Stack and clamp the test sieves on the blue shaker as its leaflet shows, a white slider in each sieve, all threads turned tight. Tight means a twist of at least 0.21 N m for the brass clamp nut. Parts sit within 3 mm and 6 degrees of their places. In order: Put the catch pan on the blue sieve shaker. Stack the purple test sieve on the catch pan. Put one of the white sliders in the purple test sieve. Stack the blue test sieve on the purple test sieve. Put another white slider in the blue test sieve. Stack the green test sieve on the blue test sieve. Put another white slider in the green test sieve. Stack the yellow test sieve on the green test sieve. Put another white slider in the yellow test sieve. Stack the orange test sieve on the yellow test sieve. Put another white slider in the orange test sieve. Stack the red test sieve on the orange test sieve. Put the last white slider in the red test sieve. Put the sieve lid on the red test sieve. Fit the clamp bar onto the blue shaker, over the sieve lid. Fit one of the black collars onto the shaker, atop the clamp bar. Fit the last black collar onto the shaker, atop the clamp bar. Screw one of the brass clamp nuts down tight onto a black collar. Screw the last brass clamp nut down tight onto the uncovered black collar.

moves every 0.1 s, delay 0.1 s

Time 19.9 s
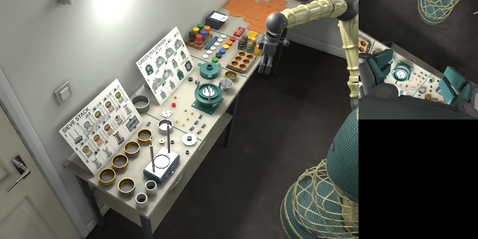C549 R609752554500600500473500404112e712714613

hold
R500499500
R500496500e500496500
R500492499e500492500
R500489499e500488500
R500486499e500486500
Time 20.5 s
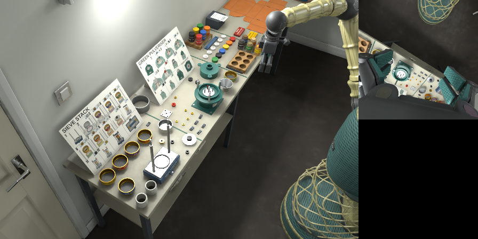C549 R609750554500600500473500404112e712712613

R500482500e500483500
R500479500e500480500
R501476499e500478499
R501474499e501478498
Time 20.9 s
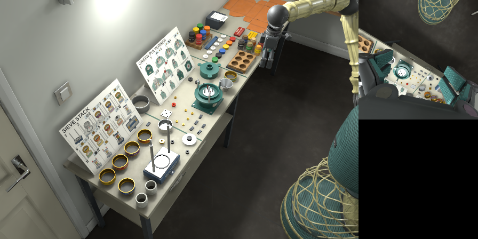C549 R609741554500600500473500404112e712703613

R500476500e500479499
R500479500e500479500
R500480500e500479500
R500480499e500480500
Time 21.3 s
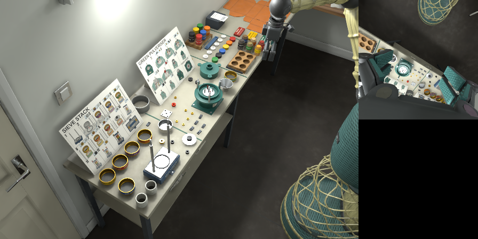C549 R609731554500600500473500404112e712693613

R500481499e500480500
R500480500e500480500
R500480500e500480500
R500479499e500480500
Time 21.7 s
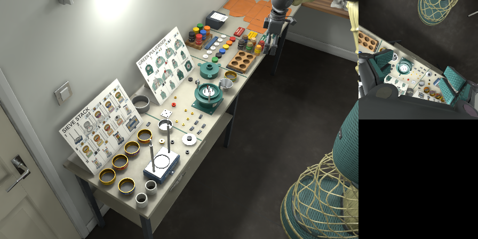C549 R609722554500600500473500404112e712684613

R500480499e500480500
R500481499e500480500
R500479500e500480500
R500479500e500480500
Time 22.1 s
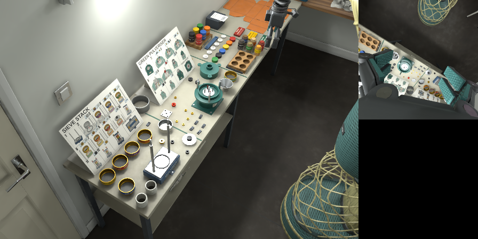C549 R609714554500600500473500404112e712676612

R500480499e500480500
R500481499e500480500
R500481500e500480500
R501480500e500480501
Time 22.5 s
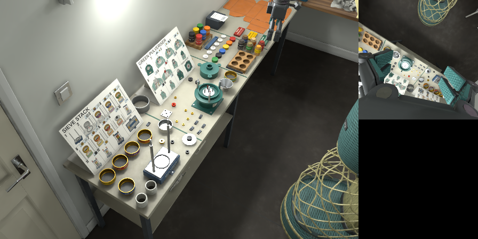C549 R609705554500600500473500404112e712667612

R501479499e500479500
R500479499e500479500
R500479499e500479500
R500479500e500479500
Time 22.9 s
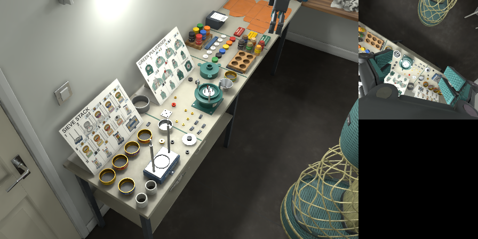C549 R609696554500600500473500404112e712658613

R500478500e500479500
R500478500e500479500
R500479499e500479500
R500481499e500480500
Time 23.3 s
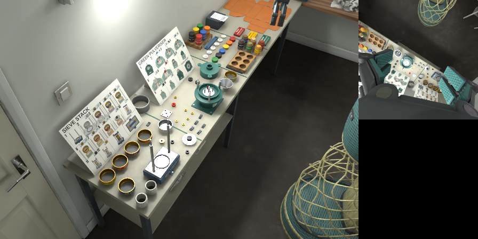C549 R609686554500600500473500404112e712648613

R500480499e500480500
R500479500e500479500
R500479500e500479500
R500480499e500480500
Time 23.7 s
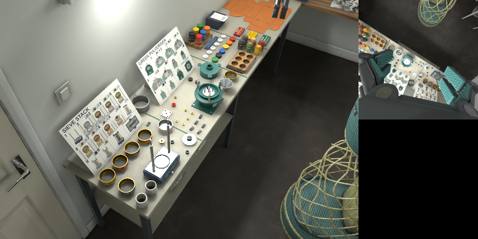C549 R609677554500600500473500404112e712639613

R500480499e500480500
R500480500e500480500
R500481500e500480501
R500484499e500481502
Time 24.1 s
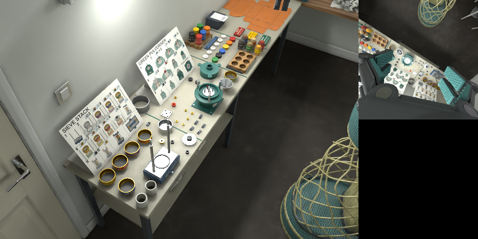C549 R609670554500600500473500404112e712633613

R500487499e500483502
R500491500e500489501
R500494500e500495500
hold
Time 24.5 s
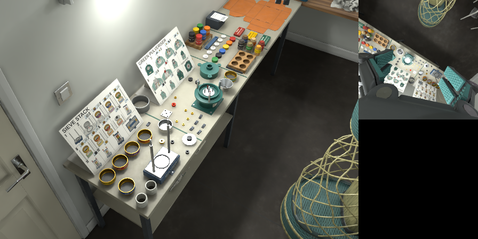C549 R609664554500600500473500404112e712626613

hold
hold
B500500505
B500500517
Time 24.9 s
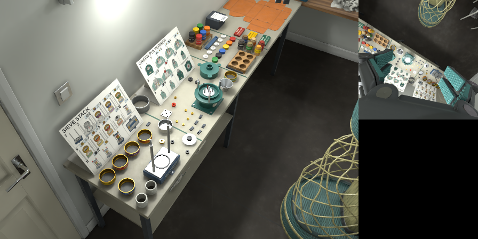C549 R609663553500600500474500404112e711625613

B500500532
R498500497 B500500546
R498500496 B500500557
B500500565
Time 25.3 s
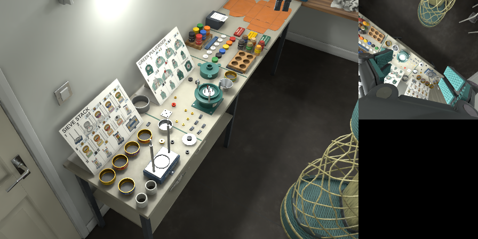C549 R601664534500600500486500401112e695625606

R500499498 B500500570
B500500572
B500500569
B500500562
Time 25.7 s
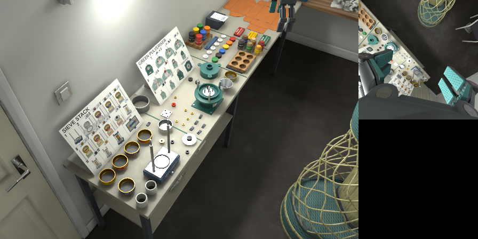C549 R595664499500600500507500400112e671625590

B500500554
B500500541
R501499502 B500500527
B500500513
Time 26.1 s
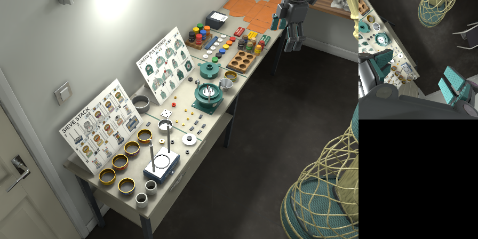C549 R595663479500600501520501402112e660625579

R501500503 B504500502
B511500497
B518500495
B526500493
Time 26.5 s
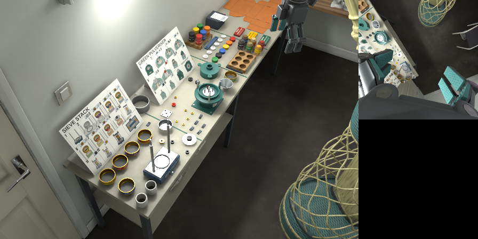C549 R593663479500600500520500402112e657625578

B534500491
B541500489
B546499488
B552499487
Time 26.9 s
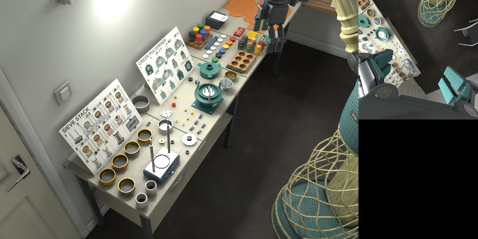C549 R574663480500600500517500401112e641625577

B557499488
B561499487
B564499486
B566499486
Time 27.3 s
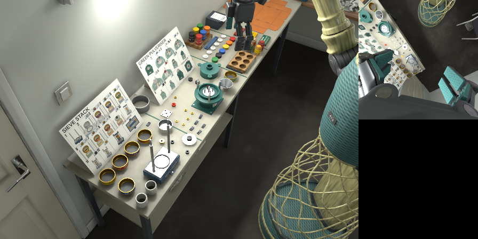C549 R551663482500600500514500401112e625625577

B567499485
B566499485
B564499485
B563499486
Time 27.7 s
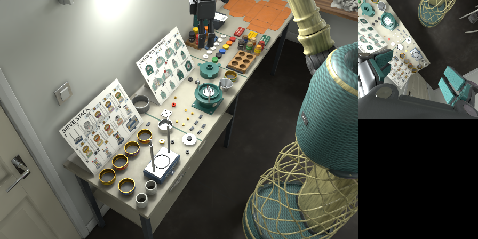C549 R519664487500600500508500400112e595625578

B559499487
B554499488
B550500489
B544500491
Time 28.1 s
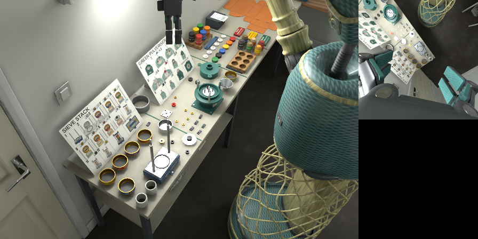C549 R495664492500600500505500400112e574625580

B537500490
B530500492
B523500495
B514500496
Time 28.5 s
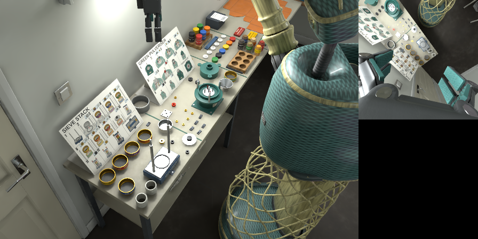C549 R482664495500600500502500400112e563625581

B506500498
hold
hold
hold
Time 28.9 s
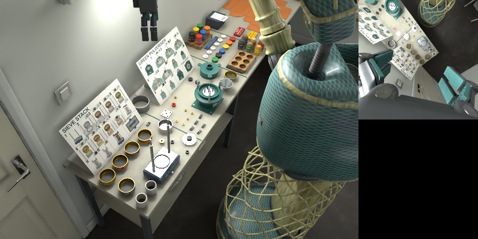C549 R481663495500600500502500400112e562625581

hold
hold
hold
R501499499
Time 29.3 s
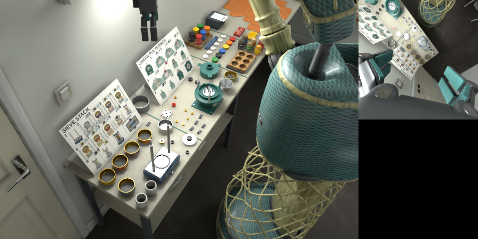C549 R481663495500600500502500400112e562625581

hold
hold
R500511502500502500494
R501523506500504500500
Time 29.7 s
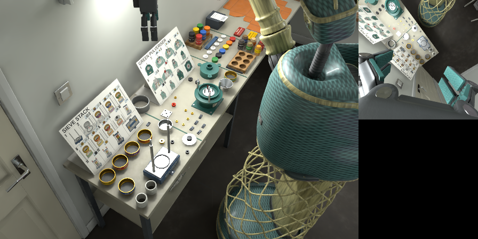C549 R481665495500600500501500400111e562625582

R501537510500506500500e500508515
R501546513500508500500e499510519
R501552514500509500500e499511519
R501552513500509500500e500511517
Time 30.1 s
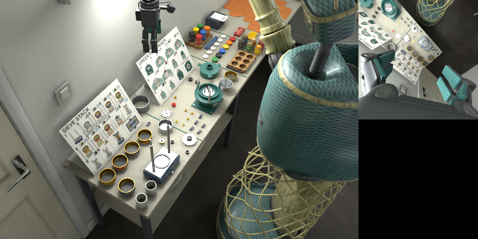C549 R481681500500600500491500400106e562628587

R502552513500509500500e499511515
R502551513500509500500e498511515
R501551514500509500500e496511514
R501552514500509500500e496511512
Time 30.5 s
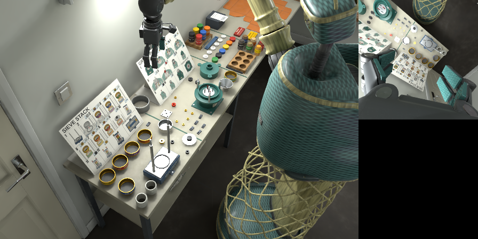C549 R482704506500600501478501403106e562633594

R501552514500509500500e495511510
R501551513500509500500e494511510
R502551513499509500500e493511509
R502551513500509500500e492511507
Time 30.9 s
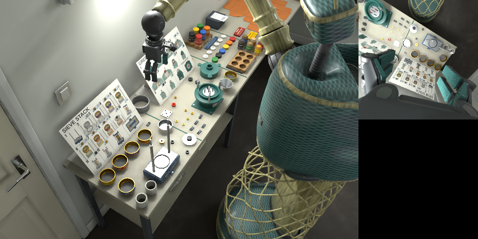C549 R483731513501600500463500407106e558639599

R501551514500509501500e491511505
R501552513500509501500e490512504
R501551513500509500500e488512503
R502551513500509500500e487512501
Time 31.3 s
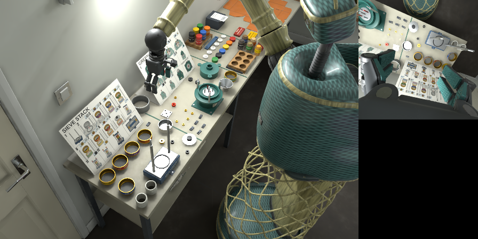C549 R483754519501600500450500413106e553644601

R501552514500509500500e486512500
R502552514500509500500e485514499
R501551513500509501500e484514498
R501551513500509501500e482515497
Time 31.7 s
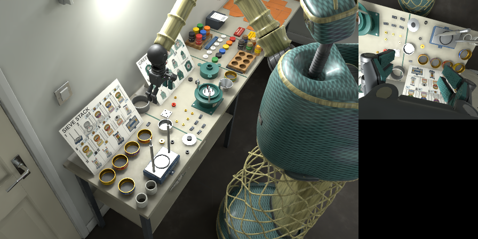C549 R484777525501600500438500421106e546651601

R502551513500509500500e481515496
R501551513500509500500e480516494
R501552514500509501500e479518493
R501551514500508501500e479519493
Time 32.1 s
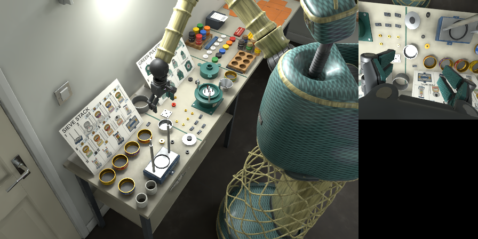C549 R484800531501600500428500431106e537658598

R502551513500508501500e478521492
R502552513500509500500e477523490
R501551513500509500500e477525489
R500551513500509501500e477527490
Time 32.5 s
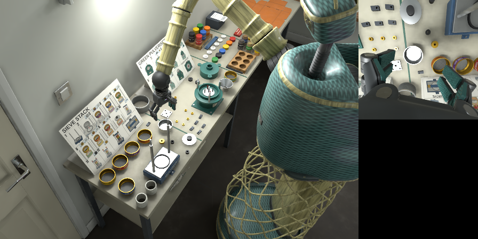C549 R485823537501600499419500441106e527669595

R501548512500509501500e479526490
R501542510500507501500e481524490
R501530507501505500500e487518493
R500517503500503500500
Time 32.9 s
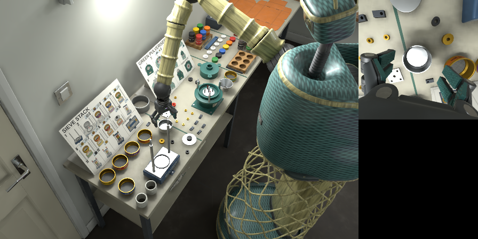C549 R485840541501600499414500449106e520678592

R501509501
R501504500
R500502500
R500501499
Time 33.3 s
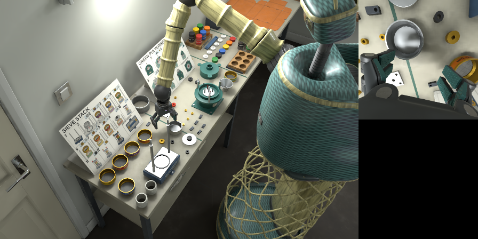C549 R485844542500600499413500451106e518681591

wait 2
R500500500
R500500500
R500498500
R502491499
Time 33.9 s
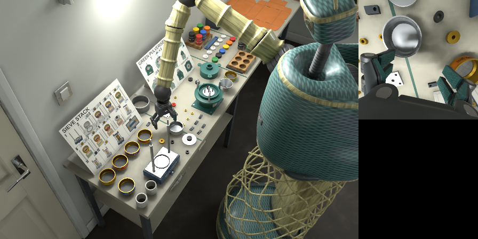C549 R485844542500600499413500451106e518681591

R506485498
R518486495e505485497
R530493492501501500500e502486492
R534502491e497493489
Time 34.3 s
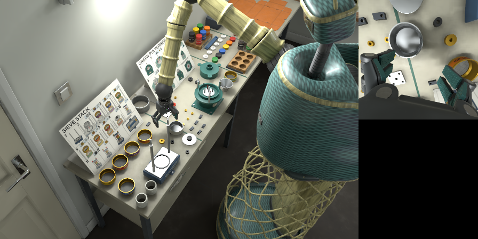C549 R489840541500600499413500451106e520677590

R530508491500500500500e495501491
R520510494
R510509498
R503506499
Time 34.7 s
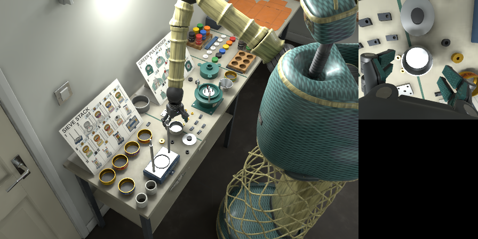C549 R501842537500600500413500451106e518676587

R501504499
hold
hold
R500500500
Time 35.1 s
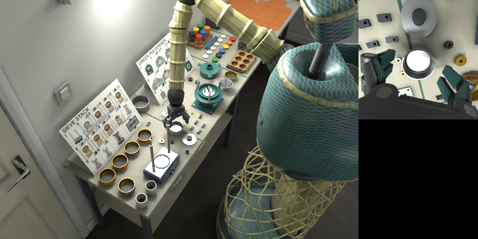C549 R502844537500600500413500451106e517678587

hold
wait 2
R499508501500500500483
R499516502
R499519502
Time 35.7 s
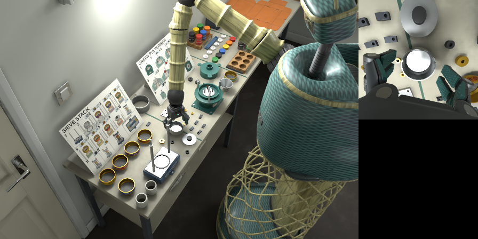C549 R502848537500600500413500451088e515681586

R500516500
R501509499
hold
R500500500
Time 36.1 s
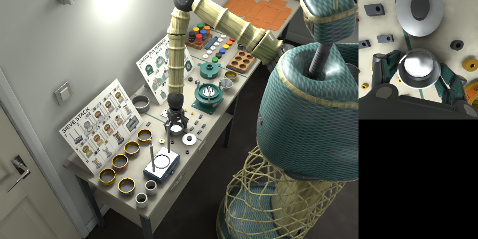C549 R502852537500600500413500451089e514685586

R500500500500500500460
R500500500500500500460
R499500500500500501460
R499503500500500501490
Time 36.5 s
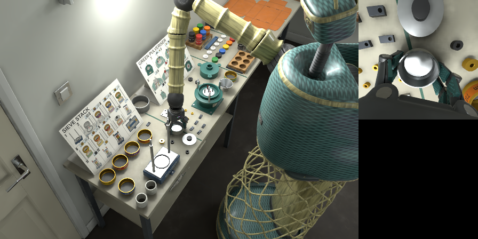C549 R502852538500600500413500451078e514685586

R499502500500500500490
R499502500499500501490
hold
hold
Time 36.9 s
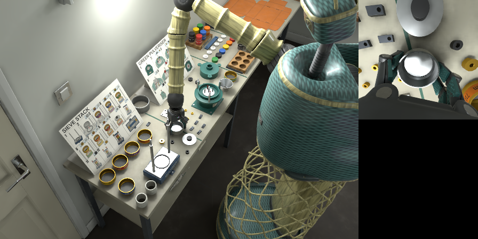C549 R502852538500600500413500451078e514685586

hold
hold
R500492500
R500479500
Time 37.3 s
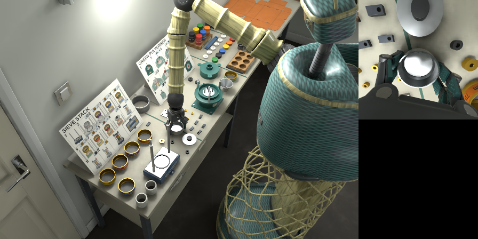C549 R502851538500600500413500451078e514685586

R500463500500501500500
R500450499500502499500e523457503
R499444499500504499500e530456509
R498444500501505500500e533459513
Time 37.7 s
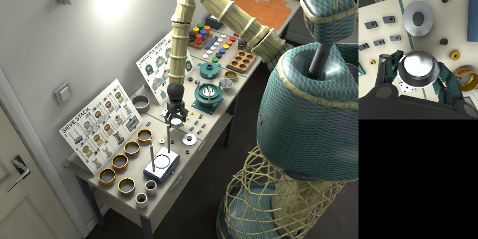C549 R501831538499600499411499454078e524667589

R493445501501504500500e535466517
R486446500500504499500e534473520
R479448500500505499500e531480519
R474450499500505499500e526484515
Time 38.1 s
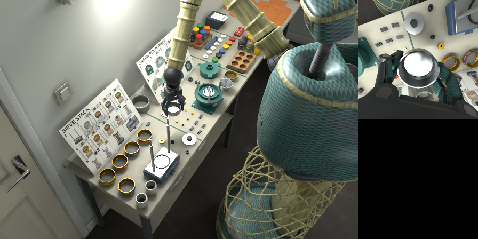C549 R496807538499600500408499460078e539654597

R471451495500505499500e520487510
R472453489500505500500e513487501
R477456478501505500500e506486491
R483458468501505500500
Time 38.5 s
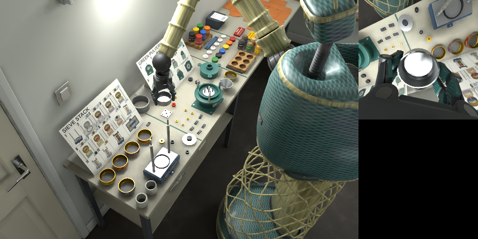C549 R484787534500600500405500467078e546648597

R489462459500504500500
R495466454499504500500e497483473
R499470452500505500500e495485471
R500473451500505500500e495485469
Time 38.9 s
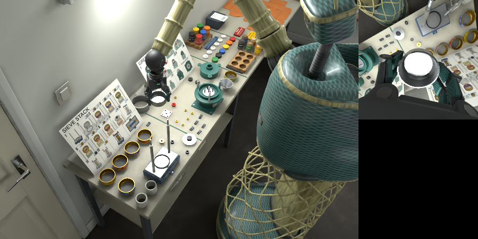C549 R481772515500600500403500474078e544640585

R502475450499504500500e496485467
R503475449499504500500e497486467
R503477448499505500500e496487464
R503484450500505500500e494490463
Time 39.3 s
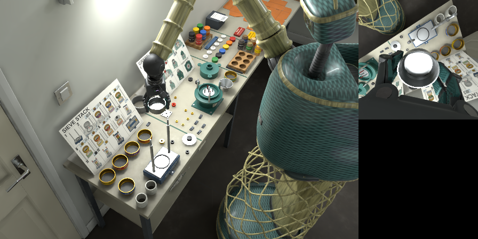C549 R481761492500600500402500481078e542634569

R502498457500504500500e490496465
R502512467499503500500e488502470
R501517482499502500500e489505481
R501517495499502500500e491505491
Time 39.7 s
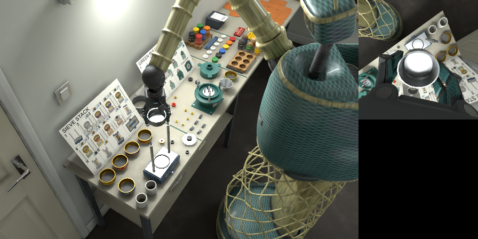C549 R482764478500600501401500486078e537633555

R501512501e495503497
R500506501e498502499
R500502500e499501499
R500501499e499500500
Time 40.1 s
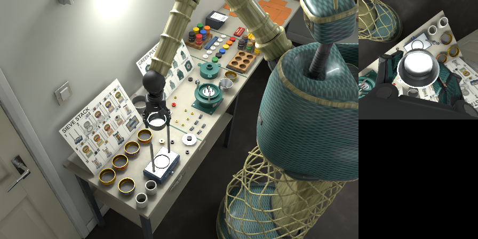C549 R482767478500600500401500487078e536634555

Re499500500
hold
hold
R504507496
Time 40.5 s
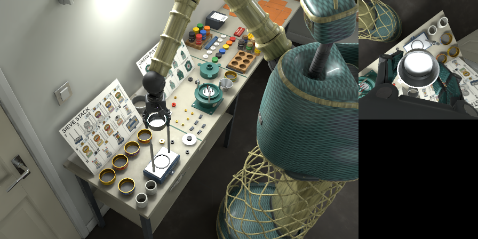C549 R482768478500600500401500487078e535635554

R506517493
R505533494500499500500e486511484
R502546497e479518482
R500553500e476522479
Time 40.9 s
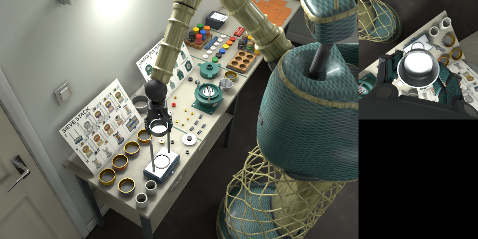C549 R483781476500600500401500486078e529639548

R500554500e476523476
R501554500e477524474
R501555499500500501500e476527472
R500555500e477529471
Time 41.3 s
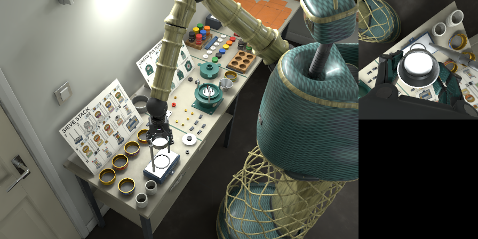C549 R484805476501600500401501486078e518651537

R500554501e479530470
R500551500e481530471
R500546499e484528472
R500533500e489521479
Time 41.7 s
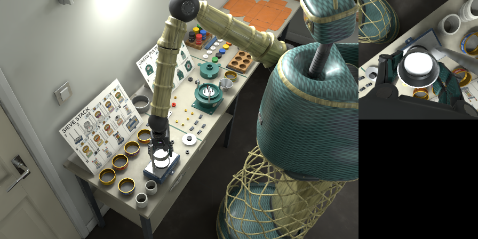C549 R483828476500600500401500486078e509664525

R500520500e494513487
R501510500e497507493
R501505500
R500502500
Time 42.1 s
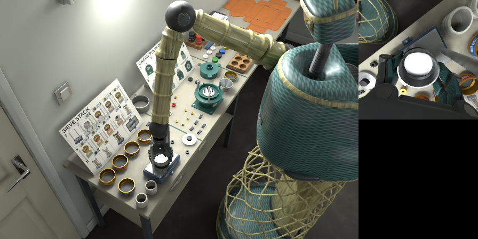C549 R483835476500600500401500486078e507668522

hold
R500500500
hold
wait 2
R501505500
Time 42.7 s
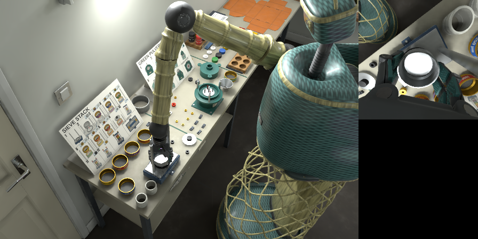C549 R483835476500600500401500486078e507669521

R502509500e500503485
R502510500e501503481
R501508499e500503485
R502507499
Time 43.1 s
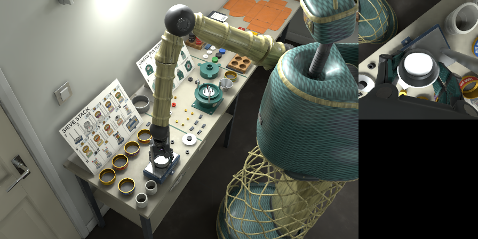C549 R484838476500600500401500486078e507670516

R502509500
R502509500
hold
hold
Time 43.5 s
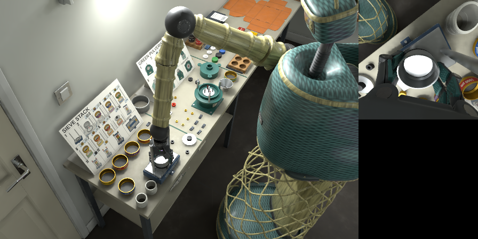C549 R484839476500600500401500486078e507670515

R502502500
R501498500
R500498501
R499500503
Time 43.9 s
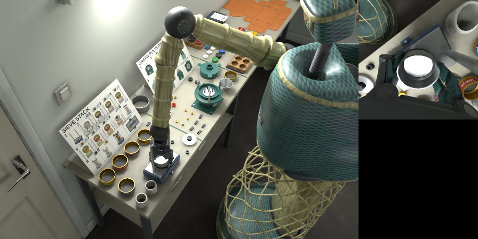C549 R484839476500600500401500486077e507670515

R499503502
R500505501
R500505500
hold
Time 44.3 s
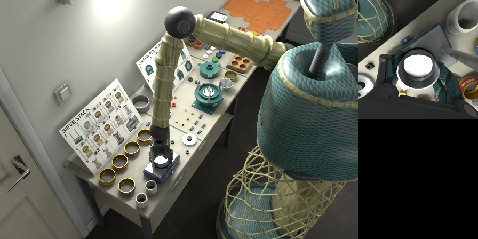C549 R484839476500600500401500486077e506670515

hold
R500504500500500500514
hold
hold
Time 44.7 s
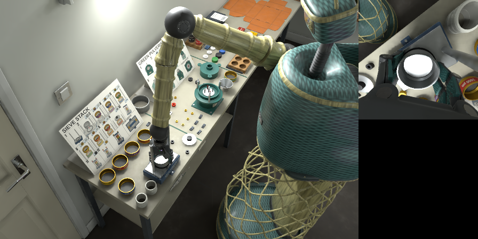C549 R484839476500600500401500486077e506670515

hold
hold
hold
hold
hold
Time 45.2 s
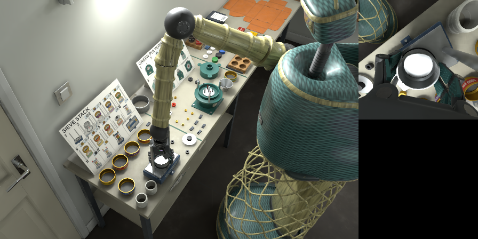C549 R484840477500600500401500486091e506671515

R500499500
hold
hold
R500488500
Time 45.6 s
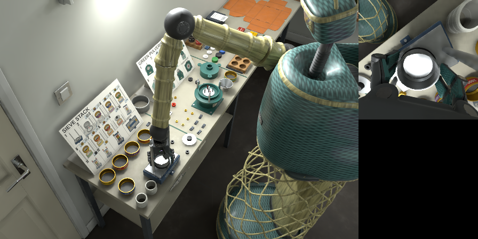C549 R483840477500600500401500486091e506671515

R501475500e508482515
R501460500e513472524
R500450501e517467529
R500445500e520465532
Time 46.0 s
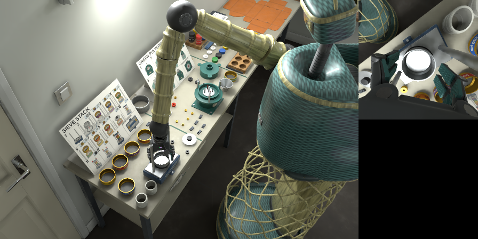C549 R484828477500600500401500486091e512660523

R500445500e521467533
R500445500e522469532
R500444499e523471531
R500445499e524473530
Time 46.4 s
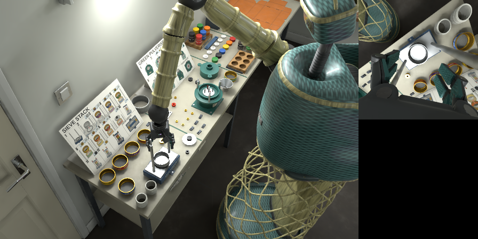C549 R484803477499600500401499486091e522645536

R500445500e524475529
R500444500e525477527
R499444500e525479526
R497449501e522483523
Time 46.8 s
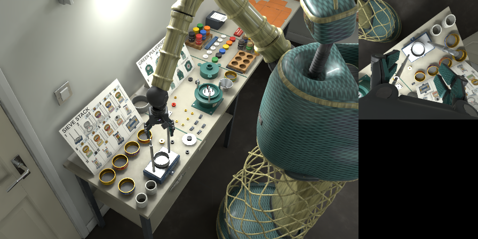C549 R484779477499600500401499486091e534635547

R493456503e517488520
R483478509e504500516
R472501515e491511512
R465522519e480520507
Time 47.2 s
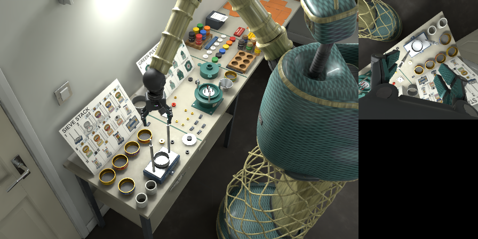C549 R479764480500600500401500486091e536634554

R463534519e475525504
R466539518e474528502
R468541518500501501500e474529501
R469542518e475530500
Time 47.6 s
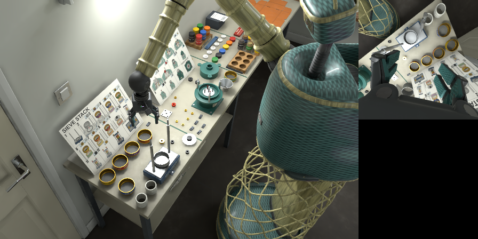C549 R465777487501600500401501486091e528643556

R470545517e475532499
R474547515e476533498
R477548513e477534497
R481550511e478535495
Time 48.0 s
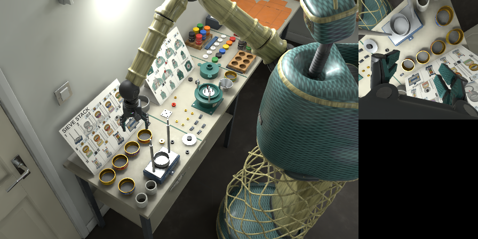C549 R452799496501600500401501487091e514661556

R484552510500501501500e479535494
R487554509e480536493
R490553507500500501514e481537492
R493551505500500501500e483535491
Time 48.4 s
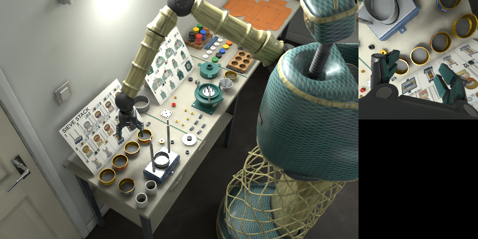C549 R445822500501600500401501488091e505678554

R494546504e486532492
R495534503e491523494
R498521502e494516496
R499510500
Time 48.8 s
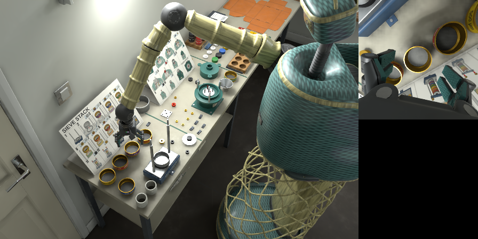C549 R442839502500600500401500488105e500689552

R501506499
hold
R500501500
hold
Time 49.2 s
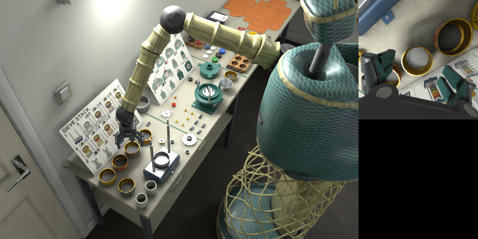C549 R442841502500600500401500488105e500690551

hold
hold
R502508498500500500484
R503517497
R502520497
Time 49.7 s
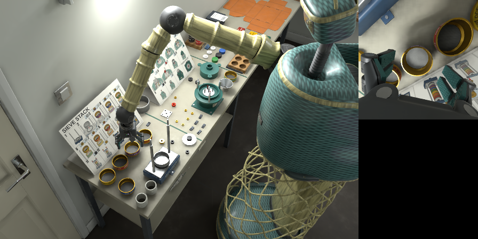C549 R443844502500600500401500488095e499692549

R501518499
R501510500
hold
hold
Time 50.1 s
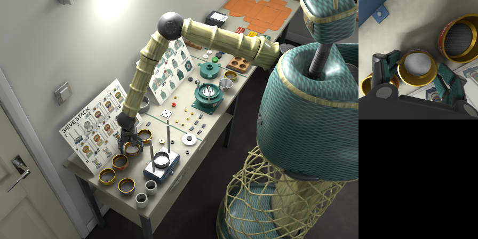C549 R443850501500600500401500488089e498696548

R500500500500500500460
R500500500500500500460
R500500500500500500460
R501500500500500500460
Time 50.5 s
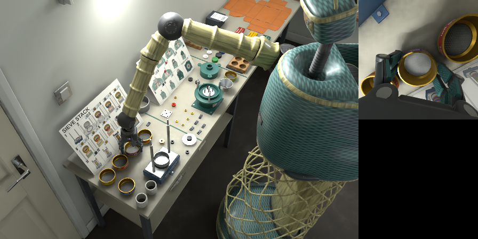C549 R443850501500600500401500488078e498696548

R500500499500500500490
R500500499500500500490e500502503
R500500500500500500490
hold
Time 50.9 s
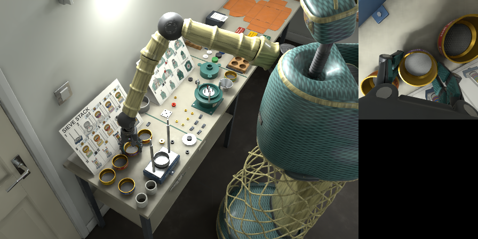C549 R443850501500600500401500488078e498696548

hold
hold
hold
R501490499
R501477500
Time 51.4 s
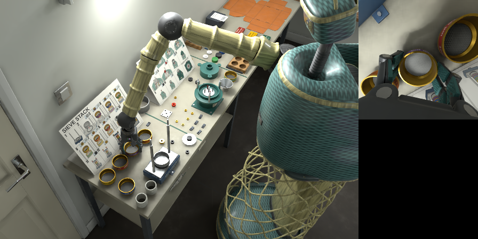C549 R443850501500600500401500488078e498695549

R500461500e509473508
R500450500e513467513
R500445499e515464513
R500445499e516465513
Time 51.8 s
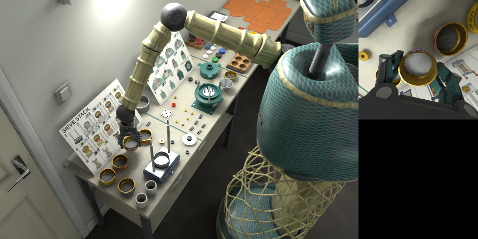C549 R443835501499600500401499488078e502685552

R502444498e518465512
R505444496500499499500e519466511
R509444493e520466509
R513446490e521466507
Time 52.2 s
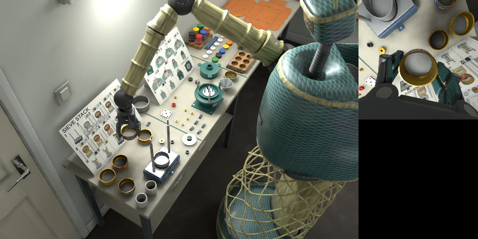C549 R445808500500600499401500487078e512665557

R520451487501499500500e522466503
R527455483e523466499
R533459479e523467496
R538463477e523469495
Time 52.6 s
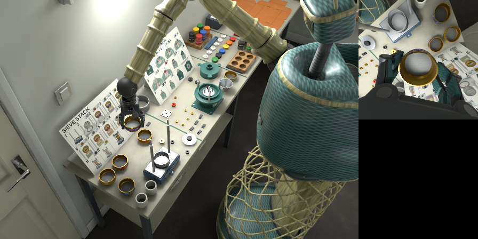C549 R454787494499600500401499486078e522650557

R541468476500499499500
R542471475
R542473475e522475491
R540478476e519479492
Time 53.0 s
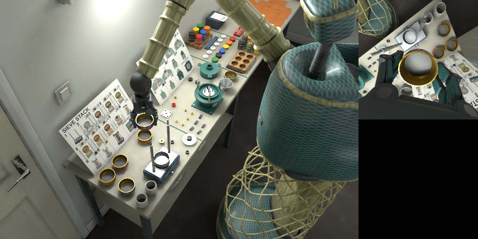C549 R469775485499600500401499485078e530640554

R531495481
R521516487
R510537493e485512483
R502550498e477521481
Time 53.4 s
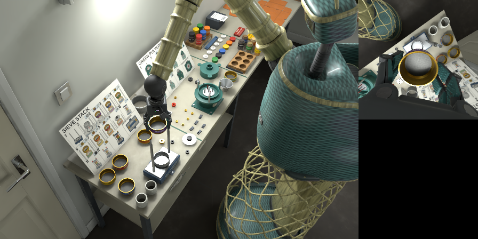C549 R483773476499600500401499485078e535634548

R500555500e474524477
R501554500e475524474
R501554499e476526472
R500554499e477528471
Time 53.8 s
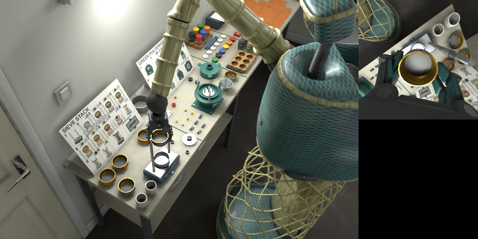C549 R484799476500600500401500485078e521647536

R500552500e479528471
R500547500e482527473
R500534500e487520479
R501520500
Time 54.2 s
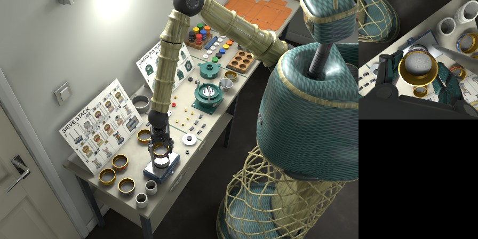C549 R484821476500600500401500485078e512659525

R501510500
R500506500500499500500
hold
R500501500
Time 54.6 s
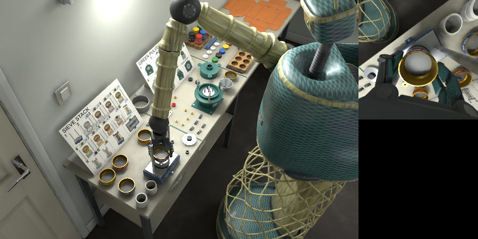C549 R484825476500600500401500485078e511660523

hold
hold
hold
hold
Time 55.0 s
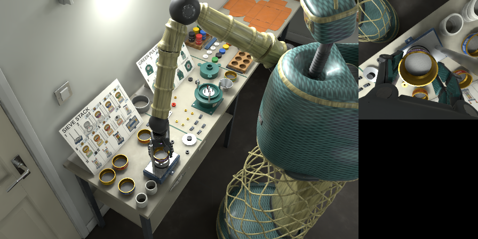C549 R484825476500600500401500485078e511661523

R500504500
R501509500
R501510500
R500509500
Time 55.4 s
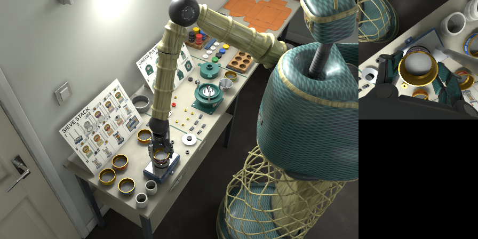C549 R484829476500600500401500485078e510663521

R500507500
R501506501
hold
hold
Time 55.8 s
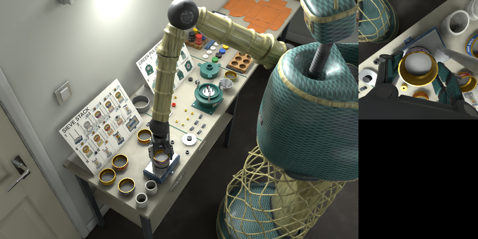C549 R484830476500600500401500485078e509664520

R500503500500500500514
hold
hold
hold
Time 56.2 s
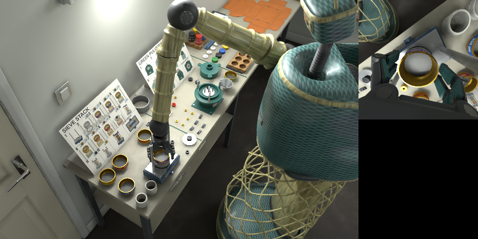C549 R484831476500600500401500485092e509664519

hold
hold
hold
R500488500e504492508
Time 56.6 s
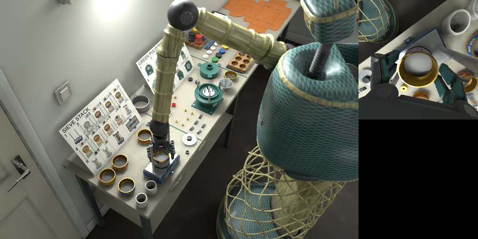C549 R484831476500600500401500485092e509664519

R500474500e509483516
R500459500e515474524
R501449500e519469529
R501444500e522467532
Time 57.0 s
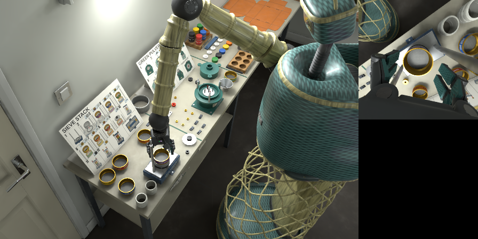C549 R484815476500600500401500485092e516654528

R500444500e523470531
R500445500e524473530
R500445500e524475529
R500444500e524476528
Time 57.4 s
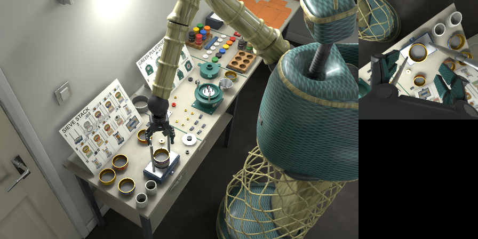C549 R484790476499600500401499484092e527641541

R500444499e524479529
R500444499496496499500e521487540
R499445497493491498468e517496550
R495449489491489497500e507505543
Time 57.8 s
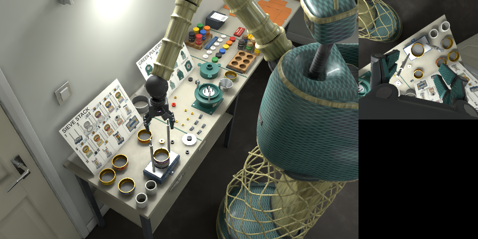C549 R484766476500600495402499478092e537634557

R490456478491488496500e497513529
R483472463491488496500e482521509
R479490452491489496500e469529493
R478508450491489496500e462536484
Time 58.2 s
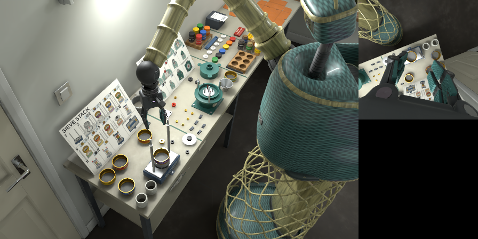C549 R478753462507598482408500462060e531642562

R479522453491488495500e459543482
R482534460491488495500e459549483
R485542465491489495500e462552487
R487547470491489495500e464557489
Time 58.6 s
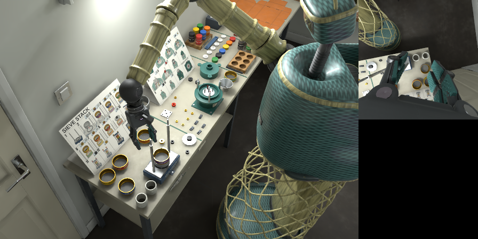C549 R469766444519594472416501446060e513662555

R489550475491489495500e467559490
R491553479491489494500e471560490
R493553480492489494500e474562488
R493554481493489494500e478563486
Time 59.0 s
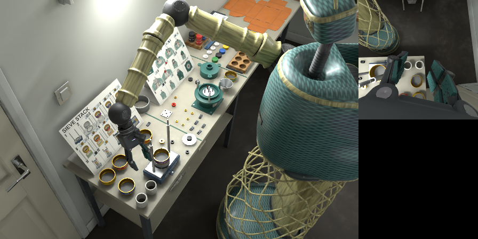C549 R465787435532588466427501432060e500688550

R493554482493489494500e481565483
R494555485493489493500
R496555487493489493500
R497552491494490493500e493557479
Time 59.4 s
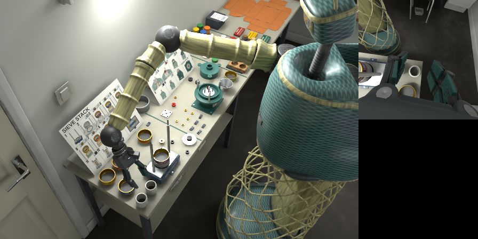C549 R462811428547580464440500420060e493715541

R500547494495491494500
R500534497497493496500
R501522499498496498500e499524490
R501512500499498499500e500514496
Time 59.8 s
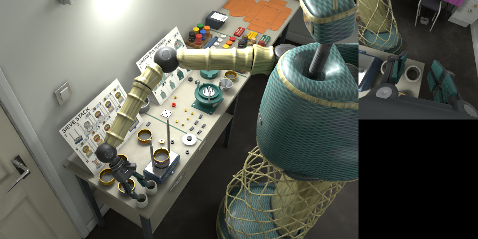C549 R461826426557575465448500414060e492730535

R501506500500500500500e500506499
R500502500
R500501500
hold
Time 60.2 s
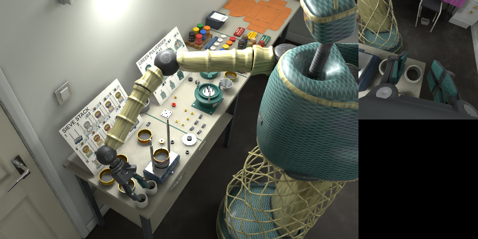C549 R461828427557574465449500414060e492734534

hold
R501502499500500500460
R502505499500500500460
R502507499500500500460
R502507499500500500463
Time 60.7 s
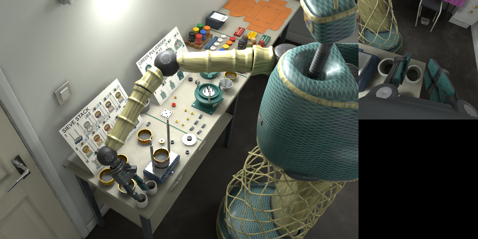C549 R462830426557574465449500414031e492734534

R502507499
R502507499
R502507499
R502508499
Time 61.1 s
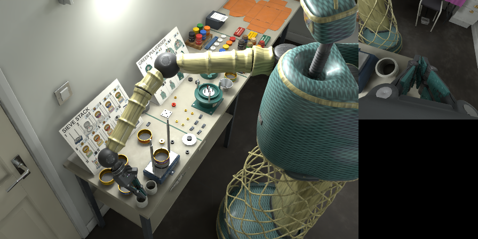C549 R463833426557574465449500414003e492736533

R502508499
R501509500
R500509500
R500509500
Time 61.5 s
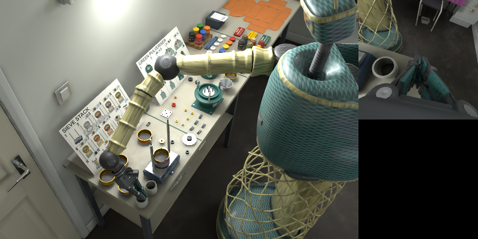C549 R463837426558574466449500414003e492739532

hold
R500502500500500500524
hold
R501500499
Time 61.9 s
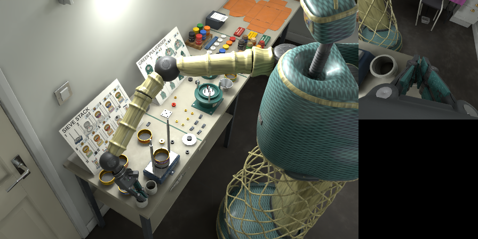C549 R463839426558574465449500414024e493740531

hold
hold
hold
R500490500e500496505
R498478502e499490508
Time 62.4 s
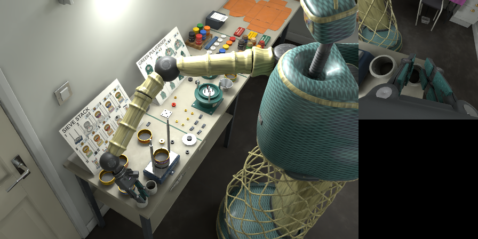C549 R463839426557574465449500414025e493740531

R487469509
R476466517
R466472524
R460480529e500496504
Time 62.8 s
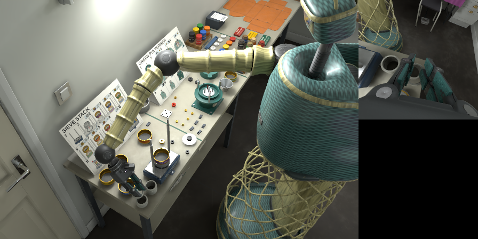C549 R456825431557574465449499414025e492732535

R461486534e501500507
R468488539e501499513
R484487545e502492528
R502487549e504486545
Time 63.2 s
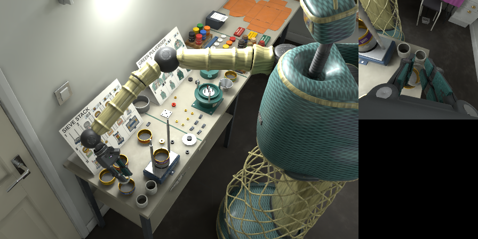C549 R441819447557574465449500414025e493731542

R518487548
R529489545
R535490541501501500500e514478556
R539491538e516481553
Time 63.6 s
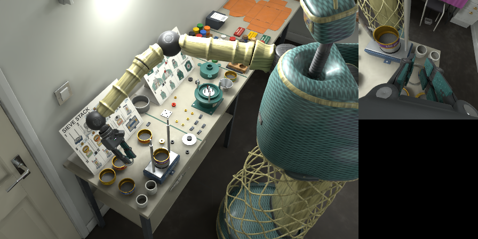C549 R448814465557574465448499414025e496723560

R539491534e518484549
R536493530
R526495522
R516497513
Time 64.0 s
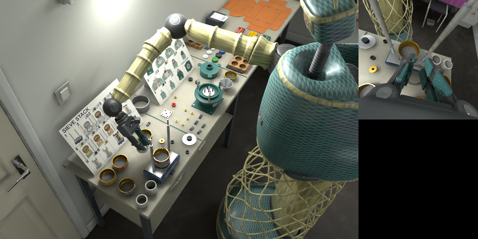C549 R466811481556575465447499415025e505715584

R509498506
R505500503
R503500501
hold
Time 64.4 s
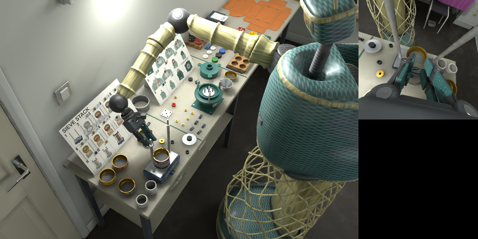C549 R470810484557575465448500415025e506714587

hold
R500500500
hold
hold
R509502495
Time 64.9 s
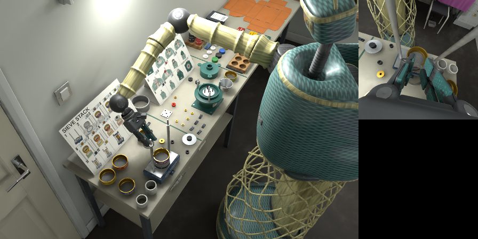C549 R470810484557575465448500415025e507714587

R519505489e500503501
R530509483
R535513480
R528520485
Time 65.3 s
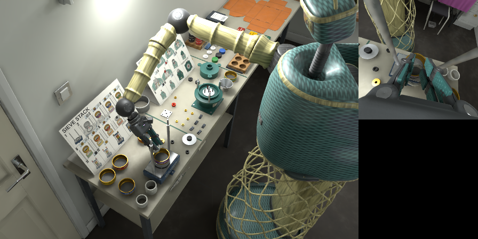C549 R481814478557575465448500415025e506714586

R516525491e497515497
R506524496
R501519500
R500513500
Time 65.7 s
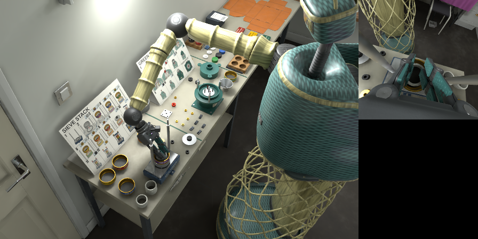C549 R485823475557574465448500415025e505719585

R500507499
R500504499
R500502500
hold
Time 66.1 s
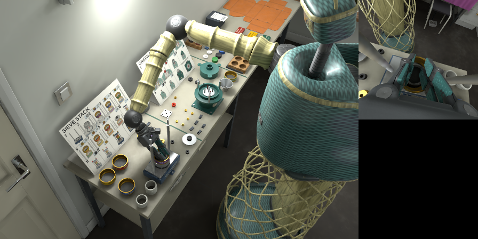C549 R485826475557575465448500415025e504721584

hold
R501501500500500500490
R501501500500500500490
R500501500500500500490
hold
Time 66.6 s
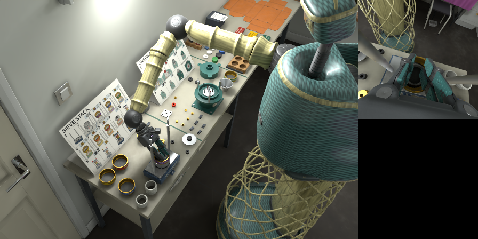C549 R485826475557575465448500415025e504721584

hold
hold
R501500500500500500490
hold
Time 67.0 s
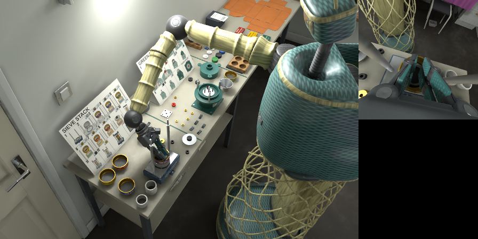C549 R485827475557575465448500415017e504721584

hold
hold
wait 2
R500489499
R499479500e503490505
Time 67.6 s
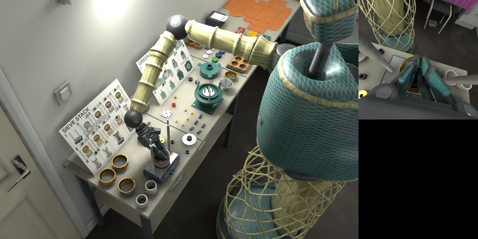C549 R486826475557575465448500415009e505720584

R491475505
R481478510
R468485513500501500500
R459493511502502502500e498498495
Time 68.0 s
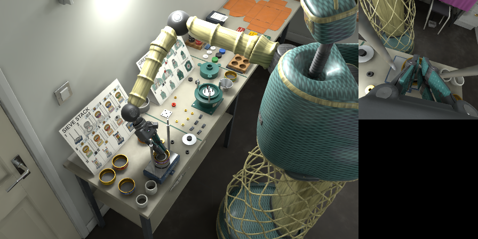C549 R480816479556575465448499415009e506716586

R458496494505505507500e493494483
R461496475507509511500
R467495462509511512500
R471495456510511513540e488474454
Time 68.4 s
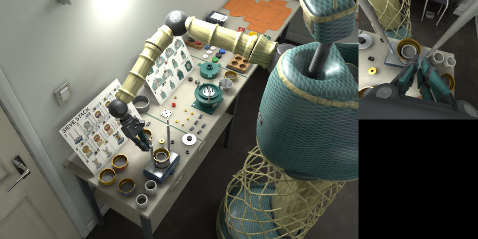C549 R464815476547581466441500419008e503713579

R472496455510511513540e489475450
R473499457510511512540e491477447
R473507458511511512540e492481441
R475517460511511512540
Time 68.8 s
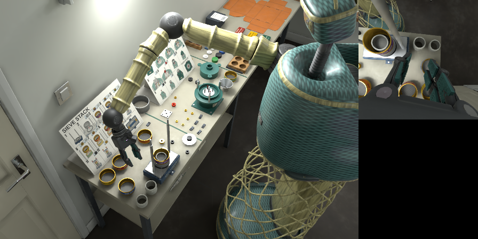C549 R449814456525593474427501431055e497701551

R482531471512511511540
R489542482512511511519e497500444
R495546492512510510500
R499542498510509509500
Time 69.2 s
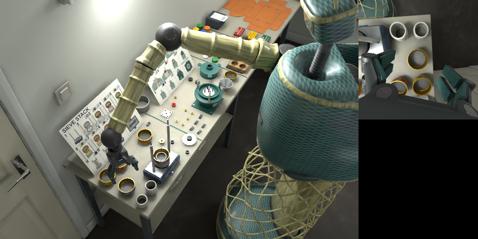C549 R442826446510599488418501442106e495700533

R500531500508506507500
R501520500505504504500
R501511500e500504490
R501506501e499504497
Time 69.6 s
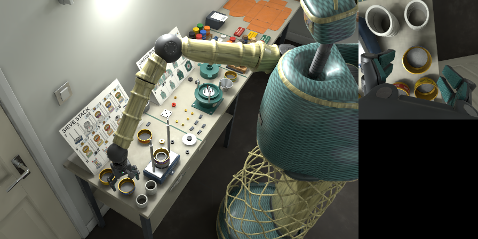C549 R441839445501600499413500451106e495702518

R500503501e499503499
Re500501500
hold
hold
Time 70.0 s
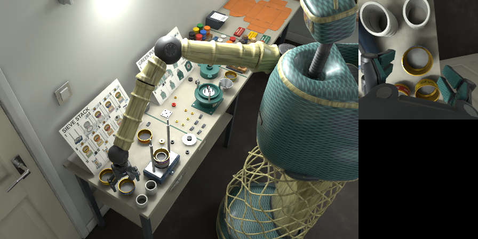C549 R441841446500600499413500451106e495703517

R501500500
hold
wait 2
R502505499501500500483
R503510499
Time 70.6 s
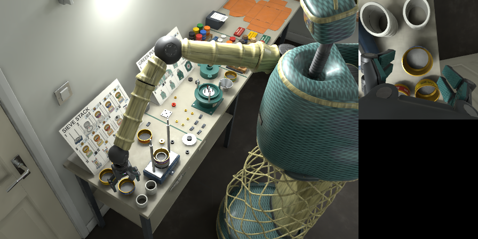C549 R441841446500600499413500451106e495703516

R503515499
R501517499e498514500
R500515500e498513500
R500511501
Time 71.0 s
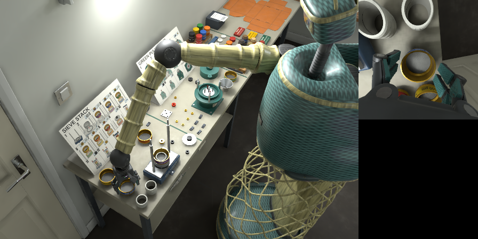C549 R442848445500600500413500451089e494709515

R500505499
hold
hold
R500500501500500500460
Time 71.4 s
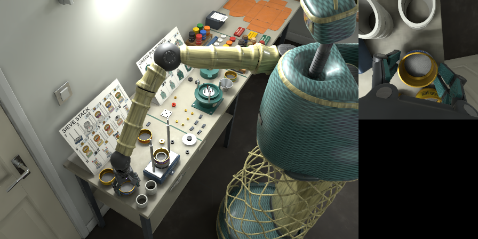C549 R442850445500600500413500451089e494710515

R500500501500500500460
R500499500500500500460
R500499499500500500460
R500500500500500500490
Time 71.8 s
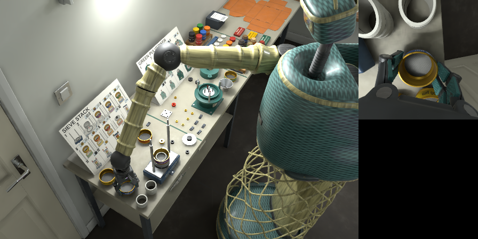C549 R442850445500600500413500451078e494709515

R501500500500500500490
R501499500500500500490
hold
hold
R500500500
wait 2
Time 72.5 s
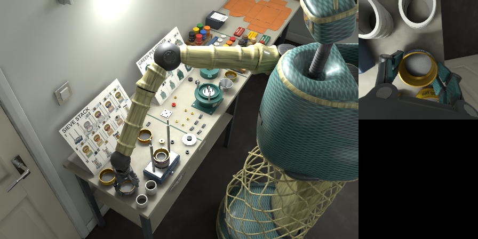C549 R442850445500600500413500451078e494709515

hold
R500489500
R500477500
R500461500500501500500e504472509
R501451500500502500500e506466512
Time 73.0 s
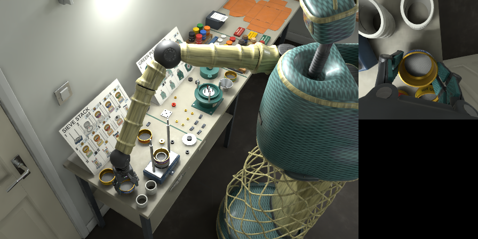C549 R442844445500600500413500451078e495702516

R500445501500504500500e508462513
R501445505500505499500e510461514
R502447514500505499500e511461520
R503452525500505499500e512463528
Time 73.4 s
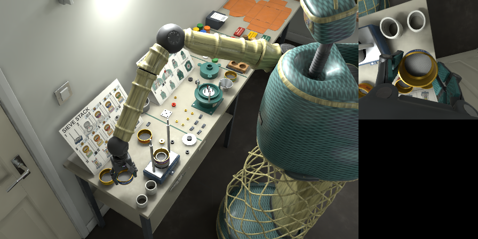C549 R443820447499600500410499457078e500684523

R504459537500505499500e512467535
R505466544500505499500e513470539
R506472548500505499500e514473540
R507475550501505499500e515475540
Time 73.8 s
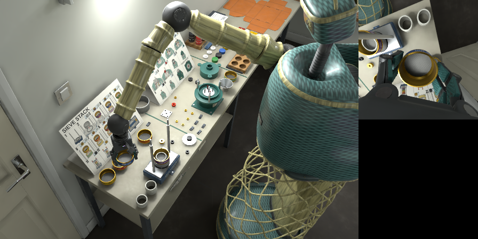C549 R444805461499600499407499463078e504673535

R509475550501505499500e517476540
R512473547501505499500e520475540
R520469539500505500500e525471535
R529466529500505500500e529467528
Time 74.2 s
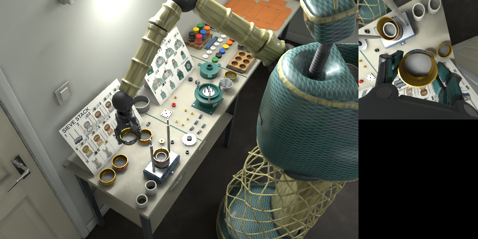C549 R449794482500600499405500470078e513662552

R537465511501505499500e529466516
R542465495501505499500e527466504
R543468483501505499500e525468495
R543471478501505499500e523471490
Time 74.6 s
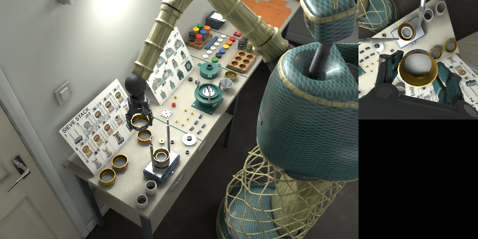C549 R466777486499600499402499478078e528643559

R541479477501505499500
R536489479500504499500
R523511486e500497486
R511533493500501499500e486510485
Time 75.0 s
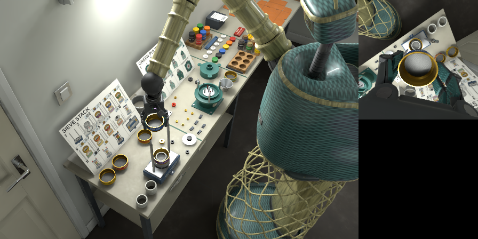C549 R482770477499600500401499484078e534635552

R503550498e477519480
R500555499e475522477
R501555499e476524475
R502554499e477524473
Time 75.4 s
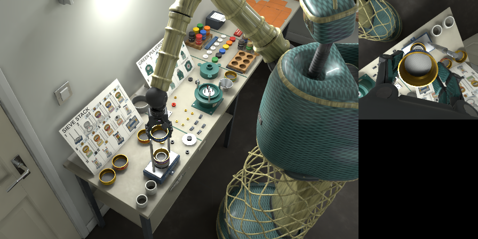C549 R483792476500600500401500485078e523645542

R501552500e478525473
R499547500e481524475
R500535500
R500521500
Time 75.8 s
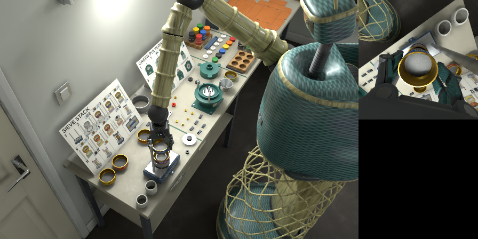C549 R484814476500600500401500485078e514656532

R501510500
R501505500
hold
R500501500
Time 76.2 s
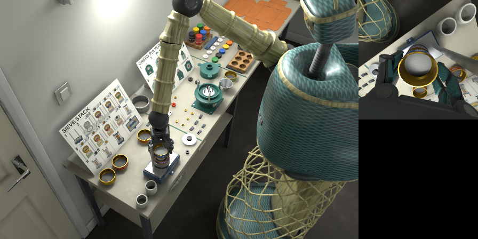C549 R484818476500600500401500485078e513657530

hold
hold
R500505500
R500510500
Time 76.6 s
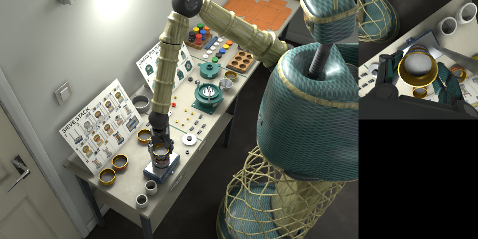C549 R484818476500600500401500485078e513657530

R500511500
R500509500
R500507500e496506500
R500506500e496506501
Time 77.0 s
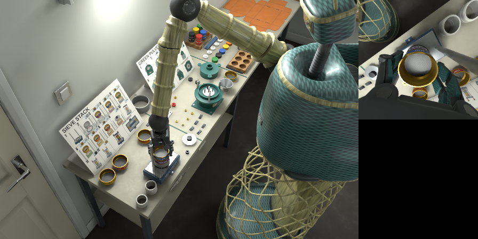C549 R484823476500600500401500484078e511661527

Re498503500
hold
hold
R500502499499500500514
hold
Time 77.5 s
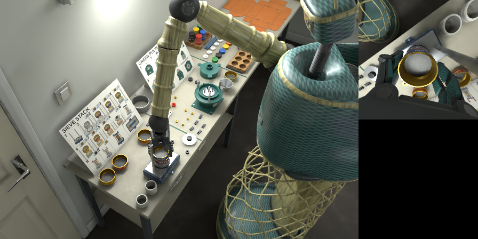C549 R484824476500600500401500485078e510661528

R500501500500500500500
hold
hold
hold
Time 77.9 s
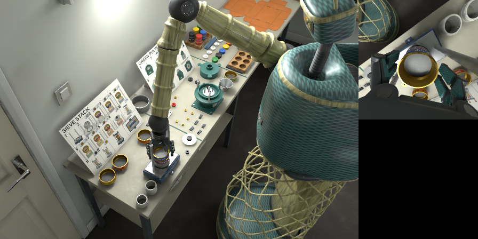C549 R484824476500600500401500485092e510662528

hold
R500489500
R501475500
R501459500e516475520
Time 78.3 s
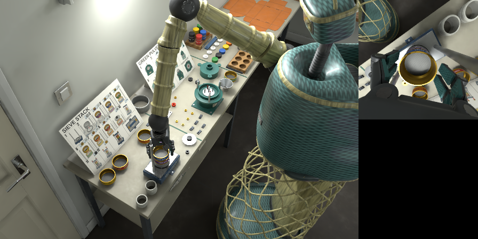C549 R483819476500600500401500485092e513658530

R501450500e520472526
R500445500e522472529
R500445500e523473529
R500445500e524475527
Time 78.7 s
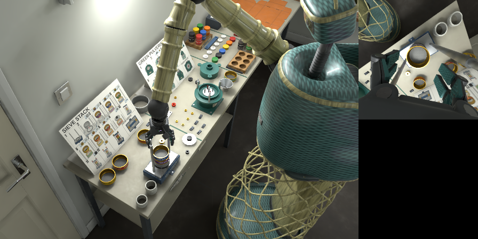C549 R484796476499600500401499485092e523645541

R500445499e524478527
R498444496498498499500e521484532
R496447491495494498468e515492534
R490459477493490498500e500506526
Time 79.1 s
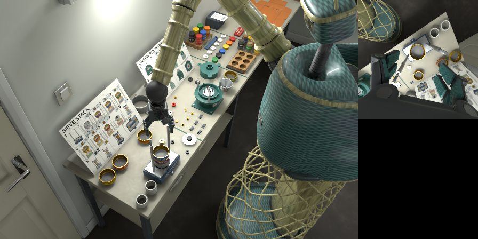C549 R483775475500600497402499482092e531638551

R484474462491488497500e484521514
R480492452490487496500e472533503
R479506448489487495500e465541494
R481519452489487495500e461548490
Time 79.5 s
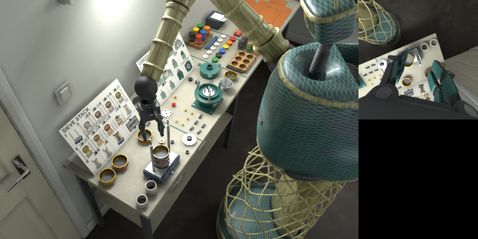C549 R476766459506599485406500465060e526645557

R483530457489486495500e461554490
R486539462489486495500e462560490
R487545467489487494500e465563491
R489548471490487494500e469566492
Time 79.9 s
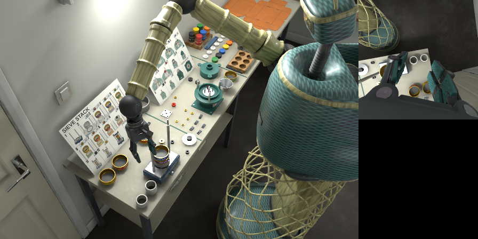C549 R468782440521594471417501444060e506674552

R491551475490487494500e472570490
R493552478490487493500e477569488
R494553480491487492500e481571485
R495555483492487492500e485572483
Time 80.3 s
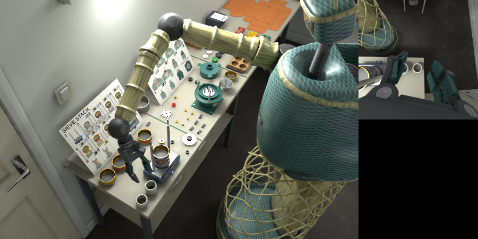C549 R464804430537586465430501428060e495704546

R496554486492487492500e490566479
R498551491493488492500e495561481
R500547495494489493500e498555481
R500534498496493495500e500539486
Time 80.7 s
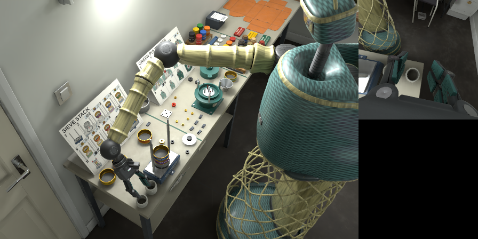C549 R463823426552577465444500417060e492726539

R501521499498496497500
R501511500
R501506500
R500502500
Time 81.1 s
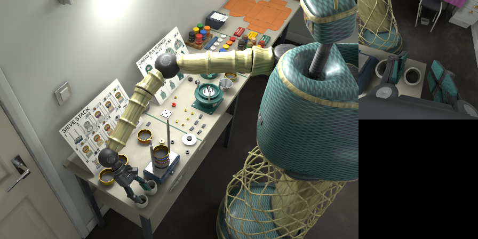C549 R463832426558574465448500414060e493738534

R500501500
R500500500500499500500
hold
hold
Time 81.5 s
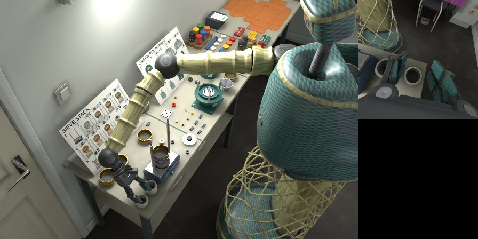C549 R463832426558574466449500414060e493738534

hold
R501503500500500500460
R501506500500500500460
R501507500500500500460
R500507500500501500461
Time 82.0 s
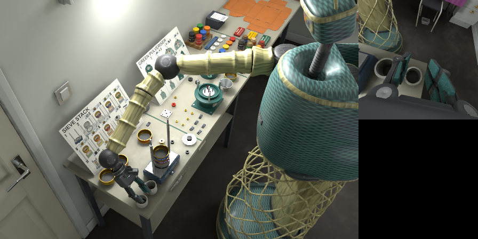C549 R463835426558574466449500414021e493739534

R500507500
R501507500
R501507500
R500507500
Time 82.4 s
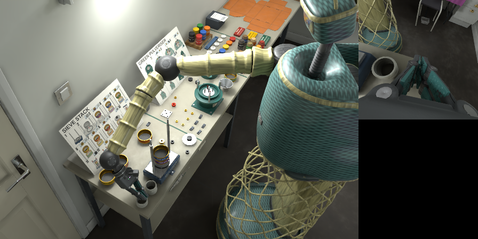C549 R463837426558574465448500414004e493741533

R500508500
R500509500
R500509500e501508499
R500509500e501508499
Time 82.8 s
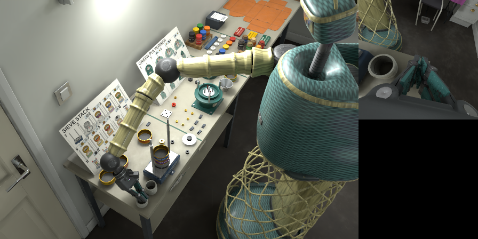C549 R463842426558574465449500414004e493744532

Re500506499
R501502500500500501524
hold
R500499500
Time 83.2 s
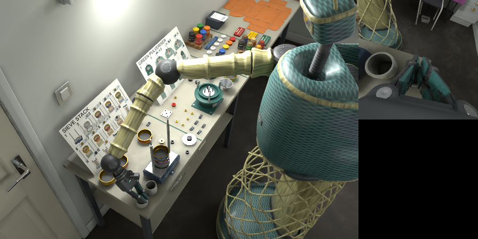C549 R464843426557574465449499414025e493745532

hold
hold
hold
R500491500
R499480501
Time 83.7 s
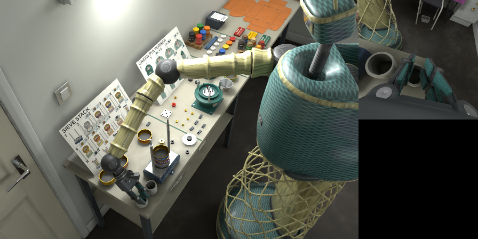C549 R463843426557574465449499414025e493744533

R494467504
R486460509e498478509
R476462517e499482510
R467469523e500489509
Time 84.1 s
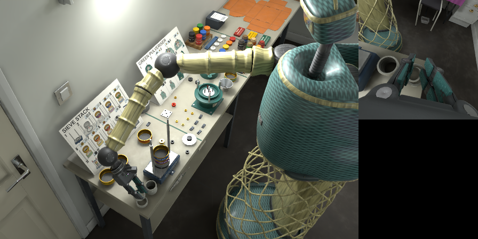C549 R459828429557575465448499414025e492735537

R462477527500500499500
R462482530
R470483536
R482483541e502490524
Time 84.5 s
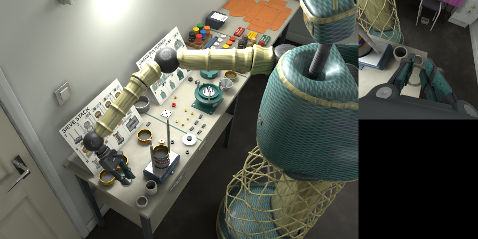C549 R443818442557574465448500414025e493732540

R499483545e504486540
R513483546e508481551
R525484543e510478553
R531486539e513479552
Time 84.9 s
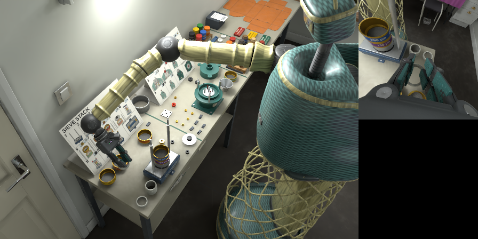C549 R445811461557574465448499415025e496724560

R536487537e516480552
R538488535e518483550
R535490531500501499500e517487543
R531491526e516488536
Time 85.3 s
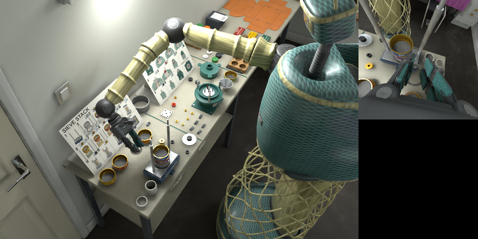C549 R461806477556575465448499415025e504716582

R523494518e512493525
R514496510
R508498505
R504499502
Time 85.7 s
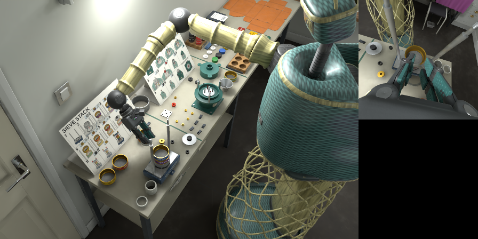C549 R469803484556574464447499415026e508714590

R502500501
hold
hold
hold
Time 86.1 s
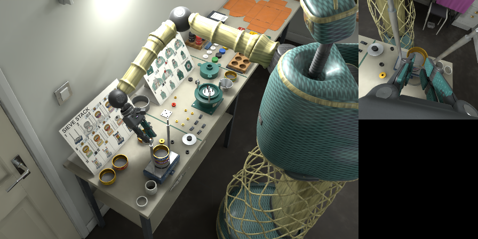C549 R470803484557574464447500415026e508714590

hold
R509502495
R520505489
R531510482e500500500
R535513479e499504499
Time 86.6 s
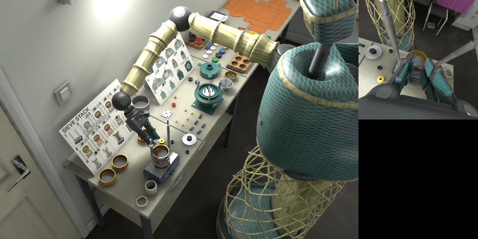C549 R478806480557574464447500415026e508714590

R528519484e497508496
R516525491e496513495
R506524496500500500500e497515497
R501519499e498512498
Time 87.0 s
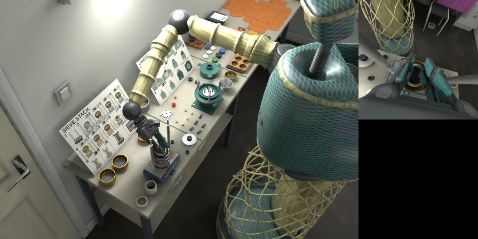C549 R486814475557574465448500415026e507717588

R501513500
R501508500
R500505500
hold
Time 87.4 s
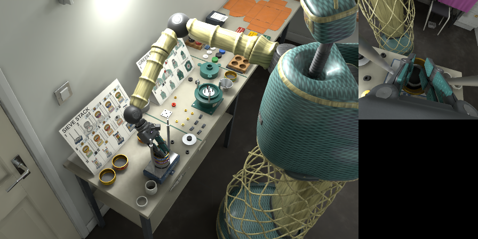C549 R486820475557574465448500415026e506721587

hold
R500501500500500500490
R500501500500500500490
R500501500500500500490
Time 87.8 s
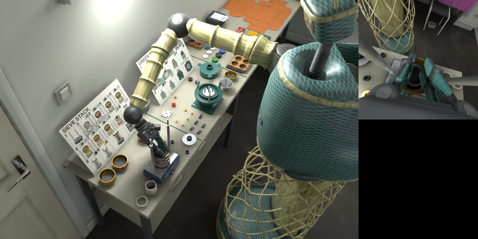C549 R486820475557574465448500415017e506721587

R500500500500500500491
hold
hold
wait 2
R500490499
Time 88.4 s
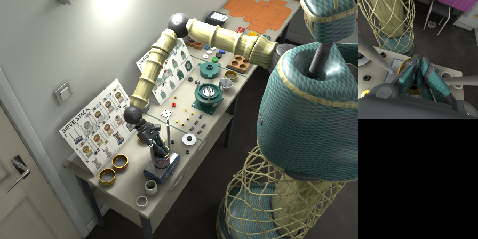C549 R486820475557574465448500415008e506721587

R499480500
R493475504
R485477509e503490504
R473483516e503497505
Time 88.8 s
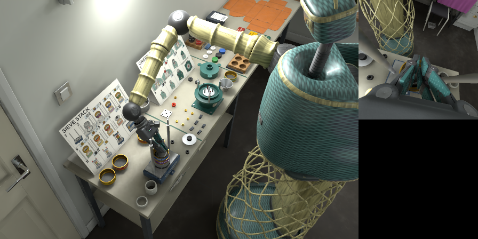C549 R484812476557574465448500415008e507715589

R465489520e501500502
R470481517e501495501
R481469510e503488503
R492457504e505479504
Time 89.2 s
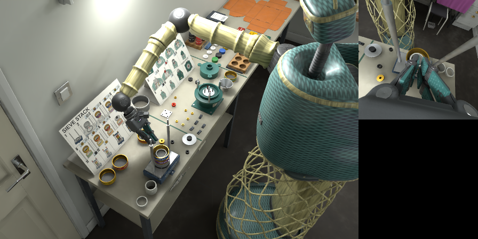C549 R472806484557574464447500415008e508715590

R499451501e507476506
R500450499e507474504
R500453500e507477504
R500466499e505484502
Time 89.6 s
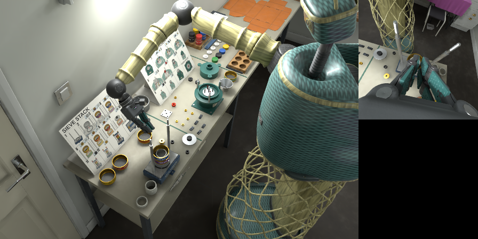C549 R470783485557574464447499415008e512702593

R501479499e503491501
R500490499
R500497500
hold
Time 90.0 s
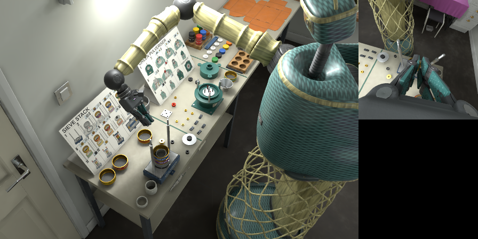C549 R470775485557574465447500415008e513700593

hold
B499500499
B495500492
B487500478
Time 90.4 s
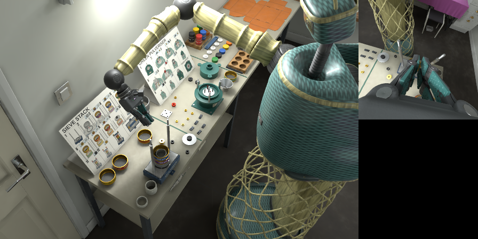C549 R470775486557574464447500415008e515700594

B478501463
R504497502 B470501450
R503498502 B463502440
R502499500 B459502433
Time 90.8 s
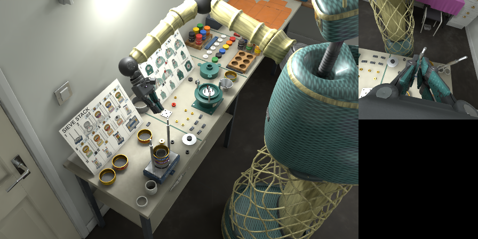C549 R484775507552574458437500422008e535700605

B458503431
B458503431
B460502437
B465502446
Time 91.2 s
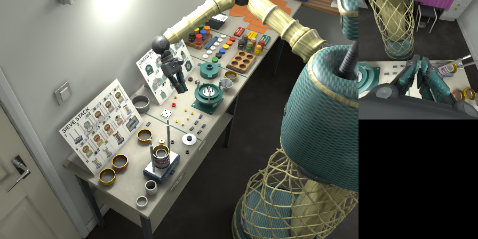C549 R513775538542574447422499437008e583700624

B472501455
R498501499 B481501469
R497502498 B490500484
R496502498
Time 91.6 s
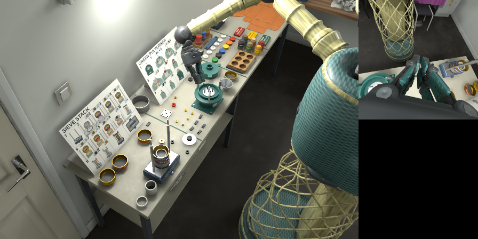C549 R532774552535574443415499447008e616700630

hold
hold
hold
hold
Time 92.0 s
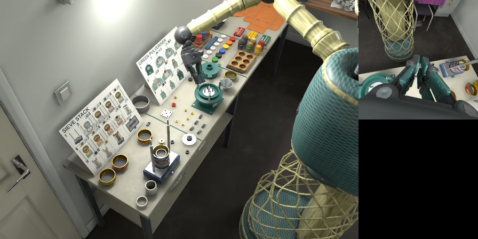C549 R532775552535574443415500447008e618700629

hold
hold
hold
hold
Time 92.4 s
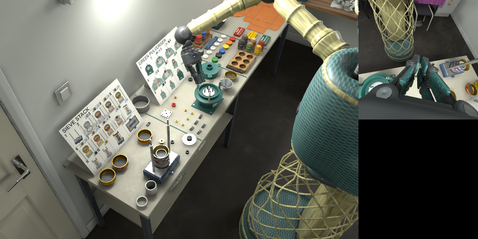C549 R532775552535574443415500447008e618700629

R506503509501497501500
R512508519503494502500
R519512531505490504500e514499509
R525515540506487505500e520501513
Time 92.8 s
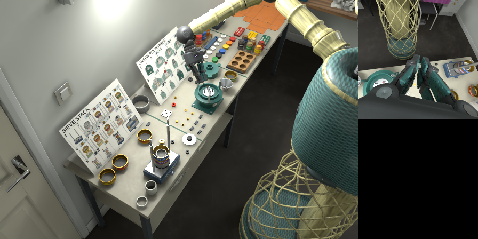C549 R537778560538578449420499440008e622699632

R528517544506486505500e524499514
R528518544506485506500e525500514
R527518544507485506500e526501514
R526517543506486506500e528501514
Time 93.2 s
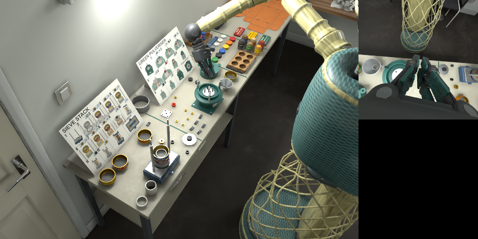C549 R548785576540584463433499426008e630699637

R527517544505485507500e531503515
R528517545505485507500e533504515
R528517544505485507500e534504514
R527518544505485507500e537506514
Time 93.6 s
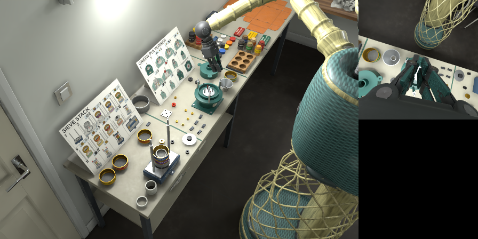C549 R562794598536591479453499412008e648701645

R526517543505486508500e538508513
R527517543504486508500e542509513
R527516543503485508500e544511512
R527517544503485508540e544512510
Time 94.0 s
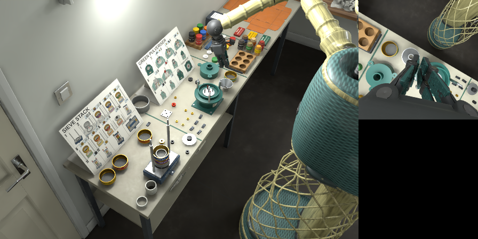C549 R572800614530595490471499404008e662704649

R526519543502485508540e547514509
R525521541501486508540e545516507
R524527539501486508540e542517505
R521534534501486509540e537518503
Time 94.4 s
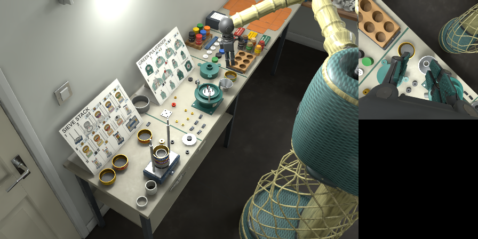C549 R584809633519598497492499400054e682710652

R514542523501486509540e526519502
R509548514500486509520e517519502
R503548506500486508500e506516501
R500544501500488507500e501513501
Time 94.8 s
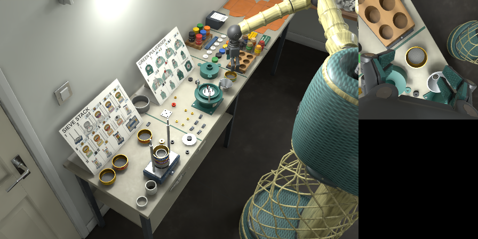C549 R590831643506600500517499401106e693720653

R499532498499492506500
R499518498499496504500
R500510498500498502500
R500504499
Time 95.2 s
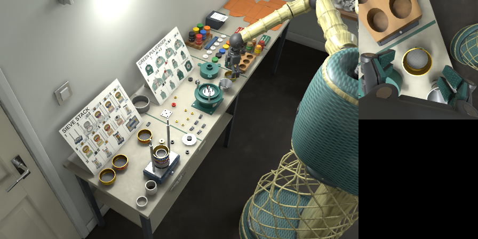C549 R590841643500600500525499403106e693723653

R500502499
hold
R499500499
hold
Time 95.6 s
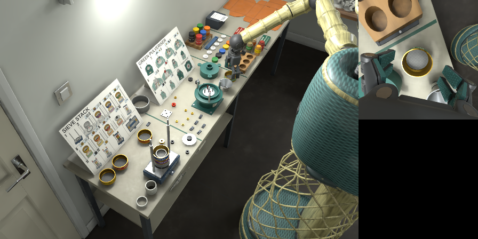C549 R590842643500600500525500403106e693723653

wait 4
R500499499
hold
hold
hold
R500508500500500500483
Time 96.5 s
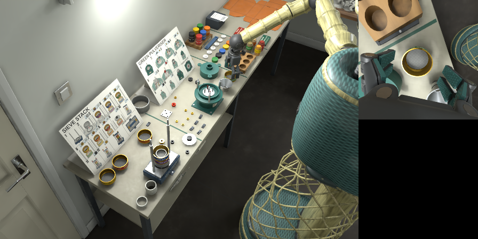C549 R590842642500600500525500403106e693723653

R500517500
R500520500
R500517500
R501510500
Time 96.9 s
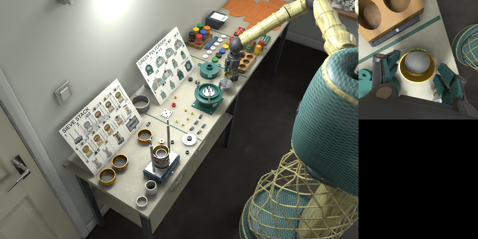C549 R590849643500600500525500403089e689725654

hold
hold
R500499499500500500460
R500499499500500500460
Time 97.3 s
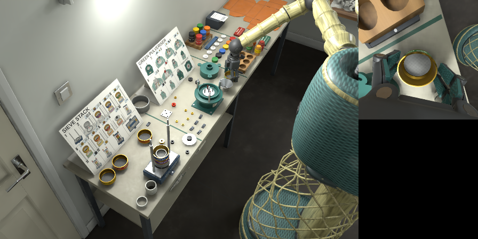C549 R590850643500600500525500403089e689725654

R500499499500500500460
R500500499500500500460
R500500499500500500490
R499500499500500500490
R499500499500500500490
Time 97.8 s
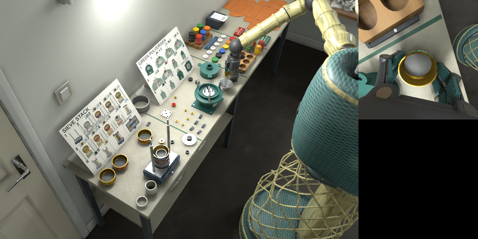C549 R590850643500600500525500403077e689725654

R500500500
hold
hold
R500500499
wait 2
R500489499e506500500
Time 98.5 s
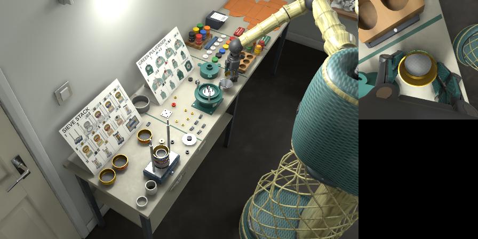C549 R590850643500600500525500403077e689725654

R500477499e513496500
R500462500500498500500e516492499
R500450500500495500500e521489499
R499444498500493499500e521489499
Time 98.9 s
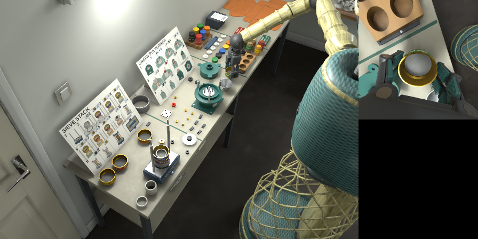C549 R590835643499600500529500404077e697722653

R497444494500491499500e515487499
R494452482500491499500e507490499
R490457470500491499500
R486467458500490499500
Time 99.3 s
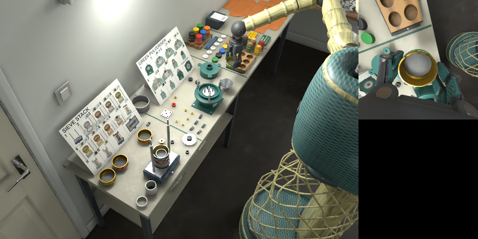C549 R588816638499600500539500408077e701719653

R483475451500490500500
R483483447500490500500
R483487446500490500500e465489498
R483488446499491500500e464488497
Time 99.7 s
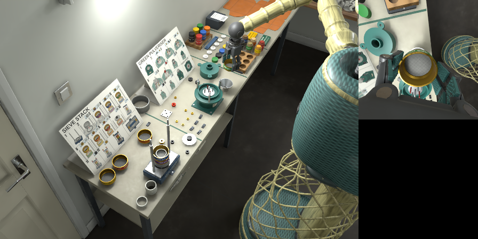C549 R580805614500600501554501416077e687711652

R483488447499491500500e461486495
R483488447499491500500e458485493
R483489446499490500500e457487492
R483488446499490500500e456488490
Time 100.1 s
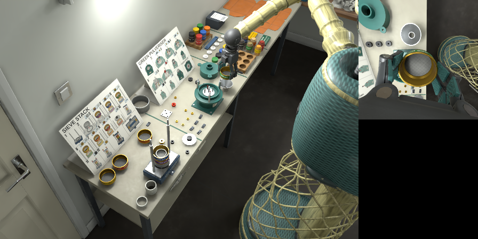C549 R572800591500600500566500425077e669705650

R483488447500491500500e455487488
R483489448500491500500e455487486
R483489447499490500500e454487483
R483488446499490500500e453487480
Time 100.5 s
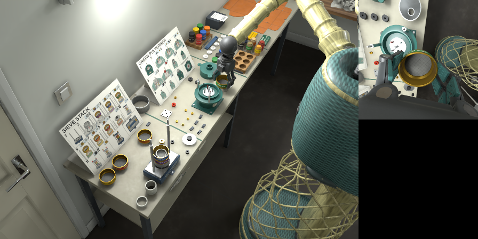C549 R564795568500600500576500435077e648699644

R483488446500491500500e452487477
R482489446499491500500e453489475
R483489447499491500500e455491474
R483488447499490501500e456491471
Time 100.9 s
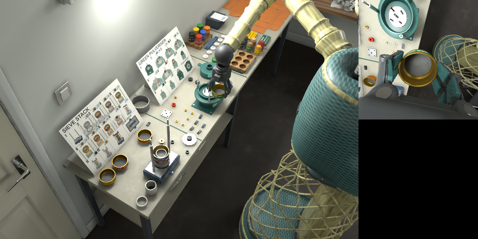C549 R557791548501600500583500445077e632694636

R483488447499490501500e457491468
R483489447500491500500e458492467
R482488448500491500500e459494464
R479487450499491501500e464494466
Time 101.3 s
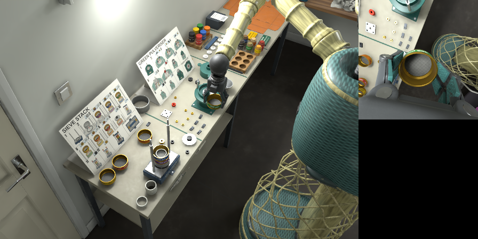C549 R549786525501600500590500457077e612690622

R477485451499490501500e465495464
R473483455500490500500e467496463
R468481459500491500500e470496463
R463479462499491501500e474496465
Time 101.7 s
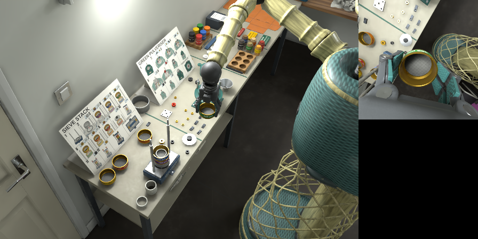C549 R537779505501600500596499471077e596688606

R461478466499491501500e476498466
R459477470500491501500e478498466
R457476473500491501500e480499467
R455476476500490501500e481500467
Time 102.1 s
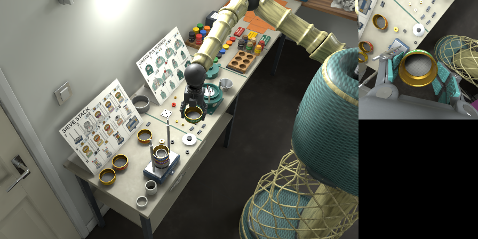C549 R517768489501600500599499486077e582687587

R455476478500490501500e482500466
R454477479500491501500e483501465
R453479479500491501500e483503462
R455490480500491501500e483507462
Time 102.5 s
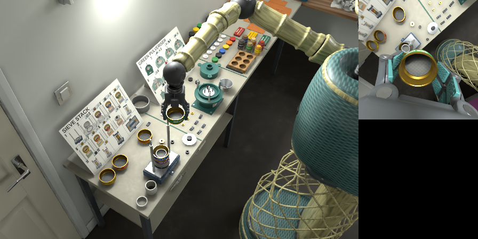C549 R497758480501600500600499501077e573688571

R460505482500492502500e483514466
R473527488500492502500e486522478
R487545495500492502500e490527492
R496554500e492528499
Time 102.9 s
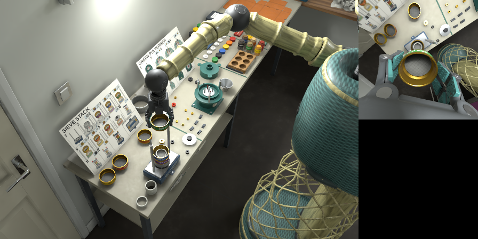C549 R484768474501600500599499514077e567697560

R500556501e494528502
R501558500e494530501
R500556500500500500500e495528499
R500554501e495528497
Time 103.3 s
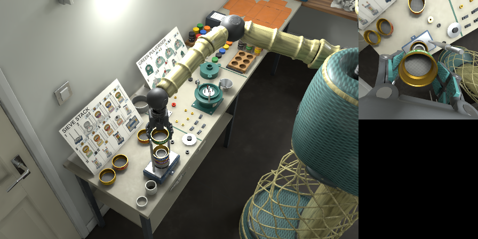C549 R484793474500600500599500515077e564710560

R500548501e496528498
R501534501
R501521500
R501511499
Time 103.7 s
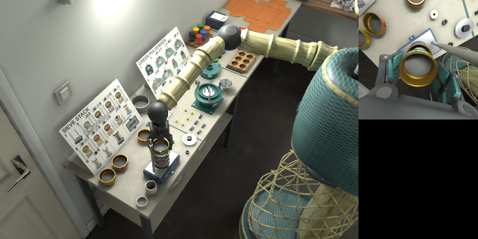C549 R484809475500600500599500515077e563718559

R501506499
R500502500
R500501500
hold
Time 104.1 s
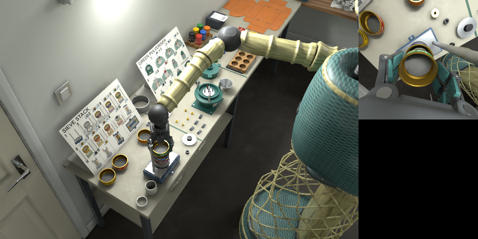C549 R484811475500600500599500515077e563719559

hold
hold
R500505503
R499509506
R499510506
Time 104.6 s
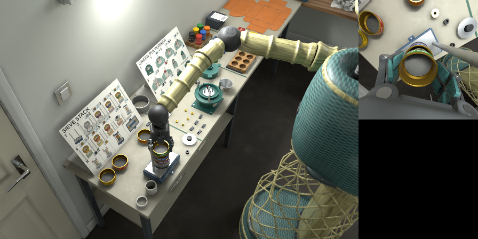C549 R484813476500600500599500515077e563720559

R500509504e499508501
R500508501e500507501
R500506500e500504500
R500503500e500502500
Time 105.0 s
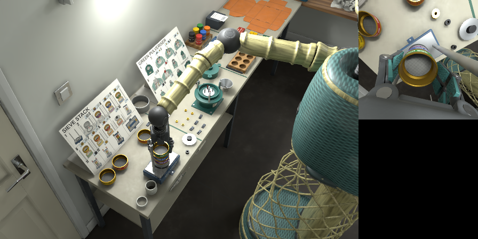C549 R484816477500600500599500515077e563722560

hold
hold
hold
R500502500500500500515
hold
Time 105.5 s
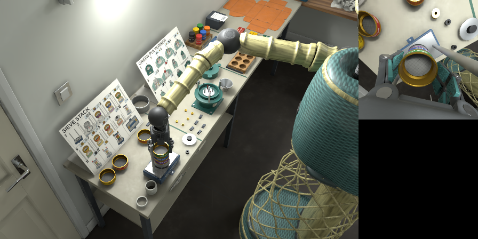C549 R484817477500600500599500515077e563723559

hold
hold
R501499500
hold
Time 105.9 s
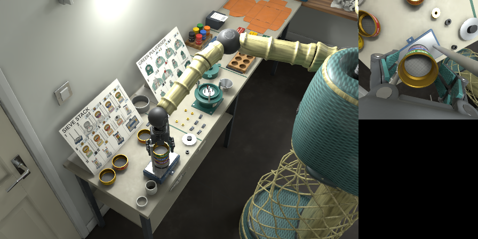C549 R484817477500600500599500515092e563723560

hold
hold
hold
R500488500
R500475500
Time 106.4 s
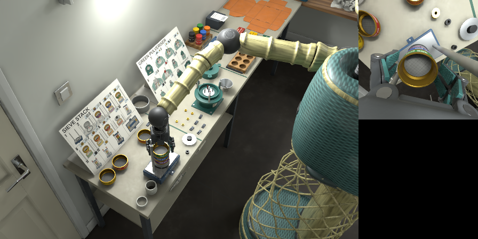C549 R484815477500600500599500515092e563722560

R500460500e503477504
R500449500e505473506
R500444500e505472505
R500445500e505472503
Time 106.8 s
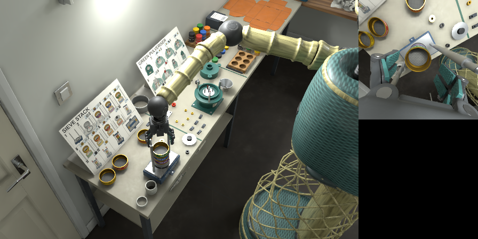C549 R484798477500600500599500515092e564714561

R500447500501499500500e505472500
R500448499501497500468e505474499
R500451500503491500500e505474496
R501456500505486501500e504474492
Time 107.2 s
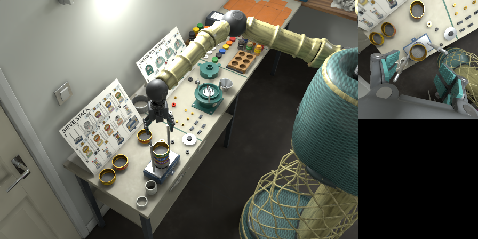C549 R484772477499600502598500521081e567698562

R506463496506484502500e505474492
R512471492506484502500e505478494
R521491487506484503500e503486496
R528510483506483503500e502491497
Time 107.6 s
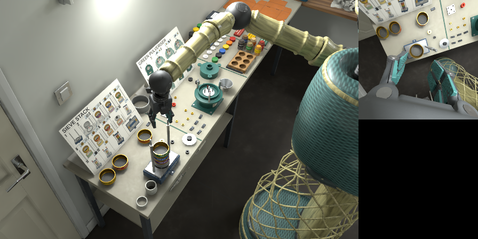C549 R489760474494599510590501544060e569689559

R529523483506482503500e500497497
R527527483506482504500e499501497
R526529484505483504500e498503496
R525530484505483504500e497504495
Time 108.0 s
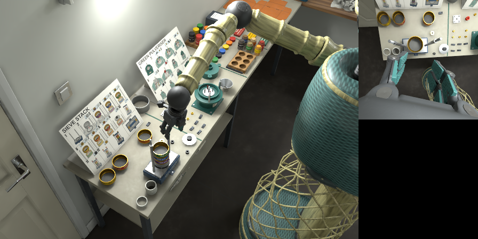C549 R501772466485598516574500567060e569689558

R521531483504483505500e496505492
R516534480504482505500e495507488
R508535478504482505500e493512484
R499535477503482506500e492514482
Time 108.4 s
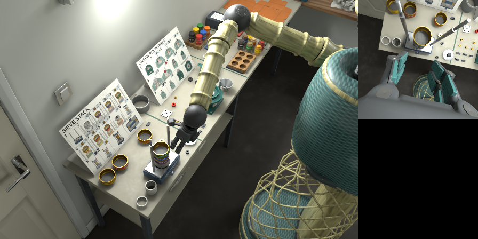C549 R507786458473595517554500584060e566692552

R491534478502483506500e492515481
R485532479502483506500e492517481
R480530478502482507500e492520482
R475527479502482507500e493520483
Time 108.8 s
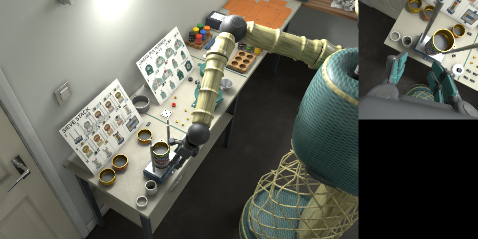C549 R502799449463592513533500595060e563698546

R472526480501482507500e494521486
R470524481500482507500
R469523482499482508500
R467522482499482508500e496522491
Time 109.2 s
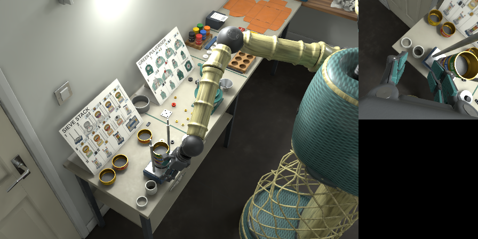C549 R490811441452588503506500600060e560706539

R467522482499482508500e496525492
R467522483498483507500e497524493
R468522483497482507500e497526493
R469522482497482508500e498529494
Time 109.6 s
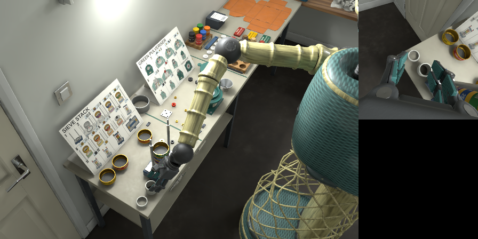C549 R476821433444582488479500598060e558716534

R469522484497483508500e498530492
R471522485497484507500
R479518489497488505500e500524494
R488514494497492503500e501525503
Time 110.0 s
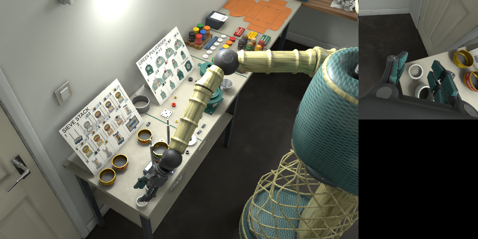C549 R463831426442576471455499589060e558728529

R494507499498496502500e501522508
R497504501e501516506
Re501509504
R499501500
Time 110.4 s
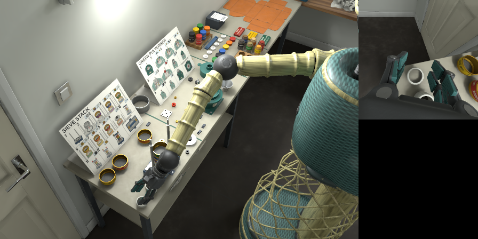C549 R461834425442574467451500587060e558738531

hold
hold
hold
hold
R500503500500500500460
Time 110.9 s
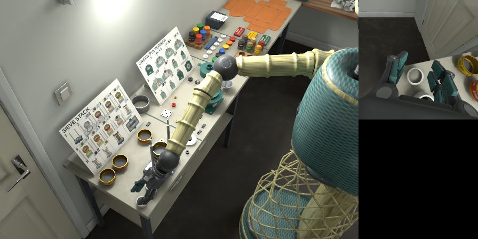C549 R461835425442574467451500587060e558738531

R499507501500500500460
R499509501500500500460
R499508501500500500472
R499508501e501508500
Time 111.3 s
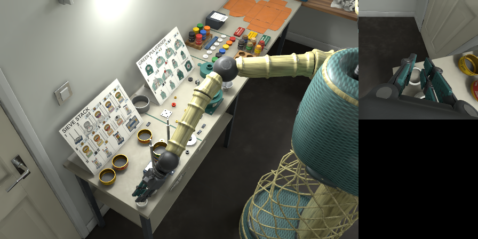C549 R461838425442574467451500587013e558740530

R498509501e501510499
R498510502e501509499
R499509501
R499509501
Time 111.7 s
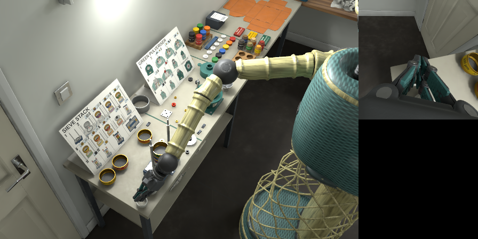C549 R460842426442574467451500587003e559744529

R499510501
R500511501
R500509500
R500505500
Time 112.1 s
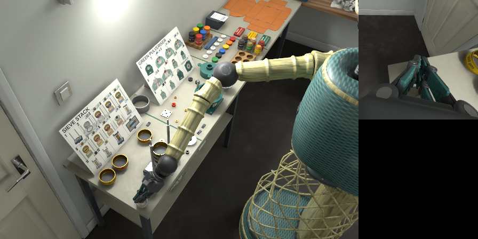C549 R460846426442574467451500587003e559746528

R500501500500500500525
hold
hold
hold
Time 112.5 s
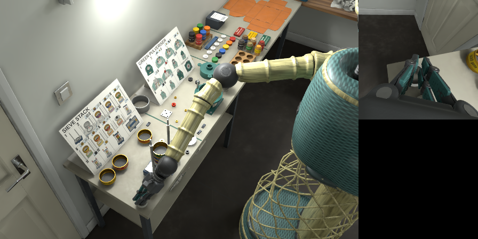C549 R459847426442574467451500587026e559747528

hold
hold
R501490500e499496504
R501477500500501500500e498485506
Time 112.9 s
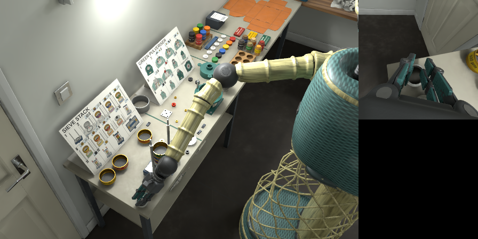C549 R460845426442574467451500587026e559746528

R500461501500505500500e497476507
R500451501501510500500e497470504
R503447502501513500500e498466504
R509448504500515499500e499464506
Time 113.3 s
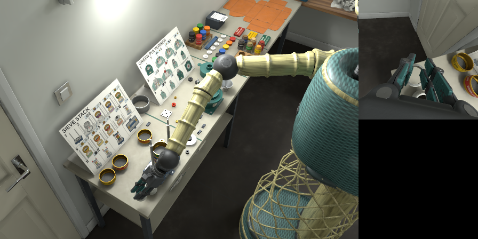C549 R460829427438574473460500592026e558737531

R522455512500516499500e501464514
R534465518500515500500e502467519
R543475524500515500500e503473523
R548485526500516499500e504479523
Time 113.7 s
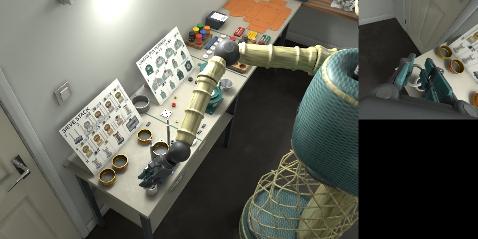C549 R473809434434574489484501599026e559719540

R550492526501516499500e504485520
R549494526501515500500e504487517
R549494528501516499500e504488517
R547493531501516499500e504489516
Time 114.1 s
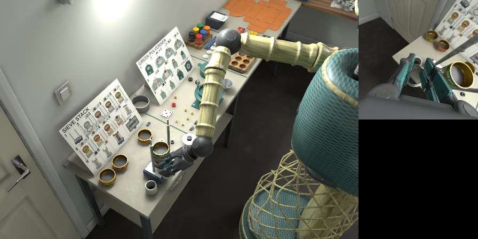C549 R495806445433574504507501600026e561713548

R538490535501516499500e505488519
R525488540501515499500e506490521
R503486540501514499500e507489522
R485486536500513499500e505492514
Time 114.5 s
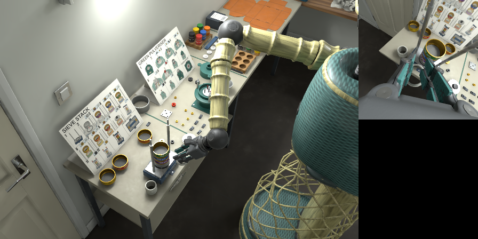C549 R506800461435574519528501596026e564708558

R480489525500511499500e503494508
R484493514501507500500e501497502
R491497507501504500500
R495498504
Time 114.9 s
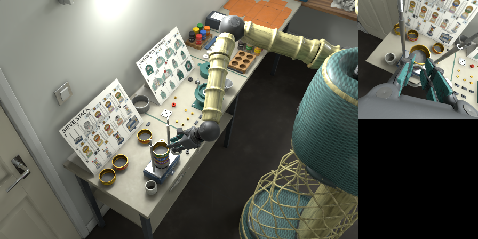C549 R500797468438574526539500592026e565707560

R498499502500501500500
R499499501
hold
hold
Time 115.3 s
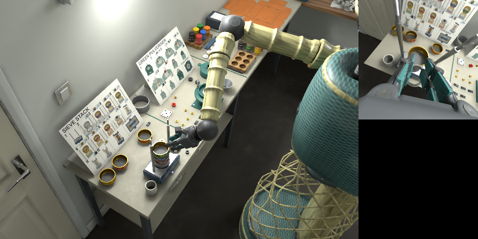C549 R499796469439574527540500592026e565706560

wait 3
R501500500
hold
hold
R500500500
hold
R498501500
R491502504
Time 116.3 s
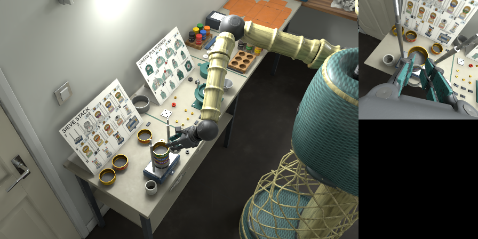C549 R499796470439574527540500592026e565706560

R481504508e500506504
R469508514e500510506
R462513517e499513504
R469519513e498514500
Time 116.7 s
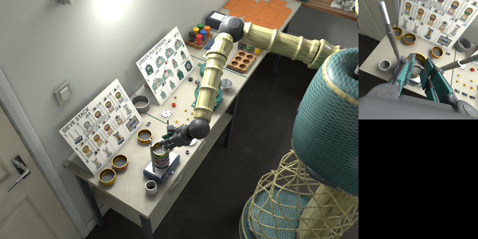C549 R486800475439575527540500592026e565710562

R482524507e497517497
R494523502e498516499
R499519501e498513498
R500514500
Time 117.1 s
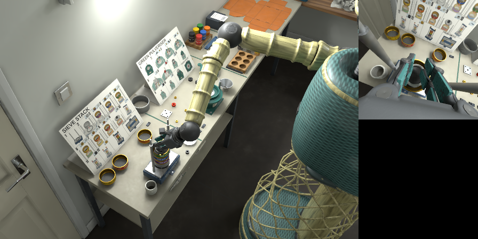C549 R482809477439575527540500592026e564716561

R500509500
R500504500
R501502500
hold
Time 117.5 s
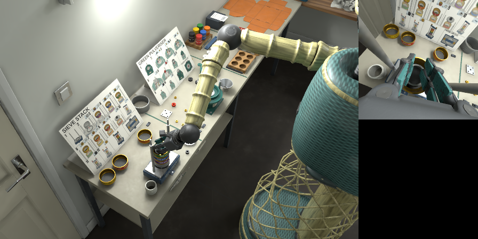C549 R482812478439574527540500592026e563718560

hold
hold
R500501499500500500490
R500501499500500500490
R500501500500500500490
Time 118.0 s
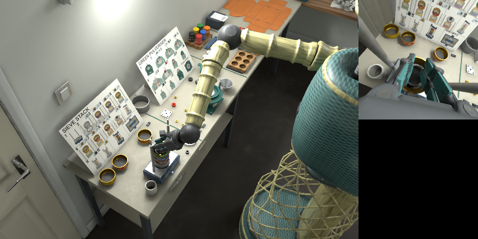C549 R482812477439574527540500592026e563718560

R500500500500500500491
hold
hold
hold
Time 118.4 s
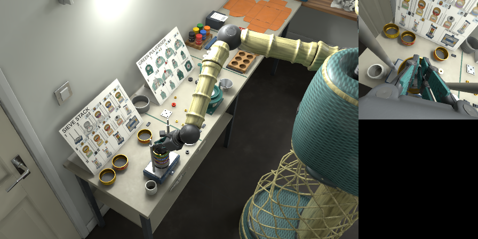C549 R482813477439574527540500592008e563718560

hold
R500490500
R502480500e502489504
R509475497e503485505
R517477493e503485504
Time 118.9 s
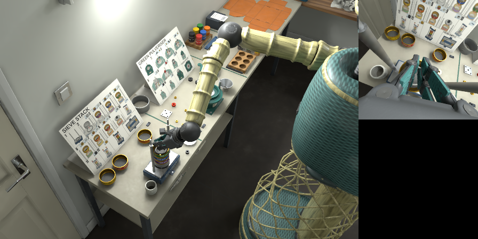C549 R483806477439574527540500592008e564714561

R529484487e501488498
R537493484e500492496
R532498486e499497495
R521499491e499499496
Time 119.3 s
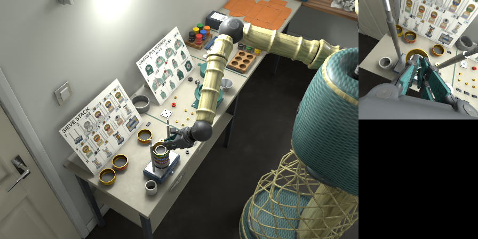C549 R495801471438574526540500592008e564710561

R510500496
hold
R500500500
hold
B500500501
B505500508
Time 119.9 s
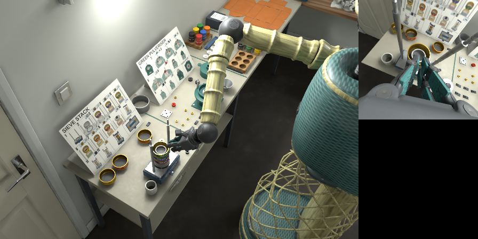C549 R499801470439574527540500592008e564710560

B514500522
R498501499 B523501538
B530502553
B536502562
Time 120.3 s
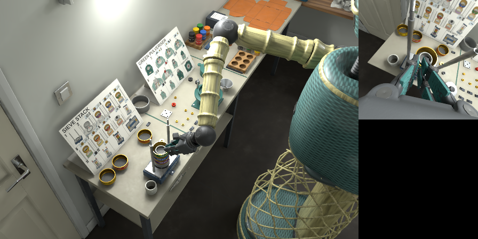C549 R493801458437574521532501595008e546710551

R500500498 B541503567
R500500499 B543503571
B543503569
B540503564
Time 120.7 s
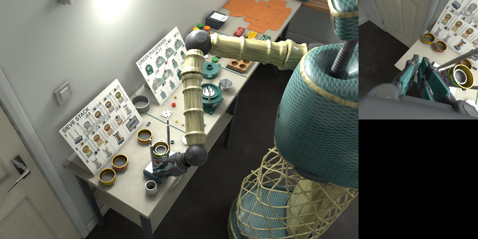C549 R481801425434574508513500599008e515710527

B535502556
B527501542
R502498502 B519501529
B509501515
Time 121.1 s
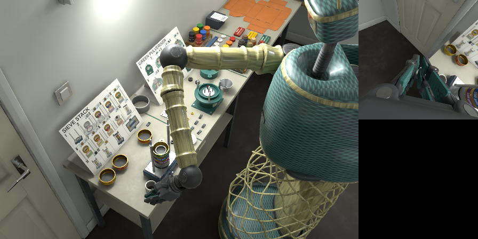C549 R477801400433574498497500600008e497710508

R501499502
hold
hold
R499500500
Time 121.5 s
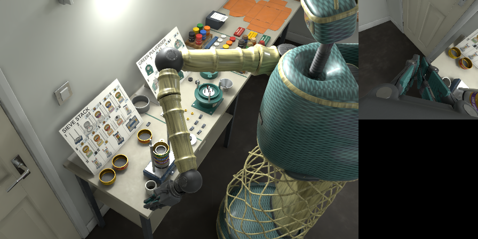C549 R477801398433574497495500600008e496709507

hold
hold
R494502508500499498500 B500500500
R484506517500499495500
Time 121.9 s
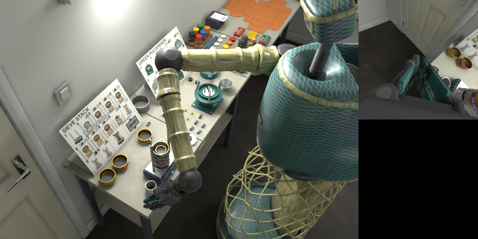C549 R477801398433575497495500600008e495709509

R473509527501498492500e494505537
R467511534501497490500e494508545
R465512538501497489500e496507546
R465513538501497489500e497509544
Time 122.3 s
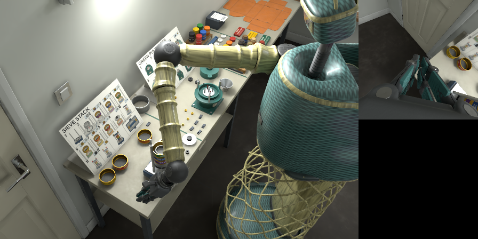C549 R467805409442581496493500600008e494711522

R465513537501497488500e499508542
R464512537501497489500e500509536
R465512538501497489500e501511534
R465511538501497489540e501512528
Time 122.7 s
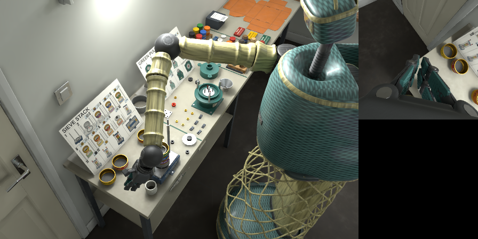C549 R450811428459591495487500599008e494716543

R465514538502497489540e501515523
R464515536502497489540e501514517
R465518535502497489540e501517513
R466520534502497490540e500522508
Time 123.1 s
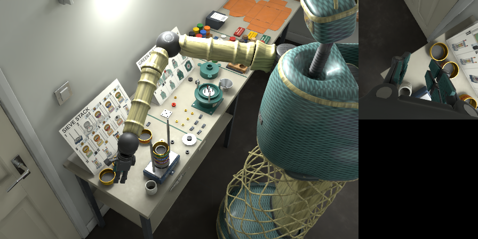C549 R434818445476597495483500599055e495723551

R468526530503497490540e500525500
R470532526503497490518e499527491
R475536519503497490500e499531484
R480535514502497492500e498530480
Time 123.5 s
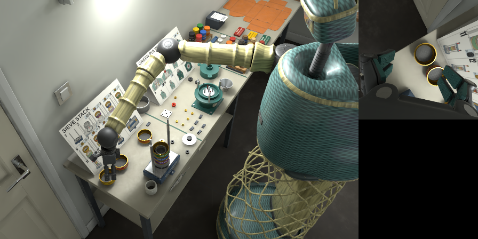C549 R422828457490599497479500598106e494732550

R488527508502498495500e500521484
R495516503501500498500e500513490
R499508501501500499500
R500504500
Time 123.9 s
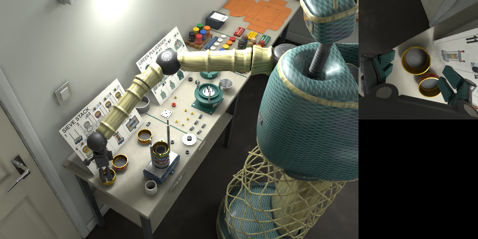C549 R416840461500600499476501597106e494742544

hold
R500501499500500501500
R500500500
hold
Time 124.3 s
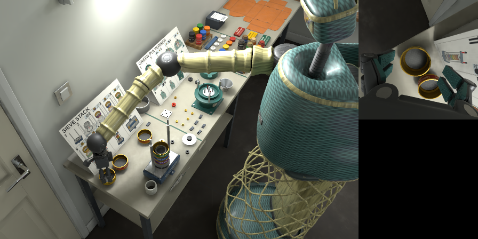C549 R416841461500600500476500597106e494742543

hold
hold
R501505497500500500483
R502510495
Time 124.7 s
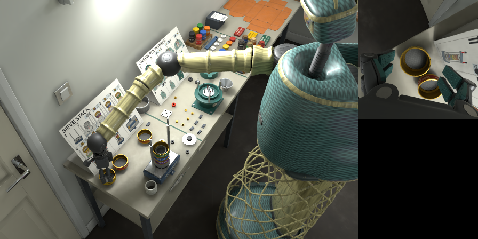C549 R416842461500600500476500597103e494743542

R502515495
R500517498
R500516500
R500511500
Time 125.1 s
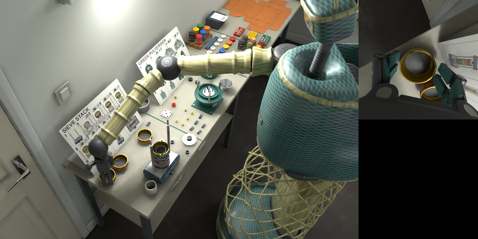C549 R417849459500600500476500597089e494746539

Re501506500
hold
R501500500
R500500500500500500460
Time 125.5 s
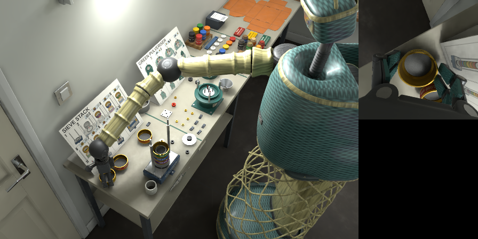C549 R417850459500600500476500597089e494748539

R500500500500500500460
R500500500500500500460
R500500500500500500490
R500500500500500500490
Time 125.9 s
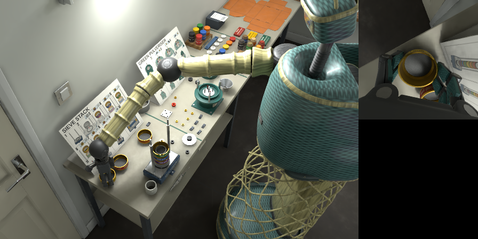C549 R417850459500600500476500597078e494748539

R500500500500500500490
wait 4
R501490500
R501477500500501500500
R501462504500505500500e498477513
R503453509500509500500e499473521
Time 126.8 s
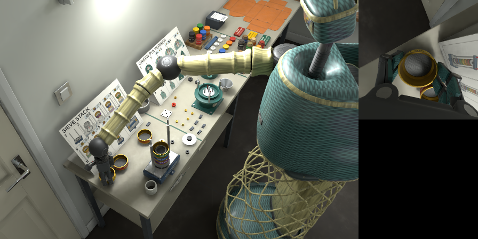C549 R417844460500600500477500597078e494742543

R505450518500513499500e501471529
R508452527500517499500
R509457534500519499500
R511461538500519499500e509473542
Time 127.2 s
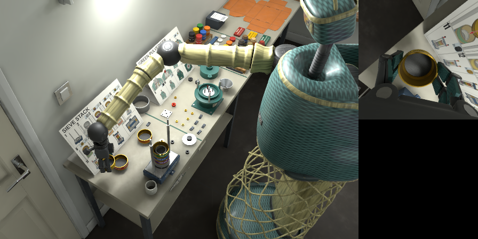C549 R420823469499600500499500600078e496728558

R512464541500518499500e512478545
R512465543500519499500
R513466543500519498500
R516465541500519499500e517476540
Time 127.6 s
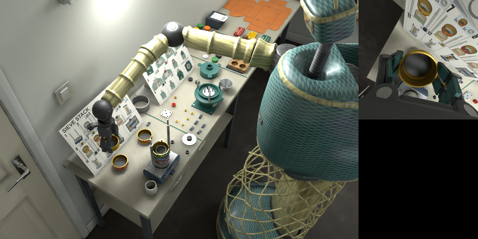C549 R424809484499600500524501597078e500720572

R521462534501519499500e518477537
R527459525500519499500e519476534
R533458514500519499500e518475528
R537459504500519499500e516473520
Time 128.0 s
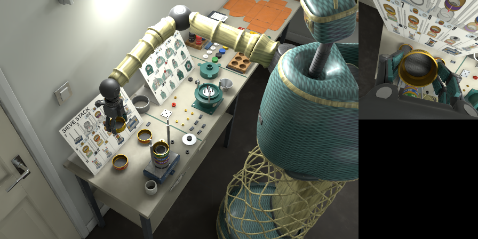C549 R435791500499600499553501585078e511706592

R539461494501518499500e513475513
R541464487501518498500e510477507
R541466481500519498500e508476502
R541467478500519499500e506477498
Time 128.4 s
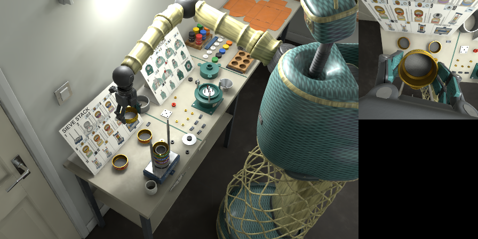C549 R450777497499600500572501569078e515698596

R541468476500519499500e505477495
R541470474500519499500e504476492
R542475474500518499500e503477490
R542483474500518499500e501480489
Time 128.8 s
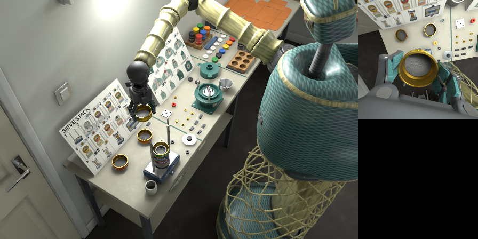C549 R470762486499600500591501542078e518685594

R533504479500517499500e497491489
R523524485500515499500e494501490
R512542492499512499500e491514493
R504551497499509499500e489522495
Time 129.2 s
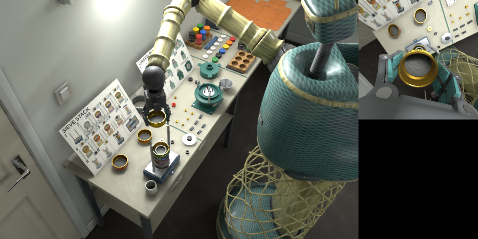C549 R482764478499600501598500522078e517683590

R501555500e488525495
R500555500e488527494
R500551499500500501500e489525494
R501547499e491523495
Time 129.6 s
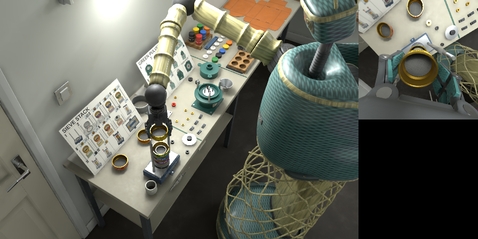C549 R483790477501600500599499514078e511696587

R501534500e494517497
R501521500e496511497
R500510500
R500505500
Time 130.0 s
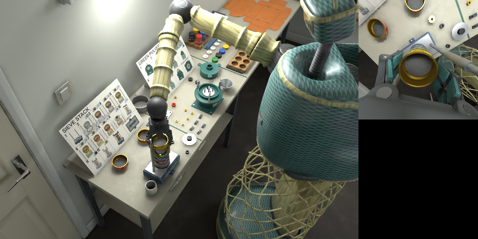C549 R483804477500600500599500514078e509701586

R500502499
hold
hold
hold
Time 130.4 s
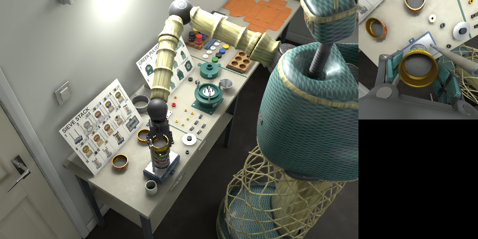C549 R483805477500600500599500514078e508702585

R501504499
R502509498
R502510498
R501509498
R500507499
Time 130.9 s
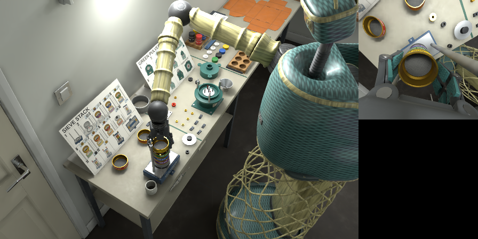C549 R483808476500600500599500514078e507703584

R500506500e499507501
hold
hold
hold
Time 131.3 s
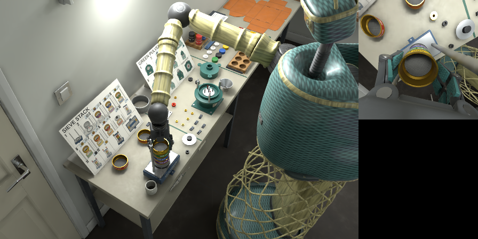C549 R483810476500600500599500514078e507705584

R500501500500500499514
hold
R500501500
hold
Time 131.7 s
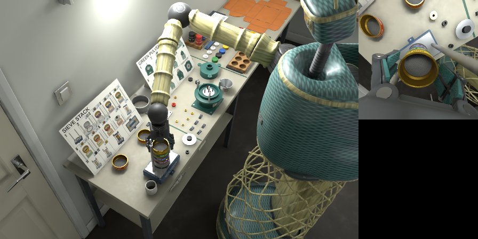C549 R483810476500600500599500514092e507705584

hold
hold
R500488500
R500474500
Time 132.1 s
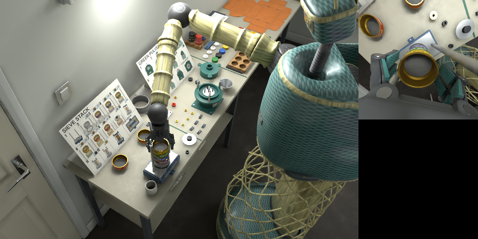C549 R483809477500600500599500514092e507704584

R501459499e508478507
R501449499e510476508
R500445500e511473507
R500445500501500500500e511472505
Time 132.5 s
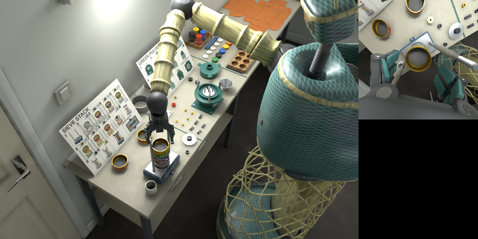C549 R484788477500600500599500514092e512693587

R500444499503499501500e510470499
R501445499506497501468e508469492
R506452496508496501500e506469486
R512464492508496501500e503472481
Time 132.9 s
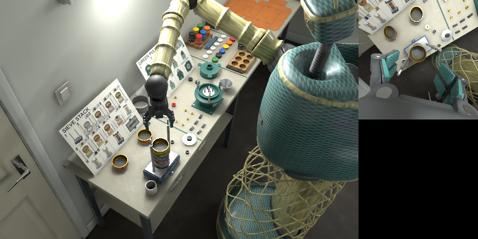C549 R484765476498600506598501517079e516680585

R523488486509496501500e497479473
R533511481509496502500e491487464
R537528478510495502500e486494457
R535535479510495502500e484499451
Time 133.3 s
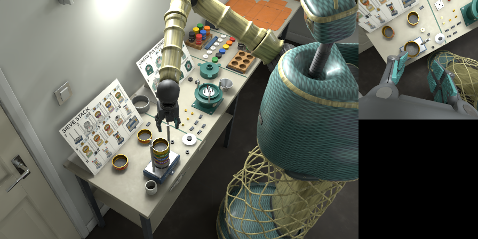C549 R497767469495598520597501524060e512674571

R531540479510495502500e483504447
R525543478510495503500e482510443
R512547478509495503500e483516442
R498548478509495503500e484522444
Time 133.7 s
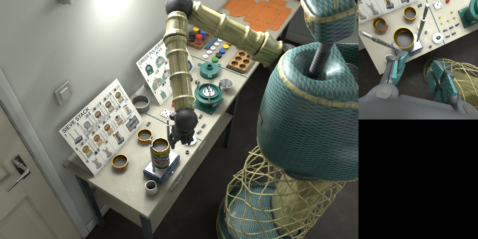C549 R507785459489593534595500531060e504677546

R483547480509495503500e487524448
R472544483509495504500e490524453
R464539486509495505500e492524459
R460536488508494505500e494525462
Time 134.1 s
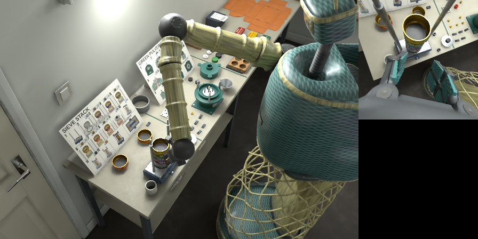C549 R496805452482587546593499538060e499689525

R458534489508494505500e496524466
R457534489508494505500e498525464
R460533490508495505500e499525466
R464531491507495505500e500524469
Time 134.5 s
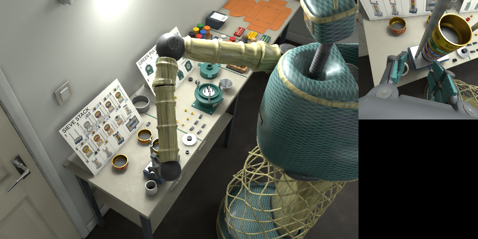C549 R478820447473579555589499545060e497700509

R475523494505496504500e500520478
R486515497503497503500
R493509500
R498505500
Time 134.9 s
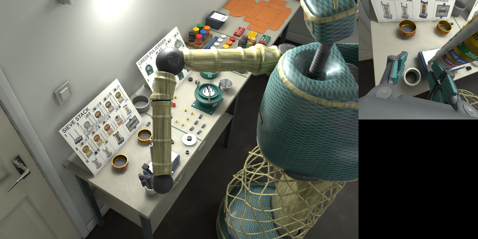C549 R470828446468574559588500548060e497707502

R500502500
hold
hold
R500500500
hold
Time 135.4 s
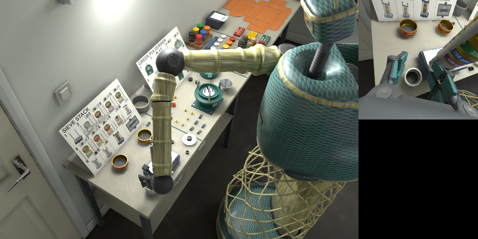C549 R470829446467574558587500549060e497707502

hold
R500502500500500500460
R501505500500500500460
R501507500500500500460
R500507500500500500465
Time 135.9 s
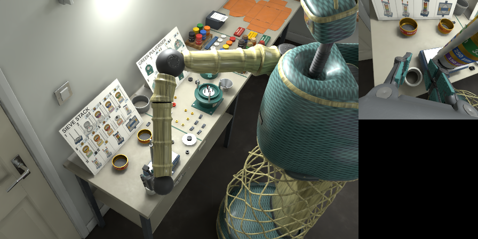C549 R470831446468574558587500549019e497708501

R500507500
R500506499
R501506499
R501507499e499508500
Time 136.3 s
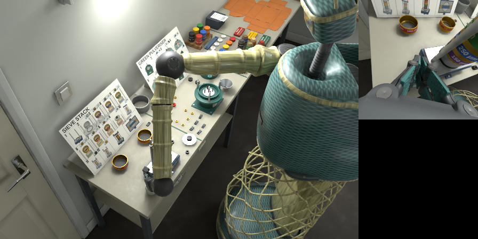C549 R470834446468574559587500548004e497710500

R501509500
R500509500
R500509500
R501509499
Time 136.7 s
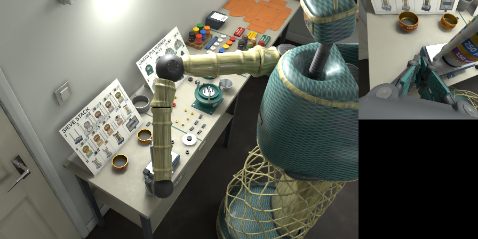C549 R470837446468574558587500548004e497713500

hold
R500502500500500500524
hold
hold
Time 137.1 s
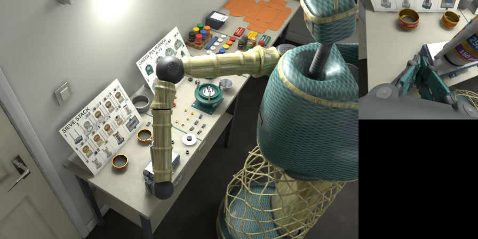C549 R470839445468574558587500548012e497714499

hold
hold
hold
R501490500e500493503
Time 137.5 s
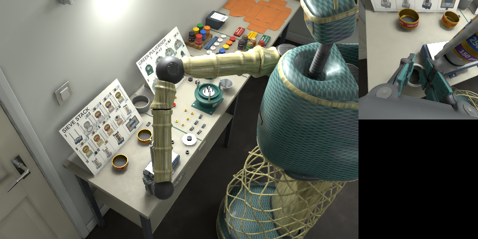C549 R471839445468574558587500548025e497714499

R503479501e500485507
R512468503500498500500e501474511
R523463506500495500500e503466512
R534465510500493500500e505464511
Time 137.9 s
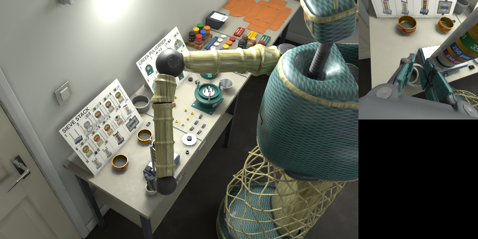C549 R474829446466575557586500551025e497708502

R543471512501492500500e505468511
R547475513501492500500e505472509
R547477514501493499500e506474507
R544475516500493499500e507473508
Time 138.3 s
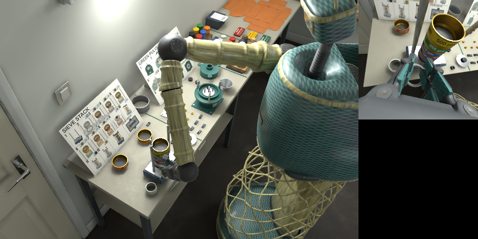C549 R495815452458574552578501562025e500690507

R538471519500492500500e508471513
R521464522501492500500e509466522
R503461523501493499500e510464532
R486463521501494499500e510467537
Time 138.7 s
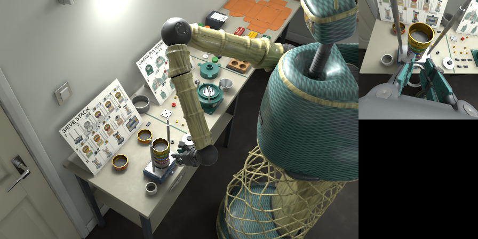C549 R505800460452574546570501571025e504676517

R476470517501494499500e509474535
R478479511500496500500e507483526
R487487506500498500500e505489515
R493493503e503495507
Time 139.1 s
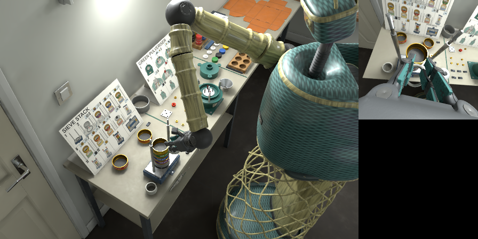C549 R497790466450575543565500576025e508667529

R496496501500499500500e502498502
Re500500502
R499499501
hold
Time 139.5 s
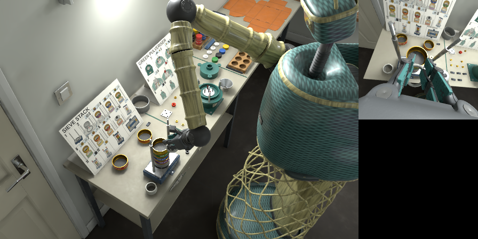C549 R496789467449575543565500576025e508667530

hold
hold
R493502505
R483505513
R473509521e498505521
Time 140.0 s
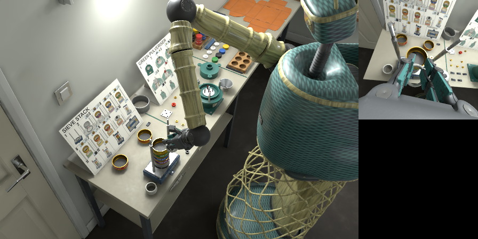C549 R495790467449575543565500576025e508667531

R468514525e496510524
R475520520e494515515
R486524510e492517503
R495523503501499501500e492517496
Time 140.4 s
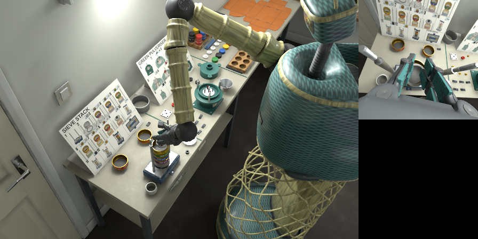C549 R483796477450575543565500576025e506671539

R499518500e493514494
R501513500
R501508500
R501505500
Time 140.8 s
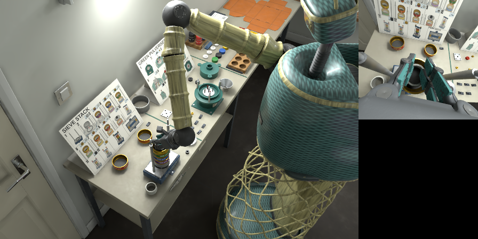C549 R482804478449574543564500577025e503677538

hold
R500501500
R500501500
hold
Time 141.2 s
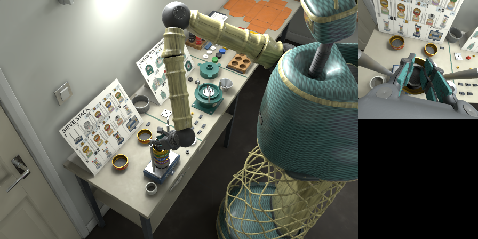C549 R482806478449574543564500577025e503678537

hold
R500501500500500500490
R500501500500500500490
R500501500500500500490
R500500500500500500491
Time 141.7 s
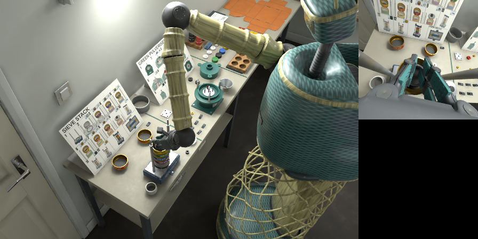C549 R482806478449574543564500577017e503678537

hold
hold
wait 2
R500489499
R502478498e507485506
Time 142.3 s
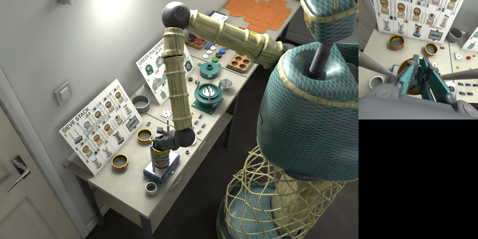C549 R482805478449574543564500577008e504676537

R509474493e508484502
R518478486e506486493
R527482477499501499500e505489483
R533483472499502498500e504491480
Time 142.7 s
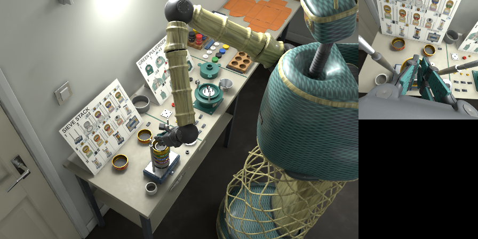C549 R487795473449574543564500577008e506670535

R526472479498504496500e507486496
R513458490496505495500e512478518
R501452500494506494500e514477533
R492456506494506494500e513482539
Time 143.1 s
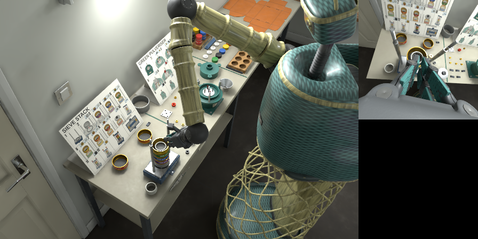C549 R496784466454578542568500574008e509664535

R478474514495505494500e508495541
R466495521495505494500e502509542
R461513526494506494500e496520540
R460524527494506494500e493526536
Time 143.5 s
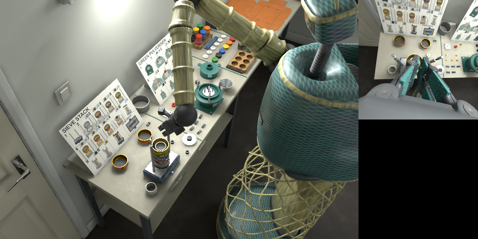C549 R488772471465585538573500568008e513662553

R461529526494506495500e493528533
R462529524493506495500e494530531
R462530525493506495500e495530530
R463531527493506496500e496531528
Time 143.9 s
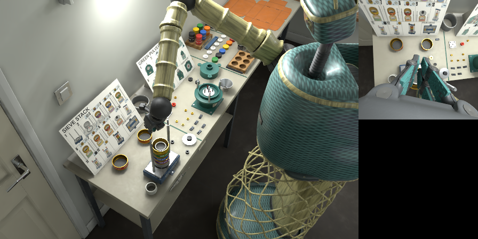C549 R471783483476592532579499561008e511674567

R467534528493505496500e497532528
R472537529492505496540e499532528
R479539530492506496540e501532528
R486541530493506496540e502533528
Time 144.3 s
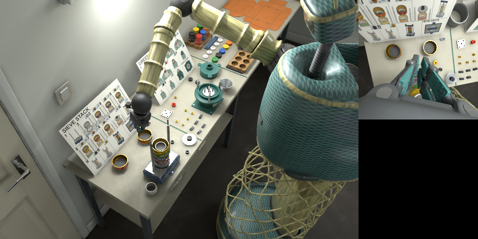C549 R457798496486596524584499554014e509688579

R494544531493506496540e505531530
R501545531492506497540e508530531
R507545530492506497540e510531532
R511544529492505497522e511530530
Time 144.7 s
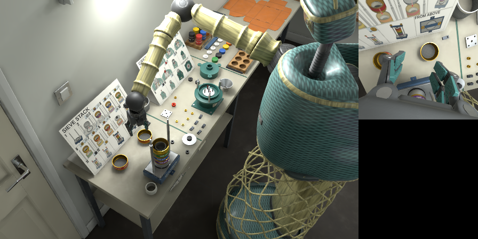C549 R454820511494599512590500544096e513705595

R511542526492505497500e512528528
R509537522493505497500e511525523
R506528515495504498500e508519516
R503518508e504511508
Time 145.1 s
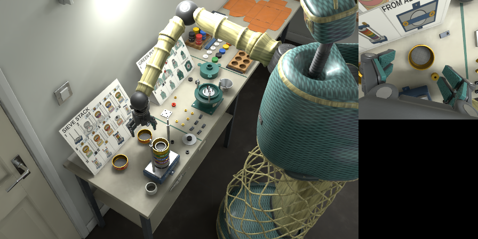C549 R459837521500600502593500538106e517716604

R501509503499501500500e500506501
R501505500e499504499
Re500501500
R501501499
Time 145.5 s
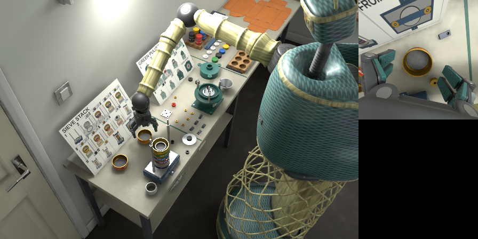C549 R459841523500600500593500536106e517718605

hold
hold
hold
hold
R499509500500500500483
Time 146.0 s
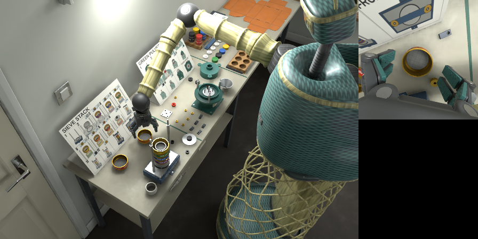C549 R459842523500600500593500536106e517718605

R499518499
R500521499e495513494
R500517499e497513497
R501510500500500500500
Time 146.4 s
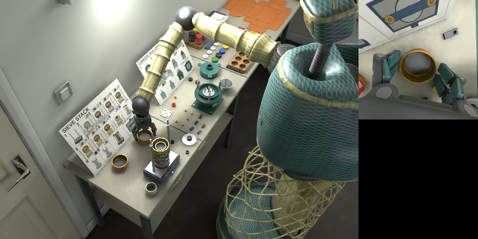C549 R459850522500600500593500536089e515723603

hold
hold
R500499500500500500460
R500500500500500500460
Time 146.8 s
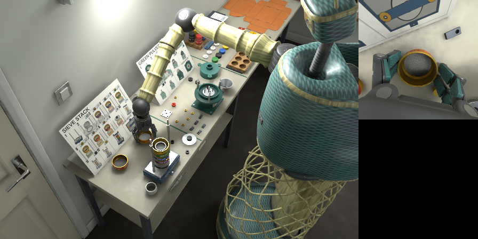C549 R459850523500600500593500536084e515723603

R500500500500500500460
R500500499500500500490
R500500499500500500490
R500500500500500500490
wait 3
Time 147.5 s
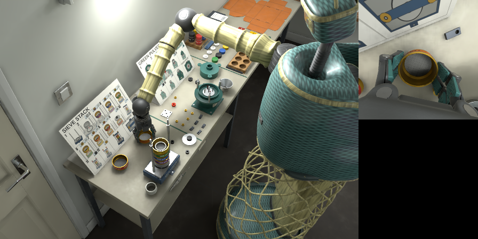C549 R459850523500600500593500536077e515723603

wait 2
R500490499
R500478499
R499463497e505481505
R498452493500502500500e506477505
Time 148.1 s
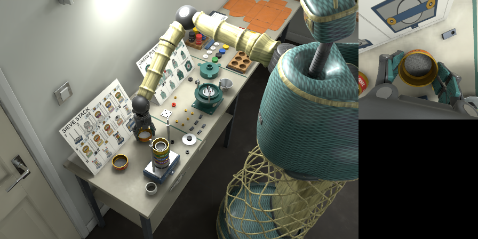C549 R459842522500600500593500536077e517718604

R496448487500503500500e504475501
R493448481500503499500e499475493
R491452474501504499500e495478487
R490453470501504500500
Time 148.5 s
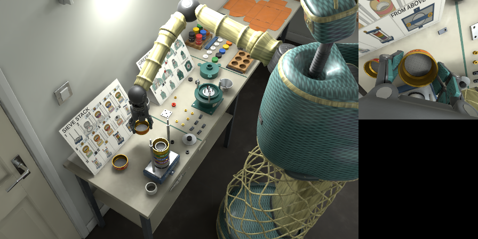C549 R456819515500600500595500531077e517707602

R493455468500504500500
R497455467500504500500e494478481
R504456467500503500500e496479484
R512457469500503500500e498477485
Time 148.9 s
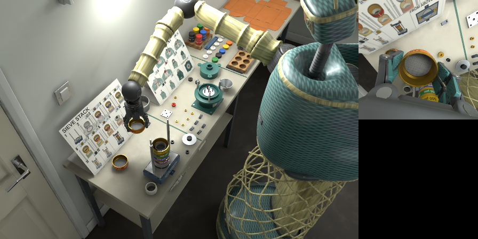C549 R454802502500600500596500526077e515700596

R520459471500504500500e501476489
R528461472500504499500e503476491
R532463475500504499500e505476493
R535464477500504499500e506476494
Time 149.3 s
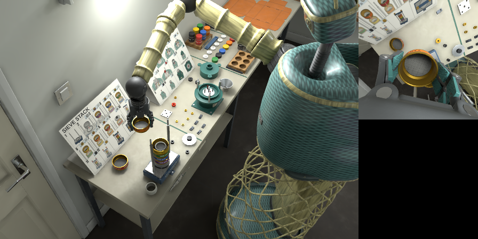C549 R465783488500600500598500520077e516686590

R536466478500503499500e506478494
R536469478500503499500
R531484481500503499500
R524501485
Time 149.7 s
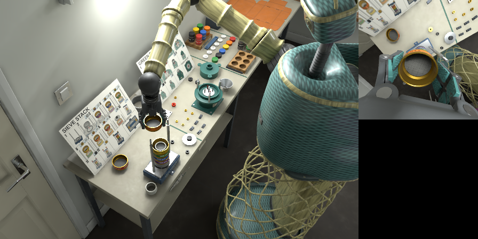C549 R480771479500600501599500515077e518677586

R513525492499501500500e493510494
R504544498e488521495
R500550501e487525495
R500545500500500500500e488522494
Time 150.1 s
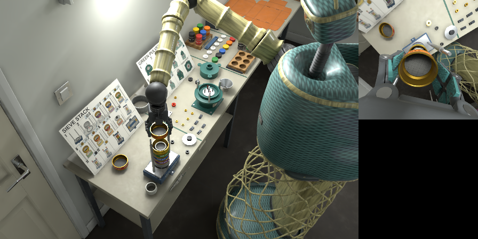C549 R483786477500600500599500514077e513683584

R501533499e491517495
R501520499
R501510500
R501505501
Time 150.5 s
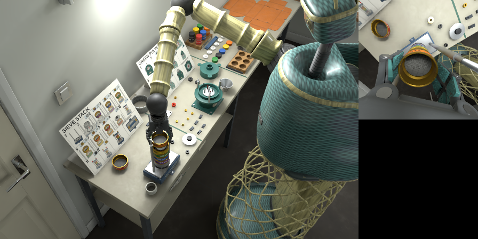C549 R483797477500600500599500514077e511688582

R500503500
hold
hold
hold
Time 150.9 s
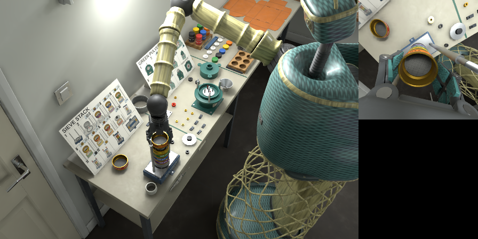C549 R483798477500600500599500514077e510689582

R501504500
R501509499
R500510499
R500508499
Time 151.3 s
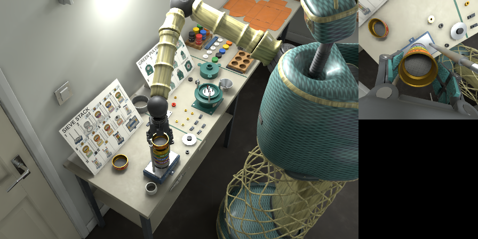C549 R483800477500600500599500514077e510689581

R501506499
R501505500
R500503500
hold
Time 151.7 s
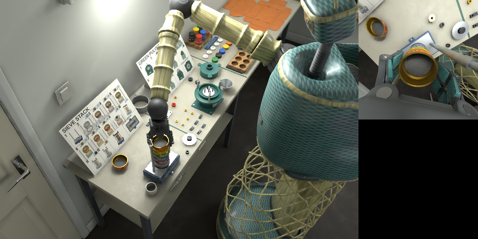C549 R484803476500600500599500514077e509691580

hold
R500502500500500500514
hold
hold
hold
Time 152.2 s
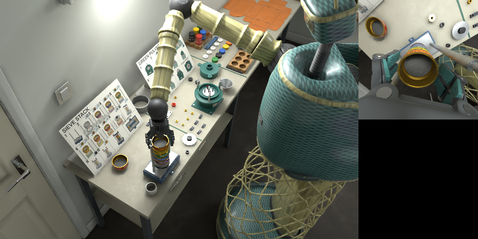C549 R483803477500600500599500514091e509691580

hold
hold
R500489500e503497505
R500477500e506491506
R500462500e509483506
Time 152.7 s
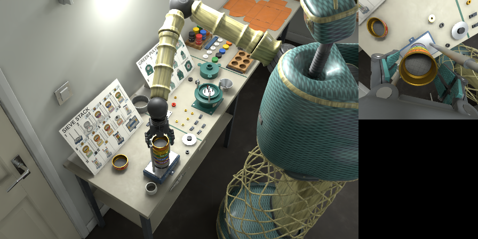C549 R483799477500600500599500514091e510689582

R500451499e512477508
R500447499e513475506
R501448499502498500469e513474503
R500448499505494500500e511472496
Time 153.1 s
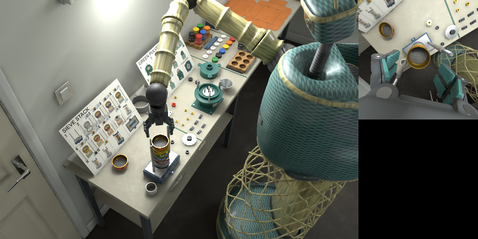C549 R483776477499600501599501515091e516678584

R500450497507491501500e509471488
R501461486508491502500e502474476
R502476473508491502500e494481463
R502497461508491502500e487489450
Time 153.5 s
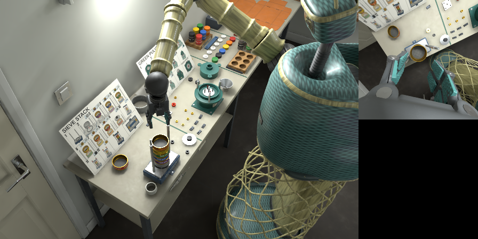C549 R484759471496599511596500528060e517668575

R502514454508490503500e483496440
R503524453508489503500e482501436
R504527455508489504500e484505436
R504529456508489505500e487508437
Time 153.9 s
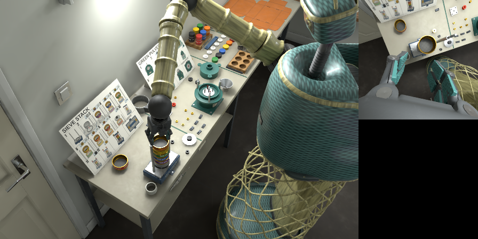C549 R484768451490597522590500543060e509667548

R504530456507489505500e490510436
R502531456507490505500e493511437
R501533458507489505500e496514439
R499538465507489506500e497518445
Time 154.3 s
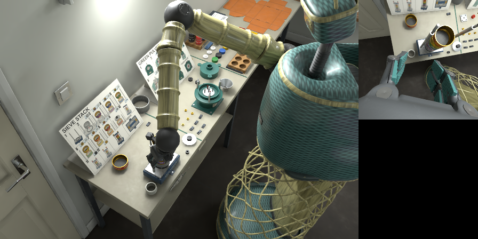C549 R485781432479593531582499557060e505673521

R496543474506489506500e497522453
R490547489505489506500e497522465
R487549503505489507500e496521477
R484546516505489507500e495519488
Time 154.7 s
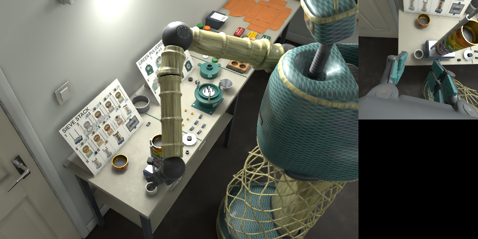C549 R482798426468588536574499568060e504680506

R483545525505489507500e495517495
R482543529505489508500e496514497
R484541529505489507500e495516498
R485538527504490507500e495516499
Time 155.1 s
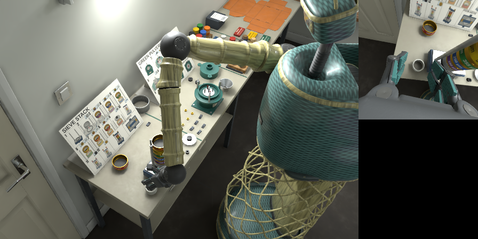C549 R475818436453581537561500579060e502688502

R487534523504491506500e496516497
R492525515503494504500
R496516508501497503500
R499509504
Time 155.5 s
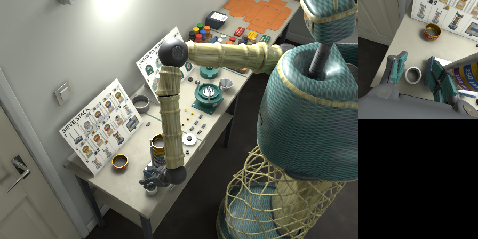C549 R470830444444575535553500585060e500694500

R501505502500499500500
R500502500
R500501500
hold
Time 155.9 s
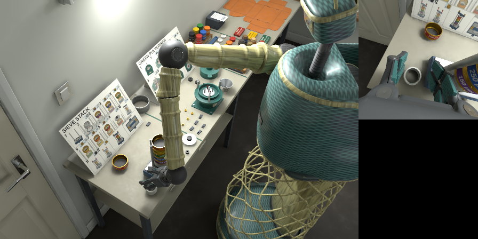C549 R470833445443575534551500586060e500696500

hold
R500503500500500500460
R500506500500500500460
R500507499500500500460
R499506499500500500460e498508500
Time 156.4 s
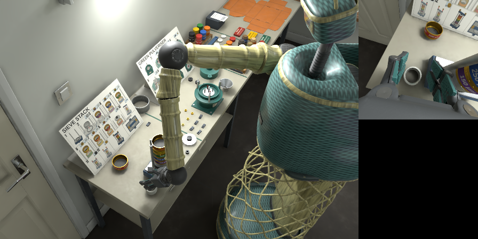C549 R470834445443575534551500586049e500697499

R499506500500500500483
R500507500
R500507500
R500507499
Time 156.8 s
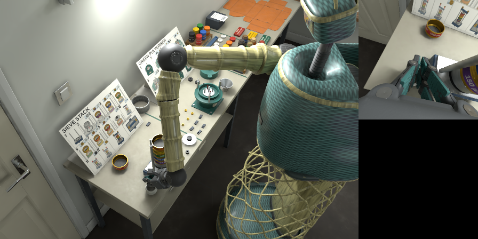C549 R470837444443575534551500586004e499700499

R500508499
R500509500
R500509500
R500509500e498510500
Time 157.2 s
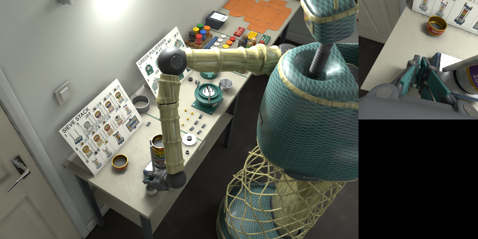C549 R470841444443575534552500586004e499702498

hold
R500501500500500500524
hold
hold
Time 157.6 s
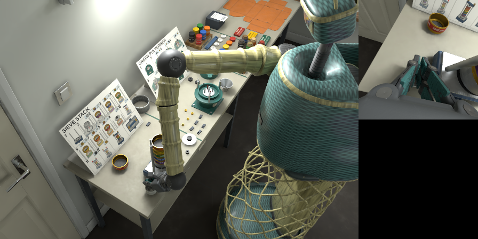C549 R469843444443575535552500586014e499705498

hold
hold
hold
R500490500
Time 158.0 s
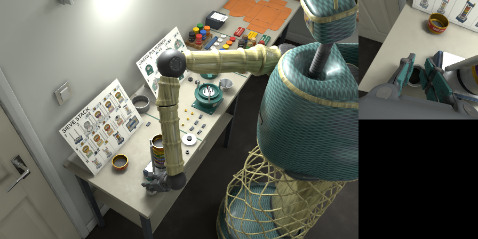C549 R470843444443575535552500586026e499705498

R501477499
R504463494500501500500e505473504
R509455487500502500500e507470503
R513454478500503500500e510471494
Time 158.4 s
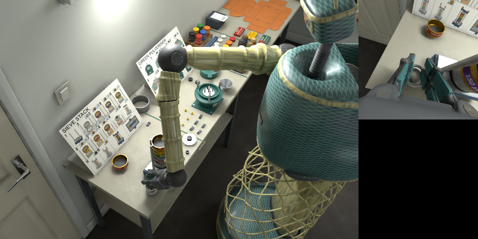C549 R471831442443575535552500585026e501694499

R518458471500503500500e512476486
R522461467501503500500e512480482
R525463471501503500500e512481483
R525462490500503500500e511475497
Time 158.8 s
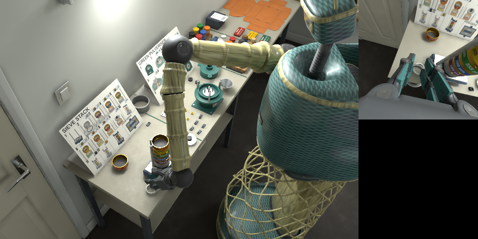C549 R479813430445575537556500583026e506684492

R524461513500503500500e509469513
R520464532500504500500e507467527
R516468543500504500500e506468535
R513473548501503500500e505471541
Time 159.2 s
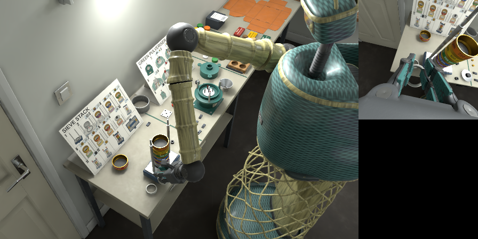C549 R488798434446574539559501581026e509673499

R511476550501503500500e506473543
R510479550501504499500e507476542
R508481546e507479539
R506486534500503500500e506485530
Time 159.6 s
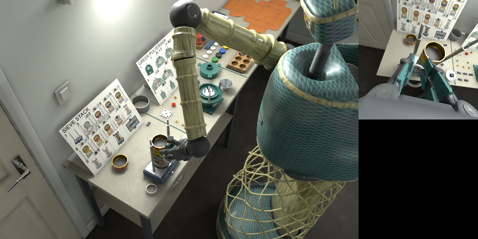C549 R494786457448575542563500578026e513659521

R504492521e505491518
R501495511e503495510
R501497506e501498505
hold
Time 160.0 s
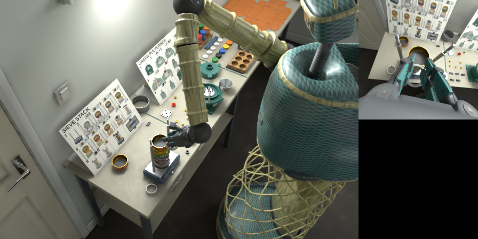C549 R496783465448575542564501577026e514656527

R500500502
hold
hold
hold
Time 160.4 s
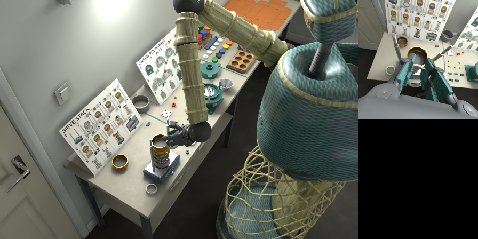C549 R496783466449575543564500577026e515656527

R493502506
R483505513
R473508521e496507520
R468513525e494511524
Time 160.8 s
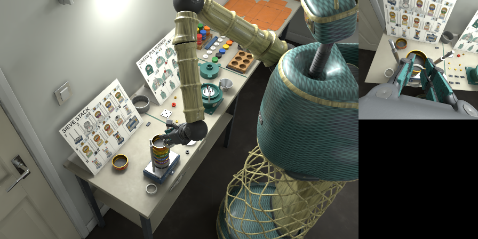C549 R489785472449574543564500577026e514657532

R475519520500500500500e492515515
R486524511e490517503
R495523503e490516495
R499519500e492513493
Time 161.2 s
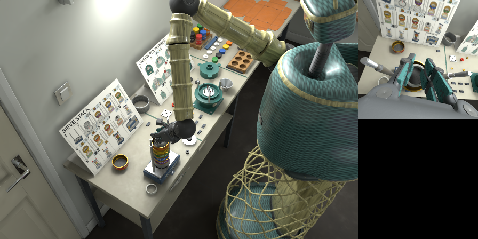C549 R482794478449575543564500576026e510664535

R500513500e495509495
R500508501500500500500e497506497
R501504500e498503499
R501502499
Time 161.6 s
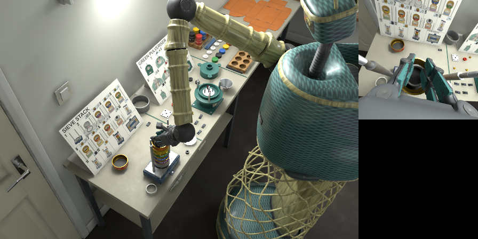C549 R482798478449574543564500576026e508667534

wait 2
R500500499
hold
R501500499
R501501499
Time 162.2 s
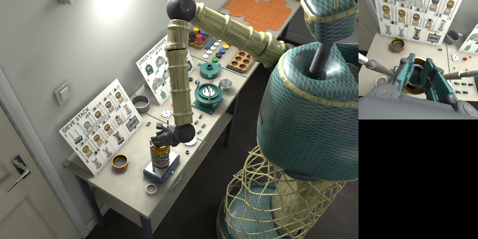C549 R482798478449574543564500577026e508667534

hold
hold
hold
R500501500500500500490
R500501500500500500490
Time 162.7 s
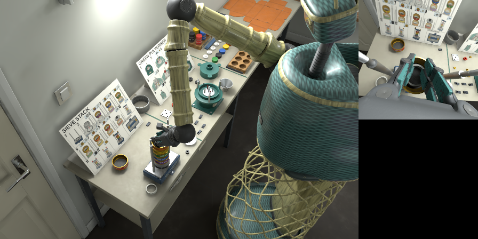C549 R482798477449574543564500577026e508667533

R500501500500500500490
R500500500500500500491
hold
hold
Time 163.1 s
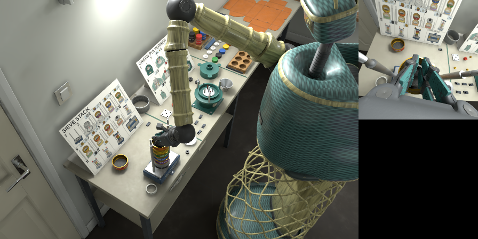C549 R482799477449574543564500577008e508667533

hold
hold
R500489500
R502479499e508487507
R509474493e510484503
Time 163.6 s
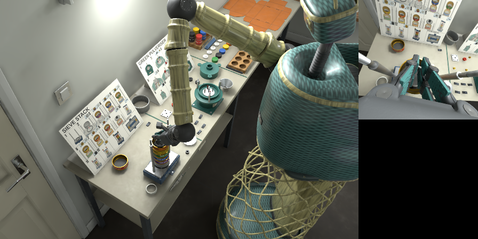C549 R482796478449574543564500577008e509666534

R516477487e509485494
R526482478500501499500e507488484
R533485473499502498500e506491480
R527474478498503497500e509487495
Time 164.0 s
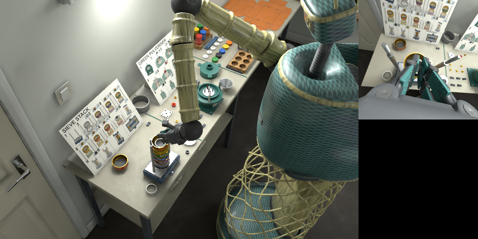C549 R492786469450575543565500576008e513658529

R514462489496505495500e512482517
R499462501495505494500e511484531
R486472510495505494500e507492537
R472492518495505494500e500506539
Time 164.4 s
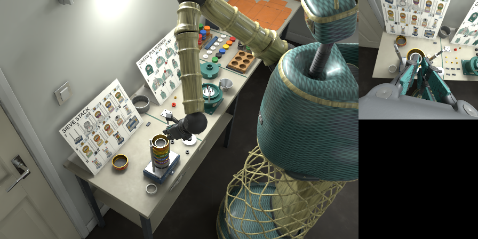C549 R493771468459582541570500571008e518652540

R463510523494506494500e493518540
R461522526493506494500e489526538
R462527527494506495500e489528534
R463528525494506495500e490529531
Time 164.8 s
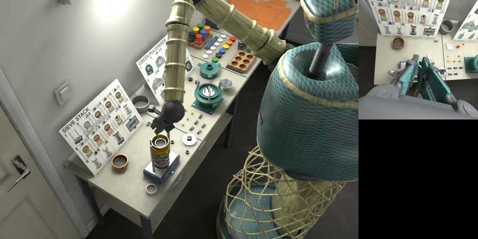C549 R477779479470588536576500565008e514662556

R464528523493506495500e491529530
R464529523493506495500e492530528
R463531523493505495500e492532525
R463534518492505496500e491534519
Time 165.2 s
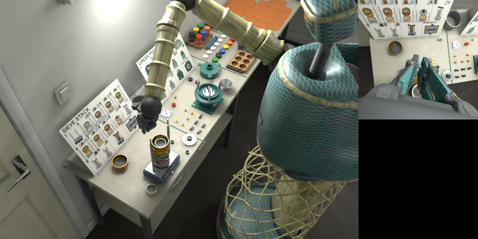C549 R461792489481594529582499557008e510676568

R464536512492506496540e489536513
R467539505493506496540e487538505
R468541498493506496540e486539498
R471542491492506496540e486540493
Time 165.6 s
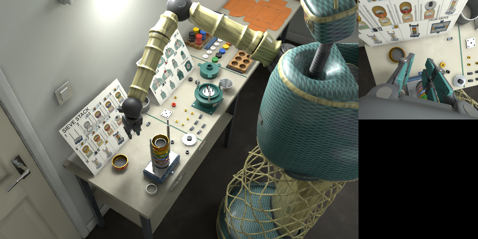C549 R446809493491598519587499549051e505692571

R474543485492505497540e486541489
R477544481492506497540e487543487
R478544479492506497519e489541485
R481541479492505498500e491540486
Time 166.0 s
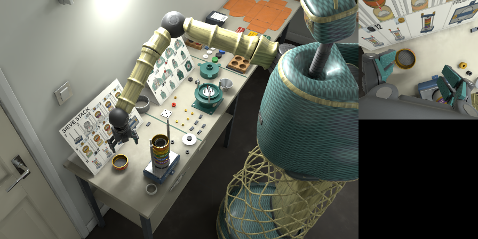C549 R435828486498600508591499541106e499711565

R484536483493505498500
R490526488495503499500
R496516493497502500500
R499508496498501501500
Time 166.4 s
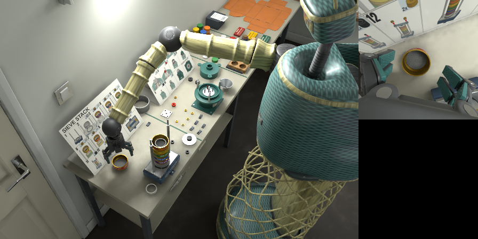C549 R430840482501600501593499536106e497723561

R500504498
R500502499
hold
hold
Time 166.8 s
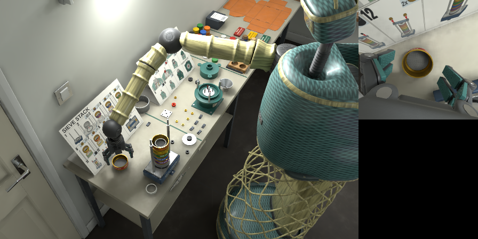C549 R430842481500600500593500536106e496723561

hold
hold
R501509499500500500483
R501518498
R501521498e498516497
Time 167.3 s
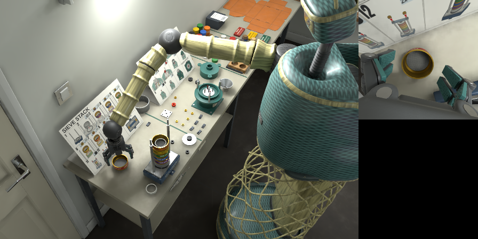C549 R430846481500600500593500536091e496725559

R500517499
R500510500
hold
hold
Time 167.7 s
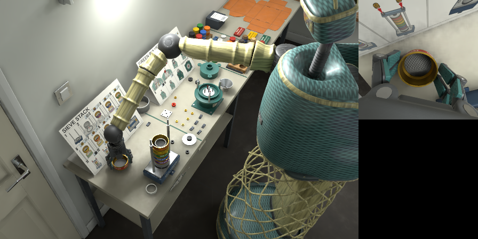C549 R430850481500600500593500536089e496729558

R501500500500500500460
R501500500500500500460
R500500500500500500460
R500500500500500500490
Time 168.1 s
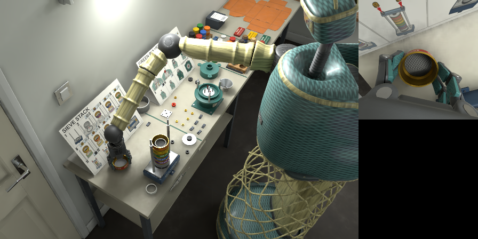C549 R430850481500600500593500536077e496729559

R500500500500500500490
R500500500500500500490
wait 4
R500490499
R500478500
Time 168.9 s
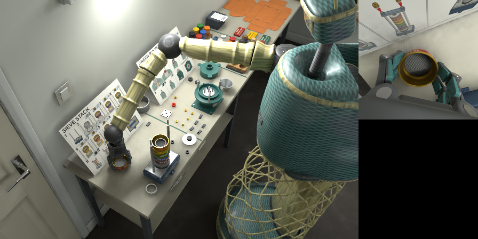C549 R430850481500600500593500536077e496729559

R500462500500501500500e503477510
R501452500e504473512
R501447500500502499500e505469511
R501446501500504499500e506467510
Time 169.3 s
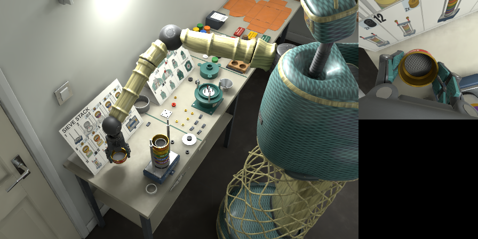C549 R431830481500600500594500535077e498717563

R505446505500504500500e508466514
R512448510500503500500e511467521
R518451517500503499500e514468526
R523455521500504499500e517470530
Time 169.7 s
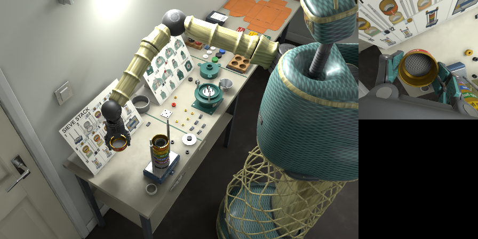C549 R434810484499600500595501530077e501705569

R528459523500504499500e520471533
R532462520501503499500e521472531
R537463512501503499500e520473525
R540464502500504499500e518474518
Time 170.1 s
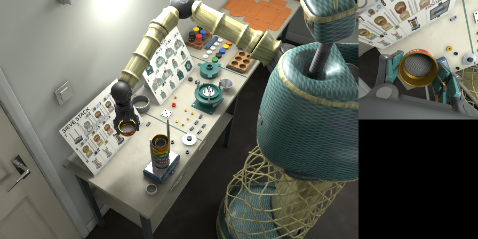C549 R447792492499600500597501525077e510692583

R542466492500504499500e515475511
R542468485501503498500e511476503
R542470480501504498500e509477497
R541472477500504499500e508477494
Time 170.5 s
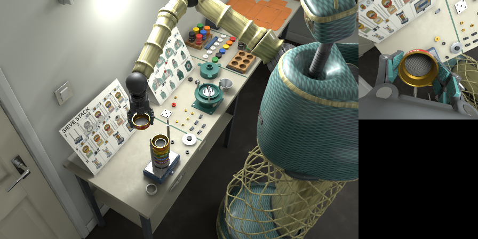C549 R467776487500600500598500518077e518678588

R540477476500503499500e505481491
R537485477500503499500
R526506484
R514526490
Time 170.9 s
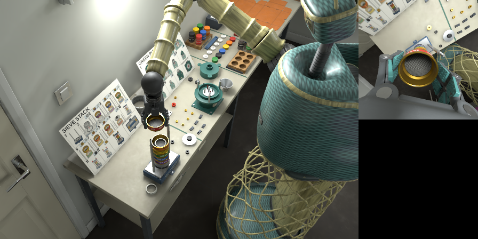C549 R481770478499600500599501514077e520672585

R505539496e488517493
R502542499e487521495
R501532500e491516497
R501519499e494509497
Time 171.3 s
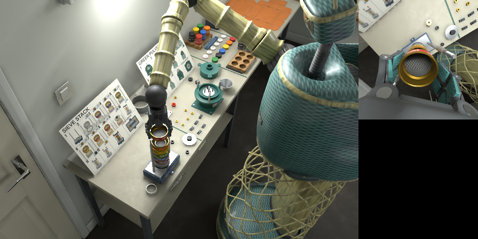C549 R483788477501600500599499514077e514678581

R501509499
R500505500500501500500
R500503500
hold
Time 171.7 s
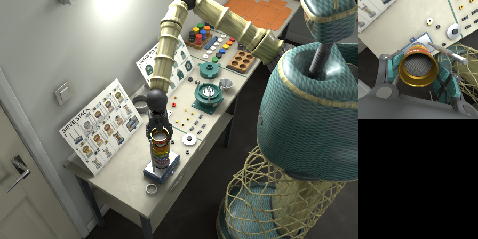C549 R483791477500600500599499513077e513680580

hold
hold
hold
R501505500
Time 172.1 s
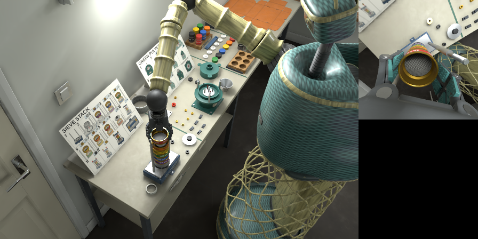C549 R483791477500600500599500513077e513680580

R501510499
R501510498
R500508499
R500507500
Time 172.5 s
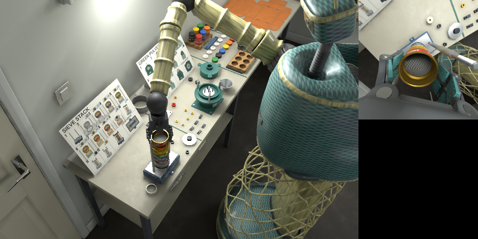C549 R484795476501600500599499514077e512681579

R501507500
hold
hold
hold
R500502500500500500515
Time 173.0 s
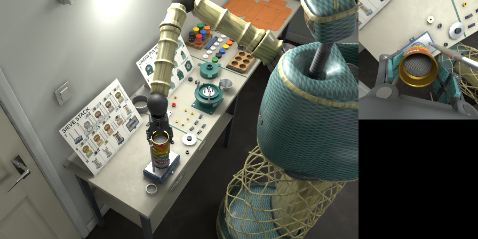C549 R484796476500600500599500514077e512682578

hold
hold
hold
hold
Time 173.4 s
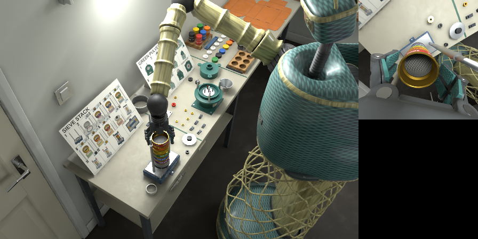C549 R484797476500600500599500514092e511682578

hold
R501489499e503498504
R500476499e506493507
R500461500e511482508
R500450500501499500500e514476507
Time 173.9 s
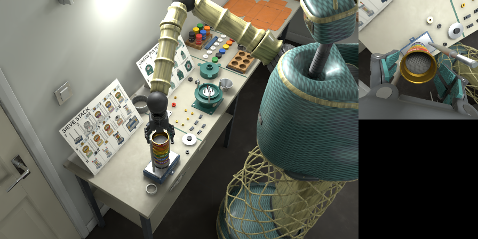C549 R484790476500600500599500514092e514678581

R501445500503497500500e515472502
R500446498506495501468e513471495
R500452492507494501500
R501464482508494501500
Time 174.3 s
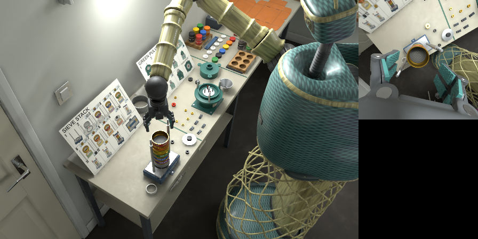C549 R484769476499600504598500518092e519669581

R502485468508493502500e492484454
R503506456509493502500e484494442
R503521452509493502500e481500434
R503528452508492503500e483504433
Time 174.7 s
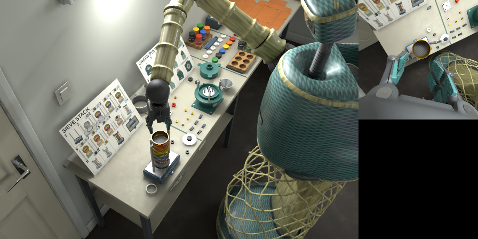C549 R484761464496599516596500527060e516661563

R503530454508492504500e486508433
R504530455508492504500e489511433
R503531455508492504500e492513434
R502533456507492505500e495516436
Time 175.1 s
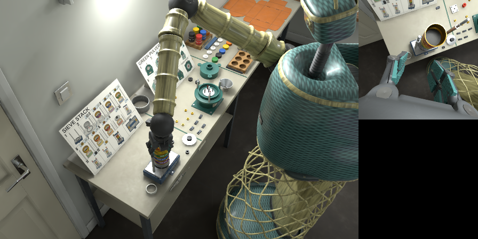C549 R485774444489595528592499538060e509665533

R500538461507492505500e496521439
R496542470507492505500e497524445
R491548485507492505500e497526456
R487551499507492506500e496528467
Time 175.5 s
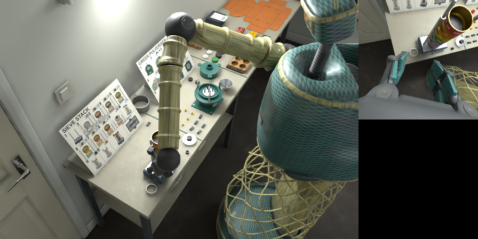C549 R484792426479590538587499550060e506677502

R484550512507491506500e496524479
R483547522506491506500e496520487
R482544528506492506500e495519492
R482542530506492506500e495520493
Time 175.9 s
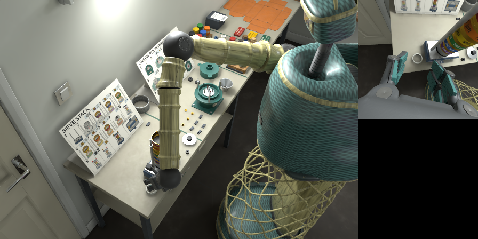C549 R478811431468584544581499559060e505685496

R483541528506493506500e496520492
R486538524505493506500e497520491
R490527517504495504500e498515493
R495517510502497503500e498511496
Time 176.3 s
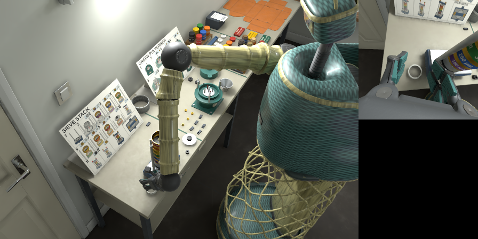C549 R471829442457577548574500567060e503693492

R498510505
R500506502
R500503500
hold
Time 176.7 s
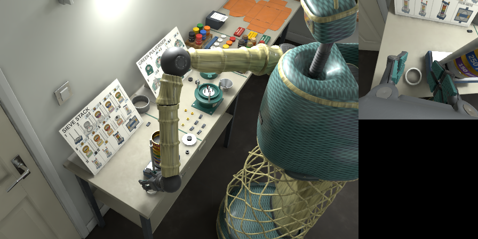C549 R470834445454574548572500569060e502697491

hold
hold
R500503501500500500460e497506505
R500507501500500500460e494513509
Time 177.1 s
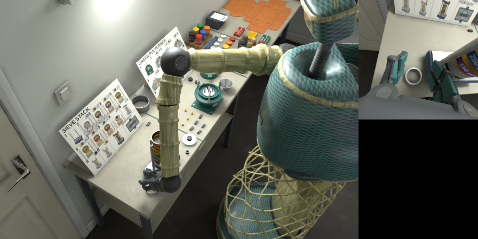C549 R470835445453574548572500569059e502697491

R500509501500500500460e494515508
R500509500500500500475e495515506
R500509500e496513504
R500509501
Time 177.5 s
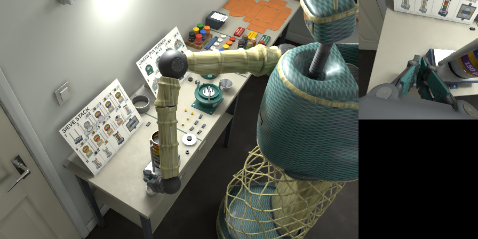C549 R470839445454575548572500569004e500704494

R500509501
R501509500
R501509500
R500510500
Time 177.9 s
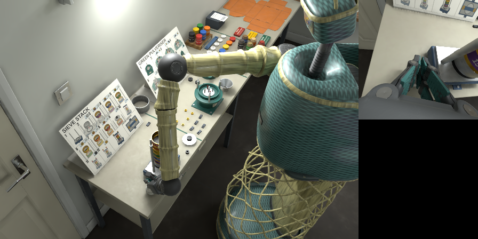C549 R470843445454574548572500569004e499707493

R500510500
R501509500e499509499
R501505500
R500501500500500500524
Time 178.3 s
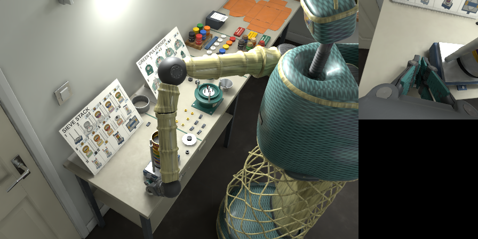C549 R470847445454575548572500569004e499710493

hold
hold
hold
hold
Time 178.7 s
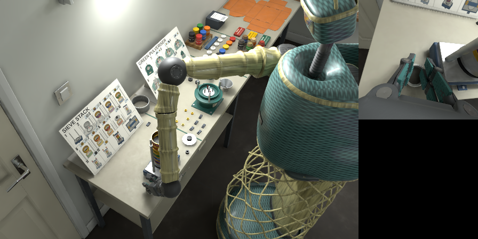C549 R470847445454575548572500569025e499710493

hold
R500490500
R500478499e501484505
R502464497500499500500e503473506
R505455493e505466507
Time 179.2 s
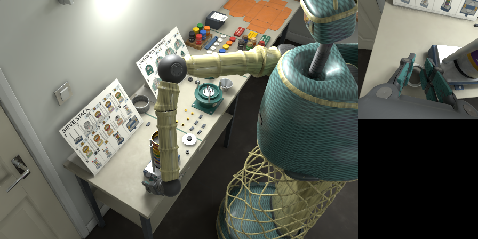C549 R470841445454575548572500569025e500703494

R508451486501499500500e508465501
R512453478501498500500e510468496
R517457471e512473489
R520461469500499500500e513477485
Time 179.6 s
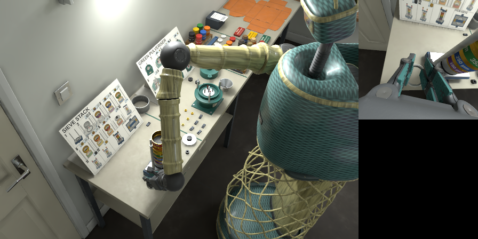C549 R474820437452574547570500571025e504689493

R522460474500498500500e513475489
R524458485e512471497
R523458505500499500500e510467512
R519460524501499500500e508464526
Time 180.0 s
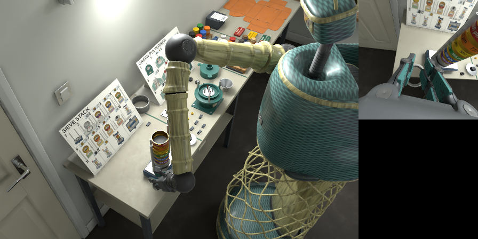C549 R484802428451574545568501573025e509676492

R516464537501498499500e507464536
R513469543e507466540
R510472547500499500500e507470544
R509475547500499500500e508472546
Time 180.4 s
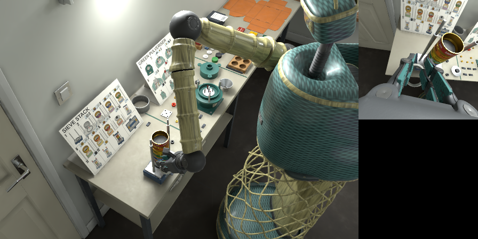C549 R491787444450574544566500575025e513661510

R508478545e509476544
R507480542501499500500e510479540
R505486530e508485529
R503491518
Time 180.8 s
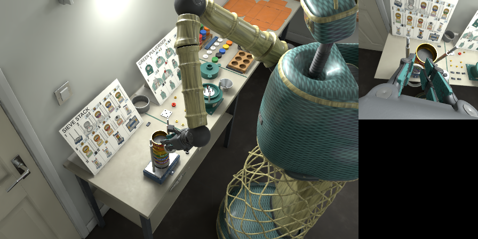C549 R495777462448574542564501577025e517652526

R502496509
R501498504
R500499503
R500499502
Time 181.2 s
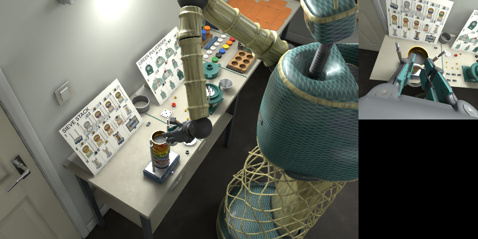C549 R496776466449574543564500577025e518651529

hold
hold
hold
hold
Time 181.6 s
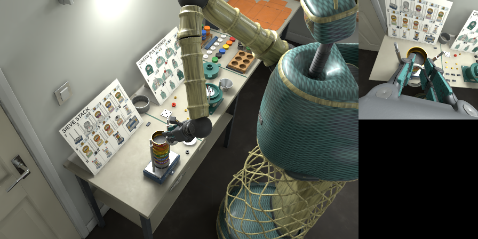C549 R496775466449574543565500576025e518650529

R492502506
R483505513e496505515
R473509521e493509524
R468513525
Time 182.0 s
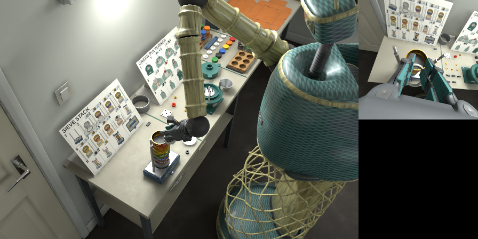C549 R491777470449574543565500576025e517653534

R476520519
R488524510e489516503
R496523502500499500500
R499520500
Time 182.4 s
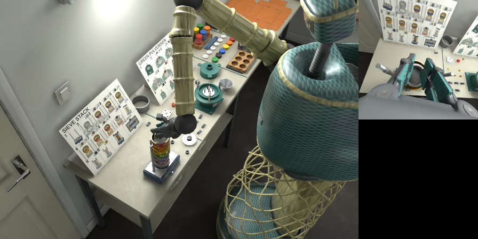C549 R482785478449574543565500576025e514657538

R500513500
R501508500
R501504500
R501502500
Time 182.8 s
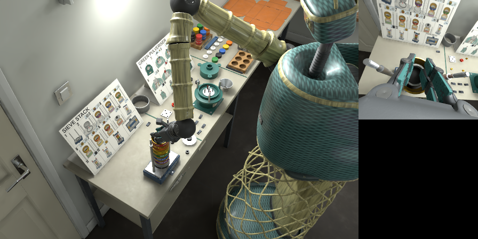C549 R482791478449574543564500577025e511661535

hold
hold
R500501500500500500490
R500501500500500500490
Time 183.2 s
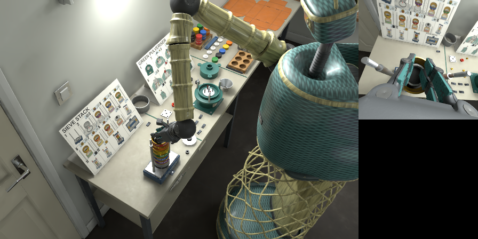C549 R482791478449574543564500577025e511661535

R500501500500500500490
R500500500500500500492
hold
hold
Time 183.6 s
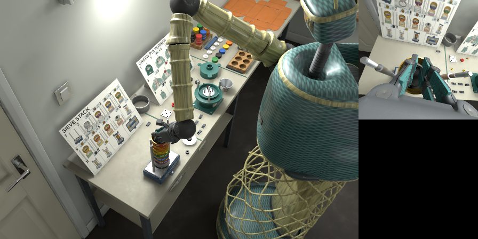C549 R482792478449574543564500577009e511661535

hold
hold
R500488499e504495506
R502478498e508488509
R509475493e510484502
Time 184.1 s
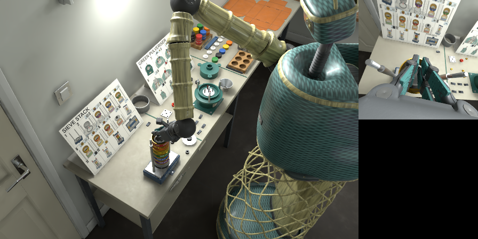C549 R482787477449574543564500577009e513659537

R519478486e509486492
R530489476499501499500e504493481
R538503470498502497500e498502473
R540519473496504494500e491514475
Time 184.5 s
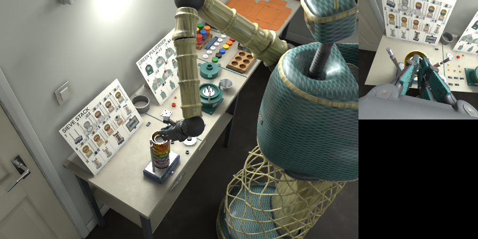C549 R492782470450575542565501576009e515655533

R538532479494505492500e485525483
R535540486493506491500e482532490
R531544494492506491500e481535498
R527544508491506491500e482534513
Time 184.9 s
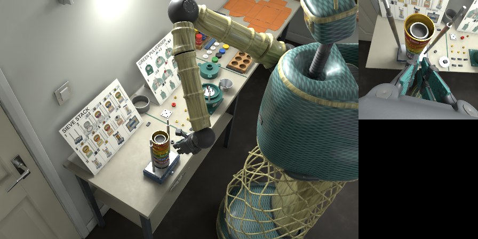C549 R509798461463585537571500570009e508668525

R522541523491506492500e484532530
R516537536491506492500e487529547
R511533543491506491500e492526558
R507528547491506492500e498522567
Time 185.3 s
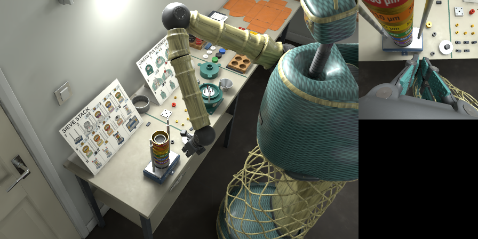C549 R517815475477593528577500564009e502680543

R505525548491505493500e504520571
R504523549491505493500e510519575
R502521550491506493540e517519577
R501521550491506493540e523519577
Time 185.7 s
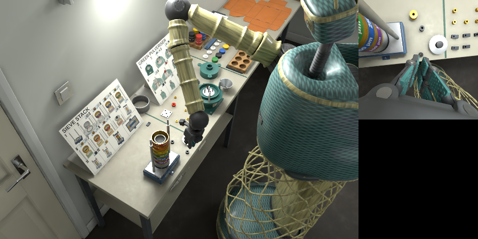C549 R519825496489598516582500557012e507689575

R502522548491506493540e528520574
R502523545491505494538
R501522539492505495500
R500517526495503497500
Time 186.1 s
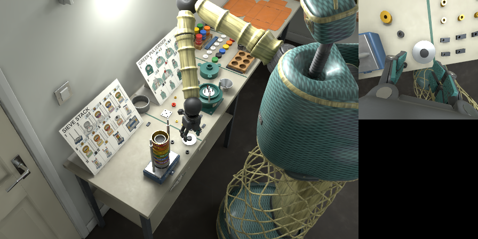C549 R520835516498600503587500550070e520697603

R500513513497502498500
R500508504
R501504500
R501502499
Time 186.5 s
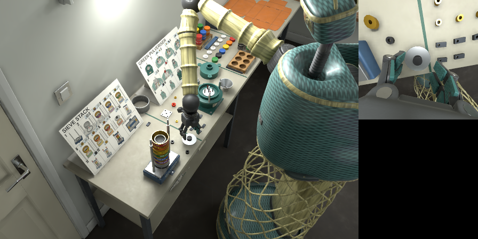C549 R520840519500600500587500549070e523700608

hold
hold
hold
R500500500
R500502500500500500474e501505504
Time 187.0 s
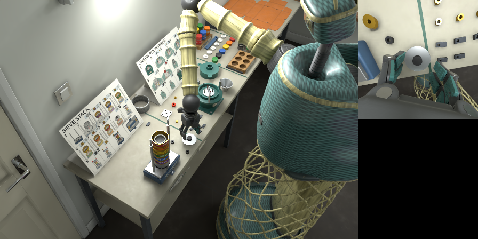C549 R520840519500600500587500549070e522700607

R500509499
R499516499
R499519499
R500517499
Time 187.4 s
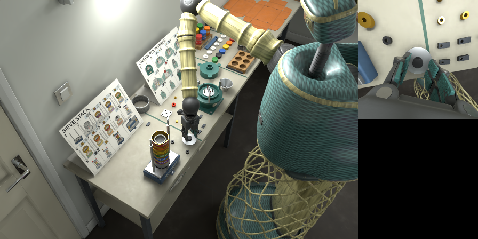C549 R520846519500600500587500549044e520706606

R500509500
hold
hold
R500500499500500500460
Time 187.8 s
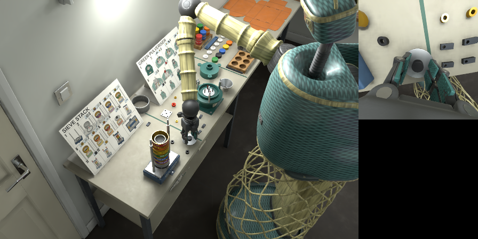C549 R520848519500600500587500549044e519707606

R500500499500500500460
R500500499500500500460
R500499500500500500468
hold
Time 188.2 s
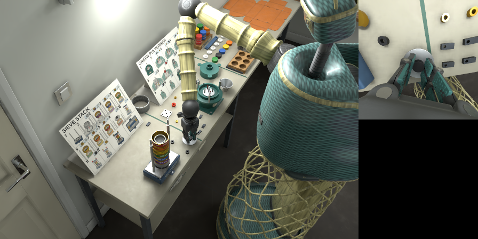C549 R520848519500600500587500549025e519707605

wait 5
R500499499
hold
hold
hold
R500490500
R500478499e508486507
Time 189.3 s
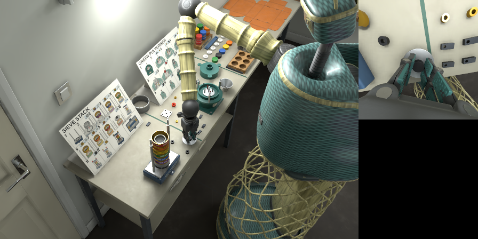C549 R520848519500600500587500549024e520706606

R501465495500501500500
R501456490500502500500
R499454480500504500500e504469492
R499457469500504500500e497474482
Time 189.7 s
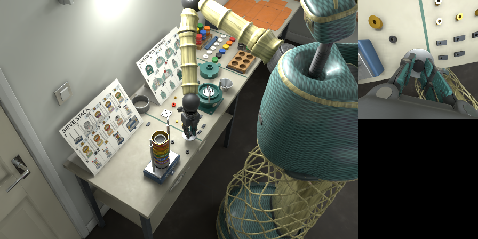C549 R520832516500600499589500546024e523694606

R499464461501504499500e488478471
R500469456500505499500e485482465
R499472453500505500500e483484462
R500475452500505500500e483486460
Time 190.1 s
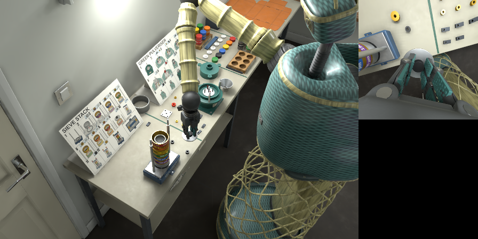C549 R519816499500600500592500540024e517685592

R500476451499505500500e485487459
R499476451499505500500e488487460
R497474453499504500500e491486463
R494472456499504500500e494486466
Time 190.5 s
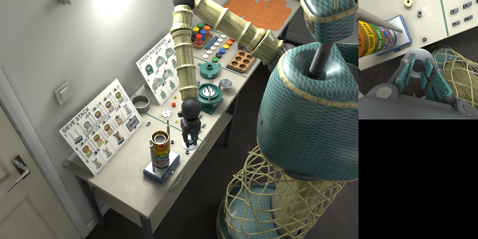C549 R518806478500600500594500533024e511679574

R487467464500505500500e498486476
R480463472500505500500
R473461486499505500500
R468461499499505500500e512487514
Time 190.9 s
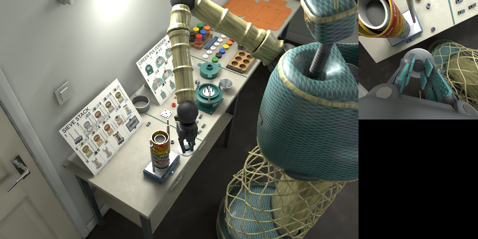C549 R511791463500600500597500526024e512671567

R465462511500505500500e513492523
R463465518500504500500e513493525
R463467520500504500500e513493524
R465470520500505501500e512495521
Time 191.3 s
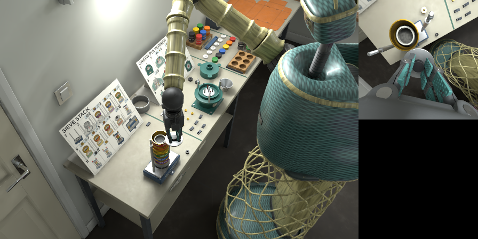C549 R496775469501600499598499519024e518668578

R470483518501504501500
R477499514501503500500
R486518507
R495531502e491515497
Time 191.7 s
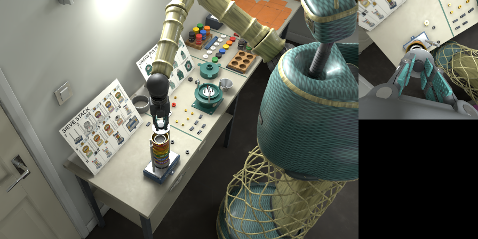C549 R484770476501600500599499514024e519670582

R500528500e492514497
R501517500
R501508499
R501505499
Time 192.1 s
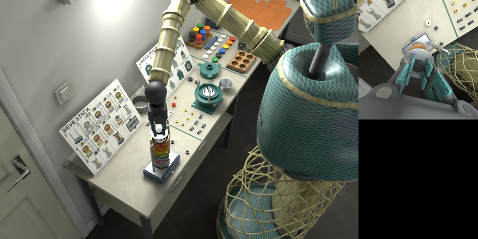C549 R483781477501600500599499514024e516674581

hold
R500501500
hold
hold
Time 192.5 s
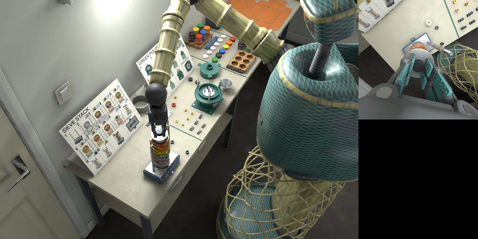C549 R483782476500600500599500514024e516674580

hold
R501504500
R501509500
R501510500
R501509499
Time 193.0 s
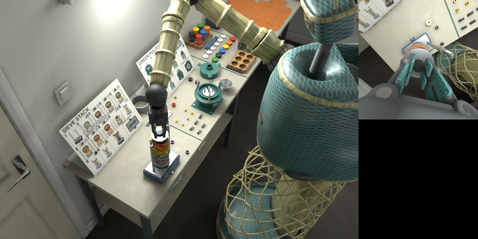C549 R484784477500600500599500514024e515675580

R501507499
R500506499
Re498505502
hold
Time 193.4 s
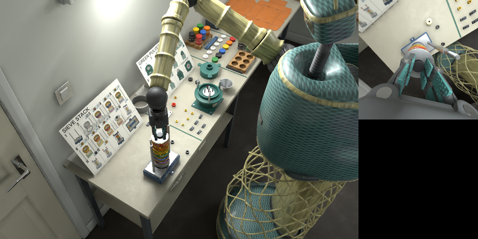C549 R484787476500600500599500514024e514676579

hold
R500502500500500500520
hold
hold
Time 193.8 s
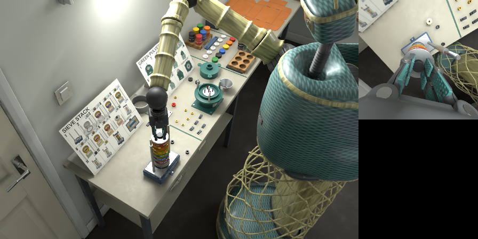C549 R484787476500600500599500514031e514677580

hold
hold
hold
R500493500
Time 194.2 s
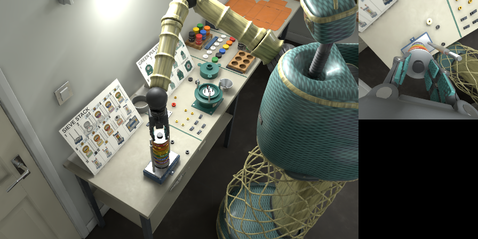C549 R484788476500600500599500514045e514677580

R500484500
R501472499
R501463499e511484506
R500460500e511485508
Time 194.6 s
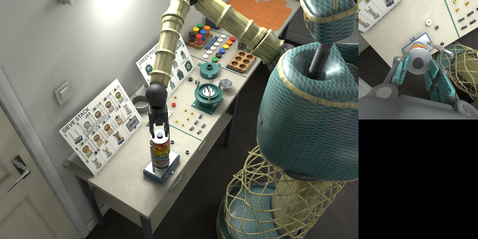C549 R484779476500600500599500514045e518671581

R500463500e511486506
R500474500e508489503
R500484499e504494502
R499492499
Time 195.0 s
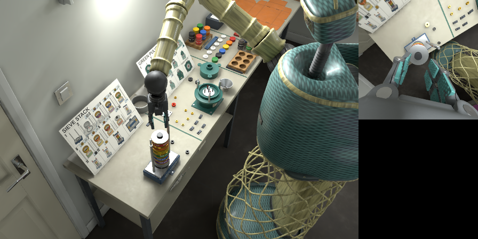C549 R484766477500600500599500514045e521667583

hold
hold
hold
hold
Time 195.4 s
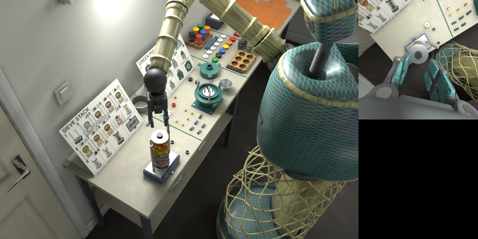C549 R484764477500600500599500514045e522667583

B500500494
B500500484
B500500473
R501499502 B500500463
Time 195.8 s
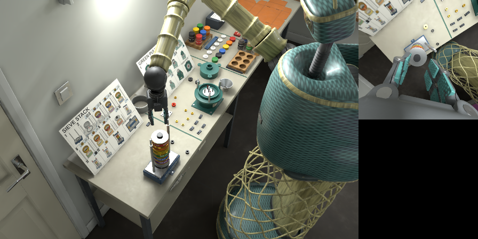C549 R484764483500600500600500510045e527667588

R501500502 B500500453
B500500443
B500500436
R501499501 B500500430
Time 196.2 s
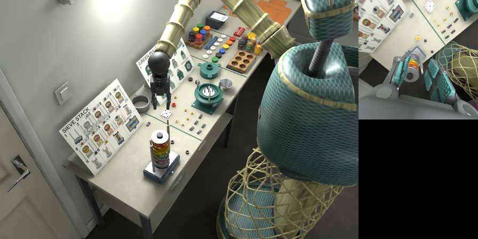C549 R487764506500600500600500496045e541667601

B500500425
B500500423
B500500422
B500500423
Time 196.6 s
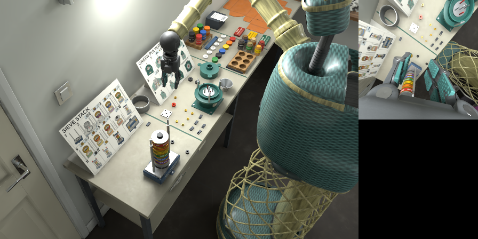C549 R500764544500600500595500470045e580667624

R500500499500501500500 B500500424
B500500429
B500500434
B500500441
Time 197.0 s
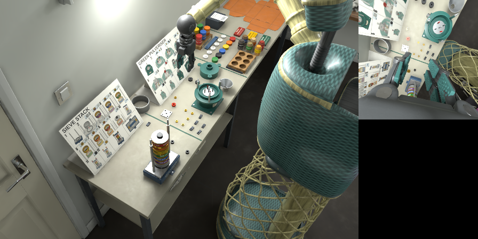C549 R519764574500600499586500449045e615667634

B500500450
B500500459
R499500499 B500500470
R498500498 B500500480
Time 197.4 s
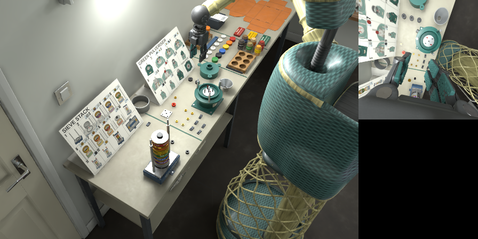C549 R533764588500600499579500439045e635667636

hold
R498500499500499500500
hold
hold
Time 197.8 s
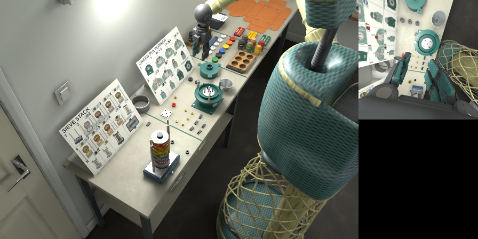C549 R534764590500600499579500438045e638667636

hold
R502503510
R504507523
R508512537500499501500e519513512
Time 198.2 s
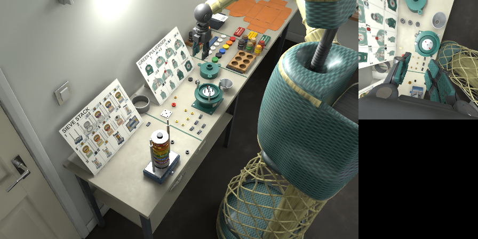C549 R535765594500600499579500438045e640668638

R510515547e524518515
R511517551501499500500e524518514
R510517551501499500500e522517512
R510516550501499501500e522517511
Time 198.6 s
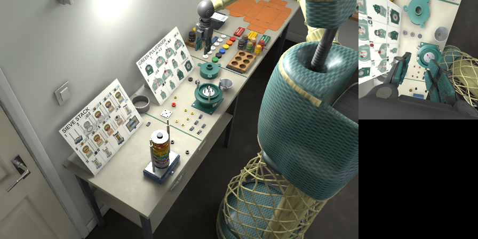C549 R540772616499600500580500440045e650676644

R510517551501499501500e522517511
R511517551e519516509
R511517552501499501500e518516508
R510516551e517518508
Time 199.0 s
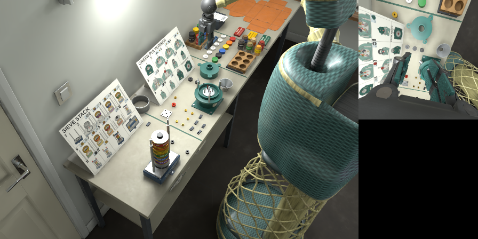C549 R544779636498600500581501441045e657681647

R510516550502499500500e514516507
R511516551502499500500e512516506
R510517551501499501500
R510517551501499501500
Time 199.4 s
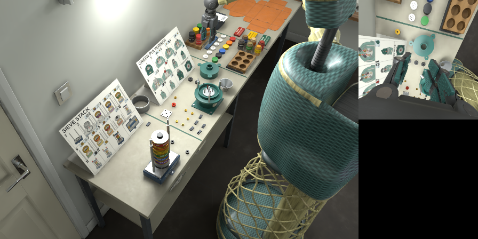C549 R550787661498600501582502442045e665691650

R510516551
R510516550502499501500e506515504
R510516550e504519505
R510516551501499501500
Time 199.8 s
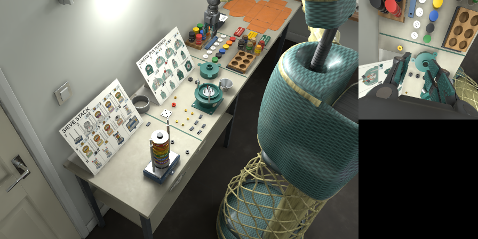C549 R555795683497600502582504443045e667698652

R510516551501499501500
R510516551
R509516550502499501500e494518503
R509516550e492520503
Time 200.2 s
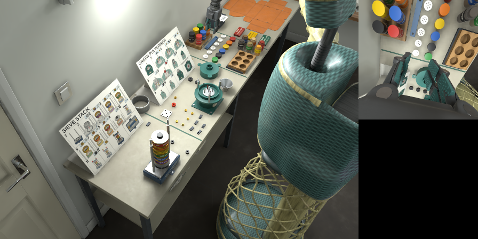C549 R560801703496600501583504444045e665703653

R510517550e487522503
R509520549501499501500e484523502
R508525545502499501515e482526502
R506530538502499501500
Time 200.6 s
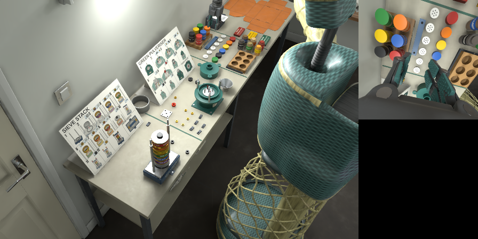C549 R566811727495600502584505446047e658716655

R504533527
R501527513
R499518503
R498510499
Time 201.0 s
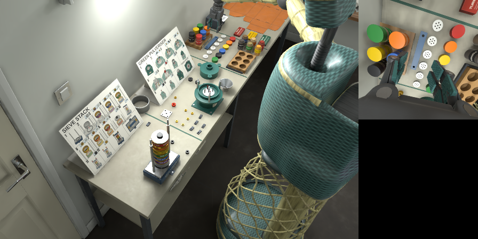C549 R567824735494600502584506446060e652725655

R498504498501499500500
R498502498
R499501499
hold
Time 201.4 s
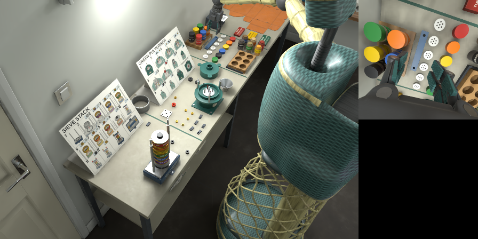C549 R567825735494600503585506447060e651726655

hold
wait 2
R501499500
R502499500
hold
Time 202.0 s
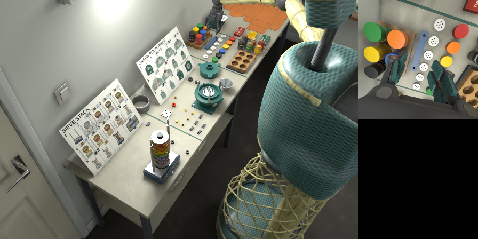C549 R567825735494600503585506447060e651725655

hold
hold
R501501498500506500500
R503503498500512500500
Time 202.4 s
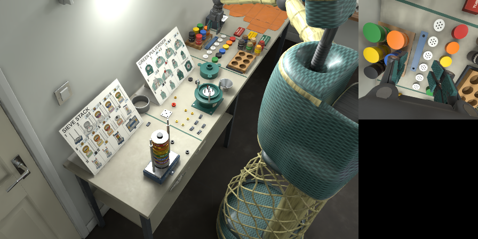C549 R567825735494600503583506444060e651725655

R504503498499515500500e503500500
R504503498499517500500e502502501
R504504498499518499500e501502500
R504504498499519499500
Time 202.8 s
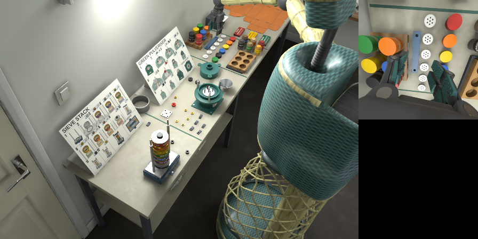C549 R569827734495600503569506427060e652725655

R505503498499519499500
R505504497499518499500
R504504497499518500500
R505505498499518500500
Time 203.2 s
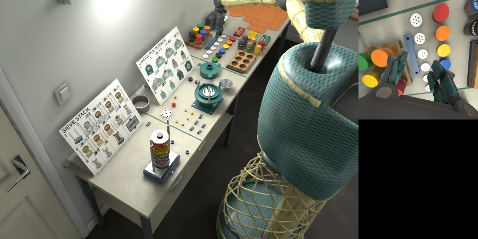C549 R571829734497600503542504409060e652725655

R505505498499518499500
R504505498499519499500
R503505498499519499500e500504500
R504505498499518500500
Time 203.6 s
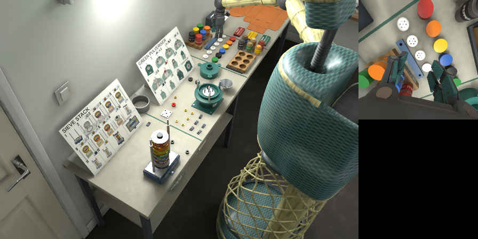C549 R573832733499600502518502402060e652725655

R504505498499518500500
R503505498499518499500
R502504498499516499500
R503505498499515500500
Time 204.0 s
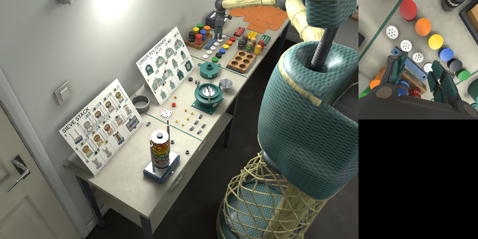C549 R575834733500600500491500400060e652726655

R504509498500516500500
R505514498500517500500
R504517498500518500500
R502517499500517500500
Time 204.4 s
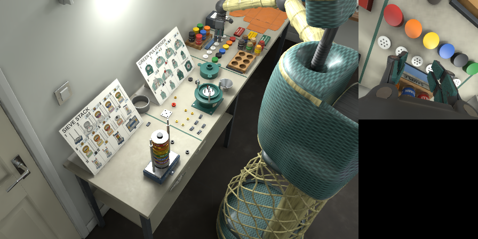C549 R577840732500600500463500407060e651727655

R501514498500514500500e499509499
R501510498500510500500
R501505499500506500500
R500502499500503500500
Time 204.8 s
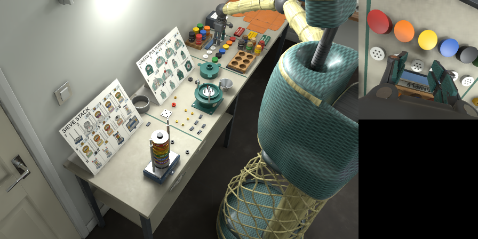C549 R577845732500600500449500414060e650730655

R499500500500502500500
R499500500
R500500499
hold
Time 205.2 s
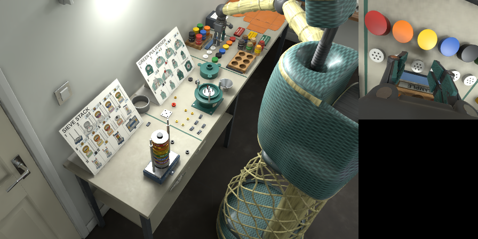C549 R577846732500600499447500415060e650731655

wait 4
R499499499
hold
hold
hold
R497505499500500500483
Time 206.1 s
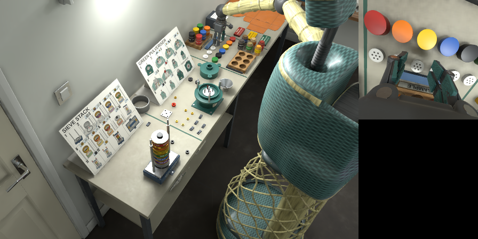C549 R577846731500600500447500415060e650731655

R496512498
R497514498
R499511499
R500506500
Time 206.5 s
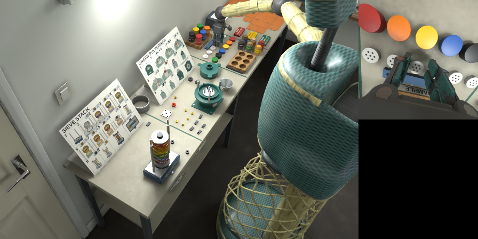C549 R576850731500600499447499415043e647735654

hold
R500499499
R500499499501500500489
R499499499
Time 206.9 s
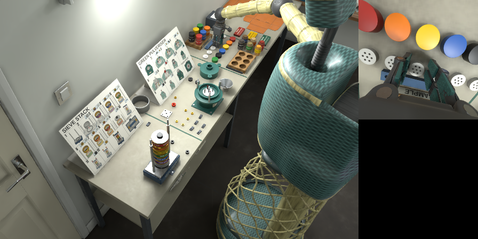C549 R576852731500600499447500415043e647735654

hold
hold
hold
hold
R501499496
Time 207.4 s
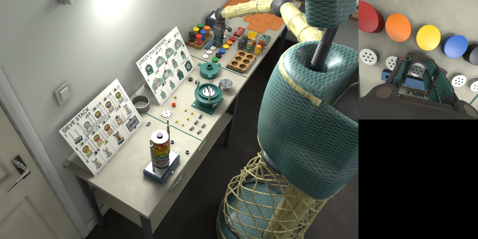C549 R576852732500600500447500415036e647735654

R503499495
R505499493
R507499492
R508499492
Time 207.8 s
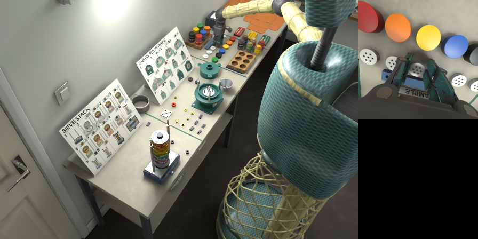C549 R576852731498600502447501415037e649733654

R508499492498500498510
R508499492498500498506
hold
hold
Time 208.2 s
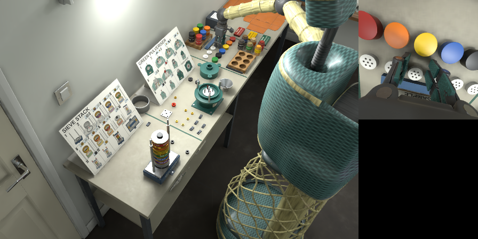C549 R579851729499600501447500415047e651732655

R497501500
R497500499
hold
hold
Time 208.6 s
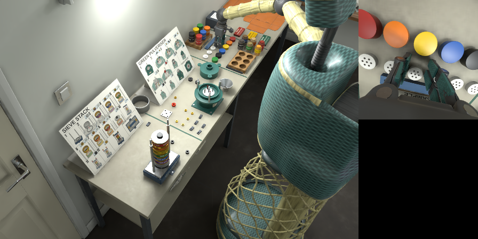C549 R578852730500600500447500415043e650733655

hold
hold
hold
hold
R500498500
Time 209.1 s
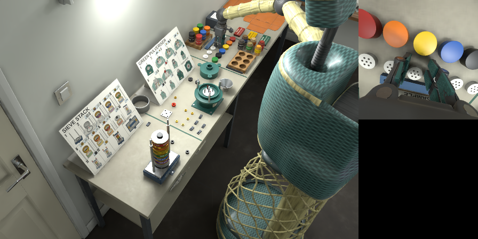C549 R578852729500600500447500415043e650733655

R502499500
hold
hold
hold
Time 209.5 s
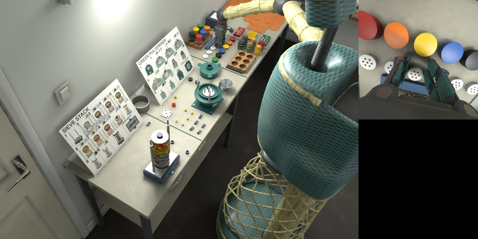C549 R579852730500600500447500415043e650732655

R499490500
R499481500500500500497e507490501
R499481499500498499500e506492501
R499488498501495498500e500494501
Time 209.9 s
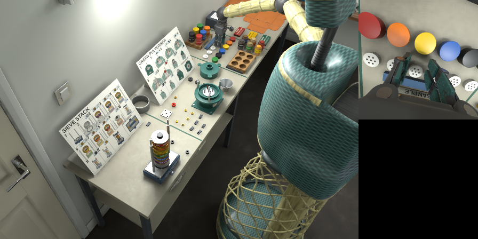C549 R579847730500600500447500415040e652729655

R497494498502490496500
R497495499502486494500
R498496499503484493500
R498496499503483493500
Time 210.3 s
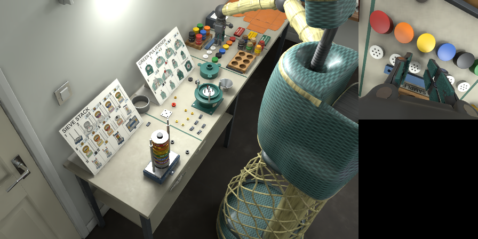C549 R578844729506600503462505408040e649727654

R497497499503483493500
R496497499503483493500
R496497498503483493500
R495496498503483493500e492496498
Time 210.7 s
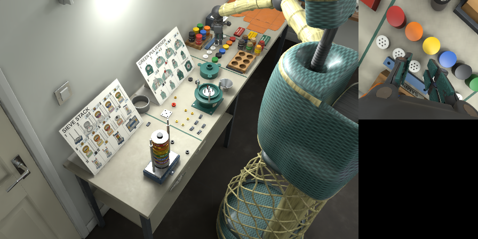C549 R577843729515598510488512401040e644724654

R496497498503483493500
R497497498503483493500
R497497499503484493500
R496497499503484494500
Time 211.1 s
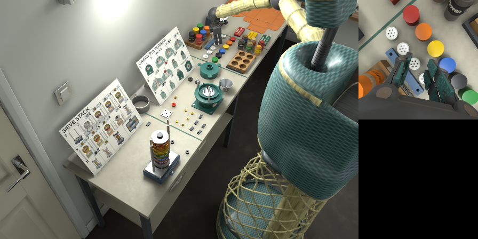C549 R575842729521596519516516402040e641722653

R496497499503483494500
R498497499503483493500e498494498
R498498499504483493500
R497498500503483493500
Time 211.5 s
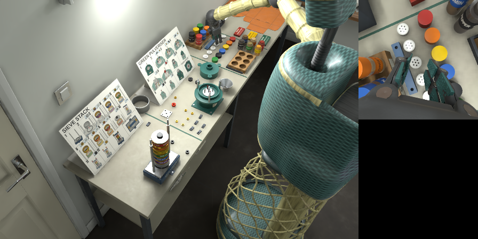C549 R574841729525593529541517411040e639719652

R496497501503484494500
R496498500503485494500
R494498500503485494500
R492498502503485494500e493500499
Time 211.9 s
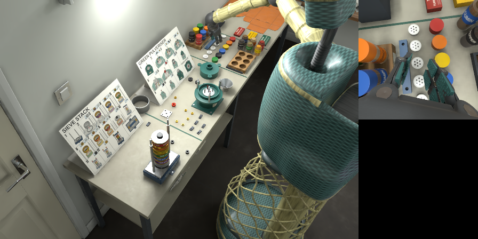C549 R572840729525589539563515424040e636717651

R490500504503485494500
R489501505503485494500
R490500504502488495500
R493500503501491497500
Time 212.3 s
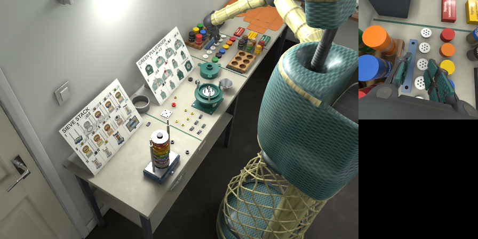C549 R568840731523585547580511441040e632717650

R497500502501495498500
R499500501501497499500
R498499500
R498499499
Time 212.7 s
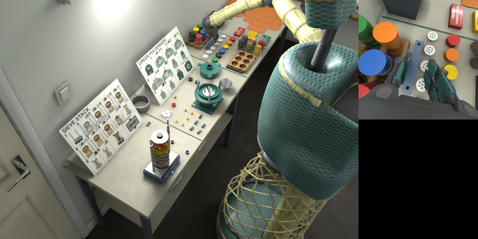C549 R567841732522584550584509447040e631717650

hold
hold
R501499500
hold
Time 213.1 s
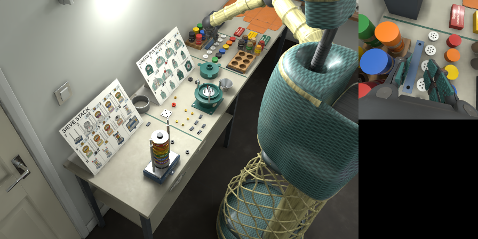C549 R566841732522584550584510447040e631717650

R500500500500500500491
R497502500
R495504501
R495508502
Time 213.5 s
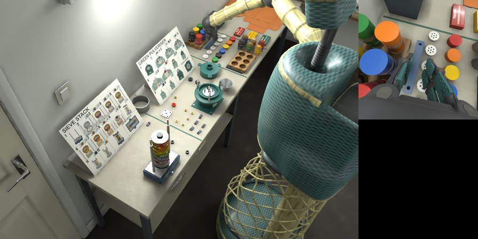C549 R566841733522584550584510447031e630718650

R497511502
R498512501
R499510500e497510500
R499508499e498508500
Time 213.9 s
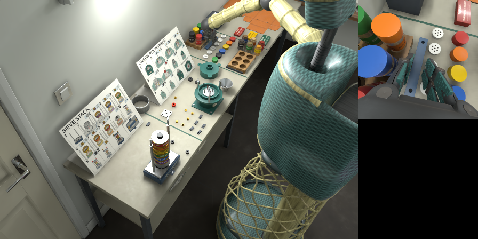C549 R564847733522584550584509447031e627723649

R499506500e498507500
R498504499
R499501499
R501499499
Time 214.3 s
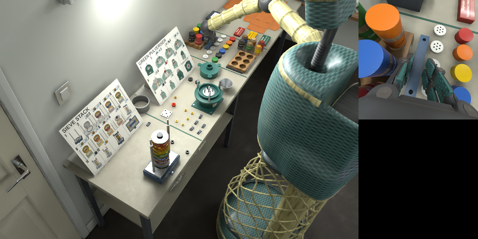C549 R564849734522584550584509447031e627725649

R500499499
hold
hold
hold
R501499500
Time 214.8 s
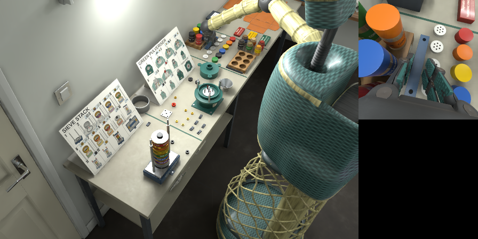C549 R564849733522584550584510447031e627725649

R501499500500501500469
hold
hold
hold
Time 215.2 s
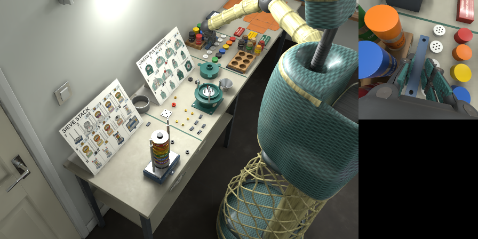C549 R564849734522584550584510446026e627725649

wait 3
R499500499
hold
R499501499
hold
R498501499
hold
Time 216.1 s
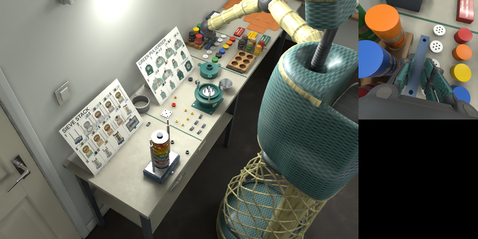C549 R564848733523584550584509446025e626725649

R499500499
R500495499
R501490499
R503486499
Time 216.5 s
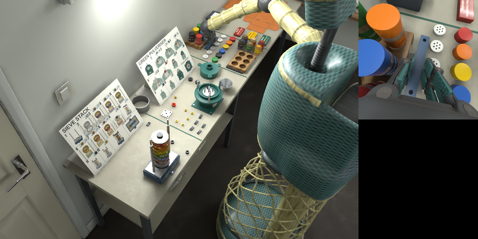C549 R564848733522584550584510446025e627723649

R506486497
R512490493e514487504
R517496490e517489505
R516500490
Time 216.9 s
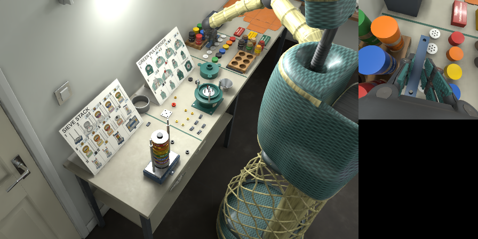C549 R567843732522584550584510446025e630719650

R512503492500500499500
R507505495
R502505498
R501503499
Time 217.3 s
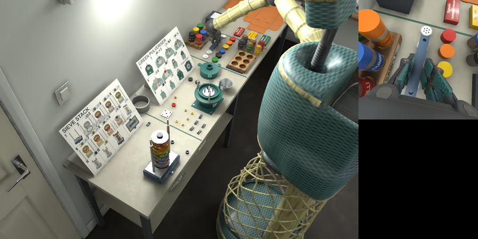C549 R572845728523584550584509447025e634717651

hold
hold
hold
R499500499
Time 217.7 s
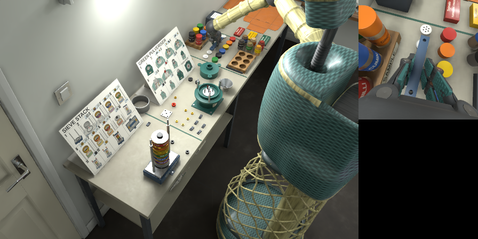C549 R573846728523584550584509447025e634717651

R499501500500500500523
hold
R499501499
hold
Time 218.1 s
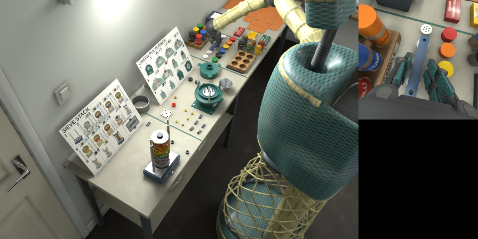C549 R572846728523584550584509446048e634717651

R500500499500500501500
R501499501496500502500
R502498502491500504500
R502498503487499505500
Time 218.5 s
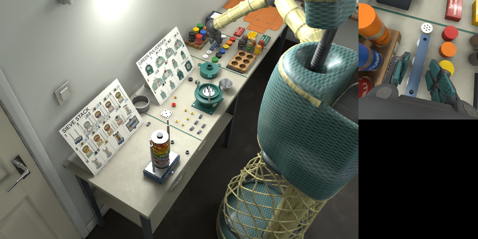C549 R572846729520587544584508446048e637718652

R502498504484499506500
R501498504483499507500
R502497504483500508500e522520506
R503497504483500508500e519523505
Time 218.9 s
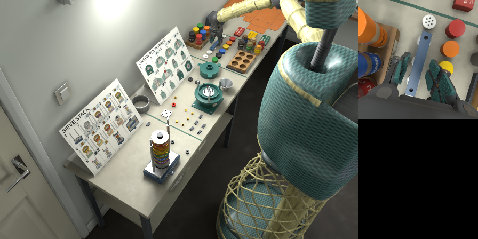C549 R573845730510597522584503445048e646724654

R504497505485500507500
R502498503488499505500
R501498501491499504500
R500499500494500503500
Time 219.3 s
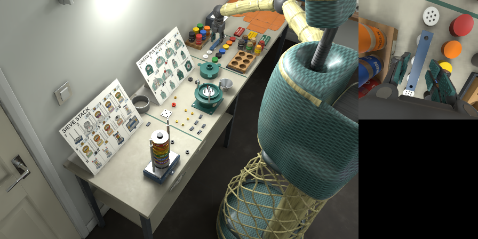C549 R574845732502600503584500446048e649732654

R500499500
R500499499499500500500
hold
hold
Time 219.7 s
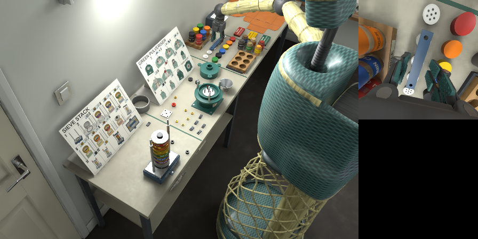C549 R575845732500600500584500445048e649733654

R498499499
hold
hold
hold
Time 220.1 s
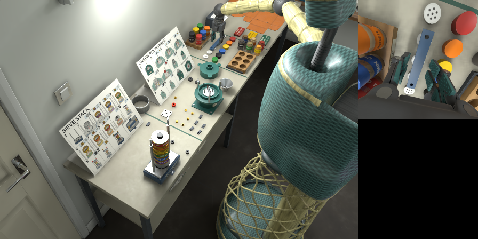C549 R574845732500600500584500445048e648733654

hold
R501499500
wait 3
R501504499500500500488
R502508499
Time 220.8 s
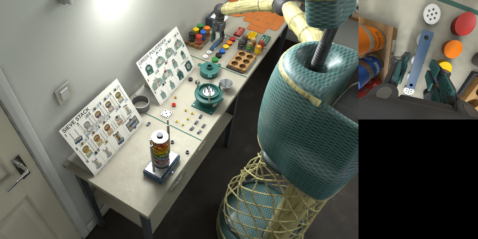C549 R574845732500600500584500445048e649733654

R501510499
R500509499
hold
R500500500
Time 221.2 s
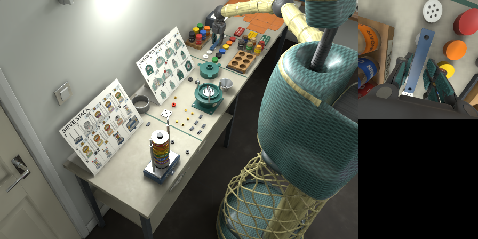C549 R575849732501600500584499445036e648736654

R500499500500499501464
hold
R500500499500500500500
hold
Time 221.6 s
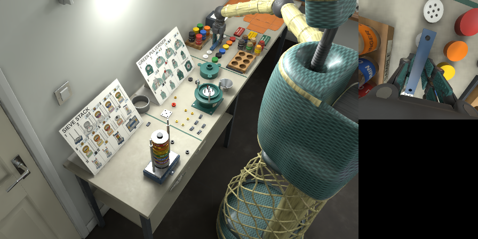C549 R575849732500600500584500446025e648736654

hold
hold
R498500499
R498498499
R499490499
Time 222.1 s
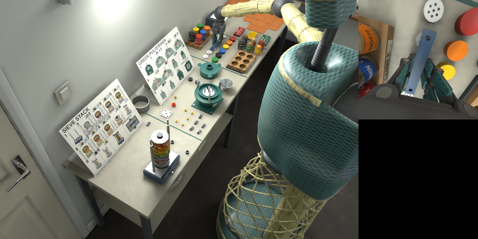C549 R575849732500600500584500446025e648736654

R500478500
R500462500e511479503
R501452499e514474503
R501447500e515471502
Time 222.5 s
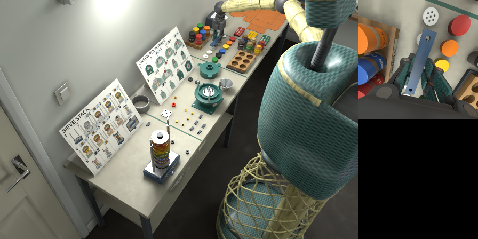C549 R575838732500600500584500446025e651730655

R500447500
R500447499
R500447499
R500446500e509475498
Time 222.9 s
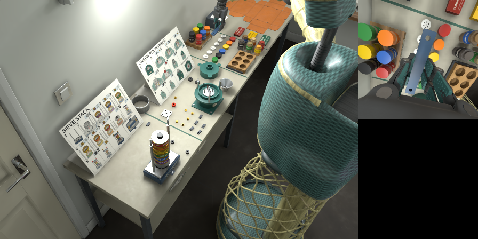C549 R575815732500600500584500446025e657717655

R499446499e508477498
R500448499e507476497
R500448500e505476496
R499449500e504480496
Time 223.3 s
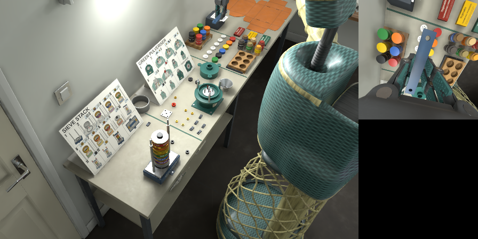C549 R575790732500600500584500446025e662703653

R499453499
R500465499
R500477499
R499489500
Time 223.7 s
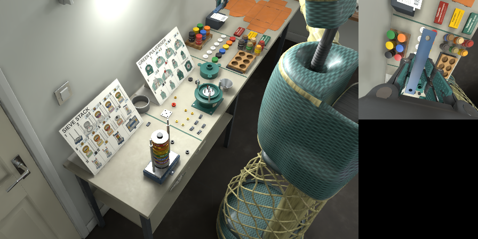C549 R575774732500600500584500446025e663697652

hold
hold
R500499499
hold
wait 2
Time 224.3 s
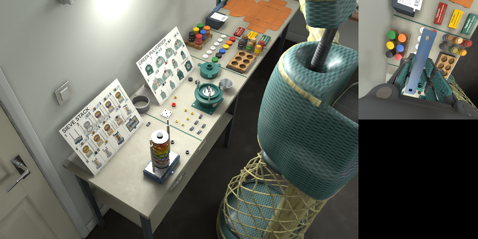C549 R575774732500600500584500446025e662696652

R499498498
R499498498
hold
hold
R498499499
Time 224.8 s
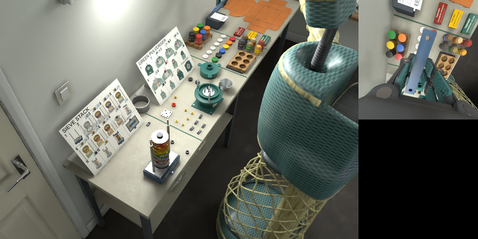C549 R575774732500600500584500446025e662696652

B500500501
B500500504
B500500507
B500500508
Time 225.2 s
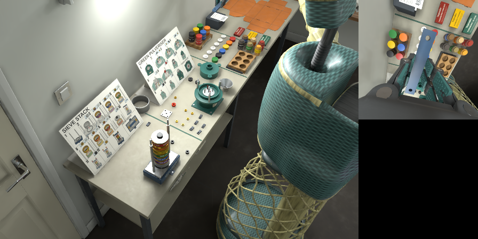C549 R572774731500600500585500447025e660696652

B500500510
B500500512
B500500514
B500500515
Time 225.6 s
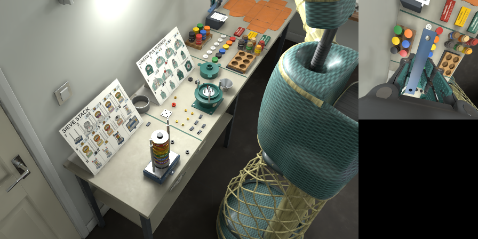C549 R563774728500600500587500450025e654696653

B500500515
B500500516
B500500517
B500500517
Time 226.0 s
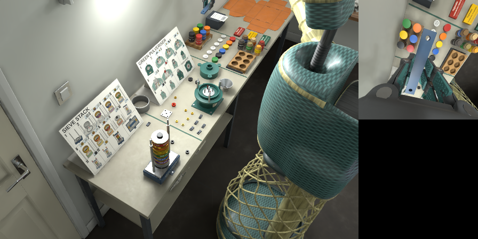C549 R550774724500600500589500454025e645696653

B500500517
B500500517
B500500516
B500500515
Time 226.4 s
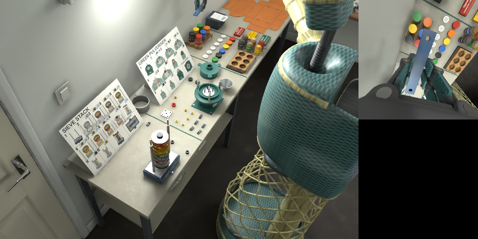C549 R537774719500600500591500459025e636696653

B500500514
B500500513
B500500511
B500500509
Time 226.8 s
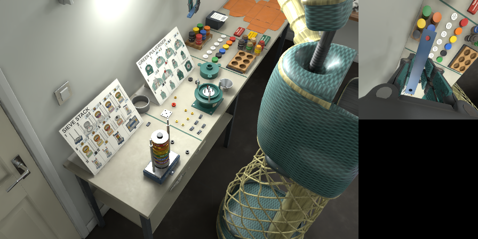C549 R528774715500600500593500462025e629696653

B500500507
B500500505
hold
hold
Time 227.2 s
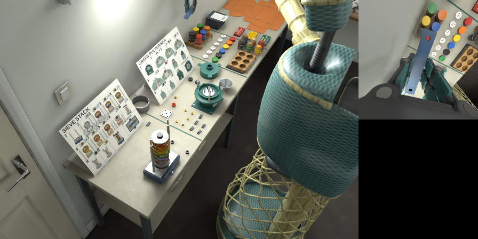C549 R524774713500600500593500464025e626696652

B500500501
B500500503
B500500505
B500500506
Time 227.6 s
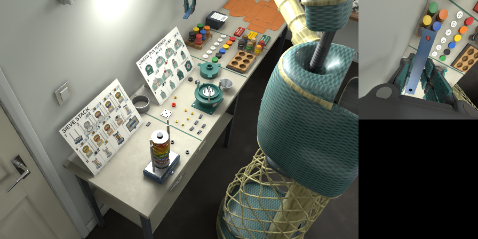C549 R522774712500600500594500465025e625696652

B500500507
B500500507
B500500507
B500500508
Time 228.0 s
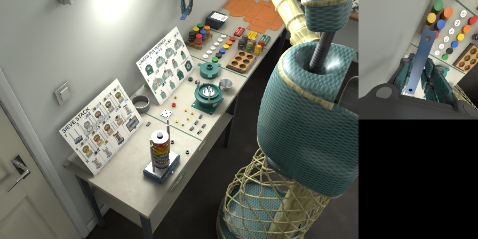C549 R517774710500600500594500467025e621696652

B500500508
B500500507
B500500506
B500500505
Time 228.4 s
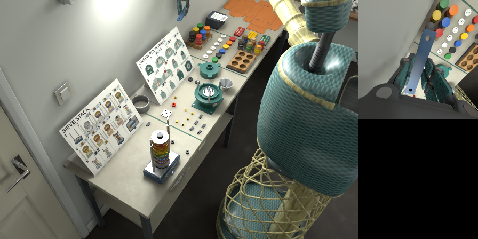C549 R512774707500600500595500468025e617696651

hold
B500500502
hold
hold
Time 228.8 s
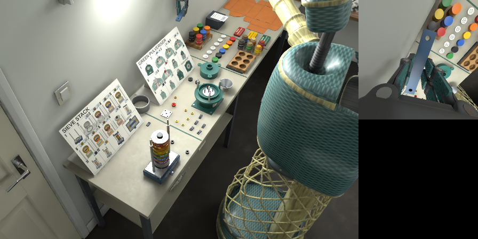C549 R511774706498600500595502468025e617696652

R499499499500500500500
hold
hold
hold
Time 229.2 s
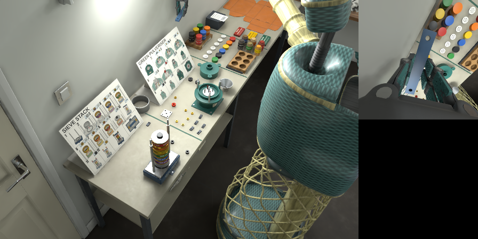C549 R511774706498600500595502468025e618696652

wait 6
R500499499500500500500
hold
hold
hold
hold
R504495489500501500500
R509491478500502499500
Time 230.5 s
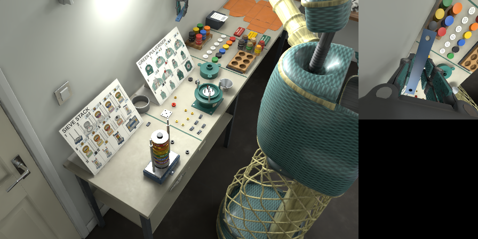C549 R511774706498600500595502468025e618696652

R516485465500504499500
R518483454499505498500
R515485447499504498500e526484501
R508488445499503498500e519488500
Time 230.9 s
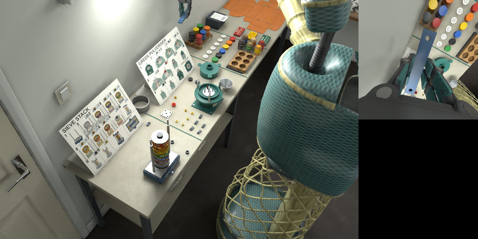C549 R517768689499600501592501462025e631687652

R501493445499502499500e510489498
R497496444499502499500e502489496
R494497443e497489495
R493497443499501500500e494489495
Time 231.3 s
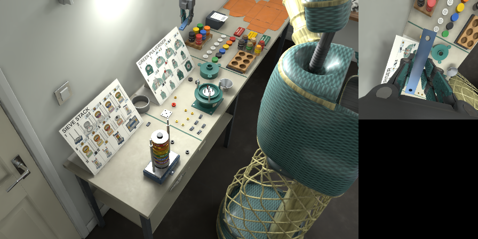C549 R517766666500600501591500459025e633682651

R492498443499502500500e492489494
R493498443e489489493
R493498444499501500500e487489492
R492498444499501500500e485488491
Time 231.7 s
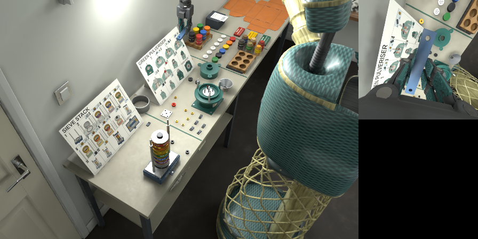C549 R514765644500600501590500457025e630678649

R493498444499501500500e483489491
R493498443499501500500e481489490
R493499443499501500500e479488488
R493499444500502500500e477488486
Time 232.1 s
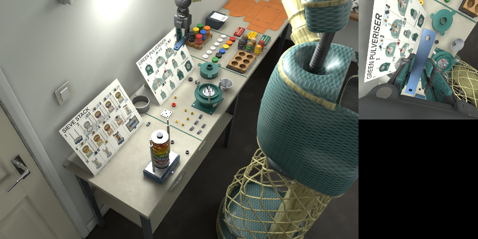C549 R510765617500600500589500455025e621671643

R493498444e476488485
R493498444499501500500e475488484
R493498444499501500500e473488482
R493498444499501500500e472488480
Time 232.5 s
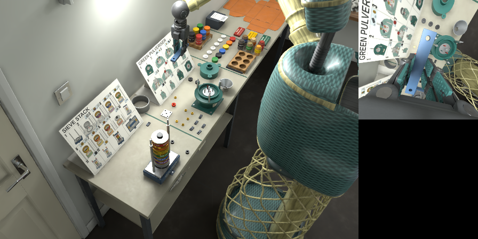C549 R507765596500600500589500453025e612667638

R493498445499501500500e472489479
R493498445e471489477
R494498444500501500500e470490475
R494498445500502500500e470490473
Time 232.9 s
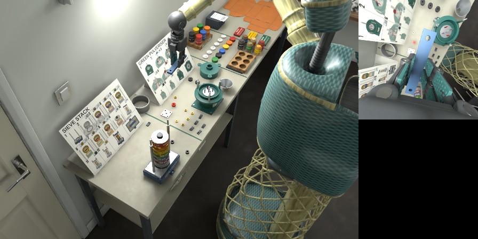C549 R503764569500600500588500452025e596661626

R493498444e470491472
R493498444499501500500e470492470
R493499445499501500500e471492468
R493499445499502500500e472493467
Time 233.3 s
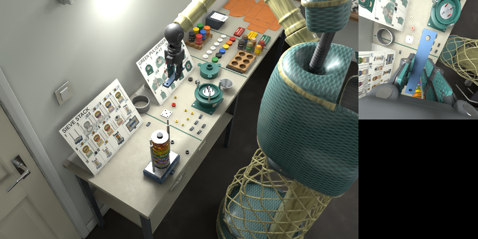C549 R500764545501600500587500450025e582656612

R493498445e472494466
R493498444500501500500e472494464
R492499445500501500500e473496463
R490500446e474499462
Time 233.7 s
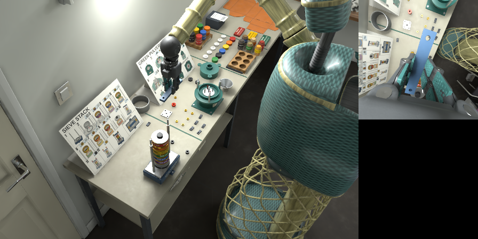C549 R496763520501600500585500448025e569654596

R486501447499501501500e473502461
R481501449e472505460
R476503452e472509460
R475505456e474512462
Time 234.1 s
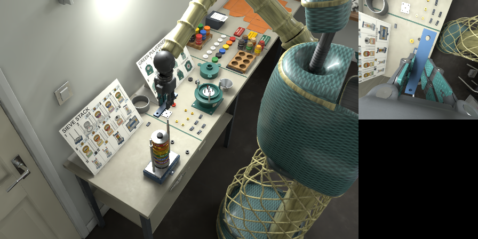C549 R490764500500600500585500447025e560655583

R481508468e480512472
R488511482
R495510494
R499506500
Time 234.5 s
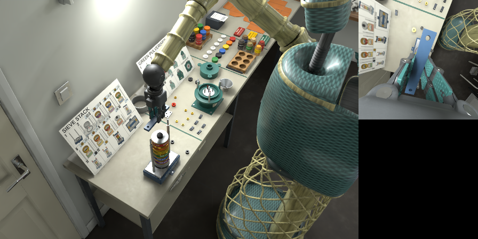C549 R481767486500600500585500447025e551660571

R500503501500500500500
hold
hold
hold
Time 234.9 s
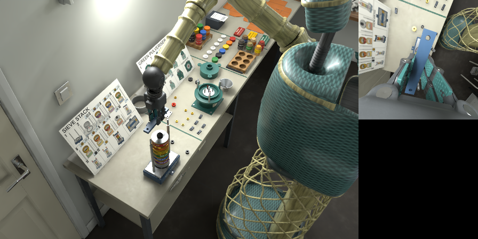C549 R481769486500600500585500447025e550661570

hold
hold
R500500500
R500500501
R500500501
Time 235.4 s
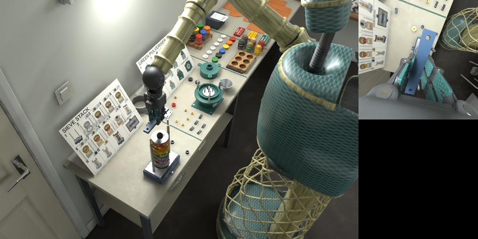C549 R481769486500600500585500447025e550661570

hold
hold
hold
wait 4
R504501492
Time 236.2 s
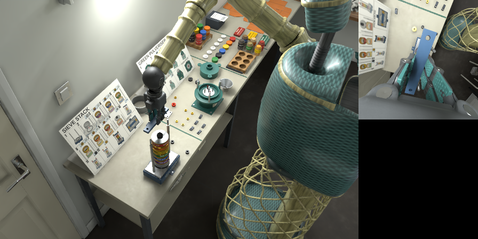C549 R481770486500600500585500447025e550661570

R507503483
R509505479500501500500
R508506479e495501487
R505507488e495504492
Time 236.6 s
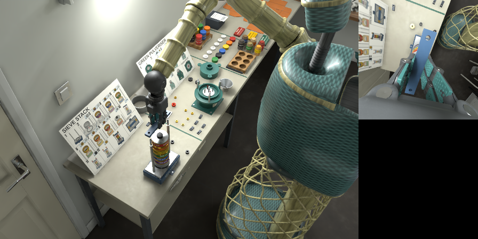C549 R484771479500600500584500446025e548660564

R502507496e497504497
R501506500e498503499
R501505500e498502500
R500503500e499502500
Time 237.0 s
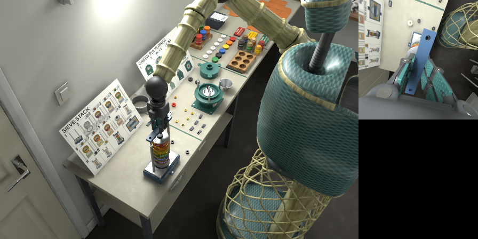C549 R484774477500600500584499446025e547662563

R500501500e500501500
hold
hold
R500506500
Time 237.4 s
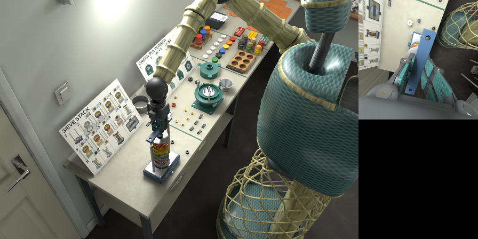C549 R484775477500600500584500446025e547662563

R500513500
R500518499
R500518500
R501514500e495508499
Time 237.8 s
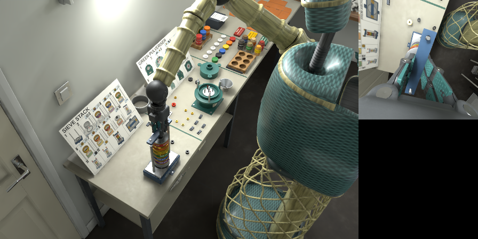C549 R484781477501600500584499446025e545665562

R501508500
R500503500
hold
hold
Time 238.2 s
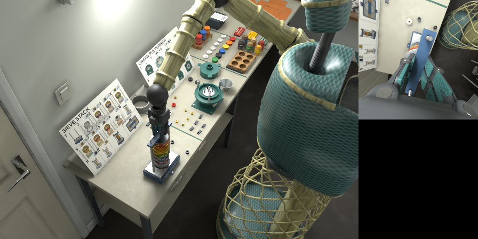C549 R484784477500600500584500446025e544666562

R500503500500500500516
hold
hold
hold
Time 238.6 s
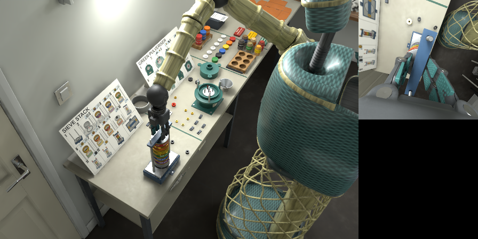C549 R484785477500600500584500446042e544666562

hold
hold
hold
R500488500
R501475501500499500500
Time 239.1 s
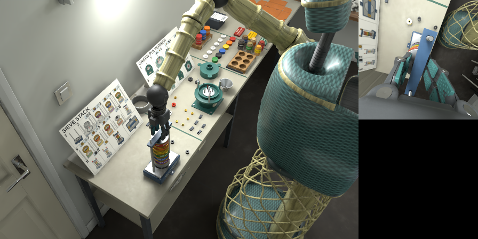C549 R484783477500600500584500446042e544665562

R504463509500496500500e513485515
R507459520500492500500e518484527
R510468536500490500500e521487537
R514483548500489500500e523493545
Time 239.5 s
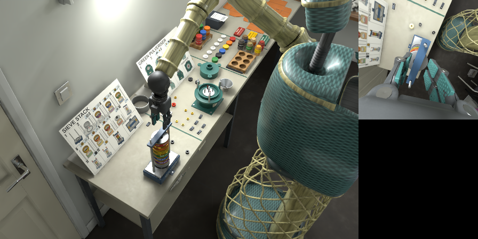C549 R486769483500600500589500454042e550660568

R516496553500488500500e523499549
R516504553500488499500e522504547
R514518548500488499500e516511541
R512531540501488499500e509517533
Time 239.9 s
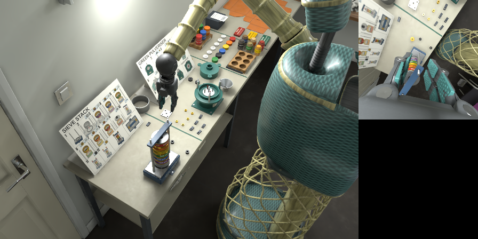C549 R495769508500600499596500472042e562660593

R507543524501488500500e497523519
R503552510500488500500e486528507
R501556502500488500500e481530500
R501557500501489500500e480531497
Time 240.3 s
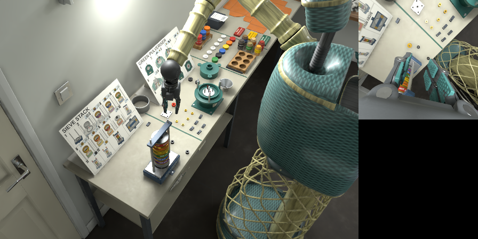C549 R497791515500600499600500491042e558672598

R501556500501489500500e480533495
R500555499500488501500e481533495
R500556499500488501500e482535495
R500555499500488501524e483535494
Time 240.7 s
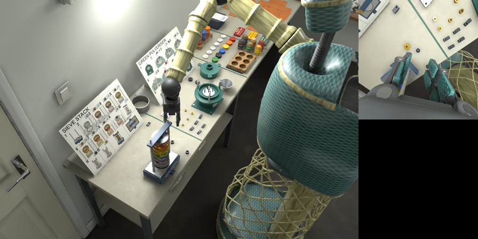C549 R497813515500600500600500506042e551683597

R501553500500489500500e485535494
R500548500500490500500e487531493
R500535499500492501500e491523495
R500522500500495501500
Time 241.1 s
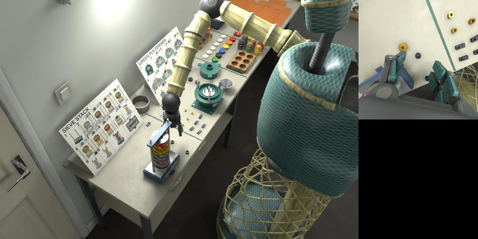C549 R497835514501600500597499522066e544699594

R500511500
R500506500
R500502500
hold
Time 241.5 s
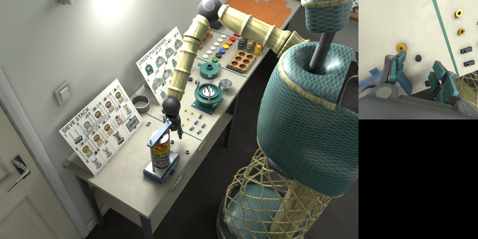C549 R497840515500600500597500525066e542703593

R500500499
hold
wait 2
R501506501500500500465
R501514501
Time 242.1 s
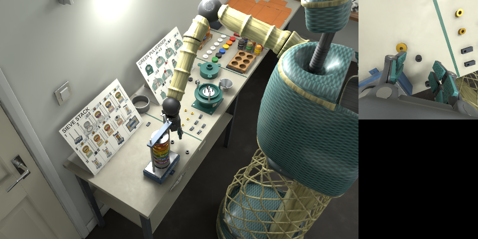C549 R497840514500600500597500525066e542704592

R500521501
R500524501e496519499
R500520501
R500513501
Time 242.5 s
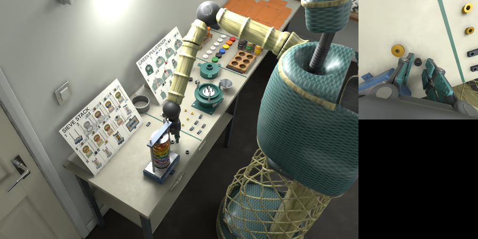C549 R497849515500600500597500525031e540711592

R500506500
hold
hold
R500500500500500500469
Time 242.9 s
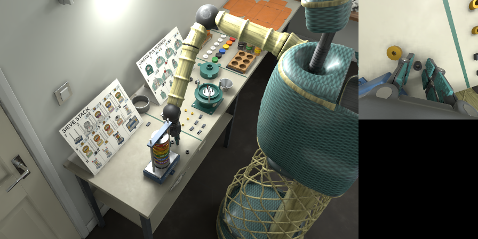C549 R497852515500600500597500525031e540712591

hold
hold
hold
hold
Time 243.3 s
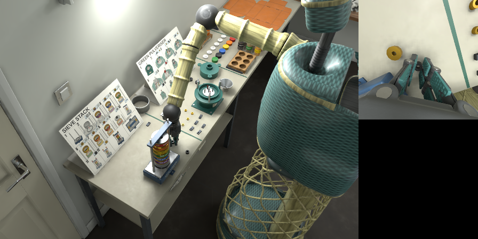C549 R497852515500600500597500525016e540712591

hold
R500489500
R500476500
R500462500500496500500e509474508
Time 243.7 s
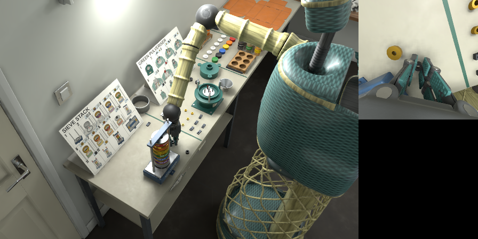C549 R497850515500600500597500525015e540710591

R501452500500491500500e512471511
R500446500500487500500e515467513
R500445500500485499500e515467510
R500445499500483499500e516470511
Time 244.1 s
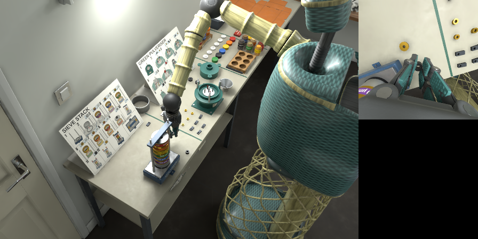C549 R497827515499600500592501539015e547693596

R499444499500483500500e518471513
R500444500500483500500e518473511
R500444501500483499500e518475510
R500444500500483499500e518476510
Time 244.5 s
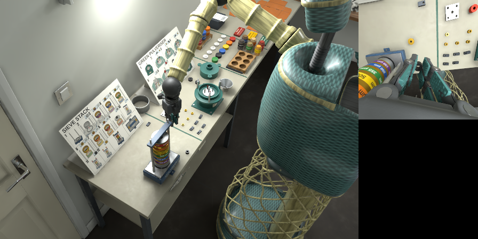C549 R497806515499600500581501558015e553684600

R500445499500483499500e517478509
R500444498500483499500e516479507
R500446494500483500500e514481504
R501454481500483500500e505485494
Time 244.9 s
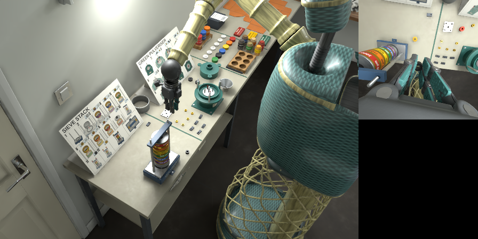C549 R497781515500600500564500577015e561674604

R503466467501483499500e494489482
R504482454501483499500e483495472
R504496449500484500500e478501469
R503505458499487500500e481505475
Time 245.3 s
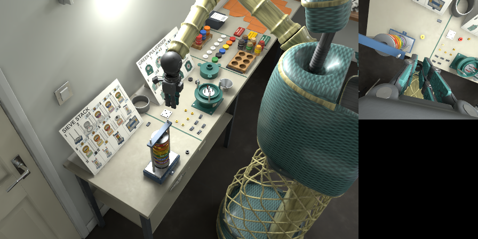C549 R498766502500600500542499591015e559668597

R503508473499491500500e486507482
R502508486499495500500
R501507495
R500505499500499500500
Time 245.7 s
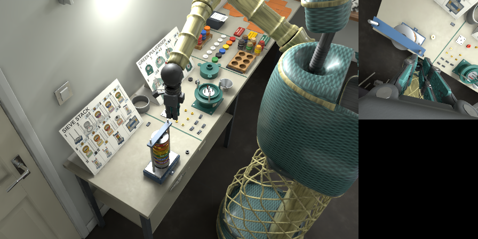C549 R499769489500600500528500596015e552671588

hold
hold
hold
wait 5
R493502502
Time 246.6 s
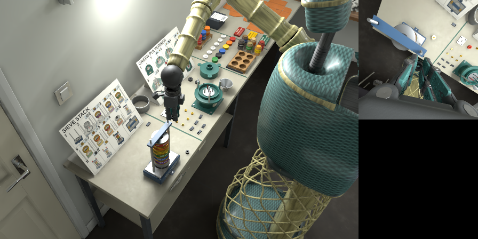C549 R499770489500600500527500596015e552671588

R487505504
R485507504
R488507503
R493506502
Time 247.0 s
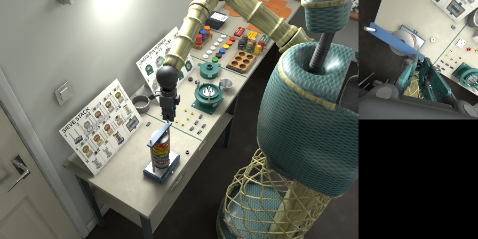C549 R494772490501600500527500596015e551673588

R498506501e498506502
R501506500
R501505500
R500503500
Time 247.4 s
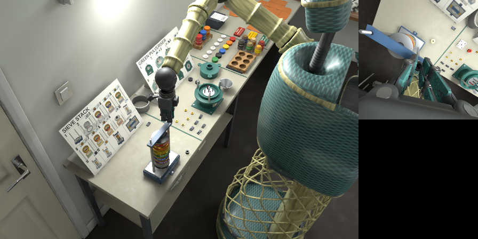C549 R493775491500600500527500596015e550675588

hold
hold
hold
R500508500
R500515500
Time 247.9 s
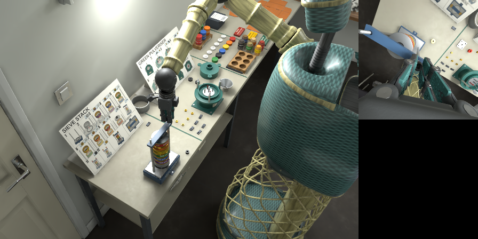C549 R493776491500600500527500596015e549676588

R500516500
R500512500
R500506500
R500502500
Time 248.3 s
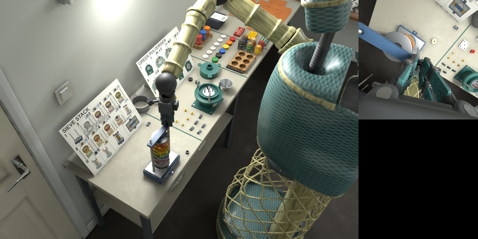C549 R493781491500600500527500596015e548678587

hold
hold
R500502500500500500517
hold
hold
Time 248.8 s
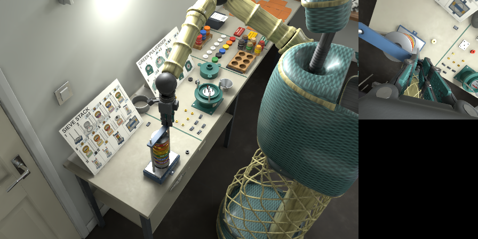C549 R493781491500600500527500596028e548678587

hold
hold
hold
R500491500e502499503
R500478500500499500500e505493504
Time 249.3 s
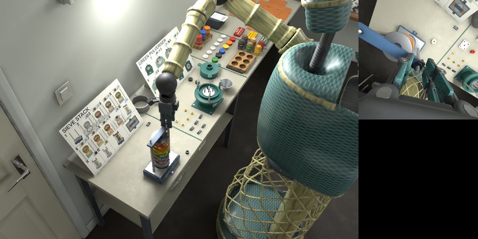C549 R493781491500600500527500596032e548678588

R501462500500497500500e510484504
R504454500500494500500e513480505
R514465503500493500500e514484509
R525483505500493500500e514489514
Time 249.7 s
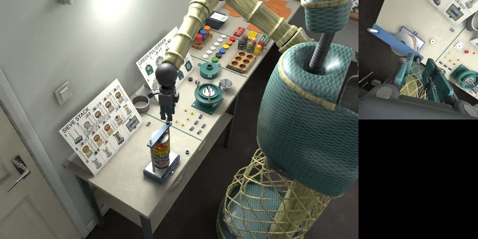C549 R494765491500600500521500598032e554670590

R535505508500491500500e511498517
R541522509500489499500e508505518
R543531509500489499500e505510516
R542534509500489499500e504511516
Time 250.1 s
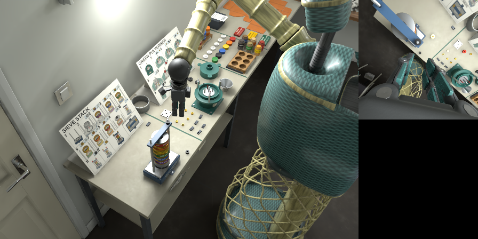C549 R510769494500600500507500600032e558671598

R540536509500489500500e502512513
R537537508500489500500e499514510
R532540507500490499500e495518506
R526545506500490499500e491523503
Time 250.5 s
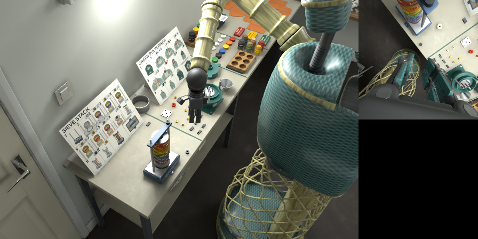C549 R525783497499600500492500600032e558675602

R514549504500489500500e487528500
R503552502500489500500e483532495
R491551500500489500500e481535491
R482550498500489500500e481535490
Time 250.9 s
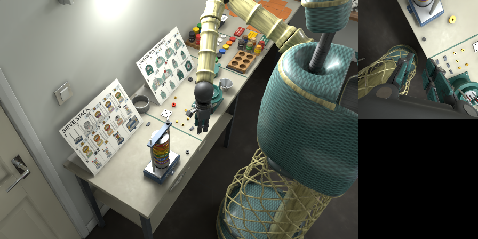C549 R532807499500600500474500597032e551691601

R477548497500489500500e482534488
R475546497500489501534e484534487
R476543497500490501500e486532488
R480539498500491501500e489528490
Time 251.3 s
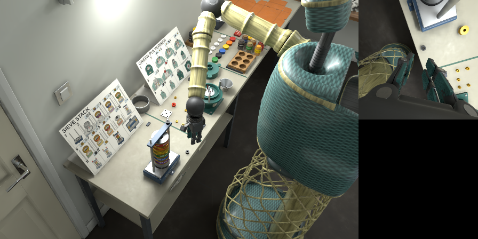C549 R523826498501600500460500592034e545703597

R487528498500494501500e492519491
R493518499500497501500e495511494
R497508500e498506498
R500504500
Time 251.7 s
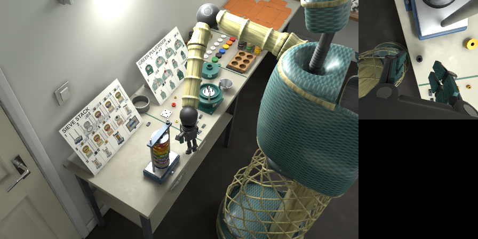C549 R517839498500600500451500587066e541712593

R500502500500500500500
hold
hold
hold
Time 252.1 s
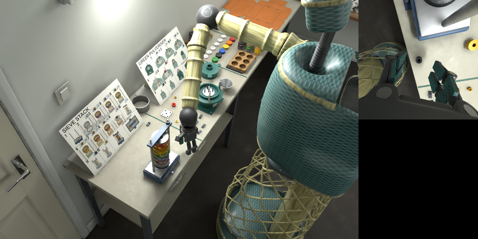C549 R517840498500600500451500587066e541713593

R500507501500500500465
R500514501
R500520501e498513500
R499522502e498517499
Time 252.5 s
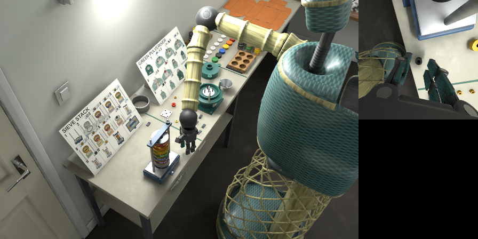C549 R517846498500600500451500587031e540717592

R500519502e498515498
R500513501e499509500
R500506500
hold
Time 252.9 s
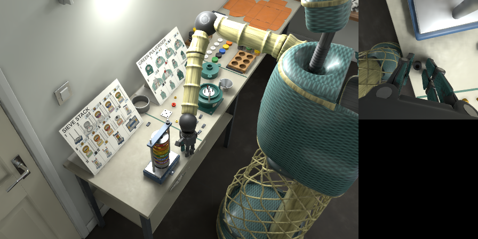C549 R517852499500600500451500587031e539721592

hold
R500500500500500500469
hold
hold
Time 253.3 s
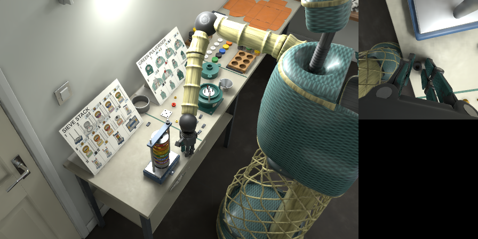C549 R517852499500600500451500587015e539721592

hold
hold
hold
R500489500
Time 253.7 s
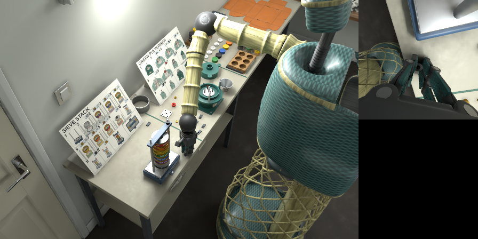C549 R517852499500600500451500587015e539721592

R500477499e503482504
R501463496e505475505
R501453491e505469503
R501450482e502468495
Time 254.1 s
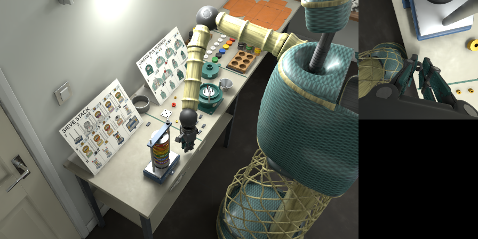C549 R517837497500600500451500587015e541711593

R501451474e499469488
R502455466e496473481
R502458462e494477477
R502461459e493480474
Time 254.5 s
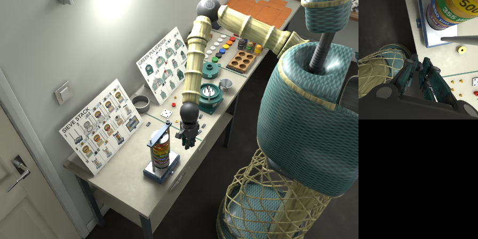C549 R517817484500600500451500587015e539699585

R501462458e493481472
R499461460e494483472
R495459462e496483475
R488456469e499482481
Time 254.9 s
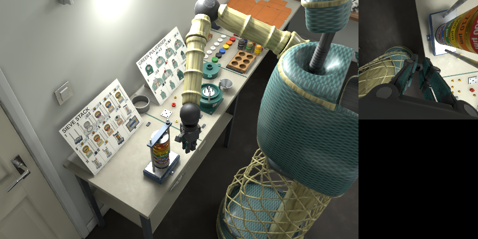C549 R516799466500600500451500587015e537691573

R482454476e501483486
R474454485e503484492
R469455492e504486496
R465457500e504489500
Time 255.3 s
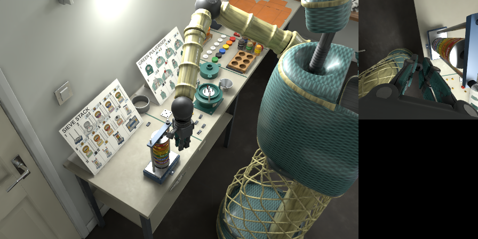C549 R505779459500600500451500587015e538684569

R462459505e504490502
R460463508e503492501
R460468509e502495499
R464484508e499501497
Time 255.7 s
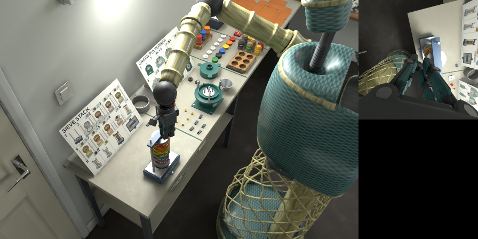C549 R489762462501600500451501587015e539681569

R471502506e496507496
R483516504e495511498
R494522502
R500518501
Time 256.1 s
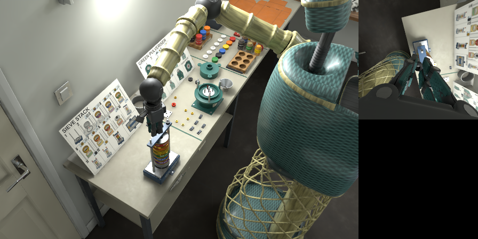C549 R480767464501600500451500587015e537685567

R501509500
R501505500
R500503500
hold
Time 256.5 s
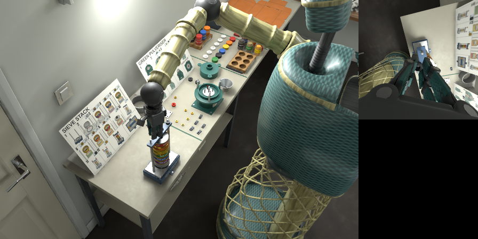C549 R480770464500600500451500587015e536686567

hold
hold
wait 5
R494502497
R487504494
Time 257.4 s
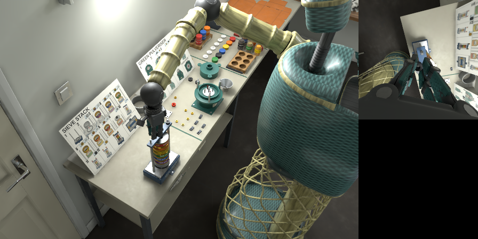C549 R480770464500600500451500587015e536686567

R486506493
R489507494
R494507497e497508497
R498506499
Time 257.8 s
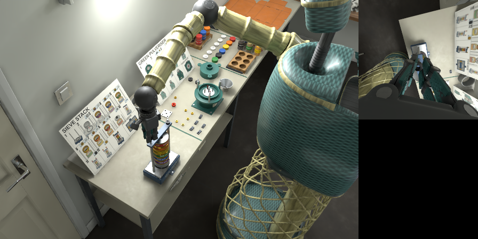C549 R475773462501600500451500587015e534688563

R500505500
R500504499
R500503499
hold
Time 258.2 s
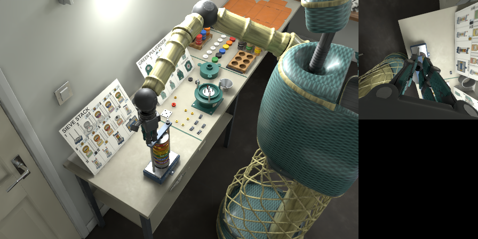C549 R474775462500600500451500587015e534690563

hold
R500508500
R500516500
R500517500
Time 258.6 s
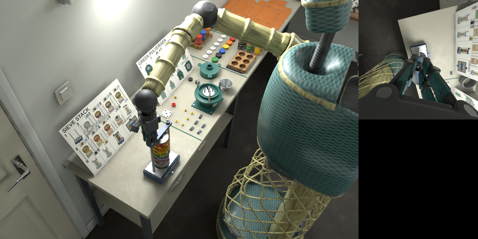C549 R475778462500600500451500587015e533692562

R500511500
R501505500
hold
hold
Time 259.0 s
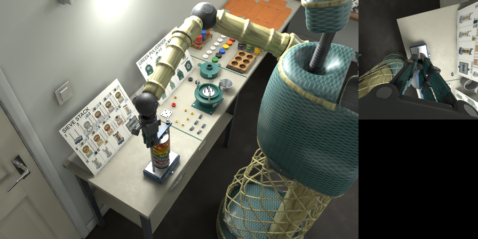C549 R475781462500600500451500587014e533693562

R500503500500500500517
hold
hold
hold
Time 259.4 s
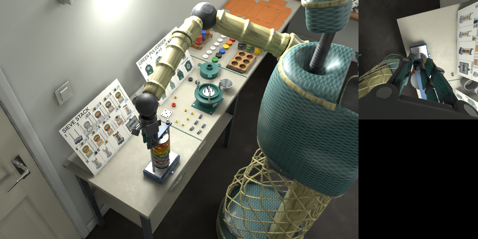C549 R475781462500600500451500587031e533693562

hold
hold
R500490500e501498503
R500476500e503492504
R499460501e507482504
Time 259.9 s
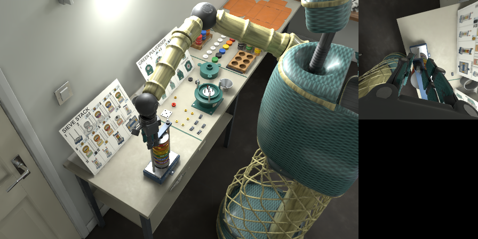C549 R474778462500600500451500587032e533691563

R498454504500502500500e509477504
R491466513500503500500e507486508
R483488524500503500500
R477513531500503500500
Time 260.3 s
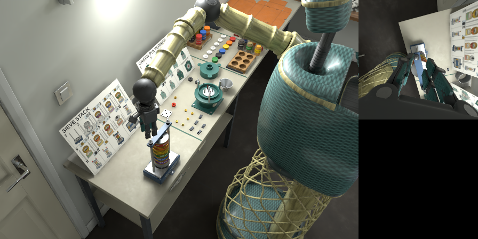C549 R473763464500600500453500588032e536685565

R475529534500503500500e498519516
R475537534500503500500e497525517
R477538533500503500500e497524514
R480541534500504500500e498524514
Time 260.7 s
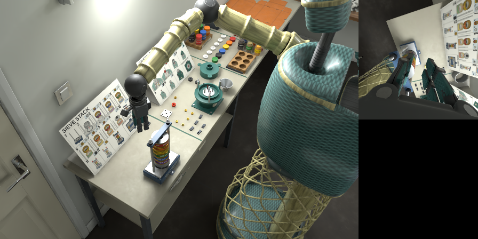C549 R463773479500600500457500590032e536692571

R485542533500504501500e500524517
R493543532500504501500e501523518
R501546531500503500500e503522520
R509546529500503500500e505520522
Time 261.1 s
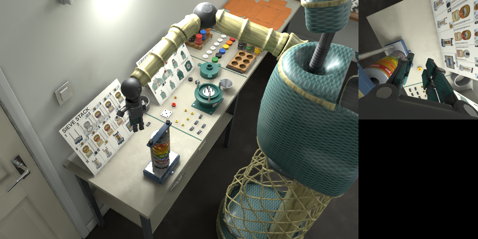C549 R457794495500600499463501593032e536705581

R516544526500504501500e506517522
R524544523501504501500e508515523
R529543521501503500538e509514523
R531542519500503500500e509514522
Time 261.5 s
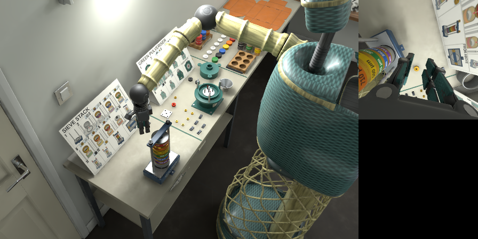C549 R465814506500600500468500595032e540712591

R531541519500504500500e510514522
R530541517500504500500e508517518
R526538514500503499500
R517529509500502499500
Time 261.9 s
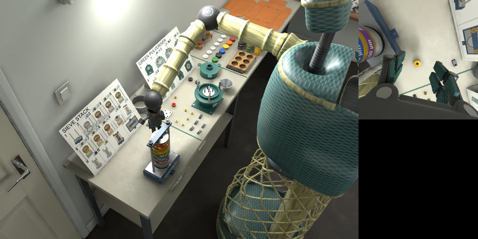C549 R477830513499600500473500596070e543717597

R509519505
R504510502500501500500
R501505501
R500502500
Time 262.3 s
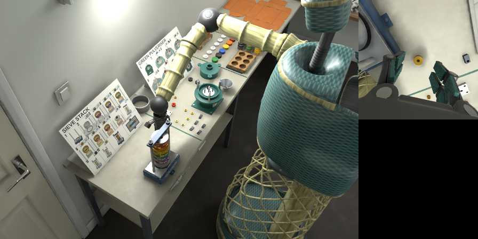C549 R482840516500600500475500597070e543721599

R500502499
hold
R500500500
hold
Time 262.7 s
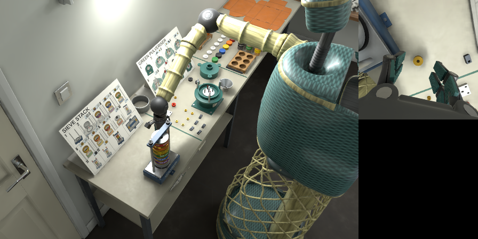C549 R482841516500600500475500597070e543721599

hold
R500505500500500500470e501506502
R501512501e500511501
R501518501e499512499
R501521500e498512497
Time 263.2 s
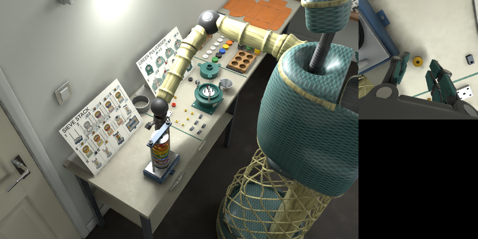C549 R482845516500600500475500597039e543725599

R500518499e498512497
R499512500
hold
R501502500
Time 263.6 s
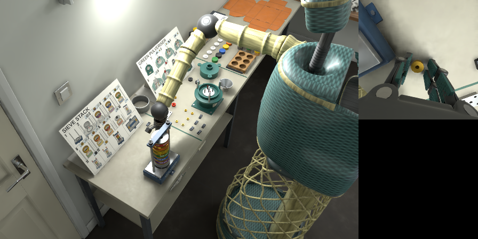C549 R482851516500600500475500597040e542729598

hold
R501500500500500500460
hold
hold
hold
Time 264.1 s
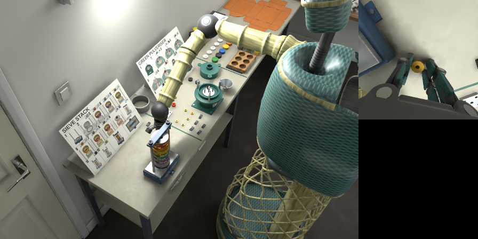C549 R482851516500600500475500597025e542729598

hold
hold
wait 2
R500489499
R500477499e503486505
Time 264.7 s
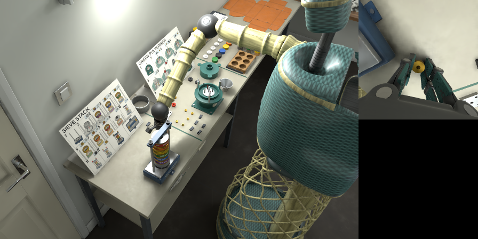C549 R482850516500600500475500597025e542728598

R500462500e505477507
R500451501e507470509
R500445500e508465508
R499443500e509465508
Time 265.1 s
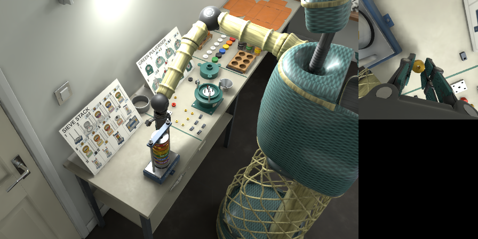C549 R482830516499600500475500597025e545715601

R500445500e509468506
R499443499e510467506
R500443499e510468504
R500443500e511469504
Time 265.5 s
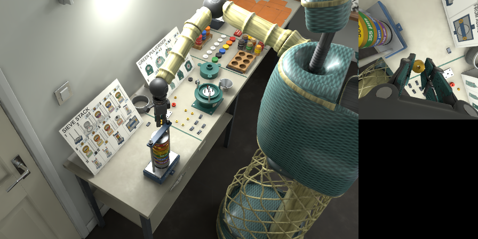C549 R482808516499600500475500597025e549704603

R500444500e511471503
R499443500e511470502
R500444497e510472500
R500446491e508473496
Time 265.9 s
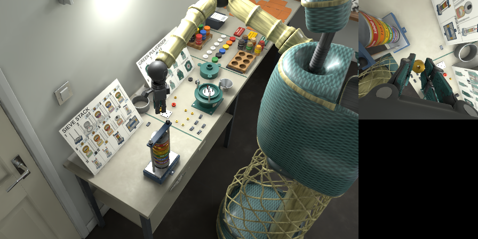C549 R483781516500600500475500597025e555688605

R499456477e499478484
R499467461e490482473
R499481450e483488465
R499491445e480494461
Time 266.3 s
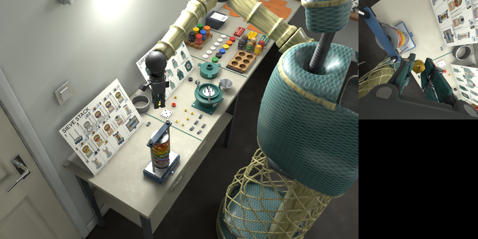C549 R482766504500600500475500597025e554681599

R500498444e479498459
R501500445e480500458
R501502444e482501459
R500503447e483502458
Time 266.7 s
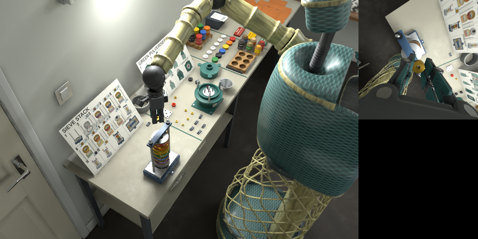C549 R482765477500600500475500597025e542679576

R500505459e487504467
R500506472
R500506487
R500505497
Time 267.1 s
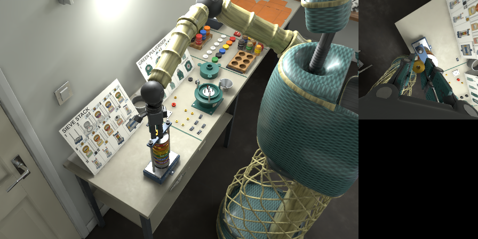C549 R481768463500600500475500597025e538680566

R501504500
R501502500
R500501500
hold
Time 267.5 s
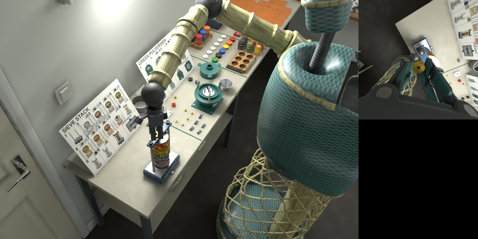C549 R481769463500600500475500597025e537681565

hold
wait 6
R493502498
R486504497
R485507496
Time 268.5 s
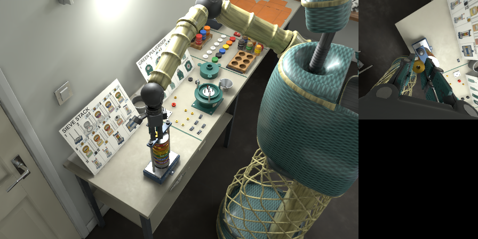C549 R480770463500600500475500597025e537682564

R488507497
R493507499
R498506500
R500505500
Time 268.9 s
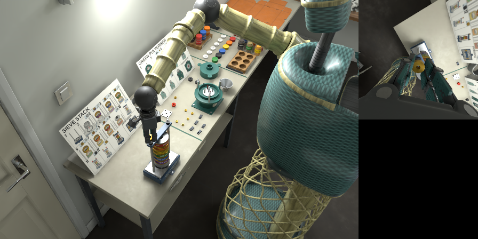C549 R475773462500600500475500597025e535685561

R500504500
R500503500
hold
hold
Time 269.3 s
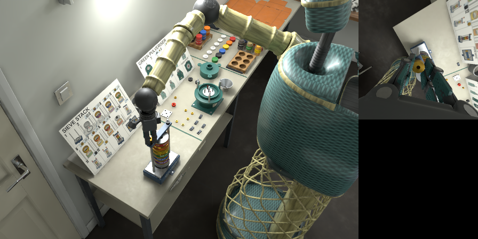C549 R475775462500600500475500597025e535685561

R501502500e499504502
R500504500
R500505500
R500505500
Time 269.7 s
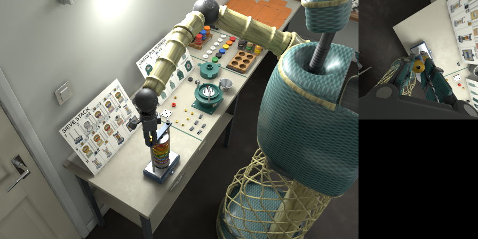C549 R475776462500600500475500597025e534687561

hold
hold
R500503500500522500509
R500504500500543500500e503487493
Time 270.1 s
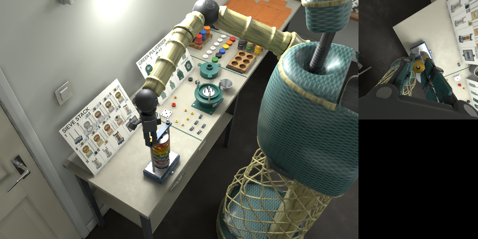C549 R475776462500600500479500598025e535685560

R500504500500551500500e504485491
R500503500500552499500e505482489
R500501500500553499500
R500501500501552500500e506479486
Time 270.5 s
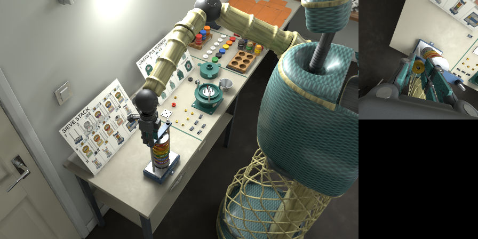C549 R475777462500600499544501590026e536680558

R500501500501552500500
R500501500500552500500
R500501500500552499500e508479482
R500501500501552499500
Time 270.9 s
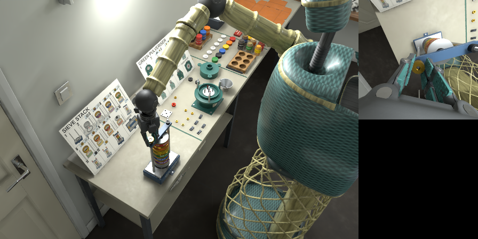C549 R475777462500600499597500522026e540668549

R500501500501551500500e510478478
R500500500501551500500
R500500500500548500500e508484482
R500500500500545500500e504493492
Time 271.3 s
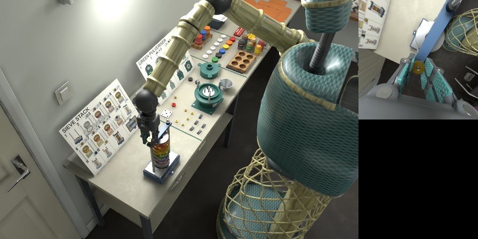C549 R475777462500600499590500456026e543661542

R500500500500543500500e500500499
R500500501500543499500e499500499
R500500500500543499500e499501500
R500500500500543500500e501498496
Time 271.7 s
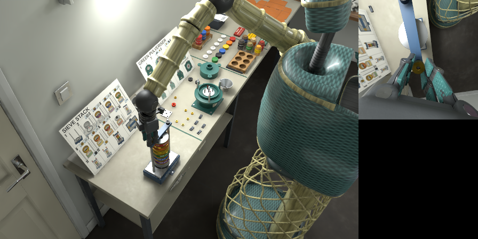C549 R475777462500600499535500406025e544659540

R500500500500543500500e501499498
R500500500500543500500e498503503
R500500500500543499500e500499499
R500500500500543499500e500499498
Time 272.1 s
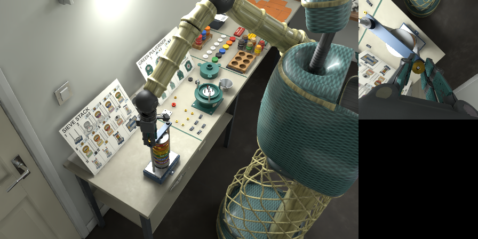C549 R475777462500600500471500404025e544659539

R500500500500543500500e501499499
R500500500500544500500e500501502
R500500500500543500500e498503504
R500500500500543500500e501499499
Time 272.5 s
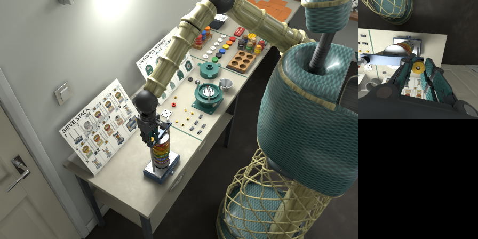C549 R475777462500600500423500436025e544659539

R500500500500543500500e501498498
R500500500500543500500e500500500
R500500500499537500500e500500500
R500500500499521500500
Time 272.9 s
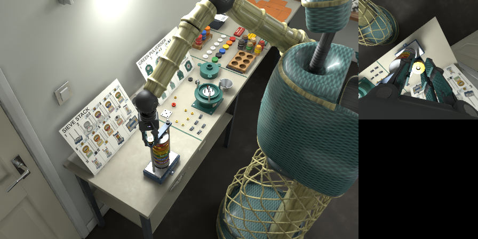C549 R475777462500600500400500496025e544659539

hold
hold
R500500500500500500512
hold
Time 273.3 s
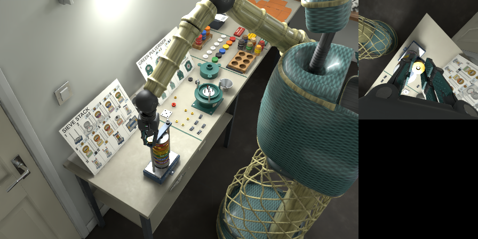C549 R475777462500600499401500514025e544659539

hold
R500500500
R500500500501499500500
R500500500501484500500e495508509
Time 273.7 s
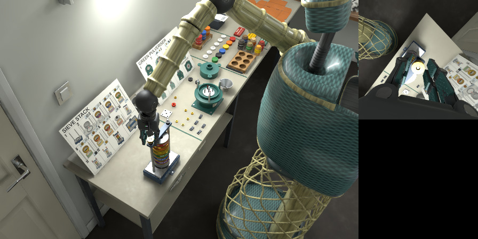C549 R475777462500600500401500514038e544659539

R500500500500463500500
R500500501500450500500e490522524
R500500501500447500500
R501500500500447500500e490524521
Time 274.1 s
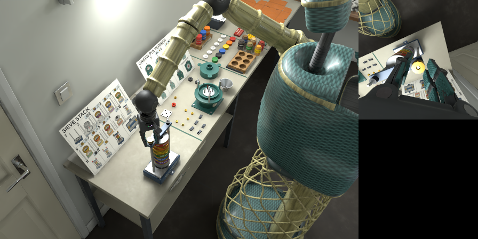C549 R475777462500600500414500450038e540667548

R500500499500447500500
R500500499500447500500e492523517
R500500500500447500500e492524516
R500500500500447501500
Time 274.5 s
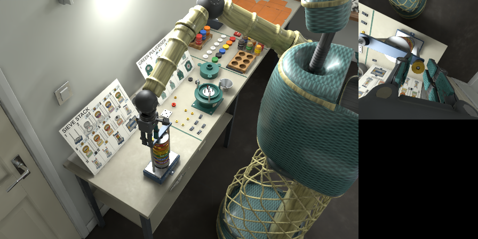C549 R475777462500600500477500403038e537677556

R500500500500448501500e494520512
R501500499500447500500
R500501500500447500500e494521509
R500500500500447501500e495520510
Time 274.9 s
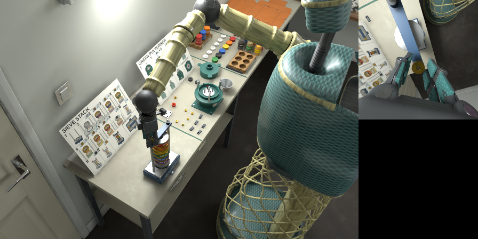C549 R474777462500600500554500416038e535686560

R501500500500448501500e495519507
R501500500500447500500
R501500499500447500500e496517505
R500500499500448501500e496519506
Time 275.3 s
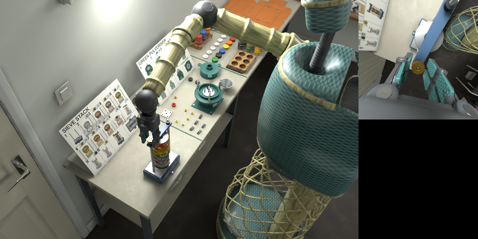C549 R475777462500600500598500480038e533693564

R500500500500449501500
R500500501500449500500e498513504
R500500500500449500500e497515503
R500501499500450501500e498512503
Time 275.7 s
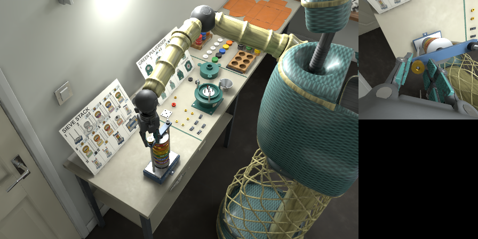C549 R475777462500600499588500547038e532698565

R500500500500450501500e498512503
R500499500500450501500
R501500500500450500500e498511501
R501500500500450500500e498513502
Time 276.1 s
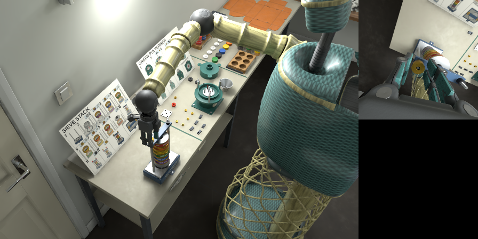C549 R475777462500600500522500597038e531704567

R500500500500450501500e498511501
R500500500500456501500
R500500500500475500500
R500500499500492500500
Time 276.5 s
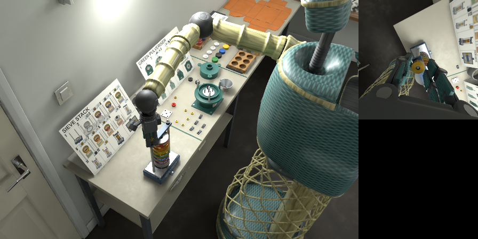C549 R475777462500600500465500594038e531707568

hold
R500500500500500500486
hold
hold
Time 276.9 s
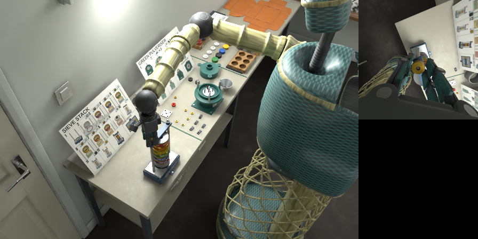C549 R475777462500600500462500593027e531707568

hold
R500500500500507500500e500502501
R500500500500526500500e500498499
R500500500500544500500e501493499
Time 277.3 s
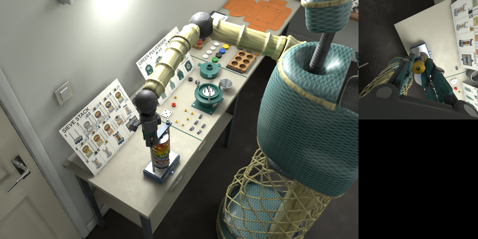C549 R475777462500600500471500596027e531708568

R500500500500550500500e501491498
R500500500500551499500e501490497
R500500500500551499500e502488498
R501500500500551500500e502488498
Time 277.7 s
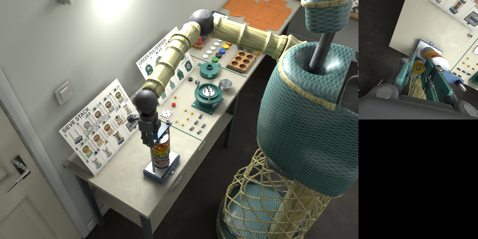C549 R475777462500600499545500590027e531704567

R501500500500552500500e502488498
R500500500500551499500e502488497
R500500500500551499500e502486495
R500500500501551500500e502486494
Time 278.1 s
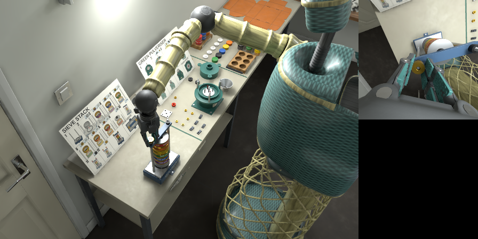C549 R475777462500600499597500523027e532697565

R500500500501551500500
R500500500500551499500e503485495
R500500500500551499500e503486495
R500500500500551499500e503485493
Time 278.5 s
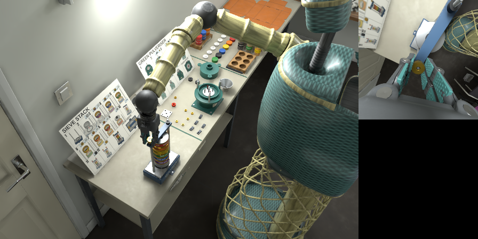C549 R475777462500600499585500448027e534691563

R500500500500551499500e503484492
R500500500500551500500e504482491
R500500500500551500500e504483491
R500500500500551499500
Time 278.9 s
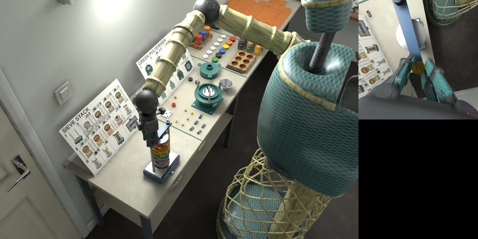C549 R475777462499600499534500406027e535685560

R500500500500551499500e505481488
R500500500500551499500e505481487
R500500500500551500500e506480486
R500500500501551500500
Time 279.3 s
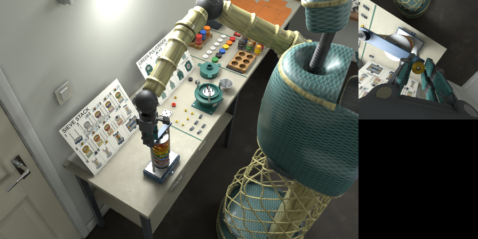C549 R475777462500600499458499409027e537677555

R500500500501551499500e508479483
R500500500500551500500
R500500501500551500500e509479481
R500500501501550500500
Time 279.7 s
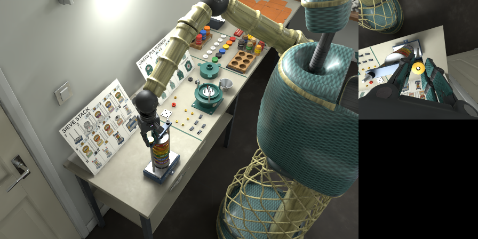C549 R475778462500600499403500474027e541665546

R500500501501548499500e509480478
R500500501500543499500e506487485
R500500501500527500500e503495494
R500500501501510500500
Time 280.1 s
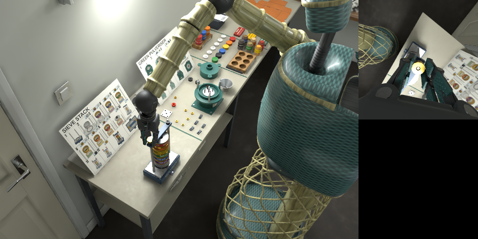C549 R475778462500600499405500531027e544659540

hold
hold
R500500501500499500511
hold
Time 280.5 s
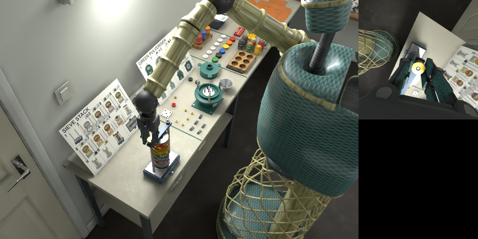C549 R475778462500600500406500534030e544659539

hold
hold
R500499499500490500500
R500499499500469500500e493513515
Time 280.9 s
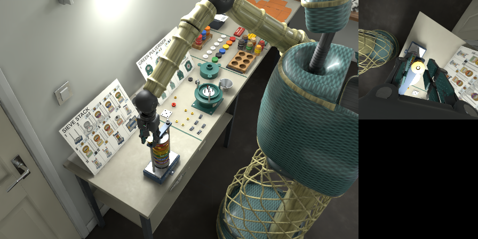C549 R475777462500600500404500529038e544660540

R500500500500453501500e489521523
R500501501500448501500
R500500501500447500500e490524521
R501500499500447500500e490525520
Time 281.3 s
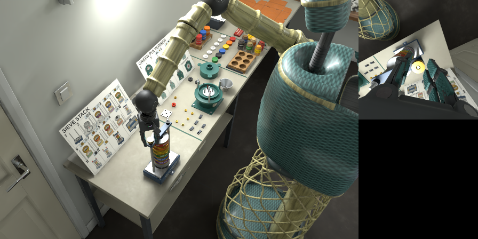C549 R475777462500600500411500455038e539669550

R500500500500447501500e492523517
R500500500500447501500e493522515
R501500500500447500500e493522514
R501500499501447500500e494521513
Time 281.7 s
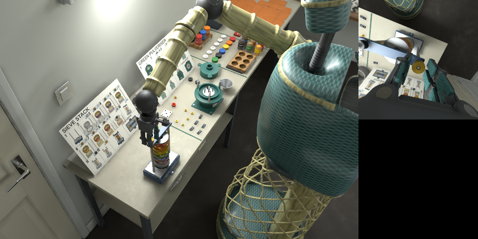C549 R475777462500600499471499404038e536679557

R500501499501448501500
R500501500500448500500e495520510
R500499500500447500500e495521510
R500500501500447500500
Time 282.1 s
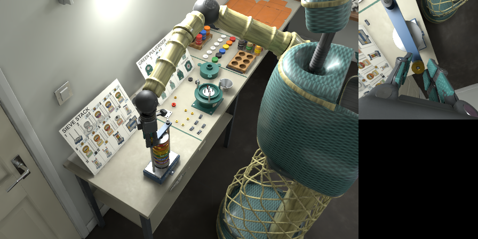C549 R475777462500600500548500412038e534688561

R500500500500447501500e496517507
R500500499500447501500
R501500499500448500500e496517505
R501500500500449500500
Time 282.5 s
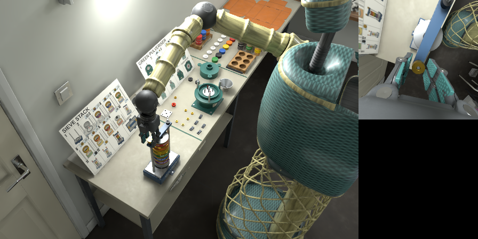C549 R475777462500600500593500465038e533693564

R500501500500449501500e497516504
R500500500500449501500
R500500499500450500500e498513503
R500499500500450500500e498513503
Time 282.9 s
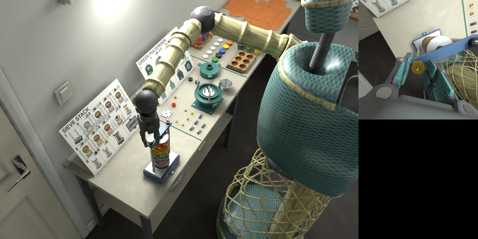C549 R475777462500600500592500540038e532699566

R500500500500449501500e498513503
R500500500500449501500
R501500500500450500500e499510503
R500500500500450500500e498511501
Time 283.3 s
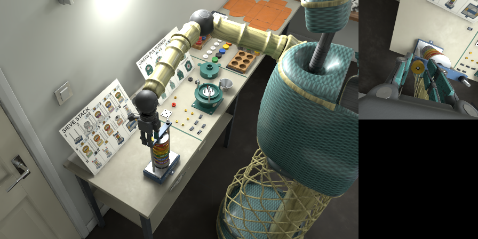C549 R475777462500600500529500596038e531705567

R500501500500452501500e499511503
R500500500500469501500
R500500500500489500500
hold
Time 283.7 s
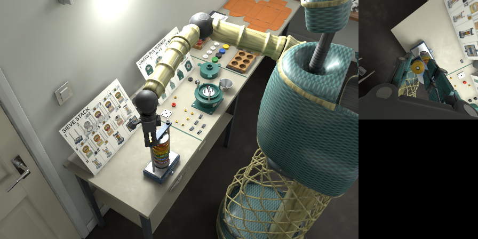C549 R475777462500600500483500598038e531708568

R501500499500500500486
hold
hold
hold
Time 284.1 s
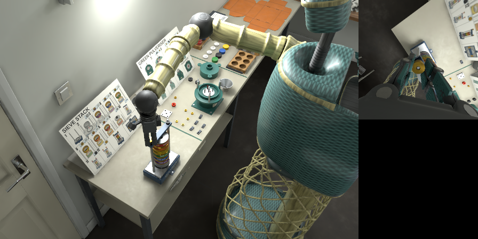C549 R475778462500600500483500598026e531708568

R500500500500502500500
R500500500500519500500e500497499
R500500500500539500500e501493499
R500500500500549500500e501491498
R500500500500550499500e501490497
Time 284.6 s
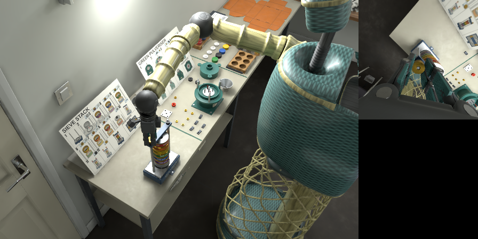C549 R475778462500600500521500598026e531706567

R500500500500550499500e501490497
R500500500500550500500e501490497
R500500500500551500500e502488498
R500500500500551500500e502487497
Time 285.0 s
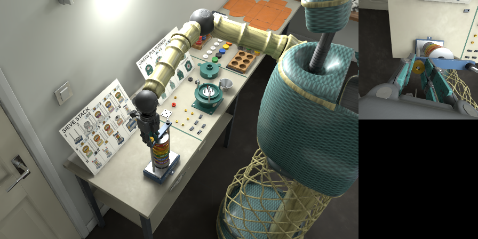C549 R475778462500600500577500563026e532702566

R500500500500551499500e502487496
R500500500500550499500e502487495
R500500500501550500500e502486494
R500500500501552500500e503485495
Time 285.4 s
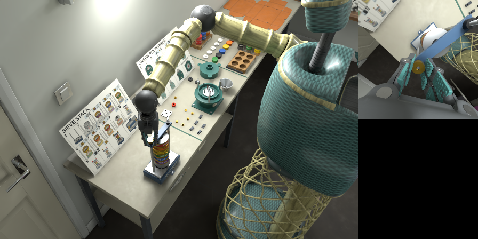C549 R475778462500600499598500482026e533695564

R500500500500553500500
R500500500500553500500e503484493
R500500500500552499500
R500499500500553499500e504483492
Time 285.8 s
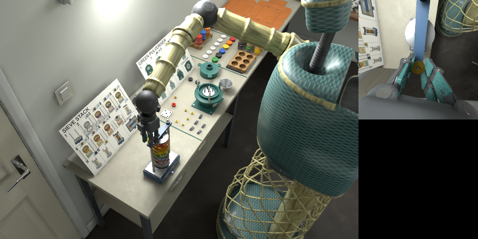C549 R475778462500600500556500417026e534688561

R500499500500553500500e505482493
R500499500500553500500
R500499500500553500500e505480488
R500499500500553499500
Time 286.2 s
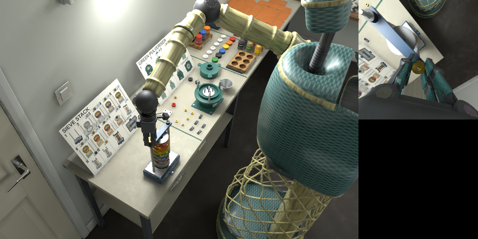C549 R475778462500600499479499402025e536680557

R500499500500552499500e506479486
R500499500501553500500e507478484
R500499500501553500500
R500499500500553500500e509477481
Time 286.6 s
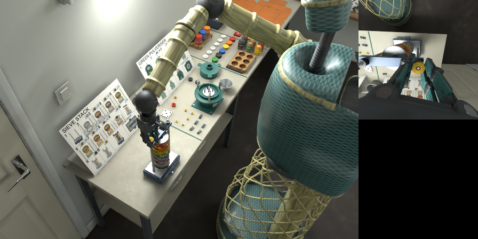C549 R475778462500600500415500447025e539670550

R500499500500553500500e509478481
R500499500500553500500
R500499500501543500500e509482480
R500499500501522500500
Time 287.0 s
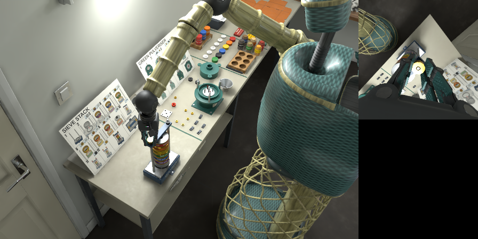C549 R475778462500600499403500523026e543661542

hold
hold
R500499500500499500512
hold
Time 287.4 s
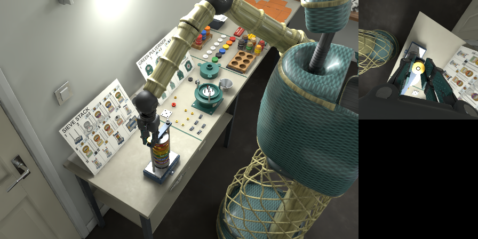C549 R475778462500600500406500534025e543661541

hold
hold
R500500500500498500500
R500500500500480500500
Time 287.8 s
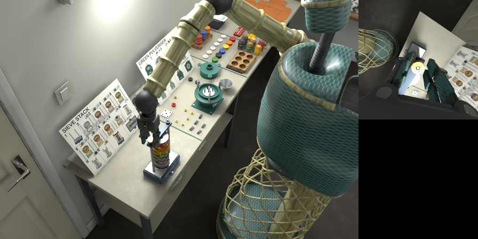C549 R475778462500600500406500533037e543661541

R500500500500458500500e492516518
R500500501500448501500e490522523
R500500501500447501500
R501500500500447500500e491524519
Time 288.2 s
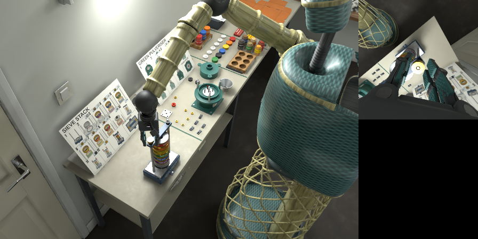C549 R475778462500600500402500483037e540667548

R501500499500447500500e491525519
R500501499500446500500e492524516
R499500500500446500500e493522513
R500500500500447501500e494520512
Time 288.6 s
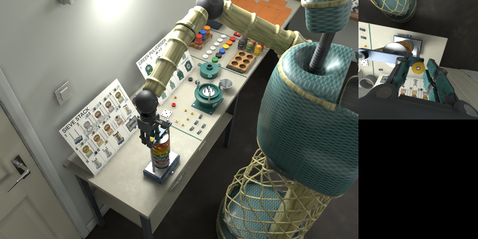C549 R475778462500600500454500411037e536679557

R501500499500447501500e494520511
R501500500500447500500e495520510
R500500500500447500500e495520508
R500500500500447501500e496518508
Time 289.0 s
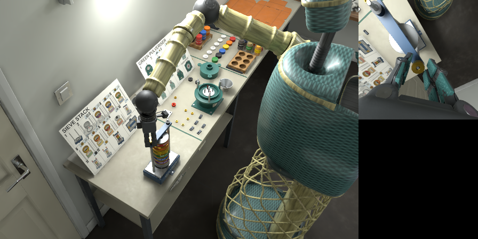C549 R475778462500600499533499406037e534688562

R500500500500449501500e496516506
R501500499500449501500e497515506
R500501499500449501500e497514504
R500500500501449500500e497515504
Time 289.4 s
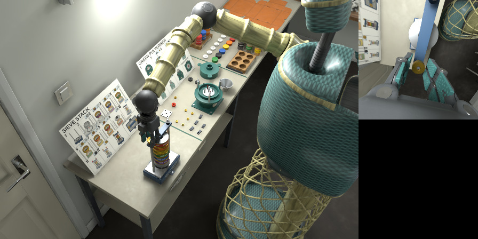C549 R475778462500600499590500456037e533695564

R500500500501449500500
R500500500500449501500e498513504
R501500500500449501500e498515505
R501500501500449500500
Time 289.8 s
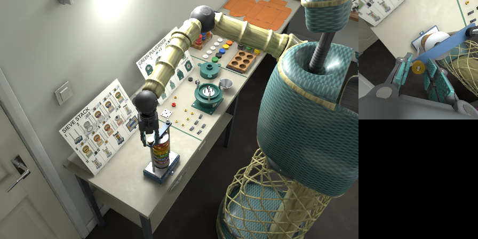C549 R475778462500600500595500532037e532701566

R500500500500449500500e499511504
R500500499500450500500e498513502
R500500500500449500500e498513502
R500500500500449501500
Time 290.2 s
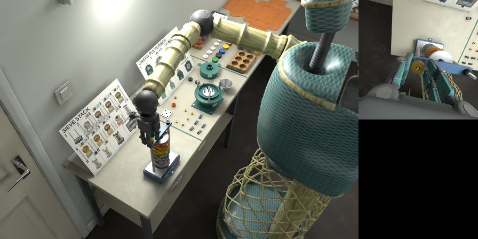C549 R475778462500600500545500589037e531706567

R500500500500449501500e499507501
R501499499500455500500e499509501
R500500500500475500500
hold
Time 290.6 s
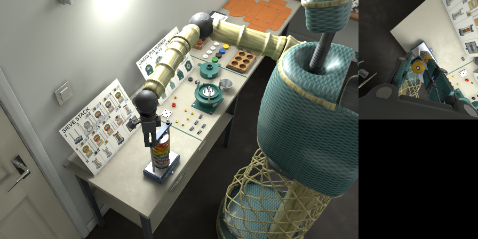C549 R475778462500600500478500598037e531709568

hold
R501500499500500500486
hold
hold
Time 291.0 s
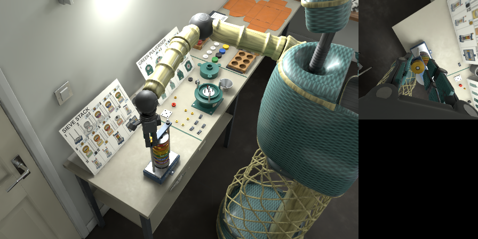C549 R475778462500600500476500597037e531709568

hold
R500500500500507500500
R500500500500526500500e500497499
R500500500500543500500e501495500
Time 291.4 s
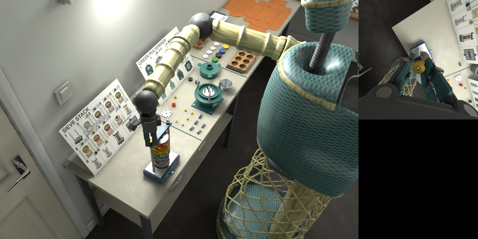C549 R475778462500600500485500599026e531708568

R500500500500550500500e501492499
R500500500500551500500
R500500500500551499500e502489499
R500500500500551499500e501493498
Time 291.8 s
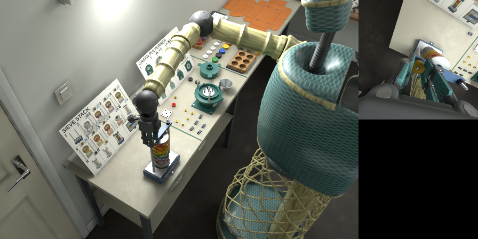C549 R475778462500600500548500588026e531705567

R500500500500551500500
R500500500500551500500e502487497
R500500500500551500500e501490496
R500500500500551499500e502488496
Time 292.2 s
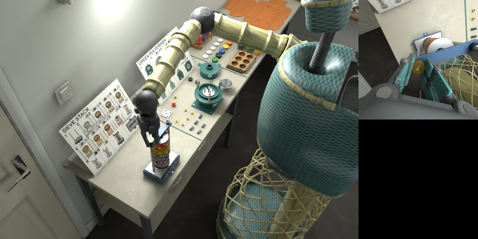C549 R475778462500600499598500520026e532699566

R500500500500551499500e502486495
R500500500500551500500e502486495
R500500500500551500500e503485495
R500500500500550499500e503485494
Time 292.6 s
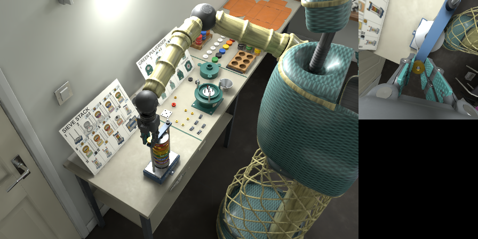C549 R475778462500600499584500446026e533693564

R500500500500551499500e503484492
R500500500501552499500e504483492
R500500500501553499500e504482491
R500500500500554500500e505480491
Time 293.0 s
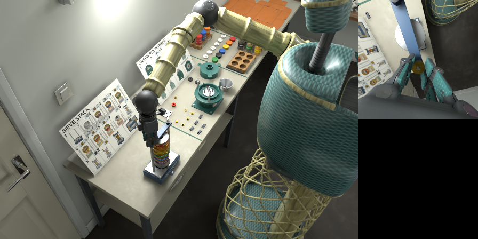C549 R475778462500600500531500405026e534688561

R500500500500553500500e505480490
R500500500500553500500e506479488
R500500500500553499500e506479487
R500500500500554499500e507479485
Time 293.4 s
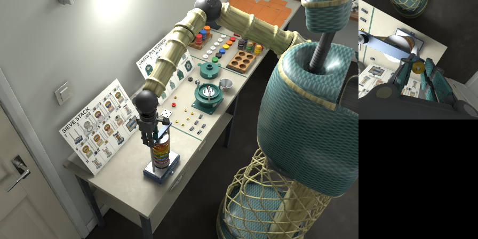C549 R475778462500600499452499412026e536679557

R500500500501554500500e508478483
R500500500501553500500
R500500500500553500500e509476480
R500499500500553500500e509478480
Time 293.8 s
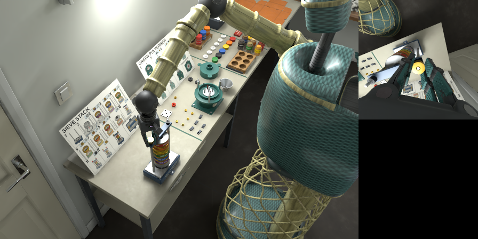C549 R475778462500600499401500484026e540667547

R500499500500542500500
R500499500501520500500
hold
R500499500500500500500
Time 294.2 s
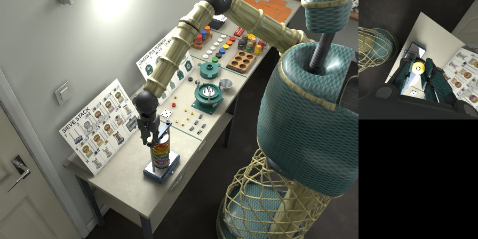C549 R475778462500600500405500532026e542662542

hold
R500499500500500500512
hold
hold
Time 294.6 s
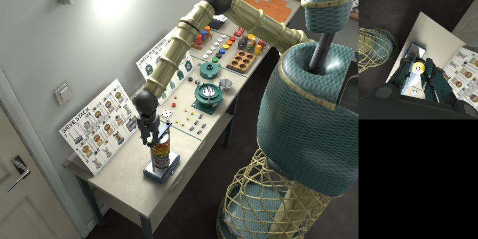C549 R475778462500600500405500532026e542662542

hold
R500500501500488500500
R500500500500466500500e493515516
R500500500500452500500e490523522
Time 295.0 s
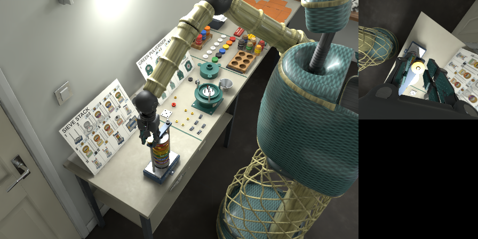C549 R475778462500600500402500518038e541665545

R500501501500448500500e490524521
R500500500500447501500e491523519
R501500499500447501500
R501500499500447500500e493522514
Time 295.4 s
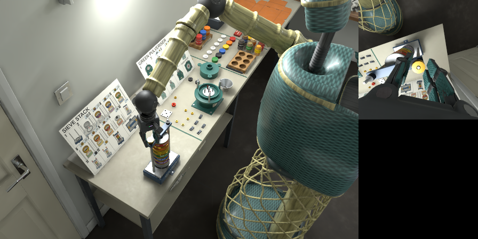C549 R475778462500600500418499443038e538675554

R500500500500447500500e493523514
R500500500500448500500e494522513
R500500500500447501500e494521511
R500500499500447501500e495520510
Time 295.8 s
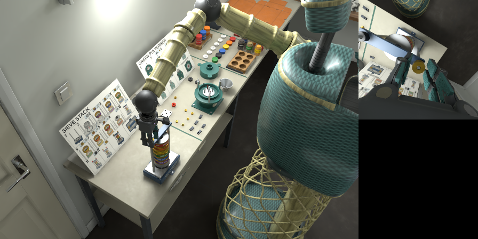C549 R475778462500600499485499401038e535684560

R501500499500447500500
R501501500500447500500e496517507
R500500500500447501500e496518508
R500500500500448501500e496518506
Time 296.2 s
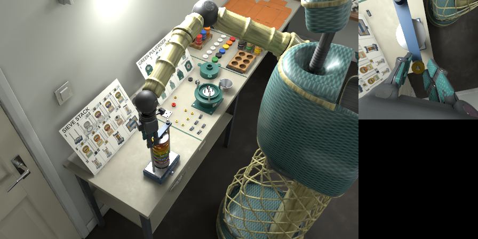C549 R475778462500600499561499421038e533692563

R500500500500449501500e497515505
R500500500500449501500e497514504
R500500500501450501500e498513504
R501500500501450500500
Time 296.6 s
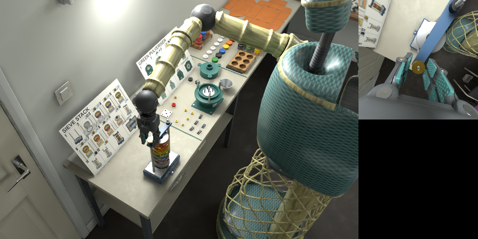C549 R475778462500600500599500487038e532699565

R501500499500450500500e498512503
R500500500500450500500e498514504
R500501500500449501500e498513503
R500500500500449501500e499510503
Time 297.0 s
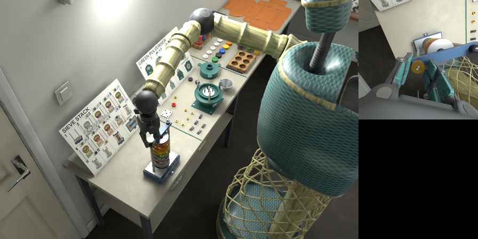C549 R475778462500600500586500551038e531703566

R500499500500450500500e499509502
R500500500500450500500e499510502
R500500500500450500500e499510502
R500500500500452501500e499509502
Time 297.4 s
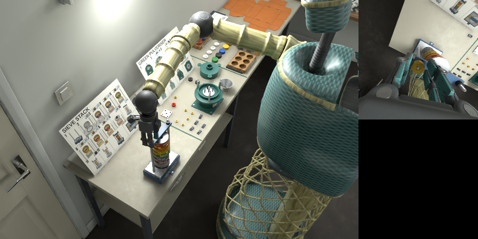C549 R475778462500600500517500599038e531708568

R500500499500469501500
R501500499500489500500
hold
R500500500500500500486
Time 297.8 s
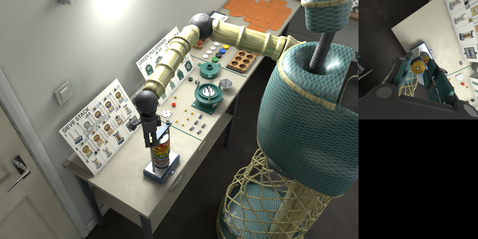C549 R475778462500600500480500598038e531709568

hold
hold
hold
R500500500500503500500
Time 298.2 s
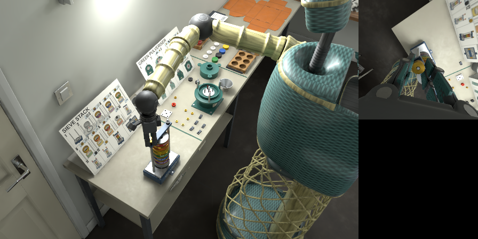C549 R475778462500600500480500598027e531709568

R500500500500520500500e501497501
R500500500500540500500e501494500
R500500500500550499500e501492499
R500500500500551499500e501491498
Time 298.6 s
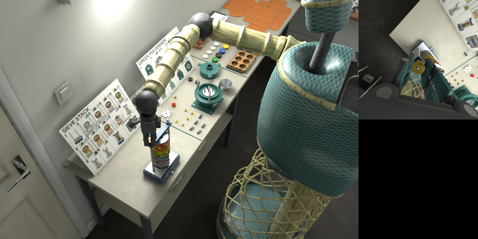C549 R475778462500600500520500598027e531707567

R500500500500551500500e501490497
R500500500500552500500e502489499
R500500500500552499500e502488498
R500500500500552499500e502487497
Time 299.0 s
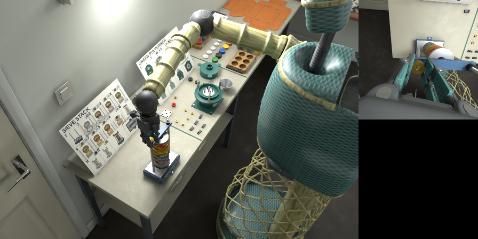C549 R475778462500600499583501555027e532702567

R500500500500552499500e502488497
R500500500501552499490e502488496
R500500500501552499500e502487495
R500500500500552499500e502486495
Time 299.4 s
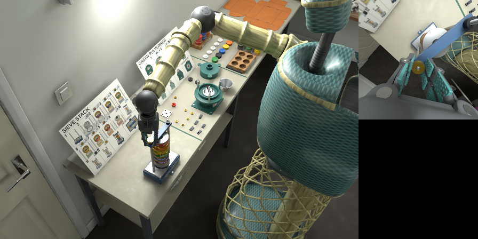C549 R475778462500600500598500480027e532697565

R500500500500552499500e502485493
R500500500500552499500e503485494
R500500500500552499500e503486494
R500500500500552499500e503485493
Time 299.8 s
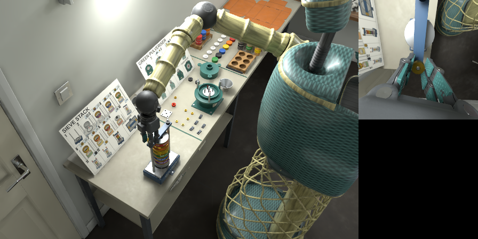C549 R475778462499600500555500416027e534690562

R500500500500552499500e503484492
R500500500500551499500
R500500500500551499500e505482491
R500500500500551499500
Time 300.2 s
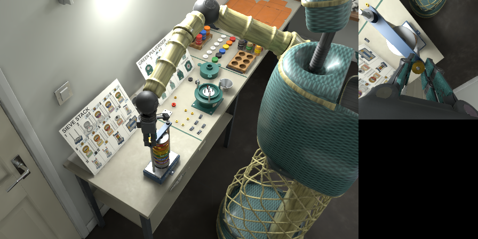C549 R475778462499600500480500402027e535682558

R500500500500552499500e505483489
R500500500500552499500
R500500501500552499500e507480486
R500500501500550500500
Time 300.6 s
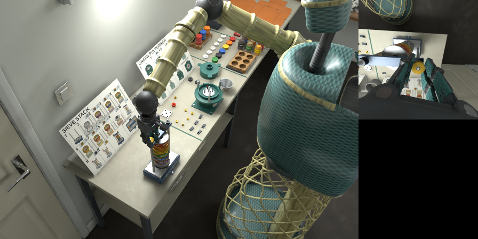C549 R475778462500600500416500445027e538673552

R500500501500532500500e505486490
R500500501500513500500
R500500500500503500490
R500500500500500500490
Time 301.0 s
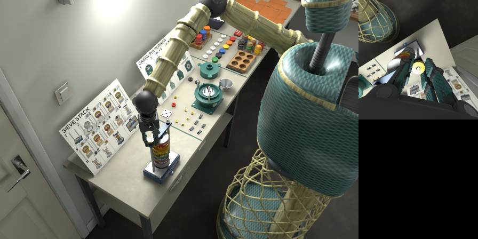C549 R475778462500600499402500481025e539670550

R500500500500500500490
hold
hold
R500500500500518500500e503493494
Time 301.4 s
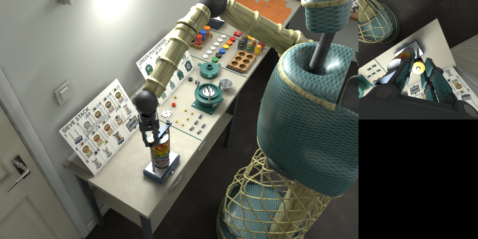C549 R475778462500600499402500481025e539670550

R500500500500533500500
R500500500501525500500e504490490
R500500500501510500500
hold
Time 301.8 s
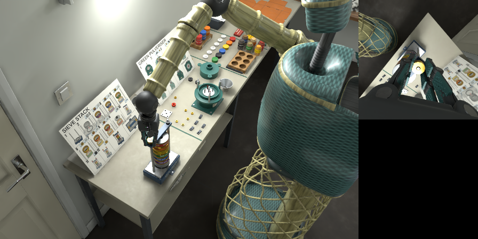C549 R475778462500600500401500512025e541666546

hold
R500500500500501500517
hold
hold
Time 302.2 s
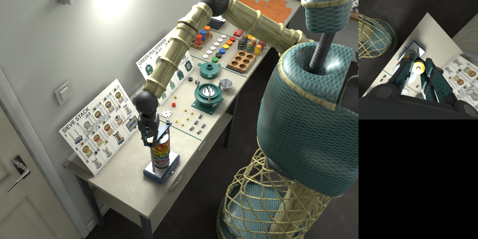C549 R475778462500600500401500513038e541666546

hold
hold
hold
R500488500
R500474501
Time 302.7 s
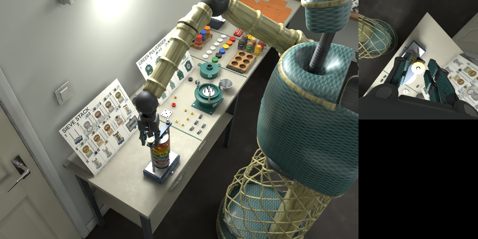C549 R474777462500600500401500514042e541665546

R502460505499502500500e512482510
R503453511e515479517
R505461528500503500500e517479526
R508476543500503499500e519483536
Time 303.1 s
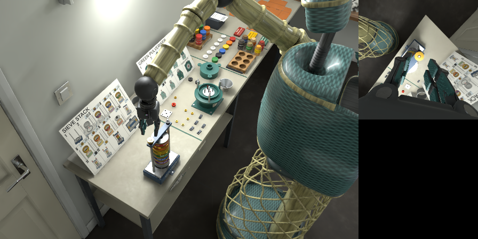C549 R476759468499600500401499517041e548656553

R511492552500503499500e519489542
R511502555500503499500e518493543
R511508555500503499500e517496542
R511510554500503500500e518498541
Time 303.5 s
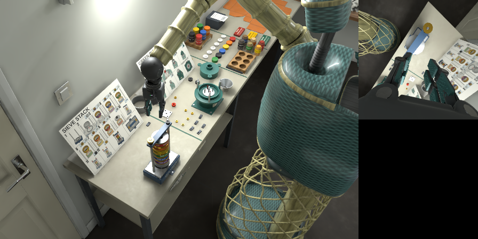C549 R481758491500600499402500521042e556652572

R511510554500503500500e519499540
R512509554500503499500e520500539
R512509554500503499500e521501537
R511510554500503500500e522502537
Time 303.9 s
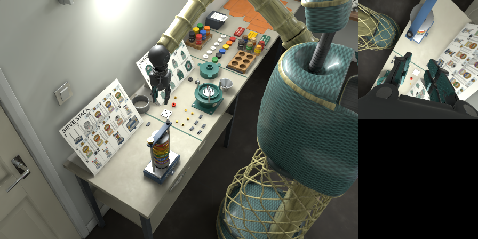C549 R487763515500600498403500525042e566652589

R511509553500503500500e522503536
R511509554500503499500e523504535
R511510555500503499500e524505533
R512510554500503500500e525506533
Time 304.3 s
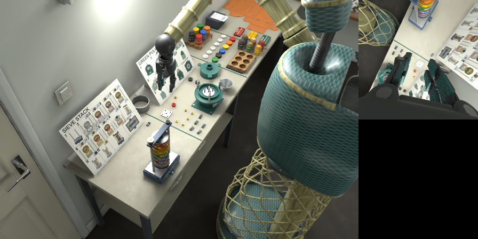C549 R492767539500600497405501530042e577654605

R512509553501503500500e526507532
R511509554501503500500e526508530
R511510554500503500500e526509529
R511510554500503500500e526509528
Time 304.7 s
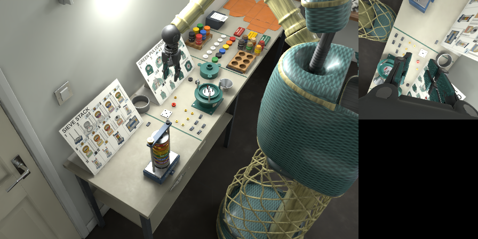C549 R498771562499600497406500534042e589658619

R512510554500503499500e527510527
R511509553500503499500e526511525
R511509553501503500500e526511523
R511509554501503500500e527512523
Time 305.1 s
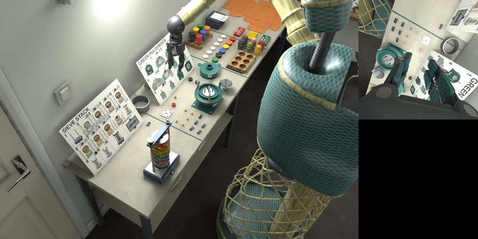C549 R503775583500600496407501538042e598661628

R511509553500503500500e526513521
R511510554500503500500e526513520
R511509554501503500500e525513518
R511509554501503500500e523514517
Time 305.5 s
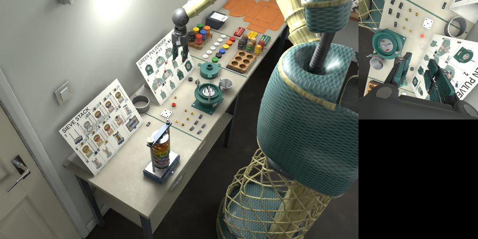C549 R509780610500600496409501543041e613669639

R511509553500503500500e522514516
R511510553500503500500e521514514
R511510554501503500500e518514512
R511510554501503500500e518515512
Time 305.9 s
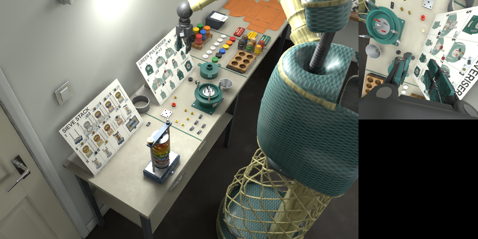C549 R514784631499600496411501546042e621674644

R511509553500503500500e517515511
R511509553500503500500e515515510
R511509553501503500500e513514509
R511510553501503500500e511515508
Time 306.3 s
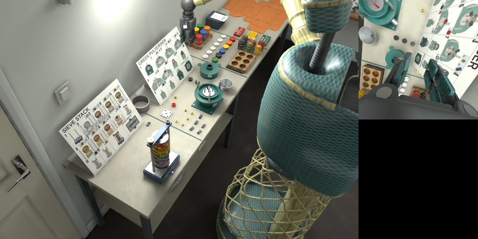C549 R520789657499600495414502551042e630683650

R511511553500503500500e508515507
R511513551500503500500e505516507
R509517542501503500500e501516506
R506520533501503500500e498515504
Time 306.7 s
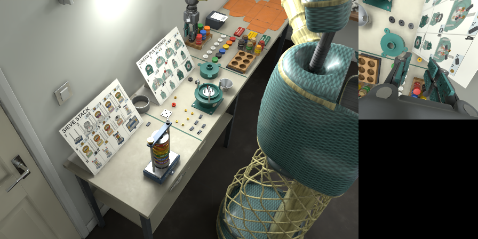C549 R525794677499600494416502554042e632688653

R504516523e497512503
R502510514
R501504506
hold
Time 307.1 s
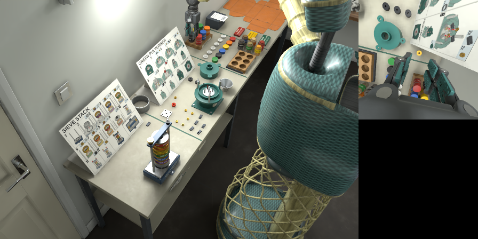C549 R527800687499600495417502556042e631694654

R500500498
hold
hold
hold
hold
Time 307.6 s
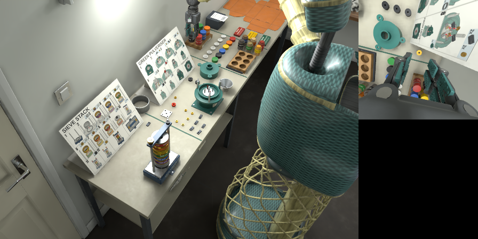C549 R527801687499600495417502556042e631694654

R499498498
hold
R500499499
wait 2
R500510499
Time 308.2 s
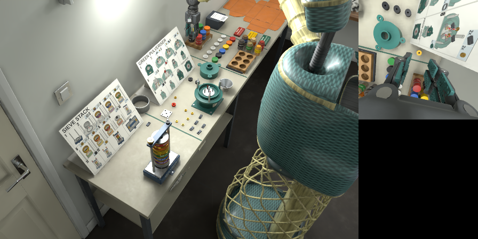C549 R527800686499600495417502556042e631693654

R499521500500499501500
R498536501500498501500e493519503
R498546501501498501500e490523503
R499551501501498501500e488524502
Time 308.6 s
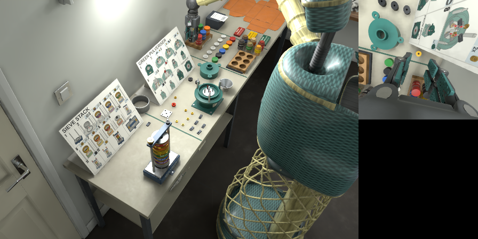C549 R526812687499600495416501554042e627701655

R499550501501498502528e488525502
R499545500501498502500e489523501
R499537500e490522501
R499525500500499501500e494515500
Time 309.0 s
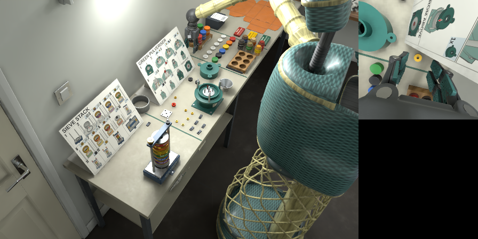C549 R526831687497600496415500552067e623709656

R500515500500499501500
R500507500
R500503499
hold
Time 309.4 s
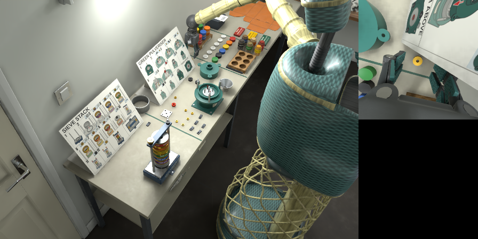C549 R526839688497600496414499551070e621714656

R500501499
hold
hold
hold
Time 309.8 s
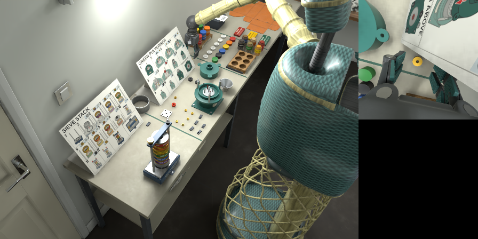C549 R526840688496600496414499551070e621714656

R500505499500500500470
R500512500
R500519500
R500522500
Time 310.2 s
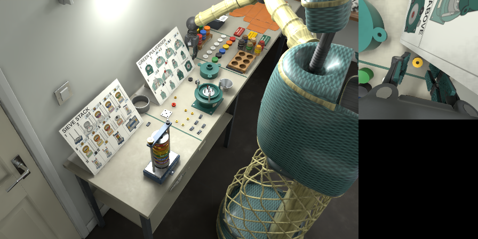C549 R526845688497600496414499551039e619717656

R500518500e496513500
R501512500
R501505500
hold
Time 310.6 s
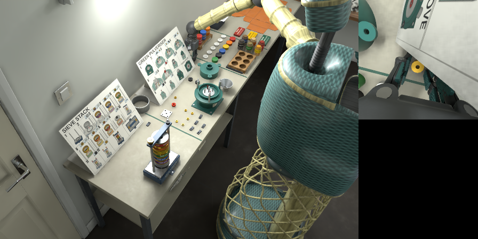C549 R526851688496600496414499551040e617720656

R500499499
R500499499501500500460
hold
hold
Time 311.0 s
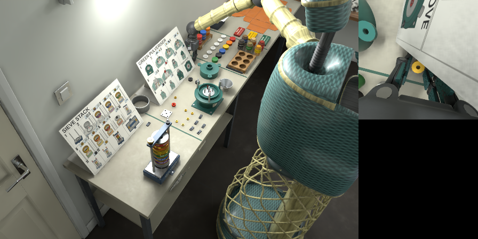C549 R526851688496600496414499551026e617720655

hold
hold
hold
R500489499
R500477499
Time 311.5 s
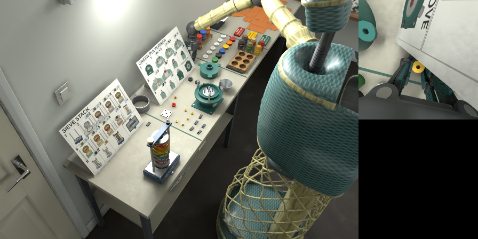C549 R526850688496600497414499551025e618719656

R500461499e513479502
R500450500500499500500e517475502
R500444499499495500500e517473501
R500443499499490499500e517474500
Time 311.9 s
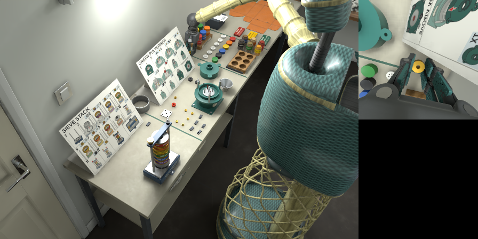C549 R526830688496600496412498548025e625708656

R499443500500486499500e516475499
R499444498500483499500e515476498
R499445491500482499500e514478498
R497448481500482499500e512478497
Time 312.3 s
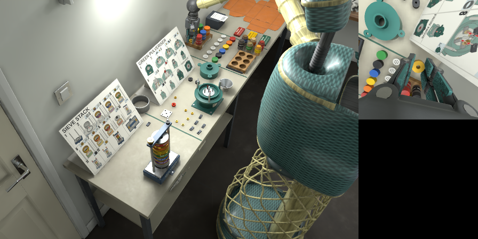C549 R526806687497600496403498526025e632698656

R494458467500482499500e507480496
R492469455500482499500e503482495
R490480448500481499500e498485495
R490487445500481500500e494487495
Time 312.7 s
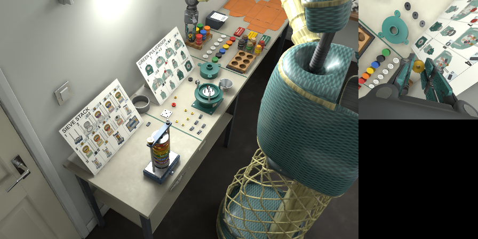C549 R523792669499600496400499499025e634690654

R490490444500482500500e492489495
R491491444500483500500e490491495
R491492444500482500500e487490494
R491491444500482500500e485490493
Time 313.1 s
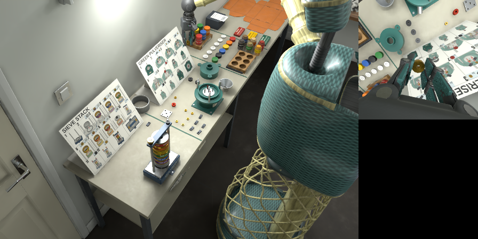C549 R518788645499600497404499472025e629685651

R491491444500482499500e483491492
R490492444500482500500e480491491
R490492445499482500500e479490490
R491492445499482500500e479491490
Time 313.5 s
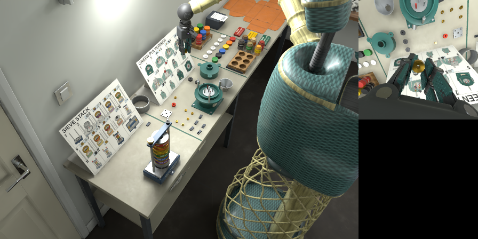C549 R513784621501600497415499447025e621680647

R491492445500483500500e477492489
R491492445500483500500e474492487
R490492444500482500500e473491485
R490492444500482500500e472492484
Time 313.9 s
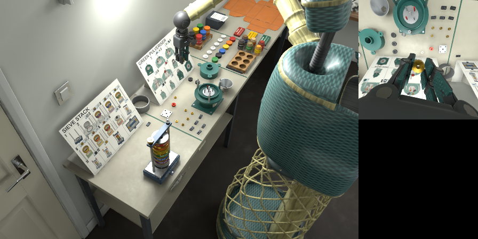C549 R510781601501600498430500429025e613677643

R491492445500482500500e471493483
R491491445499482501500e471493482
R491492445499482501500e471494481
R491492445500482500500e469495479
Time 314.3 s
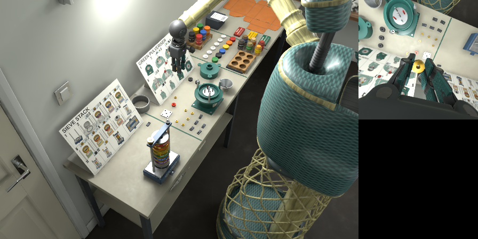C549 R504778574501600499455499411025e597673634

R490492444500483500500e468495477
R490492444500483500500e469495475
R491492445500482501500e470497475
R491492446499482501500e470498474
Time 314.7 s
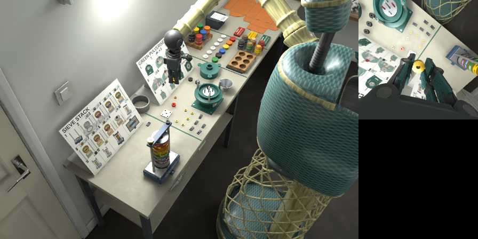C549 R500774549501600500481500402025e582671623

R491492446499482500500e470498472
R491492446500483500500e470499470
R491492444500483501500e470500469
R491492445499482501500e471501468
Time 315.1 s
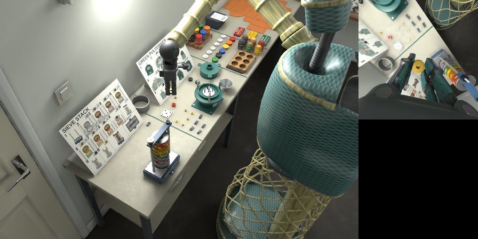C549 R495771526501600500507500400025e568670610

R491492445499482501500e472502466
R491492445500482501500e473503465
R491493446500483501500e474504464
R491494448499484500500e476504465
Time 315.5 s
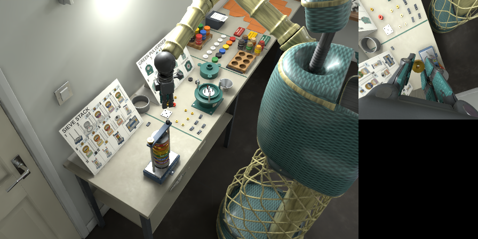C549 R491768505500600500531500405025e559671598

R493498459499487500500e481505472
R495502473500490501500e487506481
R498504487499494501500
R500504495
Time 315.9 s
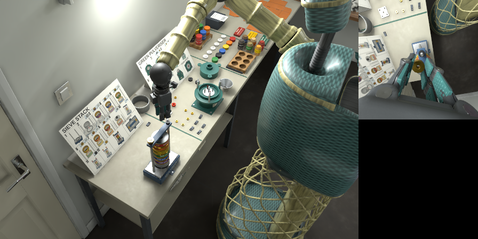C549 R488768489500600500548500412025e549673585

R500503500500499500500
R500502500
R500501500
hold
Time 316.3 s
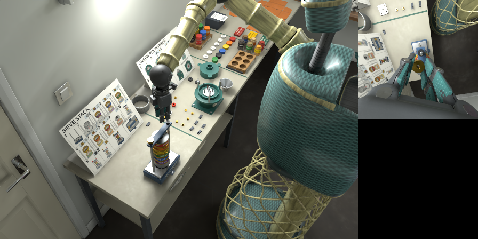C549 R488769488500600500549500413025e549674585

hold
hold
hold
hold
hold
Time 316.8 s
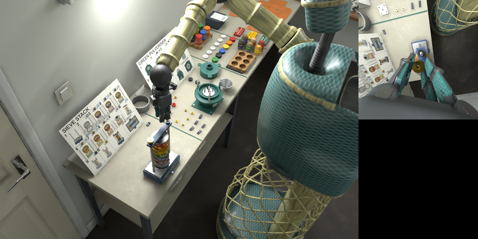C549 R488769489500600500549500413025e549674585

R501500500
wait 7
R500500500
R503501501
R508503503
R511506505
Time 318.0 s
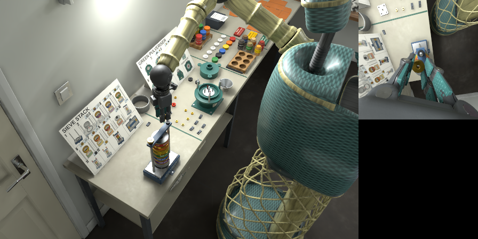C549 R489769489500600500549500413025e550673586

R511507504
R507508502
R503507501
R501506500e498506503
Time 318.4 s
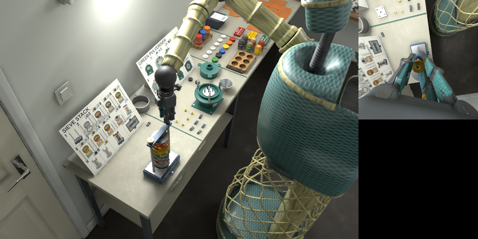C549 R492772490500600500549500413025e550673587

R500504500
R500505499
hold
hold
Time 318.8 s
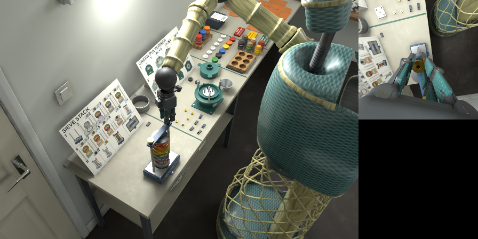C549 R493774491500600500549500413025e550675587

hold
R500502499
R500504499
R500505499
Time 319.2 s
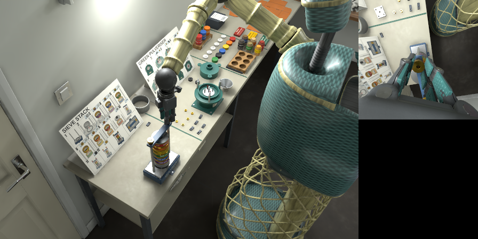C549 R493776491500600500549500413025e549675587

R499505499
hold
hold
R499504499499520500508e501495497
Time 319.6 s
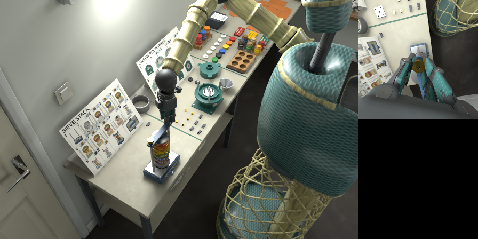C549 R493776491500600500549500413025e549675587

R499504499499541500500e503486491
R499504499500548500500e503482486
R499503499500549500500e504480485
R499503499500549500500e505479484
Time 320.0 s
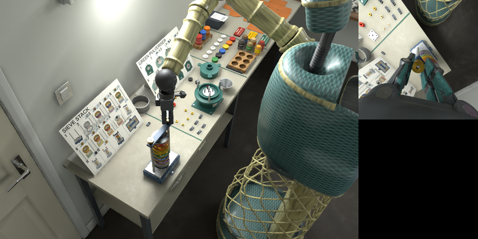C549 R493776491500600500494500400026e550670584

R499502499500550500500e505478482
R499502499500550500500e506477480
R499502499500549500500e506477479
R499502499500549500500e507477477
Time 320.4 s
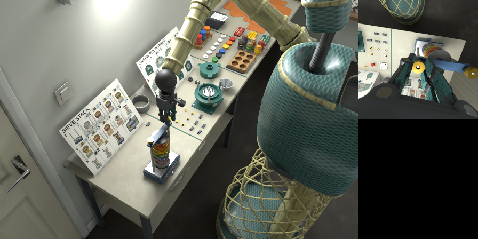C549 R493777491500600499422500437026e553658575

R499502499500549500500e507476474
R499502499501549500500e508476472
R499501499501546500500
R499501499500529501500e506486481
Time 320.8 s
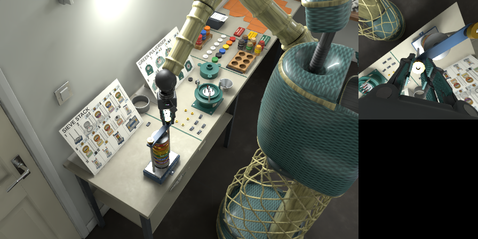C549 R493777491501600500400501503026e556648563

R499501499500511501500
hold
hold
R499501499500500500512
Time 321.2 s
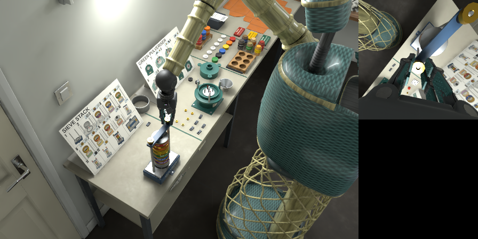C549 R493777491500600500401500513026e557647562

hold
hold
hold
R501500501500489500500
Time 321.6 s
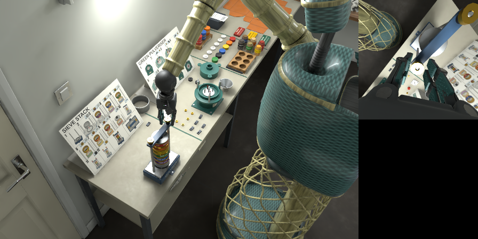C549 R492777490500600500401500513038e557647561

R500500500500468500500e494515520
R500500500500453500500e491523528
R500500500500448501500e491525529
R500500500500448501500
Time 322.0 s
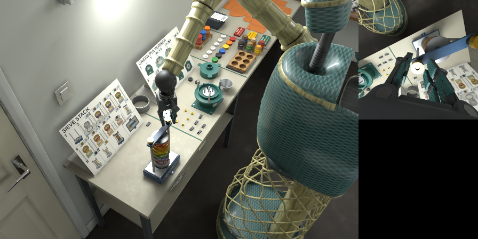C549 R492777491500600500412500453038e554656572

R500500499500449500500e492526523
R500500499500449500500e492527522
R500501500500449500500e493525519
R500500500500448500500e494524517
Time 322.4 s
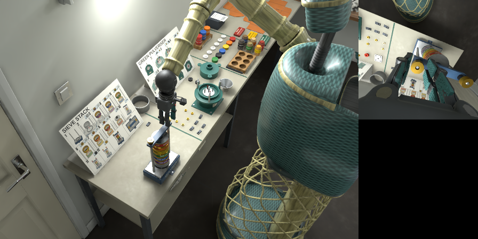C549 R492777491500600500470500405038e551666581

R500500499500448501500e494524515
R500500499500449501500e495522514
R501500500500448500500e495522512
R500500500500449500500e496520510
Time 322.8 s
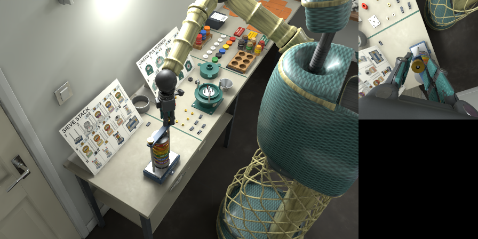C549 R493777490500600500547500412038e549676588

R500500500500448501500e496520509
R500500500500449501500e496519508
R500500500500449500500e497518509
R500501500500449500500e497518508
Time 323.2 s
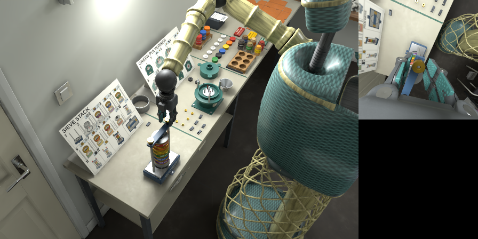C549 R492777491500600499596500471038e547685592

R500500499500448501500e497517506
R501500499500448501500e497516505
R501500500501449501500e498515506
R500501500501449500500
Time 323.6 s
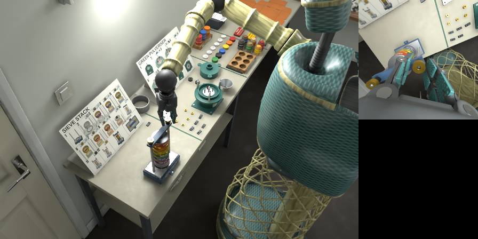C549 R493777490500600500588500547038e546692595

R500500500500448500500e498514504
R500500499500448500500e498516505
R500500500500449501500e498515504
R500500500500460501500
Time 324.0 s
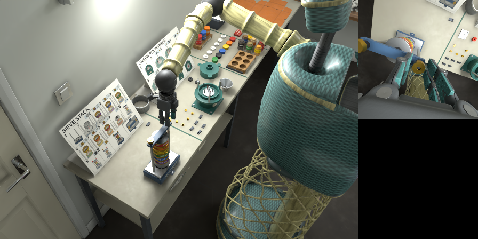C549 R492777490500600500530500596038e545698596

R500500500500481500500
hold
R500500499500500500500
R500500500500500500486
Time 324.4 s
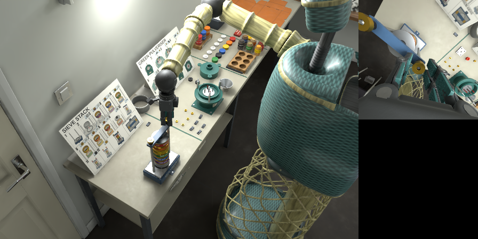C549 R492777490500600500513500599038e545699596

hold
hold
hold
R500500499500512500500e500499499
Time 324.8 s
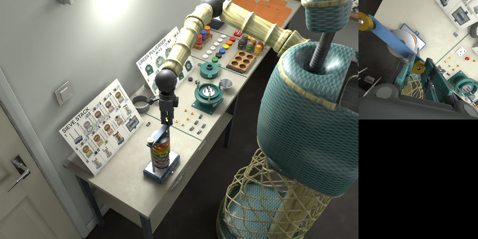C549 R492777491500600500513500599026e545699596

R500500499500533500500e501493498
R500500499500547500500e501489496
R500500499500551500500e502488498
R500500499500551500500
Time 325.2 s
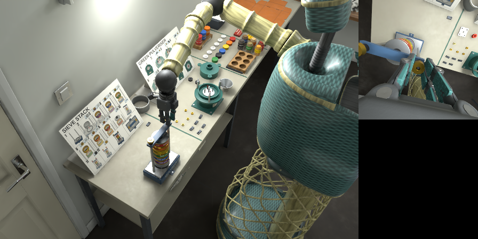C549 R493777491500600500568500574026e546695595

R500500499500552500500e502485495
R500500498500552500500
R500500499499551500500e502487495
R499500499499551500500e502487495
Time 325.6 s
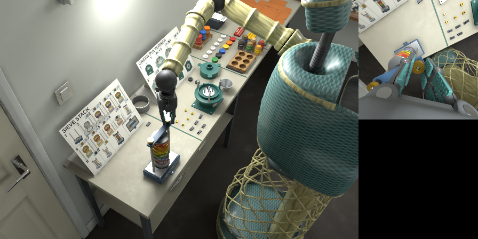C549 R493777491500600500600500505025e547688593

R499500499500552500500e502484493
R499500499500552500500
R499500499500551500500e503482491
R499500499500551500500
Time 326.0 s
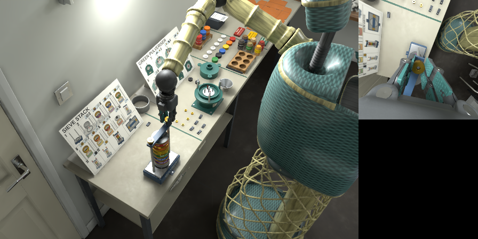C549 R493777491500600500574500433025e548681590

R499500499500552500500e504480489
R499500499500553500500e504481489
R499500499500554500500
R499500499500554500500e505476485
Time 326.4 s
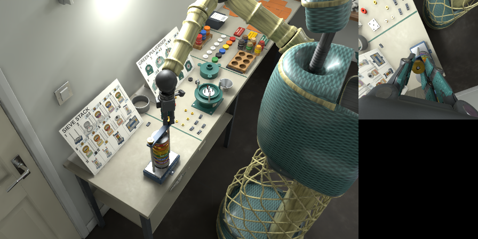C549 R493777491500600500503500400025e550671584

R499499499500554500500
R499499499500554500500e506476482
R499499499500555500500
R499499499500554500500e508475478
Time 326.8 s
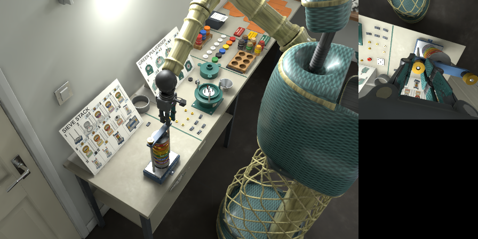C549 R493777491500600500436500423025e552663579

R499499499500554500500
R499499499500554500500e509473473
R499499499500554500500e509474471
R499499499500552500500e510475469
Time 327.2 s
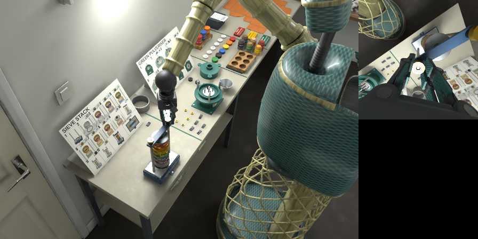C549 R493777491501600499400501505025e556650565

R499499499501533501500
R499499499501512501500
R499499499500502500500
hold
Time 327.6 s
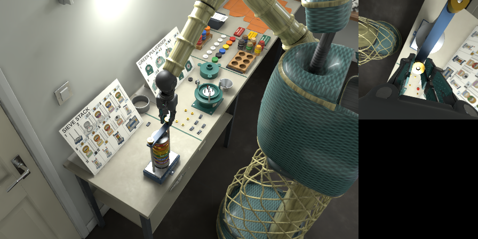C549 R493777491500600500406500535025e558645559

R499499499500499501512
hold
R500500500500500500500
hold
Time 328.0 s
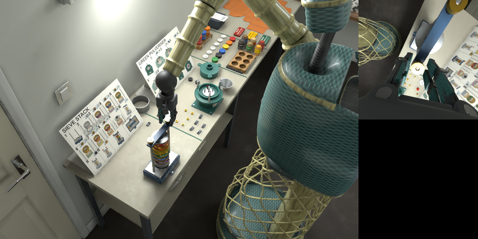C549 R492777490500600500406500534038e558645558

R500500501500497500500
R500500500500479500500e495511516
R501500499500459500500e491522528
R500500500500449500500e490526531
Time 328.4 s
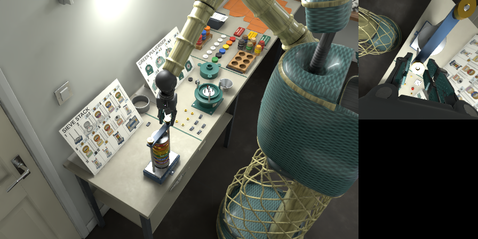C549 R493777490500600500400500503037e556650565

R500500500500447500500e491526529
R500500499500447500500e491526527
R500500499500447500500e492526524
R500500500500448501500e493525522
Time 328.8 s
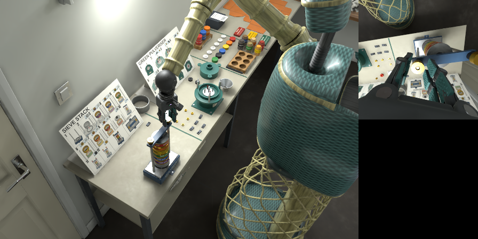C549 R492777490500600500428500430037e552661577

R500501500500447501500
R500500500500447500500e494524517
R501500499500447500500e494526517
R500500499500447500500e495524516
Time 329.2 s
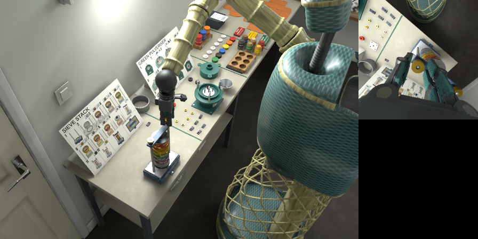C549 R493777490500600500491500400037e550669583

R500500500500448500500e495522512
R500500500500448501500e496520511
R500500499500447501500e496520510
R500500500501447500500e496520509
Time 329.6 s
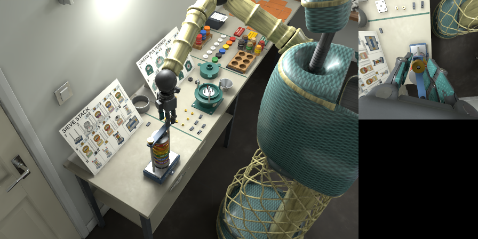C549 R492777490500600499573500431037e548681590

R500500500500448500500
R501501499500447500500e497518508
R501500499500447501500e497518507
R500501500500447501500e497518506
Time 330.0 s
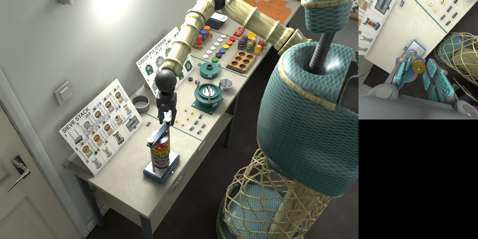C549 R493777490500600500600500504037e547689593

R500500500500449501500
R500500500500450500500e498514504
R500499499500450500500e497516503
R500500500500449500500e498515504
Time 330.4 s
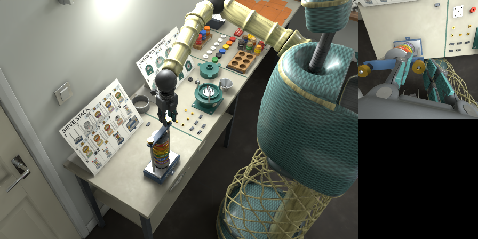C549 R493777490500600500575500566037e546694595

R500500500500449501500e499511504
R501501500500450501500e498512502
R500500500500450501500e499512504
R500500499500461500500
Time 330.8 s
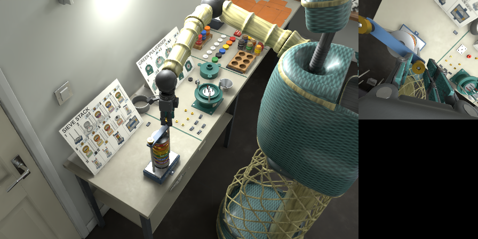C549 R493777491500600500499500600037e545701597

R500500499500482500500
hold
R500500500500500500500
R500500500500500500486
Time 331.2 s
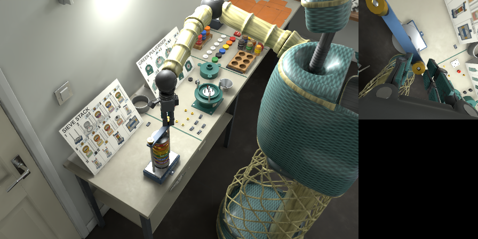C549 R492777490500600500482500598037e545701597

hold
hold
hold
R500500499500512500500e500500500
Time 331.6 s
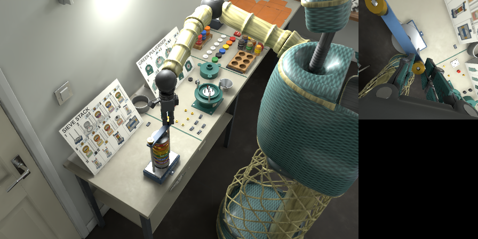C549 R492777491500600500482500598027e545701597

R500500499500532500500e500496498
R501500499500546500500e501491498
R501500499500551499500e501488496
R501500499500550499500e501488496
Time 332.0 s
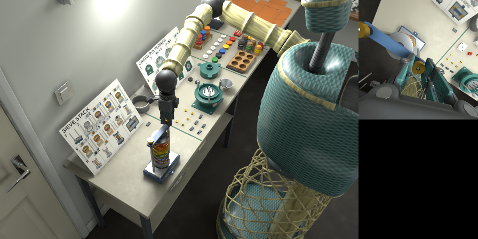C549 R492777491499600500533500594027e545699597

R501500499500550500500e502487497
R501500498500551500500e502486496
R500500498500551499500e502486496
R500500498500551499500e502485495
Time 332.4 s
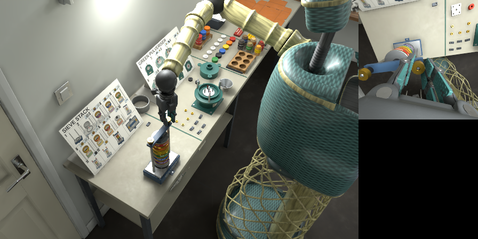C549 R493777491500600500589500545027e546694595

R500500498500551500500e502485494
R500500498500551500500e502484493
R500500498500552500500e502483492
R499500498500553500500e503482492
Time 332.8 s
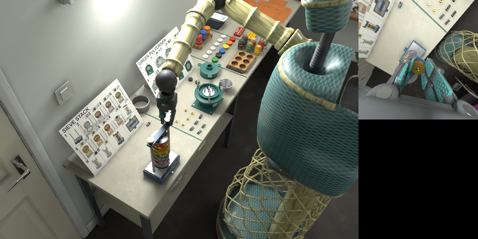C549 R493777491500600500592500461027e547685592

R499500498500553500500e503482491
R499500498500553500500
R499500498499553500500e504479489
R499500498499553500500e504481490
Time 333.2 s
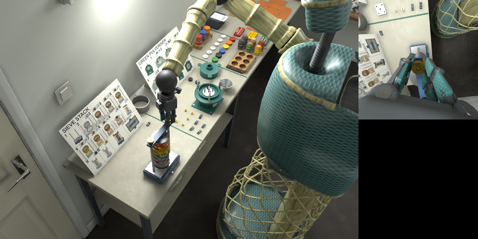C549 R493778491500600500535500406027e549676587

R498500498500553500500e504479487
R498500498500553500500e504478485
R498500499500554500500
R498500499500553500500e506475482
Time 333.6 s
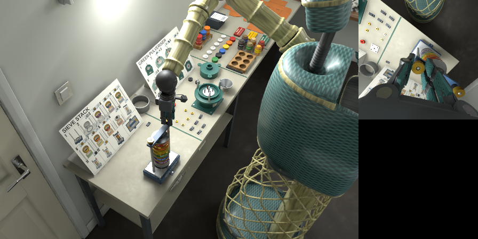C549 R493778491500600500466500406027e550670583

R498500499500553500500e506477481
R498500499500553500500e507475478
R499500499500553500500e508474475
R499500499501553500500e509473473
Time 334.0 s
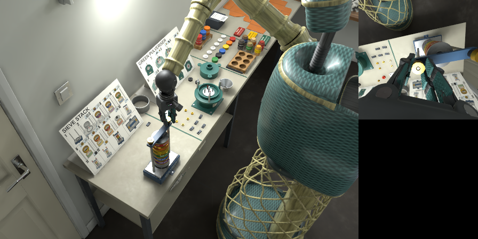C549 R493778490500600499405500469027e554656572

R499500500501553500500e509474470
R499500500500550500500
R499500500500531500500e506484480
R499499500501511500500
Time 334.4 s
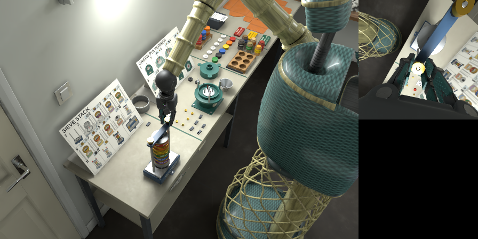C549 R493778490500600499406500535027e557647561

hold
hold
R499499500500499501511
hold
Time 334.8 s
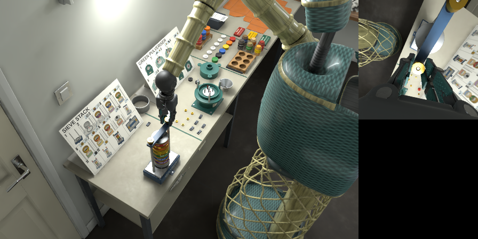C549 R493778490500600500407500536028e557646560

hold
hold
R500500500500496500500
R501500500500478500500e495512515
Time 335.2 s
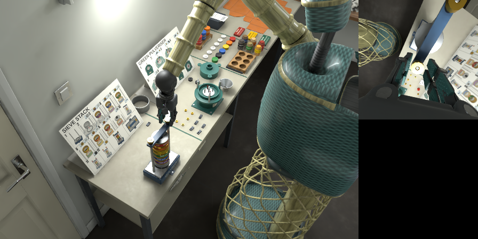C549 R492777490499600500406500535038e557646560

R501500500500459500500e492522526
R500501501500450500500e491526529
R500500500500449500500e491526527
R500500499500449500500e491525524
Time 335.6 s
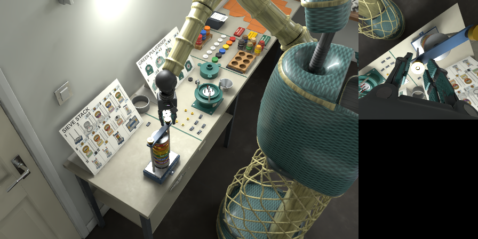C549 R493778491500600499403500475038e554654570

R500500499500449500500e492525522
R500500500500449501500e493525520
R500501500500448501500e494525518
R500500500500448500500e494524516
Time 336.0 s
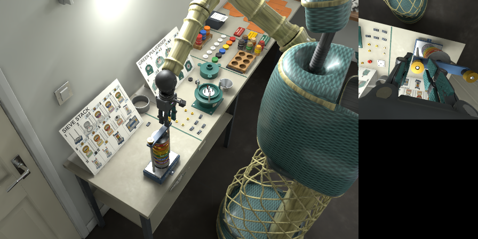C549 R492777490500600499449499414038e551665580

R500500499501448500500e494523514
R500500499500449501500
R501501500500449500500e496521513
R501500500500448500500e496522513
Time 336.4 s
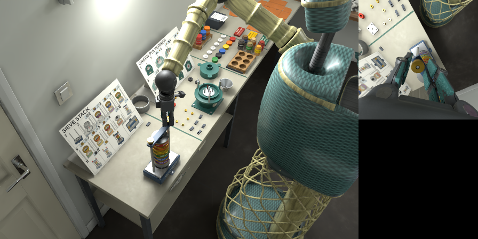C549 R493777490500600500534500406038e549677588

R500500500500448501500e496521510
R500500500500448501500
R500500499500449500500e496519507
R500500499500449500500
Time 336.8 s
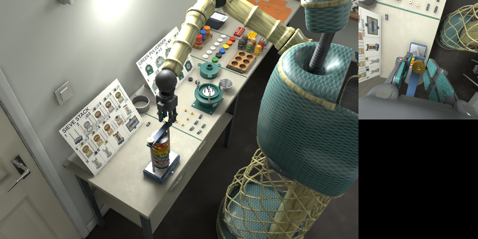C549 R493777491500600500586500449038e548683591

R500500500500449501500e497517506
R500500500500449501500e497518506
R501500500500448501500e498516506
R500500500500448500500e498514504
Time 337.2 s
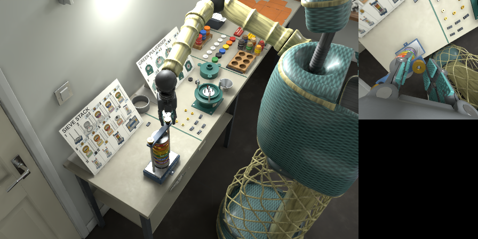C549 R493777490500600499594500534038e546693595

R500500500500448500500e498514504
R500501500500448501500e498514503
R500500500500453501500e498512502
R500500499500471500500
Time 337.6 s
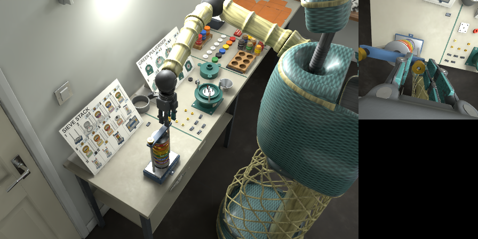C549 R493778490500600499544501590038e546699596

R500500500500490500500
hold
R500500500500500500486
hold
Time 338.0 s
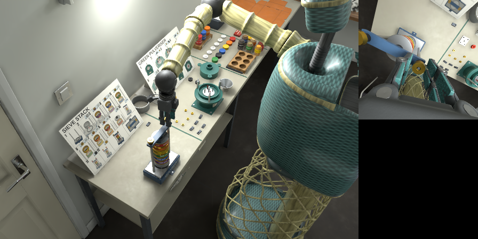C549 R492778491500600499536501593038e545699596

hold
hold
R500500499500504500500
R500500499500522500500e500495498
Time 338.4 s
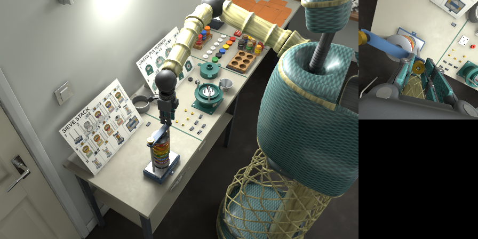C549 R492778491500600500538500593027e545699596

R500500499500541500500e501491497
R500500499500550500500e501489496
R500500498500552500500
R500500498500551500500e501485494
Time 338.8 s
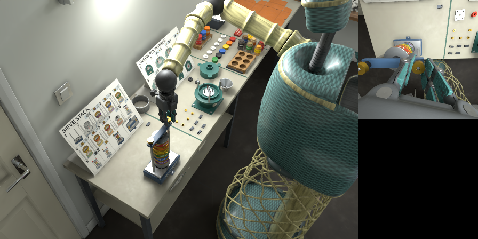C549 R493778491500600500588500547027e546693595

R500500498500551499500e502487496
R500500498500552499500e502485494
R500500498500552500500e502484493
R500500498500551500500e502484493
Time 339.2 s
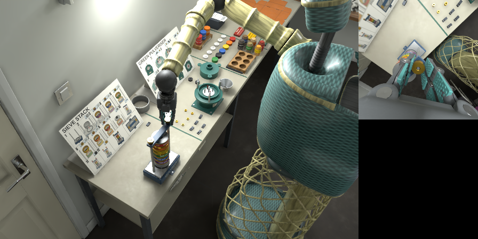C549 R493778491500600500596500471027e547687593

R499500498500551500500e502483492
R499500498500552500500
R499500498500552500500e503481490
R499500498500552500500
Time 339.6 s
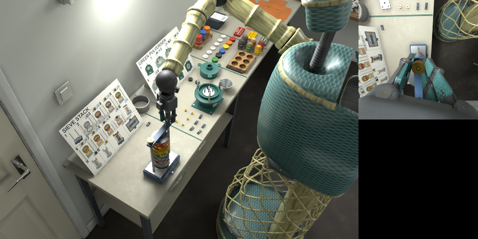C549 R493778491500600500548500412027e548679589

R499500498499551500500e504481489
R499500498500551500500e504481489
R499500499500551500500
R499500499500552500500e505477484
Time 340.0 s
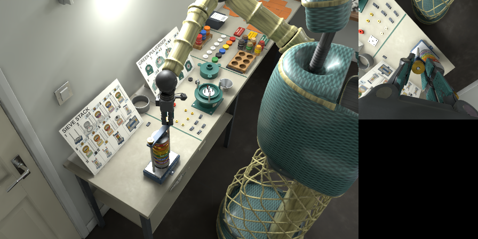C549 R493778491500600500472500404027e550670583

R499500499500552500500
R499500499500552500500e506477481
R499500499500551500500
R499500499500551500500e507476478
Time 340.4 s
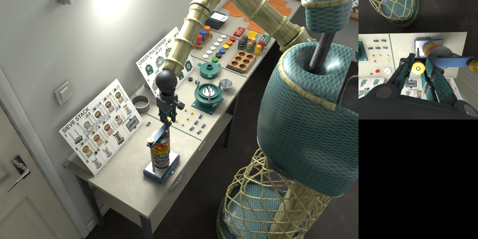C549 R493778491500600499413500451027e553660576

R499499499500552500500
R499499500500552500500e508475472
R499499500501548500500
R499499500501529500500e505486482
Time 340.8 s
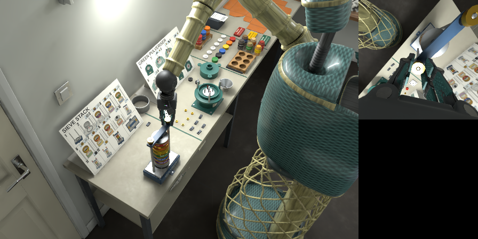C549 R493778490500600499401500517027e555652567

R499499500501510500500
hold
hold
R499499500500500500511
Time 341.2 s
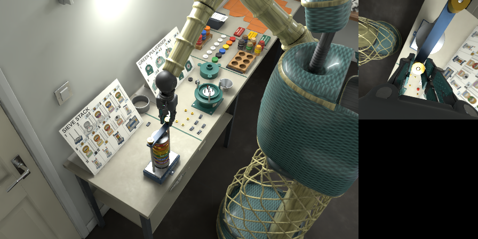C549 R493778490500600500406500534027e556648563

hold
hold
hold
R501500500500488500500
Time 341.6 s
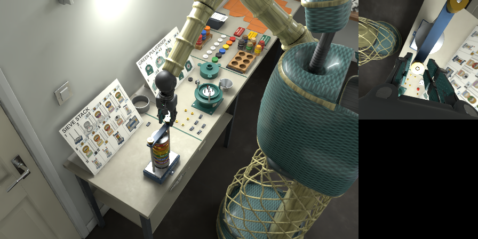C549 R492778490500600500406500534038e556648563

R501500500500467500500e494516520
R500500500500452500500
R499501501500449500500e491526527
R500500500500449500500
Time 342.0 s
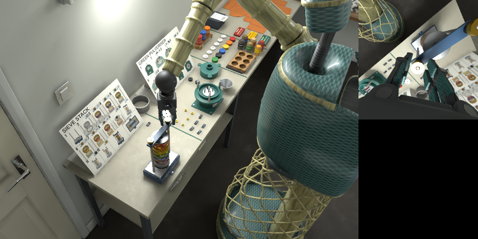C549 R492778491500600500404500473038e553657572

R501500499500448500500e493526523
R501500499500448500500e493527522
R500501500500449500500e493525519
R499500500500449501500e494523516
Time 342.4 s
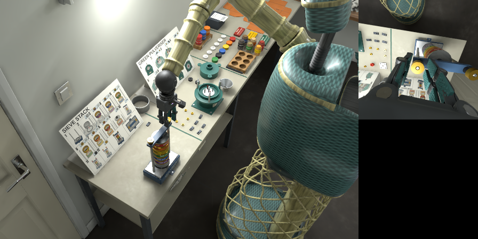C549 R493778491500600500451500413038e551668582

R500500499500449501500
R501500499500449500500e495522513
R501500500500449500500e495523513
R500501500500448500500e495522511
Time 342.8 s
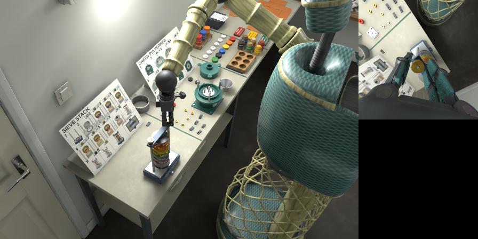C549 R493778490500600500517500401038e549675586

R500500500500448501500e496520509
R500500499500448501500e496519507
R500500499500448500500e497518508
R500500500500449500500e497517506
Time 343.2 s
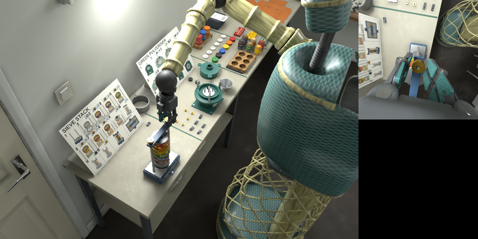C549 R493778490500600500582500443038e548684591

R500500500500448501500e497516505
R500500500500448501500e497516505
R501500499500448501500e497517505
R501501500500449500500e498514504
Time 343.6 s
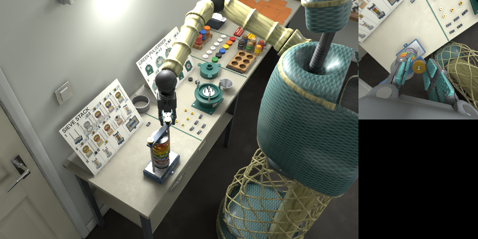C549 R492778490500600499598500517038e546691594

R500500500501448500500e498513503
R499499500500449501500e498513503
R500500500500448501500e499513505
R500500500500460500500
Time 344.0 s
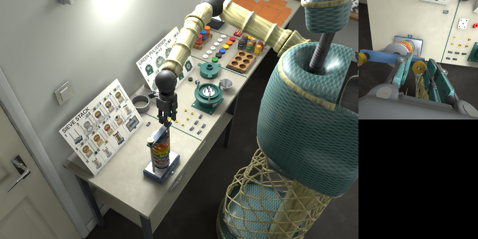C549 R492778490500600500549501587038e545699596

R500500500500481500500
R500500499
hold
R501500500500500500486
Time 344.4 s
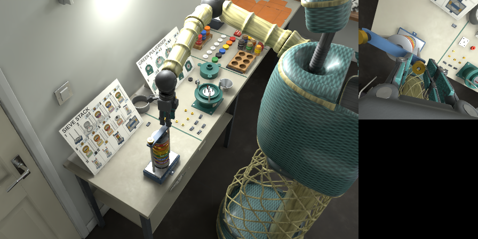C549 R492778490500600500534501594038e545699596

hold
hold
hold
R500500499500512500500e500500500
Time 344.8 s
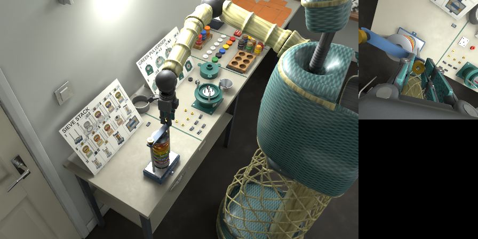C549 R493778491500600500534500594027e545699597

R500500499500533500500e500495498
R500500499500547499500e501490497
R500500499500550499500e501487495
R500500498500551500500e501486494
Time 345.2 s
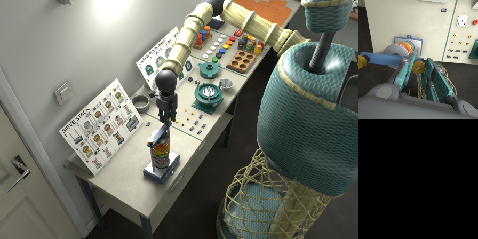C549 R493778491500600500582500558027e546696596

R500500498500552500500e501486494
R500500498500551500500e501487494
R500500498500551499500
R499500498500552499500e502483493
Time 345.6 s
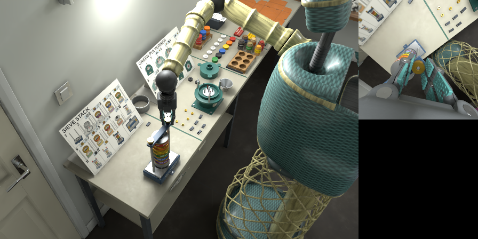C549 R493778491500600500600500493027e546691594

R499500498500551500500e502485493
R499500498500551500500e503484494
R499500498500552500500e503482491
R499500498500552500500e503481490
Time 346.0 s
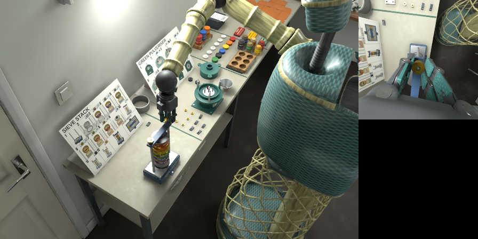C549 R493778491500600500566500425027e547684591

R499500498500551500500
R499500498500551500500e504479489
R499500499500551500500
R499500499500551500500e504479487
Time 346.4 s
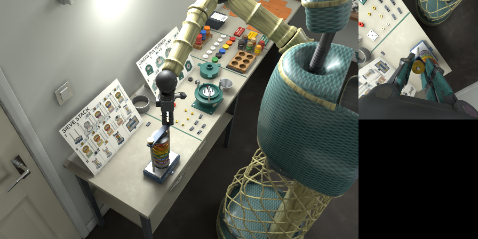C549 R493778491500600500484500401027e550673585

R499500499500551500500
R499500499500552500500e505478483
R499500499500552500500
R499500499500551500500e506476479
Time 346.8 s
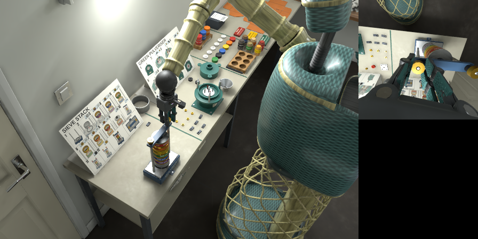C549 R493778491500600500425500434027e551666580

R499500499500551500500e507476478
R499500499500551500500e508475475
R499500499500552500500e508475473
R499500500501540500500
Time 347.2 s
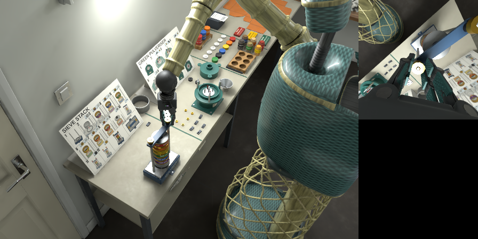C549 R493778490500600499400500506027e554655571

R499499500501518500500
R499499500500504500500
hold
hold
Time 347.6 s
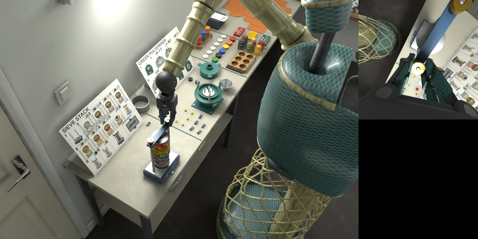C549 R493778490500600500405500532027e556650564

R499499500500500500511
hold
hold
hold
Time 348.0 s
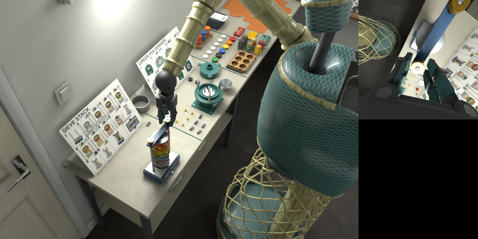C549 R492778491500600500405500532038e556650565

R501500499500488500500
R501500499500467500500e494517519
R500500500500453500500e491526527
R499501501500448501500e491527526
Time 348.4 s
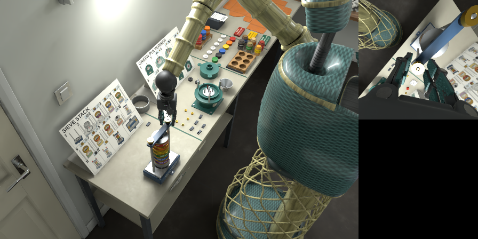C549 R493778490500600500400500490038e554656572

R500501500500448501500e492525523
R501500499500449500500e493525521
R500500499500449500500e494525519
R499500500500449501500e494524517
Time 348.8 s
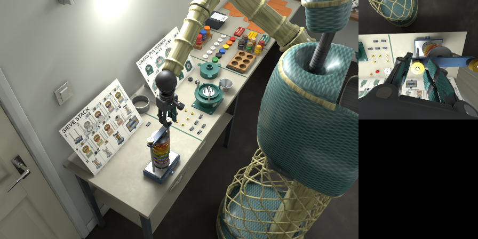C549 R493778490500600499437500423038e551667581

R500500501500448501500e494523515
R501500500501448500500e495522513
R501500499501448500500
R500500499500449500500e496520511
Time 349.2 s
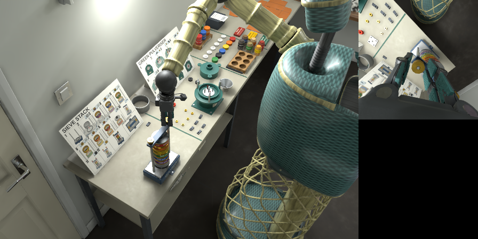C549 R493778490500600500510500401038e549676587

R500500500500449500500e496522513
R500500500500448501500
R500500500500448501500e497518508
R501500499500449500500e496520508
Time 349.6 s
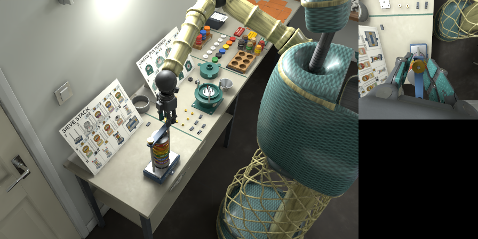C549 R493778491500600500577500437038e547685591

R500500500500448500500e497518507
R500501500500448500500e497516505
R500501499500448501500e497516504
R500500499500448501500e498515505
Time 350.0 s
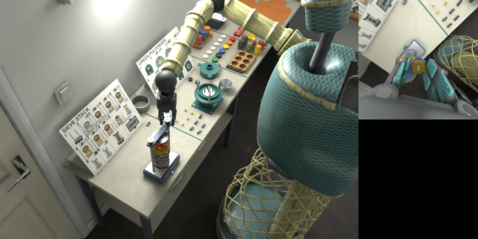C549 R493778490500600500600500500038e546691594

R500500500500448500500e498514504
R500500500500449500500e498513503
R500500500500449501500e499513505
R501500500500449501500e499513504
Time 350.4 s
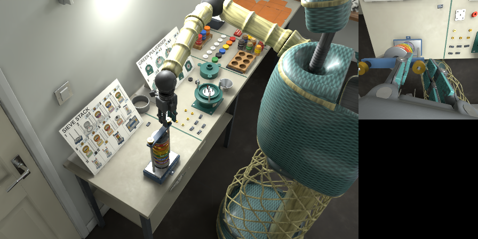C549 R492778490500600500571500571038e546697596

R500500500500460501500
R500500500500481500500
hold
hold
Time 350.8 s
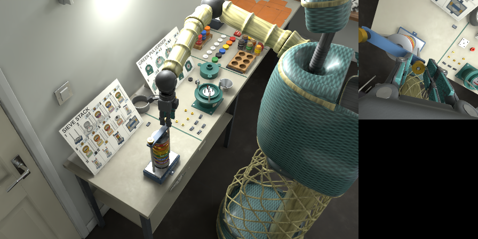C549 R492778491500600500531500595038e545700597

R500500499500501500486
hold
hold
hold
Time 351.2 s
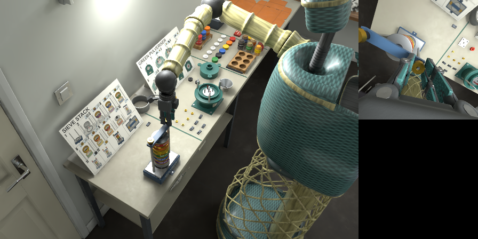C549 R493778491500600500532500595027e545700597

R500500499500511500500e500500500
R500500499500531500500e500495498
R500500499500545500500e501490497
R500500499500550500500e501488496
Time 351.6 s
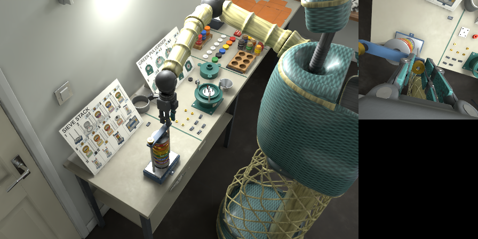C549 R493778491500600500566500575027e546698596

R500500498500551500500e501488496
R500500498500551500500
R500500498500551499490e502486496
R500500498500552499500e502487496
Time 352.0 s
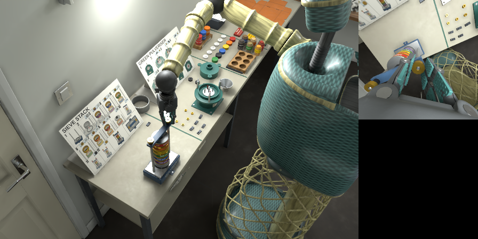C549 R493778491500600500600500508027e546692594

R499500498500553500500e502485494
R499500498500553500500e502484493
R499500498500553500500
R499500498499553500500e503482492
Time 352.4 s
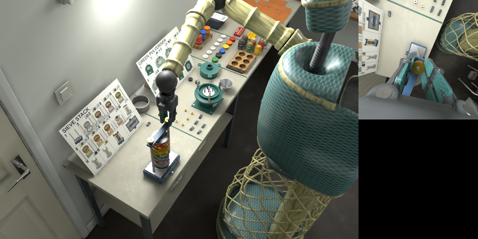C549 R493778491500600500575500434026e547684591

R499500498499553500500e503484493
R499500498499553499500e503482491
R499500498499553499500e504480490
R499500498499553500500e504481489
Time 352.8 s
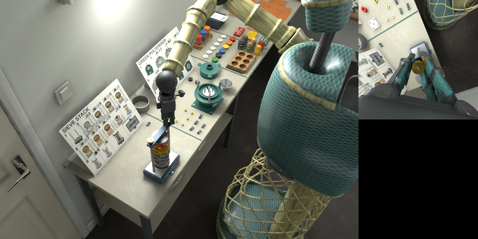C549 R493778491500600500516500401026e548678588

R499500499500553500500e504480488
R499500499500554500500e505478486
R499500499499553500500
R499500499499553500500e506476482
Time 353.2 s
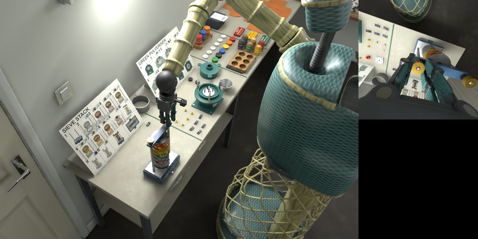C549 R493778491500600500433500426026e551667581

R499500499500547500500e505480484
R498500500500528500500
R499500499500509500490
R499500499500502500490
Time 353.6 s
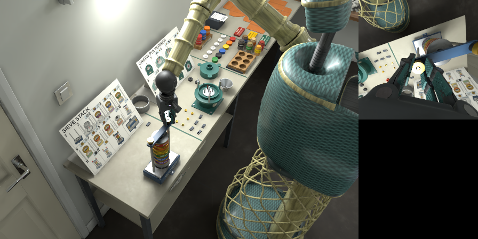C549 R493778491500600500408500461025e552661576

R499500499500500500490
hold
hold
R499500499499518500500e503492493
R499500499500534500500e505484486
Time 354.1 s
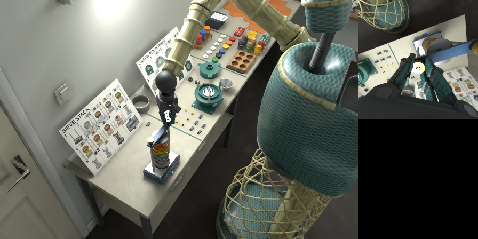C549 R493778491500600500406500465025e552661576

R499500499500526500500
hold
hold
hold
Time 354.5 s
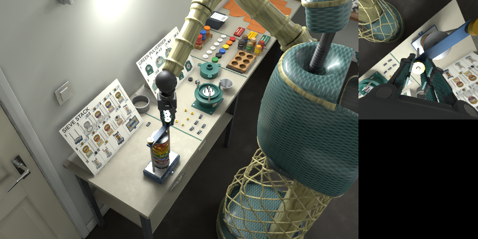C549 R493778491500600500400500493025e553657572

R499500499500502500517
hold
hold
hold
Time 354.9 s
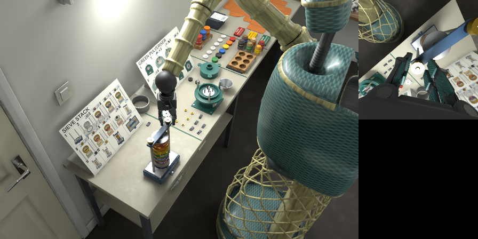C549 R492778490500600500400500494042e553657572

hold
hold
R500489500
R500477500500500500538e509490504
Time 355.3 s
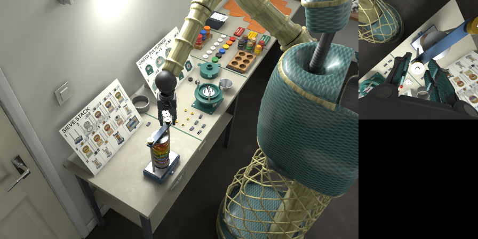C549 R492777490500600500400500494042e554656572

R501464500e513486507
R503456500e516483508
R512459499e520480507
R525470497e521480507
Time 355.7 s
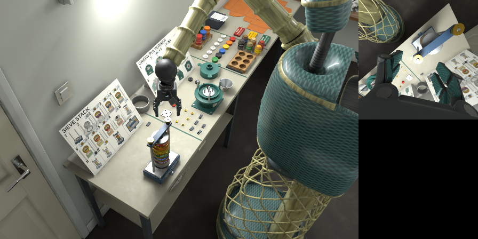C549 R495760490500600500400500495080e561648575

R539480496e522479507
R548487496e523478507
R550491496e523480506
R547493496e522482505
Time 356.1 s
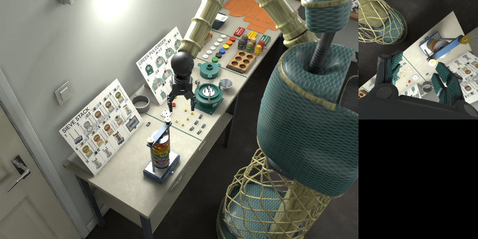C549 R514753488499600500400499495080e571639577

R536495497e516488503
R523497498e509493502
R511499499
hold
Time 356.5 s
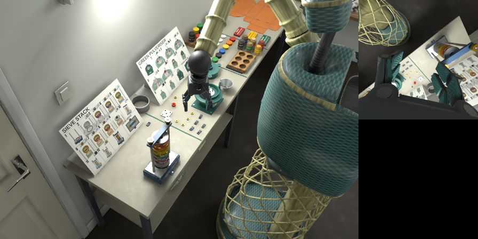C549 R525751487499600500400499494080e577635578

hold
hold
hold
hold
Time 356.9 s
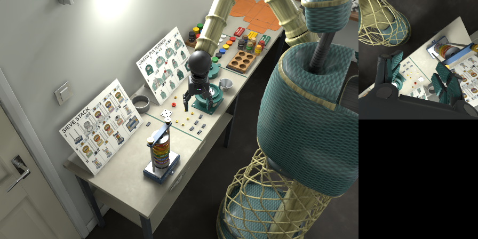C549 R525751487500600500400500494080e577635578

hold
hold
hold
hold
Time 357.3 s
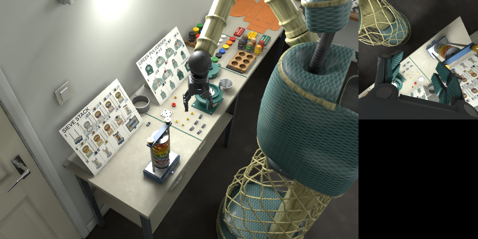C549 R525751487500600500400500494080e577635578

hold
hold
hold
hold
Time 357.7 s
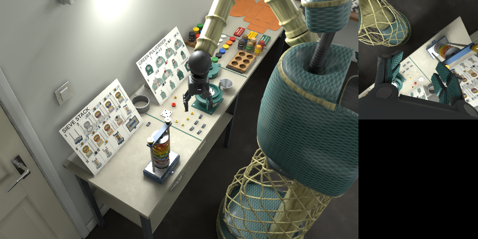C549 R525751487500600500400500494080e577635578

done
